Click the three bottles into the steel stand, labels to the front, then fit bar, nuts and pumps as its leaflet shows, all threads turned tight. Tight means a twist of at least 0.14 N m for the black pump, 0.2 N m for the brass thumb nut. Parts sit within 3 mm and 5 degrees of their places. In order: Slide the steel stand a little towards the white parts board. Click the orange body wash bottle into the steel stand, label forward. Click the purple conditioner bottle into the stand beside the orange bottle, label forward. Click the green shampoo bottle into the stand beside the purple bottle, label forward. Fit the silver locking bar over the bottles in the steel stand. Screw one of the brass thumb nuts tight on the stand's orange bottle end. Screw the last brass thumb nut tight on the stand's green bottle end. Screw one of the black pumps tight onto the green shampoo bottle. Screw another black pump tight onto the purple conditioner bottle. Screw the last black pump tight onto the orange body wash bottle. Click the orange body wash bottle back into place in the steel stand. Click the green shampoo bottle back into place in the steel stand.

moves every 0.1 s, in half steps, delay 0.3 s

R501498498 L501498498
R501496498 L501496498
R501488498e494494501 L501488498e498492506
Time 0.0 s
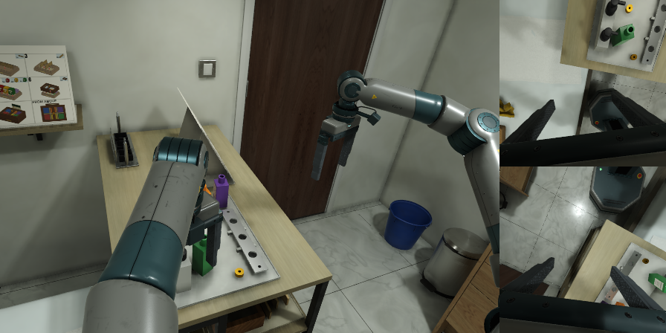C531 R570631469500600500427500431128e652579448 L478634360500600500572500569128e483581276

R501478498e494482501 L501478498e499482504
R503466497e494470501 L503466500e499468504
R503454497e494458501 L504454498e499458504
R503444497e494450501 L504442498e501448506
R503432500e491444498 L503432497e502442507
R503432500e491444498 L501432498e502442507
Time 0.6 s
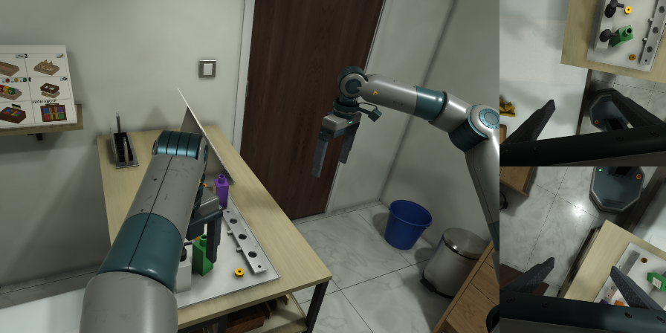C531 R570627469500600500427500431128e651576448 L478631360500600500572500569128e483579276

R501436498e491446498 L501436498e499444507
R501440498e492446501 L501440498e499446507
R501442498e493446502 L501442498e498446506
R501440498e494444501 L501440498e498444506
R504438498e494444501 L503440500e499442507
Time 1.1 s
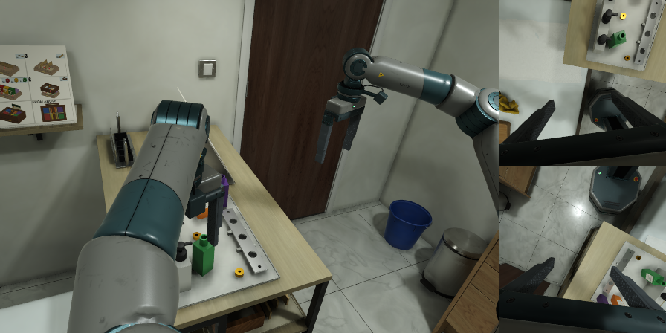C531 R570615469500600500427500431128e651566447 L478618360500600500572500569128e484568276

R504440498e494444501 L503440500e499444507
R504444498e494446501 L503444500e498446506
R501442498e493446502 L501442498e498446506
R501440498e493444502 L503440497e499444504
R501440498e493444502 L503440497e499442504
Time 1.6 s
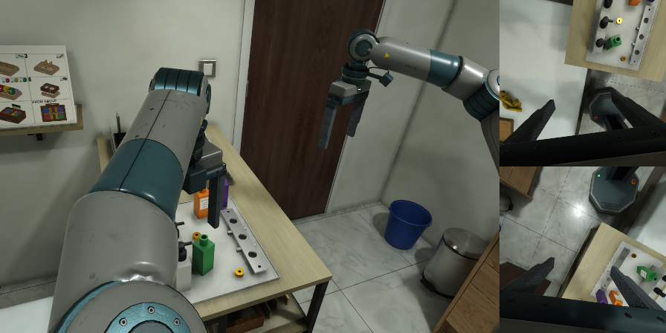C531 R570604469500600500427500431128e651554447 L478607360500600500572500569128e484557276

R503440497e493444502 L503440497e499442504
R503440497e494444501 L501440498e499442507
R503440497e493444499 L501438498e499442507
R501440498e493444499 L503440500e499444507
R501442498e492446501 L503442500e499444507
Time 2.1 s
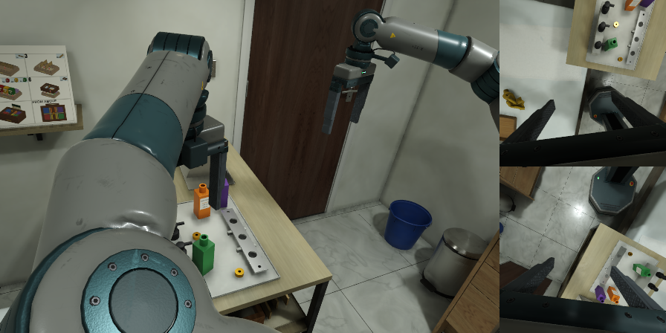C531 R570592469500600500427500431128e651543447 L478596360500600500572500569128e483545276

R503442500e493446502 L504442498e499444507
R503442500e493446502 L503442497e498444506
R504440498e493444502 L503438497e498444506
R503440497e493444502 L501438498e498444506
R503442497e493444502 L501442498e499444507
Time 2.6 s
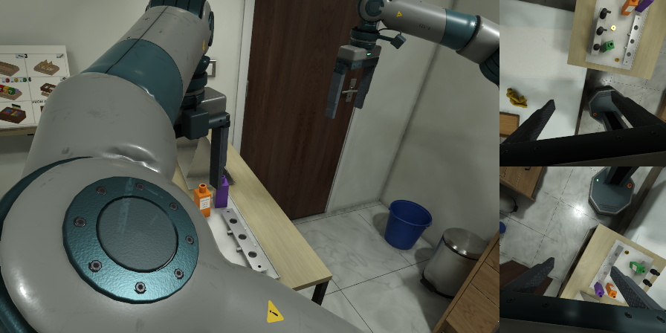C531 R570581469500600500427500431128e651531447 L478584360500600500572500569128e484534276

R501448498e493446502 L501448498e498446506
R501458498e495454503 L501458498e496452505
R501468498e495466503 L503470500e498466506
L504482498
hold
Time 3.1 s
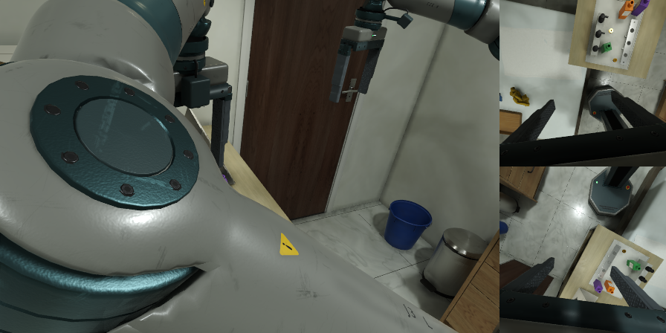C531 R570570469500600500427500431128e652520448 L478573360500600500572500569128e483522276

L503494497
hold
hold
B500499501
B500496503
B500492507
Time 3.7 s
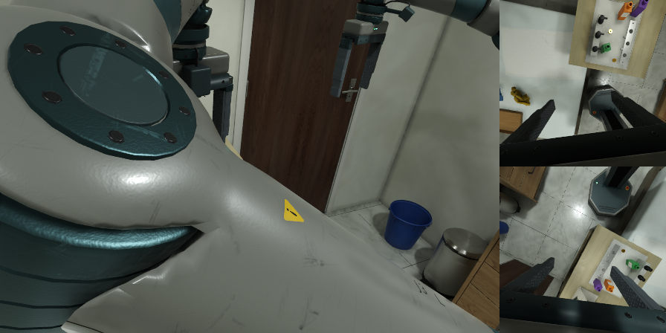C531 R570567469500600500427500431128e652515448 L478571360500600500572500569128e483518276

B499488511
B499483515
B500479519
B500475523
B499471526
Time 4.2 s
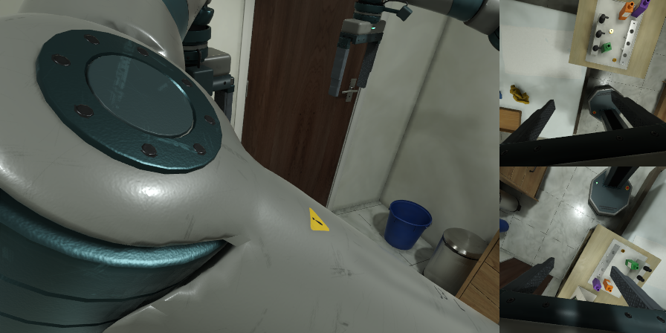C531 R568567470500600500429500429128e651515450 L479571359500600500571500571128e486518275

B499467530
R506498500 B500463533
B500459537
B500456540
B500452543
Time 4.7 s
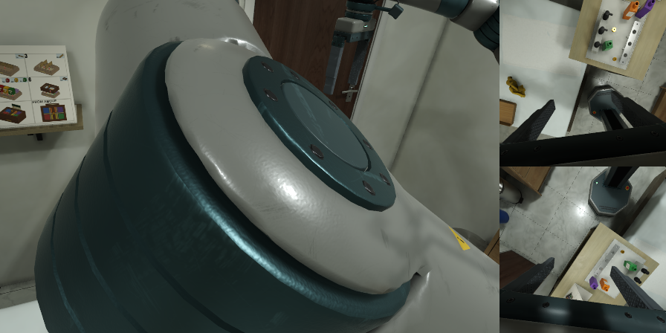C531 R565567473500600500435500424128e648515461 L485570355500600500565500576128e500518272

B500449546
B500446549
B500443551
L503498501 B500440554
B500437557
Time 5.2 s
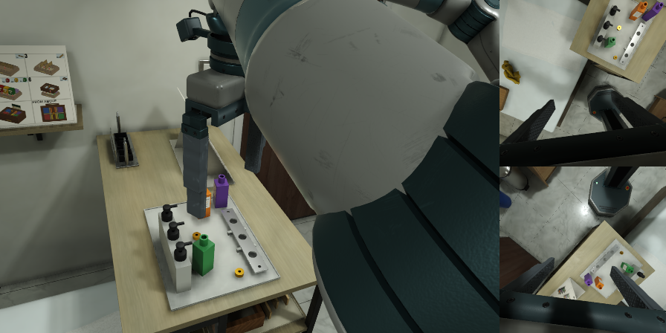C531 R556567479500600500450500414128e641515480 L498570349500600500550500586128e523518270

B501435559
B501433561
B501431562
B501429564
B501428565
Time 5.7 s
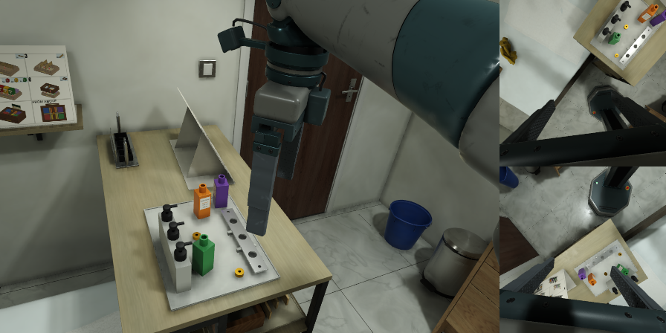C531 R544567484500600500469500405128e627515502 L514570345500600500531500595128e555518273

B501427567
B501425567
B502424568
B502424569
B502424569
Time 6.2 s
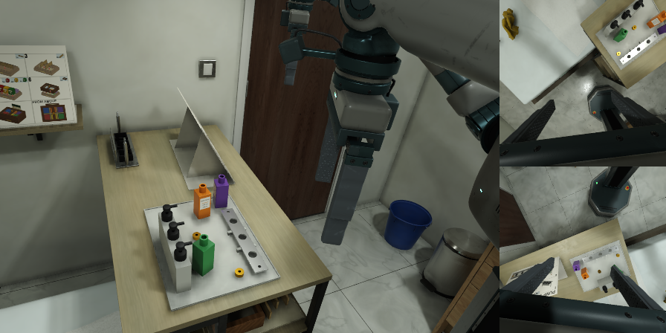C531 R529567487500600500493500400128e606515524 L534570345500600500507500600128e591518284

B501423569
B501423569
B501424569
B502425568
B502426567
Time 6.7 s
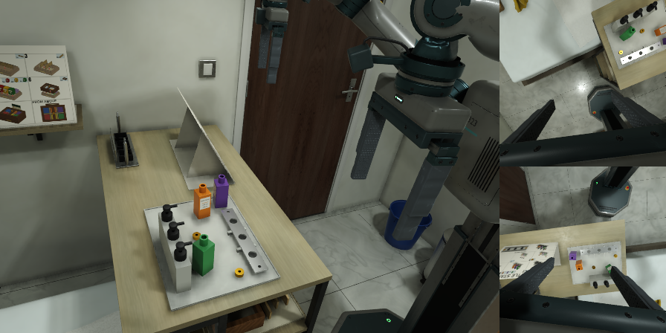C531 R513567486500600500519500402128e577515542 L554570350500600500481500598128e624518306

B501427566
B501428565
B501429564
B501431562
B501434560
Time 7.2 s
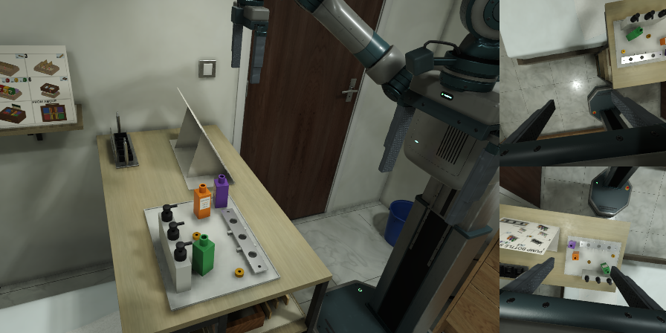C531 R498567481500600500543500410128e546515551 L572570359500600500457500590128e651518335

B501436558
B501438556
B500441554
B500444551
B500447548
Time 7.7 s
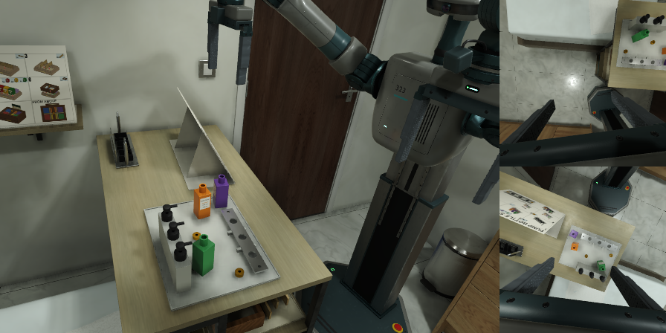C531 R486567473500600500562500421128e517515552 L585570372500600500438500578128e668518366

B500450545
B500453543
B500456539
B500460536
B499465532
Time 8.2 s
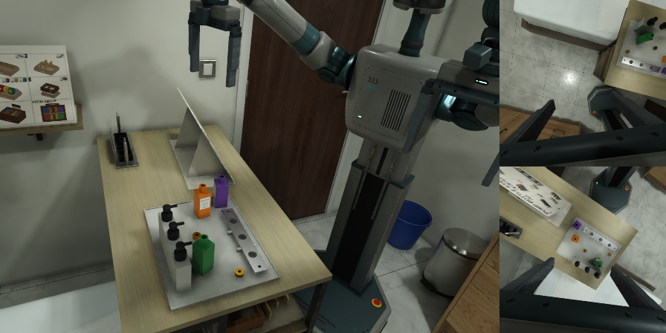C531 R478567465500600500575500434128e493515548 L594570383500600500425500566128e677518394

B499468529
B499472525
B500476522
B500481518
B500484514
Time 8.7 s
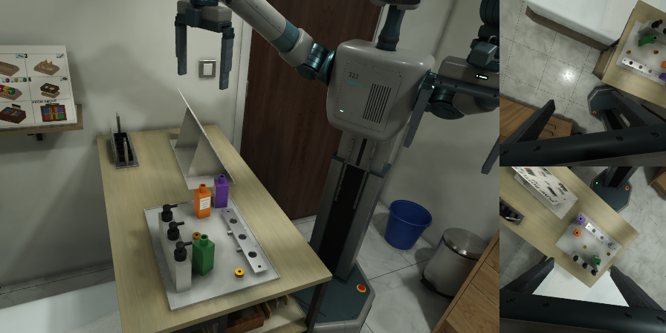C531 R473567459500600500583500444128e477515543 L599570392500600500417500556128e680518414

B499488510
B499493507
hold
hold
hold
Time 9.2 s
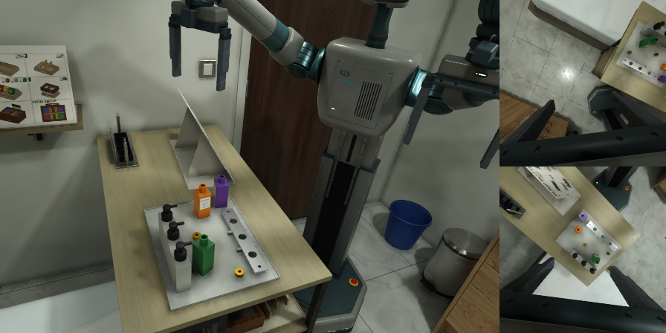C531 R471567455500600500586500449128e470515540 L600570396500600500414500551128e680518423

hold
hold
hold
hold
hold
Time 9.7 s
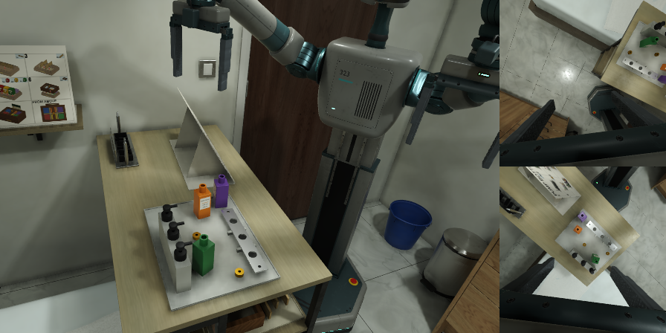C531 R472567455500600500586500449128e469515540 L601570396500600500414500551128e681518424

hold
hold
hold
E492503
E469512
E437526
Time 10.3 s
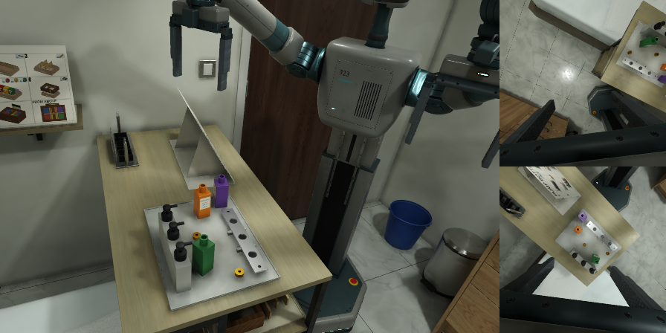C531 R471567455500600500586500449128e469515540 L601570396500600500414500551128e681518424

E404539
E380549
E371552
E380548
E404539
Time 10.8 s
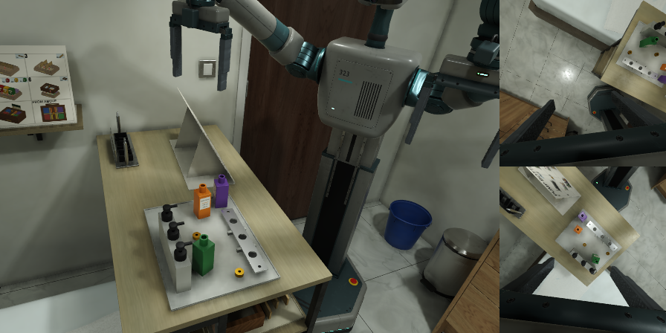C531 R471567455500600500586500449128e469515540 L601570396500600500414500551128e681518424

E439524
hold
hold
hold
hold
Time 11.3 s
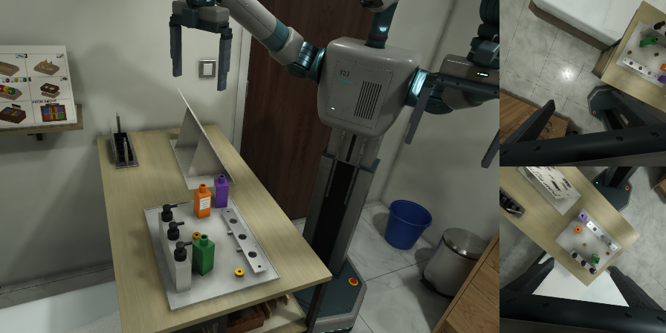C531 R471567455500600500586500449128e469515540 L601570396500600500414500551128e681518424

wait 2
R492508513500506500500
R481520526500516500500
R458544549500532500500
R439562571500546500500
R423580589500556500500e452540585
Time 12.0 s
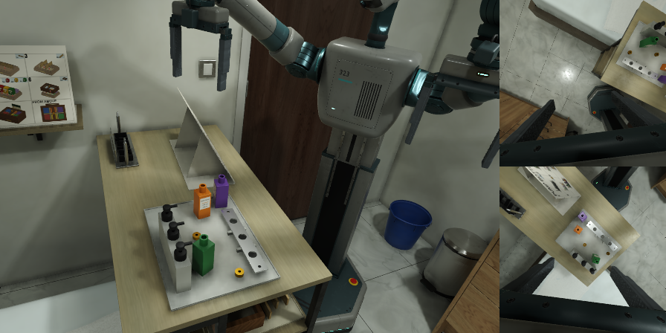C531 R471568456500600500585500448128e469515540 L601570396500600500414500551128e681518424

R413590600500564500460e451544593
R411594604500566500460e454548597
R411596604500568500460e452566595
R411596604500568500460e453580593
R411596604500570500461e457586590
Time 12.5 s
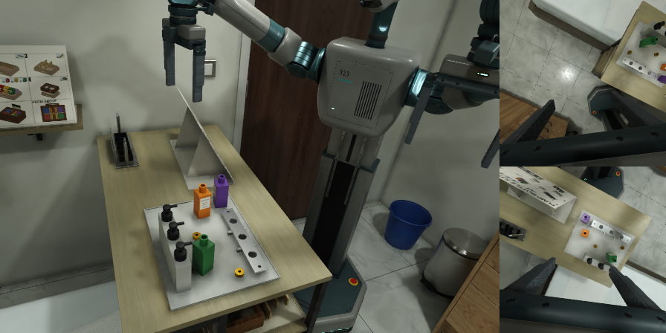C531 R457582470500600500563500422107e461521554 L601570397500600500414500551128e681518424

R409596606500570500500e461594588
R409596606500570500500e470588585
R411598606502568500500e476584580
R411596604502568502500e483584578
R411596604502568502500e487582573
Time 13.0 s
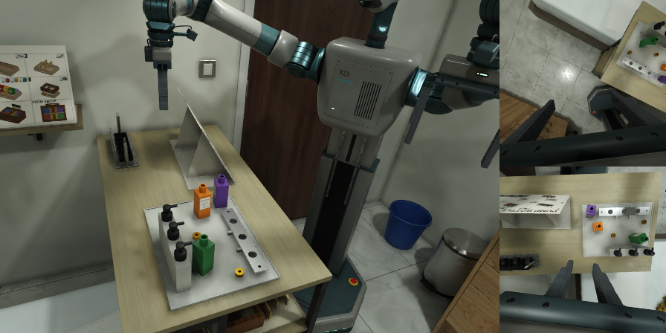C531 R441599488500600500525500403044e452536573 L601570396500600500414500551128e680518424

R411596604500568502500
R409596604500570502500
R409596604500570502500
R411596606500570500500
R411594606500568500500
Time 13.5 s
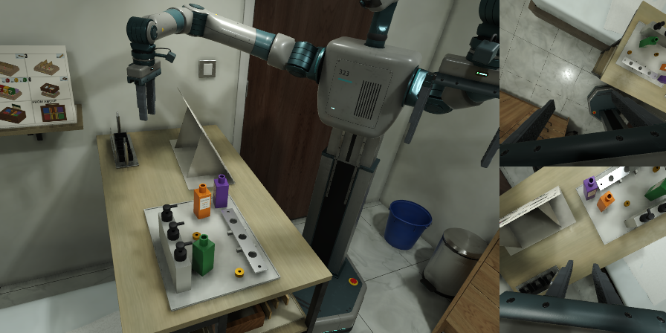C531 R421621511500600500474500404044e448553590 L601570397500600500414500551128e680518424

R411594606502568502500
R411594604502568502500
R413592600502566502500
R420586595500562502500e499534508
R434568577500550502500e500528502
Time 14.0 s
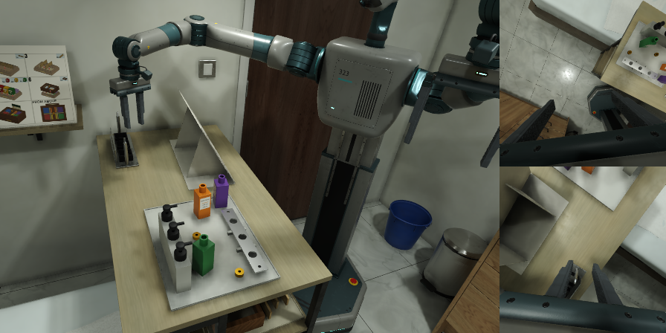C531 R402640531501600500432501426044e449564601 L601570397500600500414500551128e680518424

R453548555500538504500e498520498
R474526533e497512496
Re499506494
hold
hold
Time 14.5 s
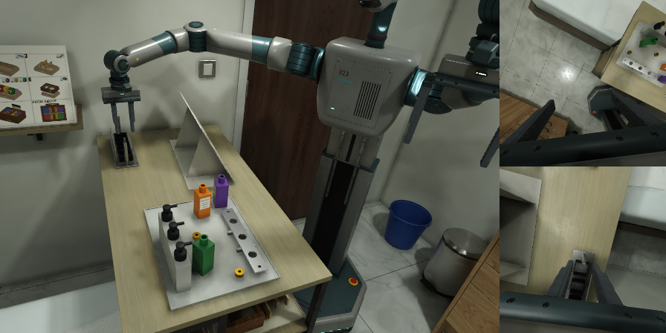C531 R389654546501600500411501454044e450570604 L600570397500600500414500551128e680518424

hold
R502496500500500500500
hold
R502504500
R502520500
R500544502
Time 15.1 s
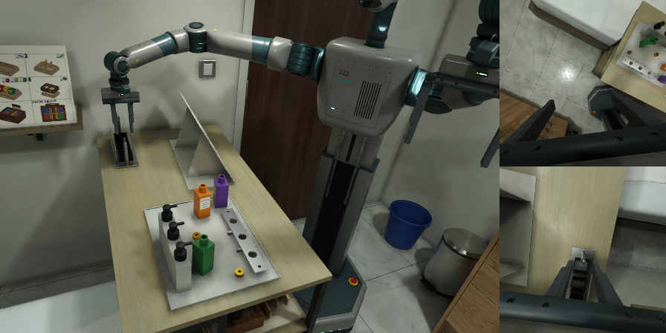C531 R387656548500600500409500458044e450571604 L601570397500600500414500551128e680518424

R500572502
R500592502
R502604500
R502594500
R504574500
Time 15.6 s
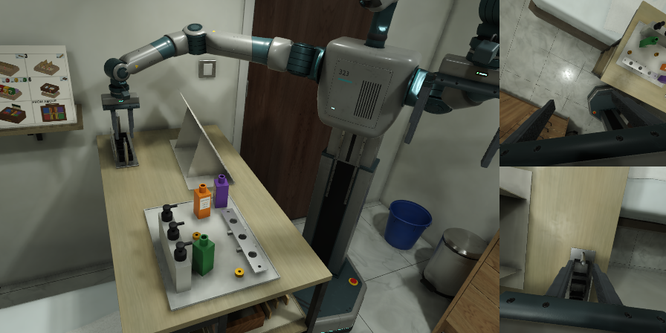C531 R387664548500600500409500458044e449572602 L601570397500600500414500551128e680518424

R504548500
hold
hold
R502500500
hold
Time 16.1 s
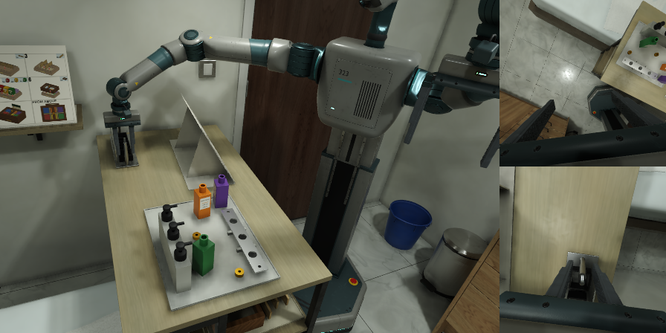C531 R387680548500600500409500458044e448577597 L600570397500600500414500551128e680518424

R502498500500502500460
R502498500500502500460
R504496500500500500461
R502496500
hold
hold
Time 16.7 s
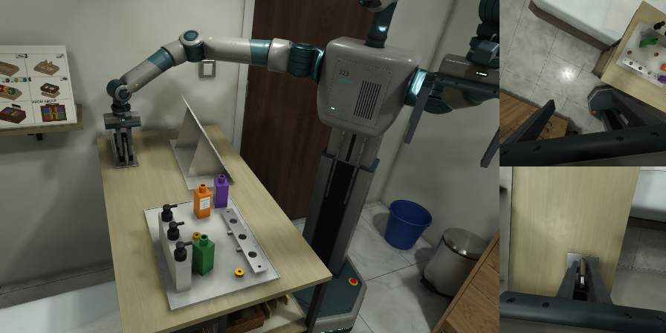C531 R386681548500600500409500458023e447578596 L601570397500600500414500551128e680518424

hold
hold
R502494500
R504492500
hold
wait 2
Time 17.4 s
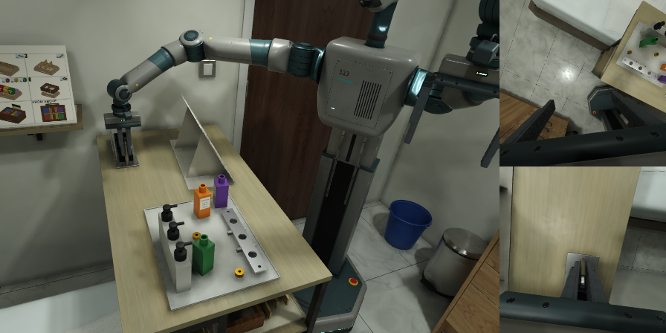C531 R387681548500600500409500458014e448578596 L601570397500600500414500551128e680518424

R505492495
R508492487
R513492473
R521492460
R526492447
R530492437
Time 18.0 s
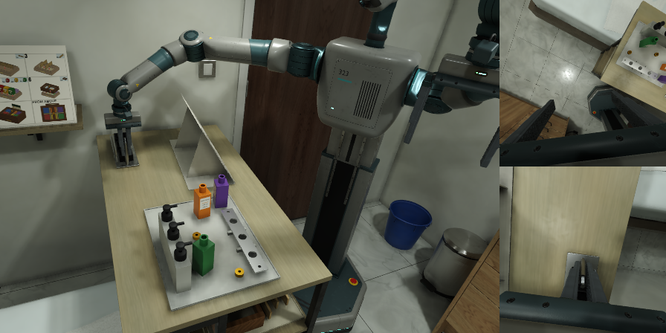C531 R387681548500600500409500458014e448577597 L600570397500600500414500551128e680518424

R529492443
R524492452
R520492464
hold
hold
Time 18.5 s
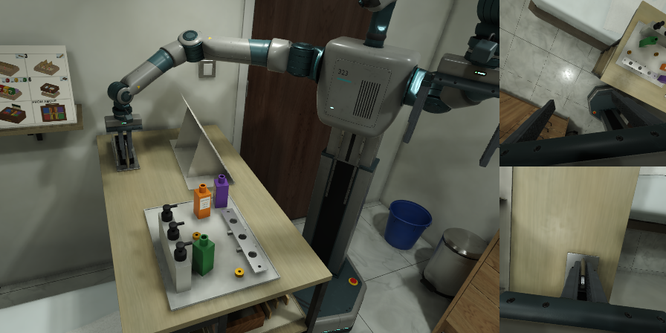C531 R390681541500600500409500459014e447577594 L600570397500600500414500551128e680518424

hold
R508492487
hold
hold
R508492483
R511492479
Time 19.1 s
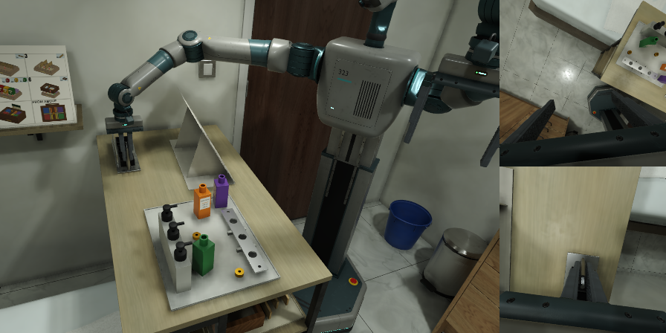C531 R391681539500600501409500458014e447577593 L600570397500600500414500551128e681518424

R511492477
hold
hold
hold
hold
hold
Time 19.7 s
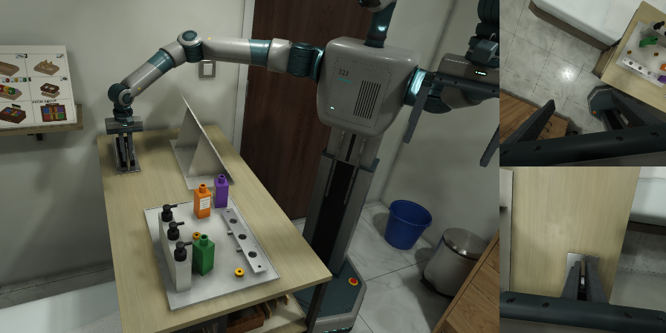C531 R391681538500600500409500459014e447577592 L600570397500600500414500551128e680518424

R505492495
R502492498500500500540
hold
hold
hold
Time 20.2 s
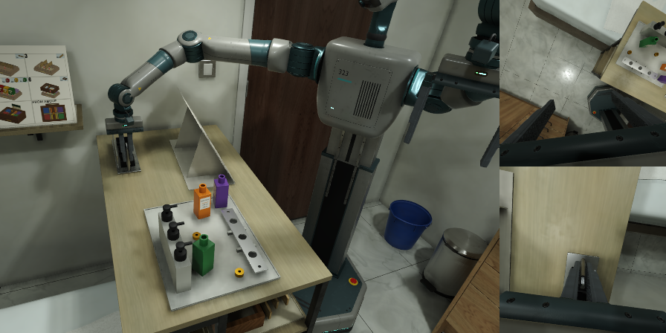C531 R392681538500600500409500458014e447577592 L600570397500600500414500551128e680518424

R501496506
R503482504e498488498
R508462499500502500500
R522430486500510500500
R542408473500518500500
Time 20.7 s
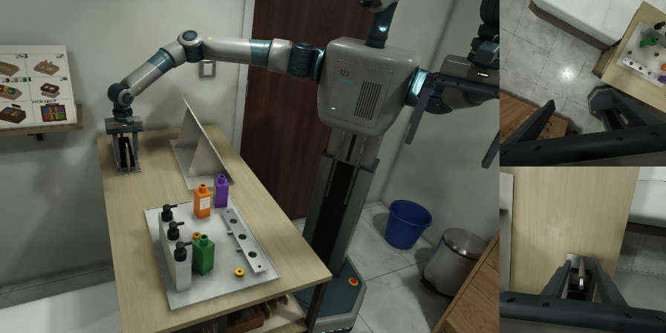C531 R392681537500600500409500458054e447577592 L601570396500600500414500551128e681518424

R568406454500532500500
R594420439500546500512
R616446423500556500500
R627466412500564500500e496482479
R636478406500568498500e493482461
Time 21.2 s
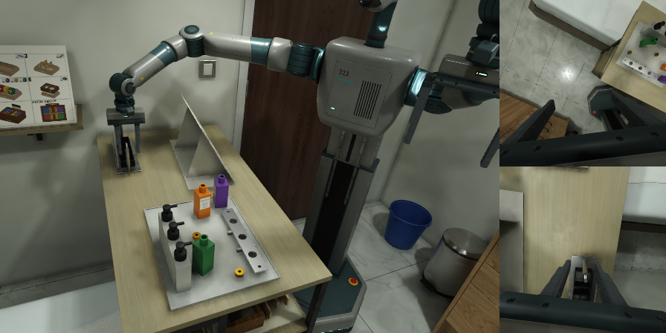C531 R395670535500600500407500464054e448572597 L600570397500600500414500551128e680518424

R640484404500570498500e490480446
R643484402498570498500e489480436
R642486404498570500500e490478428
R642486404498570500500e492474418
R642486404498572498500
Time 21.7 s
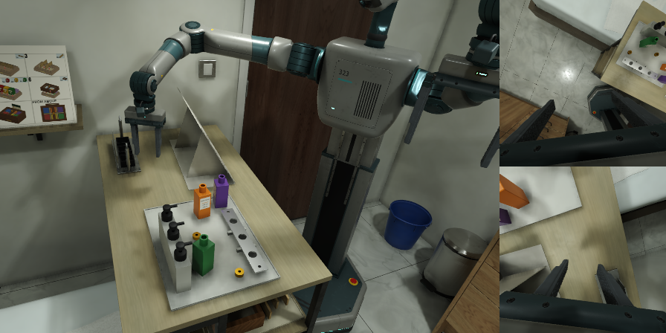C531 R418661519500600500400500503066e447569594 L601570397500600500414500551128e680518424

R642486404500572498500
R642488404500570498500
R638492408500568498500e505478378
R629496415498564498500
R605498432498552500500
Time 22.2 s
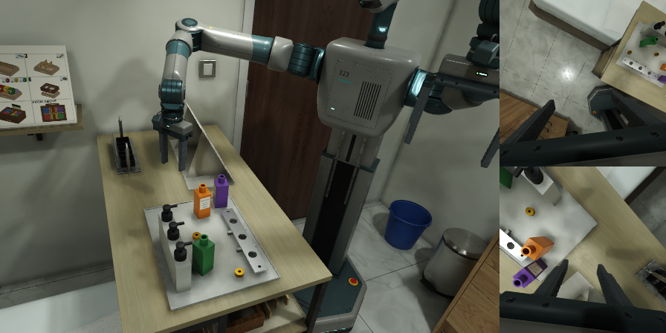C531 R448659498500600500415500553066e446564579 L601570397500600500414500551128e680518424

R578500451498538500500
R546500471
R524498487500512498500
hold
hold
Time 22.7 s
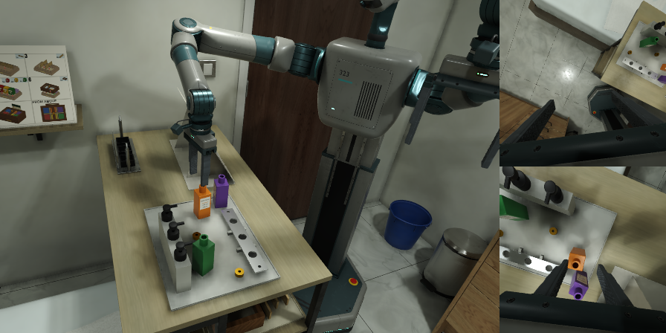C531 R471658482500600500443500582066e447561558 L601570396500600500414500551128e680518424

hold
hold
hold
hold
R502500504
hold
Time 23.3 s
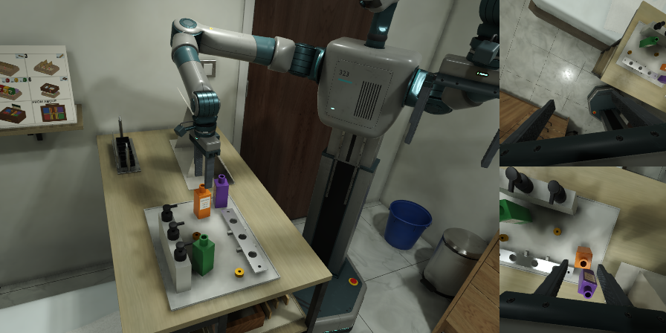C531 R474658480501600500447500585066e447561555 L601570396500600500414500551128e680518424

hold
R502500502
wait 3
R500510502498500502500
R500522502
R500546504
R500564502
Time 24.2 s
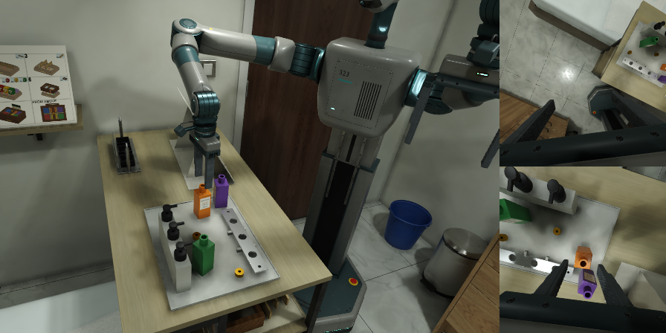C531 R474659480501600500447500585066e447561555 L601570396500600500414500551128e680518424

R500576502e501536476
R500580502e504536470
R502566502
R502548502
R502526502
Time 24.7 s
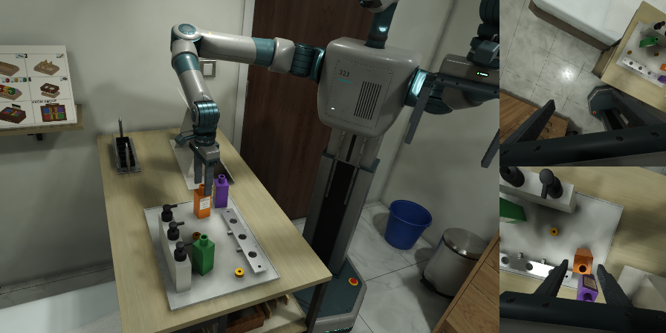C531 R473668480500600500447500585066e447566554 L601570397500600500414500551128e680518424

hold
hold
hold
R502498500500500500460
R502498500500500500460
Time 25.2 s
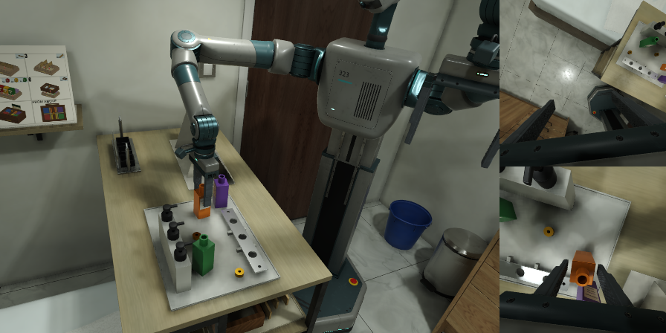C531 R473677480500600500447500585066e447570551 L601570396500600500414500551128e680518424

R502498500500500500460
R502498502500500502490
R502498502500500502490
R502498502500500500490
hold
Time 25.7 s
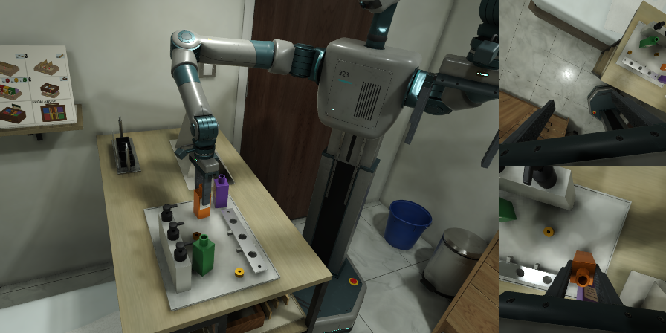C531 R473678480500600500447500585044e447570551 L601570396500600500414500551128e680518424

hold
hold
hold
hold
R500484504
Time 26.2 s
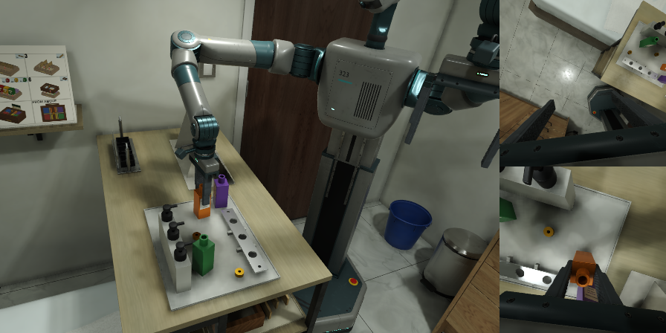C531 R473678480500600500447500585045e447570551 L601570396500600500414500551128e680518424

R493466509500498500500
R475444527500490500500
R454430551500480500500
R428430578500470500500e489474607
R408434600500462500500e493480630
R396444612500458500500e498492637
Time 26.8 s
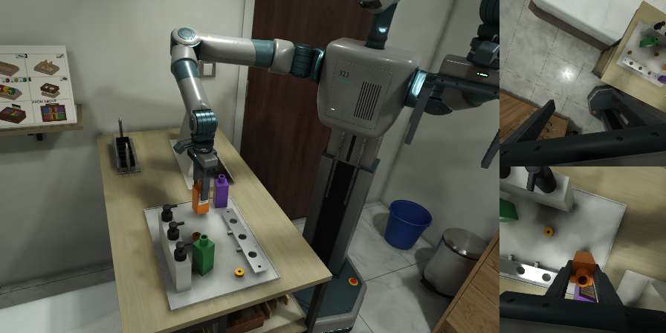C531 R472674481500600500446500584045e447568554 L601570396500600500414500551128e680518424

R391452618502456500500e503504639
R387464619502454502500e510524636
R385474621502452502500
R383484623502452502500
R382490625502452500500
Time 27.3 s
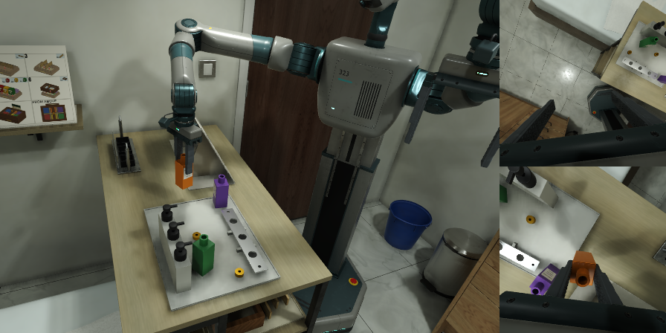C531 R454661499500600499427501568045e446565580 L601570397500600500414500551128e680518424

R382494627500452500500
R382498627500450500500
R382498625500450502500
R382498625502450502500
R382496625502452502500
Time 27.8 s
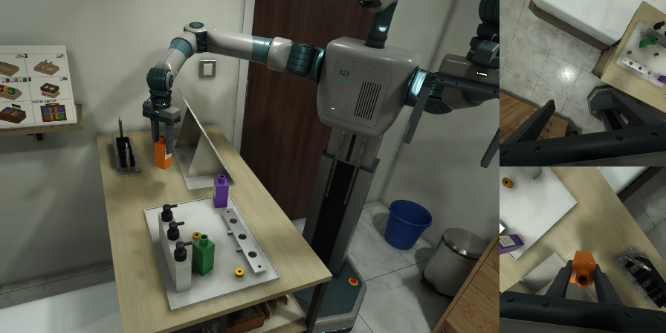C531 R428658525501600499408501538045e450571604 L601570397500600500414500551128e680518424

R382496625502452502500
R382496625502452502500
R382496625502450502500
R383496623502450502500
R383496623502450502500
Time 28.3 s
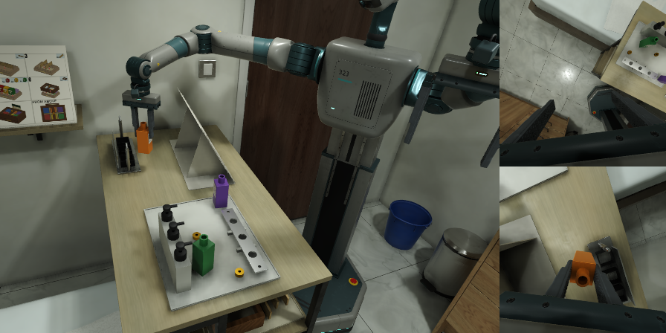C531 R407658547501600499400501509045e454575617 L601570397500600500414500551128e680518424

R385498619500452504500e482492464
R392504614502454504500e476490445 Le496496500
R410518594502462504500
R431534572502472504500
R457540543502482504500
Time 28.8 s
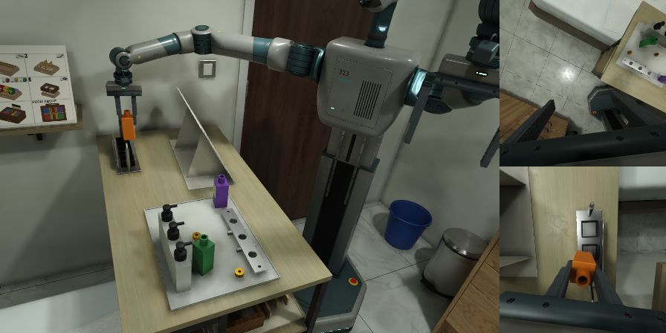C531 R381659574501600499404501473045e454575616 L600570397500600500414500551128e680518424

R477540521
R491526507
hold
hold
R504498500
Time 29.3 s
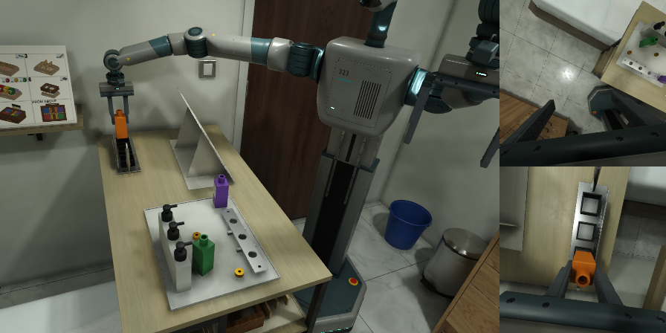C531 R370665585500600499409500458045e450576606 L600570397500600500414500551128e680517424

hold
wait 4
R506494499
hold
hold
hold
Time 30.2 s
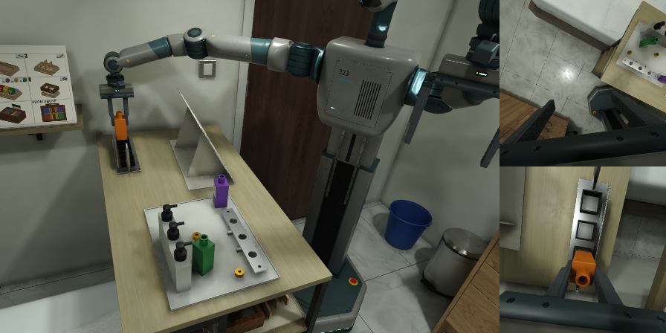C531 R369667586500600499409499458045e450577605 L601570397500600500414500551128e680517424

hold
R506506501500502498500
R508514503500504498500
R508518503
R508516503
hold
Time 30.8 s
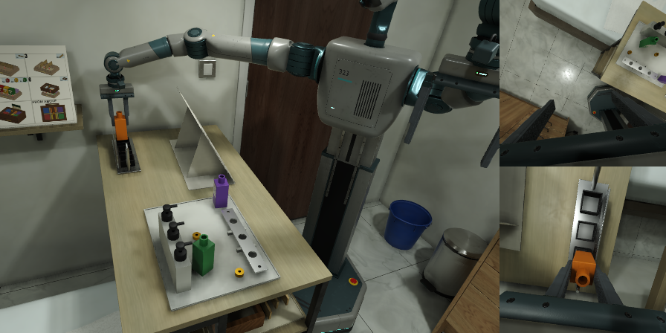C531 R370667585500600499409500458045e450577605 L601570397500600500414500551128e680517424

hold
hold
R504498502
hold
hold
R504510500
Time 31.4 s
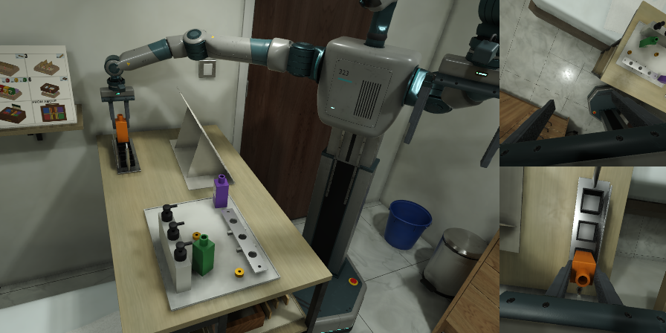C531 R370670586501600500409500459045e450578604 L601570397500600500414500551128e680517424

R504524500
R504536500
R504540500
R504536498
R502528500
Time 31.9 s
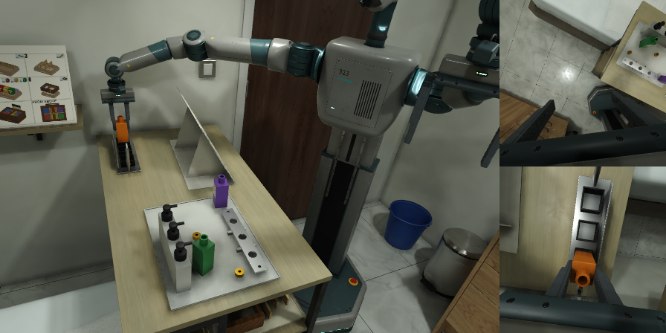C531 R370673586501600499409500459045e449578604 L601570397500600500414500551128e680517424

R504520500
hold
R504514500
R504506500
R504498500
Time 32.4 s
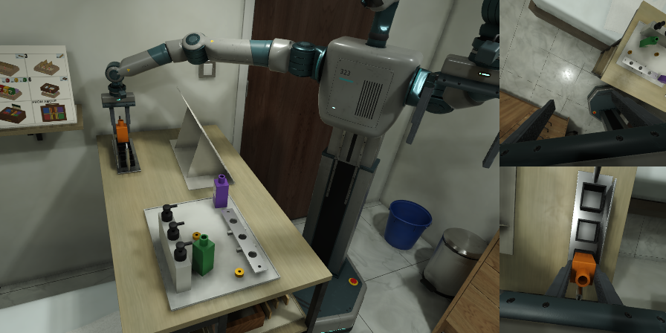C531 R370677586500600499409500459045e449581600 L602570397500600500414500551128e680517424

R504492500
R504490500
hold
hold
hold
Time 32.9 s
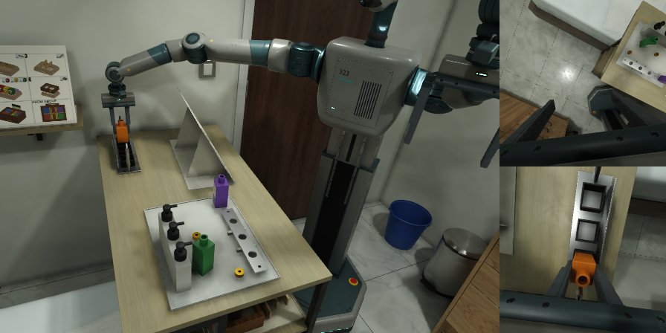C531 R370677586500600499409500459045e449581602 L600570397500600500414500551128e680517424

R504492500
R504496500500500500516
hold
hold
hold
R504494500
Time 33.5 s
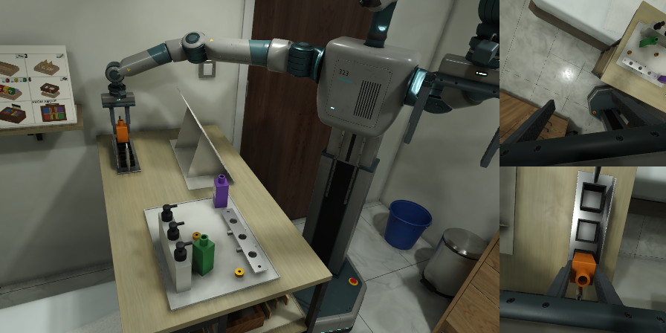C531 R370677586500600499409500459045e449580602 L600570397500600500414500551128e681517424

R504480500
R506458501
R515424494
R530396481
R557386460500502500500
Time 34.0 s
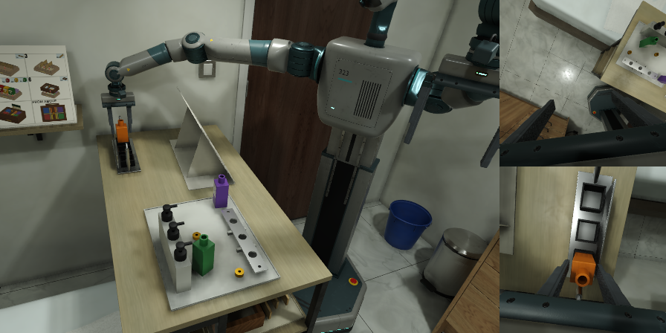C531 R370676586500600499409500459061e449580602 L600570397500600500414500551128e680517424

R582392441500502500506
R604406424
R619418412500504500500
R628428407
R632432403500504498500
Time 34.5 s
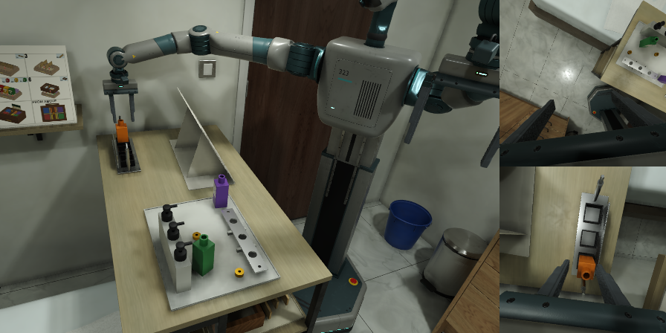C531 R377659581500600499408500460062e454575615 L601570397500600500414500551128e680517424

R632432403
R634434403500504498500
R634434403
R637434402
R637434402500502498500
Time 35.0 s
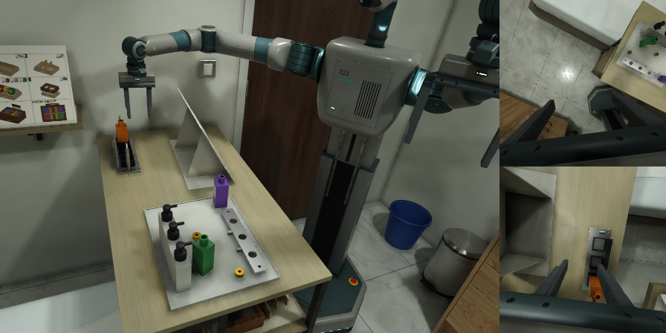C531 R398646564499600499408499462067e459576626 L601570397500600500414500551128e680517424

R637436402500504496500
R637442402
R637450400
R641464398500502498500e469462420
R643480398500504498500e467458407
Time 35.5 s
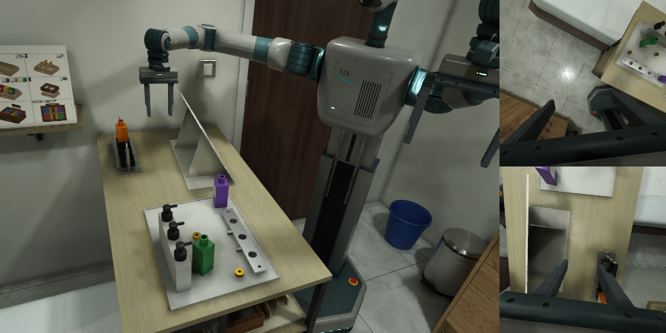C531 R426631543499600500407499464067e457574622 L601570397500600500414500551128e680517424

R641498398e468456399
R639516402e470456396
R628546409500502498500e473468390
R619576417
R610604424500504496500
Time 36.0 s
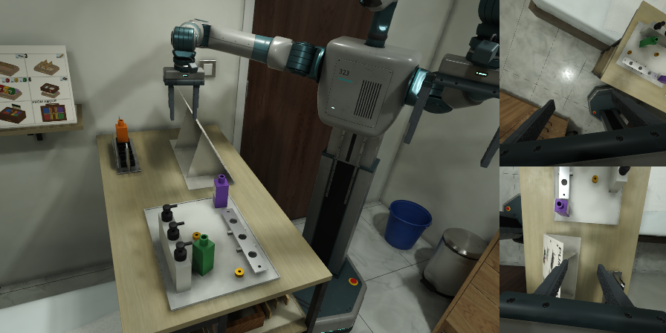C531 R452625523499600500406499466067e451567608 L601570397500600500414500551128e680517424

R603620430
R597626433
R592622440498502498500e492530378
R576600451e496528397
R559574465
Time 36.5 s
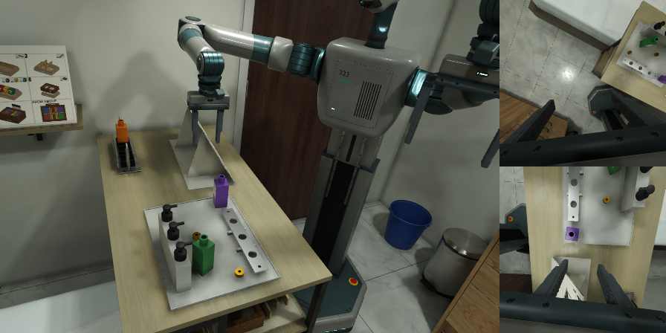C531 R474639506499600501405499468067e446564586 L601570397500600500414500551128e680518424

R537544480
hold
hold
R504502500
hold
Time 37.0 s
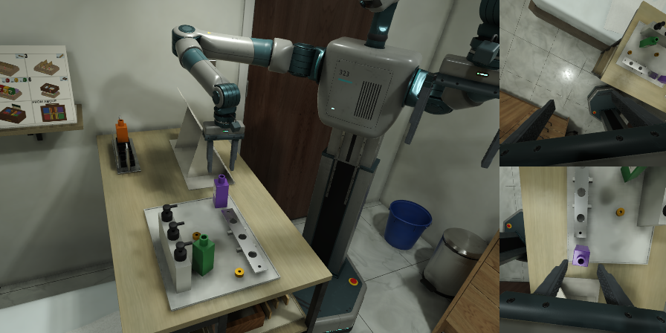C531 R487657497499600501405500469067e445569567 L601570396500600500414500551128e680517424

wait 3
R502500502
R500500502
hold
R500500502
hold
hold
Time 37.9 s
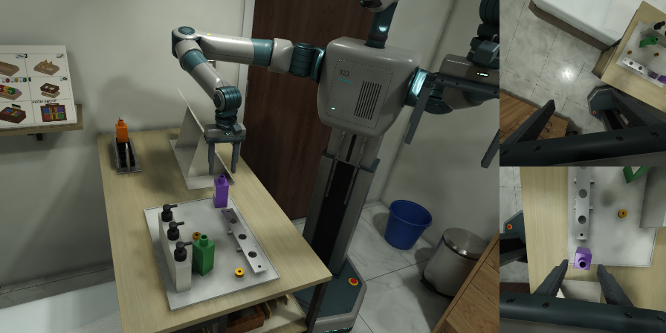C531 R488659496500600500405500469067e445569566 L601570397500600500414500551128e680517424

R502510502
R504522502
R503544504500502500500
R503564504
R502576502
R502578502e500534484
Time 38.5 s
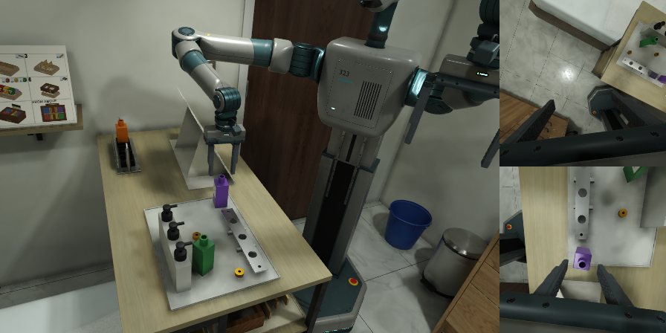C531 R487660496500600500405500469067e445570566 L601570397500600500414500551128e680517424

R502564502
R502546502
R502526502
hold
R502504502
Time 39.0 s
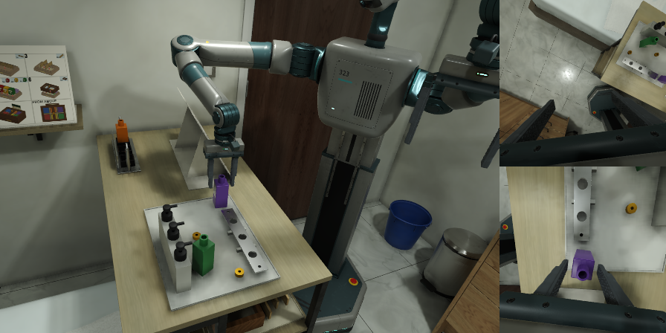C531 R488674497500600500405500470067e445577564 L601570396500600500414500551128e680517424

hold
hold
R502498500500500500460
R502498500500500500460
R502498500500500500460
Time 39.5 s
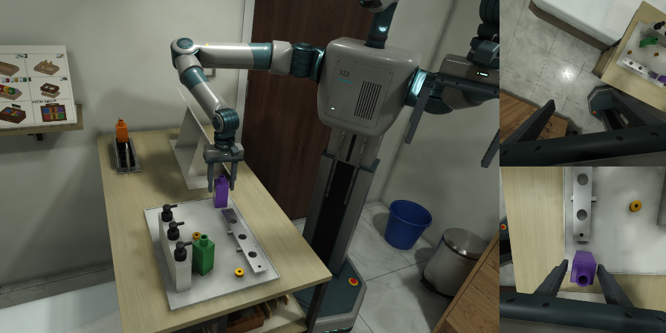C531 R488678497500600500405500470067e445578563 L601570397500600500414500551128e680517424

R502498502500500500490
R502498502500500500490
R502498502498500500490
hold
hold
R500498500500500500500
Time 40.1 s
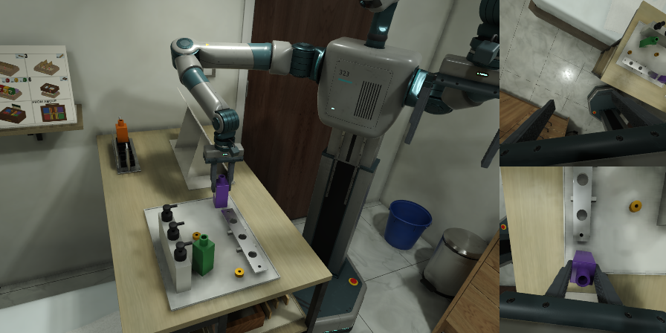C531 R488678497500600500405500470045e445578563 L601570396500600500414500551128e680517424

hold
hold
R502498502
hold
hold
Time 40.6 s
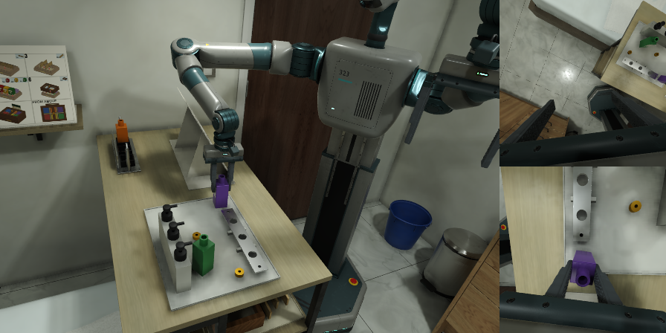C531 R488678496500600500405500470045e445578563 L601570397500600500414500551128e680517424

hold
R500480502
R498456504500504500500
R489414509500510500500
R480380516500518500500e499442542
R469352522500526500500
R460338529500534500500
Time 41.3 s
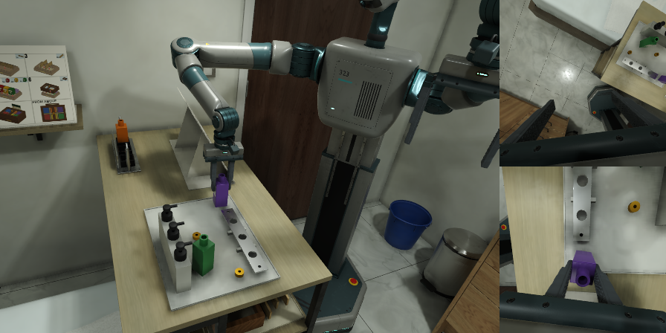C531 R487675497500600500405500470045e445577564 L601570396500600500414500551128e680517424

R456332533502538500500
R454330535502540500500
R452328534502540500500e511444560
R449330536502540500500
R443342541502546500500
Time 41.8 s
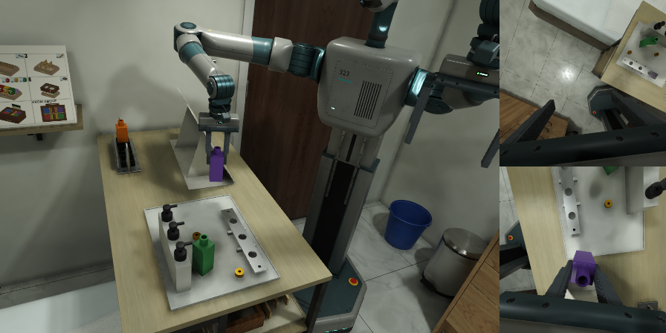C531 R481648501500600499401500488045e445566577 L601570397500600500414500551128e680517424

R432362548502556500500
R410400562502574500500
R388442577502590500500
R373486588502602500500
R366520593500608500500
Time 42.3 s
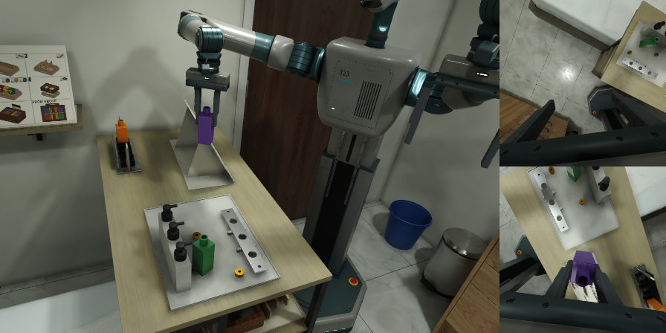C531 R470617508500600499402500517045e448558590 L601570396500600500414500551128e680517424

R364550593500610500500
R366570591502608502500
R368582591502608502500
R369586589502606502500
R369588589502606502500
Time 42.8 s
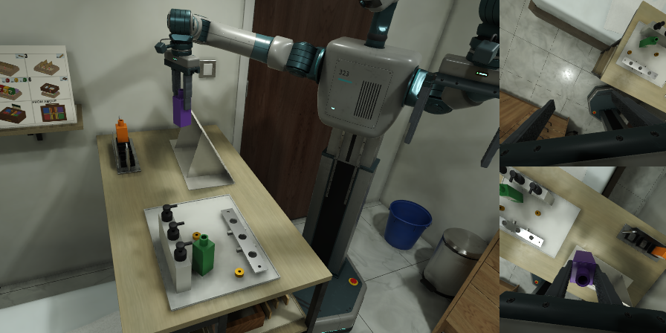C531 R446613523501600499433501574045e451565607 L601570397500600500414500551128e680517424

R368588591502606502500
R368588591502606504500
R368588591502606504500
R369588589502606504500
R368588591502606502500
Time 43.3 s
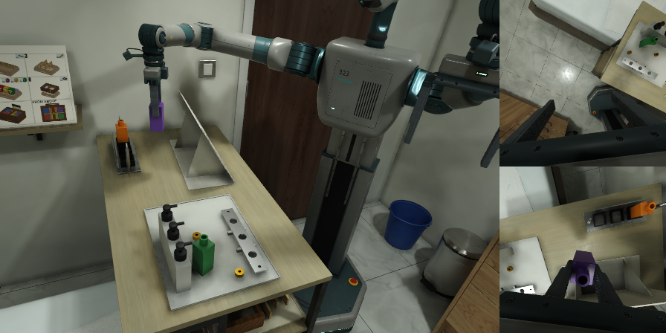C531 R423628538502600499492501600045e455572617 L601570397500600500414500551128e680517424

R370588589502604502500e484498466
R377590586502600504500e480496451 Le496496500
R395592572503584504500 Le494504497
R418592559503566504500
R447578538502540504500
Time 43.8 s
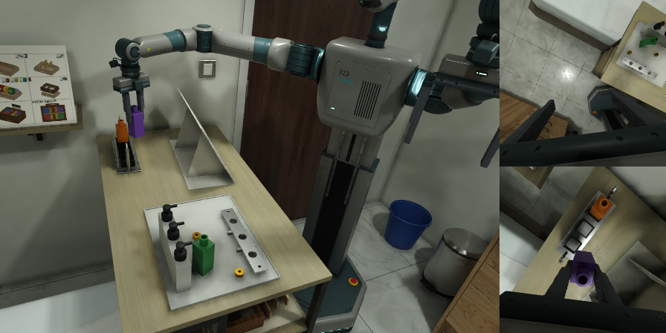C531 R394647557502600499565499576045e454574617 L601570397500600500414500551128e680517424

R473560521502522504500
R491536509
hold
hold
R502500502
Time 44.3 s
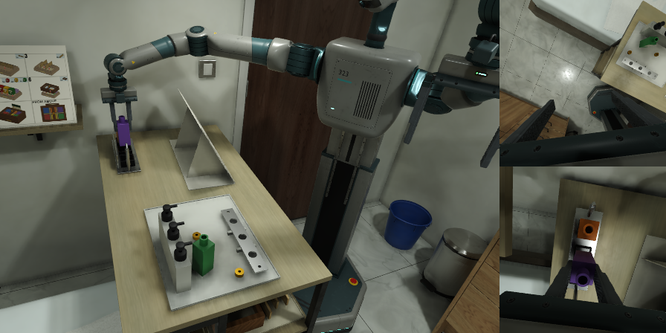C531 R379665567501600499591499542045e451575608 L600570397500600500414500551128e680518424

hold
hold
R504506500
R506512499
R506516499
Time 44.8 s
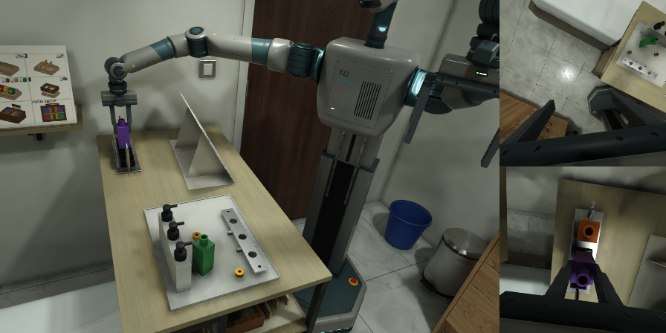C531 R378667568500600500591500541045e450576607 L601570397500600500414500551128e680518424

R504514498
R504510500
hold
hold
hold
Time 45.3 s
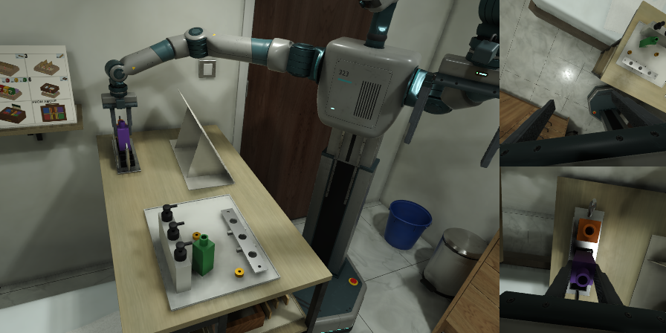C531 R378669567500600500591500541045e450576606 L601570397500600500414500551128e680518424

hold
hold
hold
R504494500
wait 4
R504510500
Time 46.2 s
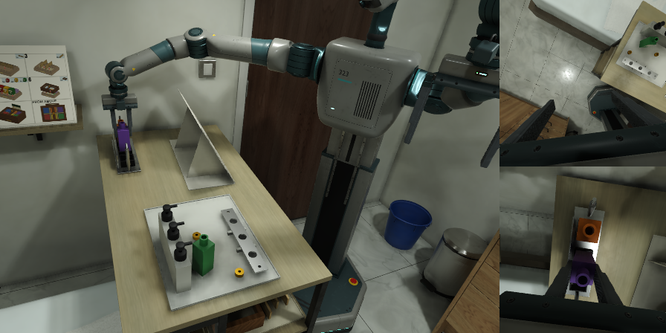C531 R378671567500600500591500541045e450577606 L601570397500600500414500551128e680518424

R504524500
R504538500e493504477
R504542500
R502536500
R502528502
hold
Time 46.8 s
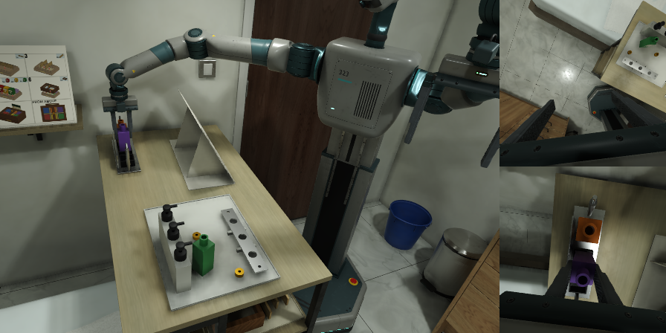C531 R379673567500600500591500541045e450577605 L601570397500600500414500551128e680518424

hold
R504512500
R504504500
R504496500
R504490500
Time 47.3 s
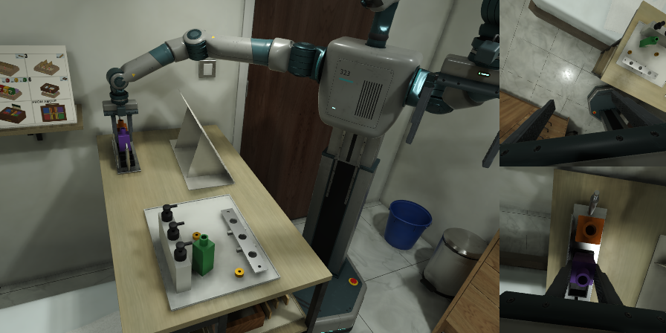C531 R378677567500600500591500541045e449578602 L601570397500600500414500551128e680518424

R504488500
hold
hold
hold
R504490500
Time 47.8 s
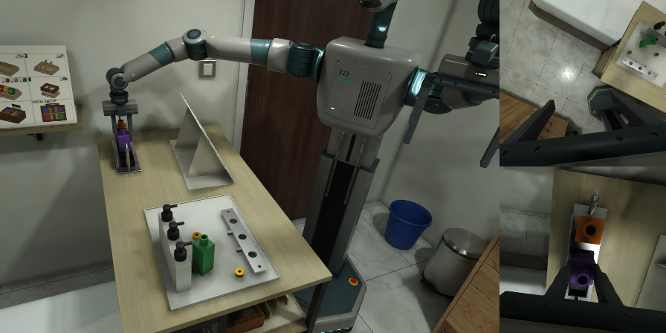C531 R378677567500600500591500541045e449578604 L600570397500600500414500551128e680518424

R504494500500500500516
hold
hold
hold
R502498502
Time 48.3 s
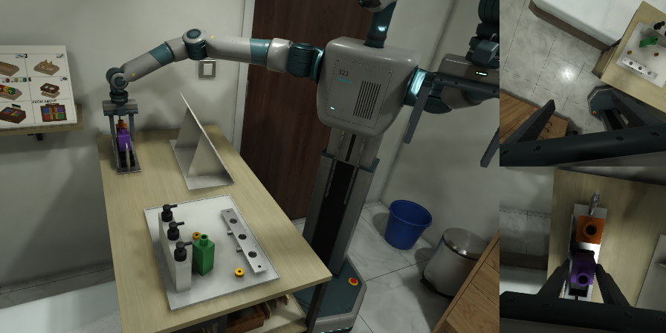C531 R378676567500600499591500541061e450577604 L601570397500600500414500551128e681518424

R502482500
R504460498
R516432486500494502500
R530416467500486500500
R550416435500474500500
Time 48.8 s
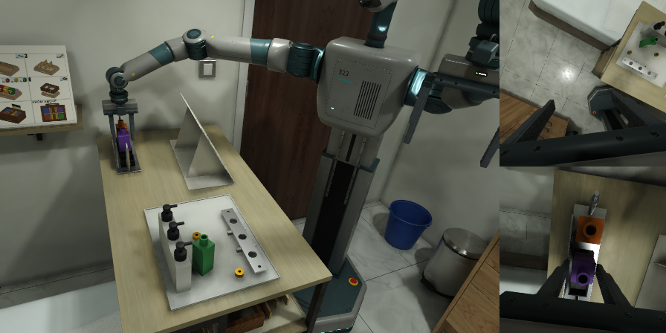C531 R378676567500600500591500541061e449577604 L600570397500600500414500551128e680518424

R567428407500464500500
R582446385502454500500
R592460370500448500506
R597472365500446500500e487482456
R601480363500446500500e484478446
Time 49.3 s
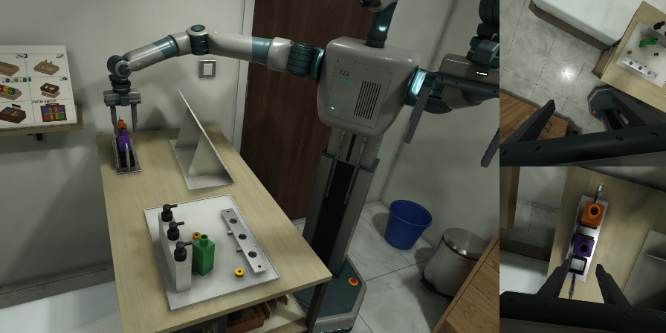C531 R384663559500600499586500551061e451574609 L601570397500600500414500551128e680518424

R603486363500446498500
R603488361500444498500
R603490361500444498500
R601492361498444498500
R601492361498444498500
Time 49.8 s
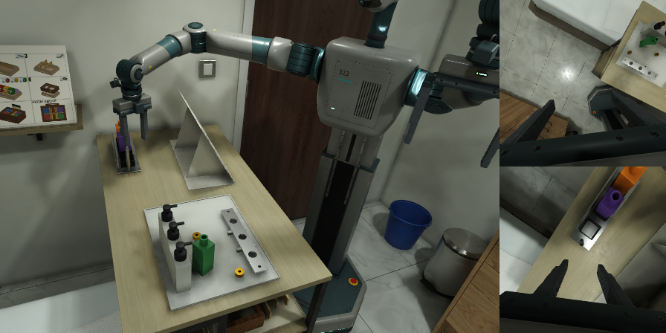C531 R405657530499600500560500580067e449571602 L601570397500600500414500551128e680518424

R603492361498444498500e487482386
R603490361498446500500e492476380
R603490361498446500500
R601490361500446500500
R601492361500444500500
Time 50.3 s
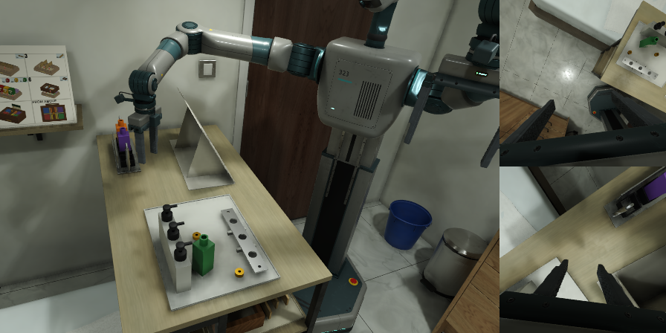C531 R422656505500600500529500596067e446568584 L601570397500600500414500551128e680518424

R601492361500444500500
R603492361498444500500
R601492361498444500500e531496359
R601494361498444500500e539498356
R601494361498446500500e548502353
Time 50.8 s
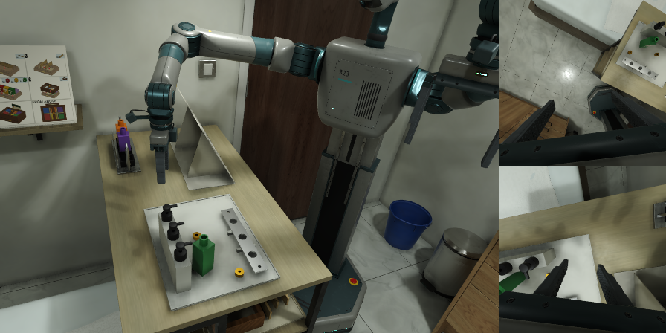C531 R441655477500600501491499600067e446565559 L601570396500600500414500551128e680517424

R601496361500446500500e558508354
R601498361500446500500e568510355
R601502363498444500500
R596508370498448500500
R589516382498452500500
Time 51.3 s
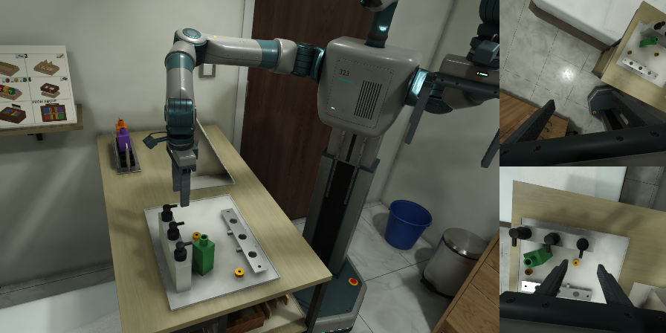C531 R463654447500600501452499587067e454564532 L601570396500600500414500551128e681517424

R569524408498462500500
R548526435498474500500
R526520465498484500500
hold
hold
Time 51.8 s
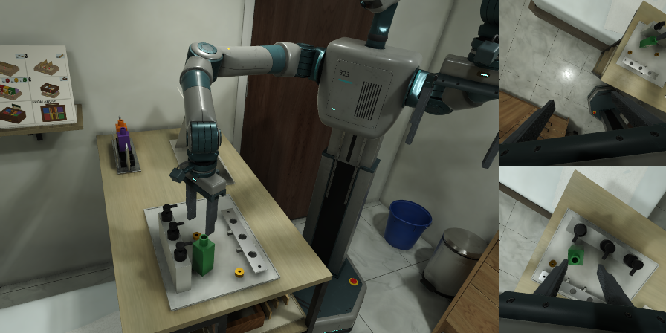C531 R479656424500600501427499569067e468568506 L601570396500600500414500551128e681518424

hold
hold
hold
hold
hold
R500498504
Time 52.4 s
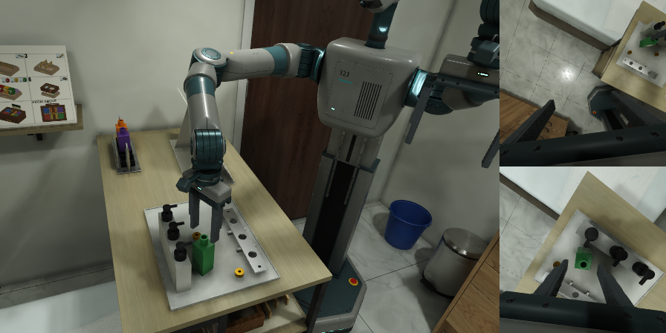C531 R482659419500600500423500563067e472570502 L601570396500600500414500551128e681518424

R497498506
hold
hold
hold
R500510504
R501524506
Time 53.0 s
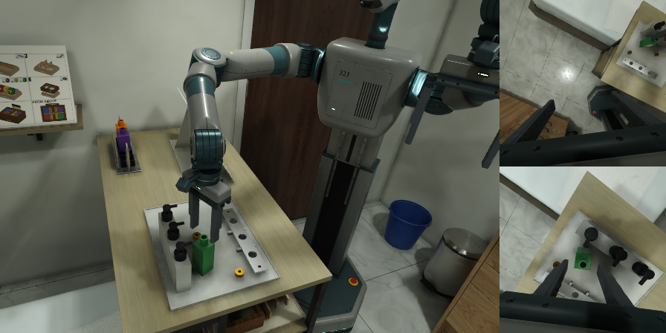C531 R482659419500600500423500563067e472570502 L601570396500600500414500551128e681518424

R501546506
R501564506
R502576504
R502580504
R502566502
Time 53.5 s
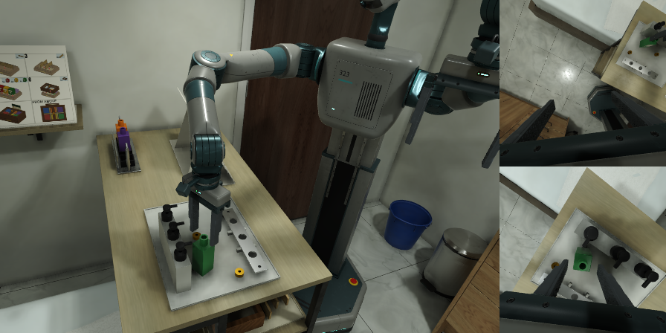C531 R482663420500600500423500563067e471572502 L601570396500600500414500551128e681518424

R500548502
R500526502
hold
hold
hold
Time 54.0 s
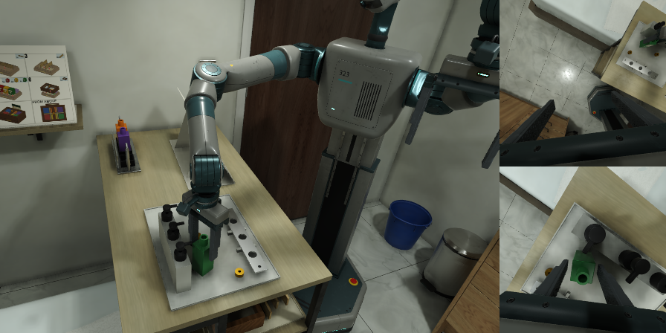C531 R482677420500600500423500563067e473581501 L601570396500600500414500551128e681518424

R500498504500500500460
R500498504500500500460
R500498504500500500460
R500498504500500500490
R500498502500500500490
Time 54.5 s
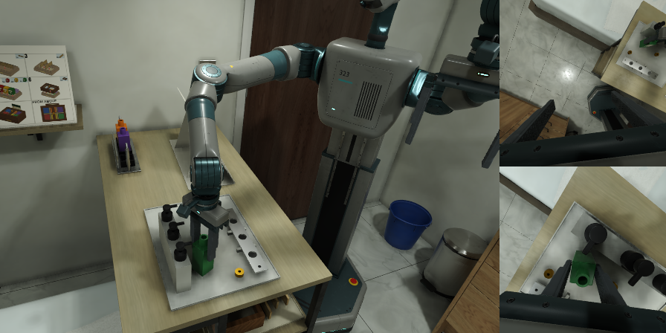C531 R482678420500600500423500563044e473582501 L601570396500600500414500551128e681518424

R502498502500500500490
R502498502
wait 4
R500480504
R500456504
R500414502
R500378502e493428505 Le493502495
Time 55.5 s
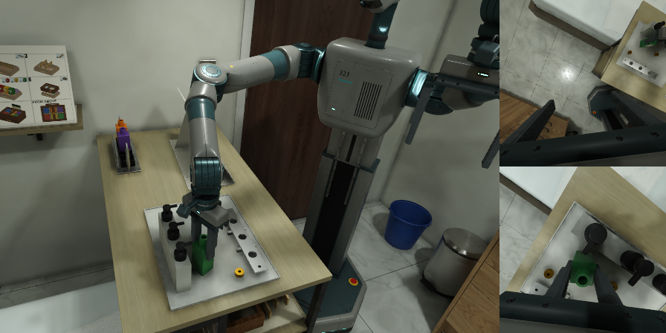C531 R482678420500600500423500563044e473582501 L601570396500600500414500551128e681518424

R497348506
R492336515500502500500
R480344536500504500500
R461364558500506500500
R439402587502508500500
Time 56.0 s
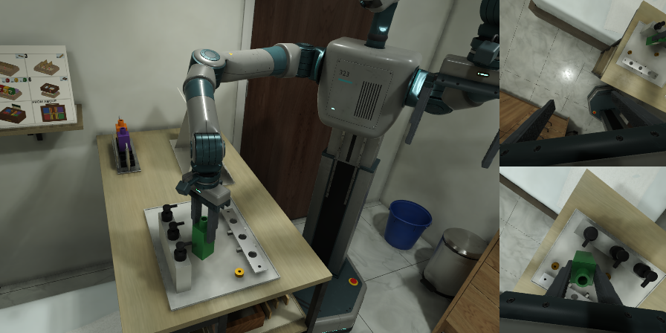C531 R482662420500600500423500563044e471571503 L601570396500600500414500551128e681518424

R420440611502512498500
R406470630502514498500
R399486641500514498500
R396494645500514500500e439498636
R396498647502514500500e448504635
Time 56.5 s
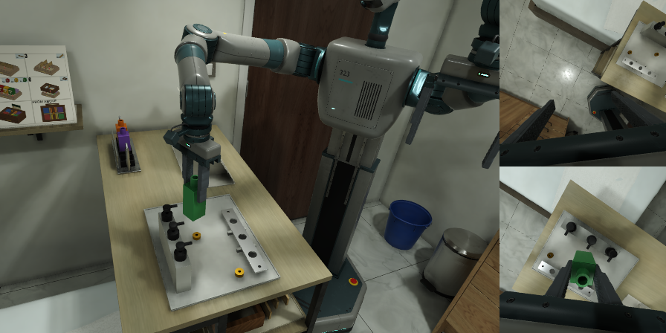C531 R474637431499600500425500566044e463557516 L601570396500600500414500551128e681518424

R398500645502514500500e458504636
R398502645502516500500
R398504645502516500500
R398504645500516500500
R398504645500514500500
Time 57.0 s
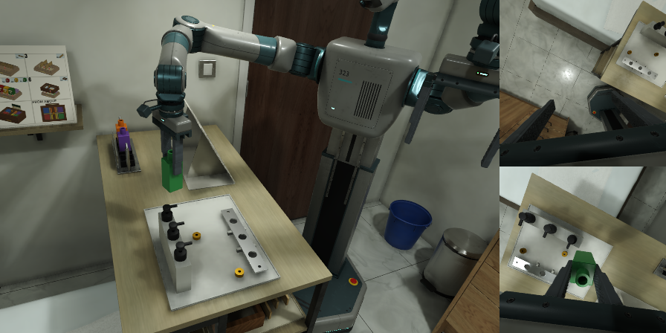C531 R451636462500600500433500574044e450557544 L601570397500600500414500551128e681518424

R398506645500514500500
R398504645502514500500e499518613
R398504643502516500500e504518605
R398504643502516500500e507516595
R398506645502516500500
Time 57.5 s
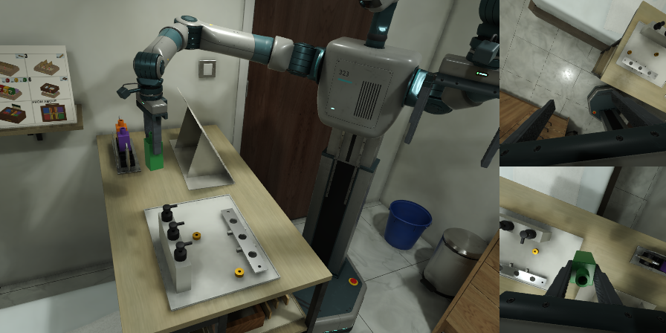C531 R430637490500600499441501581044e446561572 L601570397500600500414500551128e681518424

R398504645502514500500
R398504645500514502500
R398504643500514502500
R400508643502514502500
R408522632502514500500
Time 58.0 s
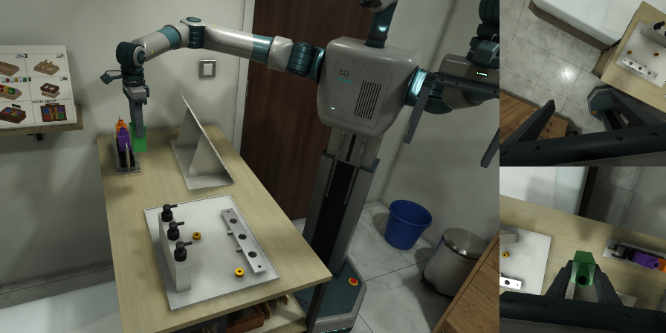C531 R409639518501600500450501586044e447565593 L601570397500600500414500551128e680518424

R418542617502512502500
R439570587502510502500
R461594560
R482608532e496520483
R494608513e494516479
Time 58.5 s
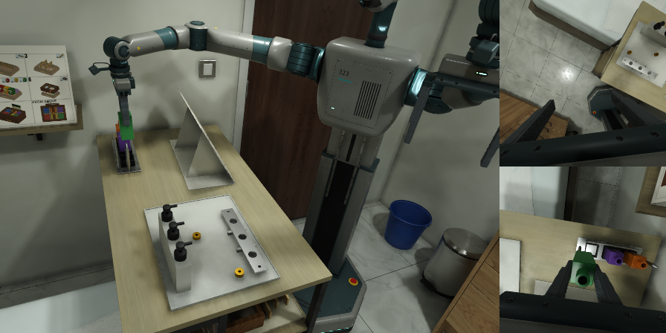C531 R390643544501600500458501591044e450570604 L601570397500600500414500551128e680518424

R500590504
R502566502
R502538502
hold
hold
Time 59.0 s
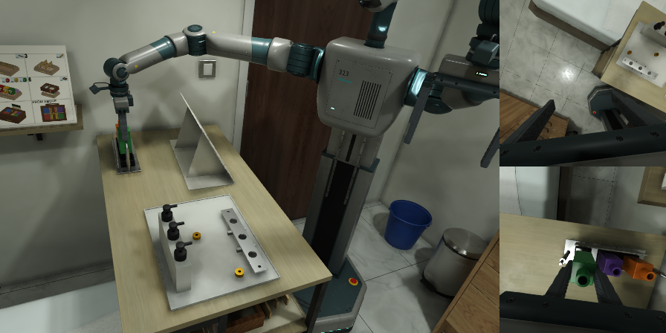C531 R386662549501600501459500591044e449573603 L600570397500600500414500551128e680518424

R504498500
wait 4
R504496500
R506494499
hold
hold
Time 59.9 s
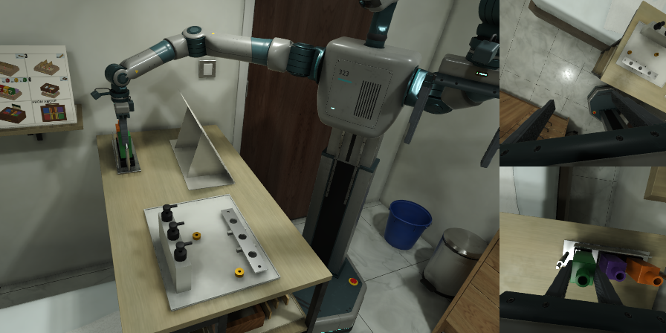C531 R386667550500600500459500591044e449574602 L601570397500600500414500551128e680518424

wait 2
R504504500
R504512500
R504518500
R504516500
hold
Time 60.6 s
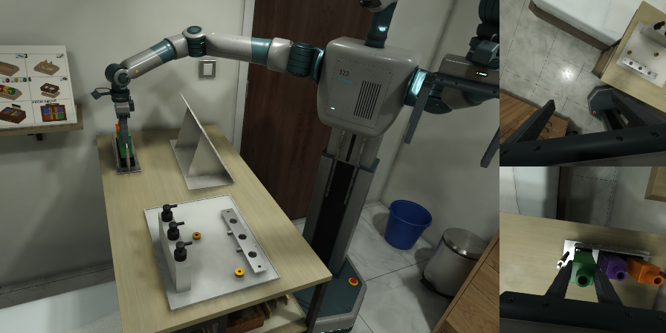C531 R386667549500600500459500591044e449574602 L601570397500600500414500551128e680518424

hold
hold
hold
R502512502
R502526500
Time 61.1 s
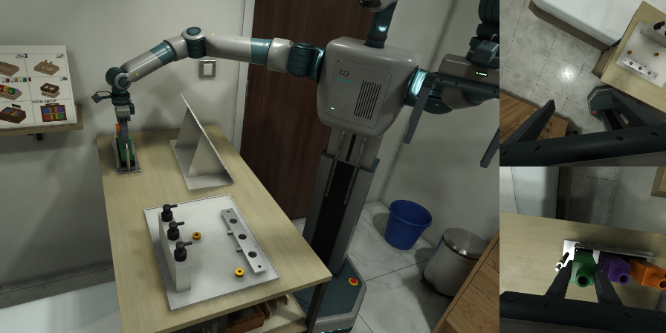C531 R387670549500600500459500591044e449575601 L600570397500600500414500551128e680518424

R504538500
R504542500
R504536500
R502528502
R502520502
R502518502
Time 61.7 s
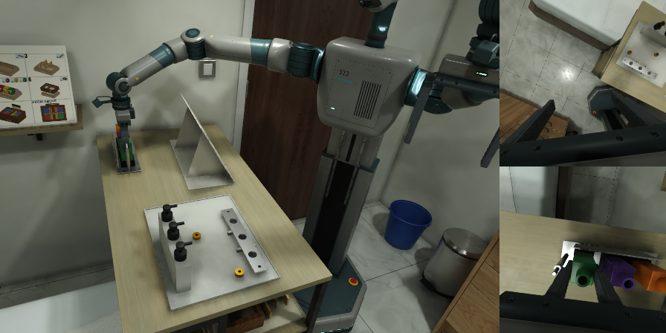C531 R387675549500600500459500591044e448577599 L601570397500600500414500551128e680518424

R502512502500500500500
R502504502
R502496502
R502490500
R502488500
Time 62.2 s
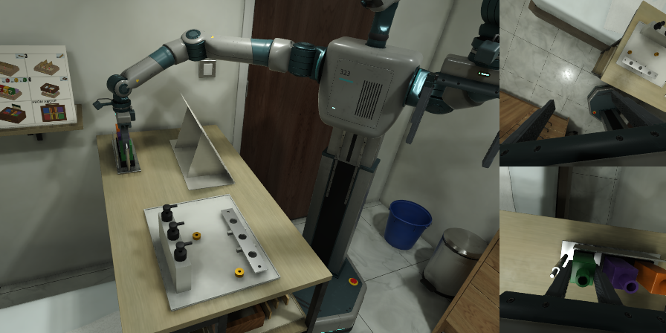C531 R387677549500600500460500591044e448577598 L601570397500600500414500551128e680518424

hold
hold
hold
R502490500
R502494500500500500510
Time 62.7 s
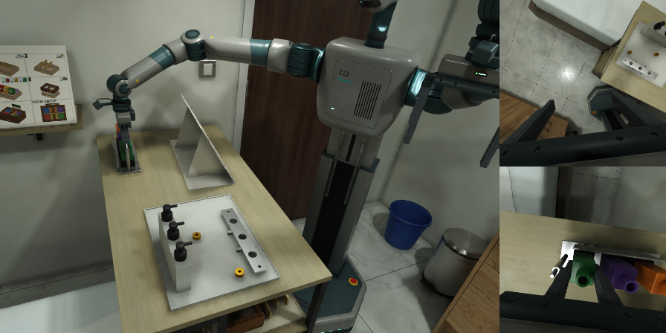C531 R387677549500600500459500591044e448577600 L600570397500600500414500551128e680518424

hold
hold
hold
R504496500
R504480500
R504456500
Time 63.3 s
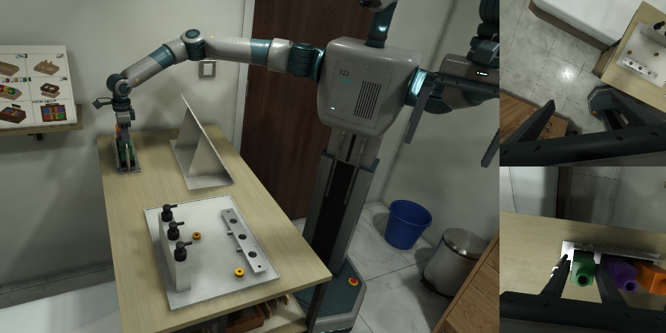C531 R387676549500600500460500591054e448577599 L601570397500600500414500551128e681518424

R511420495500498500500
R522396486500494500500
R550404466500484500500
R580428441500472500500e506480515
R609460412500460500500e502484500
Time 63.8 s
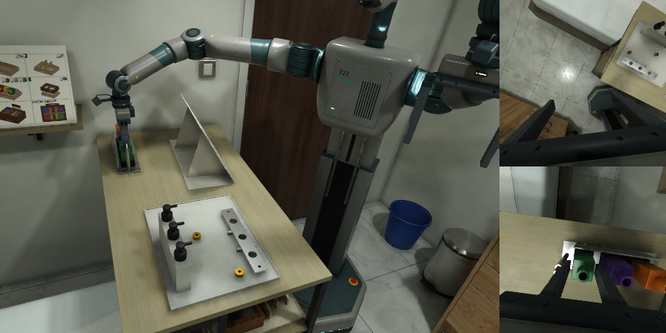C531 R387673549500600500459500591054e449576601 L600570397500600500414500551128e680518424

R632478385496452500512e496486485
R642506390500450500500
R644520390500450498500
R642528392500448498500
R642530394498448498500e483496427
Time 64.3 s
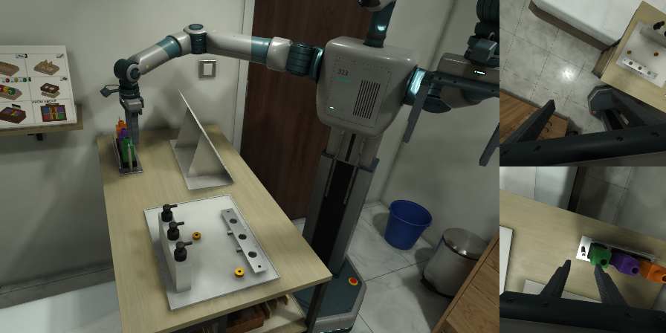C531 R401659537499600500443499582063e450572605 L600570397500600500414500551128e681518424

R644530392498448498500e482490413
R646528391498448498500
R646528391500448498500
R644526390500448498500
R644528392500448498500
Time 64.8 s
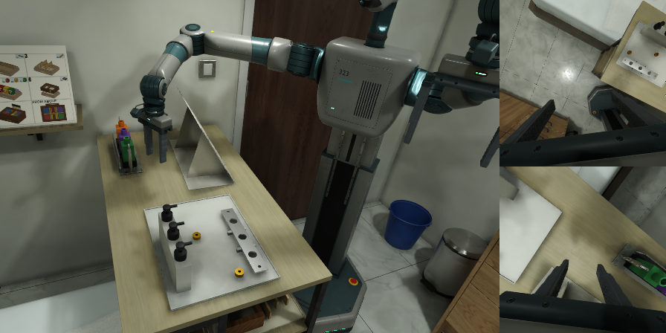C531 R428664516499600500418499558064e447571595 L600570397500600500414500551128e680518424

R642528392498448498500e498502363
R644528392498448498500e507502354 Le496500498
R644528392498450498500e514506349
R644528392498450500500e525510342
R642526390498450500500
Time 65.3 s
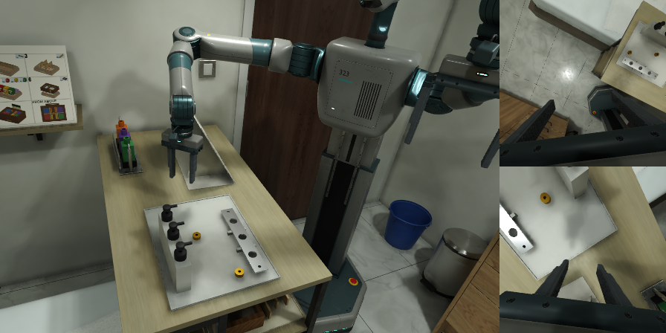C531 R456670494499600501403499525064e445571572 L601570396500600500414500551128e680518424

R642528390498448500500
R642526392498448500500
R637526396500450500500e565522345
R631524401500452500500e569522357
R608520420500462498500e564520383
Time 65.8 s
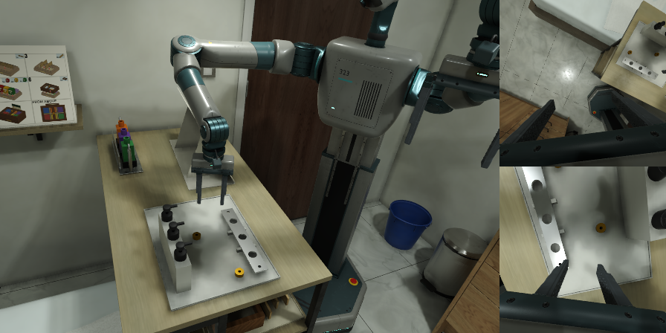C531 R484676472499600500400499491064e450573541 L601570396500600500414500551128e681517424

R582514441498472498500
R548508467498484498500
R522504484498492500500
R508500497498496500500
hold
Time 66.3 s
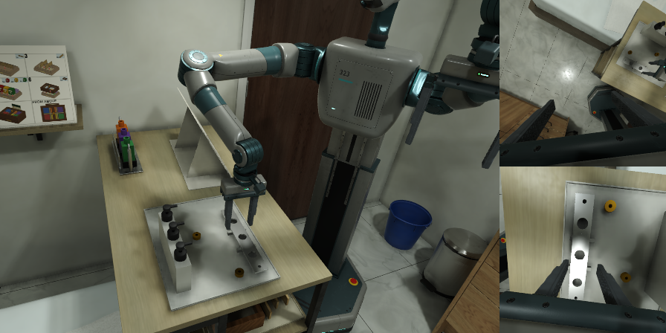C531 R506680455499600501407500463064e462577515 L601570396500600500414500551128e681518424

hold
hold
hold
hold
R498500504
R496500503
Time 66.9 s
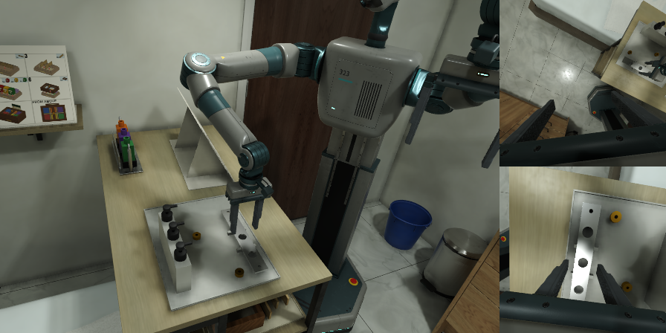C531 R510681451500600500409500458064e463577513 L601570396500600500414500551128e681518424

hold
R498500504
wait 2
R500508504
R502518504
R502534504
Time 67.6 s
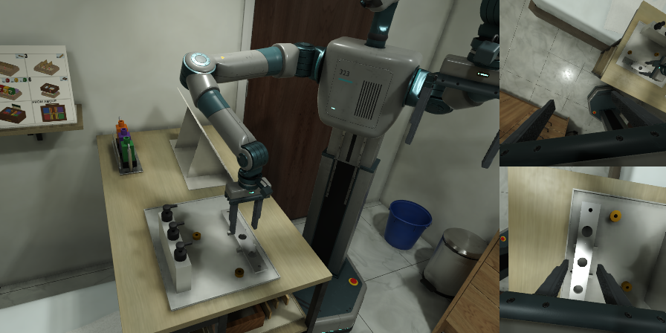C531 R510682452500600500409500458064e463577513 L601570396500600500414500551128e681518424

R502544504
R500544504
R500536504
R500522502
hold
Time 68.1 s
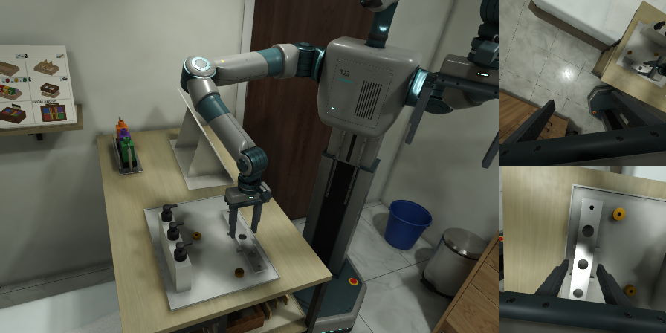C531 R510686452500600500409500458064e464580513 L601570396500600500414500551128e681518424

hold
hold
R502498502500502500460
R500498502500502500460
R500498502500500500460
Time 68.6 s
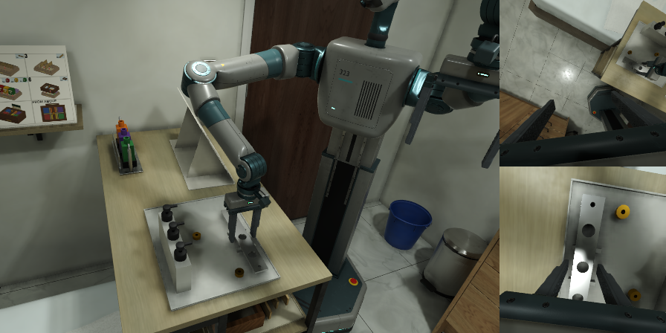C531 R510691452500600500409500458064e464584512 L601570396500600500414500551128e681518424

R500498502500500500490
R500498502500500500490
R500498502500500500490
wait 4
R500482504
R493462505
R473432509
R448410514e469440543
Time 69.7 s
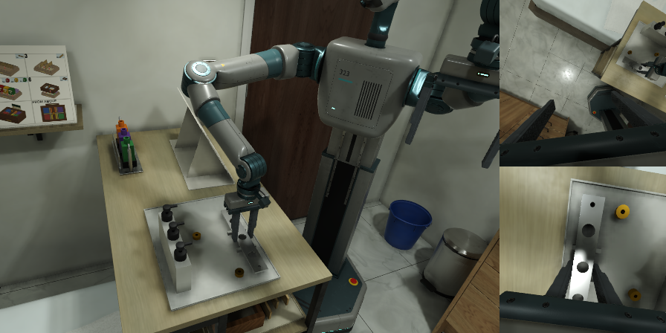C531 R510691452500600500409500458043e464584512 L601570396500600500414500551128e681518424

R415398522e460432564
R390396529e457438577
R373396533e455440591
R363398536e459448594
R363402538e465452590
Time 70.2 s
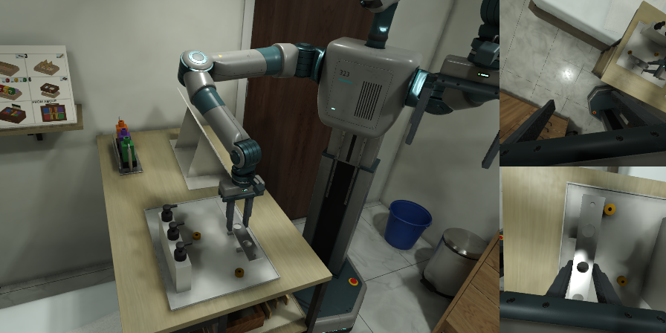C531 R503679453500600500409500458043e460576518 L601571396500600500414500551128e681518424

R362408542
R364422556
R368438573
R370458593
R372472608e478498616
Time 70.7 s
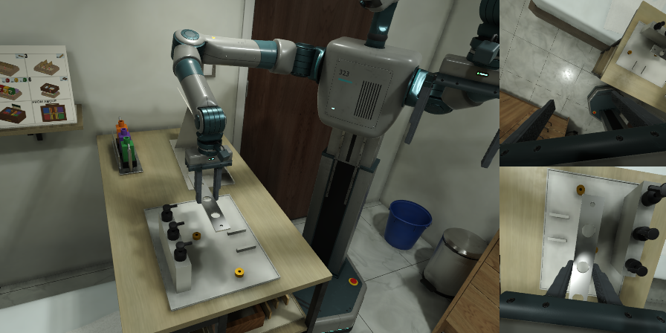C531 R479661459500600500409500458043e451565537 L601570396500600500414500551128e681518424

R373480616e482504615
R375482618e488506613
R377486620e493510608
R379488622e498512602
R384490627
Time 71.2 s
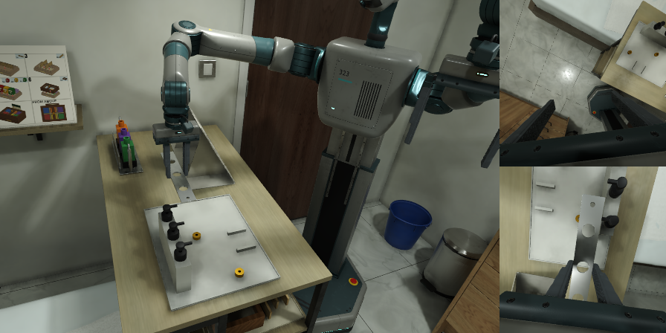C531 R450651477500600500409500458043e446563560 L601570397500600500414500551128e681518424

R392496632
R397500637
R399502641
R400502643
R402502643
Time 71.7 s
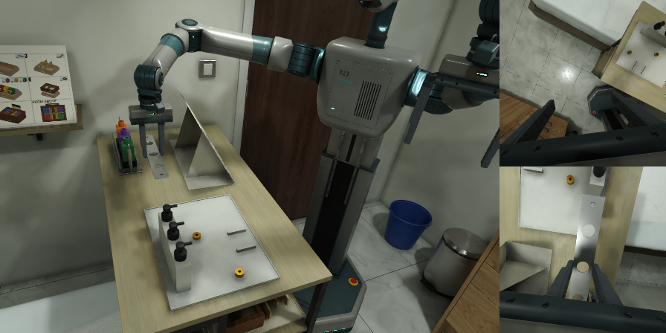C531 R428649499500600500409500458043e446566583 L601570397500600500414500551128e680518424

R403502641502502500500
R405504642
R403504641
R405504642500502502500e515508540
R405504642e511504525
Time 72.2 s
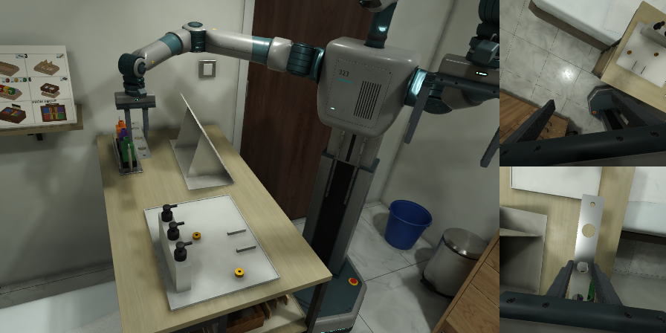C531 R408650526500600499409500458043e449571602 L601570397500600500414500551128e680518424

R409508636
R424522614
R441536588
R463542556
R483540528
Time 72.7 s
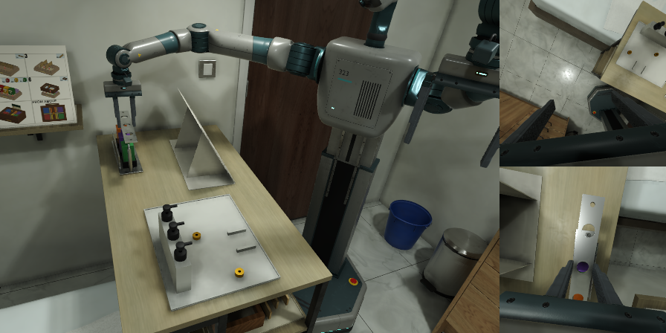C531 R386652556501600499409501459043e452573610 L601570397500600500414500551128e680518424

R495524511
hold
hold
R504498500
hold
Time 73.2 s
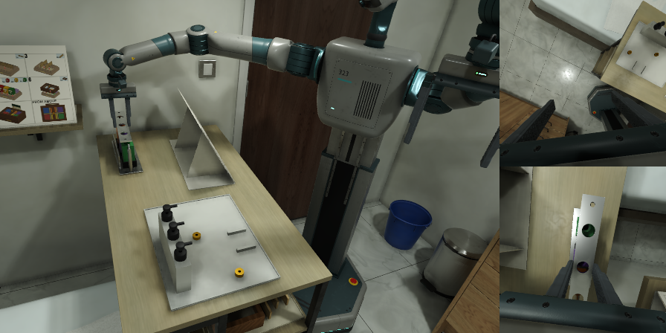C531 R378660568500600500409500460043e451574609 L600570397500600500414500551128e680518424

hold
hold
hold
R504494498
R506494499
R506494499
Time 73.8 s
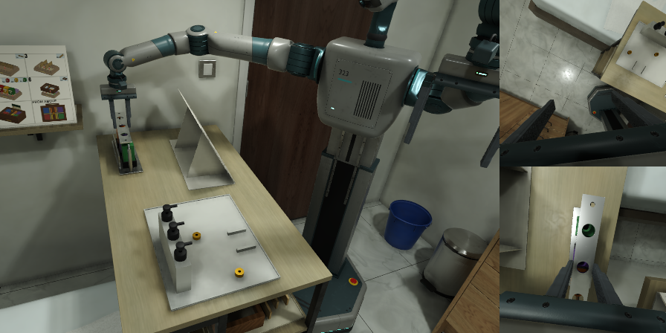C531 R378661568500600500409500460043e451574609 L600570397500600500414500551128e680518424

hold
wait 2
R509502495500498500500
R513508491500494500500
R513512491
R511512495
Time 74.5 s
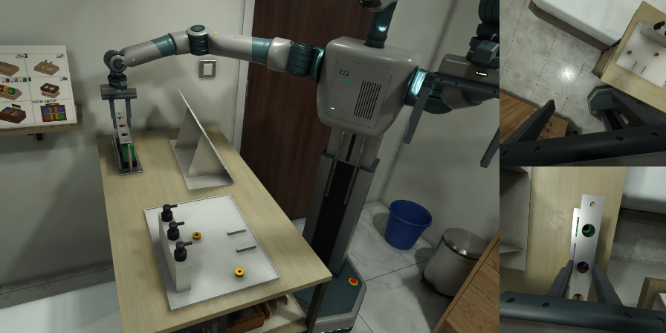C531 R378660568500600500409500459043e451574609 L601570397500600500414500551128e680518424

R506508499
hold
hold
hold
hold
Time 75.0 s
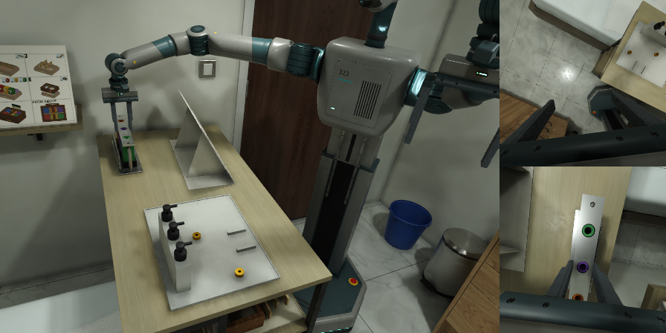C531 R380663566500600500410500457043e451575609 L601570397500600500414500551128e680518424

R504500500
R504504500
R504512500
R504518500
R504518500
R504514500
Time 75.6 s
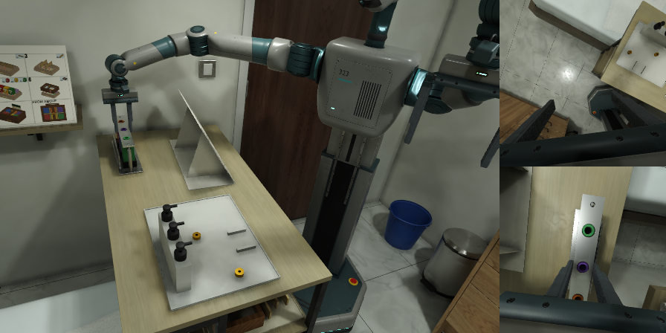C531 R380664566500600500410500457043e451575609 L601570397500600500414500551128e680518424

hold
R502502502500500502517
hold
hold
R504496500
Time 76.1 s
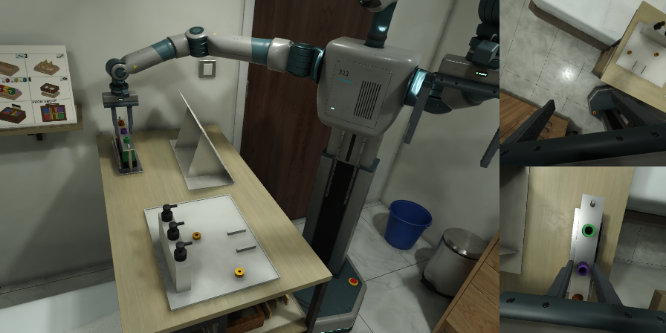C531 R380668566500600500410500457043e451576608 L600570397500600500414500551128e680518424

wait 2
R506480497500498500500
R513464490500496500500
R530446467500488500500
R551440442500480500500
R575450410500470500500
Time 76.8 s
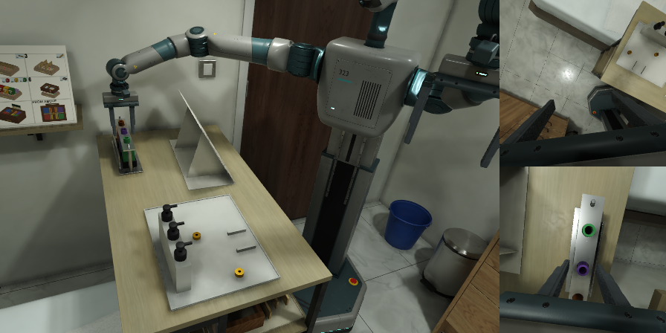C531 R380668566499600500410499457060e451576608 L601570397500600500414500551128e680518424

R592468388502462500482
R604486373502458500500e490488469
R608502368500456500500e485486454
R611514366500456498500e483486444
R613522366498454498500e480488431
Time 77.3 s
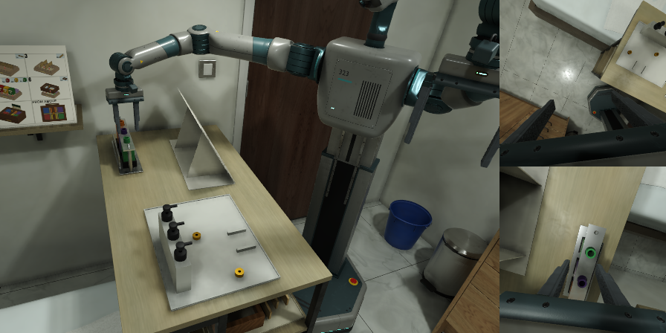C531 R388659556499600500415499447060e452574611 L601570397500600500414500551128e680518424

R613528366498454498500
R613532366498456498500
R612534368500456498500
R612536368500456498500
R611534366498454500500e484498377
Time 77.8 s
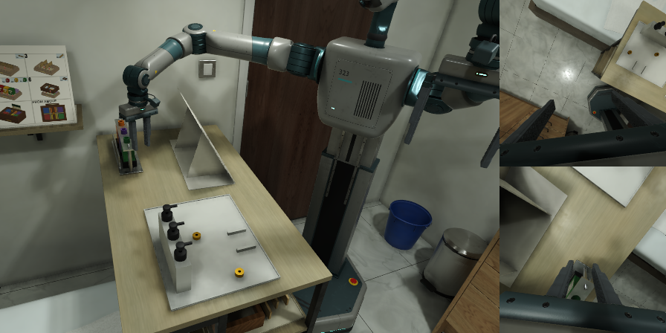C531 R408661530499600500435500424042e449572601 L601570397500600500414500551128e680518424

R611536366498454500500e489500370
R611534366498454500500e496502365
R612536368498456500500e502506361
R612536368498456500500
R610534368498456500500
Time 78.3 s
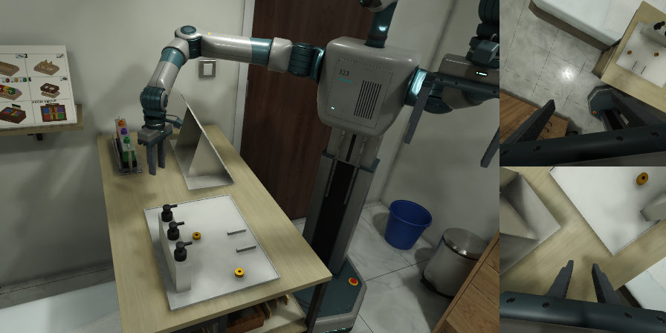C531 R430668504499600501461500408042e445571580 L600570397500600500414500551128e680517424

R610534368500456498500
R610536368500456498500
R606534370500456500500e544526352
R601532379498458500500e549526363
R584524401498466500500
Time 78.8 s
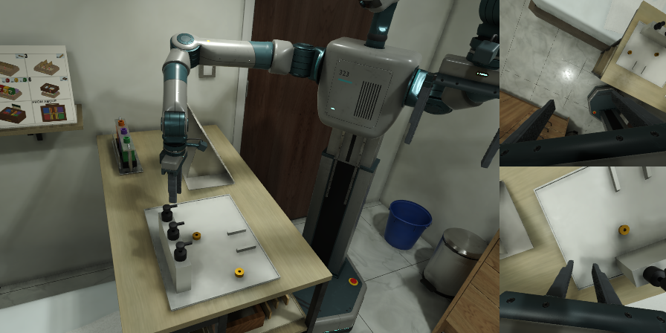C531 R451675477499600500491500400042e447573552 L601570396500600500414500551128e680518424

R563518429498476500500
R537510460498486500500
hold
hold
hold
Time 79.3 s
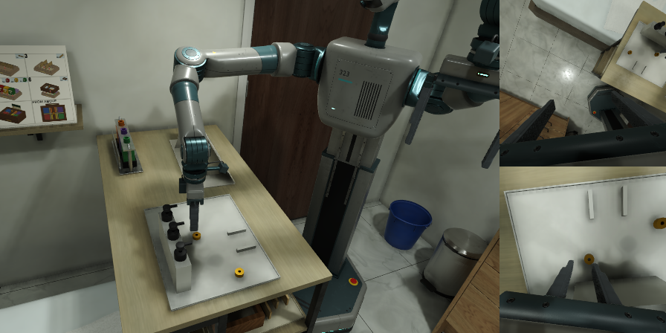C531 R471682452500600501520501402042e455578527 L601570396500600500414500551128e681518424

hold
hold
hold
R500498502
R498498504
hold
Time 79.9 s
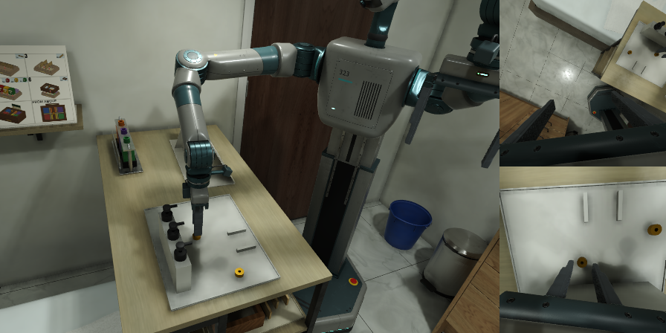C531 R473683450500600500523500403042e456579525 L601570396500600500414500551128e681518424

hold
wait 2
R500510502
R502520504
R502536504
R502546504
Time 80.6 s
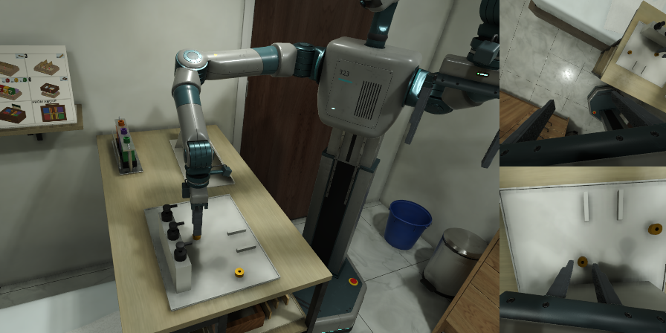C531 R473683450500600500523500403042e456579525 L601570396500600500414500551128e681518424

R502546502
R502538502
hold
R502510502
hold
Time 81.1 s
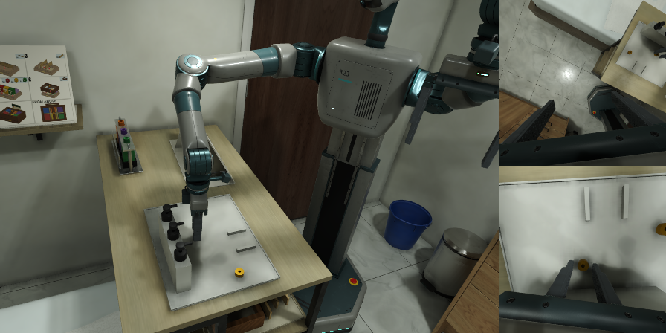C531 R473690450500600500523500403042e457583524 L601570396500600500414500551128e681518424

hold
R500498502500498500460
R500498502500498500460
R500498502500500500469
hold
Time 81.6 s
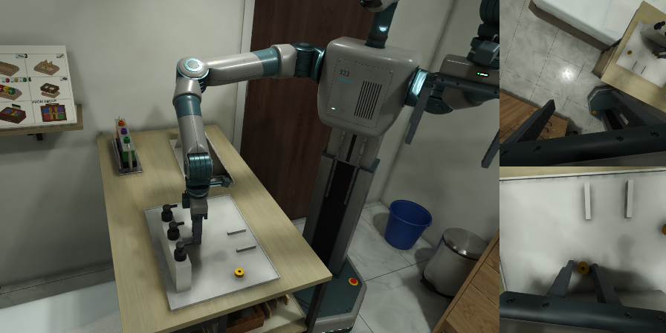C531 R473693450500600500523500403042e457585524 L601570396500600500414500551128e681518424

hold
R502498502
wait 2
R500484504
R495468511
R478448532500502500500
R461438558500504500500
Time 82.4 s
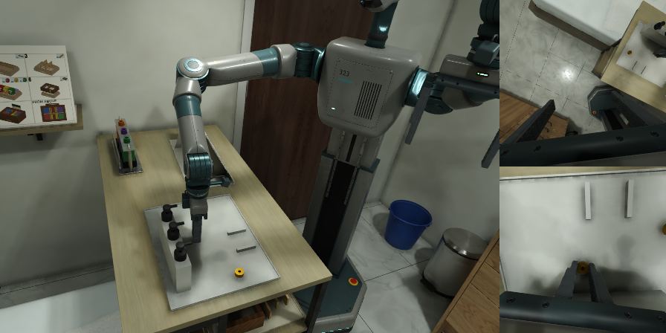C531 R473693450500600500523500403025e457585524 L601570396500600500414500551128e681518424

R437440589500508500500e459458592
R420448613500510500500e456462614 Le492502497
R408456628500512500500e457466628
R403458634500512500500
R403462635502512500500
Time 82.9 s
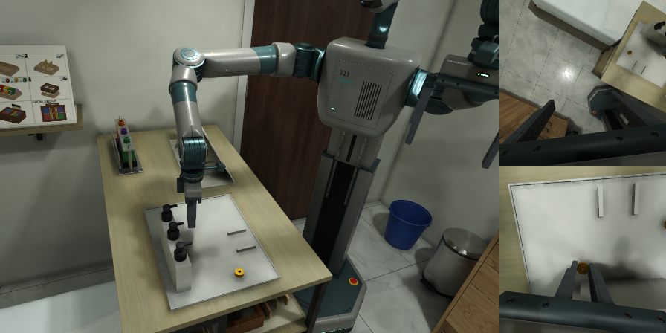C531 R466684459499600500521500402025e453579533 L601571396500600500414500551128e681518424

R403462635502512500500
R405462636502512500500
R403460637502512500500
R405460638500512500500e503490629
R405460638500512500500
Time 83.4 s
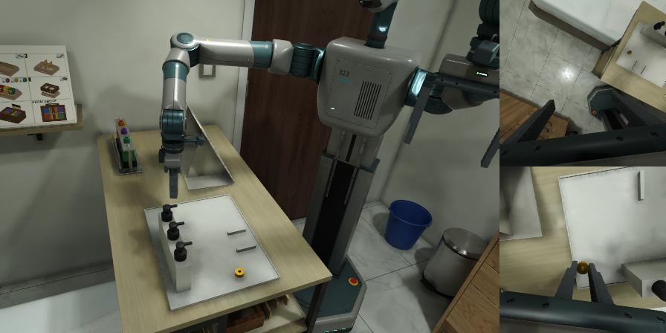C531 R447676485500600500513500401025e446573561 L601570397500600500414500551128e681518424

R405460636500512500500
R405462636502512500500
R405462636502512500500
R403460635502512500500
R403460635502512500500
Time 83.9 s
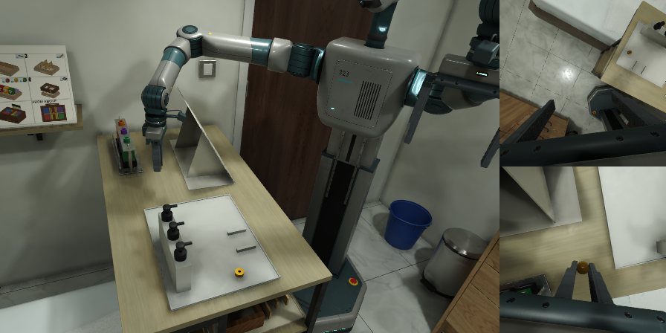C531 R427668512500600499505499400025e446572588 L601570397500600500414500551128e680518424

R405460638502512500500
R405462638502512502500
R405466638502512502500
R403474637502512502500
R403482637500514500500
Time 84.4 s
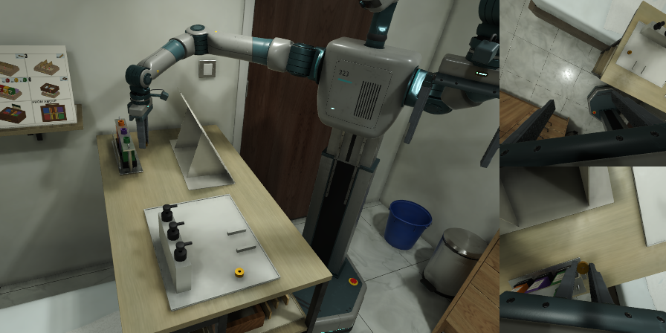C531 R407661538500600500497500400025e451574608 L601570397500600500414500551128e680518424

R403490637500514500500
R403494637502512502500
R403496639502512502500
R403498637502512502500e482494464
R408502628502512502500e475494443
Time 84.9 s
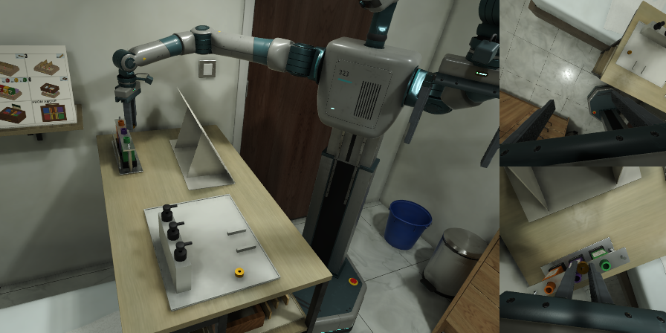C531 R390658563501600499489499401025e454575617 L601570397500600500414500551128e680518424

R418506615502510504500e471502424
R437510585503508504500e473510424
R459512556e478514435
R479510528
hold
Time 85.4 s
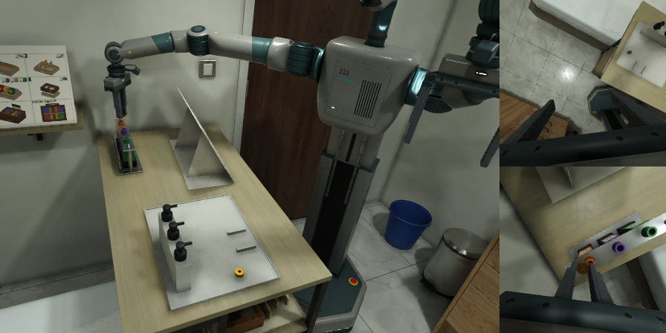C531 R369659591501600499480499402025e452575610 L600570397500600500414500551128e680517424

R499498506
hold
hold
hold
hold
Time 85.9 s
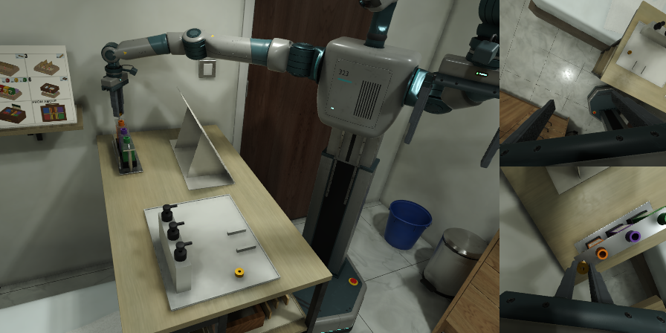C531 R365661596500600500479500402025e449577603 L601570397500600500414500551128e680518424

hold
R506494499
R508494499
R508494499
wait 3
R504500498
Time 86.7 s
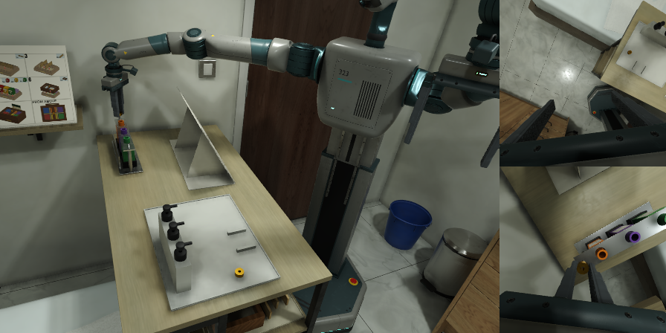C531 R365660596500600501479500402025e449576603 L601570397500600500414500551128e680518424

R504506498
R504508498
R504508500
R504504500
hold
hold
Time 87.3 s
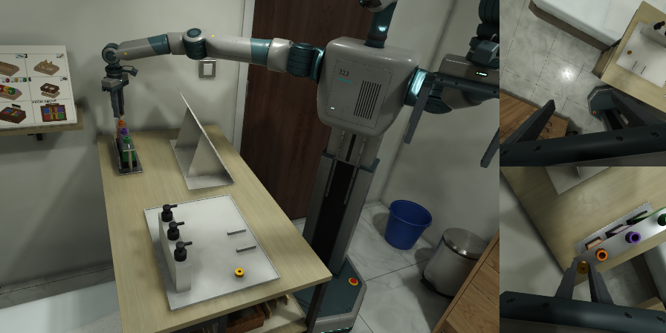C531 R366661595500600501479500402025e449577603 L601570397500600500414500551128e680518424

hold
R504502500
R504506500
R504512500
R506512501498508500500
R506508501498544500500
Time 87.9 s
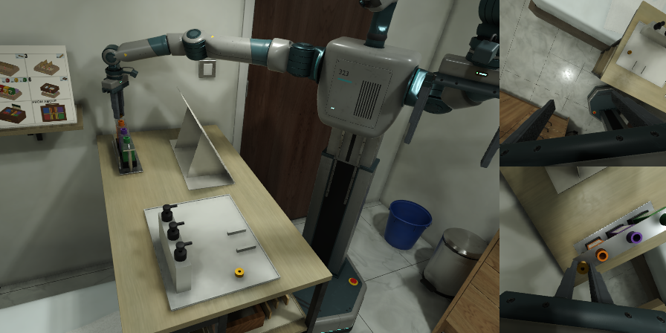C531 R366663595500600500479500402025e449577603 L601570397500600500414500551128e680518424

R506502501500588500500
R504498500500622500500
R504498500500638500500
R504500500500642500500
R504500500500644500500
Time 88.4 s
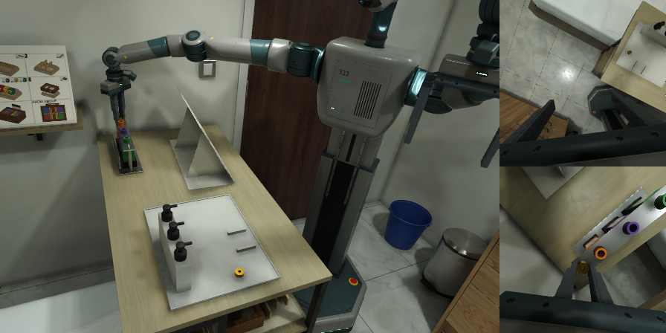C531 R366665595500600500453500412025e449579602 L601570397500600500414500551128e680518424

R504500500500646500500
R504500500500646500500
R504500500500648500500
R504500500500646500500
R504500500500646500500
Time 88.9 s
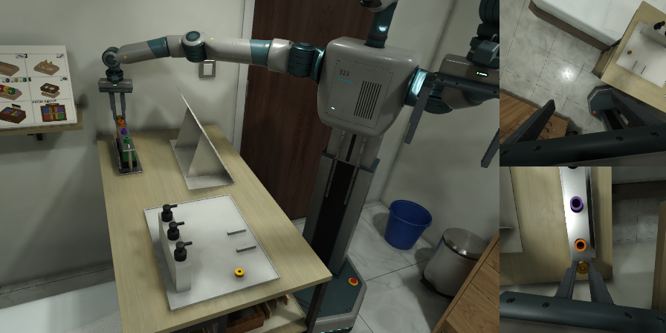C531 R366665595500600500402500479025e449579601 L601570397500600500414500551128e680518424

R504500500500646500500
R504500500500648500500
R504500500500648500500
R504500500502646500500
R504500500502646500500
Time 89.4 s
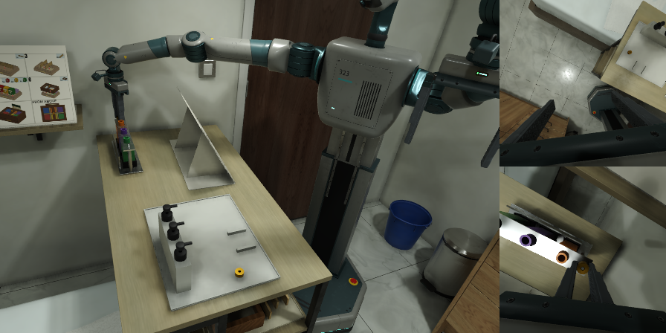C531 R366665595500600500437500578025e449579601 L601570397500600500414500551128e680518424

R504500500500646500500
R504500500500640500500
R504500500500602500500
R504500500502560500500
hold
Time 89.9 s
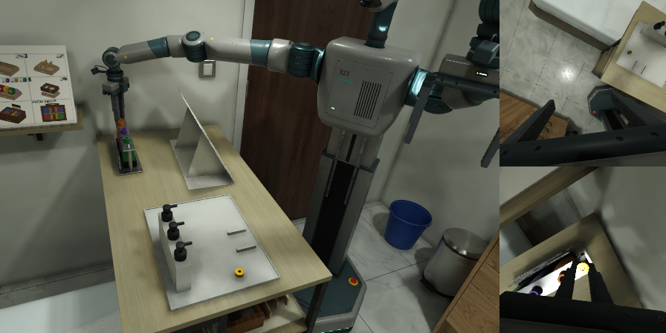C531 R366665595500600499532500595025e449579601 L601570397500600500414500551128e680518424

hold
R504500500500502500500
hold
R504500502500498500510
R504500502500498500509
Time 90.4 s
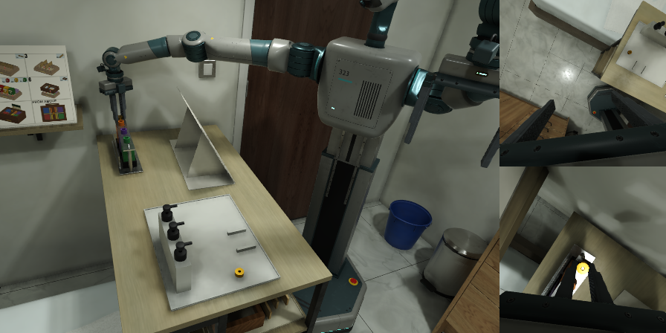C531 R366665595500600500563500578025e449579602 L601570397500600500414500551128e680518424

hold
hold
R504494500500492500500
R504494500500456500500
R504494500500414500500
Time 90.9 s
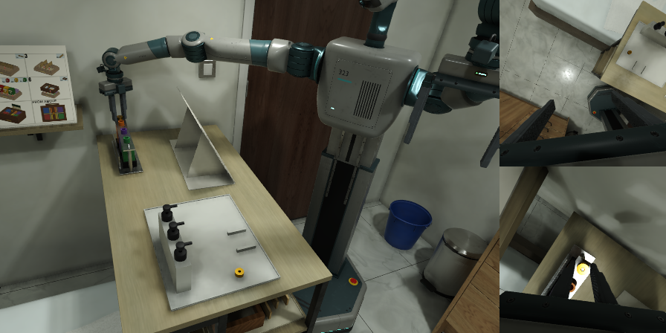C531 R366666595500600500563500578034e449579602 L600570397500600500414500551128e680518424

R504496500500382500500
R504496500500366500500
R504496500500360500500
R504496500500358500500
R504496500500356500500e499498494
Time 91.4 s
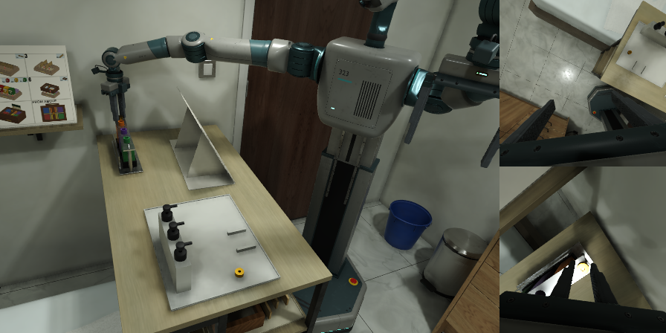C531 R366665595500600500523500597034e449579601 L601570397500600500414500551128e680518424

R504496500500356500500
R504494500500356500500
R504494500498356500500
R506494501498356500500
R506496501500356500500
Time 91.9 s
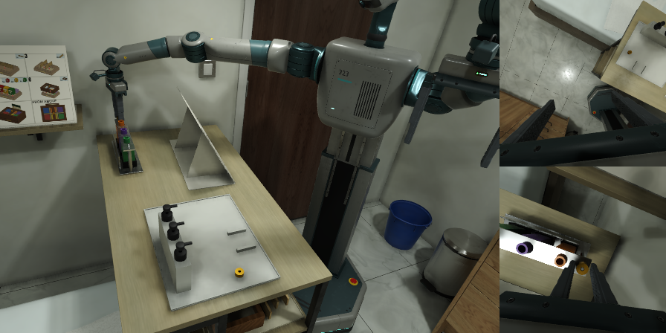C531 R366665595500600500432500574034e449579601 L601570397500600500414500551128e680518424

R504496500500356500500
R504496500500356500500
R504496500500356500500
R504496500500364500500
R504496500500400500500
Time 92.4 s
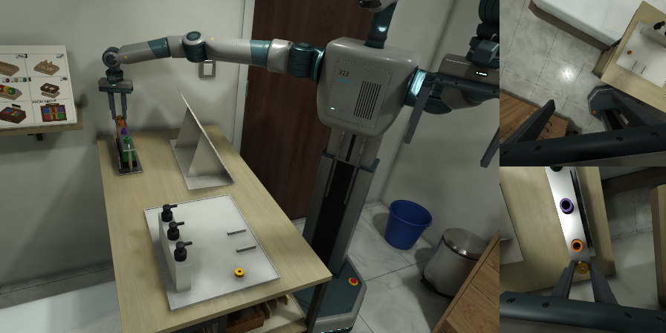C531 R366665595500600500401500484034e449580603 L601570397500600500414500551128e680518424

hold
R504496500500476500500
hold
hold
hold
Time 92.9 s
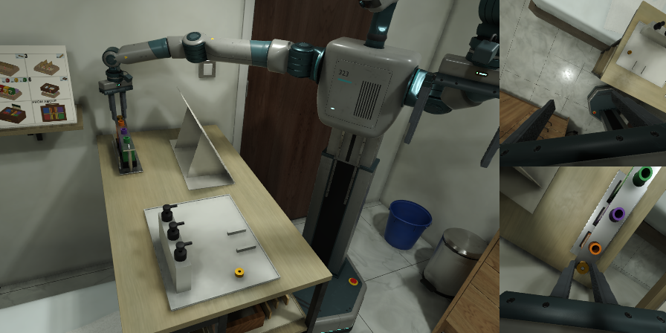C531 R366665595500600500436500423034e449580603 L601570397500600500414500551128e680518424

R504496500500500500466
hold
hold
hold
R504496500500508500500
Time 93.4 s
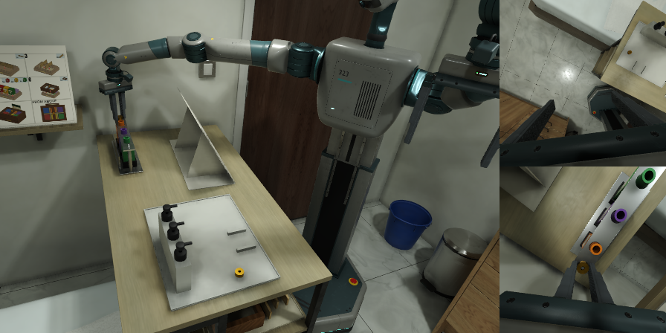C531 R366665595500600500437500422026e449580602 L601570397500600500414500551128e680518424

R504496500500544500500
R504496500500586500500e499498490
R504496500500618500500
R504496498500634500500
R504496498500640500500
R504496498500644500500
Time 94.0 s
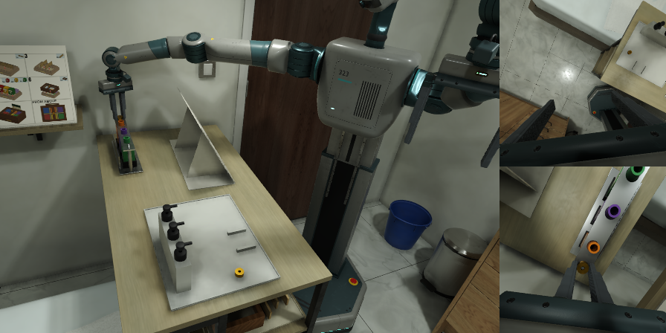C531 R366665596500600500424500435025e449580602 L601570397500600500414500551128e680518424

R504496498500644500500
R504496500500644500500
R504496500500644500500e499496492
R502496500500644502500
R502496500502644502500
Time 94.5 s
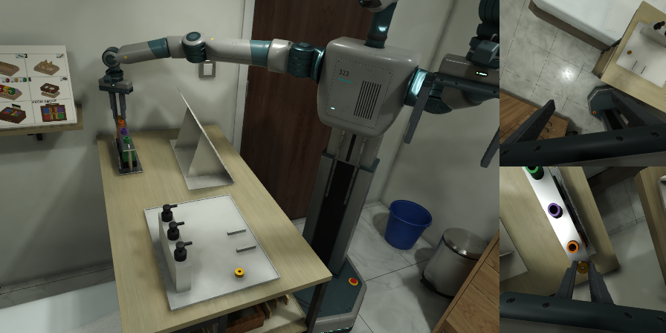C531 R366665596500600500403500523025e449580602 L601570397500600500414500551128e680518424

R502496500502644500500
R502496500500644500500
R502496500502644500500
R502496500502644502500
R502496500502636502500
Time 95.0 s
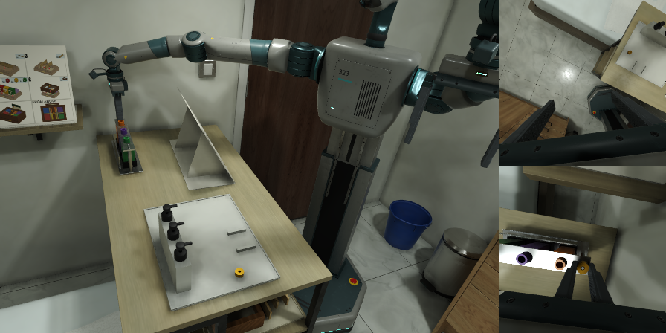C531 R366665595501600500465500594025e449579601 L601570397500600500414500551128e680518424

R502496502502600502500
hold
hold
R502496502500508500500
hold
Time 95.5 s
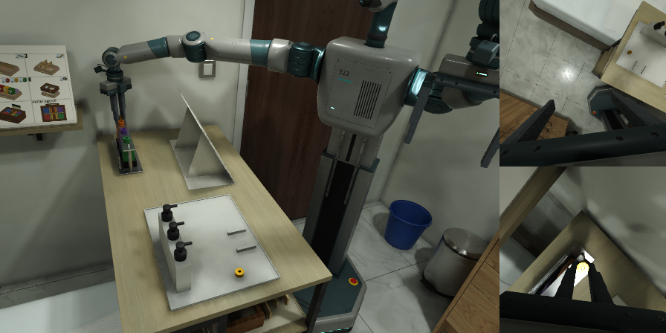C531 R366665595500600500554500584025e449579602 L601570397500600500414500551128e680518424

hold
hold
R502496502500500502510
R502496502500500502509
hold
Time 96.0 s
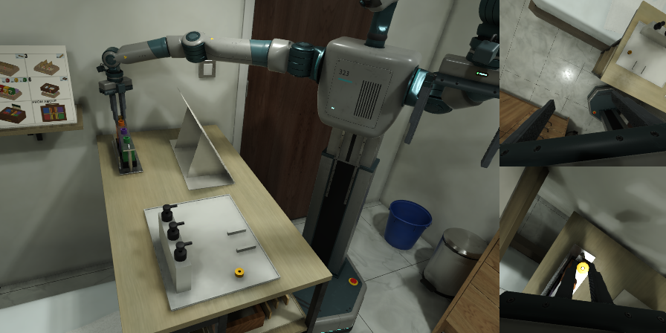C531 R366665595501600500563500578025e449579601 L601570397500600500414500551128e680518424

hold
R506496501500492500500
R506496501500456500500
R506496501500414500500
R504496500500380500500
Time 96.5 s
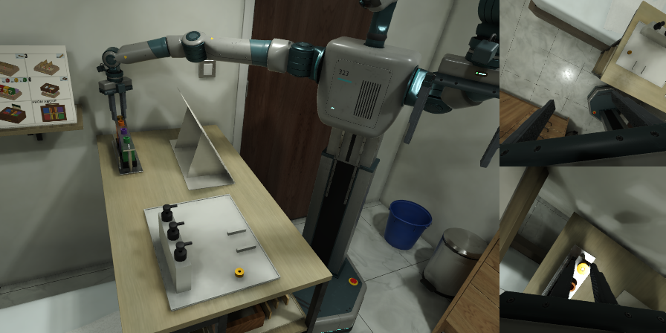C531 R365665595500600499563500578034e449579602 L600570397500600500414500551128e680518424

R504498500500364500500e494500485
R504498500500360500500
R504496500500358500500
R504496500500358500500
R506496501500356500500
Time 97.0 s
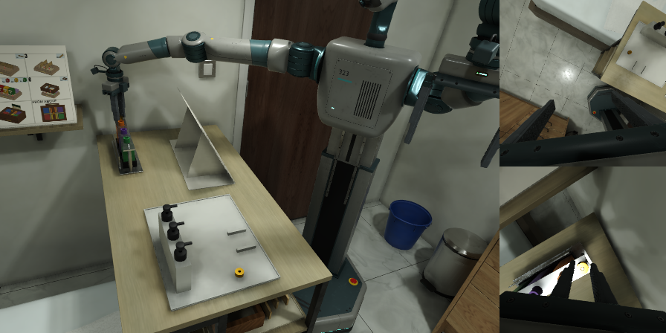C531 R366665595500600500513500599034e449579602 L601570397500600500414500551128e680518424

R504496500500356500500
R504496500500356500500
R504496500500356500500
R504496500500356500500
R504496500500356500500
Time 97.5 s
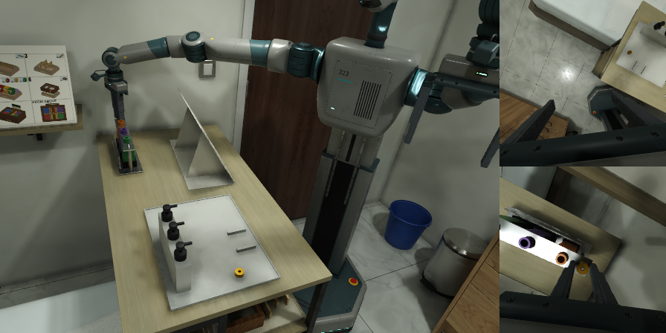C531 R366665595500600500425500567034e449579601 L601570397500600500414500551128e680518424

R504496500500356500500
R504496500500356500500
R506496501500364500500
R504496500500400500500
hold
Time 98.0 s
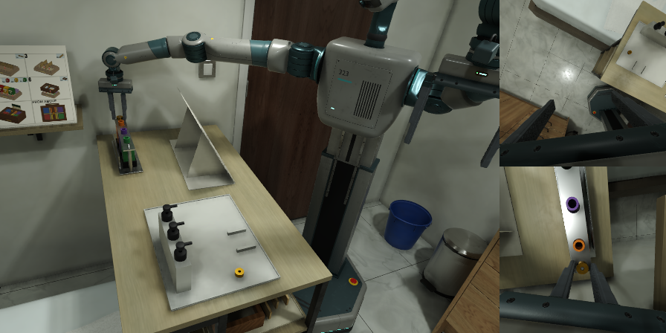C531 R366665595500600500403500475034e449580602 L601570397500600500414500551128e680518424

R504496500500476500500
hold
hold
hold
R504498500500500500466
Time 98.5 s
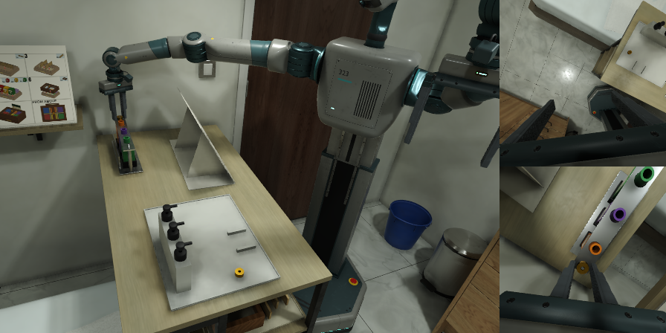C531 R366665595500600500437500423034e449580603 L601570397500600500414500551128e680518424

hold
hold
hold
R504498500500508500500
R504498500500544500500
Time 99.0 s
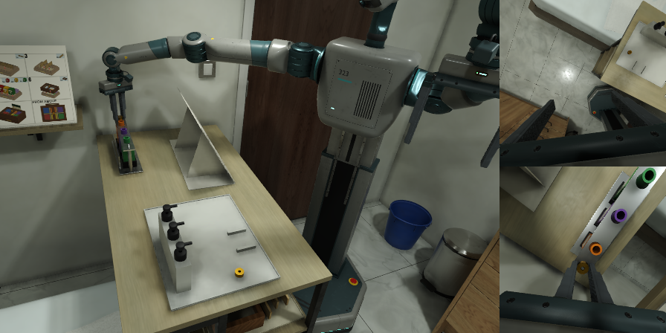C531 R366665595500600500437500422025e449580603 L601570397500600500414500551128e680518424

R504498500500586500500e494496485
R504498500500618500500
R504498500500634500500
R504498500500642500500
R504498500500644500500
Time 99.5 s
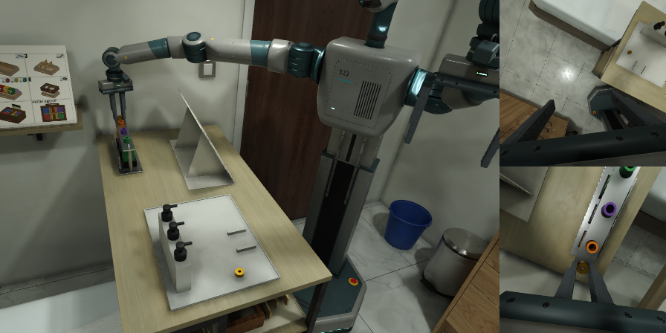C531 R366665595500600500419500441025e449580602 L601570397500600500414500551128e680518424

R504498500500644500500
R504498500500644502500
R504498500500644502500
R504498500500644502500
R502498500500644500500
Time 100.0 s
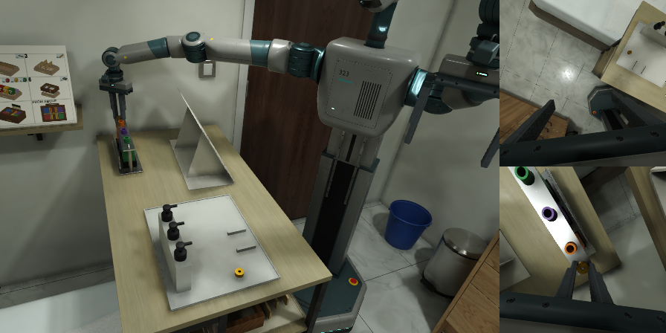C531 R366665595501600500406500533025e449580601 L601570397500600500414500551128e680518424

R502498500500644500500
R502498500502644500500
R502498500502644500500
R502498500502644500500e501494492
R502498500502636502500
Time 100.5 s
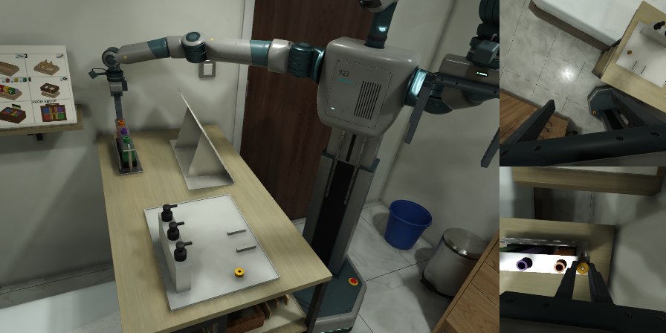C531 R366665595501600500475501597025e449580601 L601570397500600500414500551128e680518424

R502498500502600502500
hold
R502498502500524500500
hold
hold
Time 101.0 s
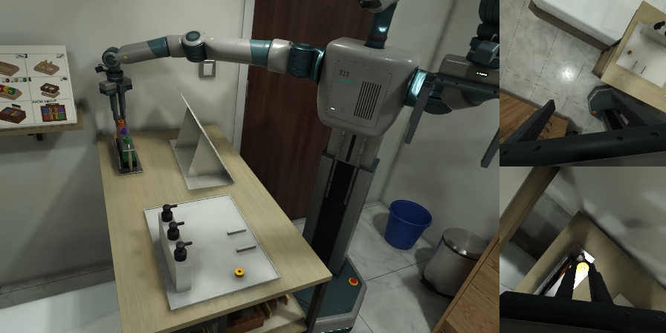C531 R366665595500600500558500582025e449579601 L601570397500600500414500551128e680518424

hold
R502498500500500500510
R502498500500500500509
R504498500
hold
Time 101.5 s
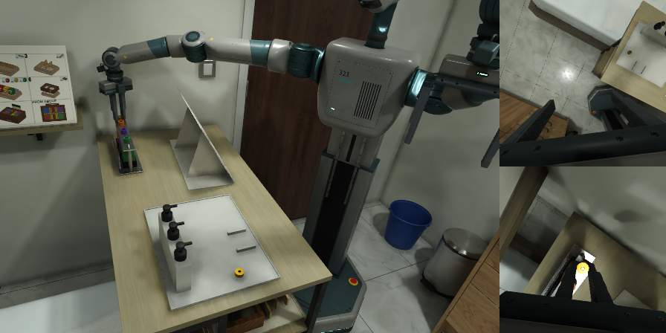C531 R366665595500600500563500578025e449579601 L601570397500600500414500551128e680518424

R506494503500492500500
R506494503500456502500
R506496501500414500500
R504496500500380500500
R504498500500364500500
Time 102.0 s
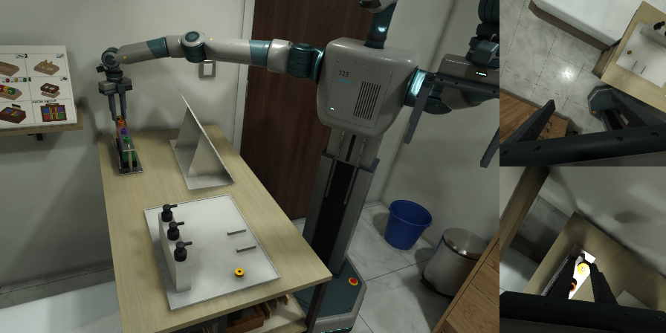C531 R365665595501600500561500579034e449579601 L601570397500600500414500551128e680518424

R504496500500358500500
R504496500500358500500
R506496501500358500500
R506496501500356500500
R504496500498356500500
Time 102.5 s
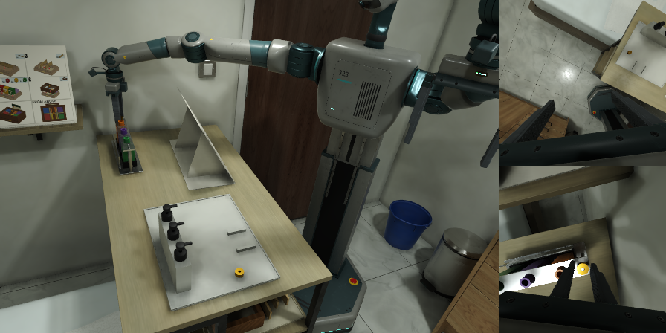C531 R365665595501600500484500599034e449580601 L600570397500600500414500551128e680518424

R504496500498356500500e495498489
R504496500500356500500
R504496500500356500500
R504496500500356500500
R506496503500356500500
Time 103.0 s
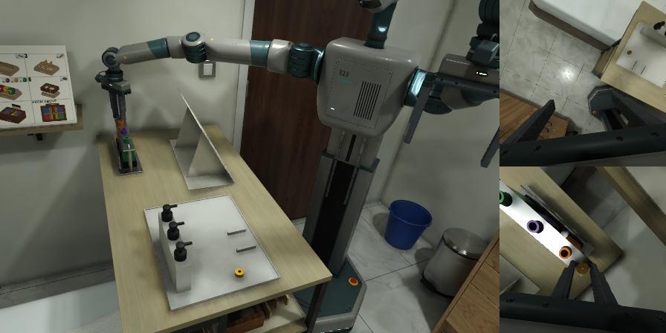C531 R366665595500600500414500551034e449580601 L601570397500600500414500551128e680518424

R506496501500356500500
R504496500500364500500
R504496500500400500500
hold
hold
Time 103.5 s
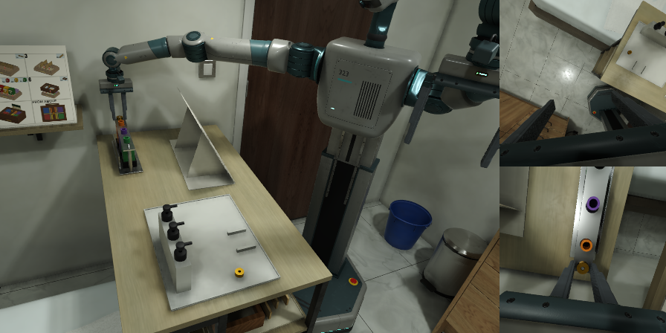C531 R366665595500600500415500448034e449579602 L601570397500600500414500551128e680518424

R504496500500492500500
hold
hold
hold
R504498498500500500466
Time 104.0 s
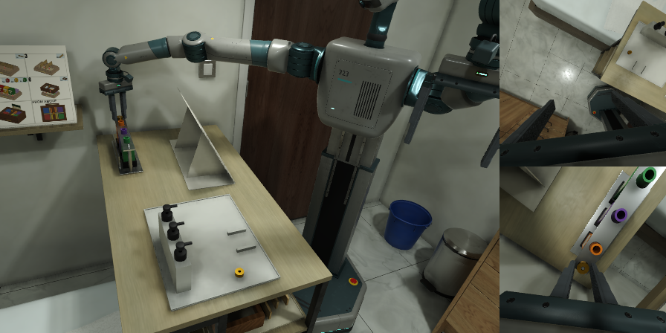C531 R366665596500600500437500422034e449580603 L601570397500600500414500551128e680518424

hold
hold
hold
R504496500500508500500
R504496500500544500500
R504496500500586500500
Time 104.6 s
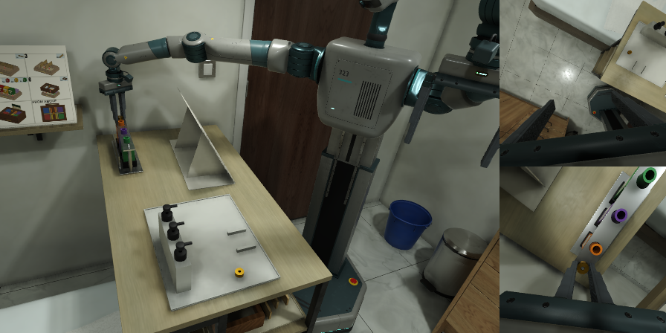C531 R366665595500600500438500422025e449580602 L601570397500600500414500551128e680518424

R504496500500620500500
R504496500500634500500
R504496500500640500500
R504498500500642500500
R504498500500644500500
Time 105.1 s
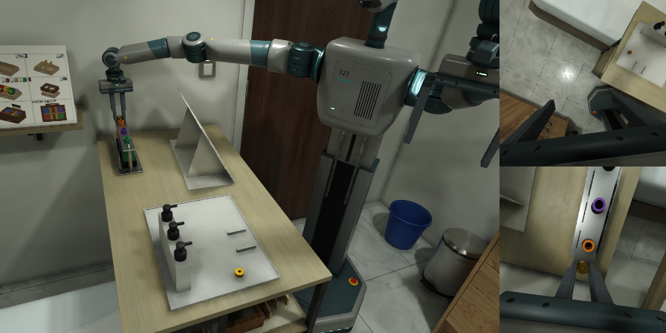C531 R366665595500600500410500457025e449580602 L601570397500600500414500551128e680518424

R504498500500644500500e499494490
R504498500500644502500
R502498500500644500500
R502498500502644500500
R502498500502644500500
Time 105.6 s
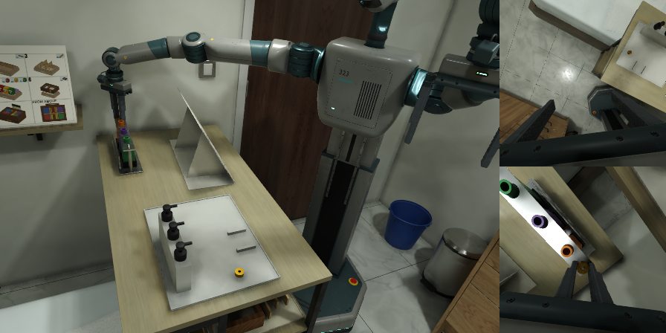C531 R366665595501600500409500542025e449580601 L601570397500600500414500551128e680518424

R502498500502644502500
R502498500502644502500
R502498500502644502500
R502498500500636502500
R502498500500600500500
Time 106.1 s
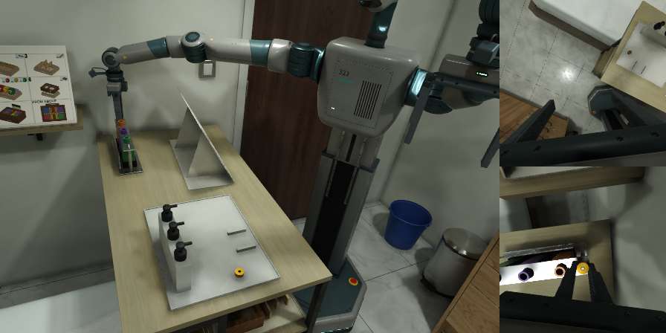C531 R366665595501600500484500599025e449579600 L601570397500600500414500551128e680518424

R502498502500558500500
hold
hold
hold
hold
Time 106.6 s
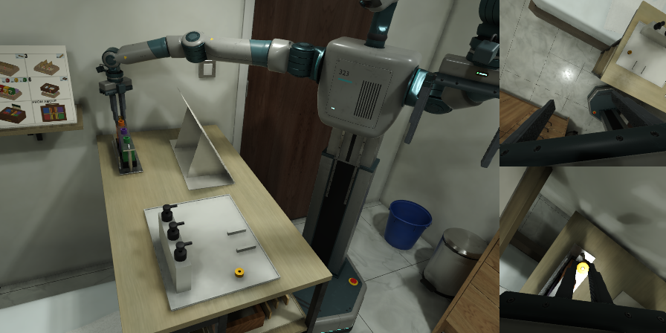C531 R366665595501600499561500579025e449579601 L601570397500600500414500551128e680518424

R502498502502500500510
R502498502502500500509
hold
R506496501
R506494501500492502500
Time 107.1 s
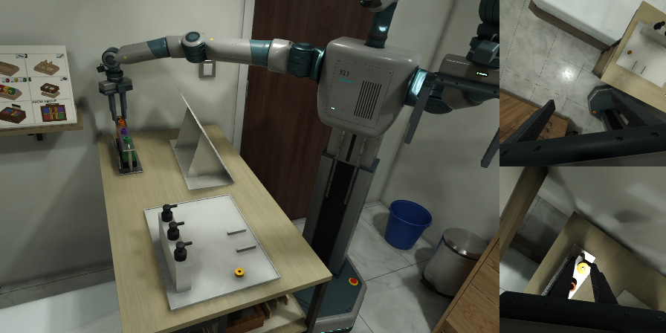C531 R366666595500600500563500578035e449580600 L601570397500600500414500551128e680518424

R506494501500456502500
R506496501498414500500
R504496500500380500500
R504498500500364500500
R504496500500358500500
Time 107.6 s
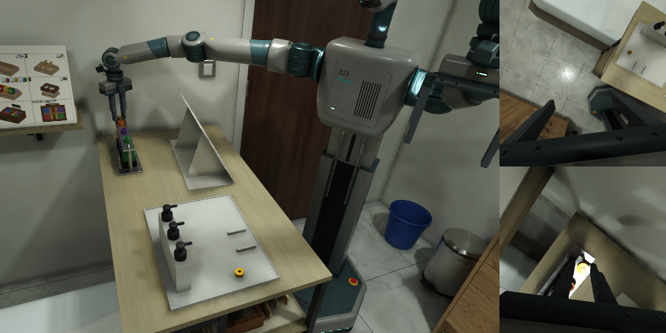C531 R366665595500600500554500584034e449579601 L601570397500600500414500551128e680518424

R506496501500358500500
R506496501500356500500
R504496500500356500500e497498492
R504496500500356500500
R502496500498356500500
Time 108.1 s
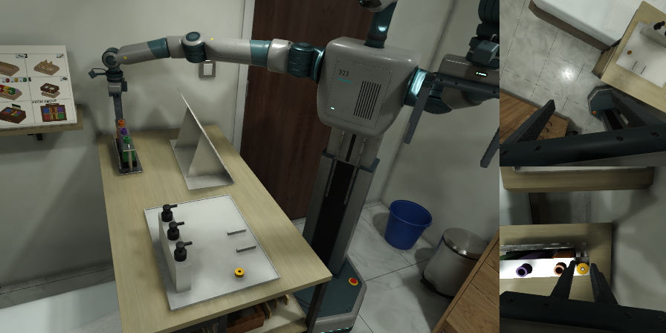C531 R366666595500600500466500594034e449580602 L600570397500600500414500551128e680518424

R504496500500356498500
R504496500500364500500
R506496501500400500500
hold
R504496500500476500500
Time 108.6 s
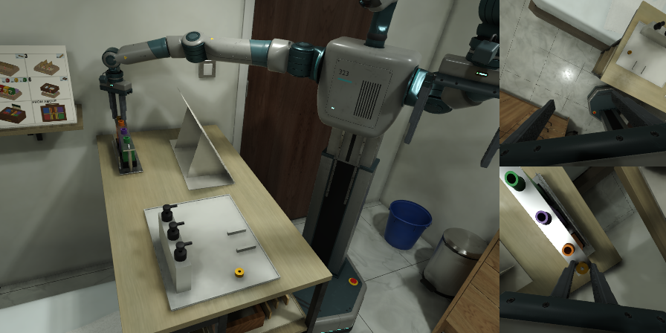C531 R365665595500600500403500523034e449579602 L601570397500600500414500551128e680518424

hold
hold
hold
R504496500500500500466
hold
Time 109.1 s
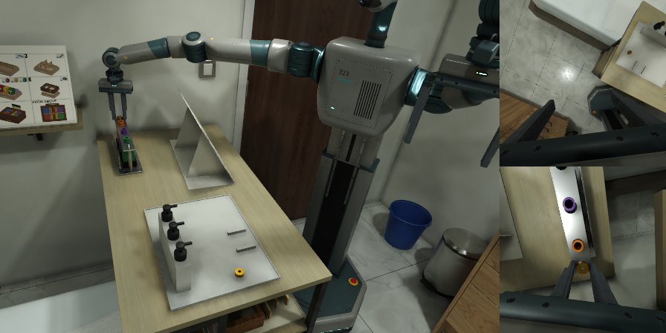C531 R366665595500600500401500489034e449580602 L601570397500600500414500551128e680518424

hold
hold
R504496502500508500500
R504496502500544500500
R504496502500586500500
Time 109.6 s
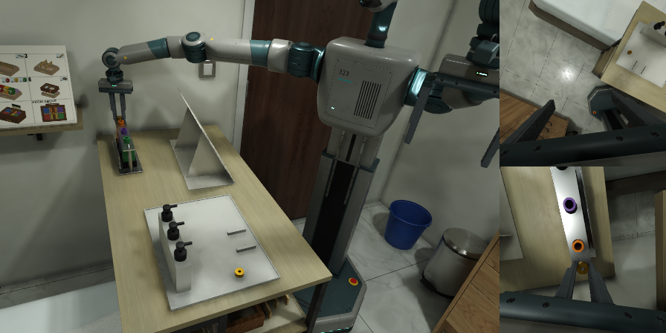C531 R366665595500600500401500489025e449580601 L601570397500600500414500551128e680518424

R504496500500620500500
R504496500500636500500
R504496500500642502500
R504496500500642502500
R504496500500644502500
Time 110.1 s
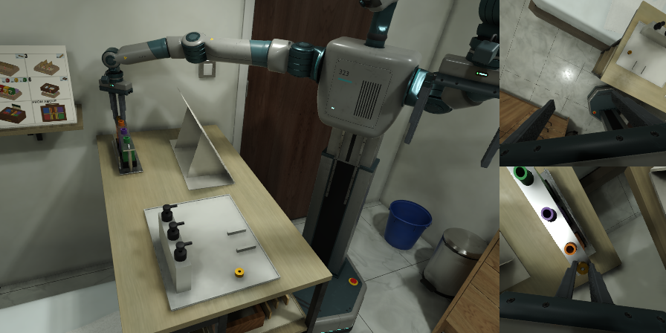C531 R366666595501600500406500533025e449580601 L601570397500600500414500551128e680518424

R504496500502644500500e496498485
R504496500502644500500
R504496500500644500500
R504496500500644500500
R504496500500636500500
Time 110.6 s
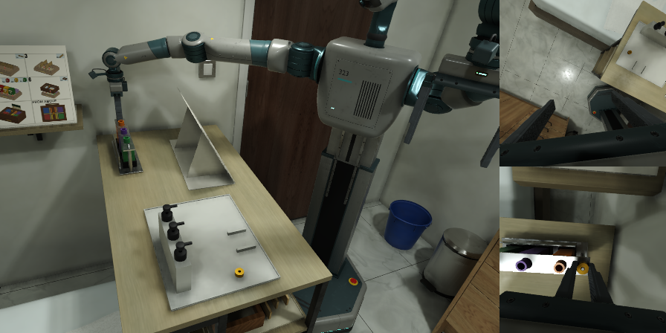C531 R366666595500600500475500597025e449580602 L601570397500600500414500551128e680518424

R504496500500600500500
R504496500502558500500
hold
hold
hold
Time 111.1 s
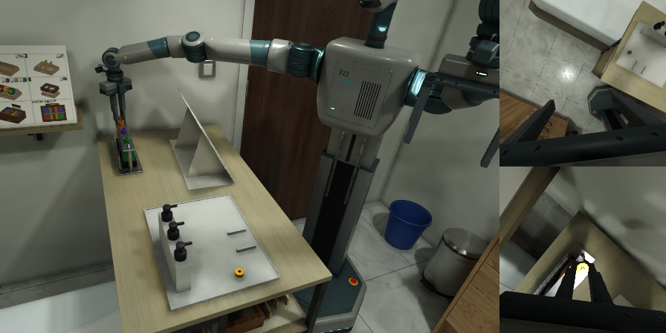C531 R366666595500600499557500582025e449579601 L601570397500600500414500551128e680518424

hold
R504496500500500500510
hold
hold
hold
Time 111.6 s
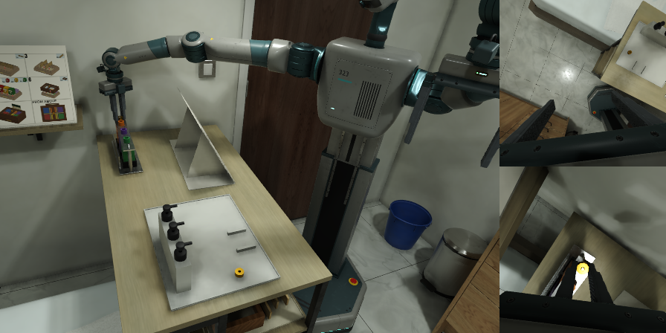C531 R366666595500600500563500578025e449579601 L601570397500600500414500551128e680518424

R506498501500492500500
R506496501500456500500
R506496501500414500500
R504496500500382500500
R504496500500366500500
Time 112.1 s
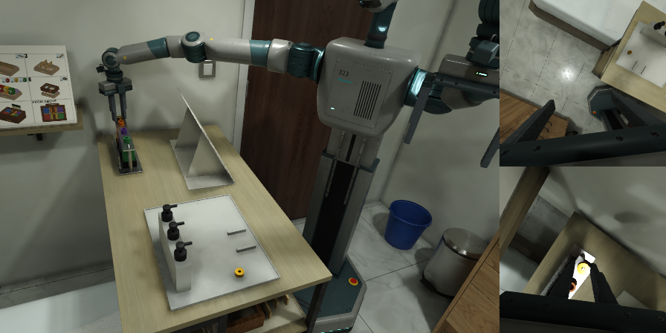C531 R366666595500600500561500579035e449579601 L601570397500600500414500551128e680518424

R504496502500360500500
R504496500498358500500e497500490
R504498502498356500500
R504496500498356500500
R504496500500356500500
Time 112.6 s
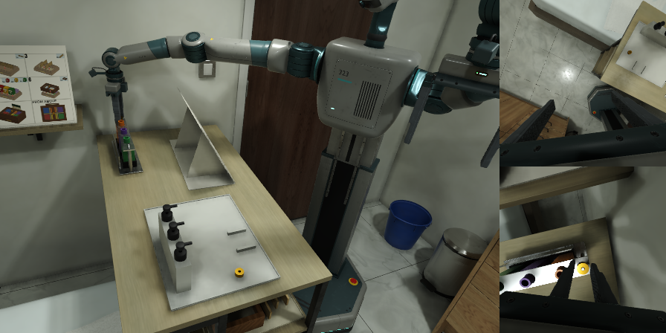C531 R366666595500600500494500600035e449580601 L601570397500600500414500551128e680518424

R504496500500356500500
R504496500500356500500
R504496500500364500500
R504496500500400500500
R506496501500442500500
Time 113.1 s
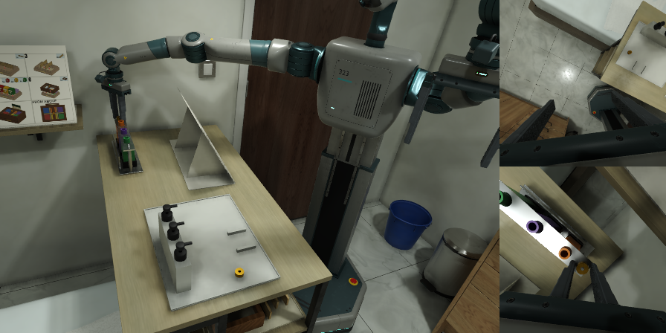C531 R366666595500600500409500542035e449580601 L601570397500600500414500551128e680518424

hold
hold
R504496500
hold
hold
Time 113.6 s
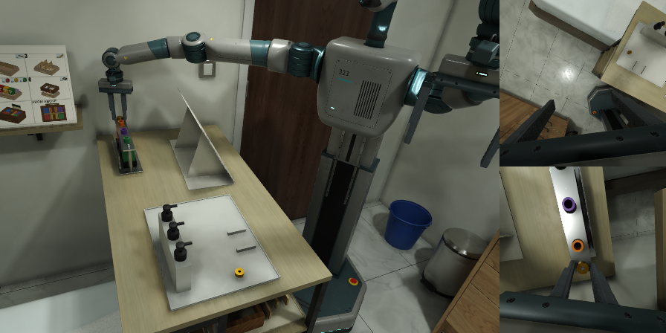C531 R366666595500600500400500490035e449580602 L601570397500600500414500551128e680518424

R504498500500500500465
hold
hold
hold
R504496500500508502500
R504496500500544502500
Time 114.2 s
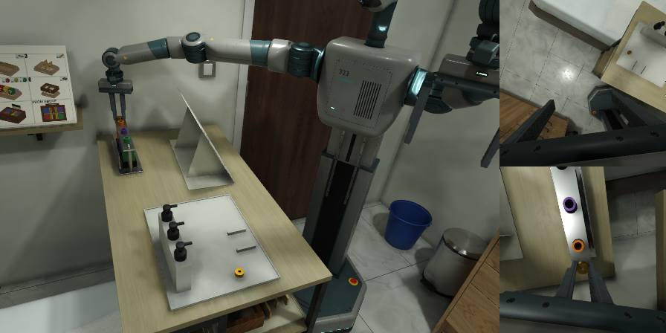C531 R366666595500600500401500489025e449580601 L601570397500600500414500551128e680518424

R504496500500586502500
R504496500500618500500
R504496500500634500500
R504496500500640500500
R504496500500644500500e495496487
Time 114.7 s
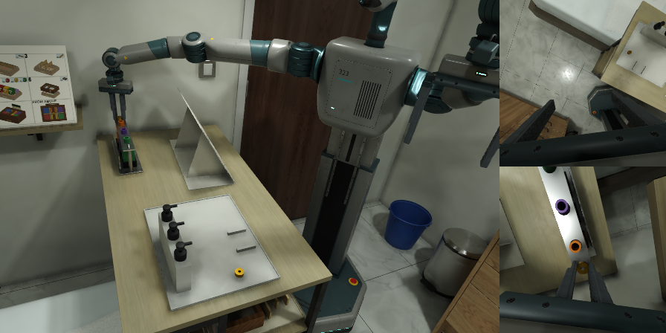C531 R366666595500600500400500508024e449580602 L600570397500600500414500551128e680518424

R502496500500644500500
R502496500500644500500
R502496500502644500500
R502498500502644502500
R502498500502644502500
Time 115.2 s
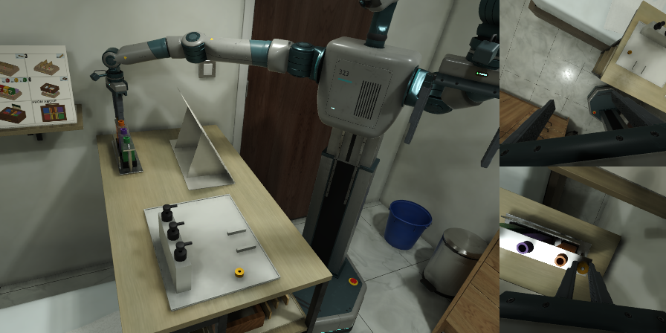C531 R366666595501600500447501585024e449580601 L601570397500600500414500551128e680518424

R502498500502636500500
R504498502502600500500
R504496502502558500500
hold
hold
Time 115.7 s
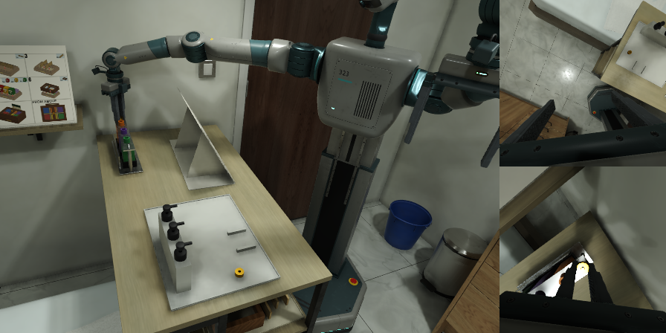C531 R366666595500600499541500591024e449579601 L601570397500600500414500551128e680518424

hold
hold
R502496500500500500510
hold
R504498500
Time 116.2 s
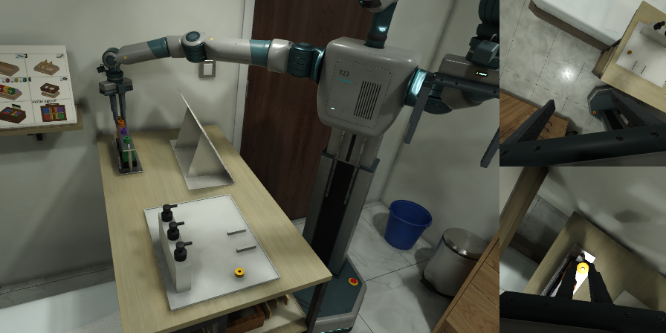C531 R366666595500600499563500578024e449579601 L601570397500600500414500551128e680518424

hold
R506496503502492500500
R506496503500456500500
R506496501500414500500
R504496500500380500500
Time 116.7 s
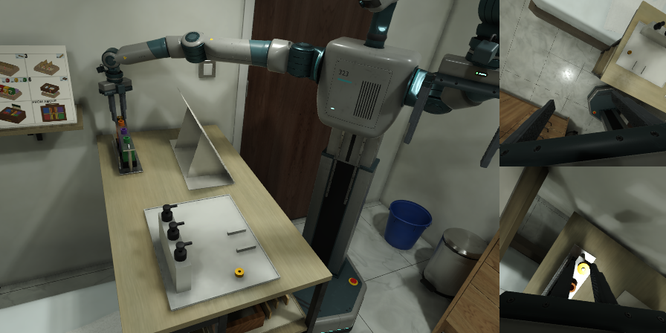C531 R365666595500600499563500578034e449580601 L600570397500600500414500551128e680518424

R504496500500364500500
R504496500500360500500
R504496500500358500500
R504496500500358500500
R504496500498356500500e499500492
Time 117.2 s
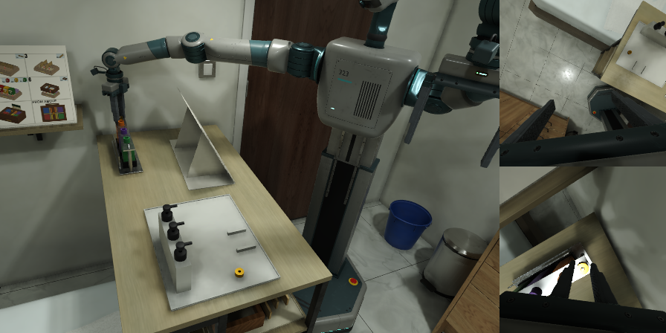C531 R366666595501600500513500599034e449580601 L601570397500600500414500551128e680518424

R504496500498356500500
R504496500500356500500
R504496500500356500500
R506496501500364500500
R506496501500400500500
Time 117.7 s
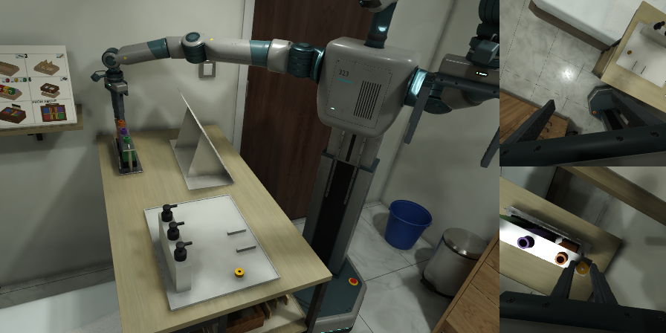C531 R366666595500600500425500567034e449580601 L601570397500600500414500551128e680518424

R506496501500442500500
hold
hold
hold
hold
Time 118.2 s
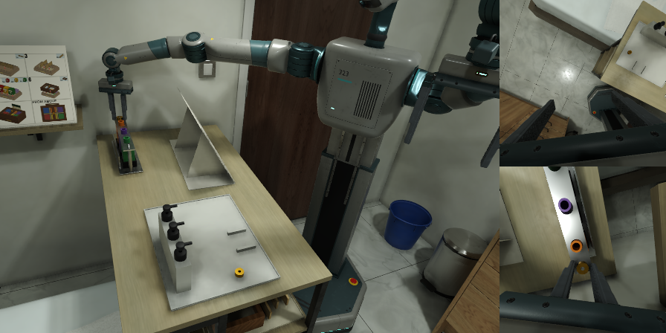C531 R366666595500600500400500493034e449580602 L601570397500600500414500551128e680518424

R504496500500500500466
hold
hold
hold
R504496500500508500500
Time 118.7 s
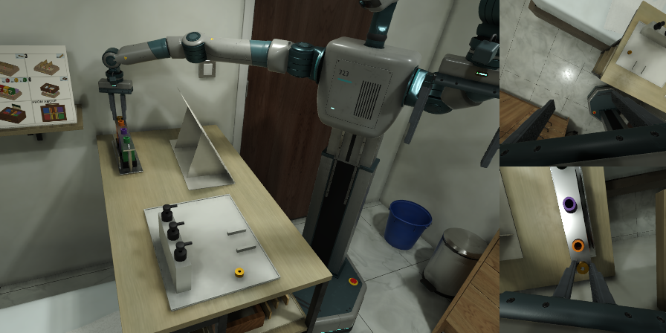C531 R366666595500600501401500489025e449580602 L601570397500600500414500551128e680518424

R504496500500544500500
R504498500500586500500
R504498500500618500500
R504498500500634502500
R504498500500640502500
R504498500500642502500e495494493
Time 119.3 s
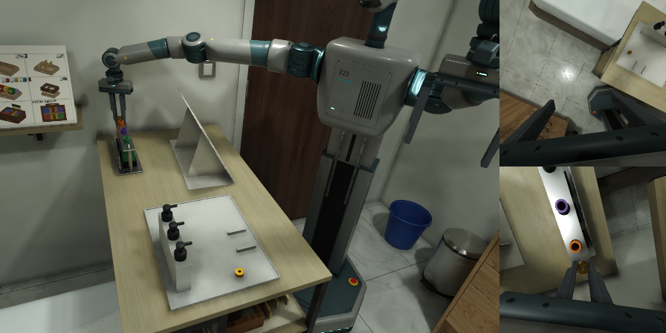C531 R366666595500600500400500508024e449580601 L601570397500600500414500551128e680518424

R502498500500642502500
R502498500500636502500
R502498500500600502500
R502498500500560500500
hold
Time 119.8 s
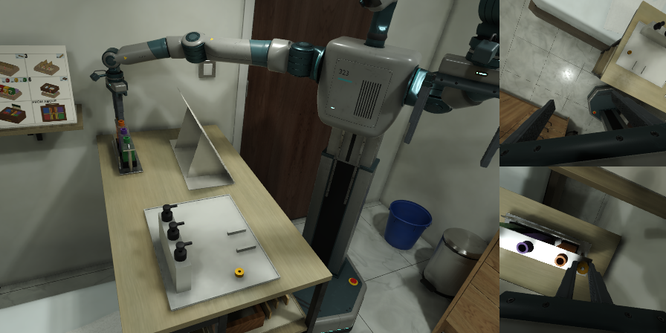C531 R366666595501600500447500585024e449580601 L601570397500600500414500551128e680517424

hold
hold
hold
R504498500500504502510
hold
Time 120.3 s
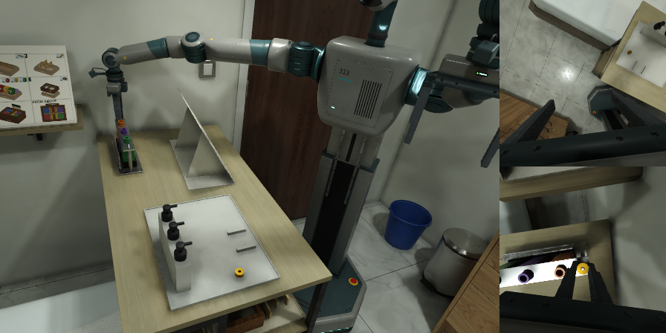C531 R366666595501600500486500599025e449580600 L601570397500600500414500551128e680517424

hold
hold
R504494500500500500500
R504478500
R504458500
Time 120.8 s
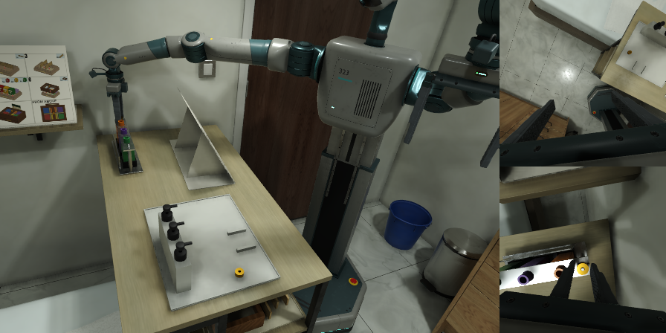C531 R366666595500600500488500599035e449579601 L600570397500600500414500551128e680517424

R509450491500492500500
R515458480500480500500
R530472447500450500500
R547482413500418500500
R563488379500388500500
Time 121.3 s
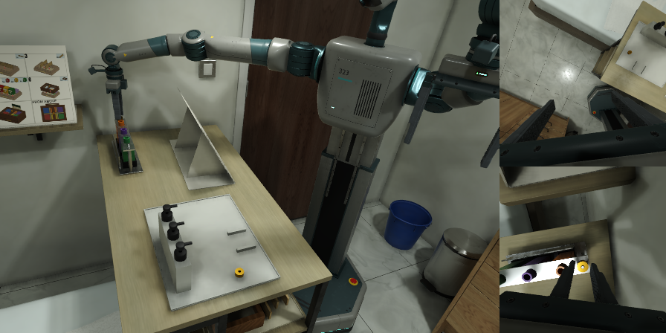C531 R366663595500600500488500599035e449577603 L600570397500600500414500551128e681517424

R571490359500370500500
R577492346498358500500
R579494342498354500500
R581496343498352500500e488490464 Le494500499
R581500345498352498500e486488450
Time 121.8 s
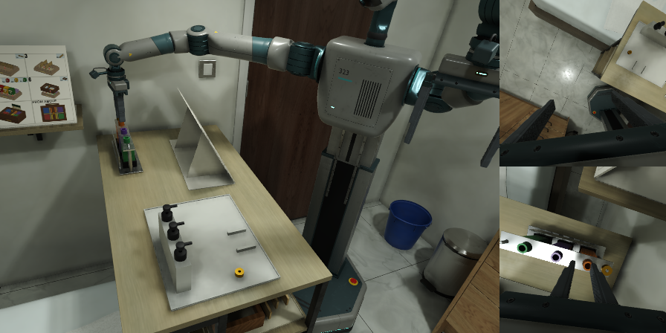C531 R374658578500600500438500578035e451575610 L601570397500600500414500551128e681517424

R573510360498368498500e483488442
R562524383498390498500
R544534419500424500500
R528538453500454500500
R514530482
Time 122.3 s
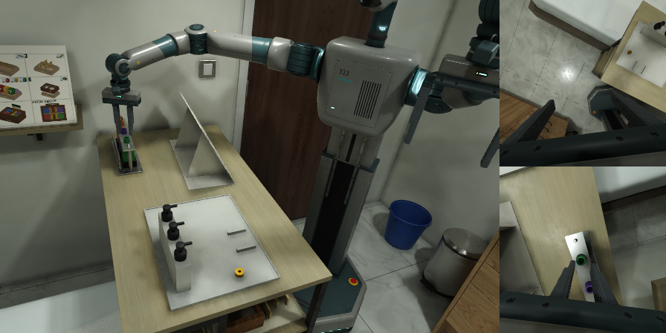C531 R389659547500600500400500490035e450573605 L601570397500600500414500551128e680518424

R507518495
R504506498498498500500
hold
hold
hold
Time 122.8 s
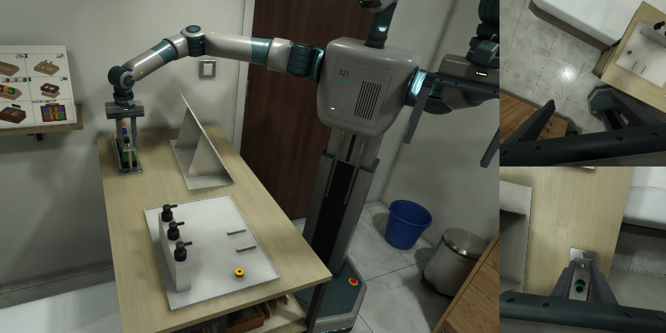C531 R394665537500600501410500457035e448573599 L600570397500600500414500551128e680518424

hold
hold
hold
R502496502
hold
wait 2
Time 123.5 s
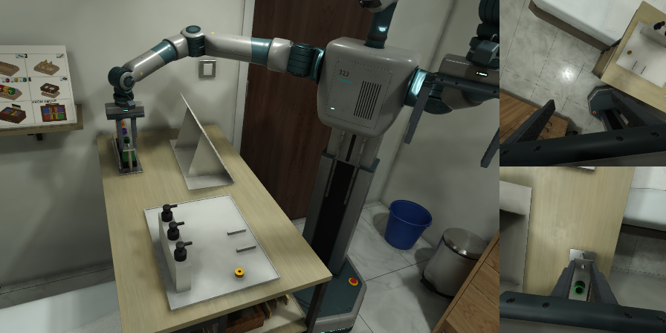C531 R394666537500600500410500457035e448574599 L601570397500600500414500551128e680518424

R502498500500500500465
hold
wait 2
R500496502
R500496504
R497496510
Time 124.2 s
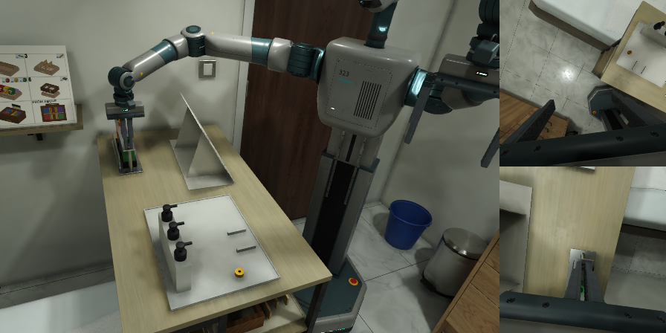C531 R394666537500600500410500457007e448574599 L601570397500600500414500551128e680518424

R492496517
R489496525
R486496529
R488496529
R491498527
hold
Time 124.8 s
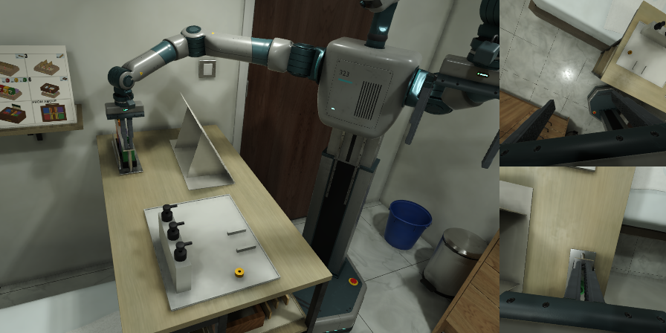C531 R394666537501600499410500456007e448574599 L601570396500600500414500551128e680518424

hold
hold
R499498510
R502498504504502502535
R504498502
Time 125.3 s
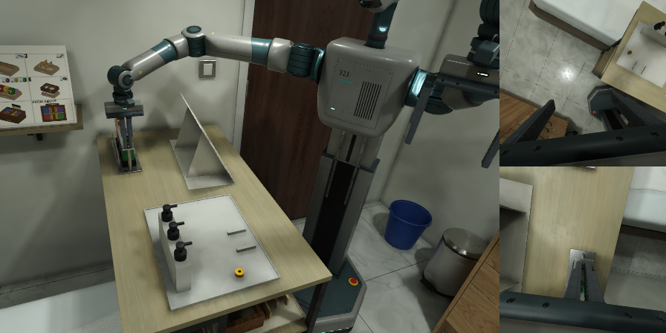C531 R393666539501600498410500456007e448574600 L601570396500600500414500551128e681518424

hold
hold
R505494495
R509482491
R520470482500498500500
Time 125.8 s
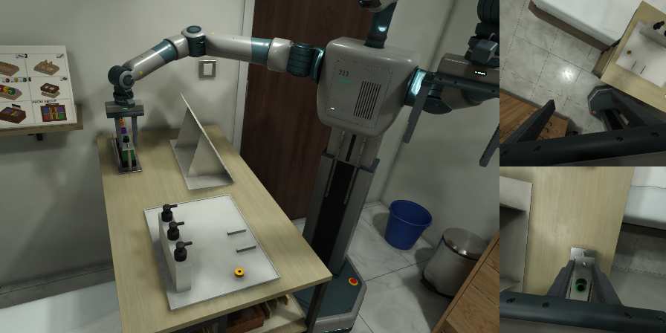C531 R393666540500600499410500457042e448574601 L600570397500600500414500551128e680518424

R543464461500496500500
R568464436500494500500
R592480408500494500500
R608498388500492500500e488488446
R617514379500492500500e486490432
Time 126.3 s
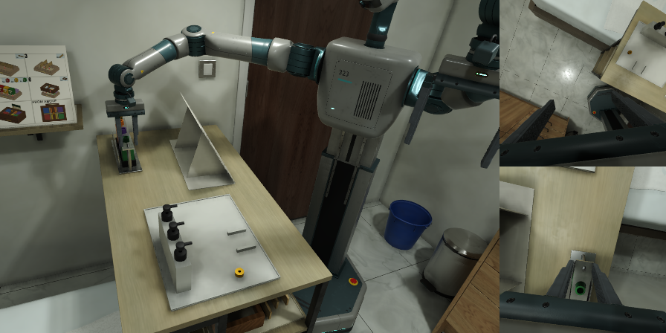C531 R394663537500600500410500457042e448573600 L601570396500600500414500551128e680518424

R622520376500490500500e486488418
R624524376500490498500
R624522376500490498500
R626524374498490498500
R626524374498490500500e496500381
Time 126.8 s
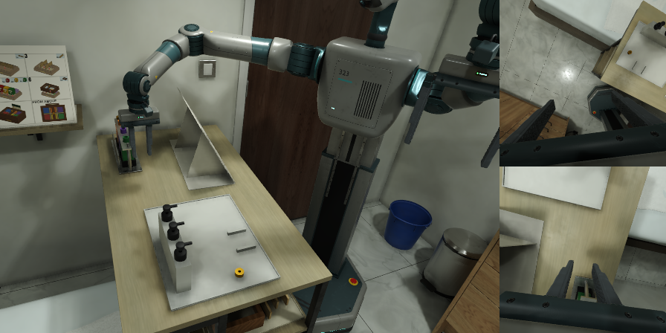C531 R412662518499600500412499452042e447571591 L601570396500600500414500551128e680518424

R626524374498492500500e501504371
R624524374498492500500e508500368
R624524376498492500500
R624524376498490500500
R624524376500490500500
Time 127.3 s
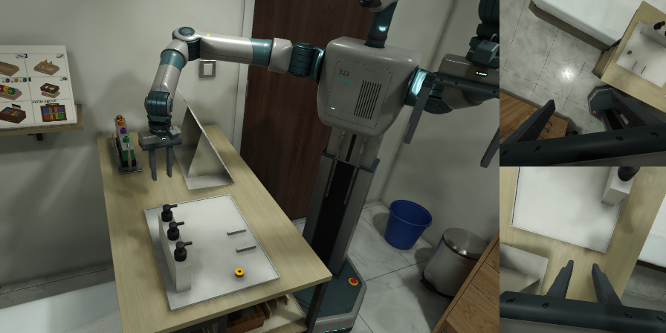C531 R436667493500600500416500446042e445571570 L601570397500600500414500551128e680517424

R624524374500490500500
R624526374500490500500e548520353
R624526374498490500500e558520354
R624526376498490500500
R624524376498490500500
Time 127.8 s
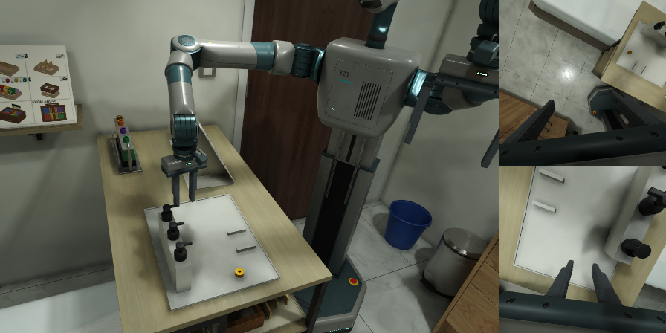C531 R460672468499600501419500441042e449573543 L601570396500600500414500551128e680518424

R624524376498492500500
R622524376498492500500
R619524379498492500500
R612524387498492500500
R592518408498492500500e594528406
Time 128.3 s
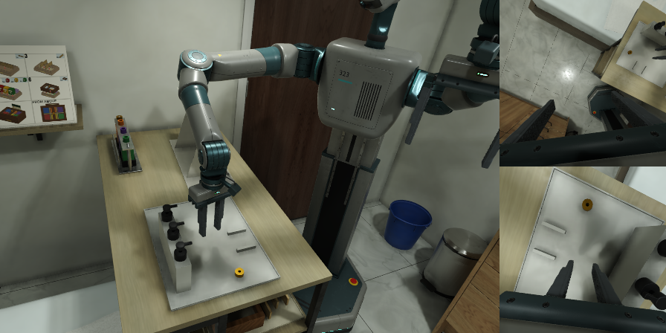C531 R486678440500600501423500436042e462577515 L601570396500600500414500551128e680518424

R568512434
R539504462
R518502484
hold
hold
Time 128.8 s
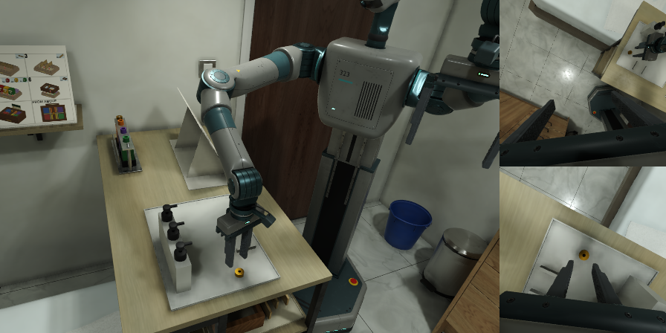C531 R507683419500600501427501432042e480583494 L601570396500600500414500551128e681517424

hold
hold
hold
hold
R498498504
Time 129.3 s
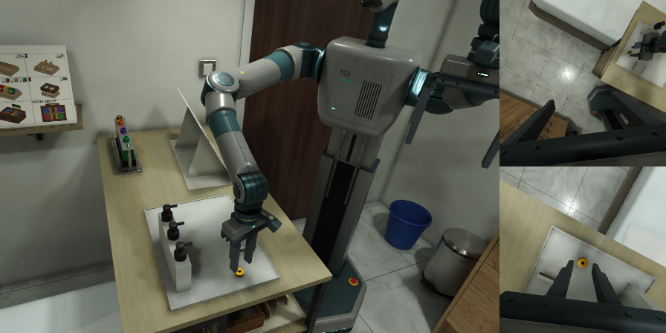C531 R509683416500600500427500432042e483584491 L601570396500600500414500551128e681517424

hold
hold
R498500504
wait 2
R500498504
hold
R500502504
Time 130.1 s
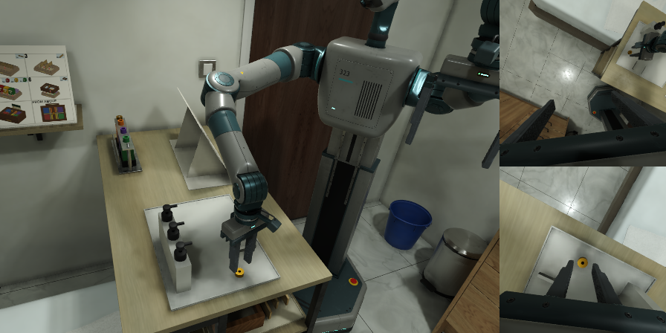C531 R509684417500600500427500432042e483584492 L601570396500600500414500551128e681517424

R500512504
R500526504500498500500
R502540504
R500544504
R500540504
R500528504
R500514502
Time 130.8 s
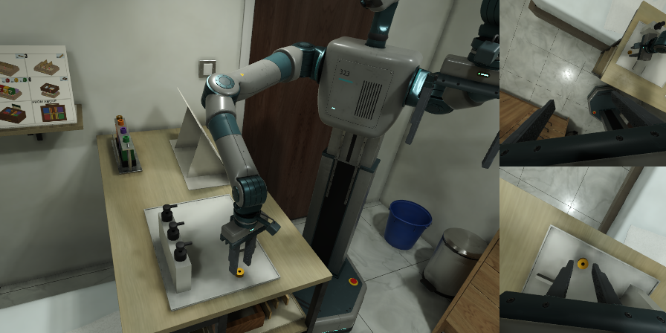C531 R509686417500600500427500431042e483586491 L601570396500600500414500551128e681517424

hold
hold
hold
R500498504498500500460
R500498504498500500460
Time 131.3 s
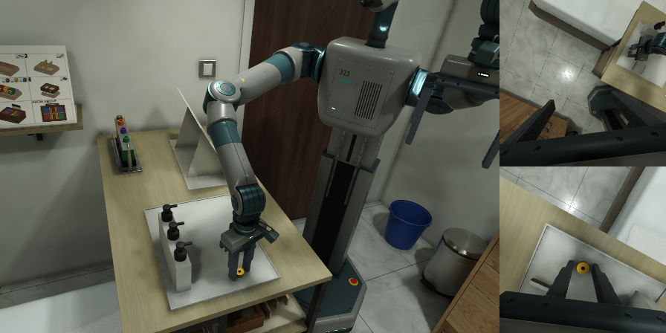C531 R509693417500600500428500431042e485590491 L601570396500600500414500551128e681517424

R500498504500500500460
hold
hold
hold
R498484504
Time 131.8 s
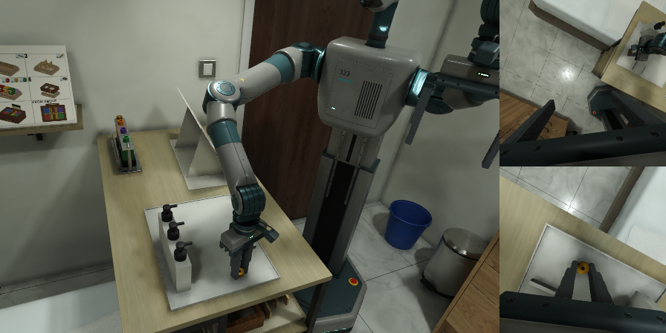C531 R509693417500600500428500431026e484590491 L601570396500600500414500551128e681517424

R491468511500498500500
R472450529498492500500
R451442553500484500500
R424444582500474500500
R405454605500468498500
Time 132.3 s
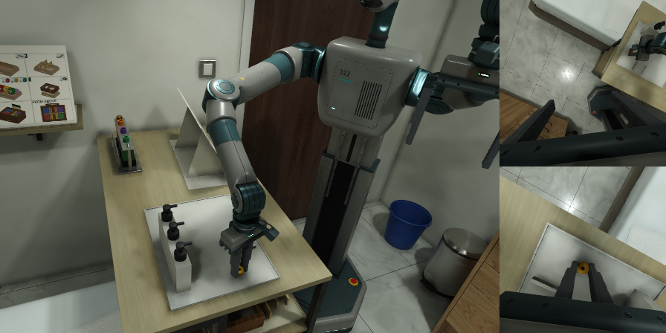C531 R508691417500600500428500430026e484589491 L601570396500600500414500551128e681517424

R391462618500464498500
R387466623502462498500
R384468625502460500500e419468621
R384468625502460500500e427468622
R386468625502460500500
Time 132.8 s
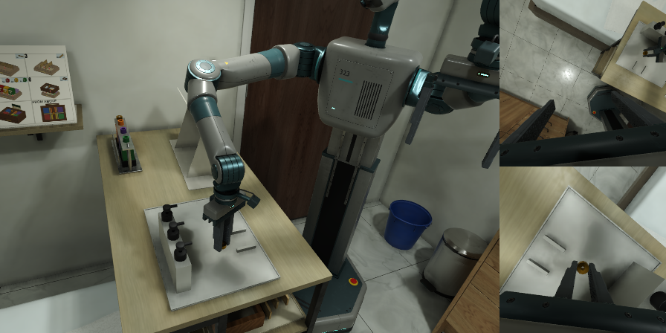C531 R492681434500600499442499418026e468581507 L601570396500600500414500551128e681517424

R386468625502460500500
R386468625502460500500
R384470625502460500500
R384470625502460500500e466484629
R385470623502460500500 Le495498495
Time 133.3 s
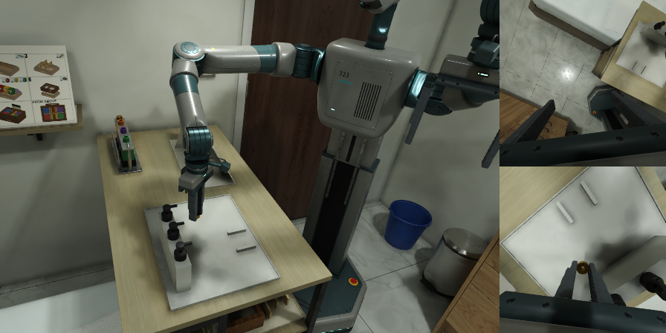C531 R471676456500600499464499407026e453575533 L601570396500600500414500551128e681518425

R387468623500460500500e481488623
R386470625500460500500e488492621 Le492508497
R387466623500460502500e494492616
R386468625502460502500e499496607
R387468623502462502500
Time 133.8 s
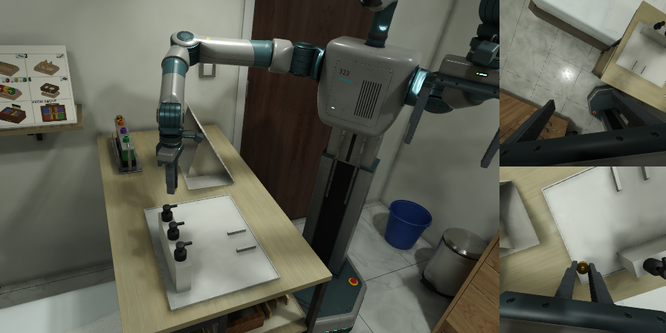C531 R448670480500600500491500400026e446572560 L601570397500600500414500551128e681517424

R387468623502462500500
R387468623500460500500
R387468623500460500500
R386470625500460502500
R389470624502460502500
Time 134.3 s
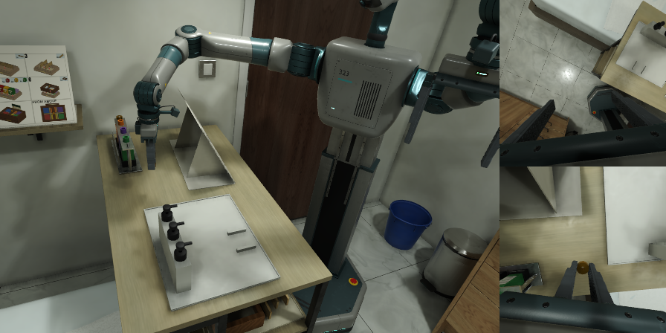C531 R423664506500600499521499402026e445571584 L601570397500600500414500551128e680518424

R395478616502462502500
R407488604502466502500e507500523
R430500578502476502500
R456506551502484502500
R477506527
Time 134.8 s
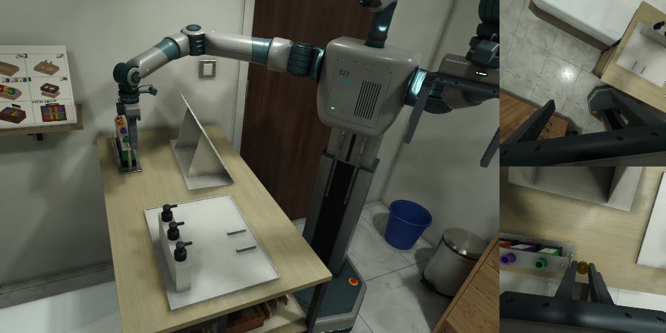C531 R400659530500600499546499411026e448573598 L601570397500600500414500551128e680518424

hold
hold
hold
hold
hold
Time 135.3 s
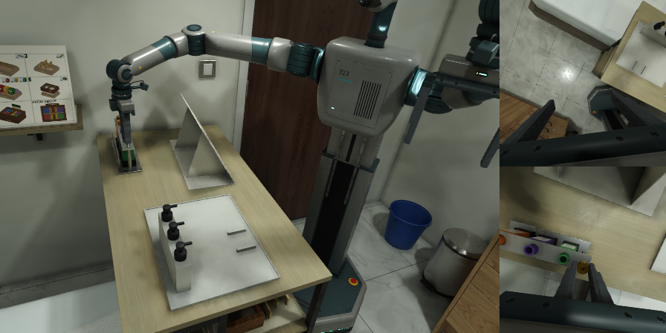C531 R392660539500600500554500416026e449573600 L601570397500600500414500551128e680518424

hold
R506496499
R508496497
hold
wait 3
R504502500
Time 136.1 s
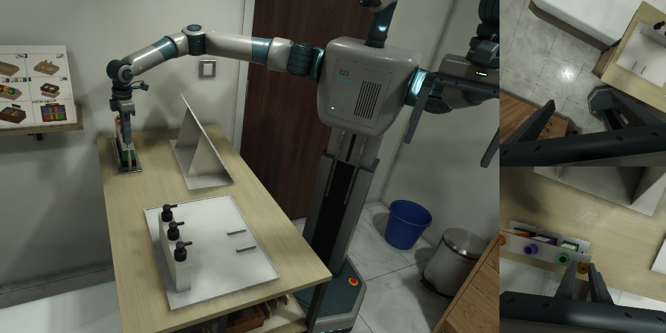C531 R392660538500600500554500416026e449573601 L601570397500600500414500551128e680518424

R504508500500498500500
R504510500
R504510500
R504506500
hold
hold
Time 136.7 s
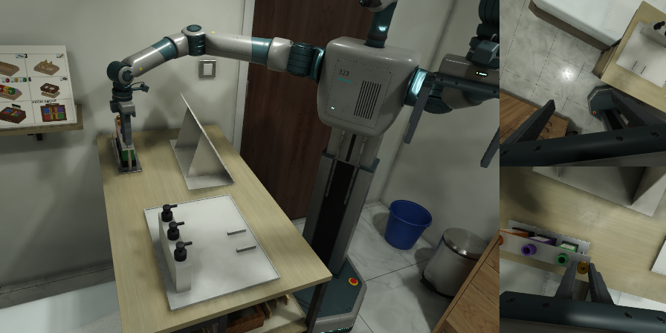C531 R393662538500600500555500416026e448573600 L601570397500600500414500551128e680518424

hold
R502502500
R502508500
R502512500
R502512500500508500500
R504508500500546500500
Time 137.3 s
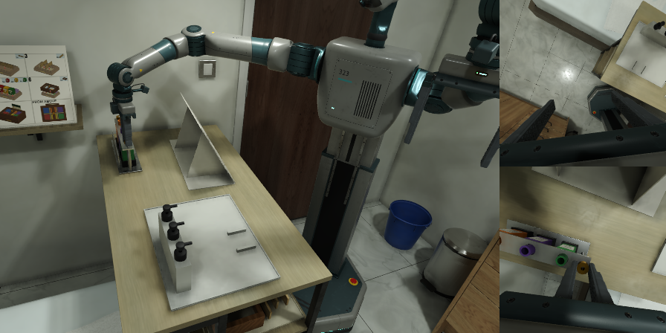C531 R393663538500600500555500416026e448573600 L601570397500600500414500551128e680518424

R504504500500590500500
R504502500500626500500
R504502500500642500500e499496492 Le494504497
R504502500500650500500
R504502500500652500500
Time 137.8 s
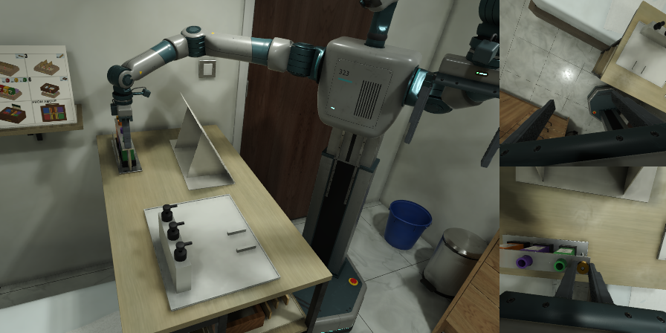C531 R393665538500600500530500404025e448574599 L601570397500600500414500551128e680518424

R504502500500652500500
R504502500500652500500
R504502500500652500500e501498492
R502502500500652500500
R502502500500652500500
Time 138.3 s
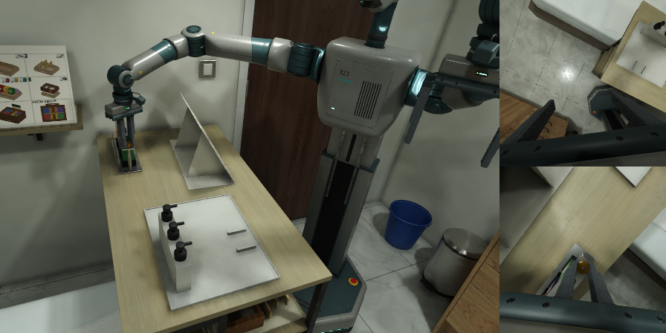C531 R393665538500600500443500418025e448574599 L601570397500600500414500551128e680518424

R502502498500652500500
R502502498500652500500e499496492 Le496504498
R502502498500652500500
R502502498500652500500
R502502498500652500500
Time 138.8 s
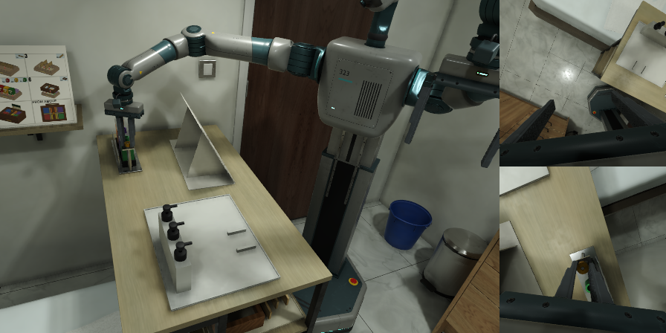C531 R393665538500600500401500517025e448574599 L601570397500600500414500551128e680518424

R502502500500652500500
R502502500500652500500e499496494 Le496502498
R502502500500654500500
R502502500500654500500
R502502500500652500500
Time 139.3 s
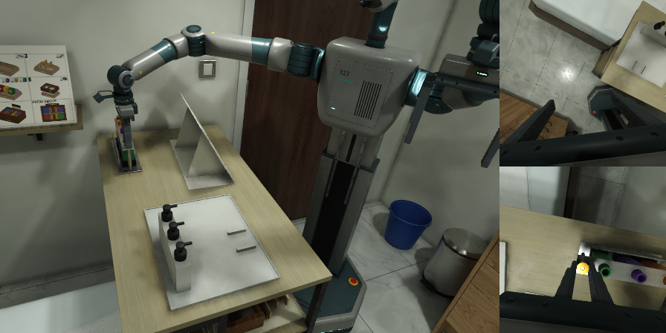C531 R393665538501600500464500593025e448573599 L601570397500600500414500551128e680518424

R502502500500652500500
R502502500500652500500e499496490
R502502500500652500500
R502502500500652500500
R502502500500652500500
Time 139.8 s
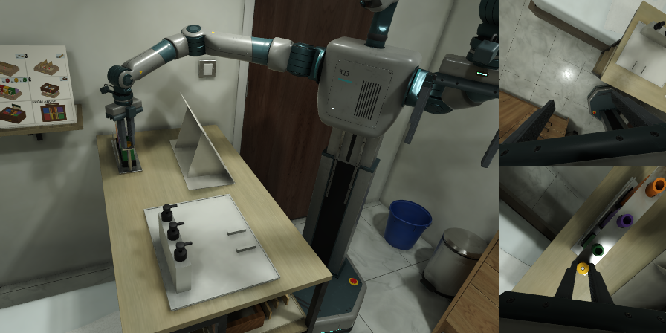C531 R393665538500600499553500585025e448573599 L601570397500600500414500551128e680518424

R502502500500652500500
R502502500500620500500e499494490
R502502500500576500500
hold
hold
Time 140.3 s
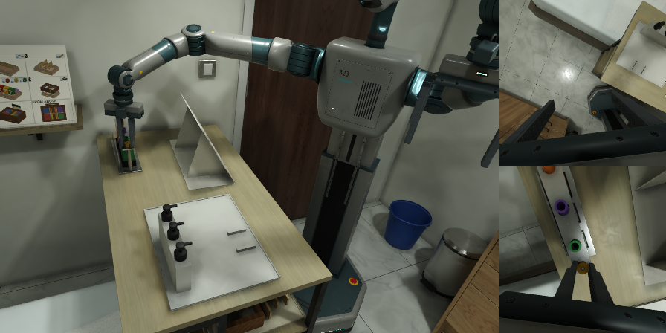C531 R393665538500600499599500488025e448572599 L601570397500600500414500551128e680518424

hold
hold
hold
R502502500500500500510
R502502500500500500509
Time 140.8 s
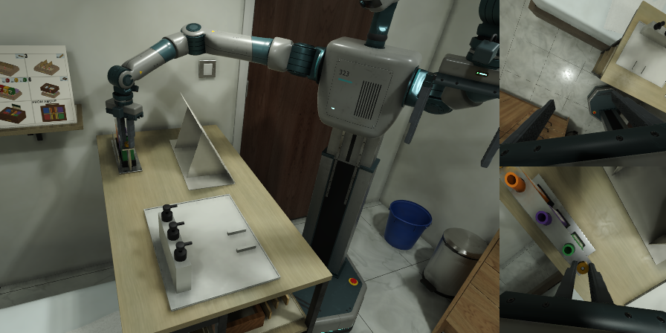C531 R393665538500600500594500466025e448572599 L601570397500600500414500551128e680518424

R504500502500490500500
R504496502500448500500e498510500
R506494503500402500500
R504496502500368500500
R504496502500352500500
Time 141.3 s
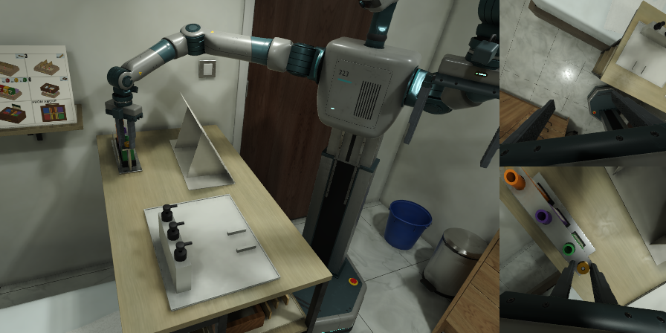C531 R393666538500600500595500468034e448572598 L600570396500600500414500551128e680518424

R502496500500346500500
R502496500500344502500
R502496500500342502500e501502494
R504496500500342500500
R504496502500344500500
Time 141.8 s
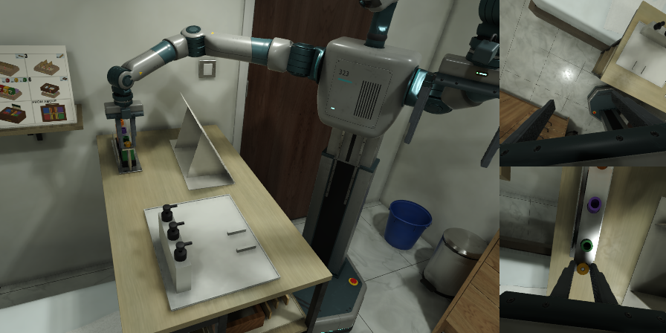C531 R393666538500600500584500555034e448574599 L601570397500600500414500551128e680518424

R504498500500344500500
R502496500500344500500e497500494
R502496500500342500500
R502496502500342500500
R504496502500342500500
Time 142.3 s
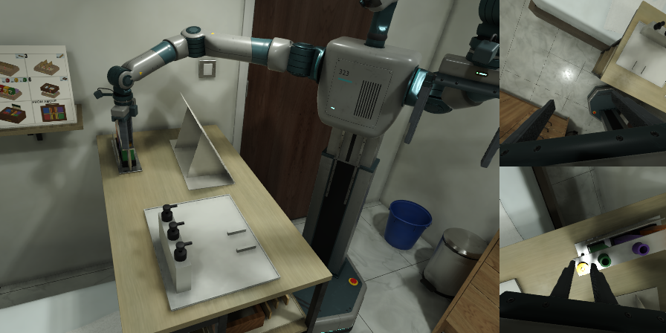C531 R393666538500600500492500600034e448574599 L601570397500600500414500551128e680518424

R504496502500344500500e499498494 Le494502499
R504496500500344500500
R502496500498344500500
R502496500500344500500
R502496502500344500500
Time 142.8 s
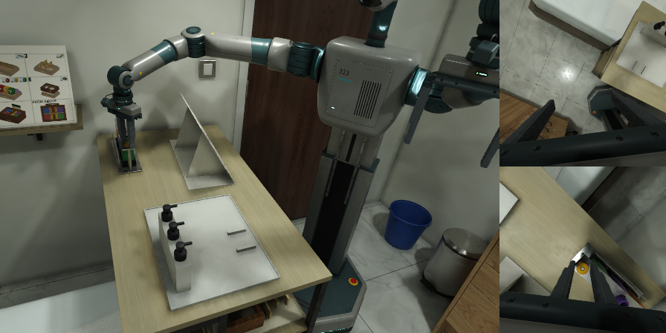C531 R393665538500600500409500541034e448575599 L601570397500600500414500551128e681518424

R504496500500342500500
R504496500500342500500e499498492 Le494500499
R504496500500354500500
R502496500500396500500
R502498500500442500500
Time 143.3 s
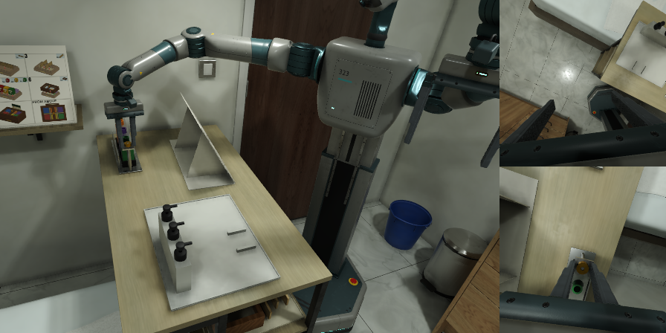C531 R393665538500600500420500439034e448575600 L601570397500600500414500551128e680518424

R502498500500476500500
hold
hold
hold
R504496502500500500466
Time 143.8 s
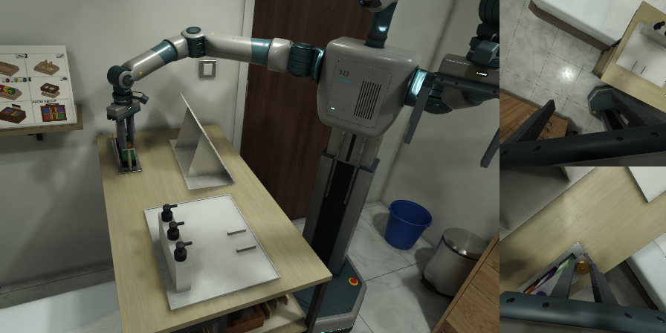C531 R393665538500600500465500406034e448575600 L601570397500600500414500551128e680518424

hold
hold
hold
R502496500500510500500
R502496500500552500500
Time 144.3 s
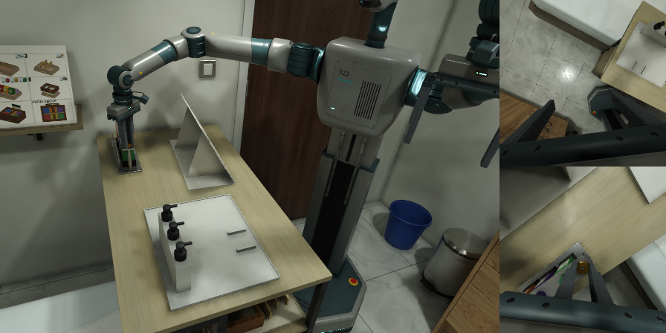C531 R393665538500600500466500406025e448575600 L601570397500600500414500551128e680518424

R502496500500598500500
R502496500500632500500
R502496500500648500500e497496494
R502496500500654500500
R502496500500656500500
R502496500500656500500
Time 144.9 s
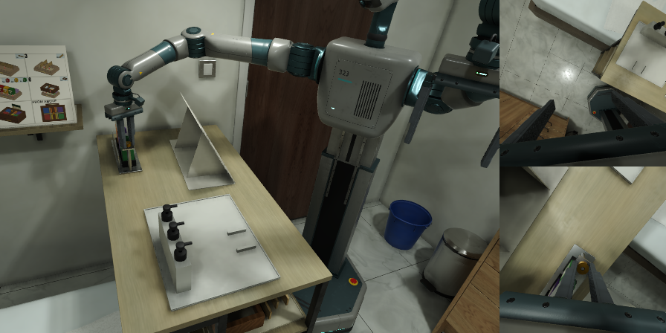C531 R393665538500600500431500427025e448575600 L601570397500600500414500551128e680518424

R502496500500656500500
R502496500500658500500e497494492 Le494502499
R502496500500658500500
R502496500500658500500
R502496500500658500500
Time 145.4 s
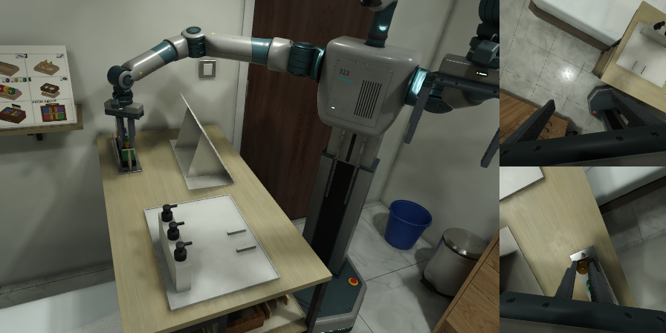C531 R393665538500600500403500524025e448575600 L601570397500600500414500551128e680518424

R502496500500656500500
R502496500500656500500
R502496500500656500500e497494492 Le492502497
R502496500500658500500
R502496500500658500500
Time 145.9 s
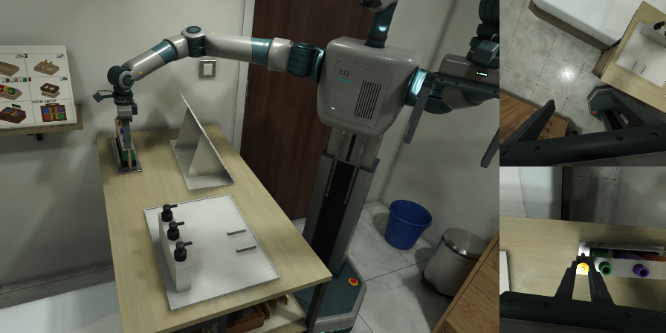C531 R393665538500600499475501597025e448574600 L601570397500600500414500551128e680518424

R502496500500658500500
R502496500500658500500
R502496500500656500500
R502496502500656500500e499496488
R502496502500646500500
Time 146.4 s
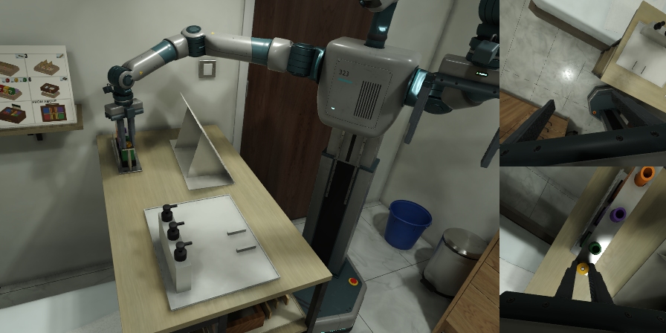C531 R393665538500600499573501568025e448574600 L601570397500600500414500551128e680518424

R502496502500606500500
hold
hold
hold
hold
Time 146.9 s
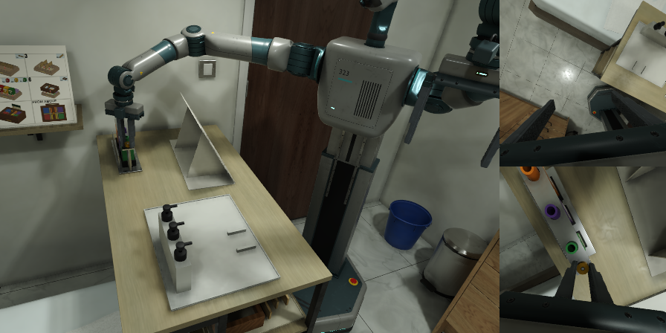C531 R393666538500600499597500476025e448573600 L601570397500600500414500551128e680518424

hold
hold
R502496500500500500510
R502496500500500500509
hold
R504498500
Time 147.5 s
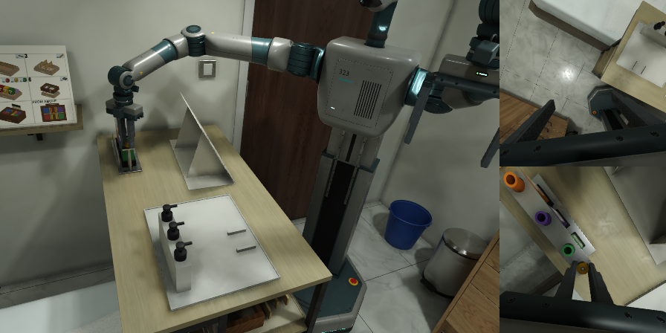C531 R393666538500600499594500465025e448573600 L601570397500600500414500551128e680518424

R504498500500484500500
R504498500500442500500
R504496500500398500500
R504496502500366500500
R504496502500352500500e499498492 Le494502499
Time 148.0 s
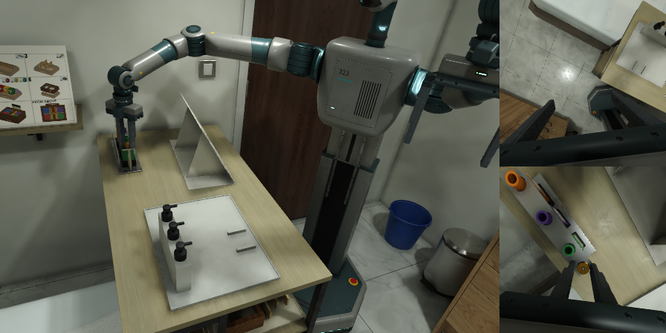C531 R393666538500600500594500467034e448573599 L600570397500600500414500551128e680518424

R504498502500346500500
R502496500500344500500
R502496500500342502500
R502498500500342502500
R504496500500344502500
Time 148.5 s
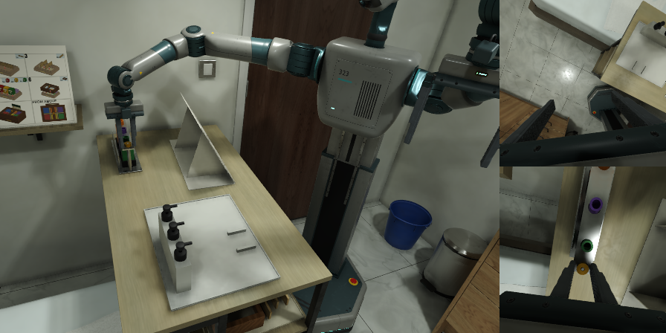C531 R393666538500600499583500556034e448574599 L601570397500600500414500551128e680518424

R504496500500344500500e499500494
R504496502500344500500
R502496502500342500500
R502498500500342500500
R502498500500344500500e497498492 Le494502499
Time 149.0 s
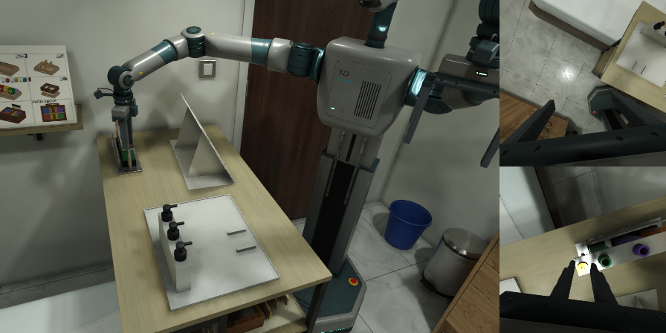C531 R393665538500600500490500600034e448574600 L601570397500600500414500551128e680518424

R504498500500344500500
R504496500500344500500
R504496500500342500500
R502496502500342500500
R502498502500342500500e498500496
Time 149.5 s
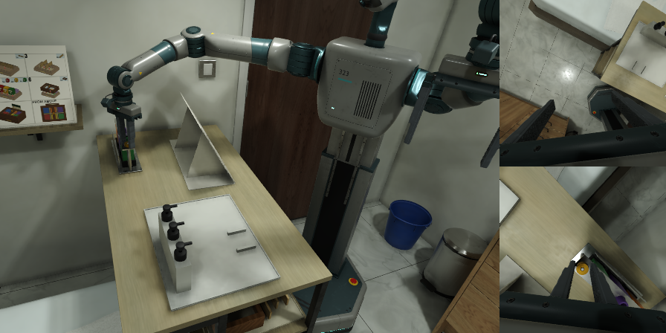C531 R393666538500600500408500539034e448574599 L601570397500600500414500551128e680517424

R502498502500344500500
R504496500500344500500
R504496500500358500500
R504496500500400500500
hold
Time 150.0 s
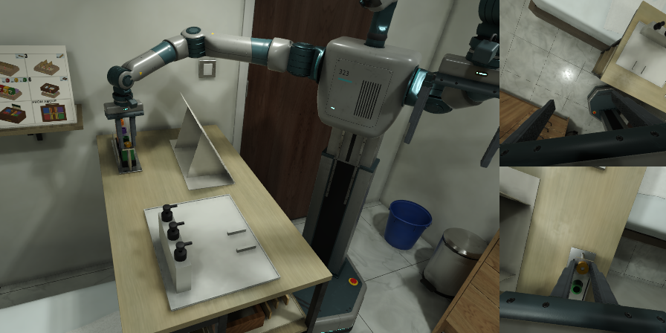C531 R393666538500600500422500438034e448575599 L601570397500600500414500551128e680517424

R502498500500478500500
hold
hold
hold
hold
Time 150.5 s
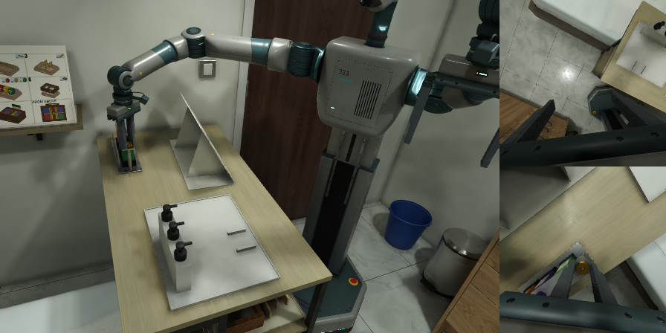C531 R393666538500600500465500406034e448575600 L601570397500600500414500551128e680517424

R504496502500500500466
hold
hold
hold
R504496500500514500500
R504496500500556500500e497494494
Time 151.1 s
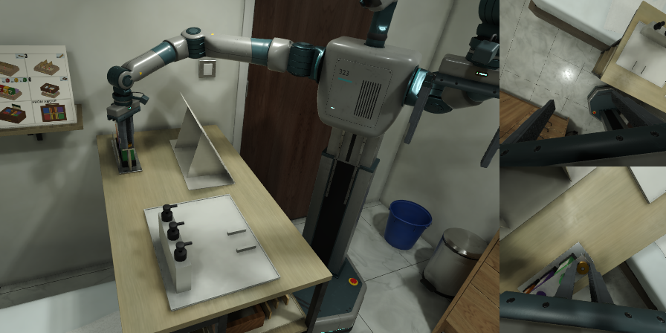C531 R393666538500600500466500406025e448575600 L601570397500600500414500551128e680517424

R504496500500602500500
R504496500500634500500
R502496500500650500500
R502496500500654500500
R502496500500656500500e499496492 Le494500499
R502496500500656500500
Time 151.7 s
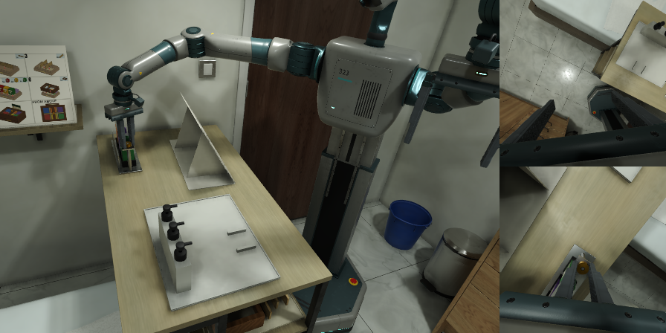C531 R393666538500600500430500429025e448575599 L600570397500600500414500551128e681517424

R502496500500658500500
R502496500500658500500
R502496500500658500500
R502496500500656500500e499494492 Le494500499
R502496500500656500500
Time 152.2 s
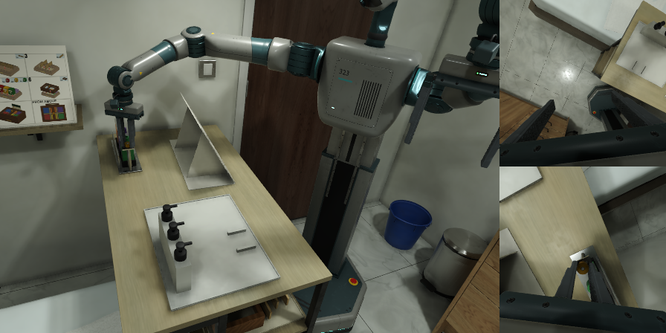C531 R393666538501600500401501516025e448574599 L601570397500600500414500551128e680517424

R502496500500656500500
R502496500500658500500
R502496500500658500500
R502496500500658500500
R502496500502658500500e497494490 Le494504497
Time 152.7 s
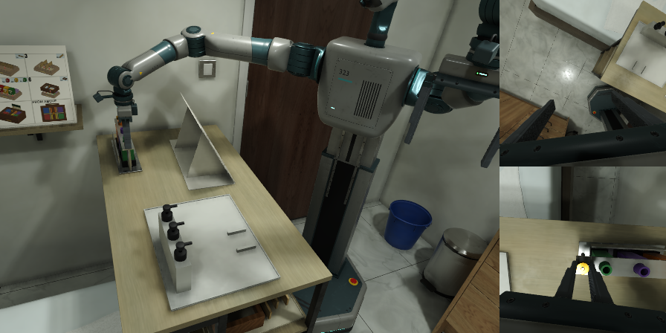C531 R393666538501600499476501597025e448574599 L601570397500600500414500551128e680517425

R502496500502658500500
R502496500500656500500
R502496502500656500500
R502496502500656500500
R502496502500644500500e499498490
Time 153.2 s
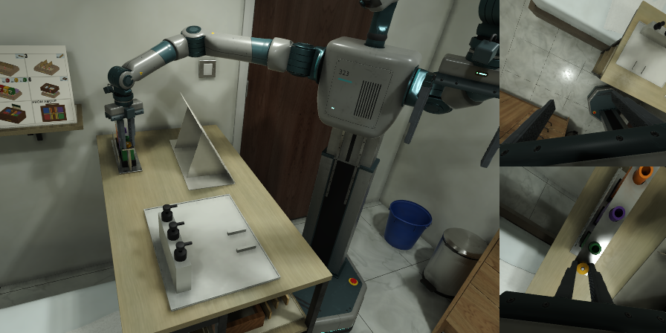C531 R393666538500600499567501574025e448574600 L601570397500600500414500551128e680517425

R502496502500600500500
R502496502500556500500
hold
hold
hold
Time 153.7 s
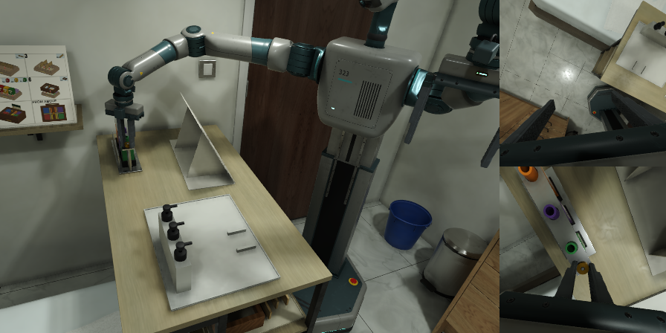C531 R393666538500600500597500475025e448574600 L601570397500600500414500551128e680517424

hold
hold
R502496502500498500510
R502496502500498500509
hold
R504498500
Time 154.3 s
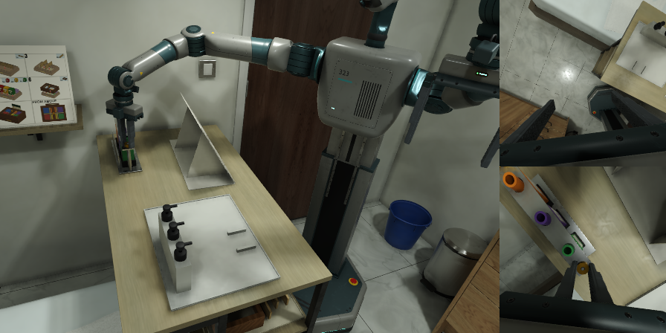C531 R393666538500600500594500465025e448573599 L601570397500600500414500551128e680517424

R504498500500482500500
R504498500500438500500
R504496500500394500500
R504496500500364500500e501500492
R504496500500350500500
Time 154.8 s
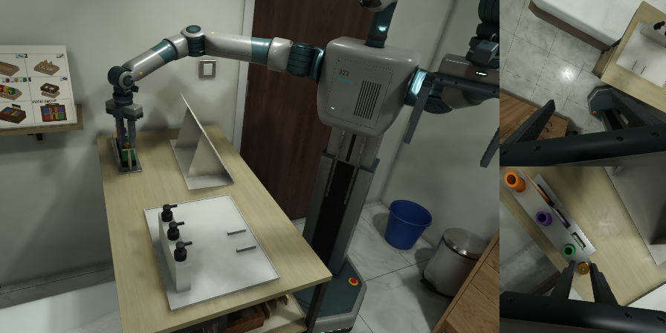C531 R393666538500600500594500467034e448573599 L600570397500600500414500551128e680517424

R504498500500346500500
R502498500500344500500
R502498500500344500500
R502496500500342502500e499498494 Le494502499
R504496500500342502500
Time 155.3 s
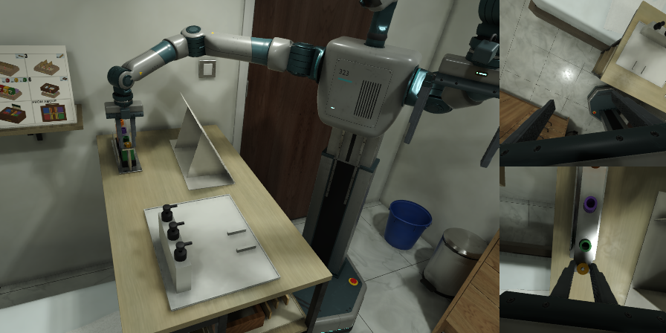C531 R393666538500600499587500549034e448574599 L601570397500600500414500551128e680517424

R504496500500342500500
R504496502500344500500
R502496502500344500500
R504498502500344500500e498500496
R502496500500344500500 Le495506493
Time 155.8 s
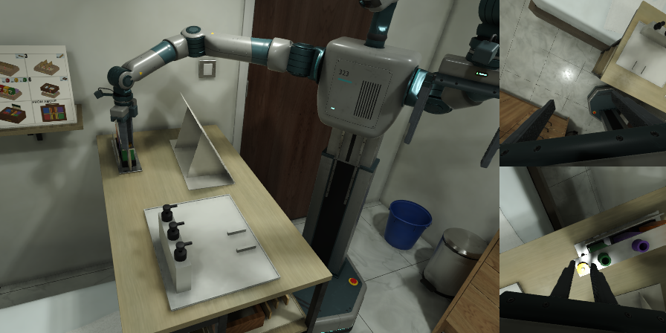C531 R393666538500600500498500600034e448574599 L601570397500600500414500551128e680517425

R504496500500344500500
R504498500500342500500
R504498500500342500500e497500494
R502498502500342500500
R502496500500344500500
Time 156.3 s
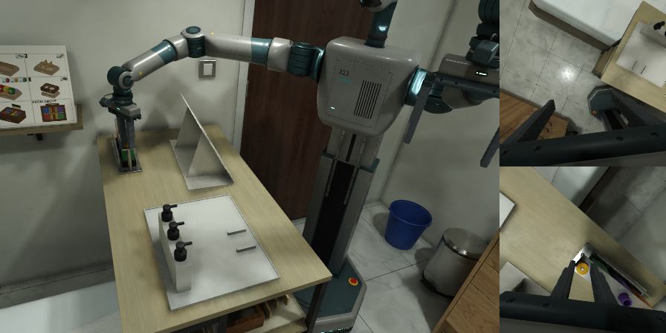C531 R393666538500600500417500556034e448574599 L600570397500600500414500551128e680517424

R502496500500344500500
R504496500500344500500
R504496502500360500500
R504496500500404500500e499496494 Le494502499
hold
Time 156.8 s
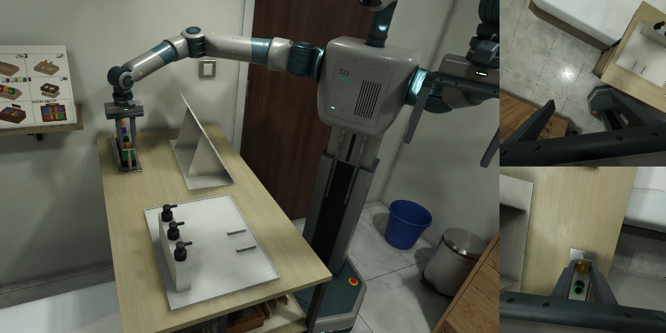C531 R393666538500600500417500445034e448575599 L601570397500600500414500551128e681517424

R502496500
hold
hold
hold
R504498500500500500466
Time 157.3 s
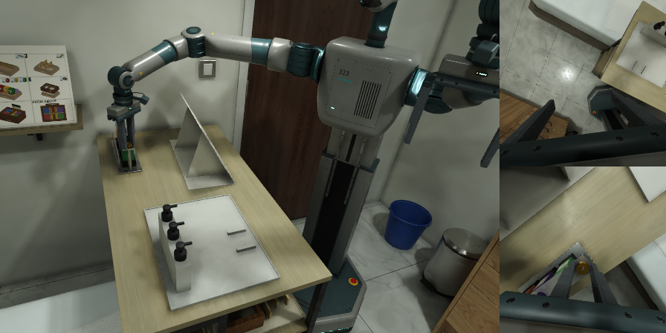C531 R393666538500600500465500406034e448575600 L601570397500600500414500551128e680518424

hold
hold
hold
R504498500500518500500
R504498500500560500500
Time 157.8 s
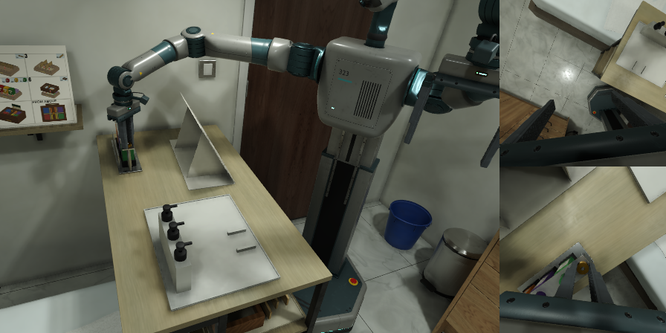C531 R393666538500600500466500406025e448575599 L601570397500600500414500551128e680518424

R504498500500604500500
R502498500500634500500
R502498500500648500500
R502498500500654500500e497496494
R502498500500656500500
R502498500500656500500
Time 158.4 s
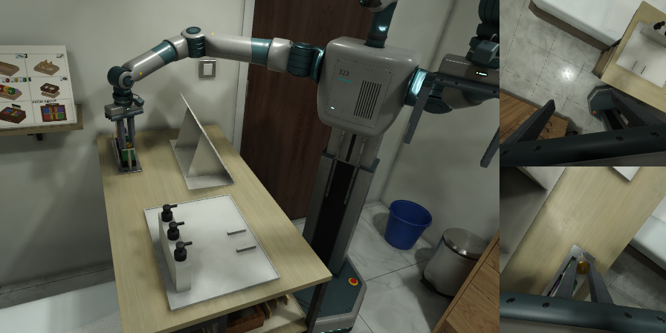C531 R393666538500600500429500430025e448575599 L601570397500600500414500551128e680518424

R502498500500654500500
R502498500500654500500
R502498500500654500500e499496494 Le496502500
R502498500500656500500
R502498500500656502500
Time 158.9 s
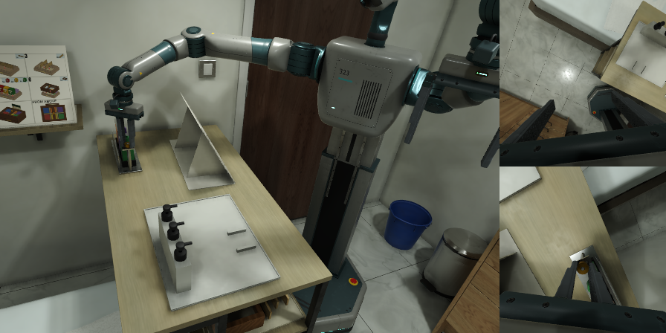C531 R393666538500600500404500527025e448575599 L601570397500600500414500551128e680517424

R502498500500656502500
R502498500500656502500
R502498500500656500500e499494492 Le496504498
R502498500500656500500
R502498500500654500500
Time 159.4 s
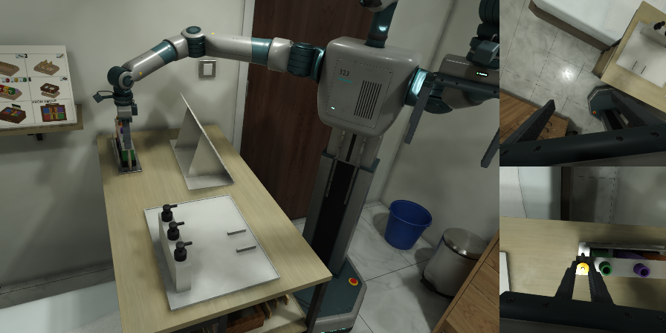C531 R393666538501600500466500594025e448574599 L601570397500600500414500551128e680517424

R502498500500654500500
R502498500500656500500
R502498502500638500500
R502498502500596500500
hold
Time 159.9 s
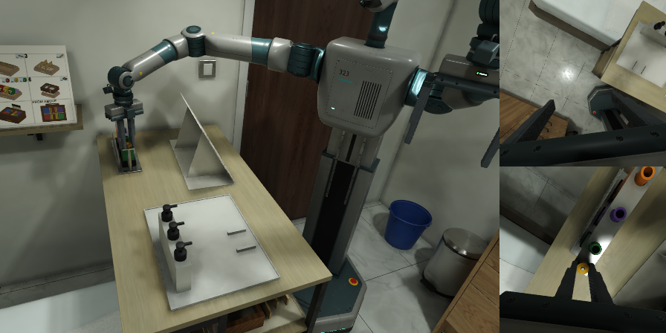C531 R393666538500600499573500568025e448574599 L601570397500600500414500551128e680518424

hold
hold
R502498500
hold
R502498500500504500510
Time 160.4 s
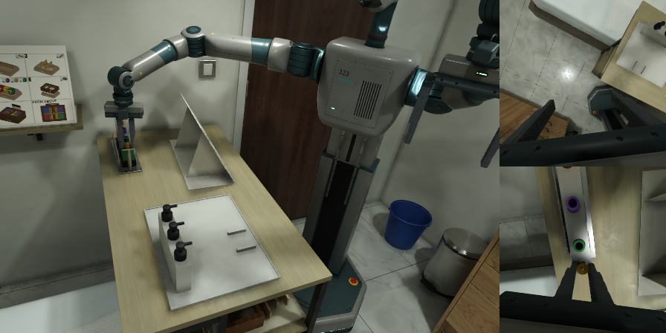C531 R393666538500600500599500515026e448574599 L601570397500600500414500551128e680518424

R502498500500504500509
R502498500500502500500
R504496500
R504488500
R504470500
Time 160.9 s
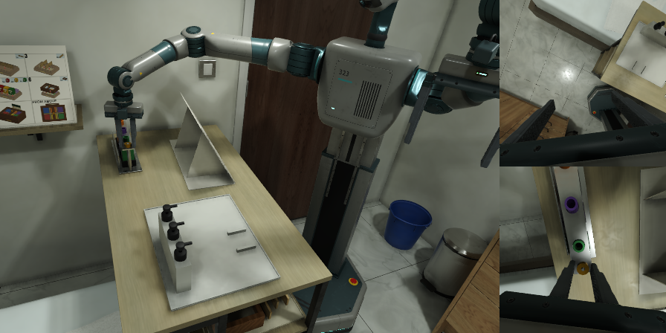C531 R393666538500600500599500513035e448574599 L601570397500600500414500551128e680518424

R504458498500496502500e502486500
R509460491500486500500e499484494
R517468478500464500500
R532476455500432500500
R544482435500402500500
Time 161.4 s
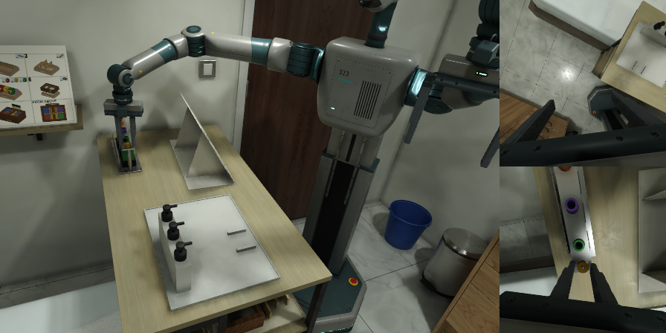C531 R393663538500600499599500513035e448573600 L601570397500600500414500551128e680518424

R554484418500376500500
R559488408500362500516
R562490405500356500500e489488438
R564492403500352500500e490486434
R564492403500352500500e490490430
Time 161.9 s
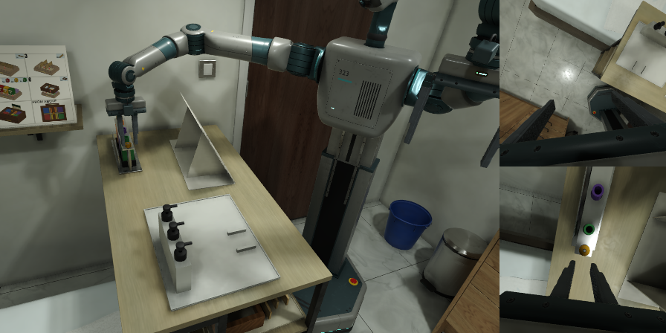C531 R398659529500600499583500556035e448571597 L601570397500600500414500551128e680518424

R564492403500352500500e492490429
R564492403498352500500e493496427
R564492403498350500500e495494425
R564492403498350500500e497492421
R564492403500350500500
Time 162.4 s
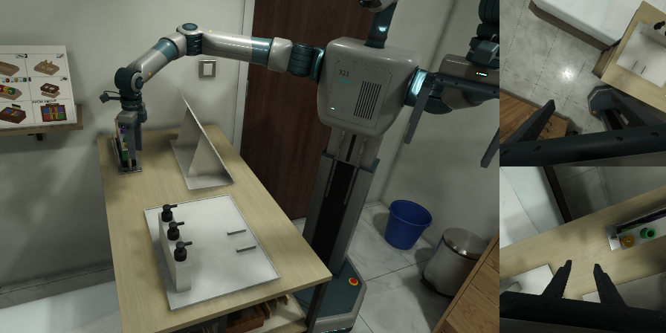C531 R410658510500600500497500600051e446569585 L601570397500600500414500551128e680518424

R564492403500352500500
R564492403500352500500
R564492403500352500500
R564492403500352500500e511500411
R564492403498350500500e513498407
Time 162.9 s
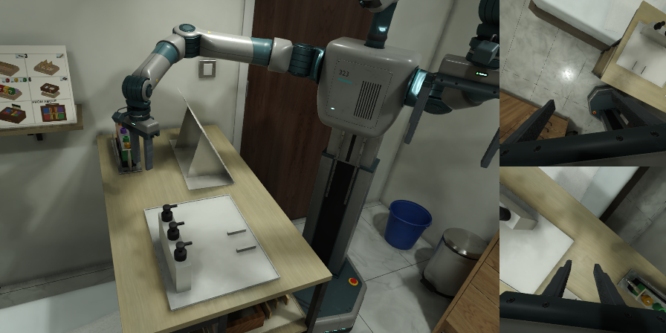C531 R422657491500600500413500549051e445568570 L601570397500600500414500551128e680518424

R562492403498350500500
R562492403500350500500
R564492403500352500500
R564492403500352500500
R564494405500354500500
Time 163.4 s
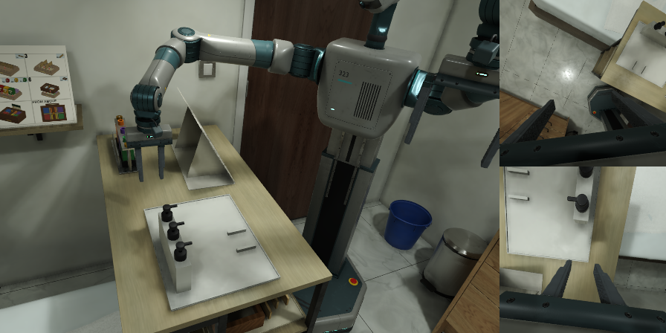C531 R434655471500600500412500452051e447568554 L601570397500600500414500551128e680518424

R559496408500358500500e534508403
R554498418500372500500e535504411
R544498435500398500500e531504429
R532500455500428500500
hold
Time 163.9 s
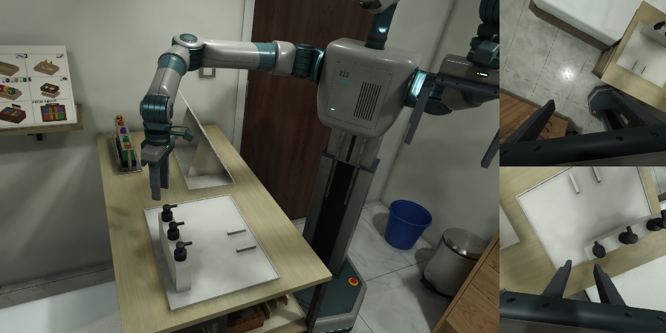C531 R446655452500600500494500400051e452569536 L601570396500600500414500551128e680518424

hold
R502498498498494500500
hold
R502498502
hold
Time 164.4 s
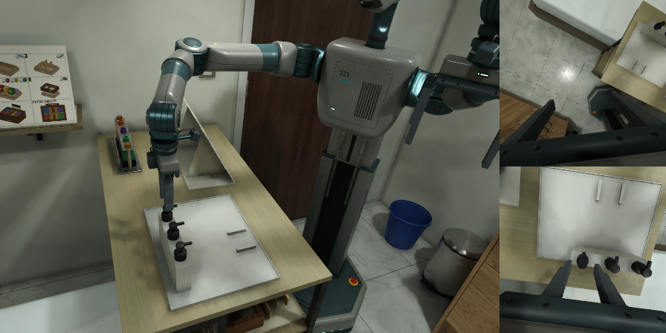C531 R452655443500600501541501409051e456570527 L601570396500600500414500551128e681518424

R502502502
R502516504
R502534504
R500558504
R500570504
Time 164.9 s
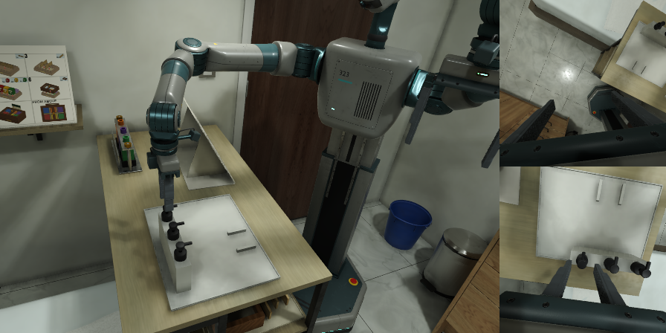C531 R452655442500600500542500409051e455570527 L601570396500600500414500551128e681518424

R500566504
R502548504
R502526502
hold
hold
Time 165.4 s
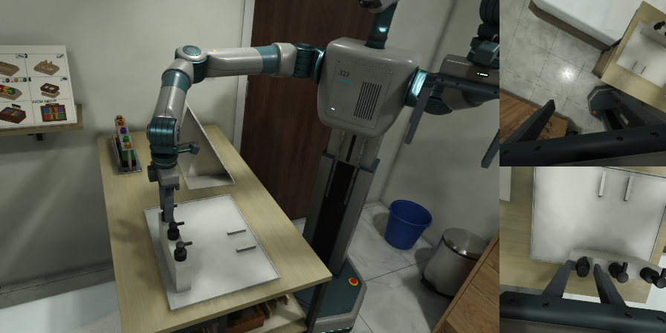C531 R452666443500600500542500409051e456576526 L601570396500600500414500551128e681518424

R502500502
R502500502500502500460
R502498502500502500460
R502498502500500500460
R502498502500500500490
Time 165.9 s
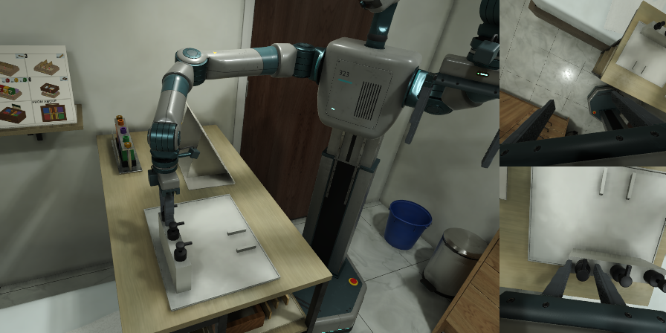C531 R452669443500600500542500409051e456578525 L601570396500600500414500551128e681518424

R502498502500500500490
R502498502500500500490
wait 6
R500498504
hold
hold
hold
hold
R502480502
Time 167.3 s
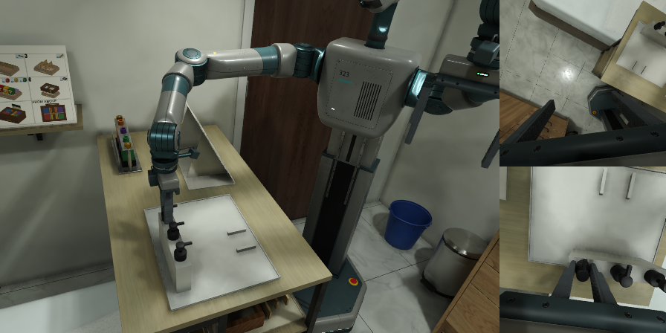C531 R452669443500600500542500409032e456578525 L601570396500600500414500551128e681518424

R502458502
R500416502
R502382504
R497360510
R489360523e495428522
R472384553
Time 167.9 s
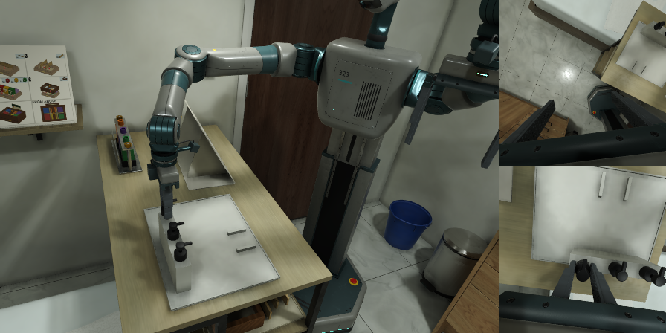C531 R451664443500600500542500409032e455575526 L601570396500600500414500551128e681518424

R452418585
R434452615
R422474634
R416486645
R414492651
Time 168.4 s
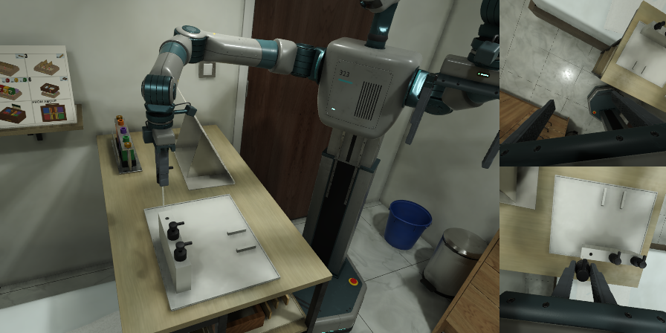C531 R448640449500600499542500409032e453562535 L601570396500600500414500551128e681518424

R414492651e481506627
R414492651502498500500
R414492651
R415494651
R413494651
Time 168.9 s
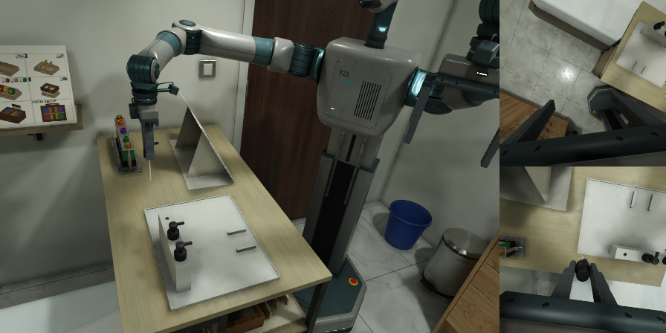C531 R429636479500600499542499409032e446563561 L601570397500600500414500551128e681518424

R413494651
R413494651
R415492651
R415492651
R416494649
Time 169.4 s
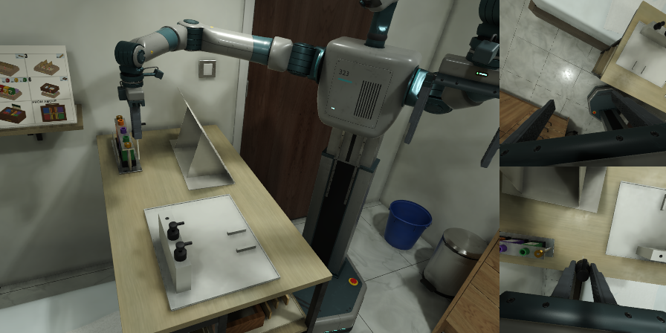C531 R412636509500600500542500409032e446566585 L601570397500600500414500551128e681518424

R418496643500498500500
R426498634
R441500608
R459502578502500502500
R479500542
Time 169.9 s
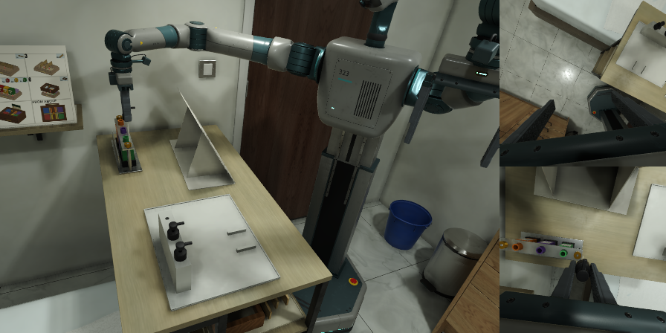C531 R394635538501600499543499410032e449569602 L601570397500600500414500551128e680518424

R492498519
hold
hold
hold
hold
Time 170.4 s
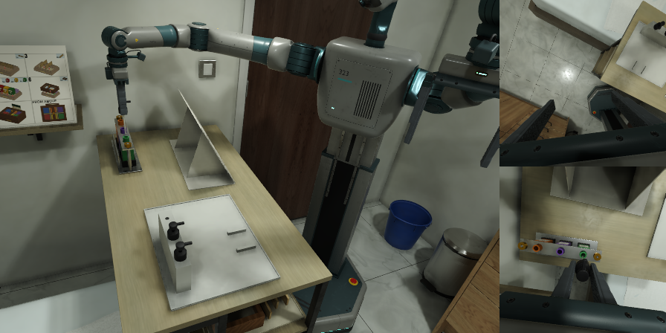C531 R387636550500600500543500410032e451571607 L601570397500600500414500551128e680518424

hold
hold
R506496501
R506496499
hold
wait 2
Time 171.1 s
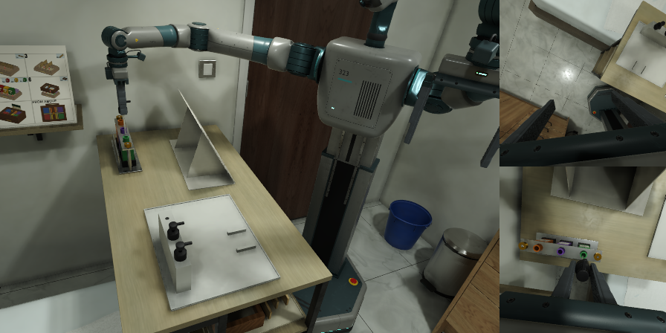C531 R387636550500600500543500410032e451571607 L601570397500600500414500551128e680518424

R504512500
R504530500
R504560500e499504494 Le494500499
R504584498
R504600498
R504602500
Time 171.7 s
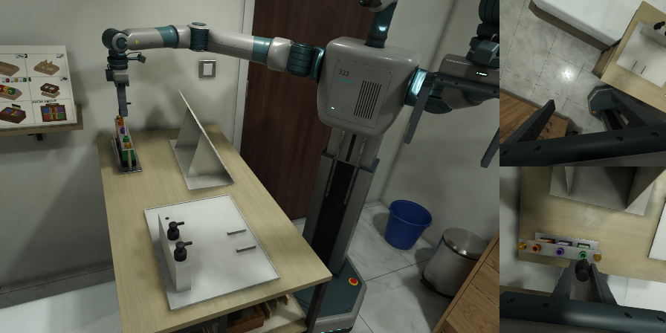C531 R387637550500600500543500410032e451571608 L601570397500600500414500551128e680518424

R504588502
R504564502
R504536502
hold
hold
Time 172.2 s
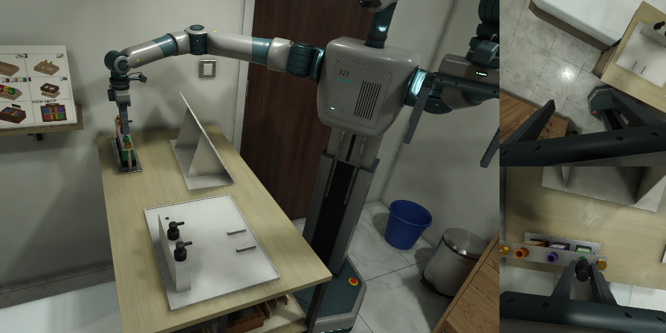C531 R387657550500600500543500410032e450574606 L600570397500600500414500551128e680518424

hold
R504498500500502500500
hold
hold
hold
R502500500
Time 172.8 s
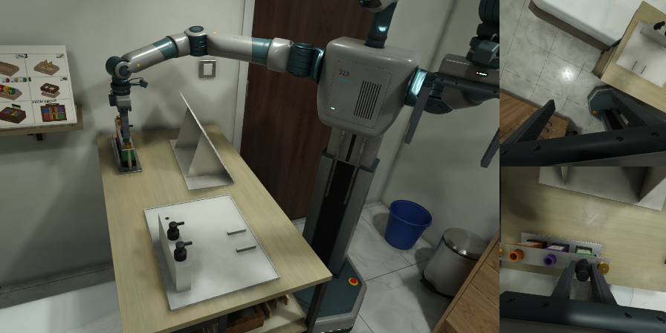C531 R388661550500600500543500410032e450575606 L601570397500600500414500551128e680518424

R502504500500498502500
R502506500
R504506500
R504504500
hold
hold
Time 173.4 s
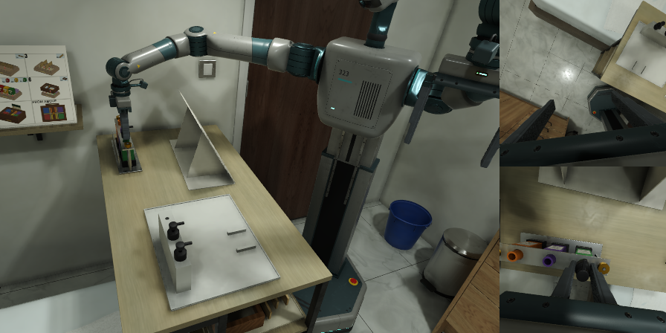C531 R388662550500600500543500410032e450575605 L601570397500600500414500551128e680518424

hold
R504502500
R504504500
R502508500
R502508500500508500500
R502506500500548500500
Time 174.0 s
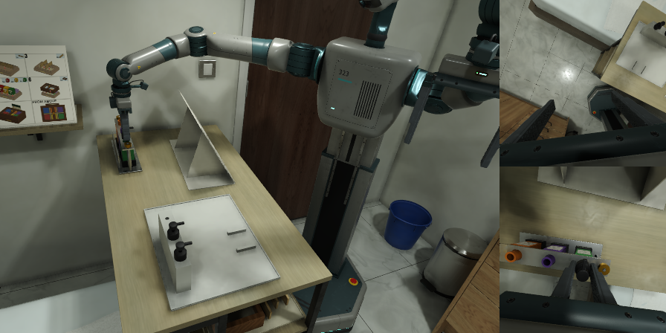C531 R388663550500600500543500410032e450575605 L601570397500600500414500551128e680518424

R504502500500594500500
R504502500500630500500
R504502500500648500500e497496492
R504502500500656500500
R504502500500660500500
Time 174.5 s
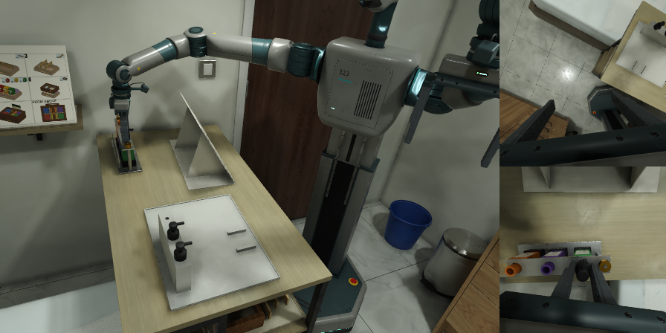C531 R388664550500600500516500401032e450575605 L601570397500600500414500551128e680518424

R504502500500660500500
R502502500500660500500
R502502500500660500500
R502502500500660500500e499496494 Le496500500
R502502500500660502500
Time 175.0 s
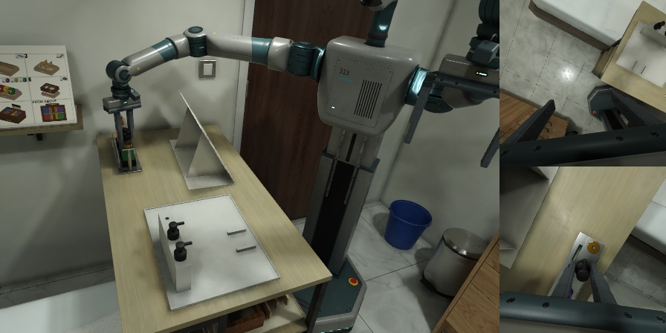C531 R388664550500600500422500437032e450575604 L601570397500600500414500551128e680517424

R502502500500660502500
R502502500500660502500
R502502502500660500500
R502502502500660500500
R502502502500658500500e498496496 Le496500500
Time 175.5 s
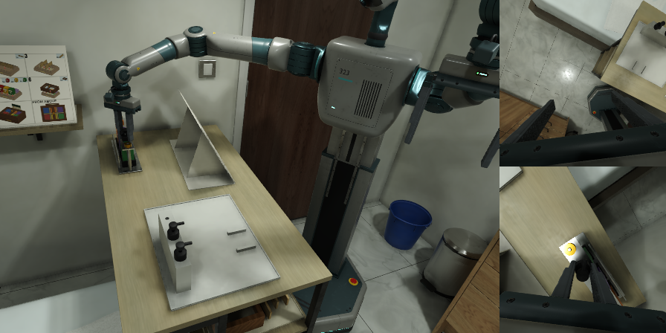C531 R388664549500600500408500539032e449575604 L601570397500600500414500551128e680517424

R502502502500656502500
R502502502500654502500
R502502502500654500500
R502502502500654500500
R502502502500654500500
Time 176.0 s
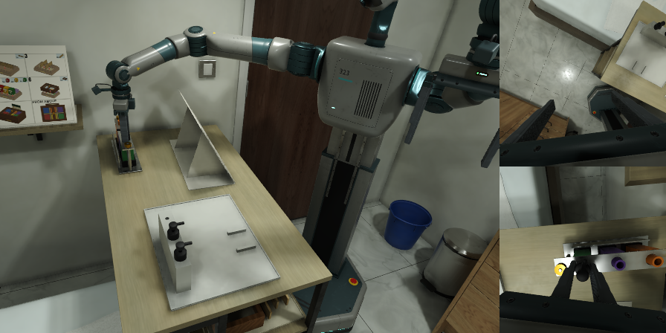C531 R388665549500600500490500600032e450575604 L601570397500600500414500551128e680517424

R504502502500652500500e499496494 Le496502500
R504502502500652500500
R504502502500652500500
R504502502500652500500
R504502502500652500500
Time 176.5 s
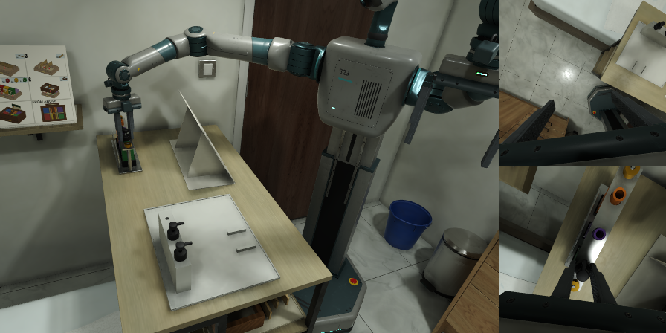C531 R388665549500600499581500559032e450575604 L601570397500600500414500551128e680517424

R504502502500628500500
R504502502500584500500
hold
R504502502500518500500
hold
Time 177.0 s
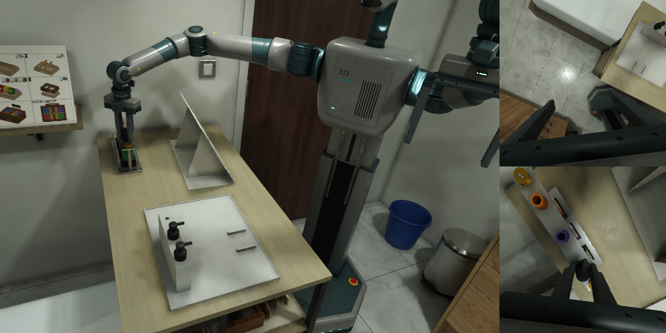C531 R388665549500600500594500467032e450575604 L601570397500600500414500551128e680517424

hold
hold
hold
R504502502500500500512
hold
hold
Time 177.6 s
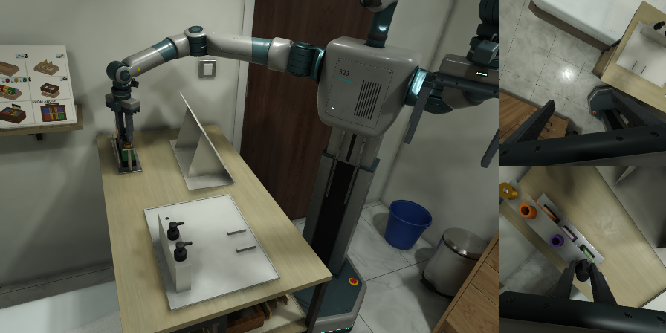C531 R388665549500600500590500456032e450575604 L601570397500600500414500551128e680517425

hold
R504488500
R504474500
R502470500
R502476500
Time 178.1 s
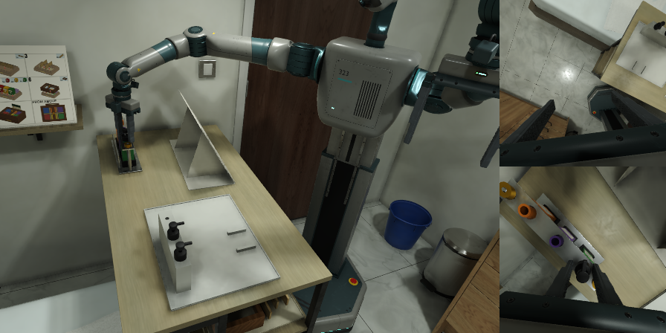C531 R388666550500600500590500456044e450575605 L600570397500600500414500551128e680517425

R502486500500500500525
hold
hold
hold
R504496500500474500500
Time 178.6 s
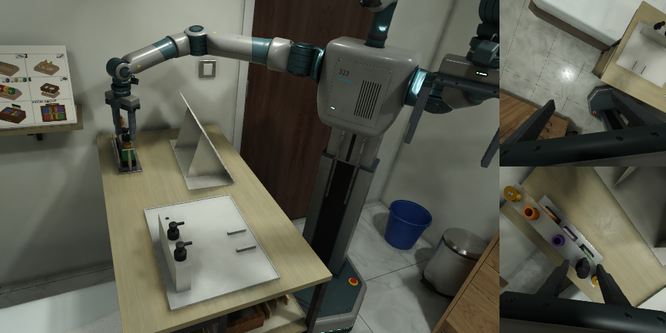C531 R388662550500600500590500456069e450574605 L601570397500600500414500551128e680517425

R504498502500430500500e497494492 Le494500499
R504498502500386500500 Le495508495
R502496500500360500500
R502496500500350500500
R502496500500346500500
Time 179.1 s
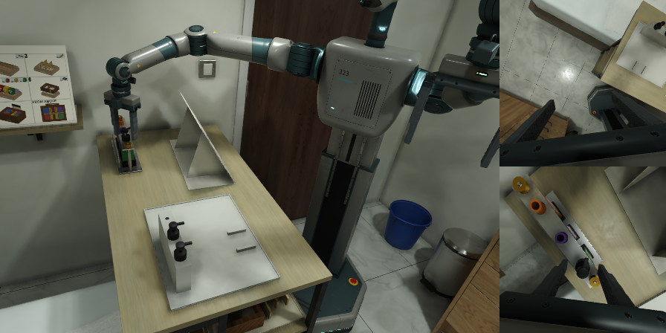C531 R388662550500600500597500475069e450574605 L601570397500600500414500551128e680517425

R502498500500344500500
R504498500500344502500
R504498500500344502500e499498494
R504496502500344502500
R502496500500344500500
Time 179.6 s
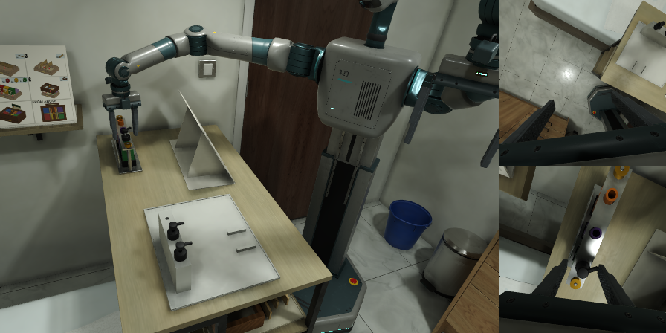C531 R387662550500600500579500562069e450574605 L601570397500600500414500551128e680518424

R502498500500344500500
R502498500500344500500
R504496500500344500500
R504496502500346500500e499496494 Le494500499
R504496502500382500500
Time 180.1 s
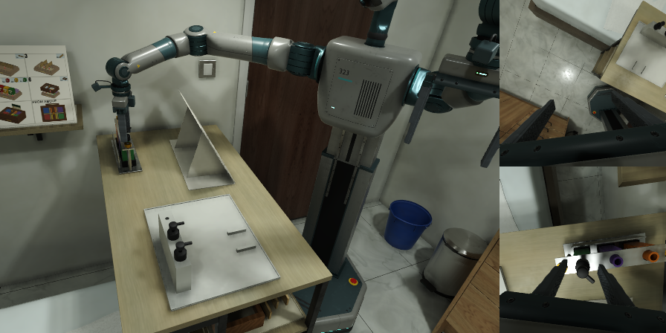C531 R387662550500600500474500597069e450574605 L601570397500600500414500551128e681517424

R502496500500428500471
hold
hold
hold
hold
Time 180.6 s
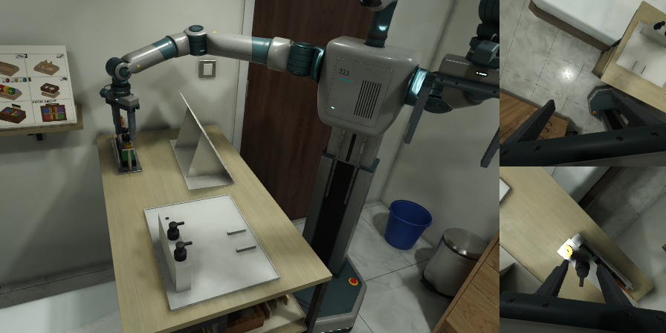C531 R388662550500600500412500547048e450574605 L601570397500600500414500551128e681517424

R504504500
R504512500
R504514502
hold
hold
hold
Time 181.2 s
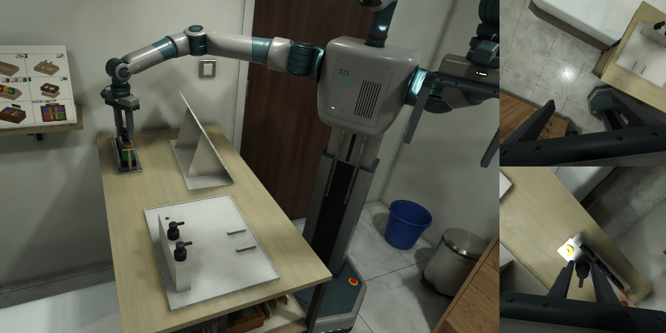C531 R387663549500600500410500544040e450574605 L601570397500600500414500551128e680517424

hold
R504496500500500500460
hold
hold
hold
hold
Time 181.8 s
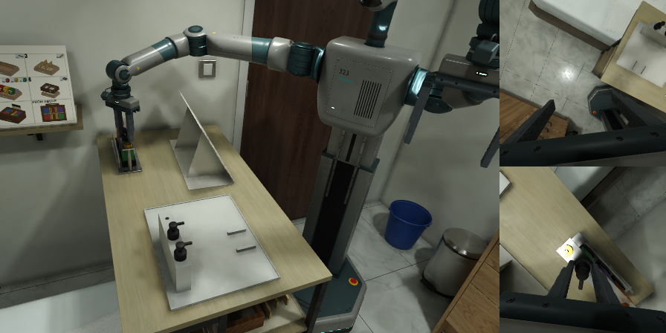C531 R388664550500600500410500544032e450574604 L601570397500600500414500551128e680517424

R502494500
R502492500500518500500
R502492500500562500500
R502494500500606500500
R502496500500636502500
R502496500500648502500
R502496500500654502500
R502496500500656502500e498494496 Le494500499
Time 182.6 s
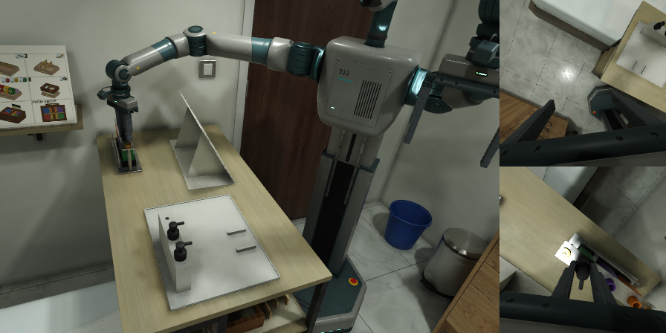C531 R388664550501600500419500559032e450574604 L600570397500600500414500551128e680517424

R502496500500656502500
R502496500500656502500
R502496502500656502500
R502496502500656502500
R502496502500656502500
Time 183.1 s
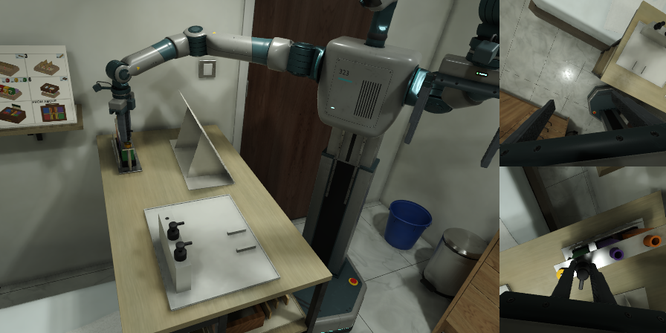C531 R388664549501600500507500600032e450574604 L601570397500600500414500551128e680517424

R502496502500656502500
R502496502500658500500e497494492 Le494500499
R504496502500656500500
R504494502500628500500
R504494502502582500500
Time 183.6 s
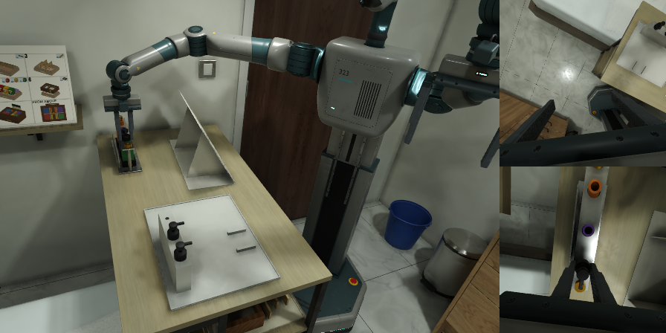C531 R388664549500600499595500532032e450575605 L601570397500600500414500551128e680517424

hold
hold
hold
hold
R504494502500500500512
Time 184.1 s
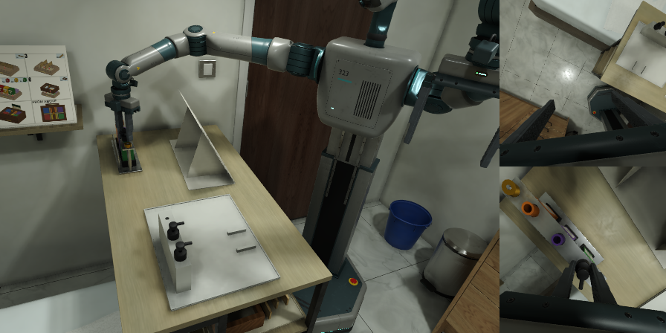C531 R387664549500600500591500458032e450574605 L600570397500600500414500551128e680517425

hold
hold
R504492500
R502484500
R502482500
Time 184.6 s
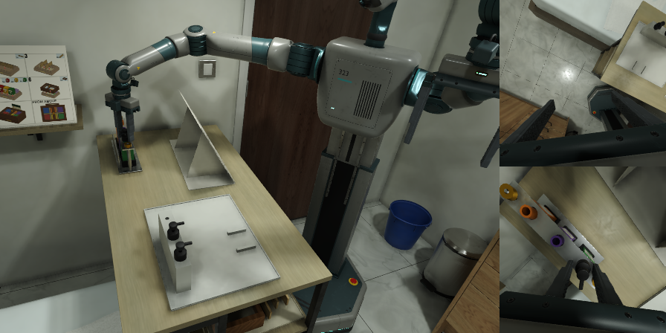C531 R387664550500600500590500456044e450574605 L600570397500600500414500551128e680517425

R502484500500500500525
R504490500
hold
hold
hold
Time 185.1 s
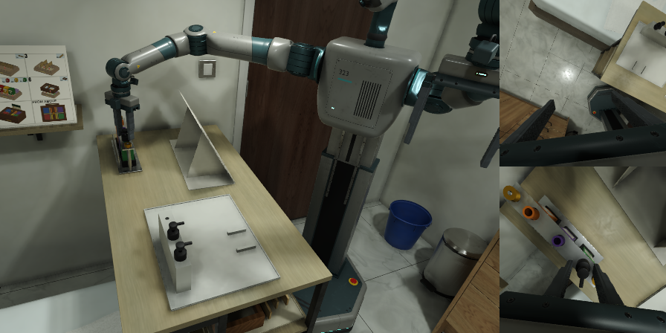C531 R387662550500600500590500456062e450574605 L600570397500600500414500551128e680517425

R504498500500470502500
R504496500500426502500
R504496500500384500500
R504496500500360500500
R502498500500352500500
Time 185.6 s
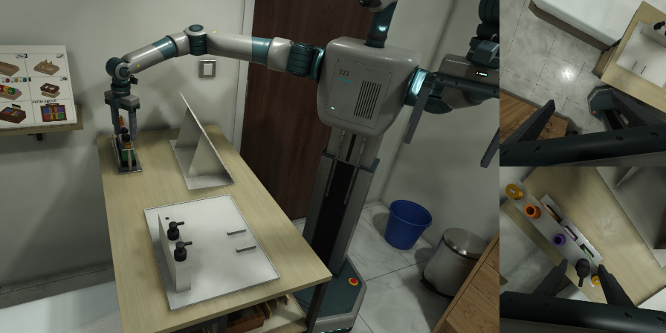C531 R387662550500600500593500462069e450574605 L601570397500600500414500551128e680517425

R502498500500348500500e497496492 Le494500499
R502498502500348502500 Le495508495
R502496500500346502500
R504496502500346502500
R504496500500346500500
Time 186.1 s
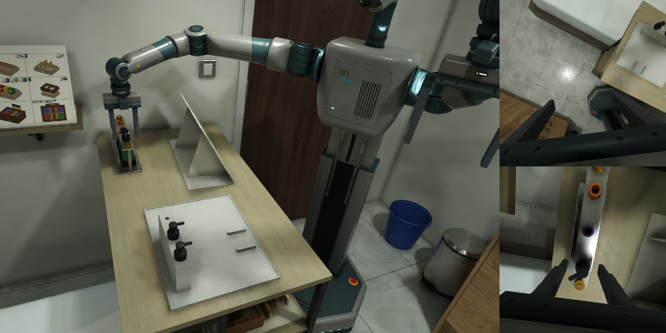C531 R388662550500600500590500544069e450574605 L601570397500600500414500551128e680517425

R504496500500346500500
R504496500500346500500e499498492
R502498500500346500500
R502496500500348500500
R502498500500348500500
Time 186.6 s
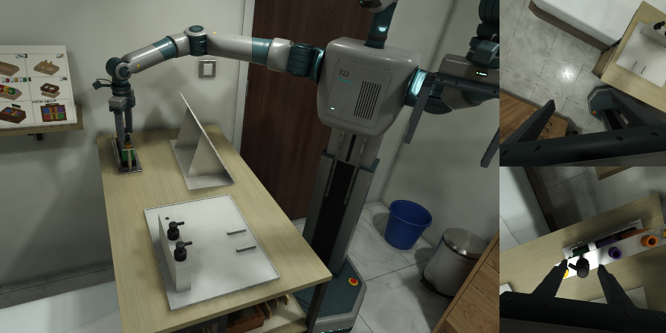C531 R388662550500600500496501600069e450574605 L601570397500600500414500551128e680518424

R504496500500348502500
R504498502500346502500
R504496502500346500500e499496494 Le494500499
R504498502500346500500
R502496500500346500500
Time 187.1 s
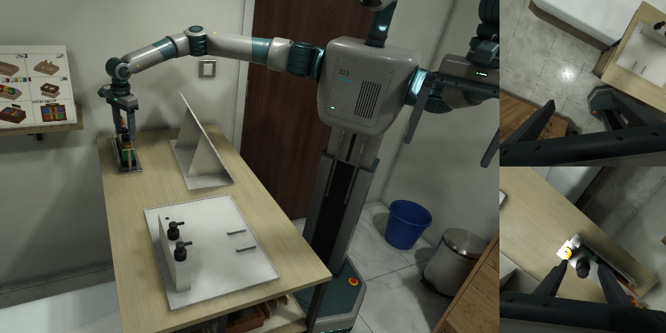C531 R388662549500600500417500556069e450574605 L601570397500600500414500551128e680517424

R502496500500346500500
R502496500500346500500
R504496500500348500500
R504496500500348500500
R504496500500348500500e497496492 Le494500499
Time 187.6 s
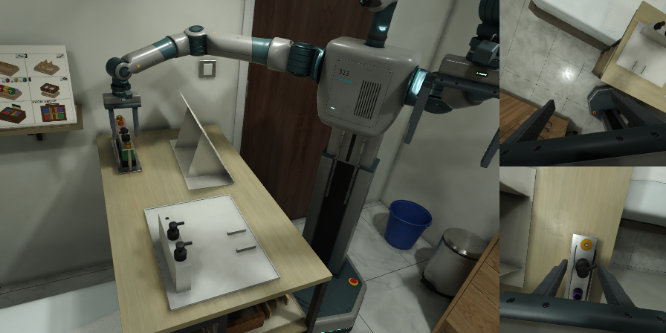C531 R388662550500600500416500446069e450574605 L601570397500600500414500551128e680517424

R504498502500346500500
R502496500500346500500
R502496500500364500500
R502498500502406500500
R502498500500450502471
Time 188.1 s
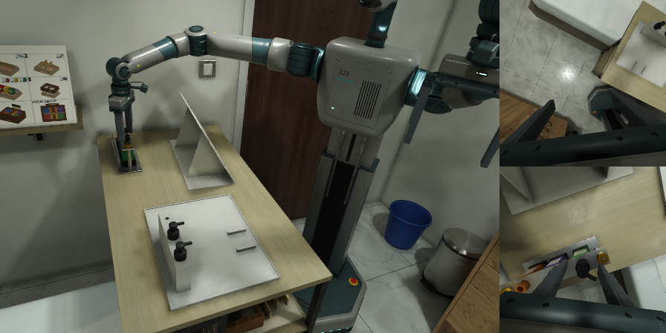C531 R388662550500600500493500400069e450574605 L601570397500600500414500551128e680517424

hold
hold
hold
R504500502
R504510502
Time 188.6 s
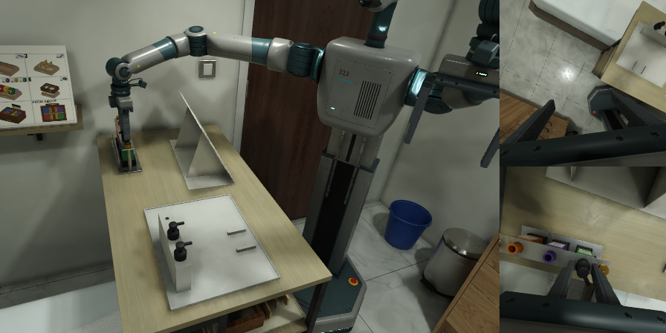C531 R387662549500600500553500415040e450575605 L601570397500600500414500551128e680517424

R504516500
R504514500
hold
hold
hold
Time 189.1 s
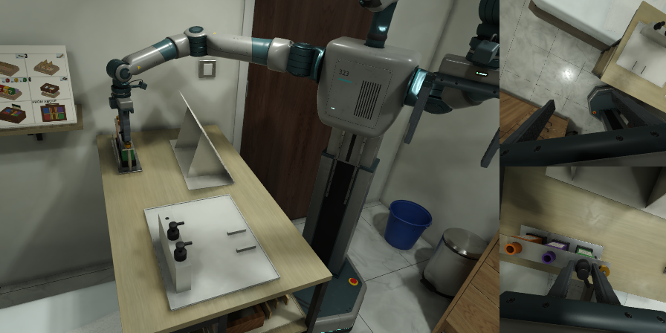C531 R387663550500600499553500415040e450575605 L601570397500600500414500551128e680517424

hold
R502496502500500500460
hold
hold
hold
R502496500
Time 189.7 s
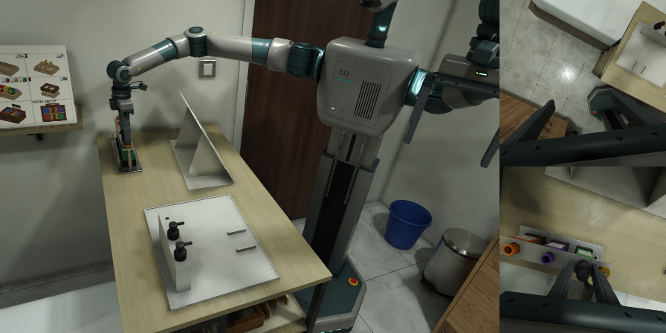C531 R388664550500600499553500415039e450575605 L601570397500600500414500551128e680517424

R502494500
R502492500502518500500
R502492500500560500500
R502492500500604500500
R502494500500632500500e495496491
R502494500500646500500
R502494500500652500500
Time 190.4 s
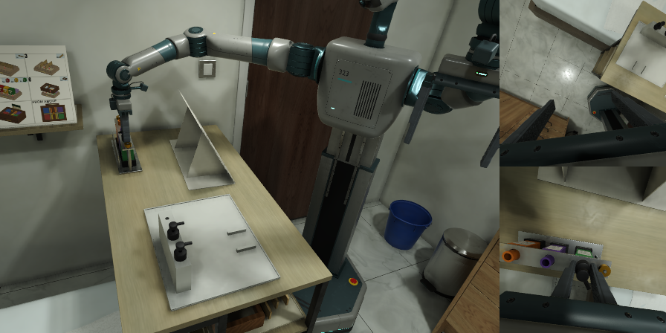C531 R388664550500600500538500408032e450575605 L600570397500600500414500551128e680517424

R502494500500654500500
R502494502500654500500
R502494502500652500500e497494492 Le494500499
R502494502500652500500 Le495508495
R504494502500652500500
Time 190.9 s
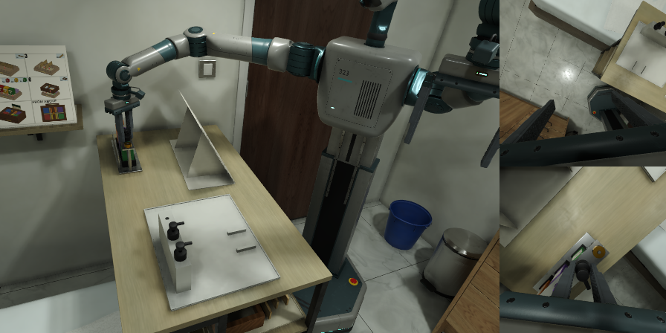C531 R388665549500600500444500417032e450575605 L601570397500600500414500551128e680517424

R504494502500654500500
R504494502500654500500
R504494502500654500500
R504494502500652500500
R504494502500652500500e497496496
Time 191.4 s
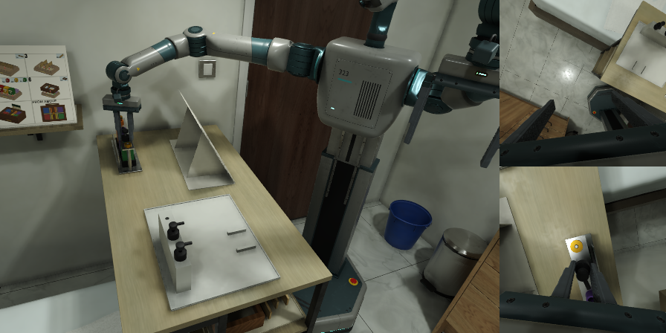C531 R387665549500600500400500506032e450575604 L600570397500600500414500551128e680518424

R504494502500652500500
R504494502500654502500
R504494500500654502500
R504492500500632502500
R504492500500588500500
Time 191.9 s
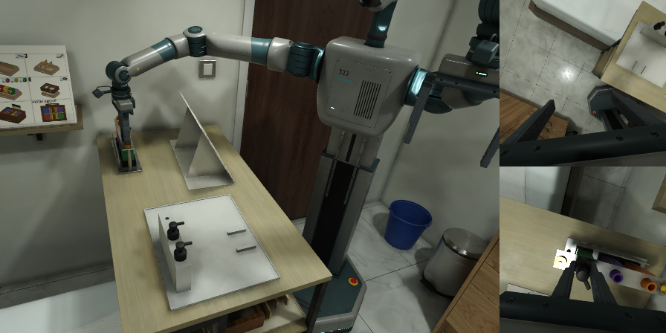C531 R387665549500600500455500589032e450575604 L600570397500600500414500551128e681518424

hold
hold
hold
hold
R504492500500504502500
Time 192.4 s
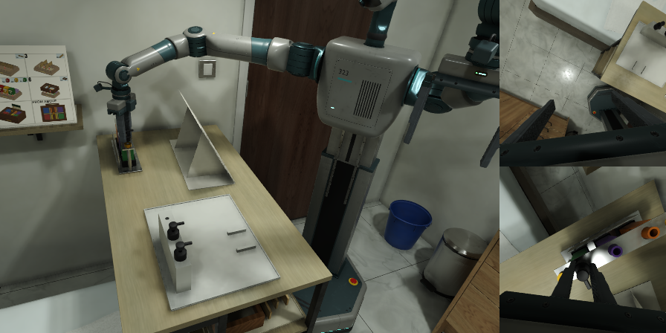C531 R387665550500600500521500598032e450575605 L600570397500600500414500551128e681518424

hold
hold
hold
R504492500500502500511
hold
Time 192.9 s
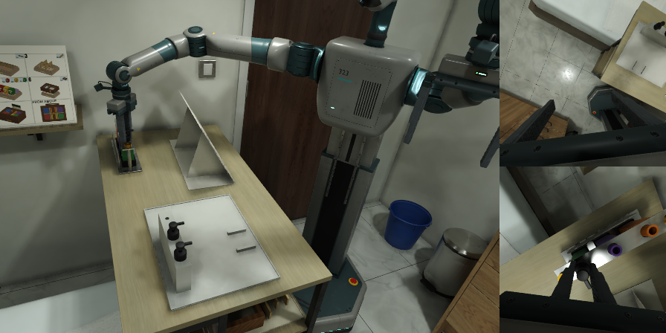C531 R387665550500600500522500597032e450575605 L600570397500600500414500551128e681518424

R504496502
hold
R502490502
R502468502
R504444500
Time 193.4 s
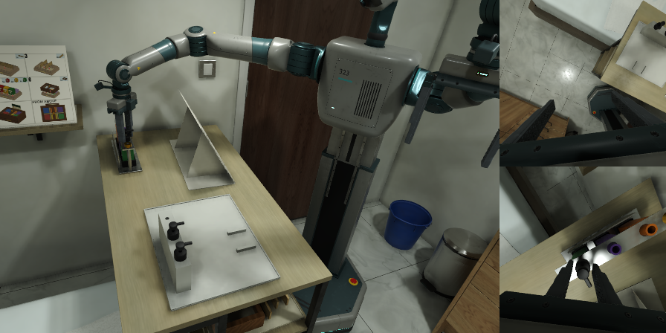C531 R388664549500600500523500597043e450575605 L601570397500600500414500551128e681518424

R504430500
R507432495500496500500e500482502 Le494500499
R514450484500486500500e499486494
R527466461500468500500e496484483
R545480427500440500500
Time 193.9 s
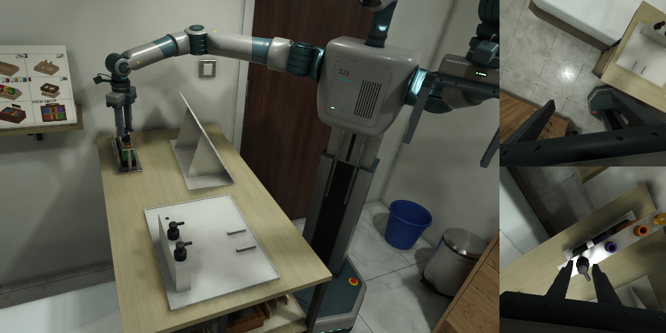C531 R387657549500600500523500597043e450574606 L601570397500600500414500551128e680518424

R563486395500414500500
R578492370500394500500
R588496357500382500507
R592500350500378500500
R593502348500376500500e482484397
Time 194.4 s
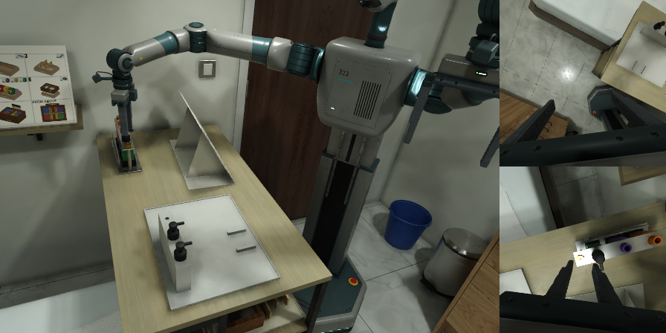C531 R393651540500600500497500600043e449571604 L600570397500600500414500551128e680518424

R593502348500376500500e485484389
R593502348500374498500e488486378
R595502348500374498500e493492372
R593502348498374498500e499492371
R593502348498376500500
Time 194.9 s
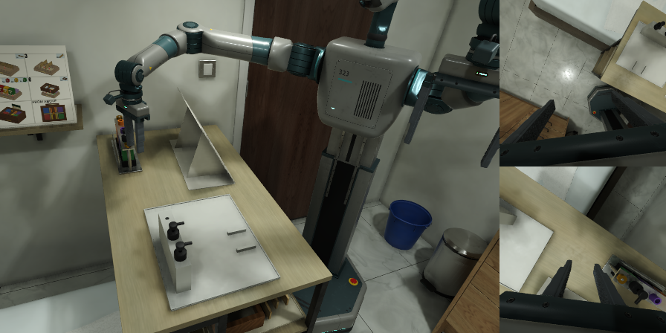C531 R411652508499600500419499559050e446568587 L601570397500600500414500551128e680518424

R593502348498376500500
R593502348500376500500
R593502348500374500500
R593502348500374500500
R593502348498374500500
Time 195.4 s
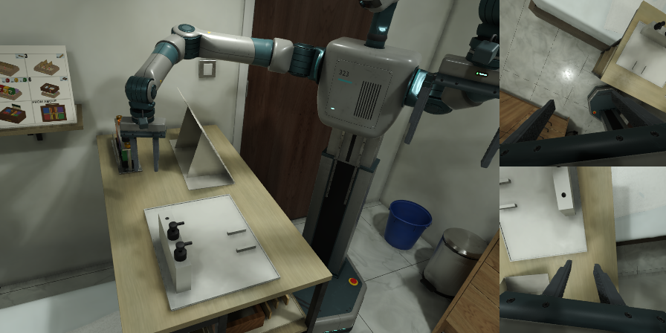C531 R429653478500600500403500477050e446567562 L601570397500600500414500551128e680518424

R592502350498374500500e554514347
R590502352498376500500e564516349
R588502355498380500500e574516352
R578502372500394500500
R562502401500418500500
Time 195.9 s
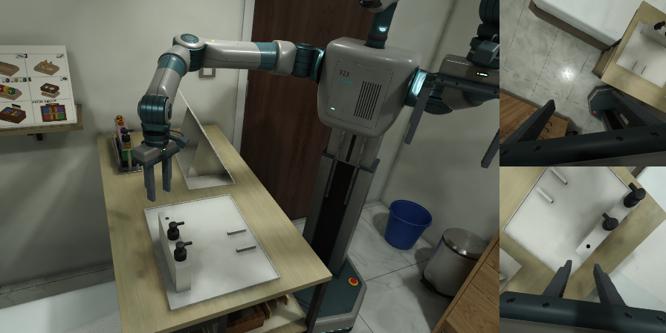C531 R447654447500600501454500411050e452569534 L601570396500600500414500551128e680518424

R542502435498444500500
R524502467498468500500
hold
hold
hold
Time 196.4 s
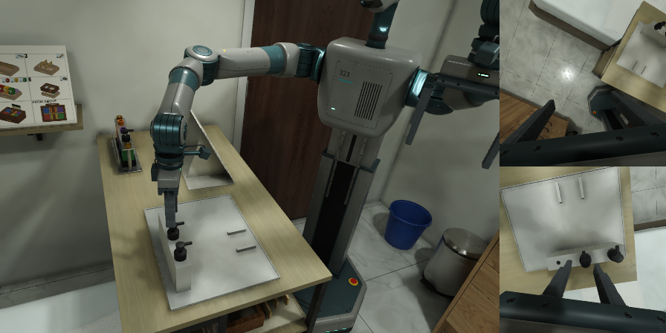C531 R459654426500600501511501401050e465571510 L601571396500600500414500551128e681518424

hold
hold
hold
hold
R497498506
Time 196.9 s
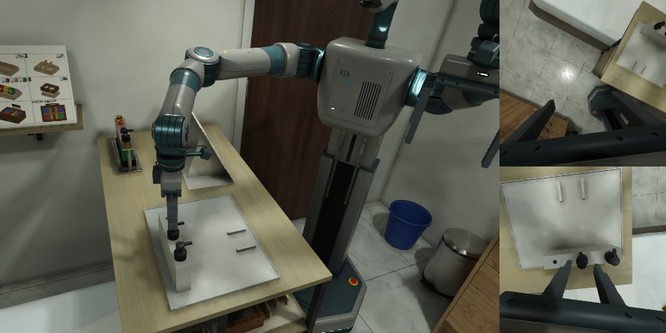C531 R460655424500600500518500402050e466572509 L601570396500600500414500551128e681518424

hold
hold
hold
hold
R502512504
R502528504
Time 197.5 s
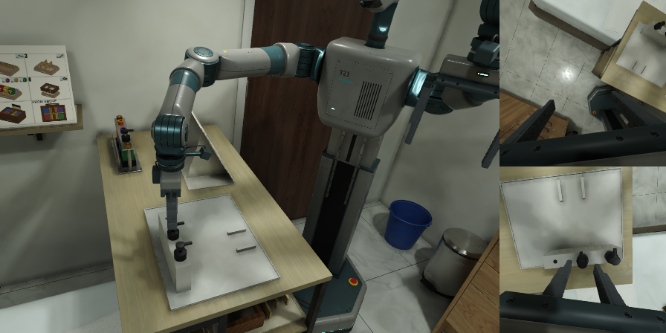C531 R460655425500600500518500402050e466572509 L601570396500600500414500551128e681518424

R501552506500502502500
R502570504
R502568504
R502554504
R502532504
hold
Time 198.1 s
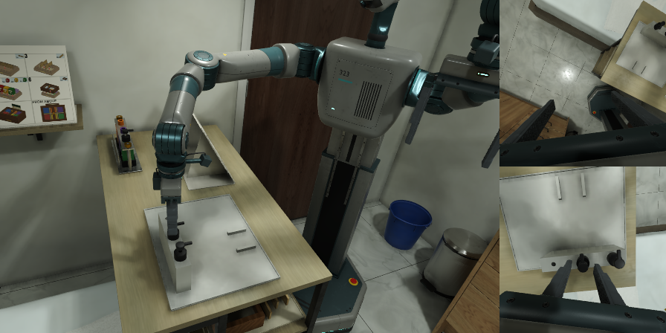C531 R460661425500600500517500401050e466575508 L601570396500600500414500551128e681518424

hold
R500500502
R500500502500500500460
R500500502500500500460
R502498502500500500468
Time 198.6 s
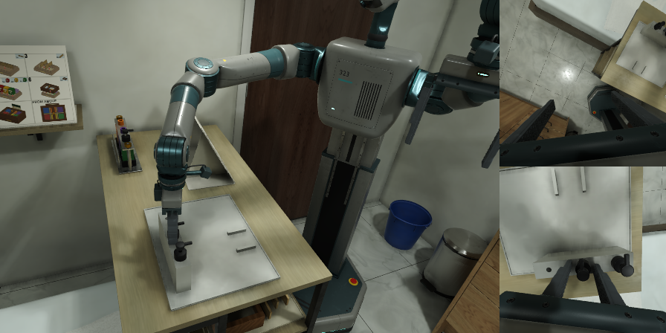C531 R460669425499600500517500401050e467579508 L601570396500600500414500551128e681518424

hold
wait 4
R500480504
R500458504
R500416502
R502382504
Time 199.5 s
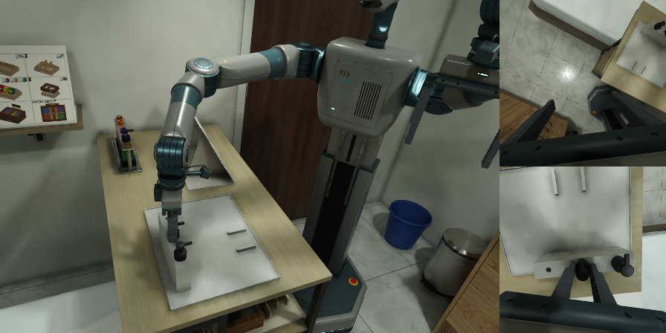C531 R460669425499600500517500401032e467580508 L601570396500600500414500551128e681518424

R497360510
R489358525
R473382555
R453412587e457452575
R436446617e445466602
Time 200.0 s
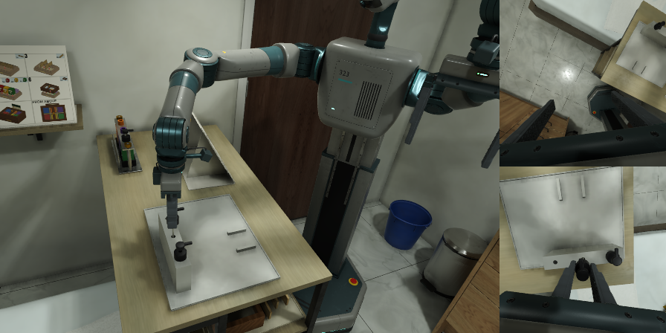C531 R460656425499600500517500401032e465571510 L601570396500600500414500551128e681518424

R423466638e441476624
R418480649
R417484653
R419484654
R419484654
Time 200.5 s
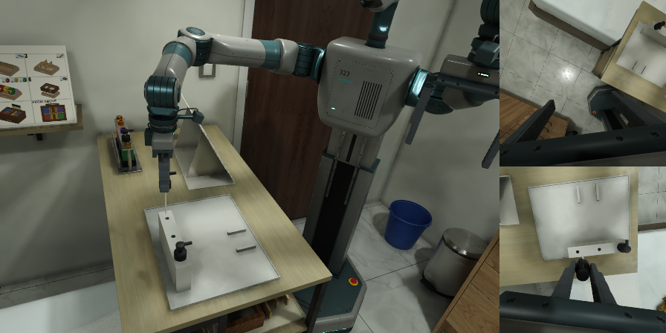C531 R450636441499600500517500401032e456561527 L601570396500600500414500551128e681517424

R417484653
R417486653
R417486653e489506628
R417484653
R417484651
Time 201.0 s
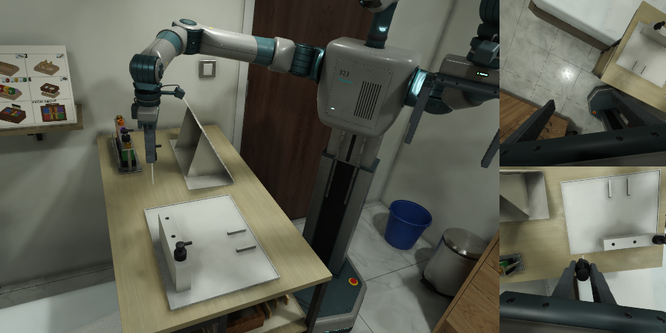C531 R435634468499600500517500401032e447561556 L601570397500600500414500551128e681518424

R419484654
R419484654
R417486653
R417486651
R417484651
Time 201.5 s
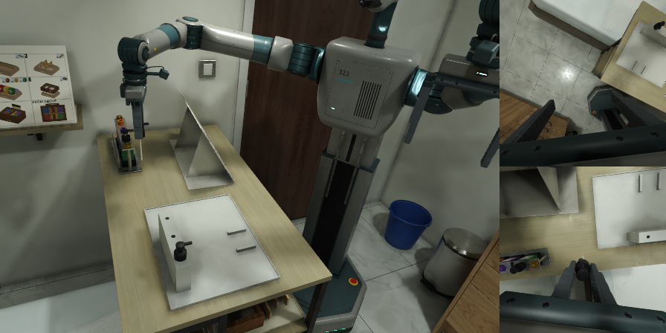C531 R418631498500600500517500401032e446563582 L601570397500600500414500551128e681518424

R419484652
R419486652
R419494652
R422506650
R427524642
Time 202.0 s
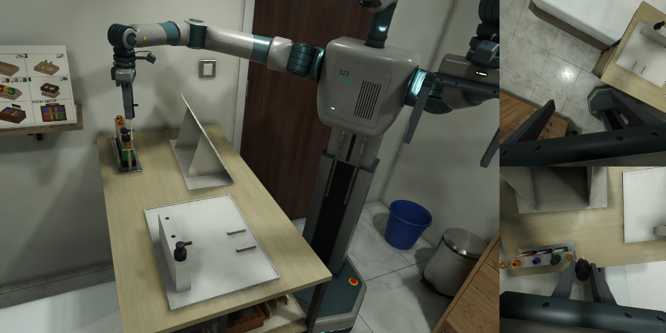C531 R400628531500600499517499401032e449567601 L601570397500600500414500551128e680518424

R432536629
R448538601502498502500
R463532572
R481520540
R492508519
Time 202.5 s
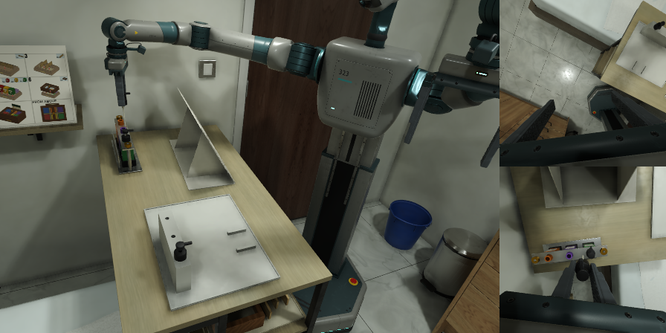C531 R384631559500600499517499401032e452571611 L601570397500600500414500551128e680518424

hold
hold
hold
hold
hold
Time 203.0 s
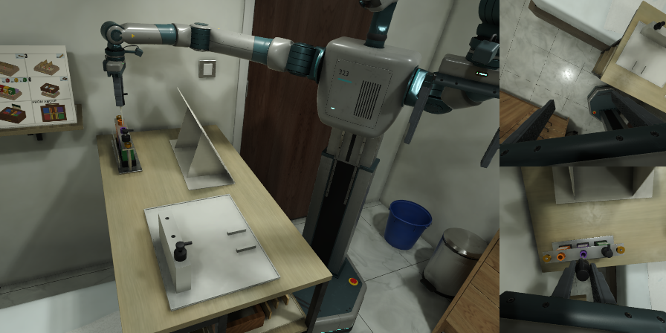C531 R378635568499600500518500402032e452572612 L601570397500600500414500551128e680518424

hold
R506496497
hold
hold
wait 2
R504512500
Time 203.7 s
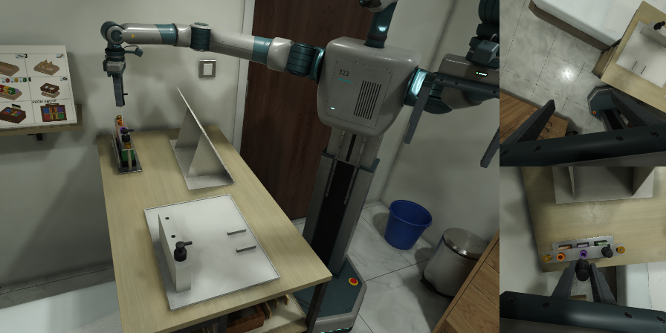C531 R379635568499600500518500402032e452572612 L601570397500600500414500551128e680518424

R504530500
R504558500
R502582498e497506492 Le494502497
R502600500
R502602500
R504586502
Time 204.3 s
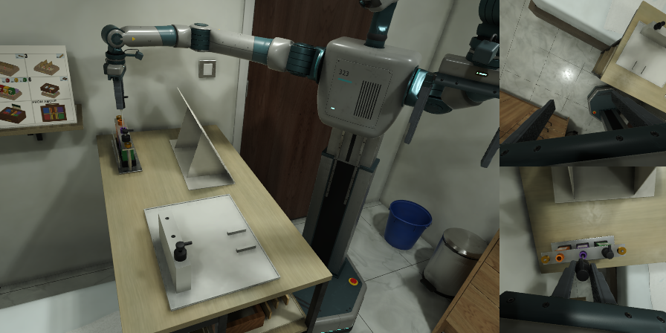C531 R379638568499600500518501402032e452572612 L601570397500600500414500551128e680518424

R504562502
R504536502
hold
hold
R504498500
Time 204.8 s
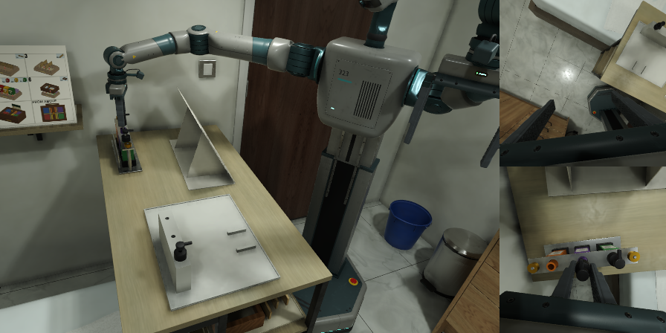C531 R379658567500600500518501402032e452575610 L600570397500600500414500551128e680518424

hold
hold
R504500500
R504504500
R504506500
R504506500
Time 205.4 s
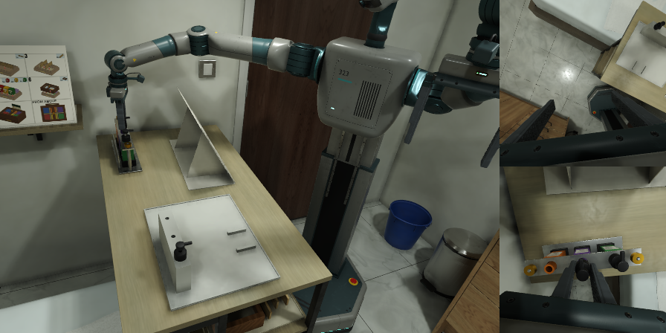C531 R379660568499600500518500402032e451575610 L601570397500600500414500551128e680518424

R502504500
hold
hold
hold
R504500500
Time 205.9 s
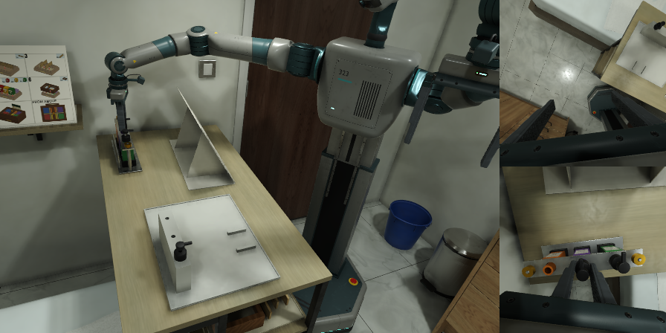C531 R379662568499600500518500402032e451575610 L601570397500600500414500551128e680518424

R504504500
R504508500
R504508500500508500500
R504506500500546500500
R504502500500592502500
R504500500500630502500
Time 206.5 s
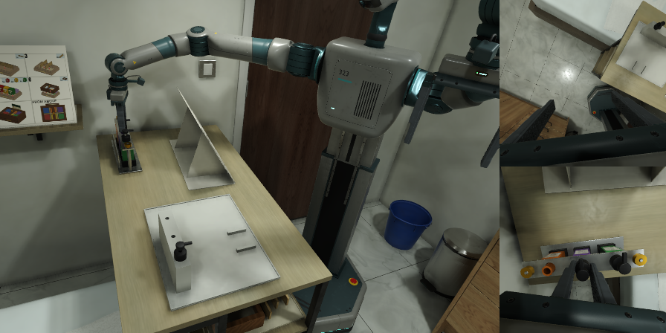C531 R379663567499600500518500402032e451576609 L601570397500600500414500551128e680518424

R504500500498648502500
R502500500498654502500
R502500500498656502500e497496492 Le494502497
R502500498498658502500
R502500498498658502500
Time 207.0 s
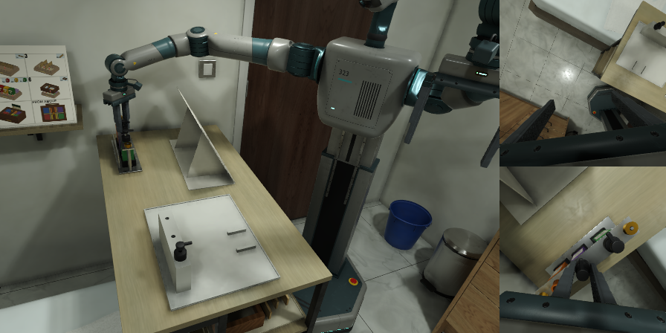C531 R379664568499600500451500413032e451576609 L601570397500600500414500551128e680518424

R502500498498658502500
R502500498498656502500
R502500498500656504500
R502500498500656504500
R502500500500658504500e498498500
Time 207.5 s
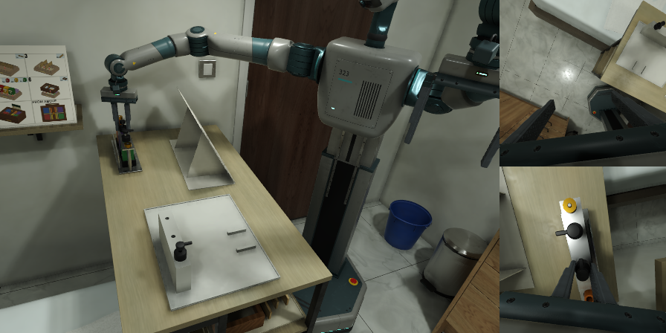C531 R379664568500600500400500490032e451576608 L601570397500600500414500551128e680518424

R500500500500658504500
R500500500500658504500
R500500500500656504500
R500500500500656504500
R500500500500656502500e498496496 Le496500500
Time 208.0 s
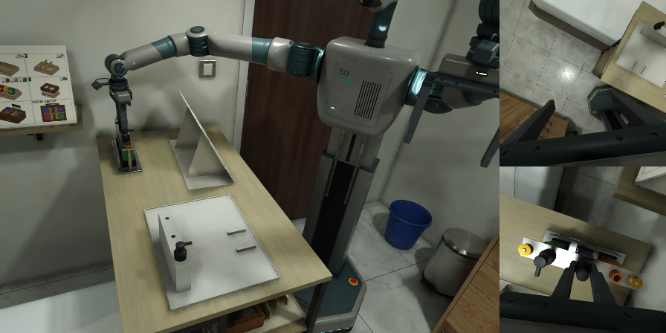C531 R379664568501600500443500582032e451576608 L601570397500600500414500551128e680518424

R500500500500658502500
R502500500500658502500
R502500500500658502500
R502500500500656502500
R502500500500656502500
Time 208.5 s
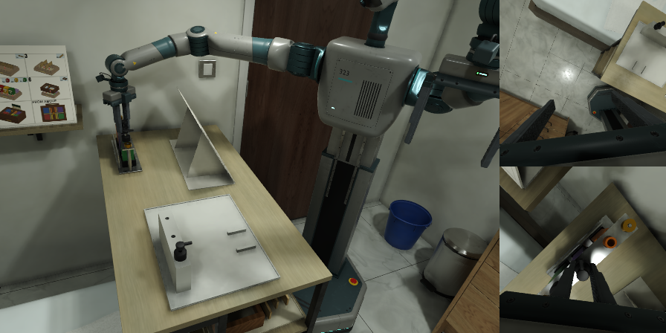C531 R379664568500600500545501589032e451575609 L601570397500600500414500551128e680518424

R502500502500656502500
R502500502500658502500e497494492 Le496500500
R502500502500650502500
R502500500500610502500
R502500500500564502500
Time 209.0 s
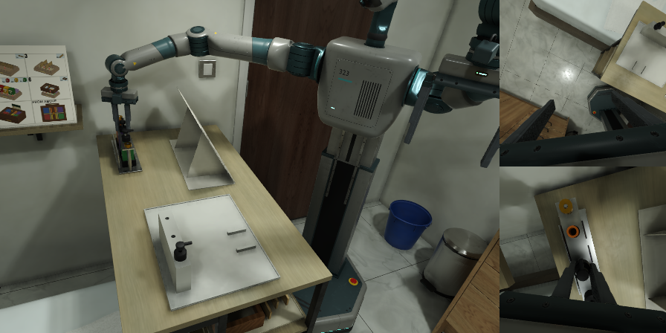C531 R379664568499600500600501493032e451575609 L601570397500600500414500551128e680518424

hold
hold
hold
hold
R504500500500500502537
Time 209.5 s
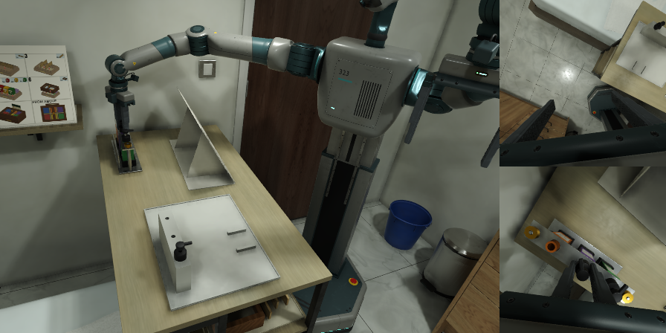C531 R379665568500600500579500439032e451575609 L601570397500600500414500551128e680517424

hold
hold
hold
hold
R502490502
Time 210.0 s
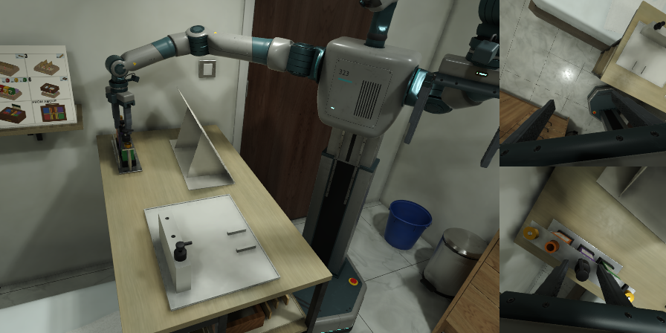C531 R379665567499600500578501438069e451575609 L600570397500600500414500551128e680518424

R502486502500492500500
R502486500502454500500
R504490500502410500500
R504494500502376500500
R504496500502360500500
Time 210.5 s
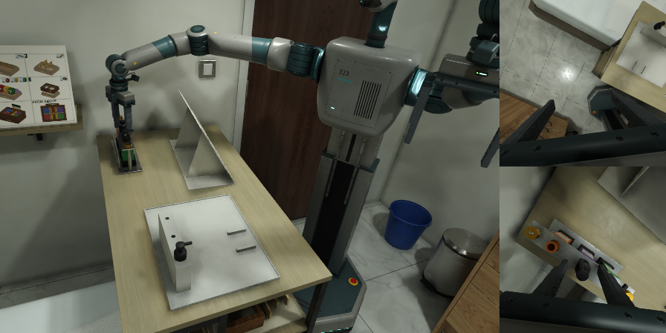C531 R379664568499600500580501440069e451575609 L601570397500600500414500551128e680517424

R502496502502354498500
R502496500502350498500
R502496500500350498500
R504496500500350500500
R504496500500350500500e499496494 Le494500499
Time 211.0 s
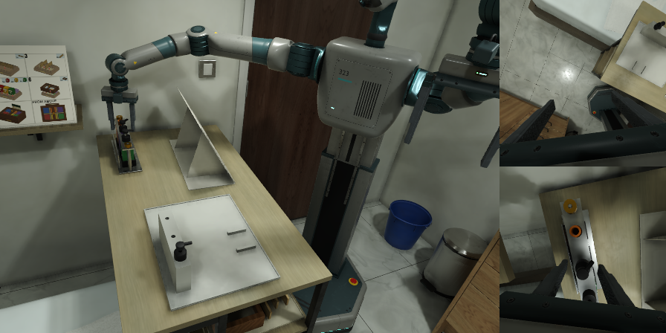C531 R379663568499600500598501520069e451575610 L601570397500600500414500551128e680518424

R504496502500350500500
R502496500500350500500
R502498500502350500500
R502498500502350500500
R504498500502350500500
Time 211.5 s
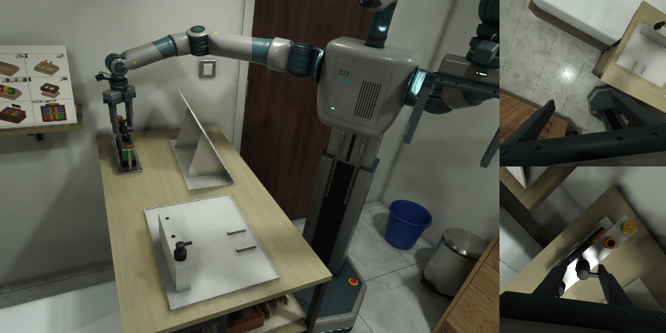C531 R379663568499600500533500594069e451575609 L601570397500600500414500551128e680517424

R504496500500352500500
R504496502500352500500
R504496502500350498500e495496491
R504496502502358500500
R504498500502396500500
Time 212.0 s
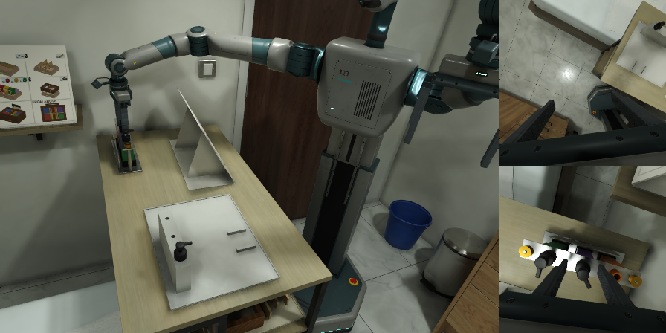C531 R379663567499600500437499578069e451576609 L601570397500600500414500551128e680517424

R502500500500440500500
R502500500
R502500500
hold
hold
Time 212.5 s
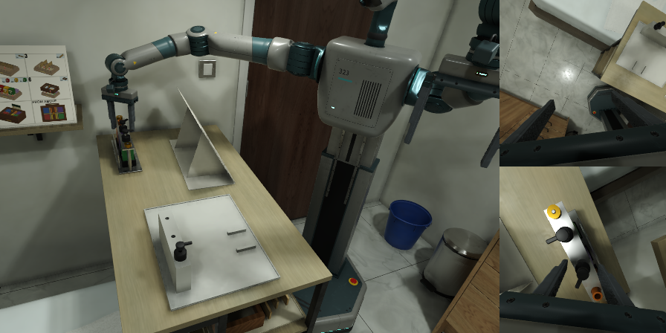C531 R379664568499600500401499514069e451575609 L601570397500600500414500551128e680517424

hold
R504496500500500500460
R504496500500500500460
R504496500500500500460
R502496500500500500464
hold
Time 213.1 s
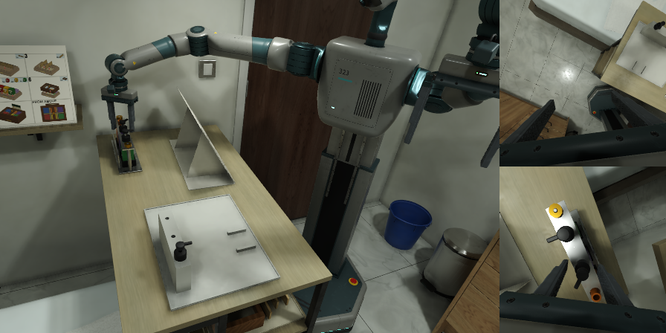C531 R379664568500600500401500512051e451575609 L601570397500600500414500551128e681517424

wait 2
R502498500
R502500500500508500500
R502502500500546502500
R502502500500590502500
R502502500500624502500
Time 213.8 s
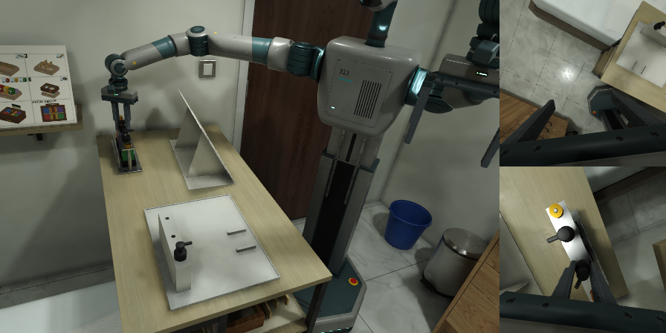C531 R379664568500600500401500512032e451575609 L601570397500600500414500551128e680517424

R502502500500640502500
R502502500498648502500
R502502500498650502500
R502502500498650502500e498496496 Le496500500
R502502500500650502500
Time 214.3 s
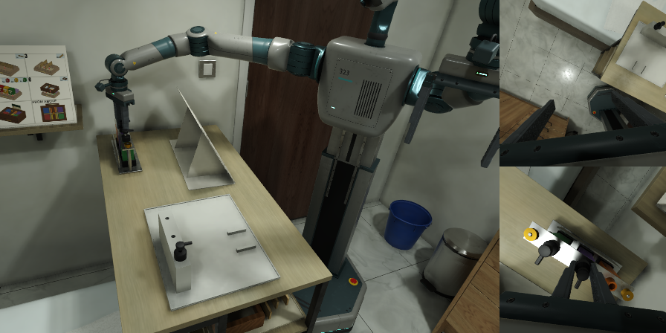C531 R379664568500600500429500570032e451576609 L601570397500600500414500551128e680517424

R502502500500650502500
R502502500498652502500
R502502500498652502500
R502502500500652502500
R502502500500650502500
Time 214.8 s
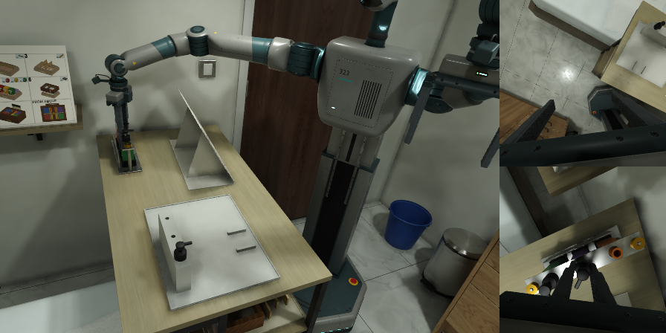C531 R379664568500600500523500597032e451575608 L601570397500600500414500551128e680517424

R502502500500650504500
R502502500500650504500e498494498 Le496500500
R502502500500652504500 Le494506497
R502502500500652504500
R502502500500644504500
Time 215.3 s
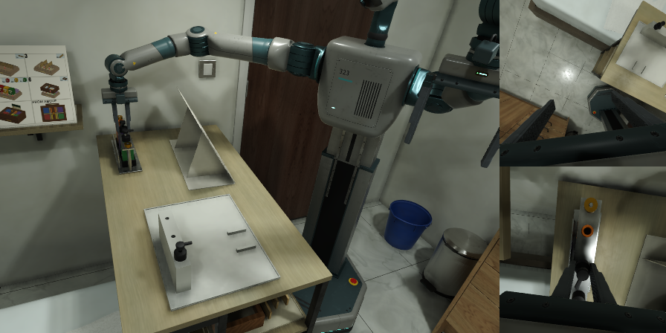C531 R379664568500600500595500531032e451576608 L601570397500600500414500551128e680517424

R502502500500606504500
hold
hold
hold
hold
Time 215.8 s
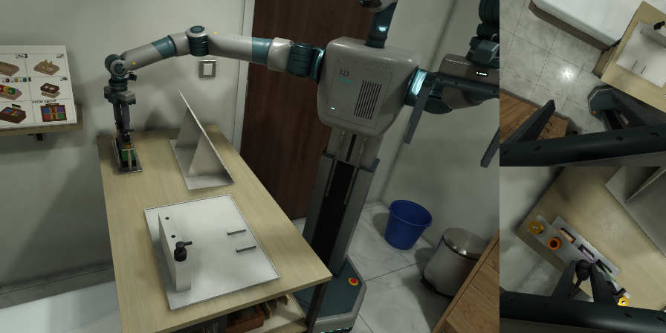C531 R379664568500600500583500444032e451575608 L601570397500600500414500551128e680518424

hold
R502502500502502502537
hold
R502500500
R502496500500500502500
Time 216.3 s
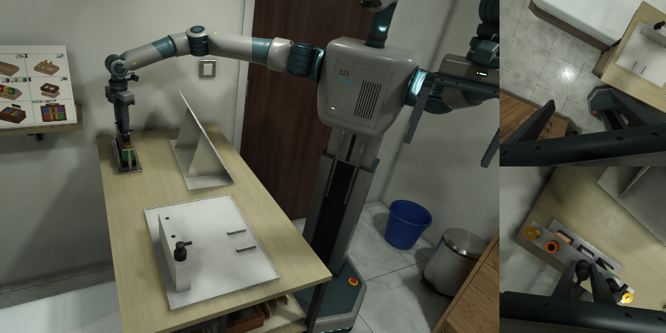C531 R379664568500600500579500439032e451575608 L601570397500600500414500551128e680518424

hold
R504492502
R504488502500492500500
R504488502500454500500
R502492500500408500500
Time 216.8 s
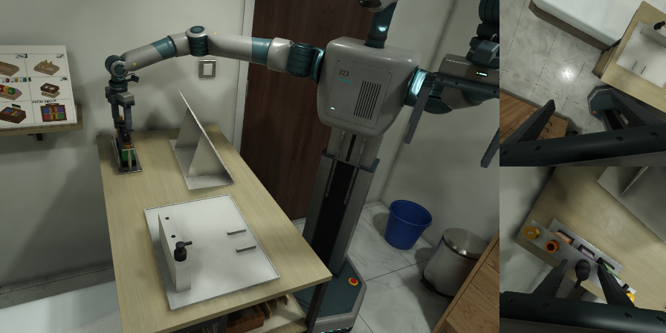C531 R379665567499600500579501438069e451575609 L601570397500600500414500551128e680518424

R502496500500372500500
R502496500502356500500e497496494
R504496500502350500500
R504496500502348500500
R504498500502348500500
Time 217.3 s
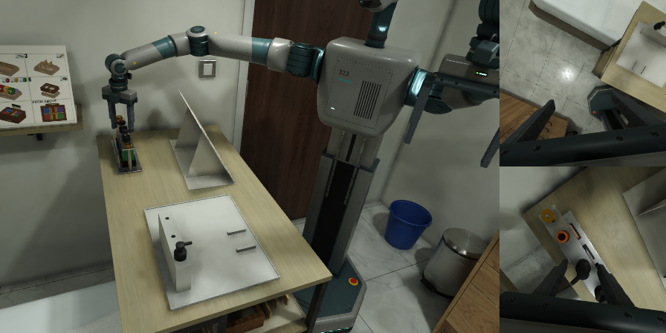C531 R379664568499600500598501482069e451575609 L601570397500600500414500551128e680518424

R504496500500346500500
R504496500500346500500
R504496500500346500500
R502498500502348500500
R502498500502348500500e495496489 Le494500499
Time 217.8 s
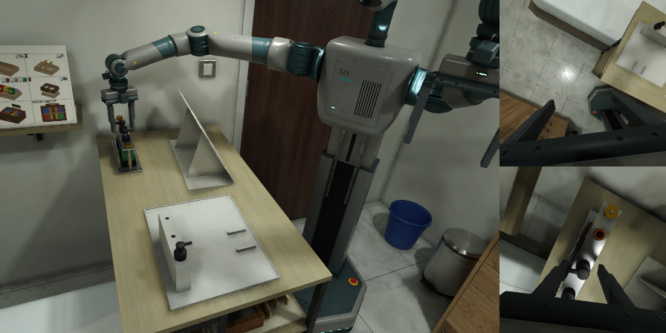C531 R379664568499600500566501575069e451575609 L601570397500600500414500551128e680517424

R502498502502348500500
R502496500502346500500
R504496500500346498500
R504496500500346498500
R504496500500348498500
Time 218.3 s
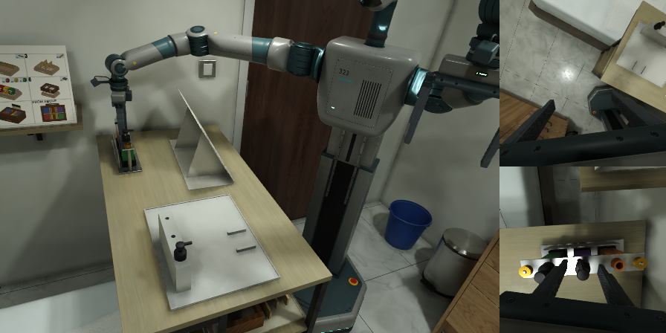C531 R379664567499600500478500597069e451575609 L601570397500600500414500551128e681517424

R504496500502348500500
R504496500502346500500
R504496502502346500500
R504498502502346500500e497496492 Le494500499
R502498502500348500500
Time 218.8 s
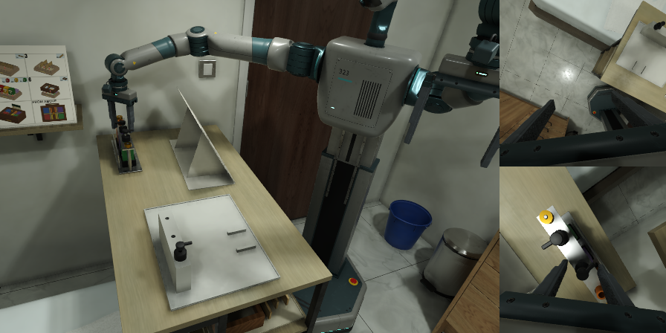C531 R379664567499600500402499519069e451576609 L601570397500600500414500551128e680517424

R502496500500348498500
R502496500502346498500
R504496500502346500500
R504498500502354500500
R504498502500394500500
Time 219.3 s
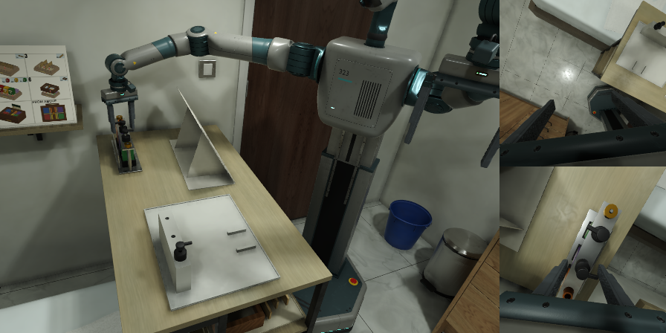C531 R379664568499600500434500425069e451575609 L601570397500600500414500551128e680517424

R504500502500438500500
hold
R502500500
hold
hold
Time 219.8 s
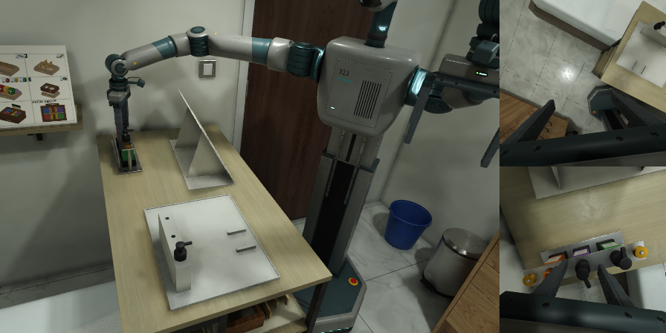C531 R379664568499600500505500400069e451576609 L601570397500600500414500551128e680517424

hold
R504496500500500500460
R504496500500500500460
R504496500500500500460
R504496500500500500467
hold
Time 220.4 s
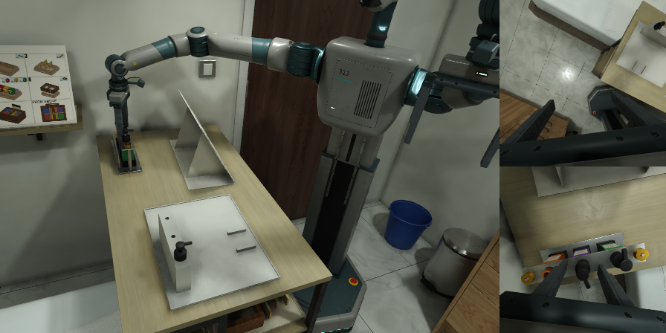C531 R379664568499600500507500400069e451576609 L601570397500600500414500551128e680517424

R504498500
R502500500500508500500
R504502500500548500500
R504502500500596500500
R504502500500632500500
R502502500498650500500e497496492 Le494500499
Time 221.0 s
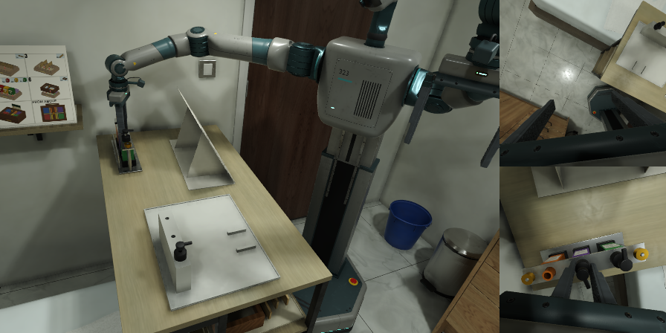C531 R379664568499600500505500400032e451576609 L601570397500600500414500551128e680517424

R502502500498656502500 Le495508495
R502502500498658502500
R502502500498658502500
R502502500498658502500
R502502498498658502500
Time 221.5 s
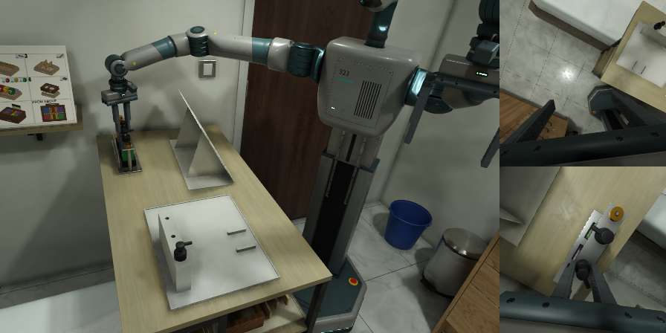C531 R379664568500600501425500433032e451576609 L601570397500600500414500551128e680517424

R502502498498660502500
R502502498500660504500e498496498
R502502500500660504500
R502502500500656504500
R502502500500654504500
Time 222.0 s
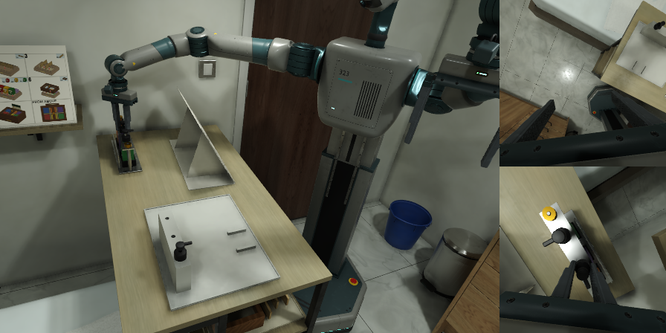C531 R379665568500600500406500534032e451576608 L601570397500600500414500551128e680518424

R500502500500652504500
R500502500500650502500
R500502500500616502500
R500502500500572502500
hold
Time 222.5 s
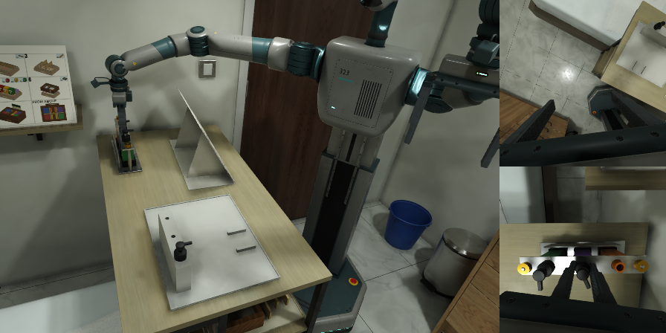C531 R379665568500600500483500598032e451576609 L601570397500600500414500551128e680517424

hold
hold
hold
R504496500500502500500
R504492500500500500500
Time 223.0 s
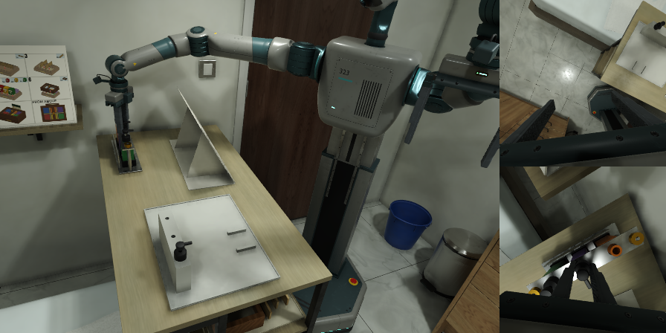C531 R379665568499600500522500598032e451576609 L601570397500600500414500551128e680517424

R504490500
hold
hold
hold
R504492500
R504494500500500500511
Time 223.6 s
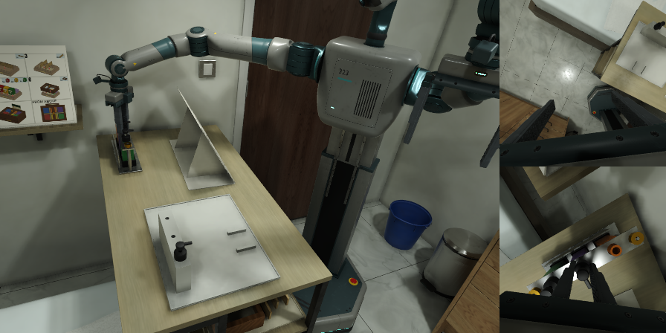C531 R379665568499600500522500597032e451576609 L600570397500600500414500551128e680517424

hold
R504496500
hold
R502496500
R502476502
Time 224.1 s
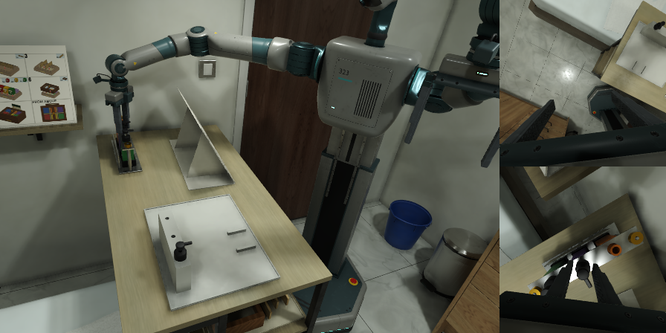C531 R379664568499600500522500597043e451576609 L601570397500600500414500551128e681517424

R502452502
R504432502
R506428499
R511440489500492500500
R519460472500484500500
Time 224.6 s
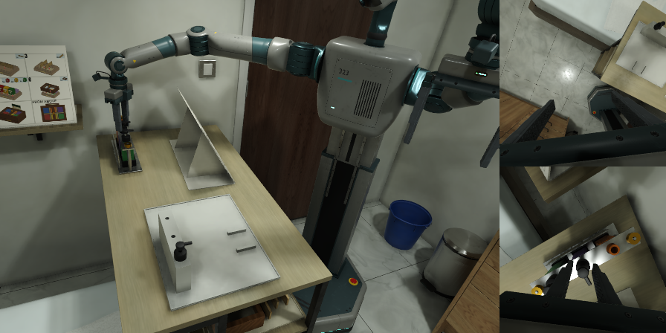C531 R378661568499600500522500597043e451575610 L600570397500600500414500551128e680517424

R535474440500464500500
R553484408500446500500
R571488378500430500500
R581492361500420500507
R586496353502414500500
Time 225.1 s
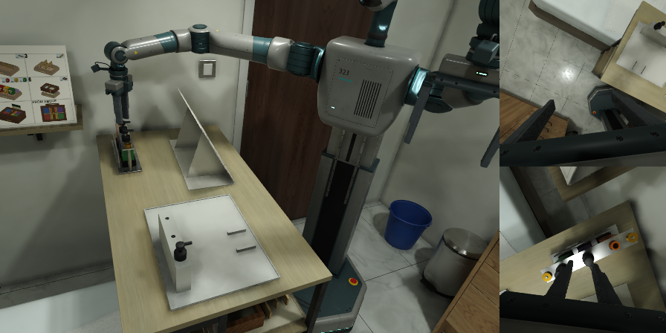C531 R382651562499600500511500599043e452574612 L601570397500600500414500551128e681517424

R588500349500410498500e479488427 Le494502497
R589500347500410498500e478486417
R589500347500410498500e479486409
R589500347500412498500e480490399
R591500348500412498500e483490391
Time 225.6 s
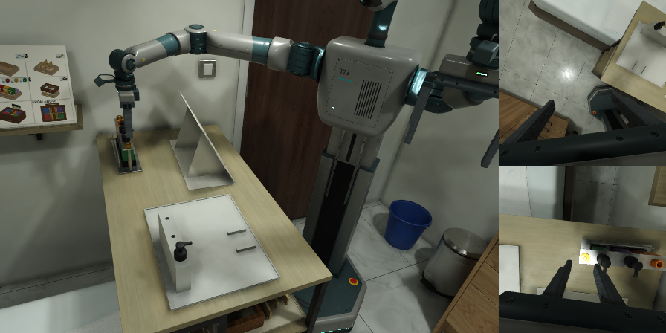C531 R397651534499600500457499590050e449573604 L601570397500600500414500551128e681517424

R591500348500412498500
R590502350500410500500
R588502349498410500500
R588502349498410500500
R589500347498412498500e509494360
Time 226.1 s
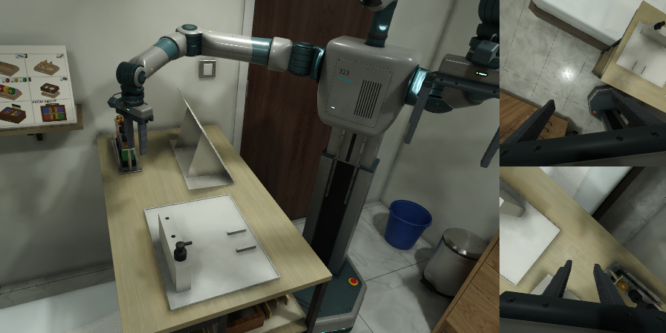C531 R414651504500600501413499549050e446570585 L601570397500600500414500551128e680517424

R589500347500412498500e516500351
R589500347500412500500e524502350
R589500347500410500500e534504351
R588502349498410500500 Le494502497
R588500349498410500500
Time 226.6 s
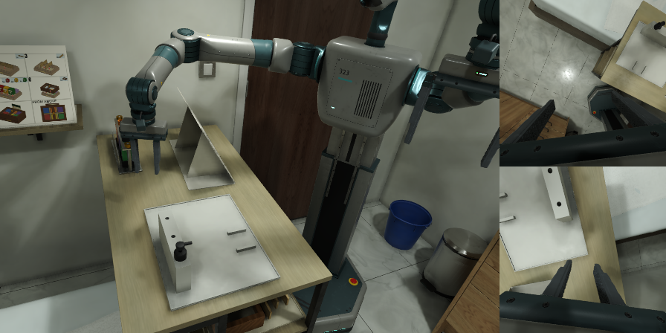C531 R429652477500600500400500496050e446569559 L601570397500600500414500551128e681517424

R588500349498410500500
R588502349500410500500
R588502349500412500500
R588502349498412500500
R586502353498414500500
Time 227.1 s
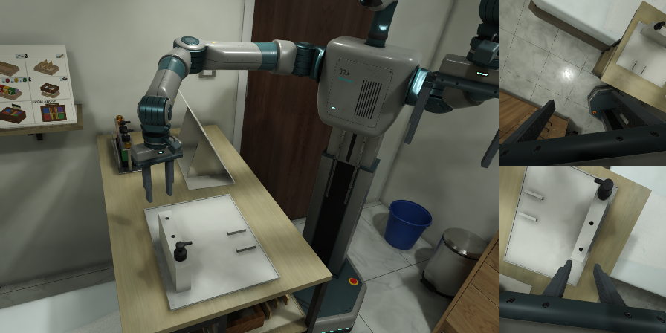C531 R447653444500600501425501434050e454570531 L601570397500600500414500551128e681517424

R581504365498418502500
R565502391498434502500
R547500423498452502500
R527500459498472502500
hold
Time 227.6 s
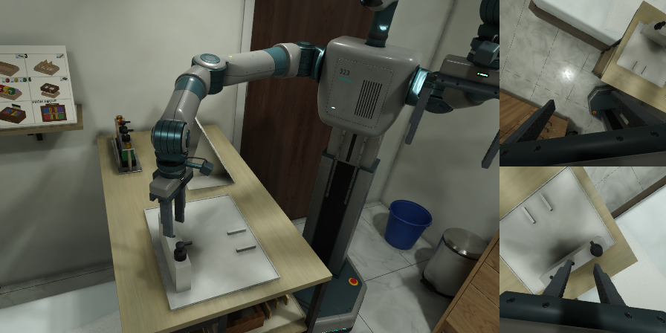C531 R464654414501600501475501403050e473574501 L601570396500600500414500551128e681517424

R504498497
R500498502
R500498502500500500500
hold
R502498504
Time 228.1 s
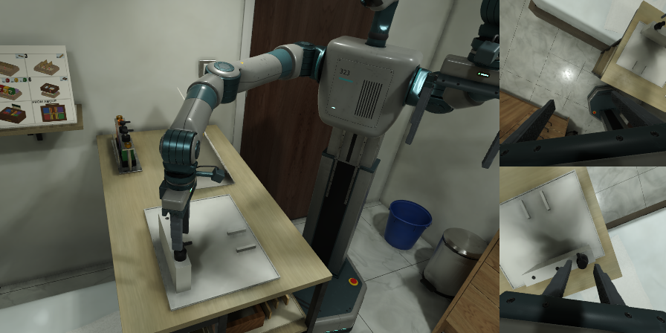C531 R469654406500600500491500400050e483576491 L601570396500600500414500551128e681517424

R502500504
R501512506
R499528506
R499552508
R499570506
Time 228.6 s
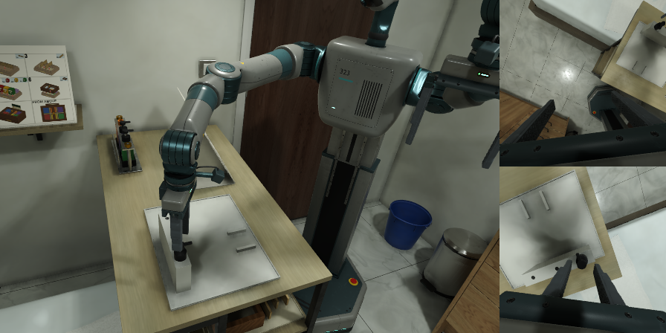C531 R469654406500600500491500400050e484576490 L601570396500600500414500551128e681517424

R499570506
R502556504
R501534506
hold
hold
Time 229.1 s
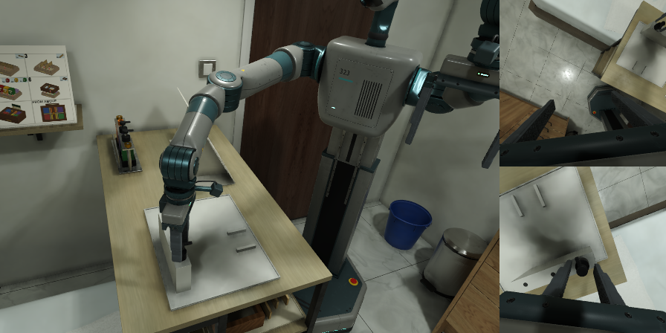C531 R468665406500600501491501400050e486582489 L601570396500600500414500551128e681517424

hold
hold
R500498504500500500460
R500498504500500500460
R502498504500500500465
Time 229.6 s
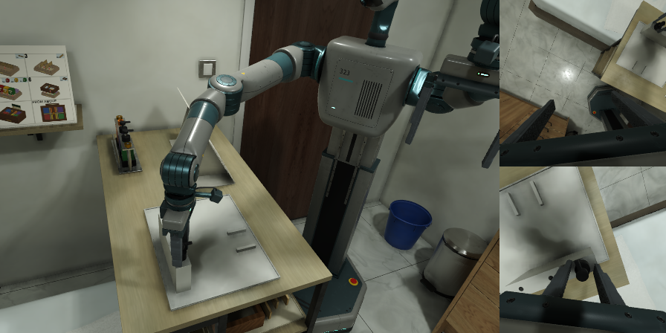C531 R468669406500600500491500400050e486585489 L601570396500600500414500551128e681517424

hold
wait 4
R499498508
R499498510
hold
hold
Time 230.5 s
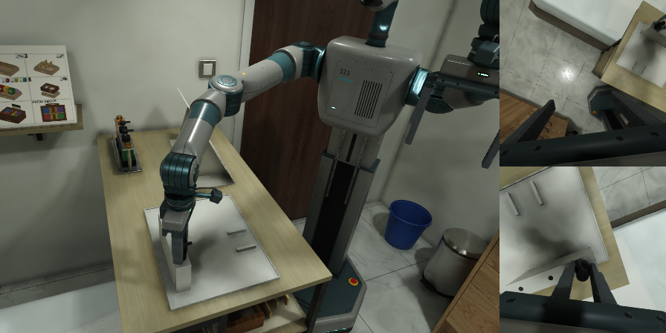C531 R468669406500600501491500400032e487585489 L601570396500600500414500551128e681517424

hold
R501494506
R501480506
R499458506
R499418506
R499382506
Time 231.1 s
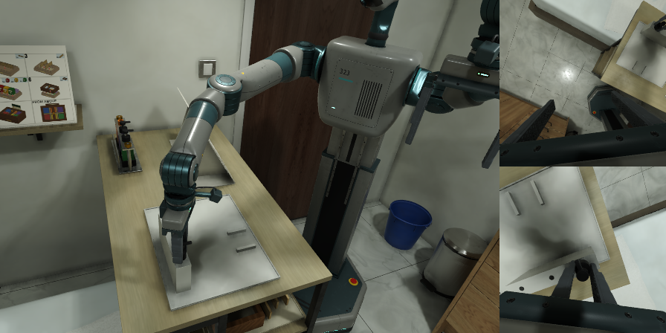C531 R468669407500600500491500400032e486585489 L601570396500600500414500551128e681517424

R497358512
R491358525
R475382555
R455414589
R437446619
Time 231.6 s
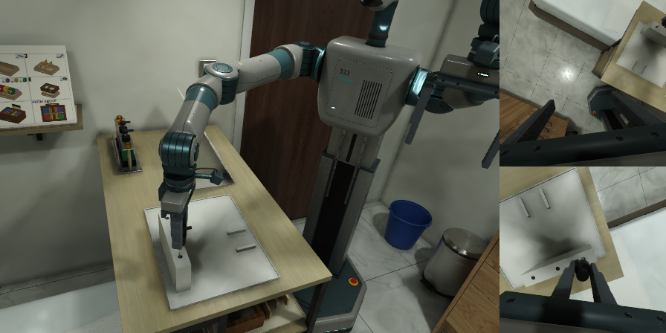C531 R468653407499600500491500400032e482576492 L601570396500600500414500551128e681517424

R427468640
R419480652
R419488655
R419488655e429490643
R419488655
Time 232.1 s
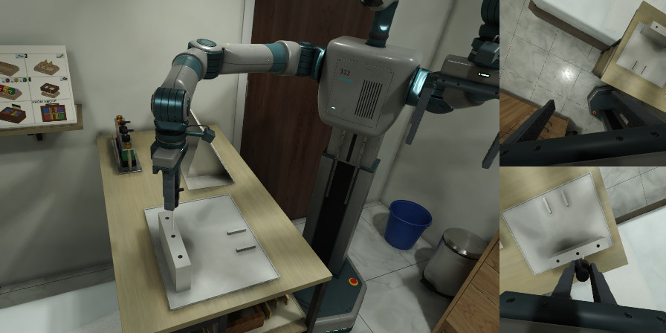C531 R459636423499600500491500400032e466565509 L601570396500600500414500551128e681517424

R419488657
R419488657
R419488655
R419490655
R421488654
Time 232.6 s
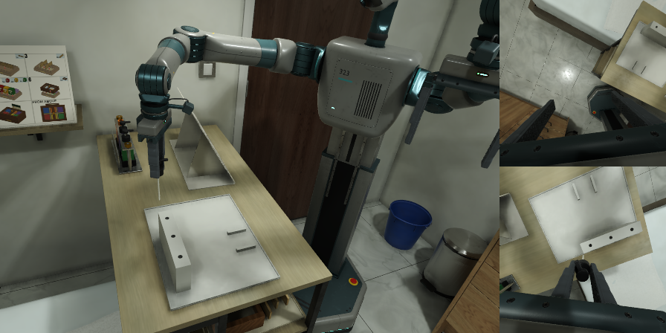C531 R443634453499600500491500400032e451563539 L601570396500600500414500551128e681518424

R421488654e489504626
R421486654
R421486654
R421486654
R421486654
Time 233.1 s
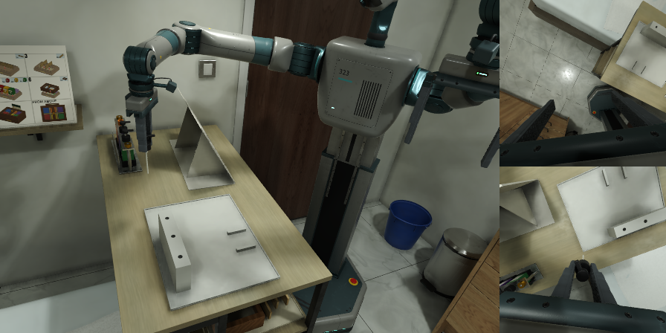C531 R428632480500600500491500400032e446564567 L601570397500600500414500551128e681517424

R421488654
R421488654
R421486654
R421486654
R421486654
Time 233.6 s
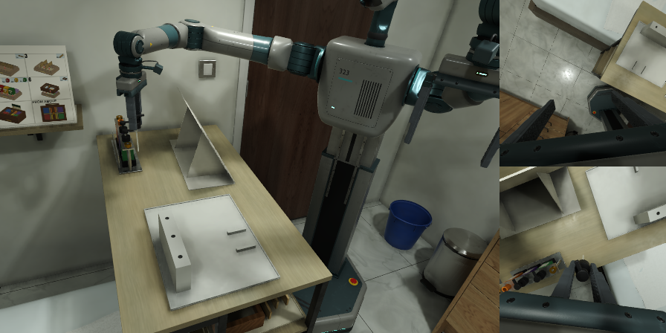C531 R410630513500600500491500400032e447566591 L601570397500600500414500551128e681517424

R421488654502498500500
R421490654
R421494652
R421500652
R424508650
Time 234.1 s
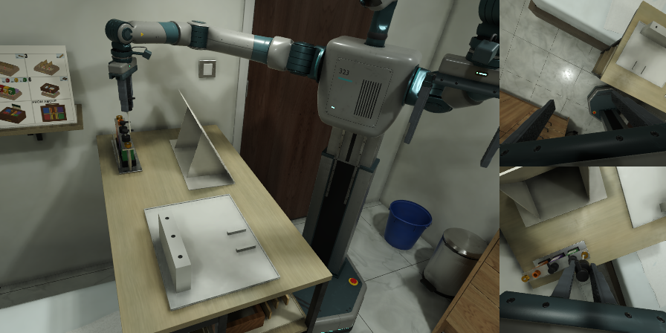C531 R395628540500600500491500400032e450569607 L601570397500600500414500551128e681517424

R427524642
R434536627
R450538599
R466534568
R481520538
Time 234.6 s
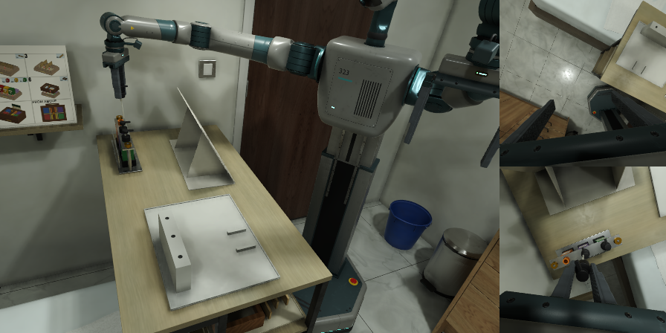C531 R379628570501600500492500400032e452571612 L601570397500600500414500551128e681517424

hold
hold
R502498502
hold
hold
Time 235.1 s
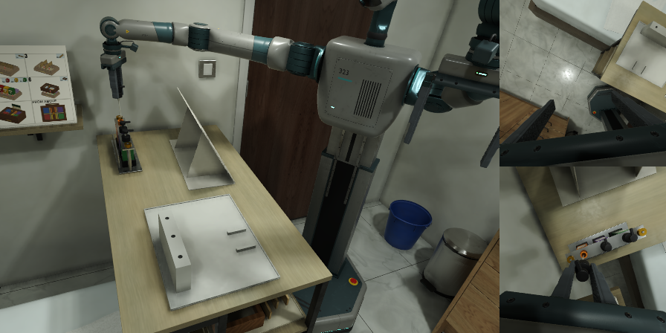C531 R370635587500600500492500400032e452571611 L600570397500600500414500551128e681517424

R504512498500502502500
R506530497500504502500
R506560497500506502500
R506584497
R504600498
R504602500
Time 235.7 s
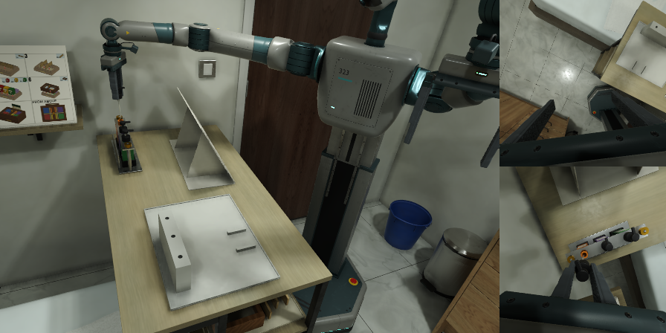C531 R370637587500600501491501400032e452572611 L601570397500600500414500551128e681517424

R504586500
R504564502
R504534500
hold
R504502500
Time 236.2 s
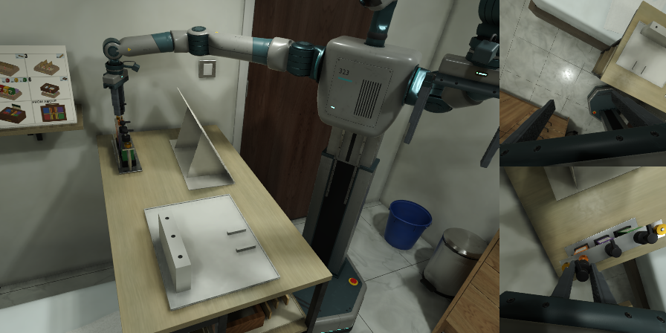C531 R370654586500600501489501401032e452576610 L600570397500600500414500551128e681517424

hold
hold
hold
hold
R504496498
R506496497
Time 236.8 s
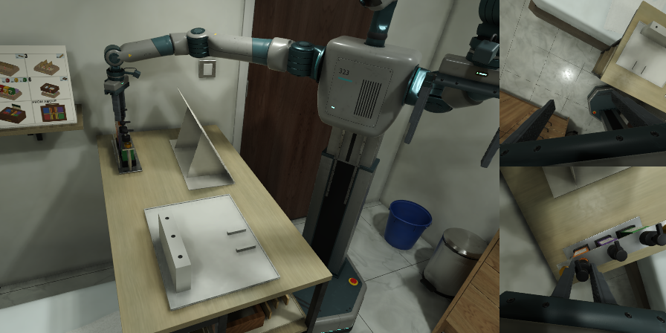C531 R370660586499600501489500401032e451577610 L601570397500600500414500551128e681517424

hold
hold
hold
R502500500500498500500
R502504500500494502500
R502508500
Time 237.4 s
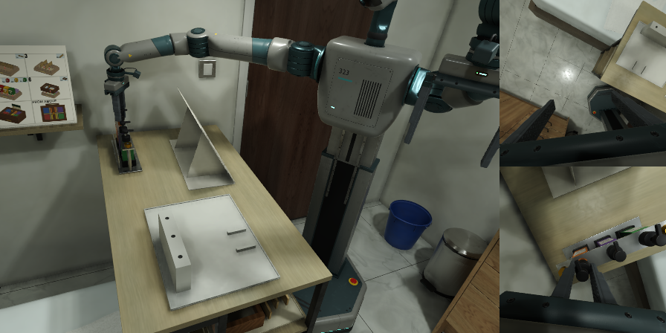C531 R370660586499600501489501401032e451577610 L601570397500600500414500551128e681517424

R504508500
hold
hold
hold
hold
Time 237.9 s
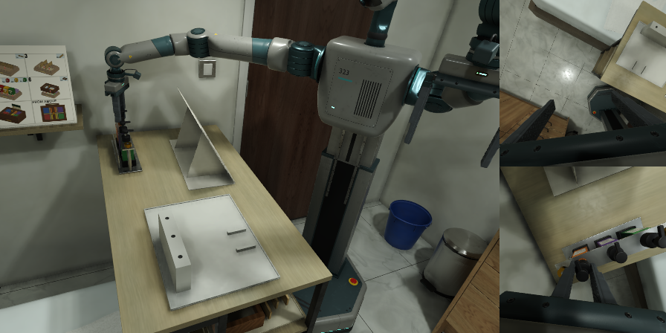C531 R370662585498600501492500400032e452577610 L601570397500600500414500551128e681517424

R504498500
R504494500
R504492502
hold
R504494502
R504498500
R502502500
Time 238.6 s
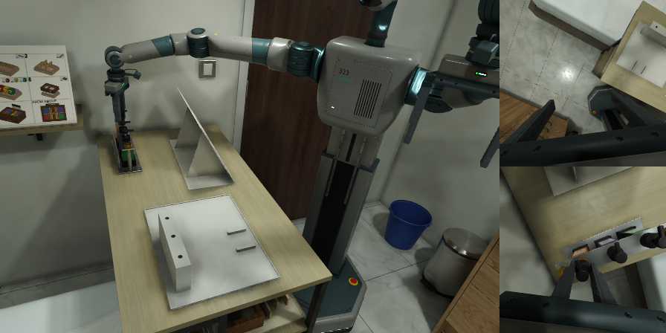C531 R370661586499600501492500400032e452577610 L600570397500600500414500551128e680517424

R502504500
R502504500
hold
hold
hold
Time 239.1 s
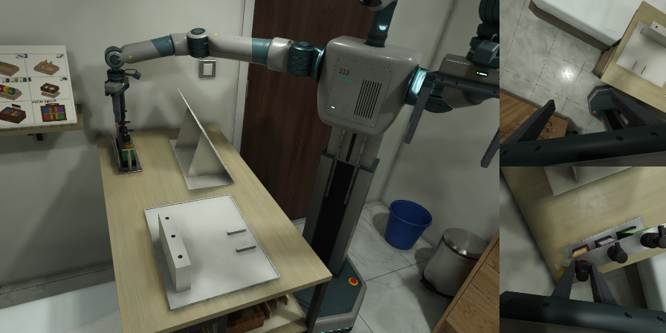C531 R370662586499600500492500400032e452577610 L601570397500600500414500551128e681517424

R504500500
R504504500
R504508500
R504510500500506500500
R502506500500546500500
R502502500498592500500
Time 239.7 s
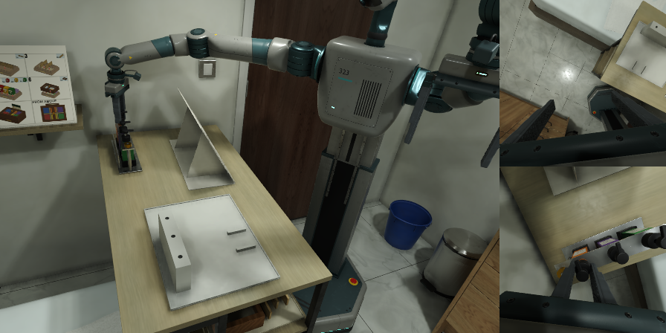C531 R370663586499600501492500400032e451578610 L601570397500600500414500551128e681517424

R502502498498630502500
R502502498498648502500
R502502498496654502500
R502502498496656503500
R502502498496656503500e496496498
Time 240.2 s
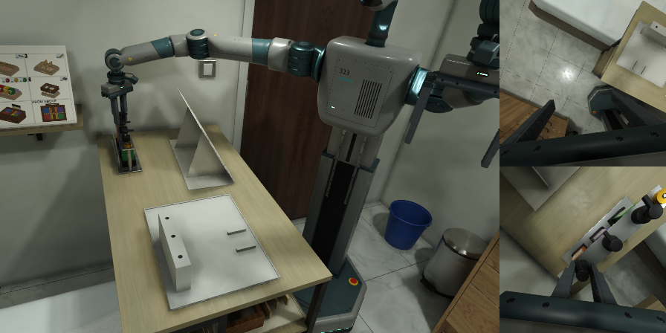C531 R370664586499600501456501410032e451578609 L601570397500600500414500551128e681517424

R500502498496656503500
R500502498496656503500
R500502498498658504500
R498502498498658504500
R498502500498658504500
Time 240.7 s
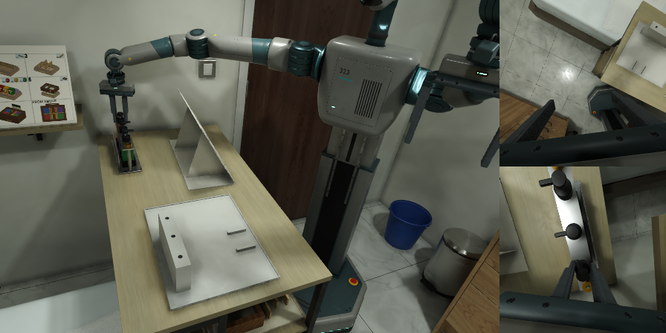C531 R370664586500600501400500504032e451578608 L601570397500600500414500551128e680517424

R500502502498656504500
R500502502498656504500
R500502502498658504500
R500502502500658504500
R502502502500658504500
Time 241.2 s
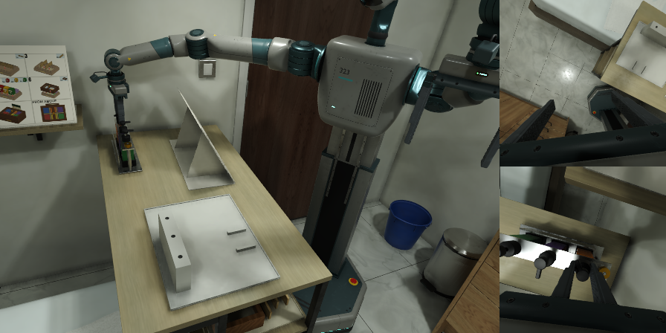C531 R370664586500600500455500589032e451578608 L601570397500600500414500551128e680517424

R502502502500656504500e498494498 Le496500500
R502502502500656502500
R502502500498656502500
R502502500498658502500
R502502500498658504500
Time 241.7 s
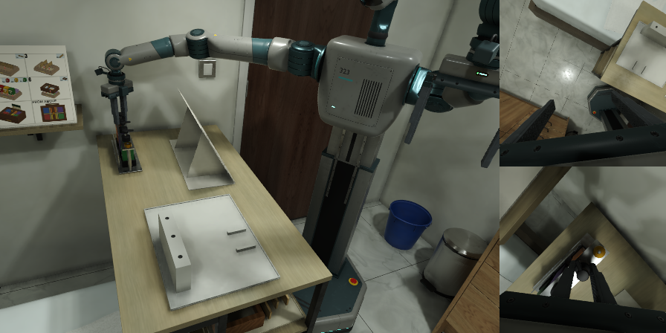C531 R370664586499600500547500588032e451578608 L601570397500600500414500551128e680517424

R502502500498658504500
R502502500498658504500
R502502500498658502500
R500502500500650502500
R500502500500610502500
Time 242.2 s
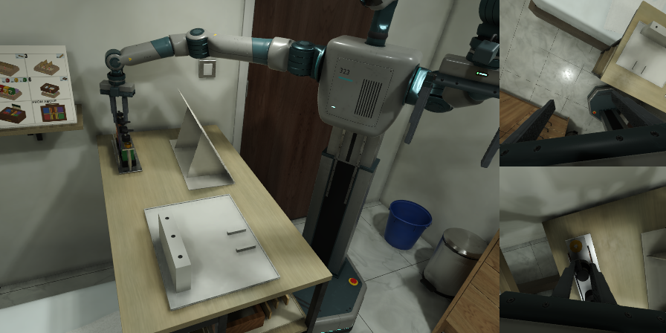C531 R370664586499600500600501502032e451577608 L601570397500600500414500551128e680517424

hold
R502502500500528504500
hold
hold
hold
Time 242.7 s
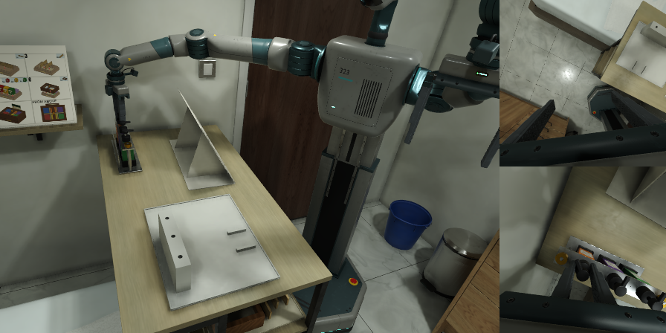C531 R370665586500600501565501424032e451578608 L601570397500600500414500551128e680517424

hold
R500502500502500502512
hold
hold
hold
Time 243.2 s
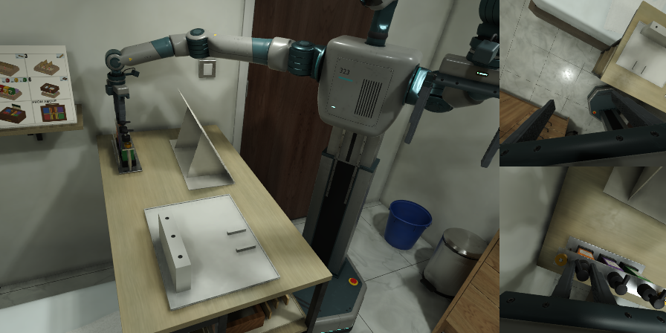C531 R371665586499600500562501422035e451578609 L601570397500600500414500551128e680517424

R504492500
R504480500
R504472500
R504474500
R504482502500500500525
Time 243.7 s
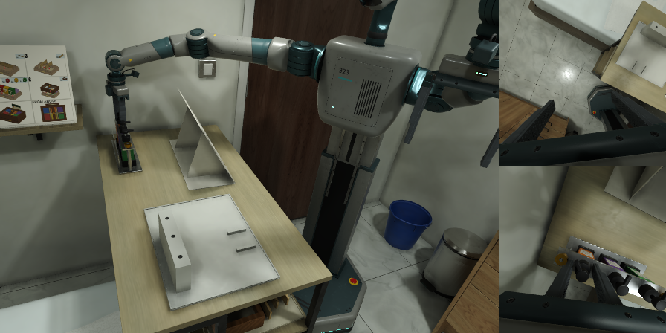C531 R370665586498600501562502422044e451578609 L601570397500600500414500551128e681517424

hold
hold
hold
R502496500500492500500
R502496500500456500500
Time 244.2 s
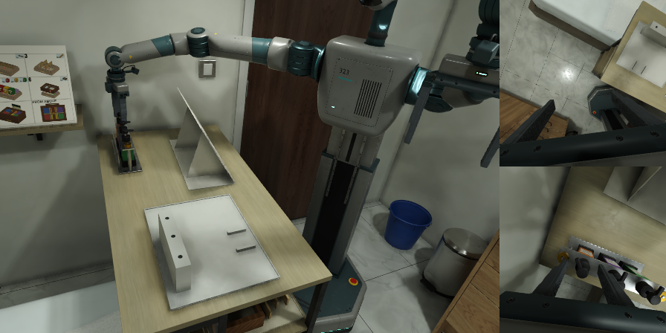C531 R370662586498600501563502422069e452577610 L601570397500600500414500551128e681517424

R502498500500412498500
R504498500502378498500
R504498500502360498500
R504496500502354500500
R502496500502352500500e497496494 Le494500499
R502496500502352500500
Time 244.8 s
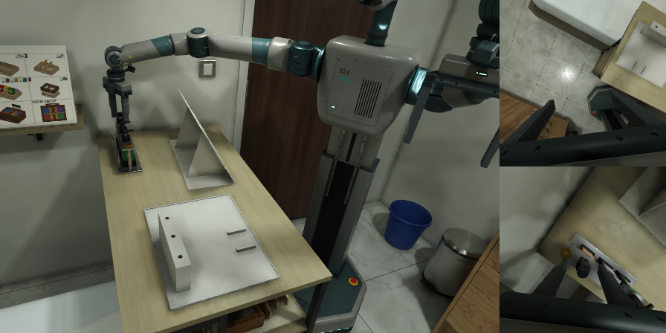C531 R370662586498600501581502442069e451577610 L601570397500600500414500551128e681517424

R502496500502352500500
R502496500502352500500
R502498500502352498500
R504498500502350498500
R504496500502350498500
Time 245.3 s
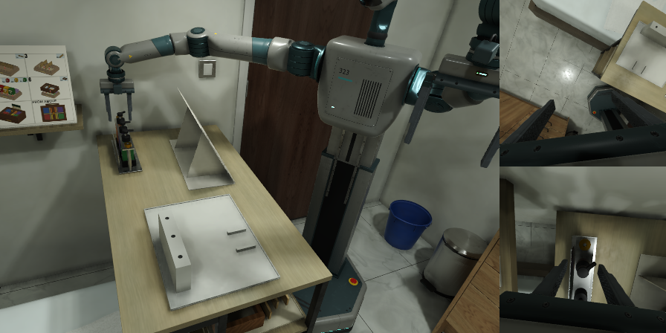C531 R370662586498600501589501546069e451577610 L601570397500600500414500551128e681517424

R504496500502350500500
R504496500502352500500
R504496500502352500500
R504496500502352498500
R504498500502352498500
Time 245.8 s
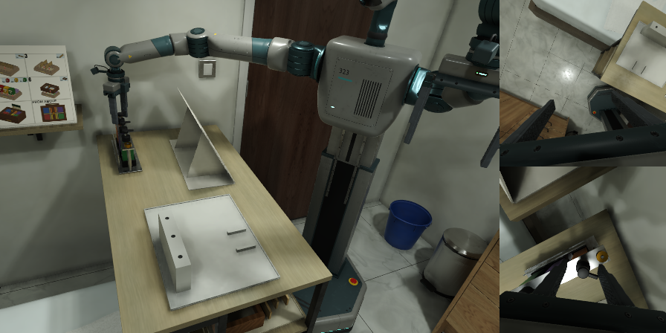C531 R370662586499600500518500598069e451577610 L601570397500600500414500551128e681517424

R504498500502360498500
R504498500500396500500e497496492 Le494500499
R504496500500440500471
hold
hold
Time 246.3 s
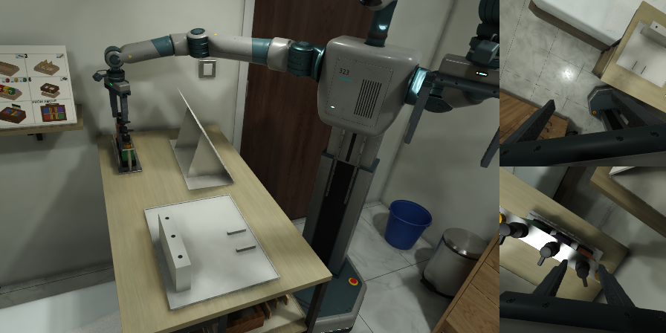C531 R370662586499600500426499567069e451578610 L601570397500600500414500551128e681517424

hold
R502498500
R502506500
R502514500
R504512500
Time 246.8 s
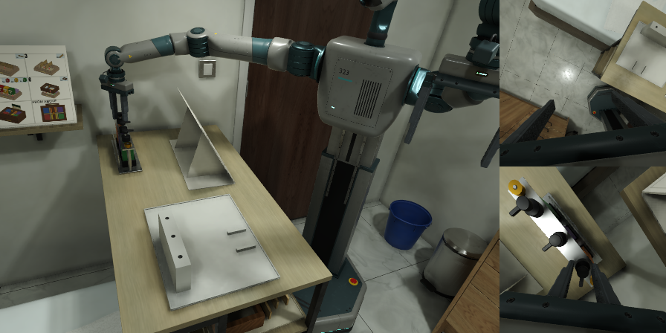C531 R370662586499600500407499537040e451577610 L601570397500600500414500551128e681517424

hold
R504500500
hold
hold
R504498500500500500460
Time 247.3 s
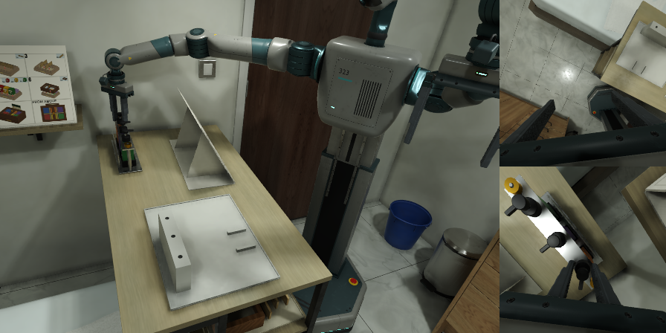C531 R370664586499600500407499537040e451577609 L600570397500600500414500551128e681517424

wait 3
R502496500
R502494500
R502494500500524500500
R502494500500566502500
R504494500498608502500
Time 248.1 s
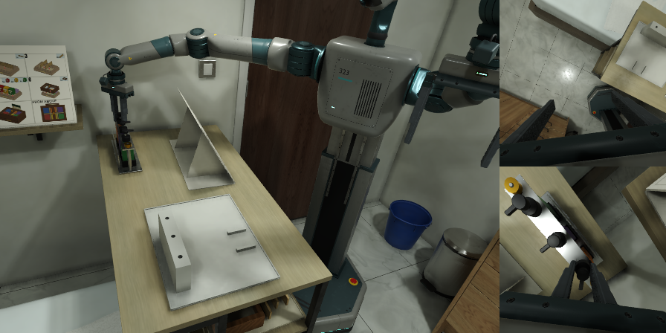C531 R370664586499600500407499537032e451577609 L601570397500600500414500551128e681517424

R504494500498634502500
R504496500498644502500
R504496500498646502500
R504496500498648504500
R504496500498648504500
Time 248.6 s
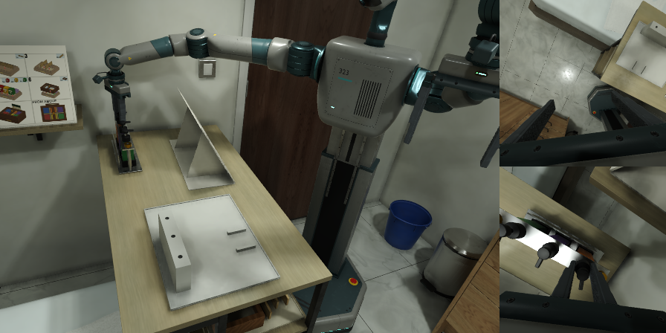C531 R370664586499600500427499568032e451577609 L600570397500600500414500551128e681517424

R504496500498650504500
R504496500496650502500
R504496498496650502500
R502496498496648503500e497494494 Le494502497
R502496498496648503500
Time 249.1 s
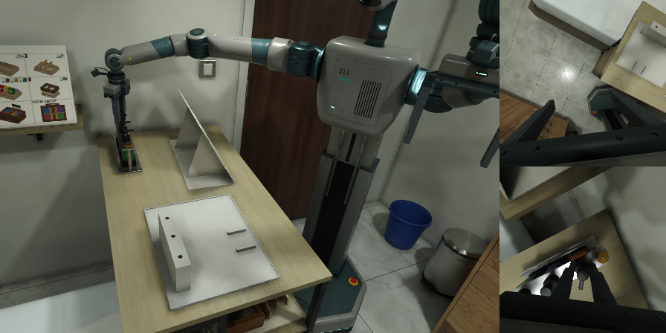C531 R370664586498600501528499596032e451578609 L601570397500600500414500551128e681517424

R502496498496648503500
R502496498498648504500
R502496498498648504500
R502496498498650504500
R502496498497650506500
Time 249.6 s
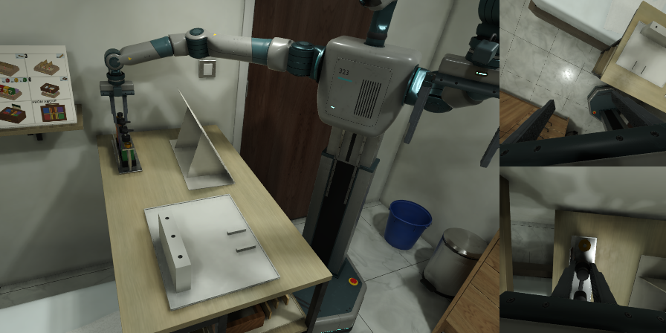C531 R370664586499600501596500527032e451577608 L601570397500600500414500551128e681517424

R502496500497626506500
R502496500500582504500
hold
hold
hold
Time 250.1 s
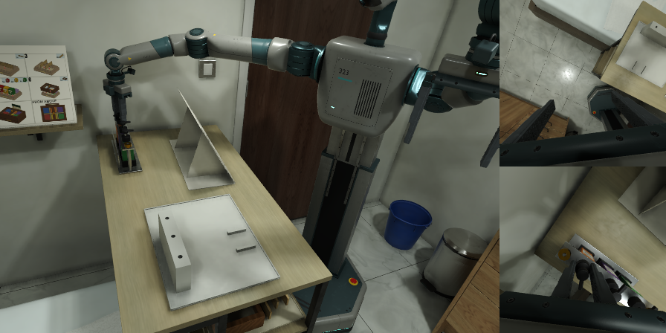C531 R370664586500600501575501434032e451577608 L600570397500600500414500551128e681517424

hold
hold
R500494500500500502512
hold
R502496500
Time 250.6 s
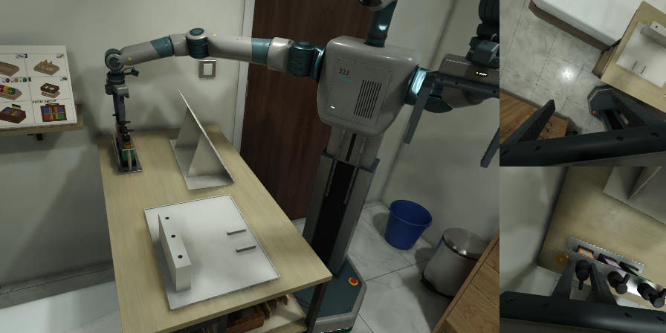C531 R370664586499600501562501422032e451577608 L601570397500600500414500551128e681517424

hold
R504492502
R504484502
R504480500
hold
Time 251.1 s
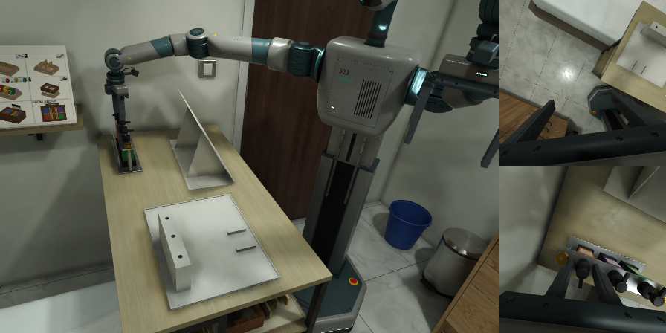C531 R370664585499600500562501422044e451577608 L601570397500600500414500551128e681517424

R504490500500500500525
hold
hold
hold
R504496500500474500500
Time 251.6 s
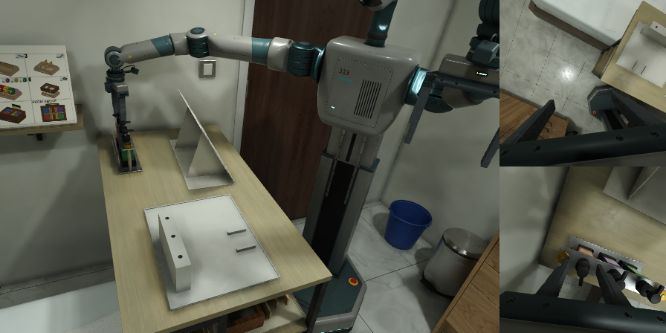C531 R370662586499600501562501422069e451577609 L601570397500600500414500551128e681517424

R504496500502430500500
R504498500502390500500
R504498500502366500500
R504498502502356500500
R502496502502352500500
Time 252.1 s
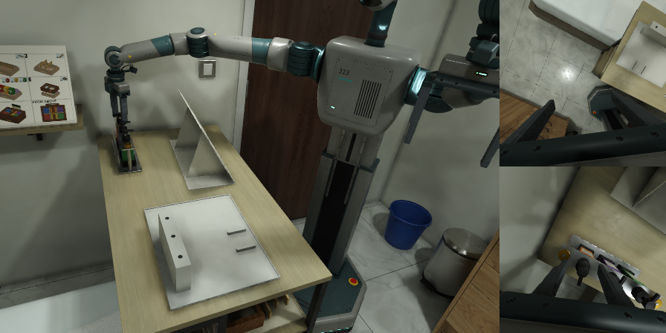C531 R370662586499600501576501435069e451577609 L601570397500600500414500551128e681517424

R502496502502350500500e495496493
R504496502502350500500
R504496500502350500500
R504496498502350500500
R502496500502350500500
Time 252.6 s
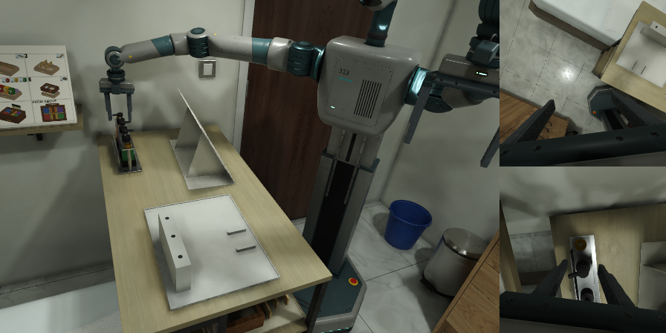C531 R370662586498600500596501528069e451577610 L601570397500600500414500551128e681517424

R502496500502350498500
R502498502502350498500
R504498500502348500500
R504498500502348500500
R504496500502350500500
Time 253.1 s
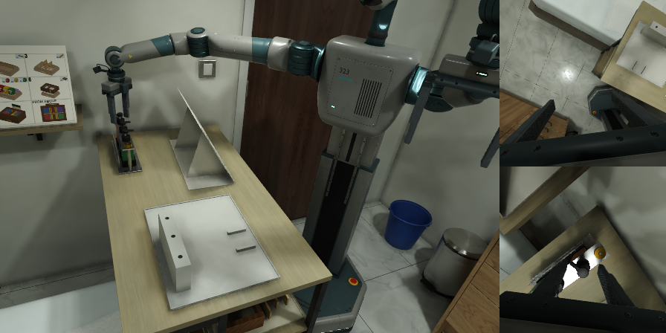C531 R370662586498600500536501593069e451577610 L601570397500600500414500551128e681517424

R504496500502350500500
R504496500502350500500
R504496500502374498500
R504496500502418500500
R504496500500460500471
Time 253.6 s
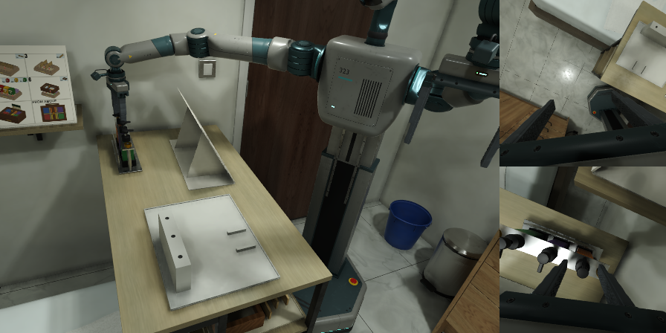C531 R370662586498600500431499572069e451577610 L601570397500600500414500551128e681517424

R504498500500484500500
hold
hold
R502502500
R502512500
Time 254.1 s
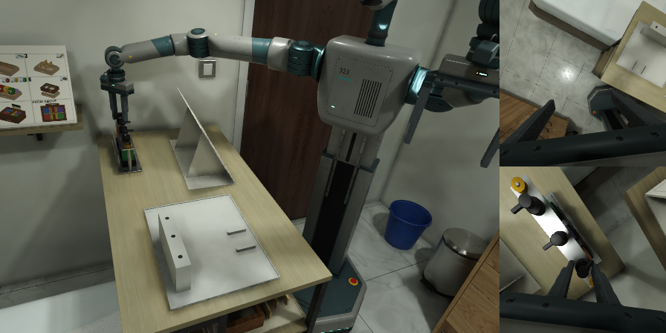C531 R370662586499600500406499533040e452577610 L601570397500600500414500551128e681517424

R504516500
R504512500
hold
hold
hold
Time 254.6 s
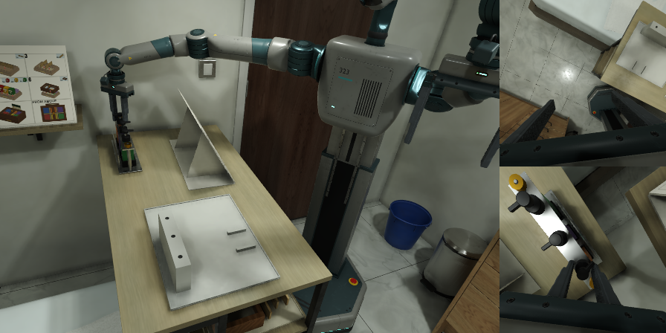C531 R370664586499600500406499533040e451578609 L601570397500600500414500551128e681517424

R504496500500500500460
hold
hold
hold
hold
hold
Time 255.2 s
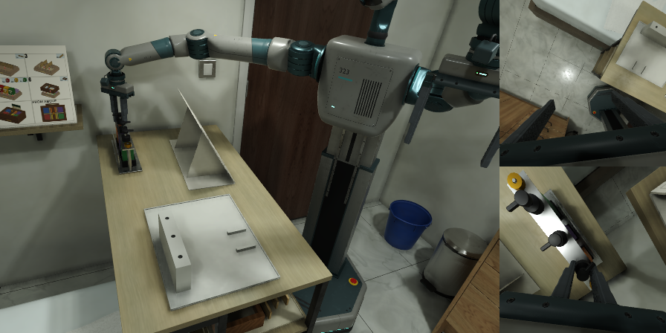C531 R370664586499600500406499533032e451578609 L601570397500600500414500551128e681517424

R502494500500508500500
R502494500500548502500
R502494500498592502500
R502494500498626502500
R502494500498642502500
R502494500498650502500
R504494500498652504500
R504494500498652504500
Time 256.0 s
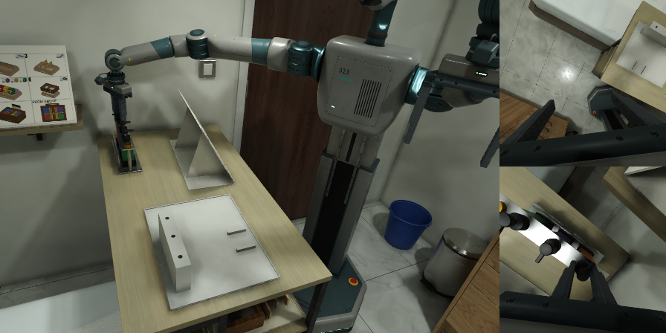C531 R370664586499600500425499566032e451578609 L600570397500600500414500551128e681517424

R504494500498652504500
R504494500496652502500
R504494500496654502500
R502494498496654503500
R502494498498654504500
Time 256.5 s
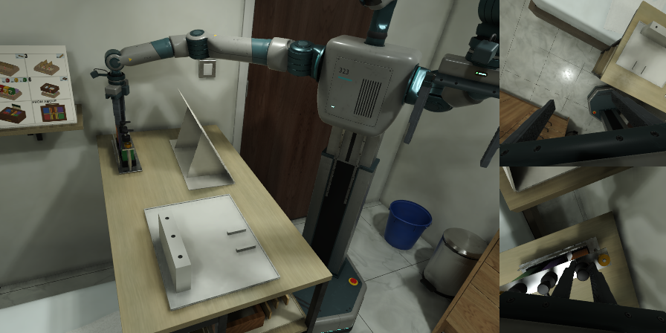C531 R370665586499600501517499599032e451579609 L600570397500600500414500551128e681517424

R502494498498652504500e498496496
R502494498498652504500
R502494498498652504500
R502494498498652504500
R502494498497638506500
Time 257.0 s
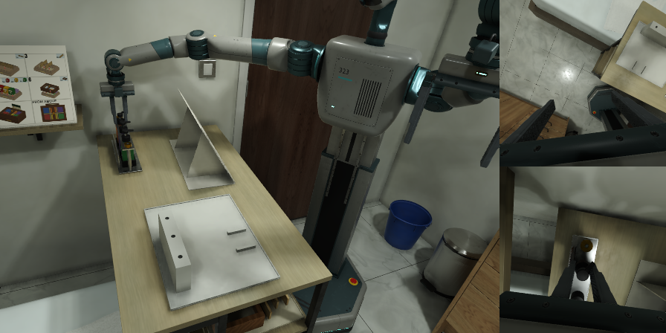C531 R370665586499600501594500535032e451579609 L600570397500600500414500551128e681517424

R502494500497598506500
hold
hold
R502494500500510502500
hold
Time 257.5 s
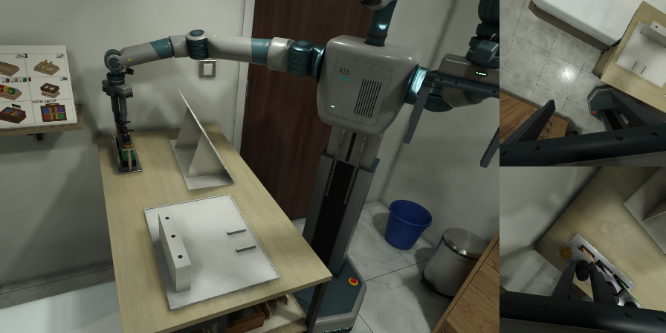C531 R370665586500600501583501444032e451578609 L600570397500600500414500551128e681517424

hold
R502494500500504502511
hold
hold
hold
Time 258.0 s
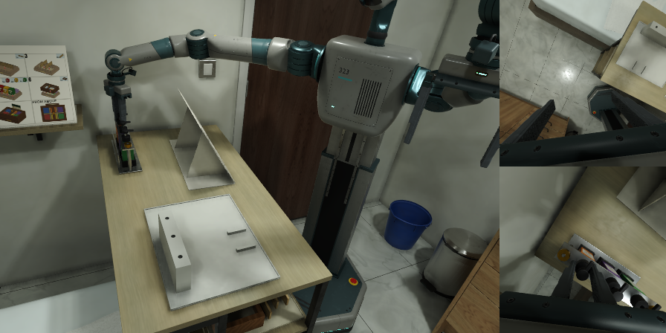C531 R370665586499600500578501437032e451578609 L601570397500600500414500551128e681517424

R504490502
R504470502
R504446500
R504428500
R504428502500496500511
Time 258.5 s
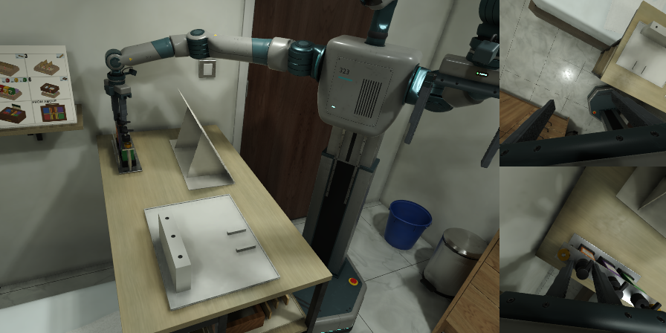C531 R370664585498600500577502436043e451578609 L601570397500600500414500551128e681517424

R506448503500484500500
R510472503500464502500
R513488506499434506500
R517496508501406510500
R521496509501386512500
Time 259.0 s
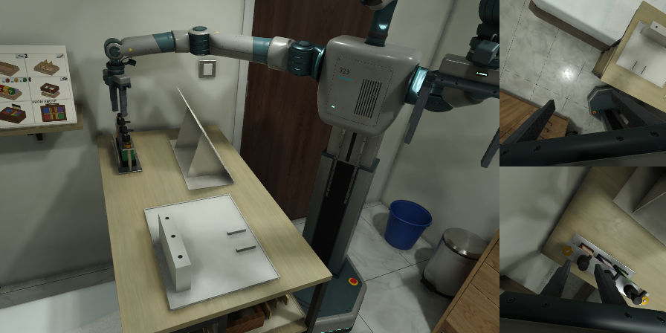C531 R370654586498600500577502436054e452576612 L601570397500600500414500551128e681517424

R523496509503376512500
R523496509504372515500
R523498509506370517500e528498552 Le494502497
R523498511508370517500
R523498509510370517500
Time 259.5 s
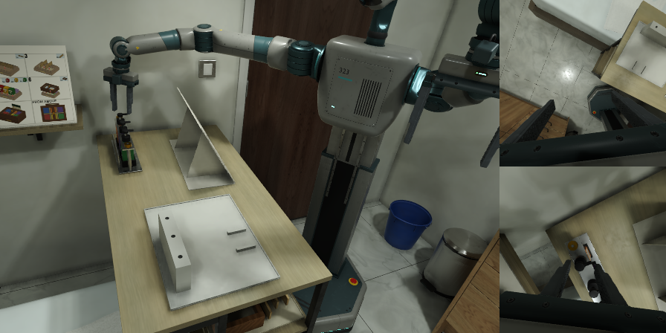C531 R373652587492600498599507493054e456574621 L601570397500600500414500551128e681517424

R523500511512370520500
R525500511516370520500
R523498511517372522500e531498546
R523498509519372522500e531500544
R521502509519376524500e533500544
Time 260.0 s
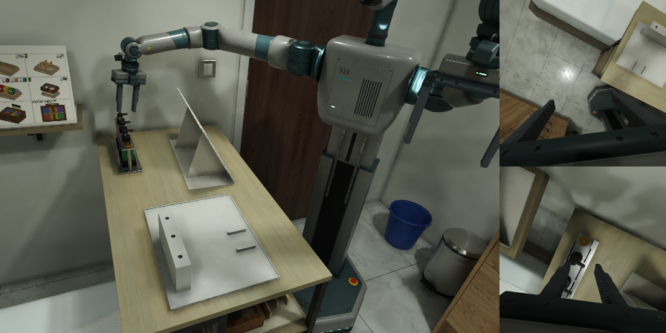C531 R377652589484599494566515573054e462573632 L601570397500600500414500551128e681517424

R519514508519386530500e537500547
R515538506513410540500e542502553
R509560505505436545500e546504554
R508566501495462542500e539506543 Le496502498
R506556499490480533500
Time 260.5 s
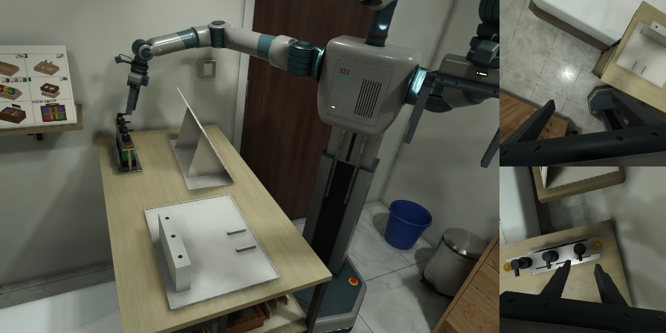C531 R380653590477597490493509599054e469573641 L601570397500600500414500551128e680517424

R504536497491492521500
hold
hold
hold
hold
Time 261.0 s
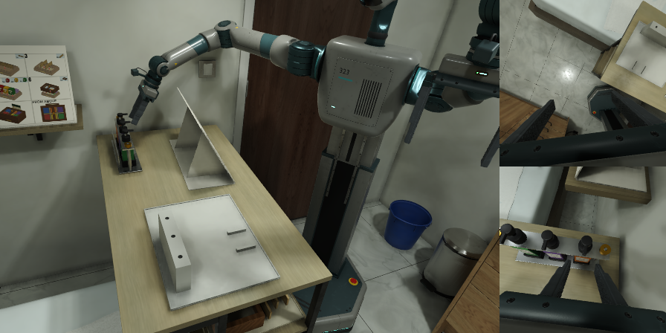C531 R381665591456588479457500590054e476574649 L601570397500600500414500551128e680517424

R498504500
R492516497
R483534492
R473552487
R468562484
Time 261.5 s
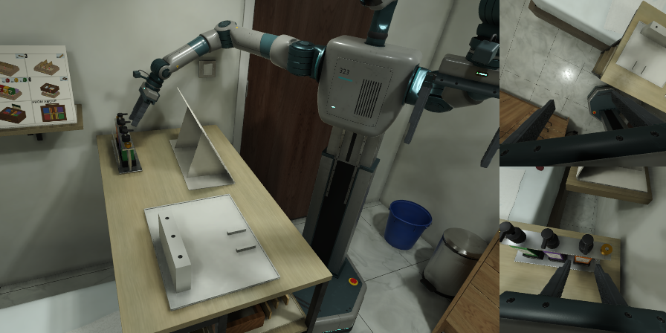C531 R381666591455586478457500590054e477574649 L601570397500600500414500551128e680517424

R464564484
R469554486
R477538489
R489520495
hold
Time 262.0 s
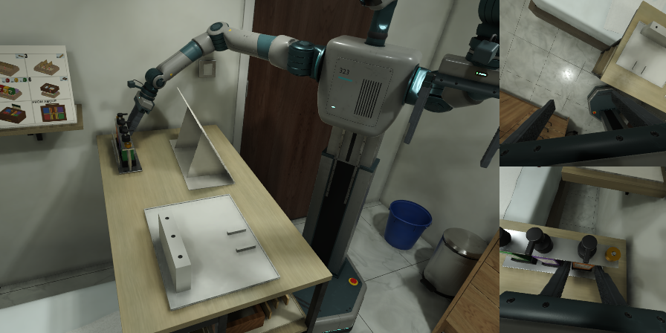C531 R375677588455587478457500590054e470575641 L600570397500600500414500551128e680517424

hold
hold
R502498500
R502498500500500500460
R502498500500500500460
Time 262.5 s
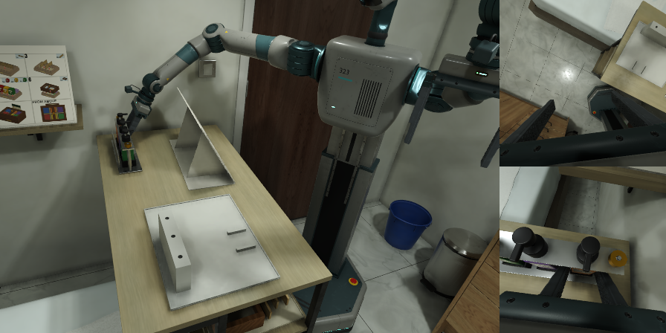C531 R373681587455587478457500590054e466576636 L601570397500600500414500551128e681517424

R502498500500500500460
R502496502500500500490
R502496500500500500490
R502494500500500500490
R504492500
hold
R502496500
R502502500
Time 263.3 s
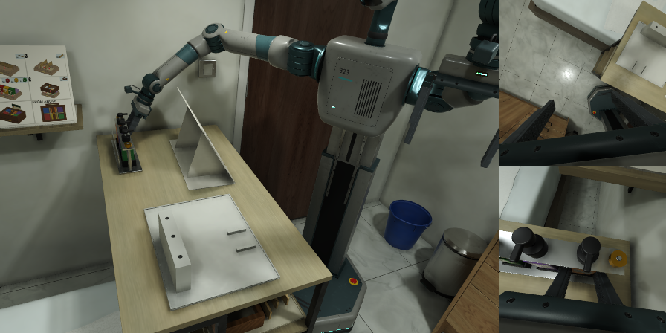C531 R372681587455587478457500590045e465576636 L601570397500600500414500551128e680517424

R500508500
R500514500
R500518500
hold
hold
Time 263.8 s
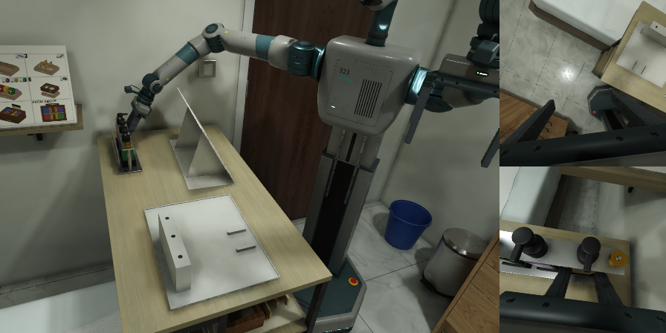C531 R372681587455587478457500590045e465576636 L601570397500600500414500551128e681517424

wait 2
R500510500500500500500
R502504502
R504498502
R504492502
R504490502
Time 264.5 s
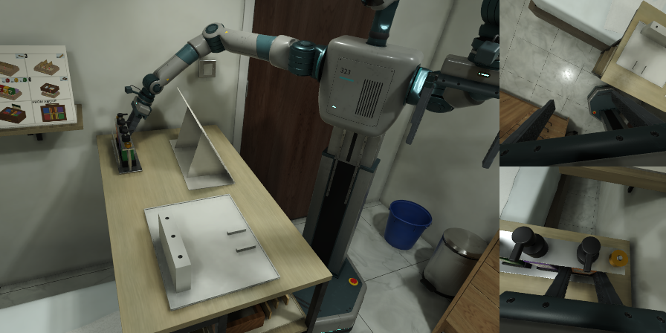C531 R373682587455586478457500590045e465576635 L601570396500600500414500551128e680517424

hold
hold
hold
hold
R504494500
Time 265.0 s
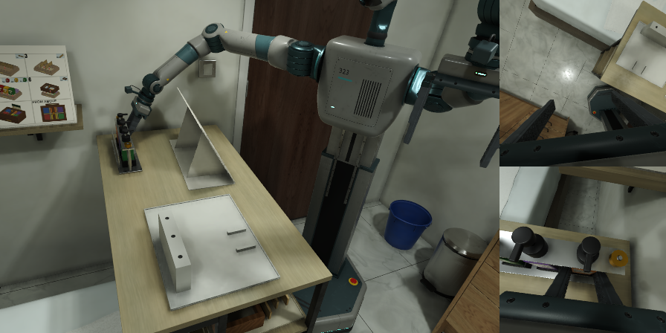C531 R373682587455587478457500590044e466576636 L600570397500600500414500551128e680517424

R504496500500500502510
hold
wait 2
R504496500
R511480505e512504516
R523462511
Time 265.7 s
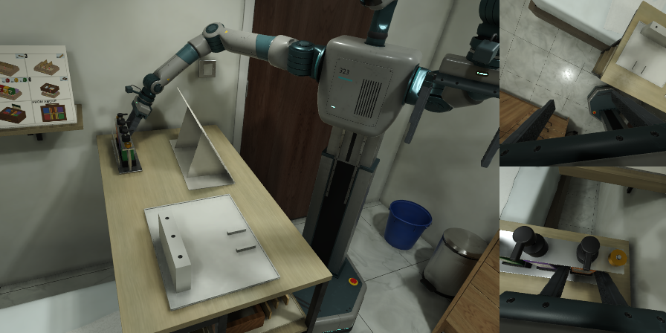C531 R373681587454586478457500590054e466576637 L601570397500600500414500551128e681517424

R534442516
R540430517
R545426513500500498500
R546428501
R552440468e527494529
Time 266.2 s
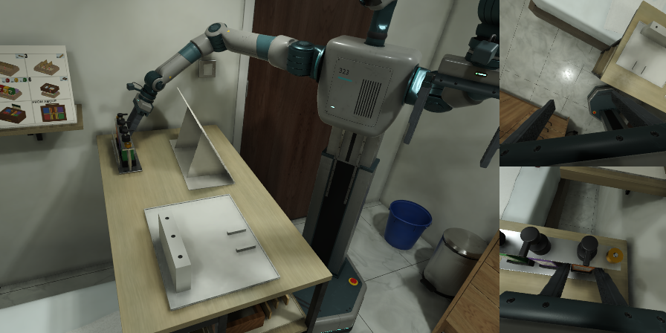C531 R375677588454586478457500590054e469575641 L600570397500600500414500551128e680517424

R560454433e510498513
R564468405e498502498
R565478393e484502482
R560492386e470506468
R554506384 Le498494500
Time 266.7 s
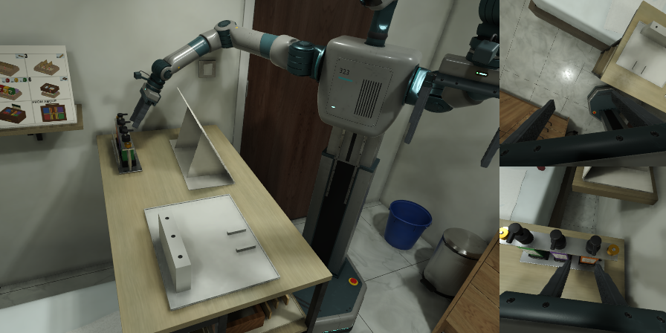C531 R384665585455587479457500590054e476573649 L601570397500600500414500551128e680517424

R546514389e454506446
R538516402e458508449
R528512433
hold
hold
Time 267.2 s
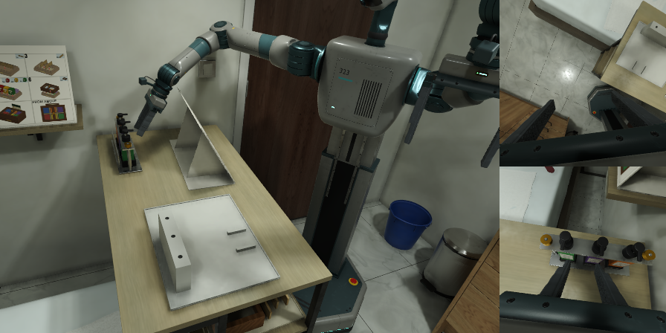C531 R395664563455587479457500590054e471574643 L601570397500600500414500551128e680517424

hold
hold
hold
R496506498
R491516495
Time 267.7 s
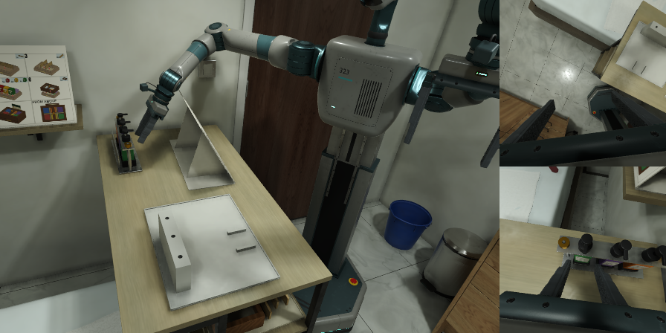C531 R398666555455587479457500590054e467575639 L601570397500600500414500551128e680517424

R481534490
R473550487
R468562484
R466566482
R472556485
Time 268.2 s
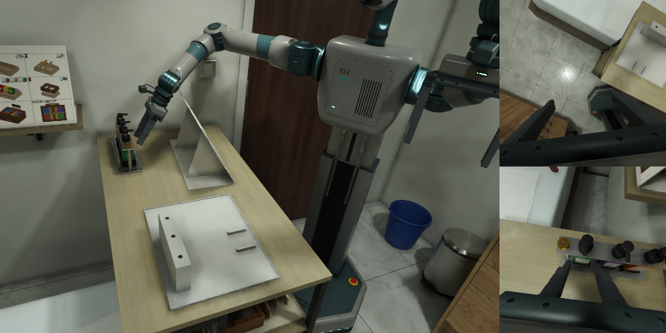C531 R397667554455587479457500590054e466575637 L601570397500600500414500551128e680517424

R479540489
R489522495
hold
hold
hold
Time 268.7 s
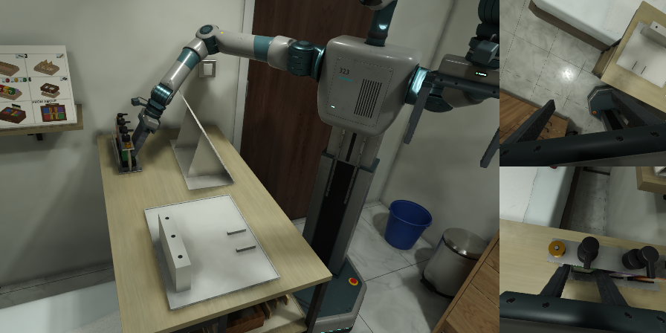C531 R391679551455587478457500590054e460577627 L600570397500600500414500551128e680517424

hold
R502496500500500502460
R502496500500500502460
R504496500500500502460
R504496500500500500490
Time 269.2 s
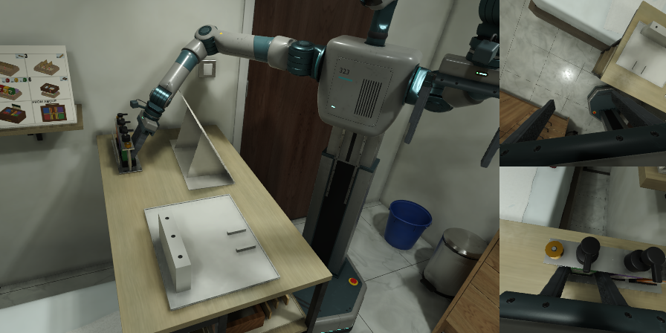C531 R390681551455587479457500590054e459577626 L601570397500600500414500551128e681517424

R502500500500500500490
R502504500500500500490
R500510500
R500514500
R500516500
R500518500
hold
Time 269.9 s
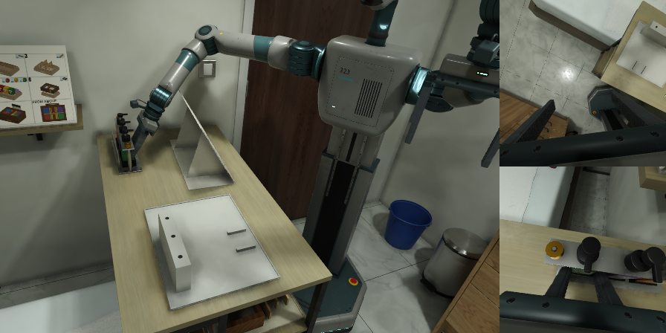C531 R390681551455587479457500590045e459577625 L601570397500600500414500551128e680517424

R498516500
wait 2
R500510500
R502504500500500500500
R502498500
R504492500
R504490500
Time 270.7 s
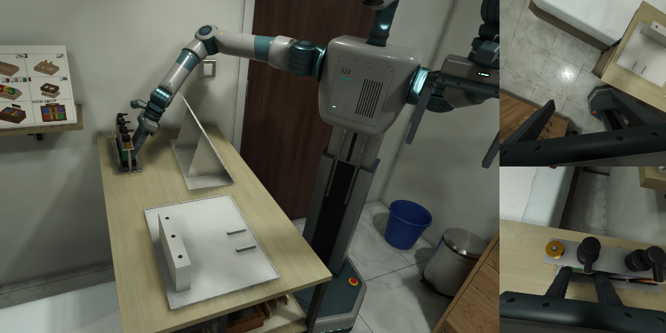C531 R390682551455587478457500590045e458577625 L601570397500600500414500551128e680517424

hold
hold
hold
R504494500
R504496500500500502510
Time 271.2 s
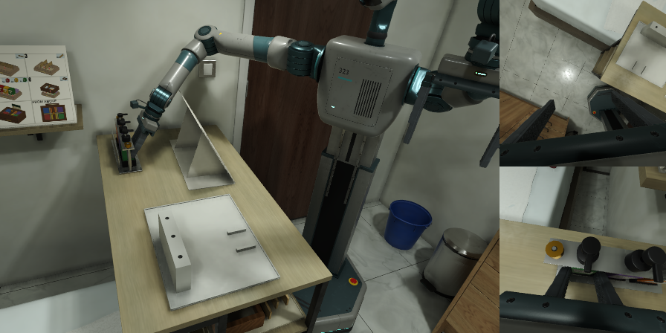C531 R390682551455587479457500590045e459577626 L600570397500600500414500551128e680517424

hold
hold
R504500502500500500500
hold
R508492503
R513480506
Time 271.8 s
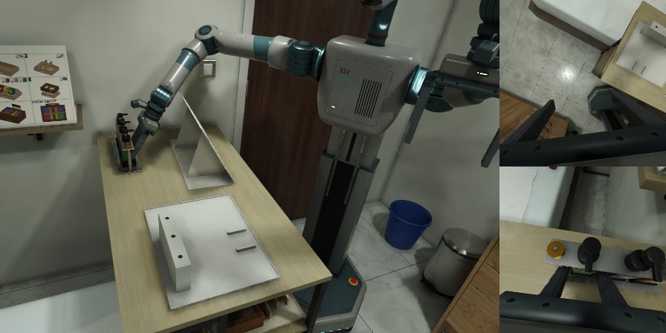C531 R390681550454586478457500590055e459577626 L601570397500600500414500551128e681517424

R523460511
R533442514
R538428517500500498500
R538420519500500496500e535494548
R534410518506500487500e526498537
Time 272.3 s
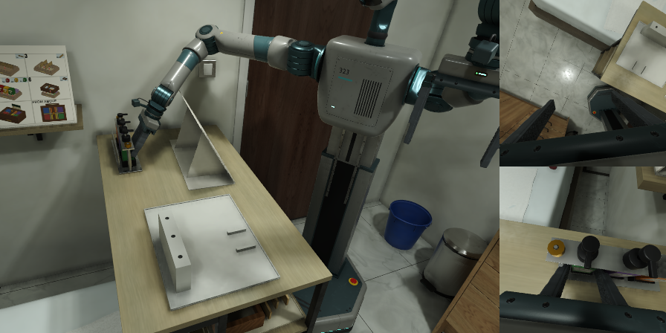C531 R391680551454586479457500590055e460576628 L600570397500600500414500551128e680517424

R530400516511500477500
R523386509518500464500
R517374506524500452500
R512366501525498445500
R510366497525498443536
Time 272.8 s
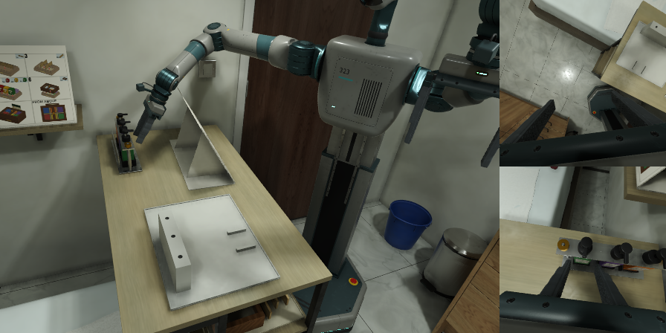C531 R397664555459589481457500591055e466575637 L601570397500600500414500551128e680517424

R511386495520498450500
R509412495516498464500
R508446499511500477500
hold
hold
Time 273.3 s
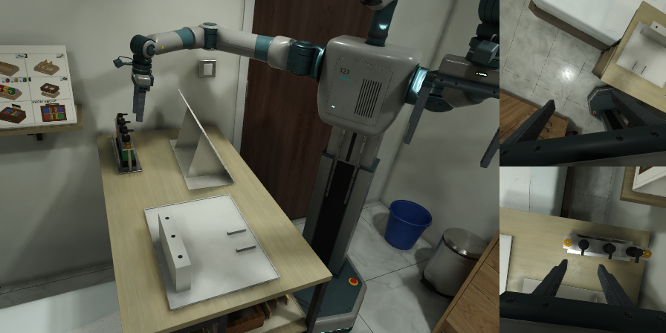C531 R399640555490599495457500590084e459573626 L600570396500600500414500551128e680517424

hold
hold
hold
hold
hold
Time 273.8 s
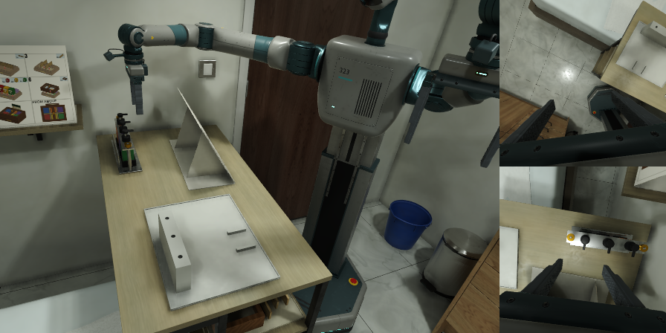C531 R400633555500600500457501590091e456572620 L601570397500600500414500551128e681517424

hold
hold
R502498502
hold
hold
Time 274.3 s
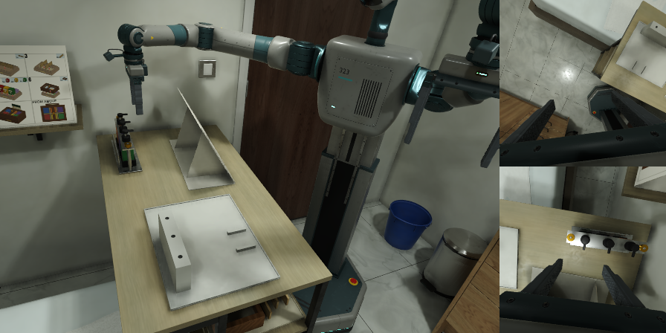C531 R399633555500600500457500590091e455572619 L601570397500600500414500551128e681517424

hold
hold
hold
hold
hold
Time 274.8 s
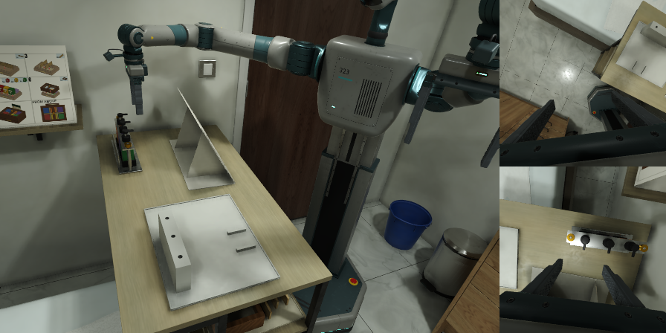C531 R399633555500600500457500590091e456572619 L601570397500600500414500551128e681517424

done
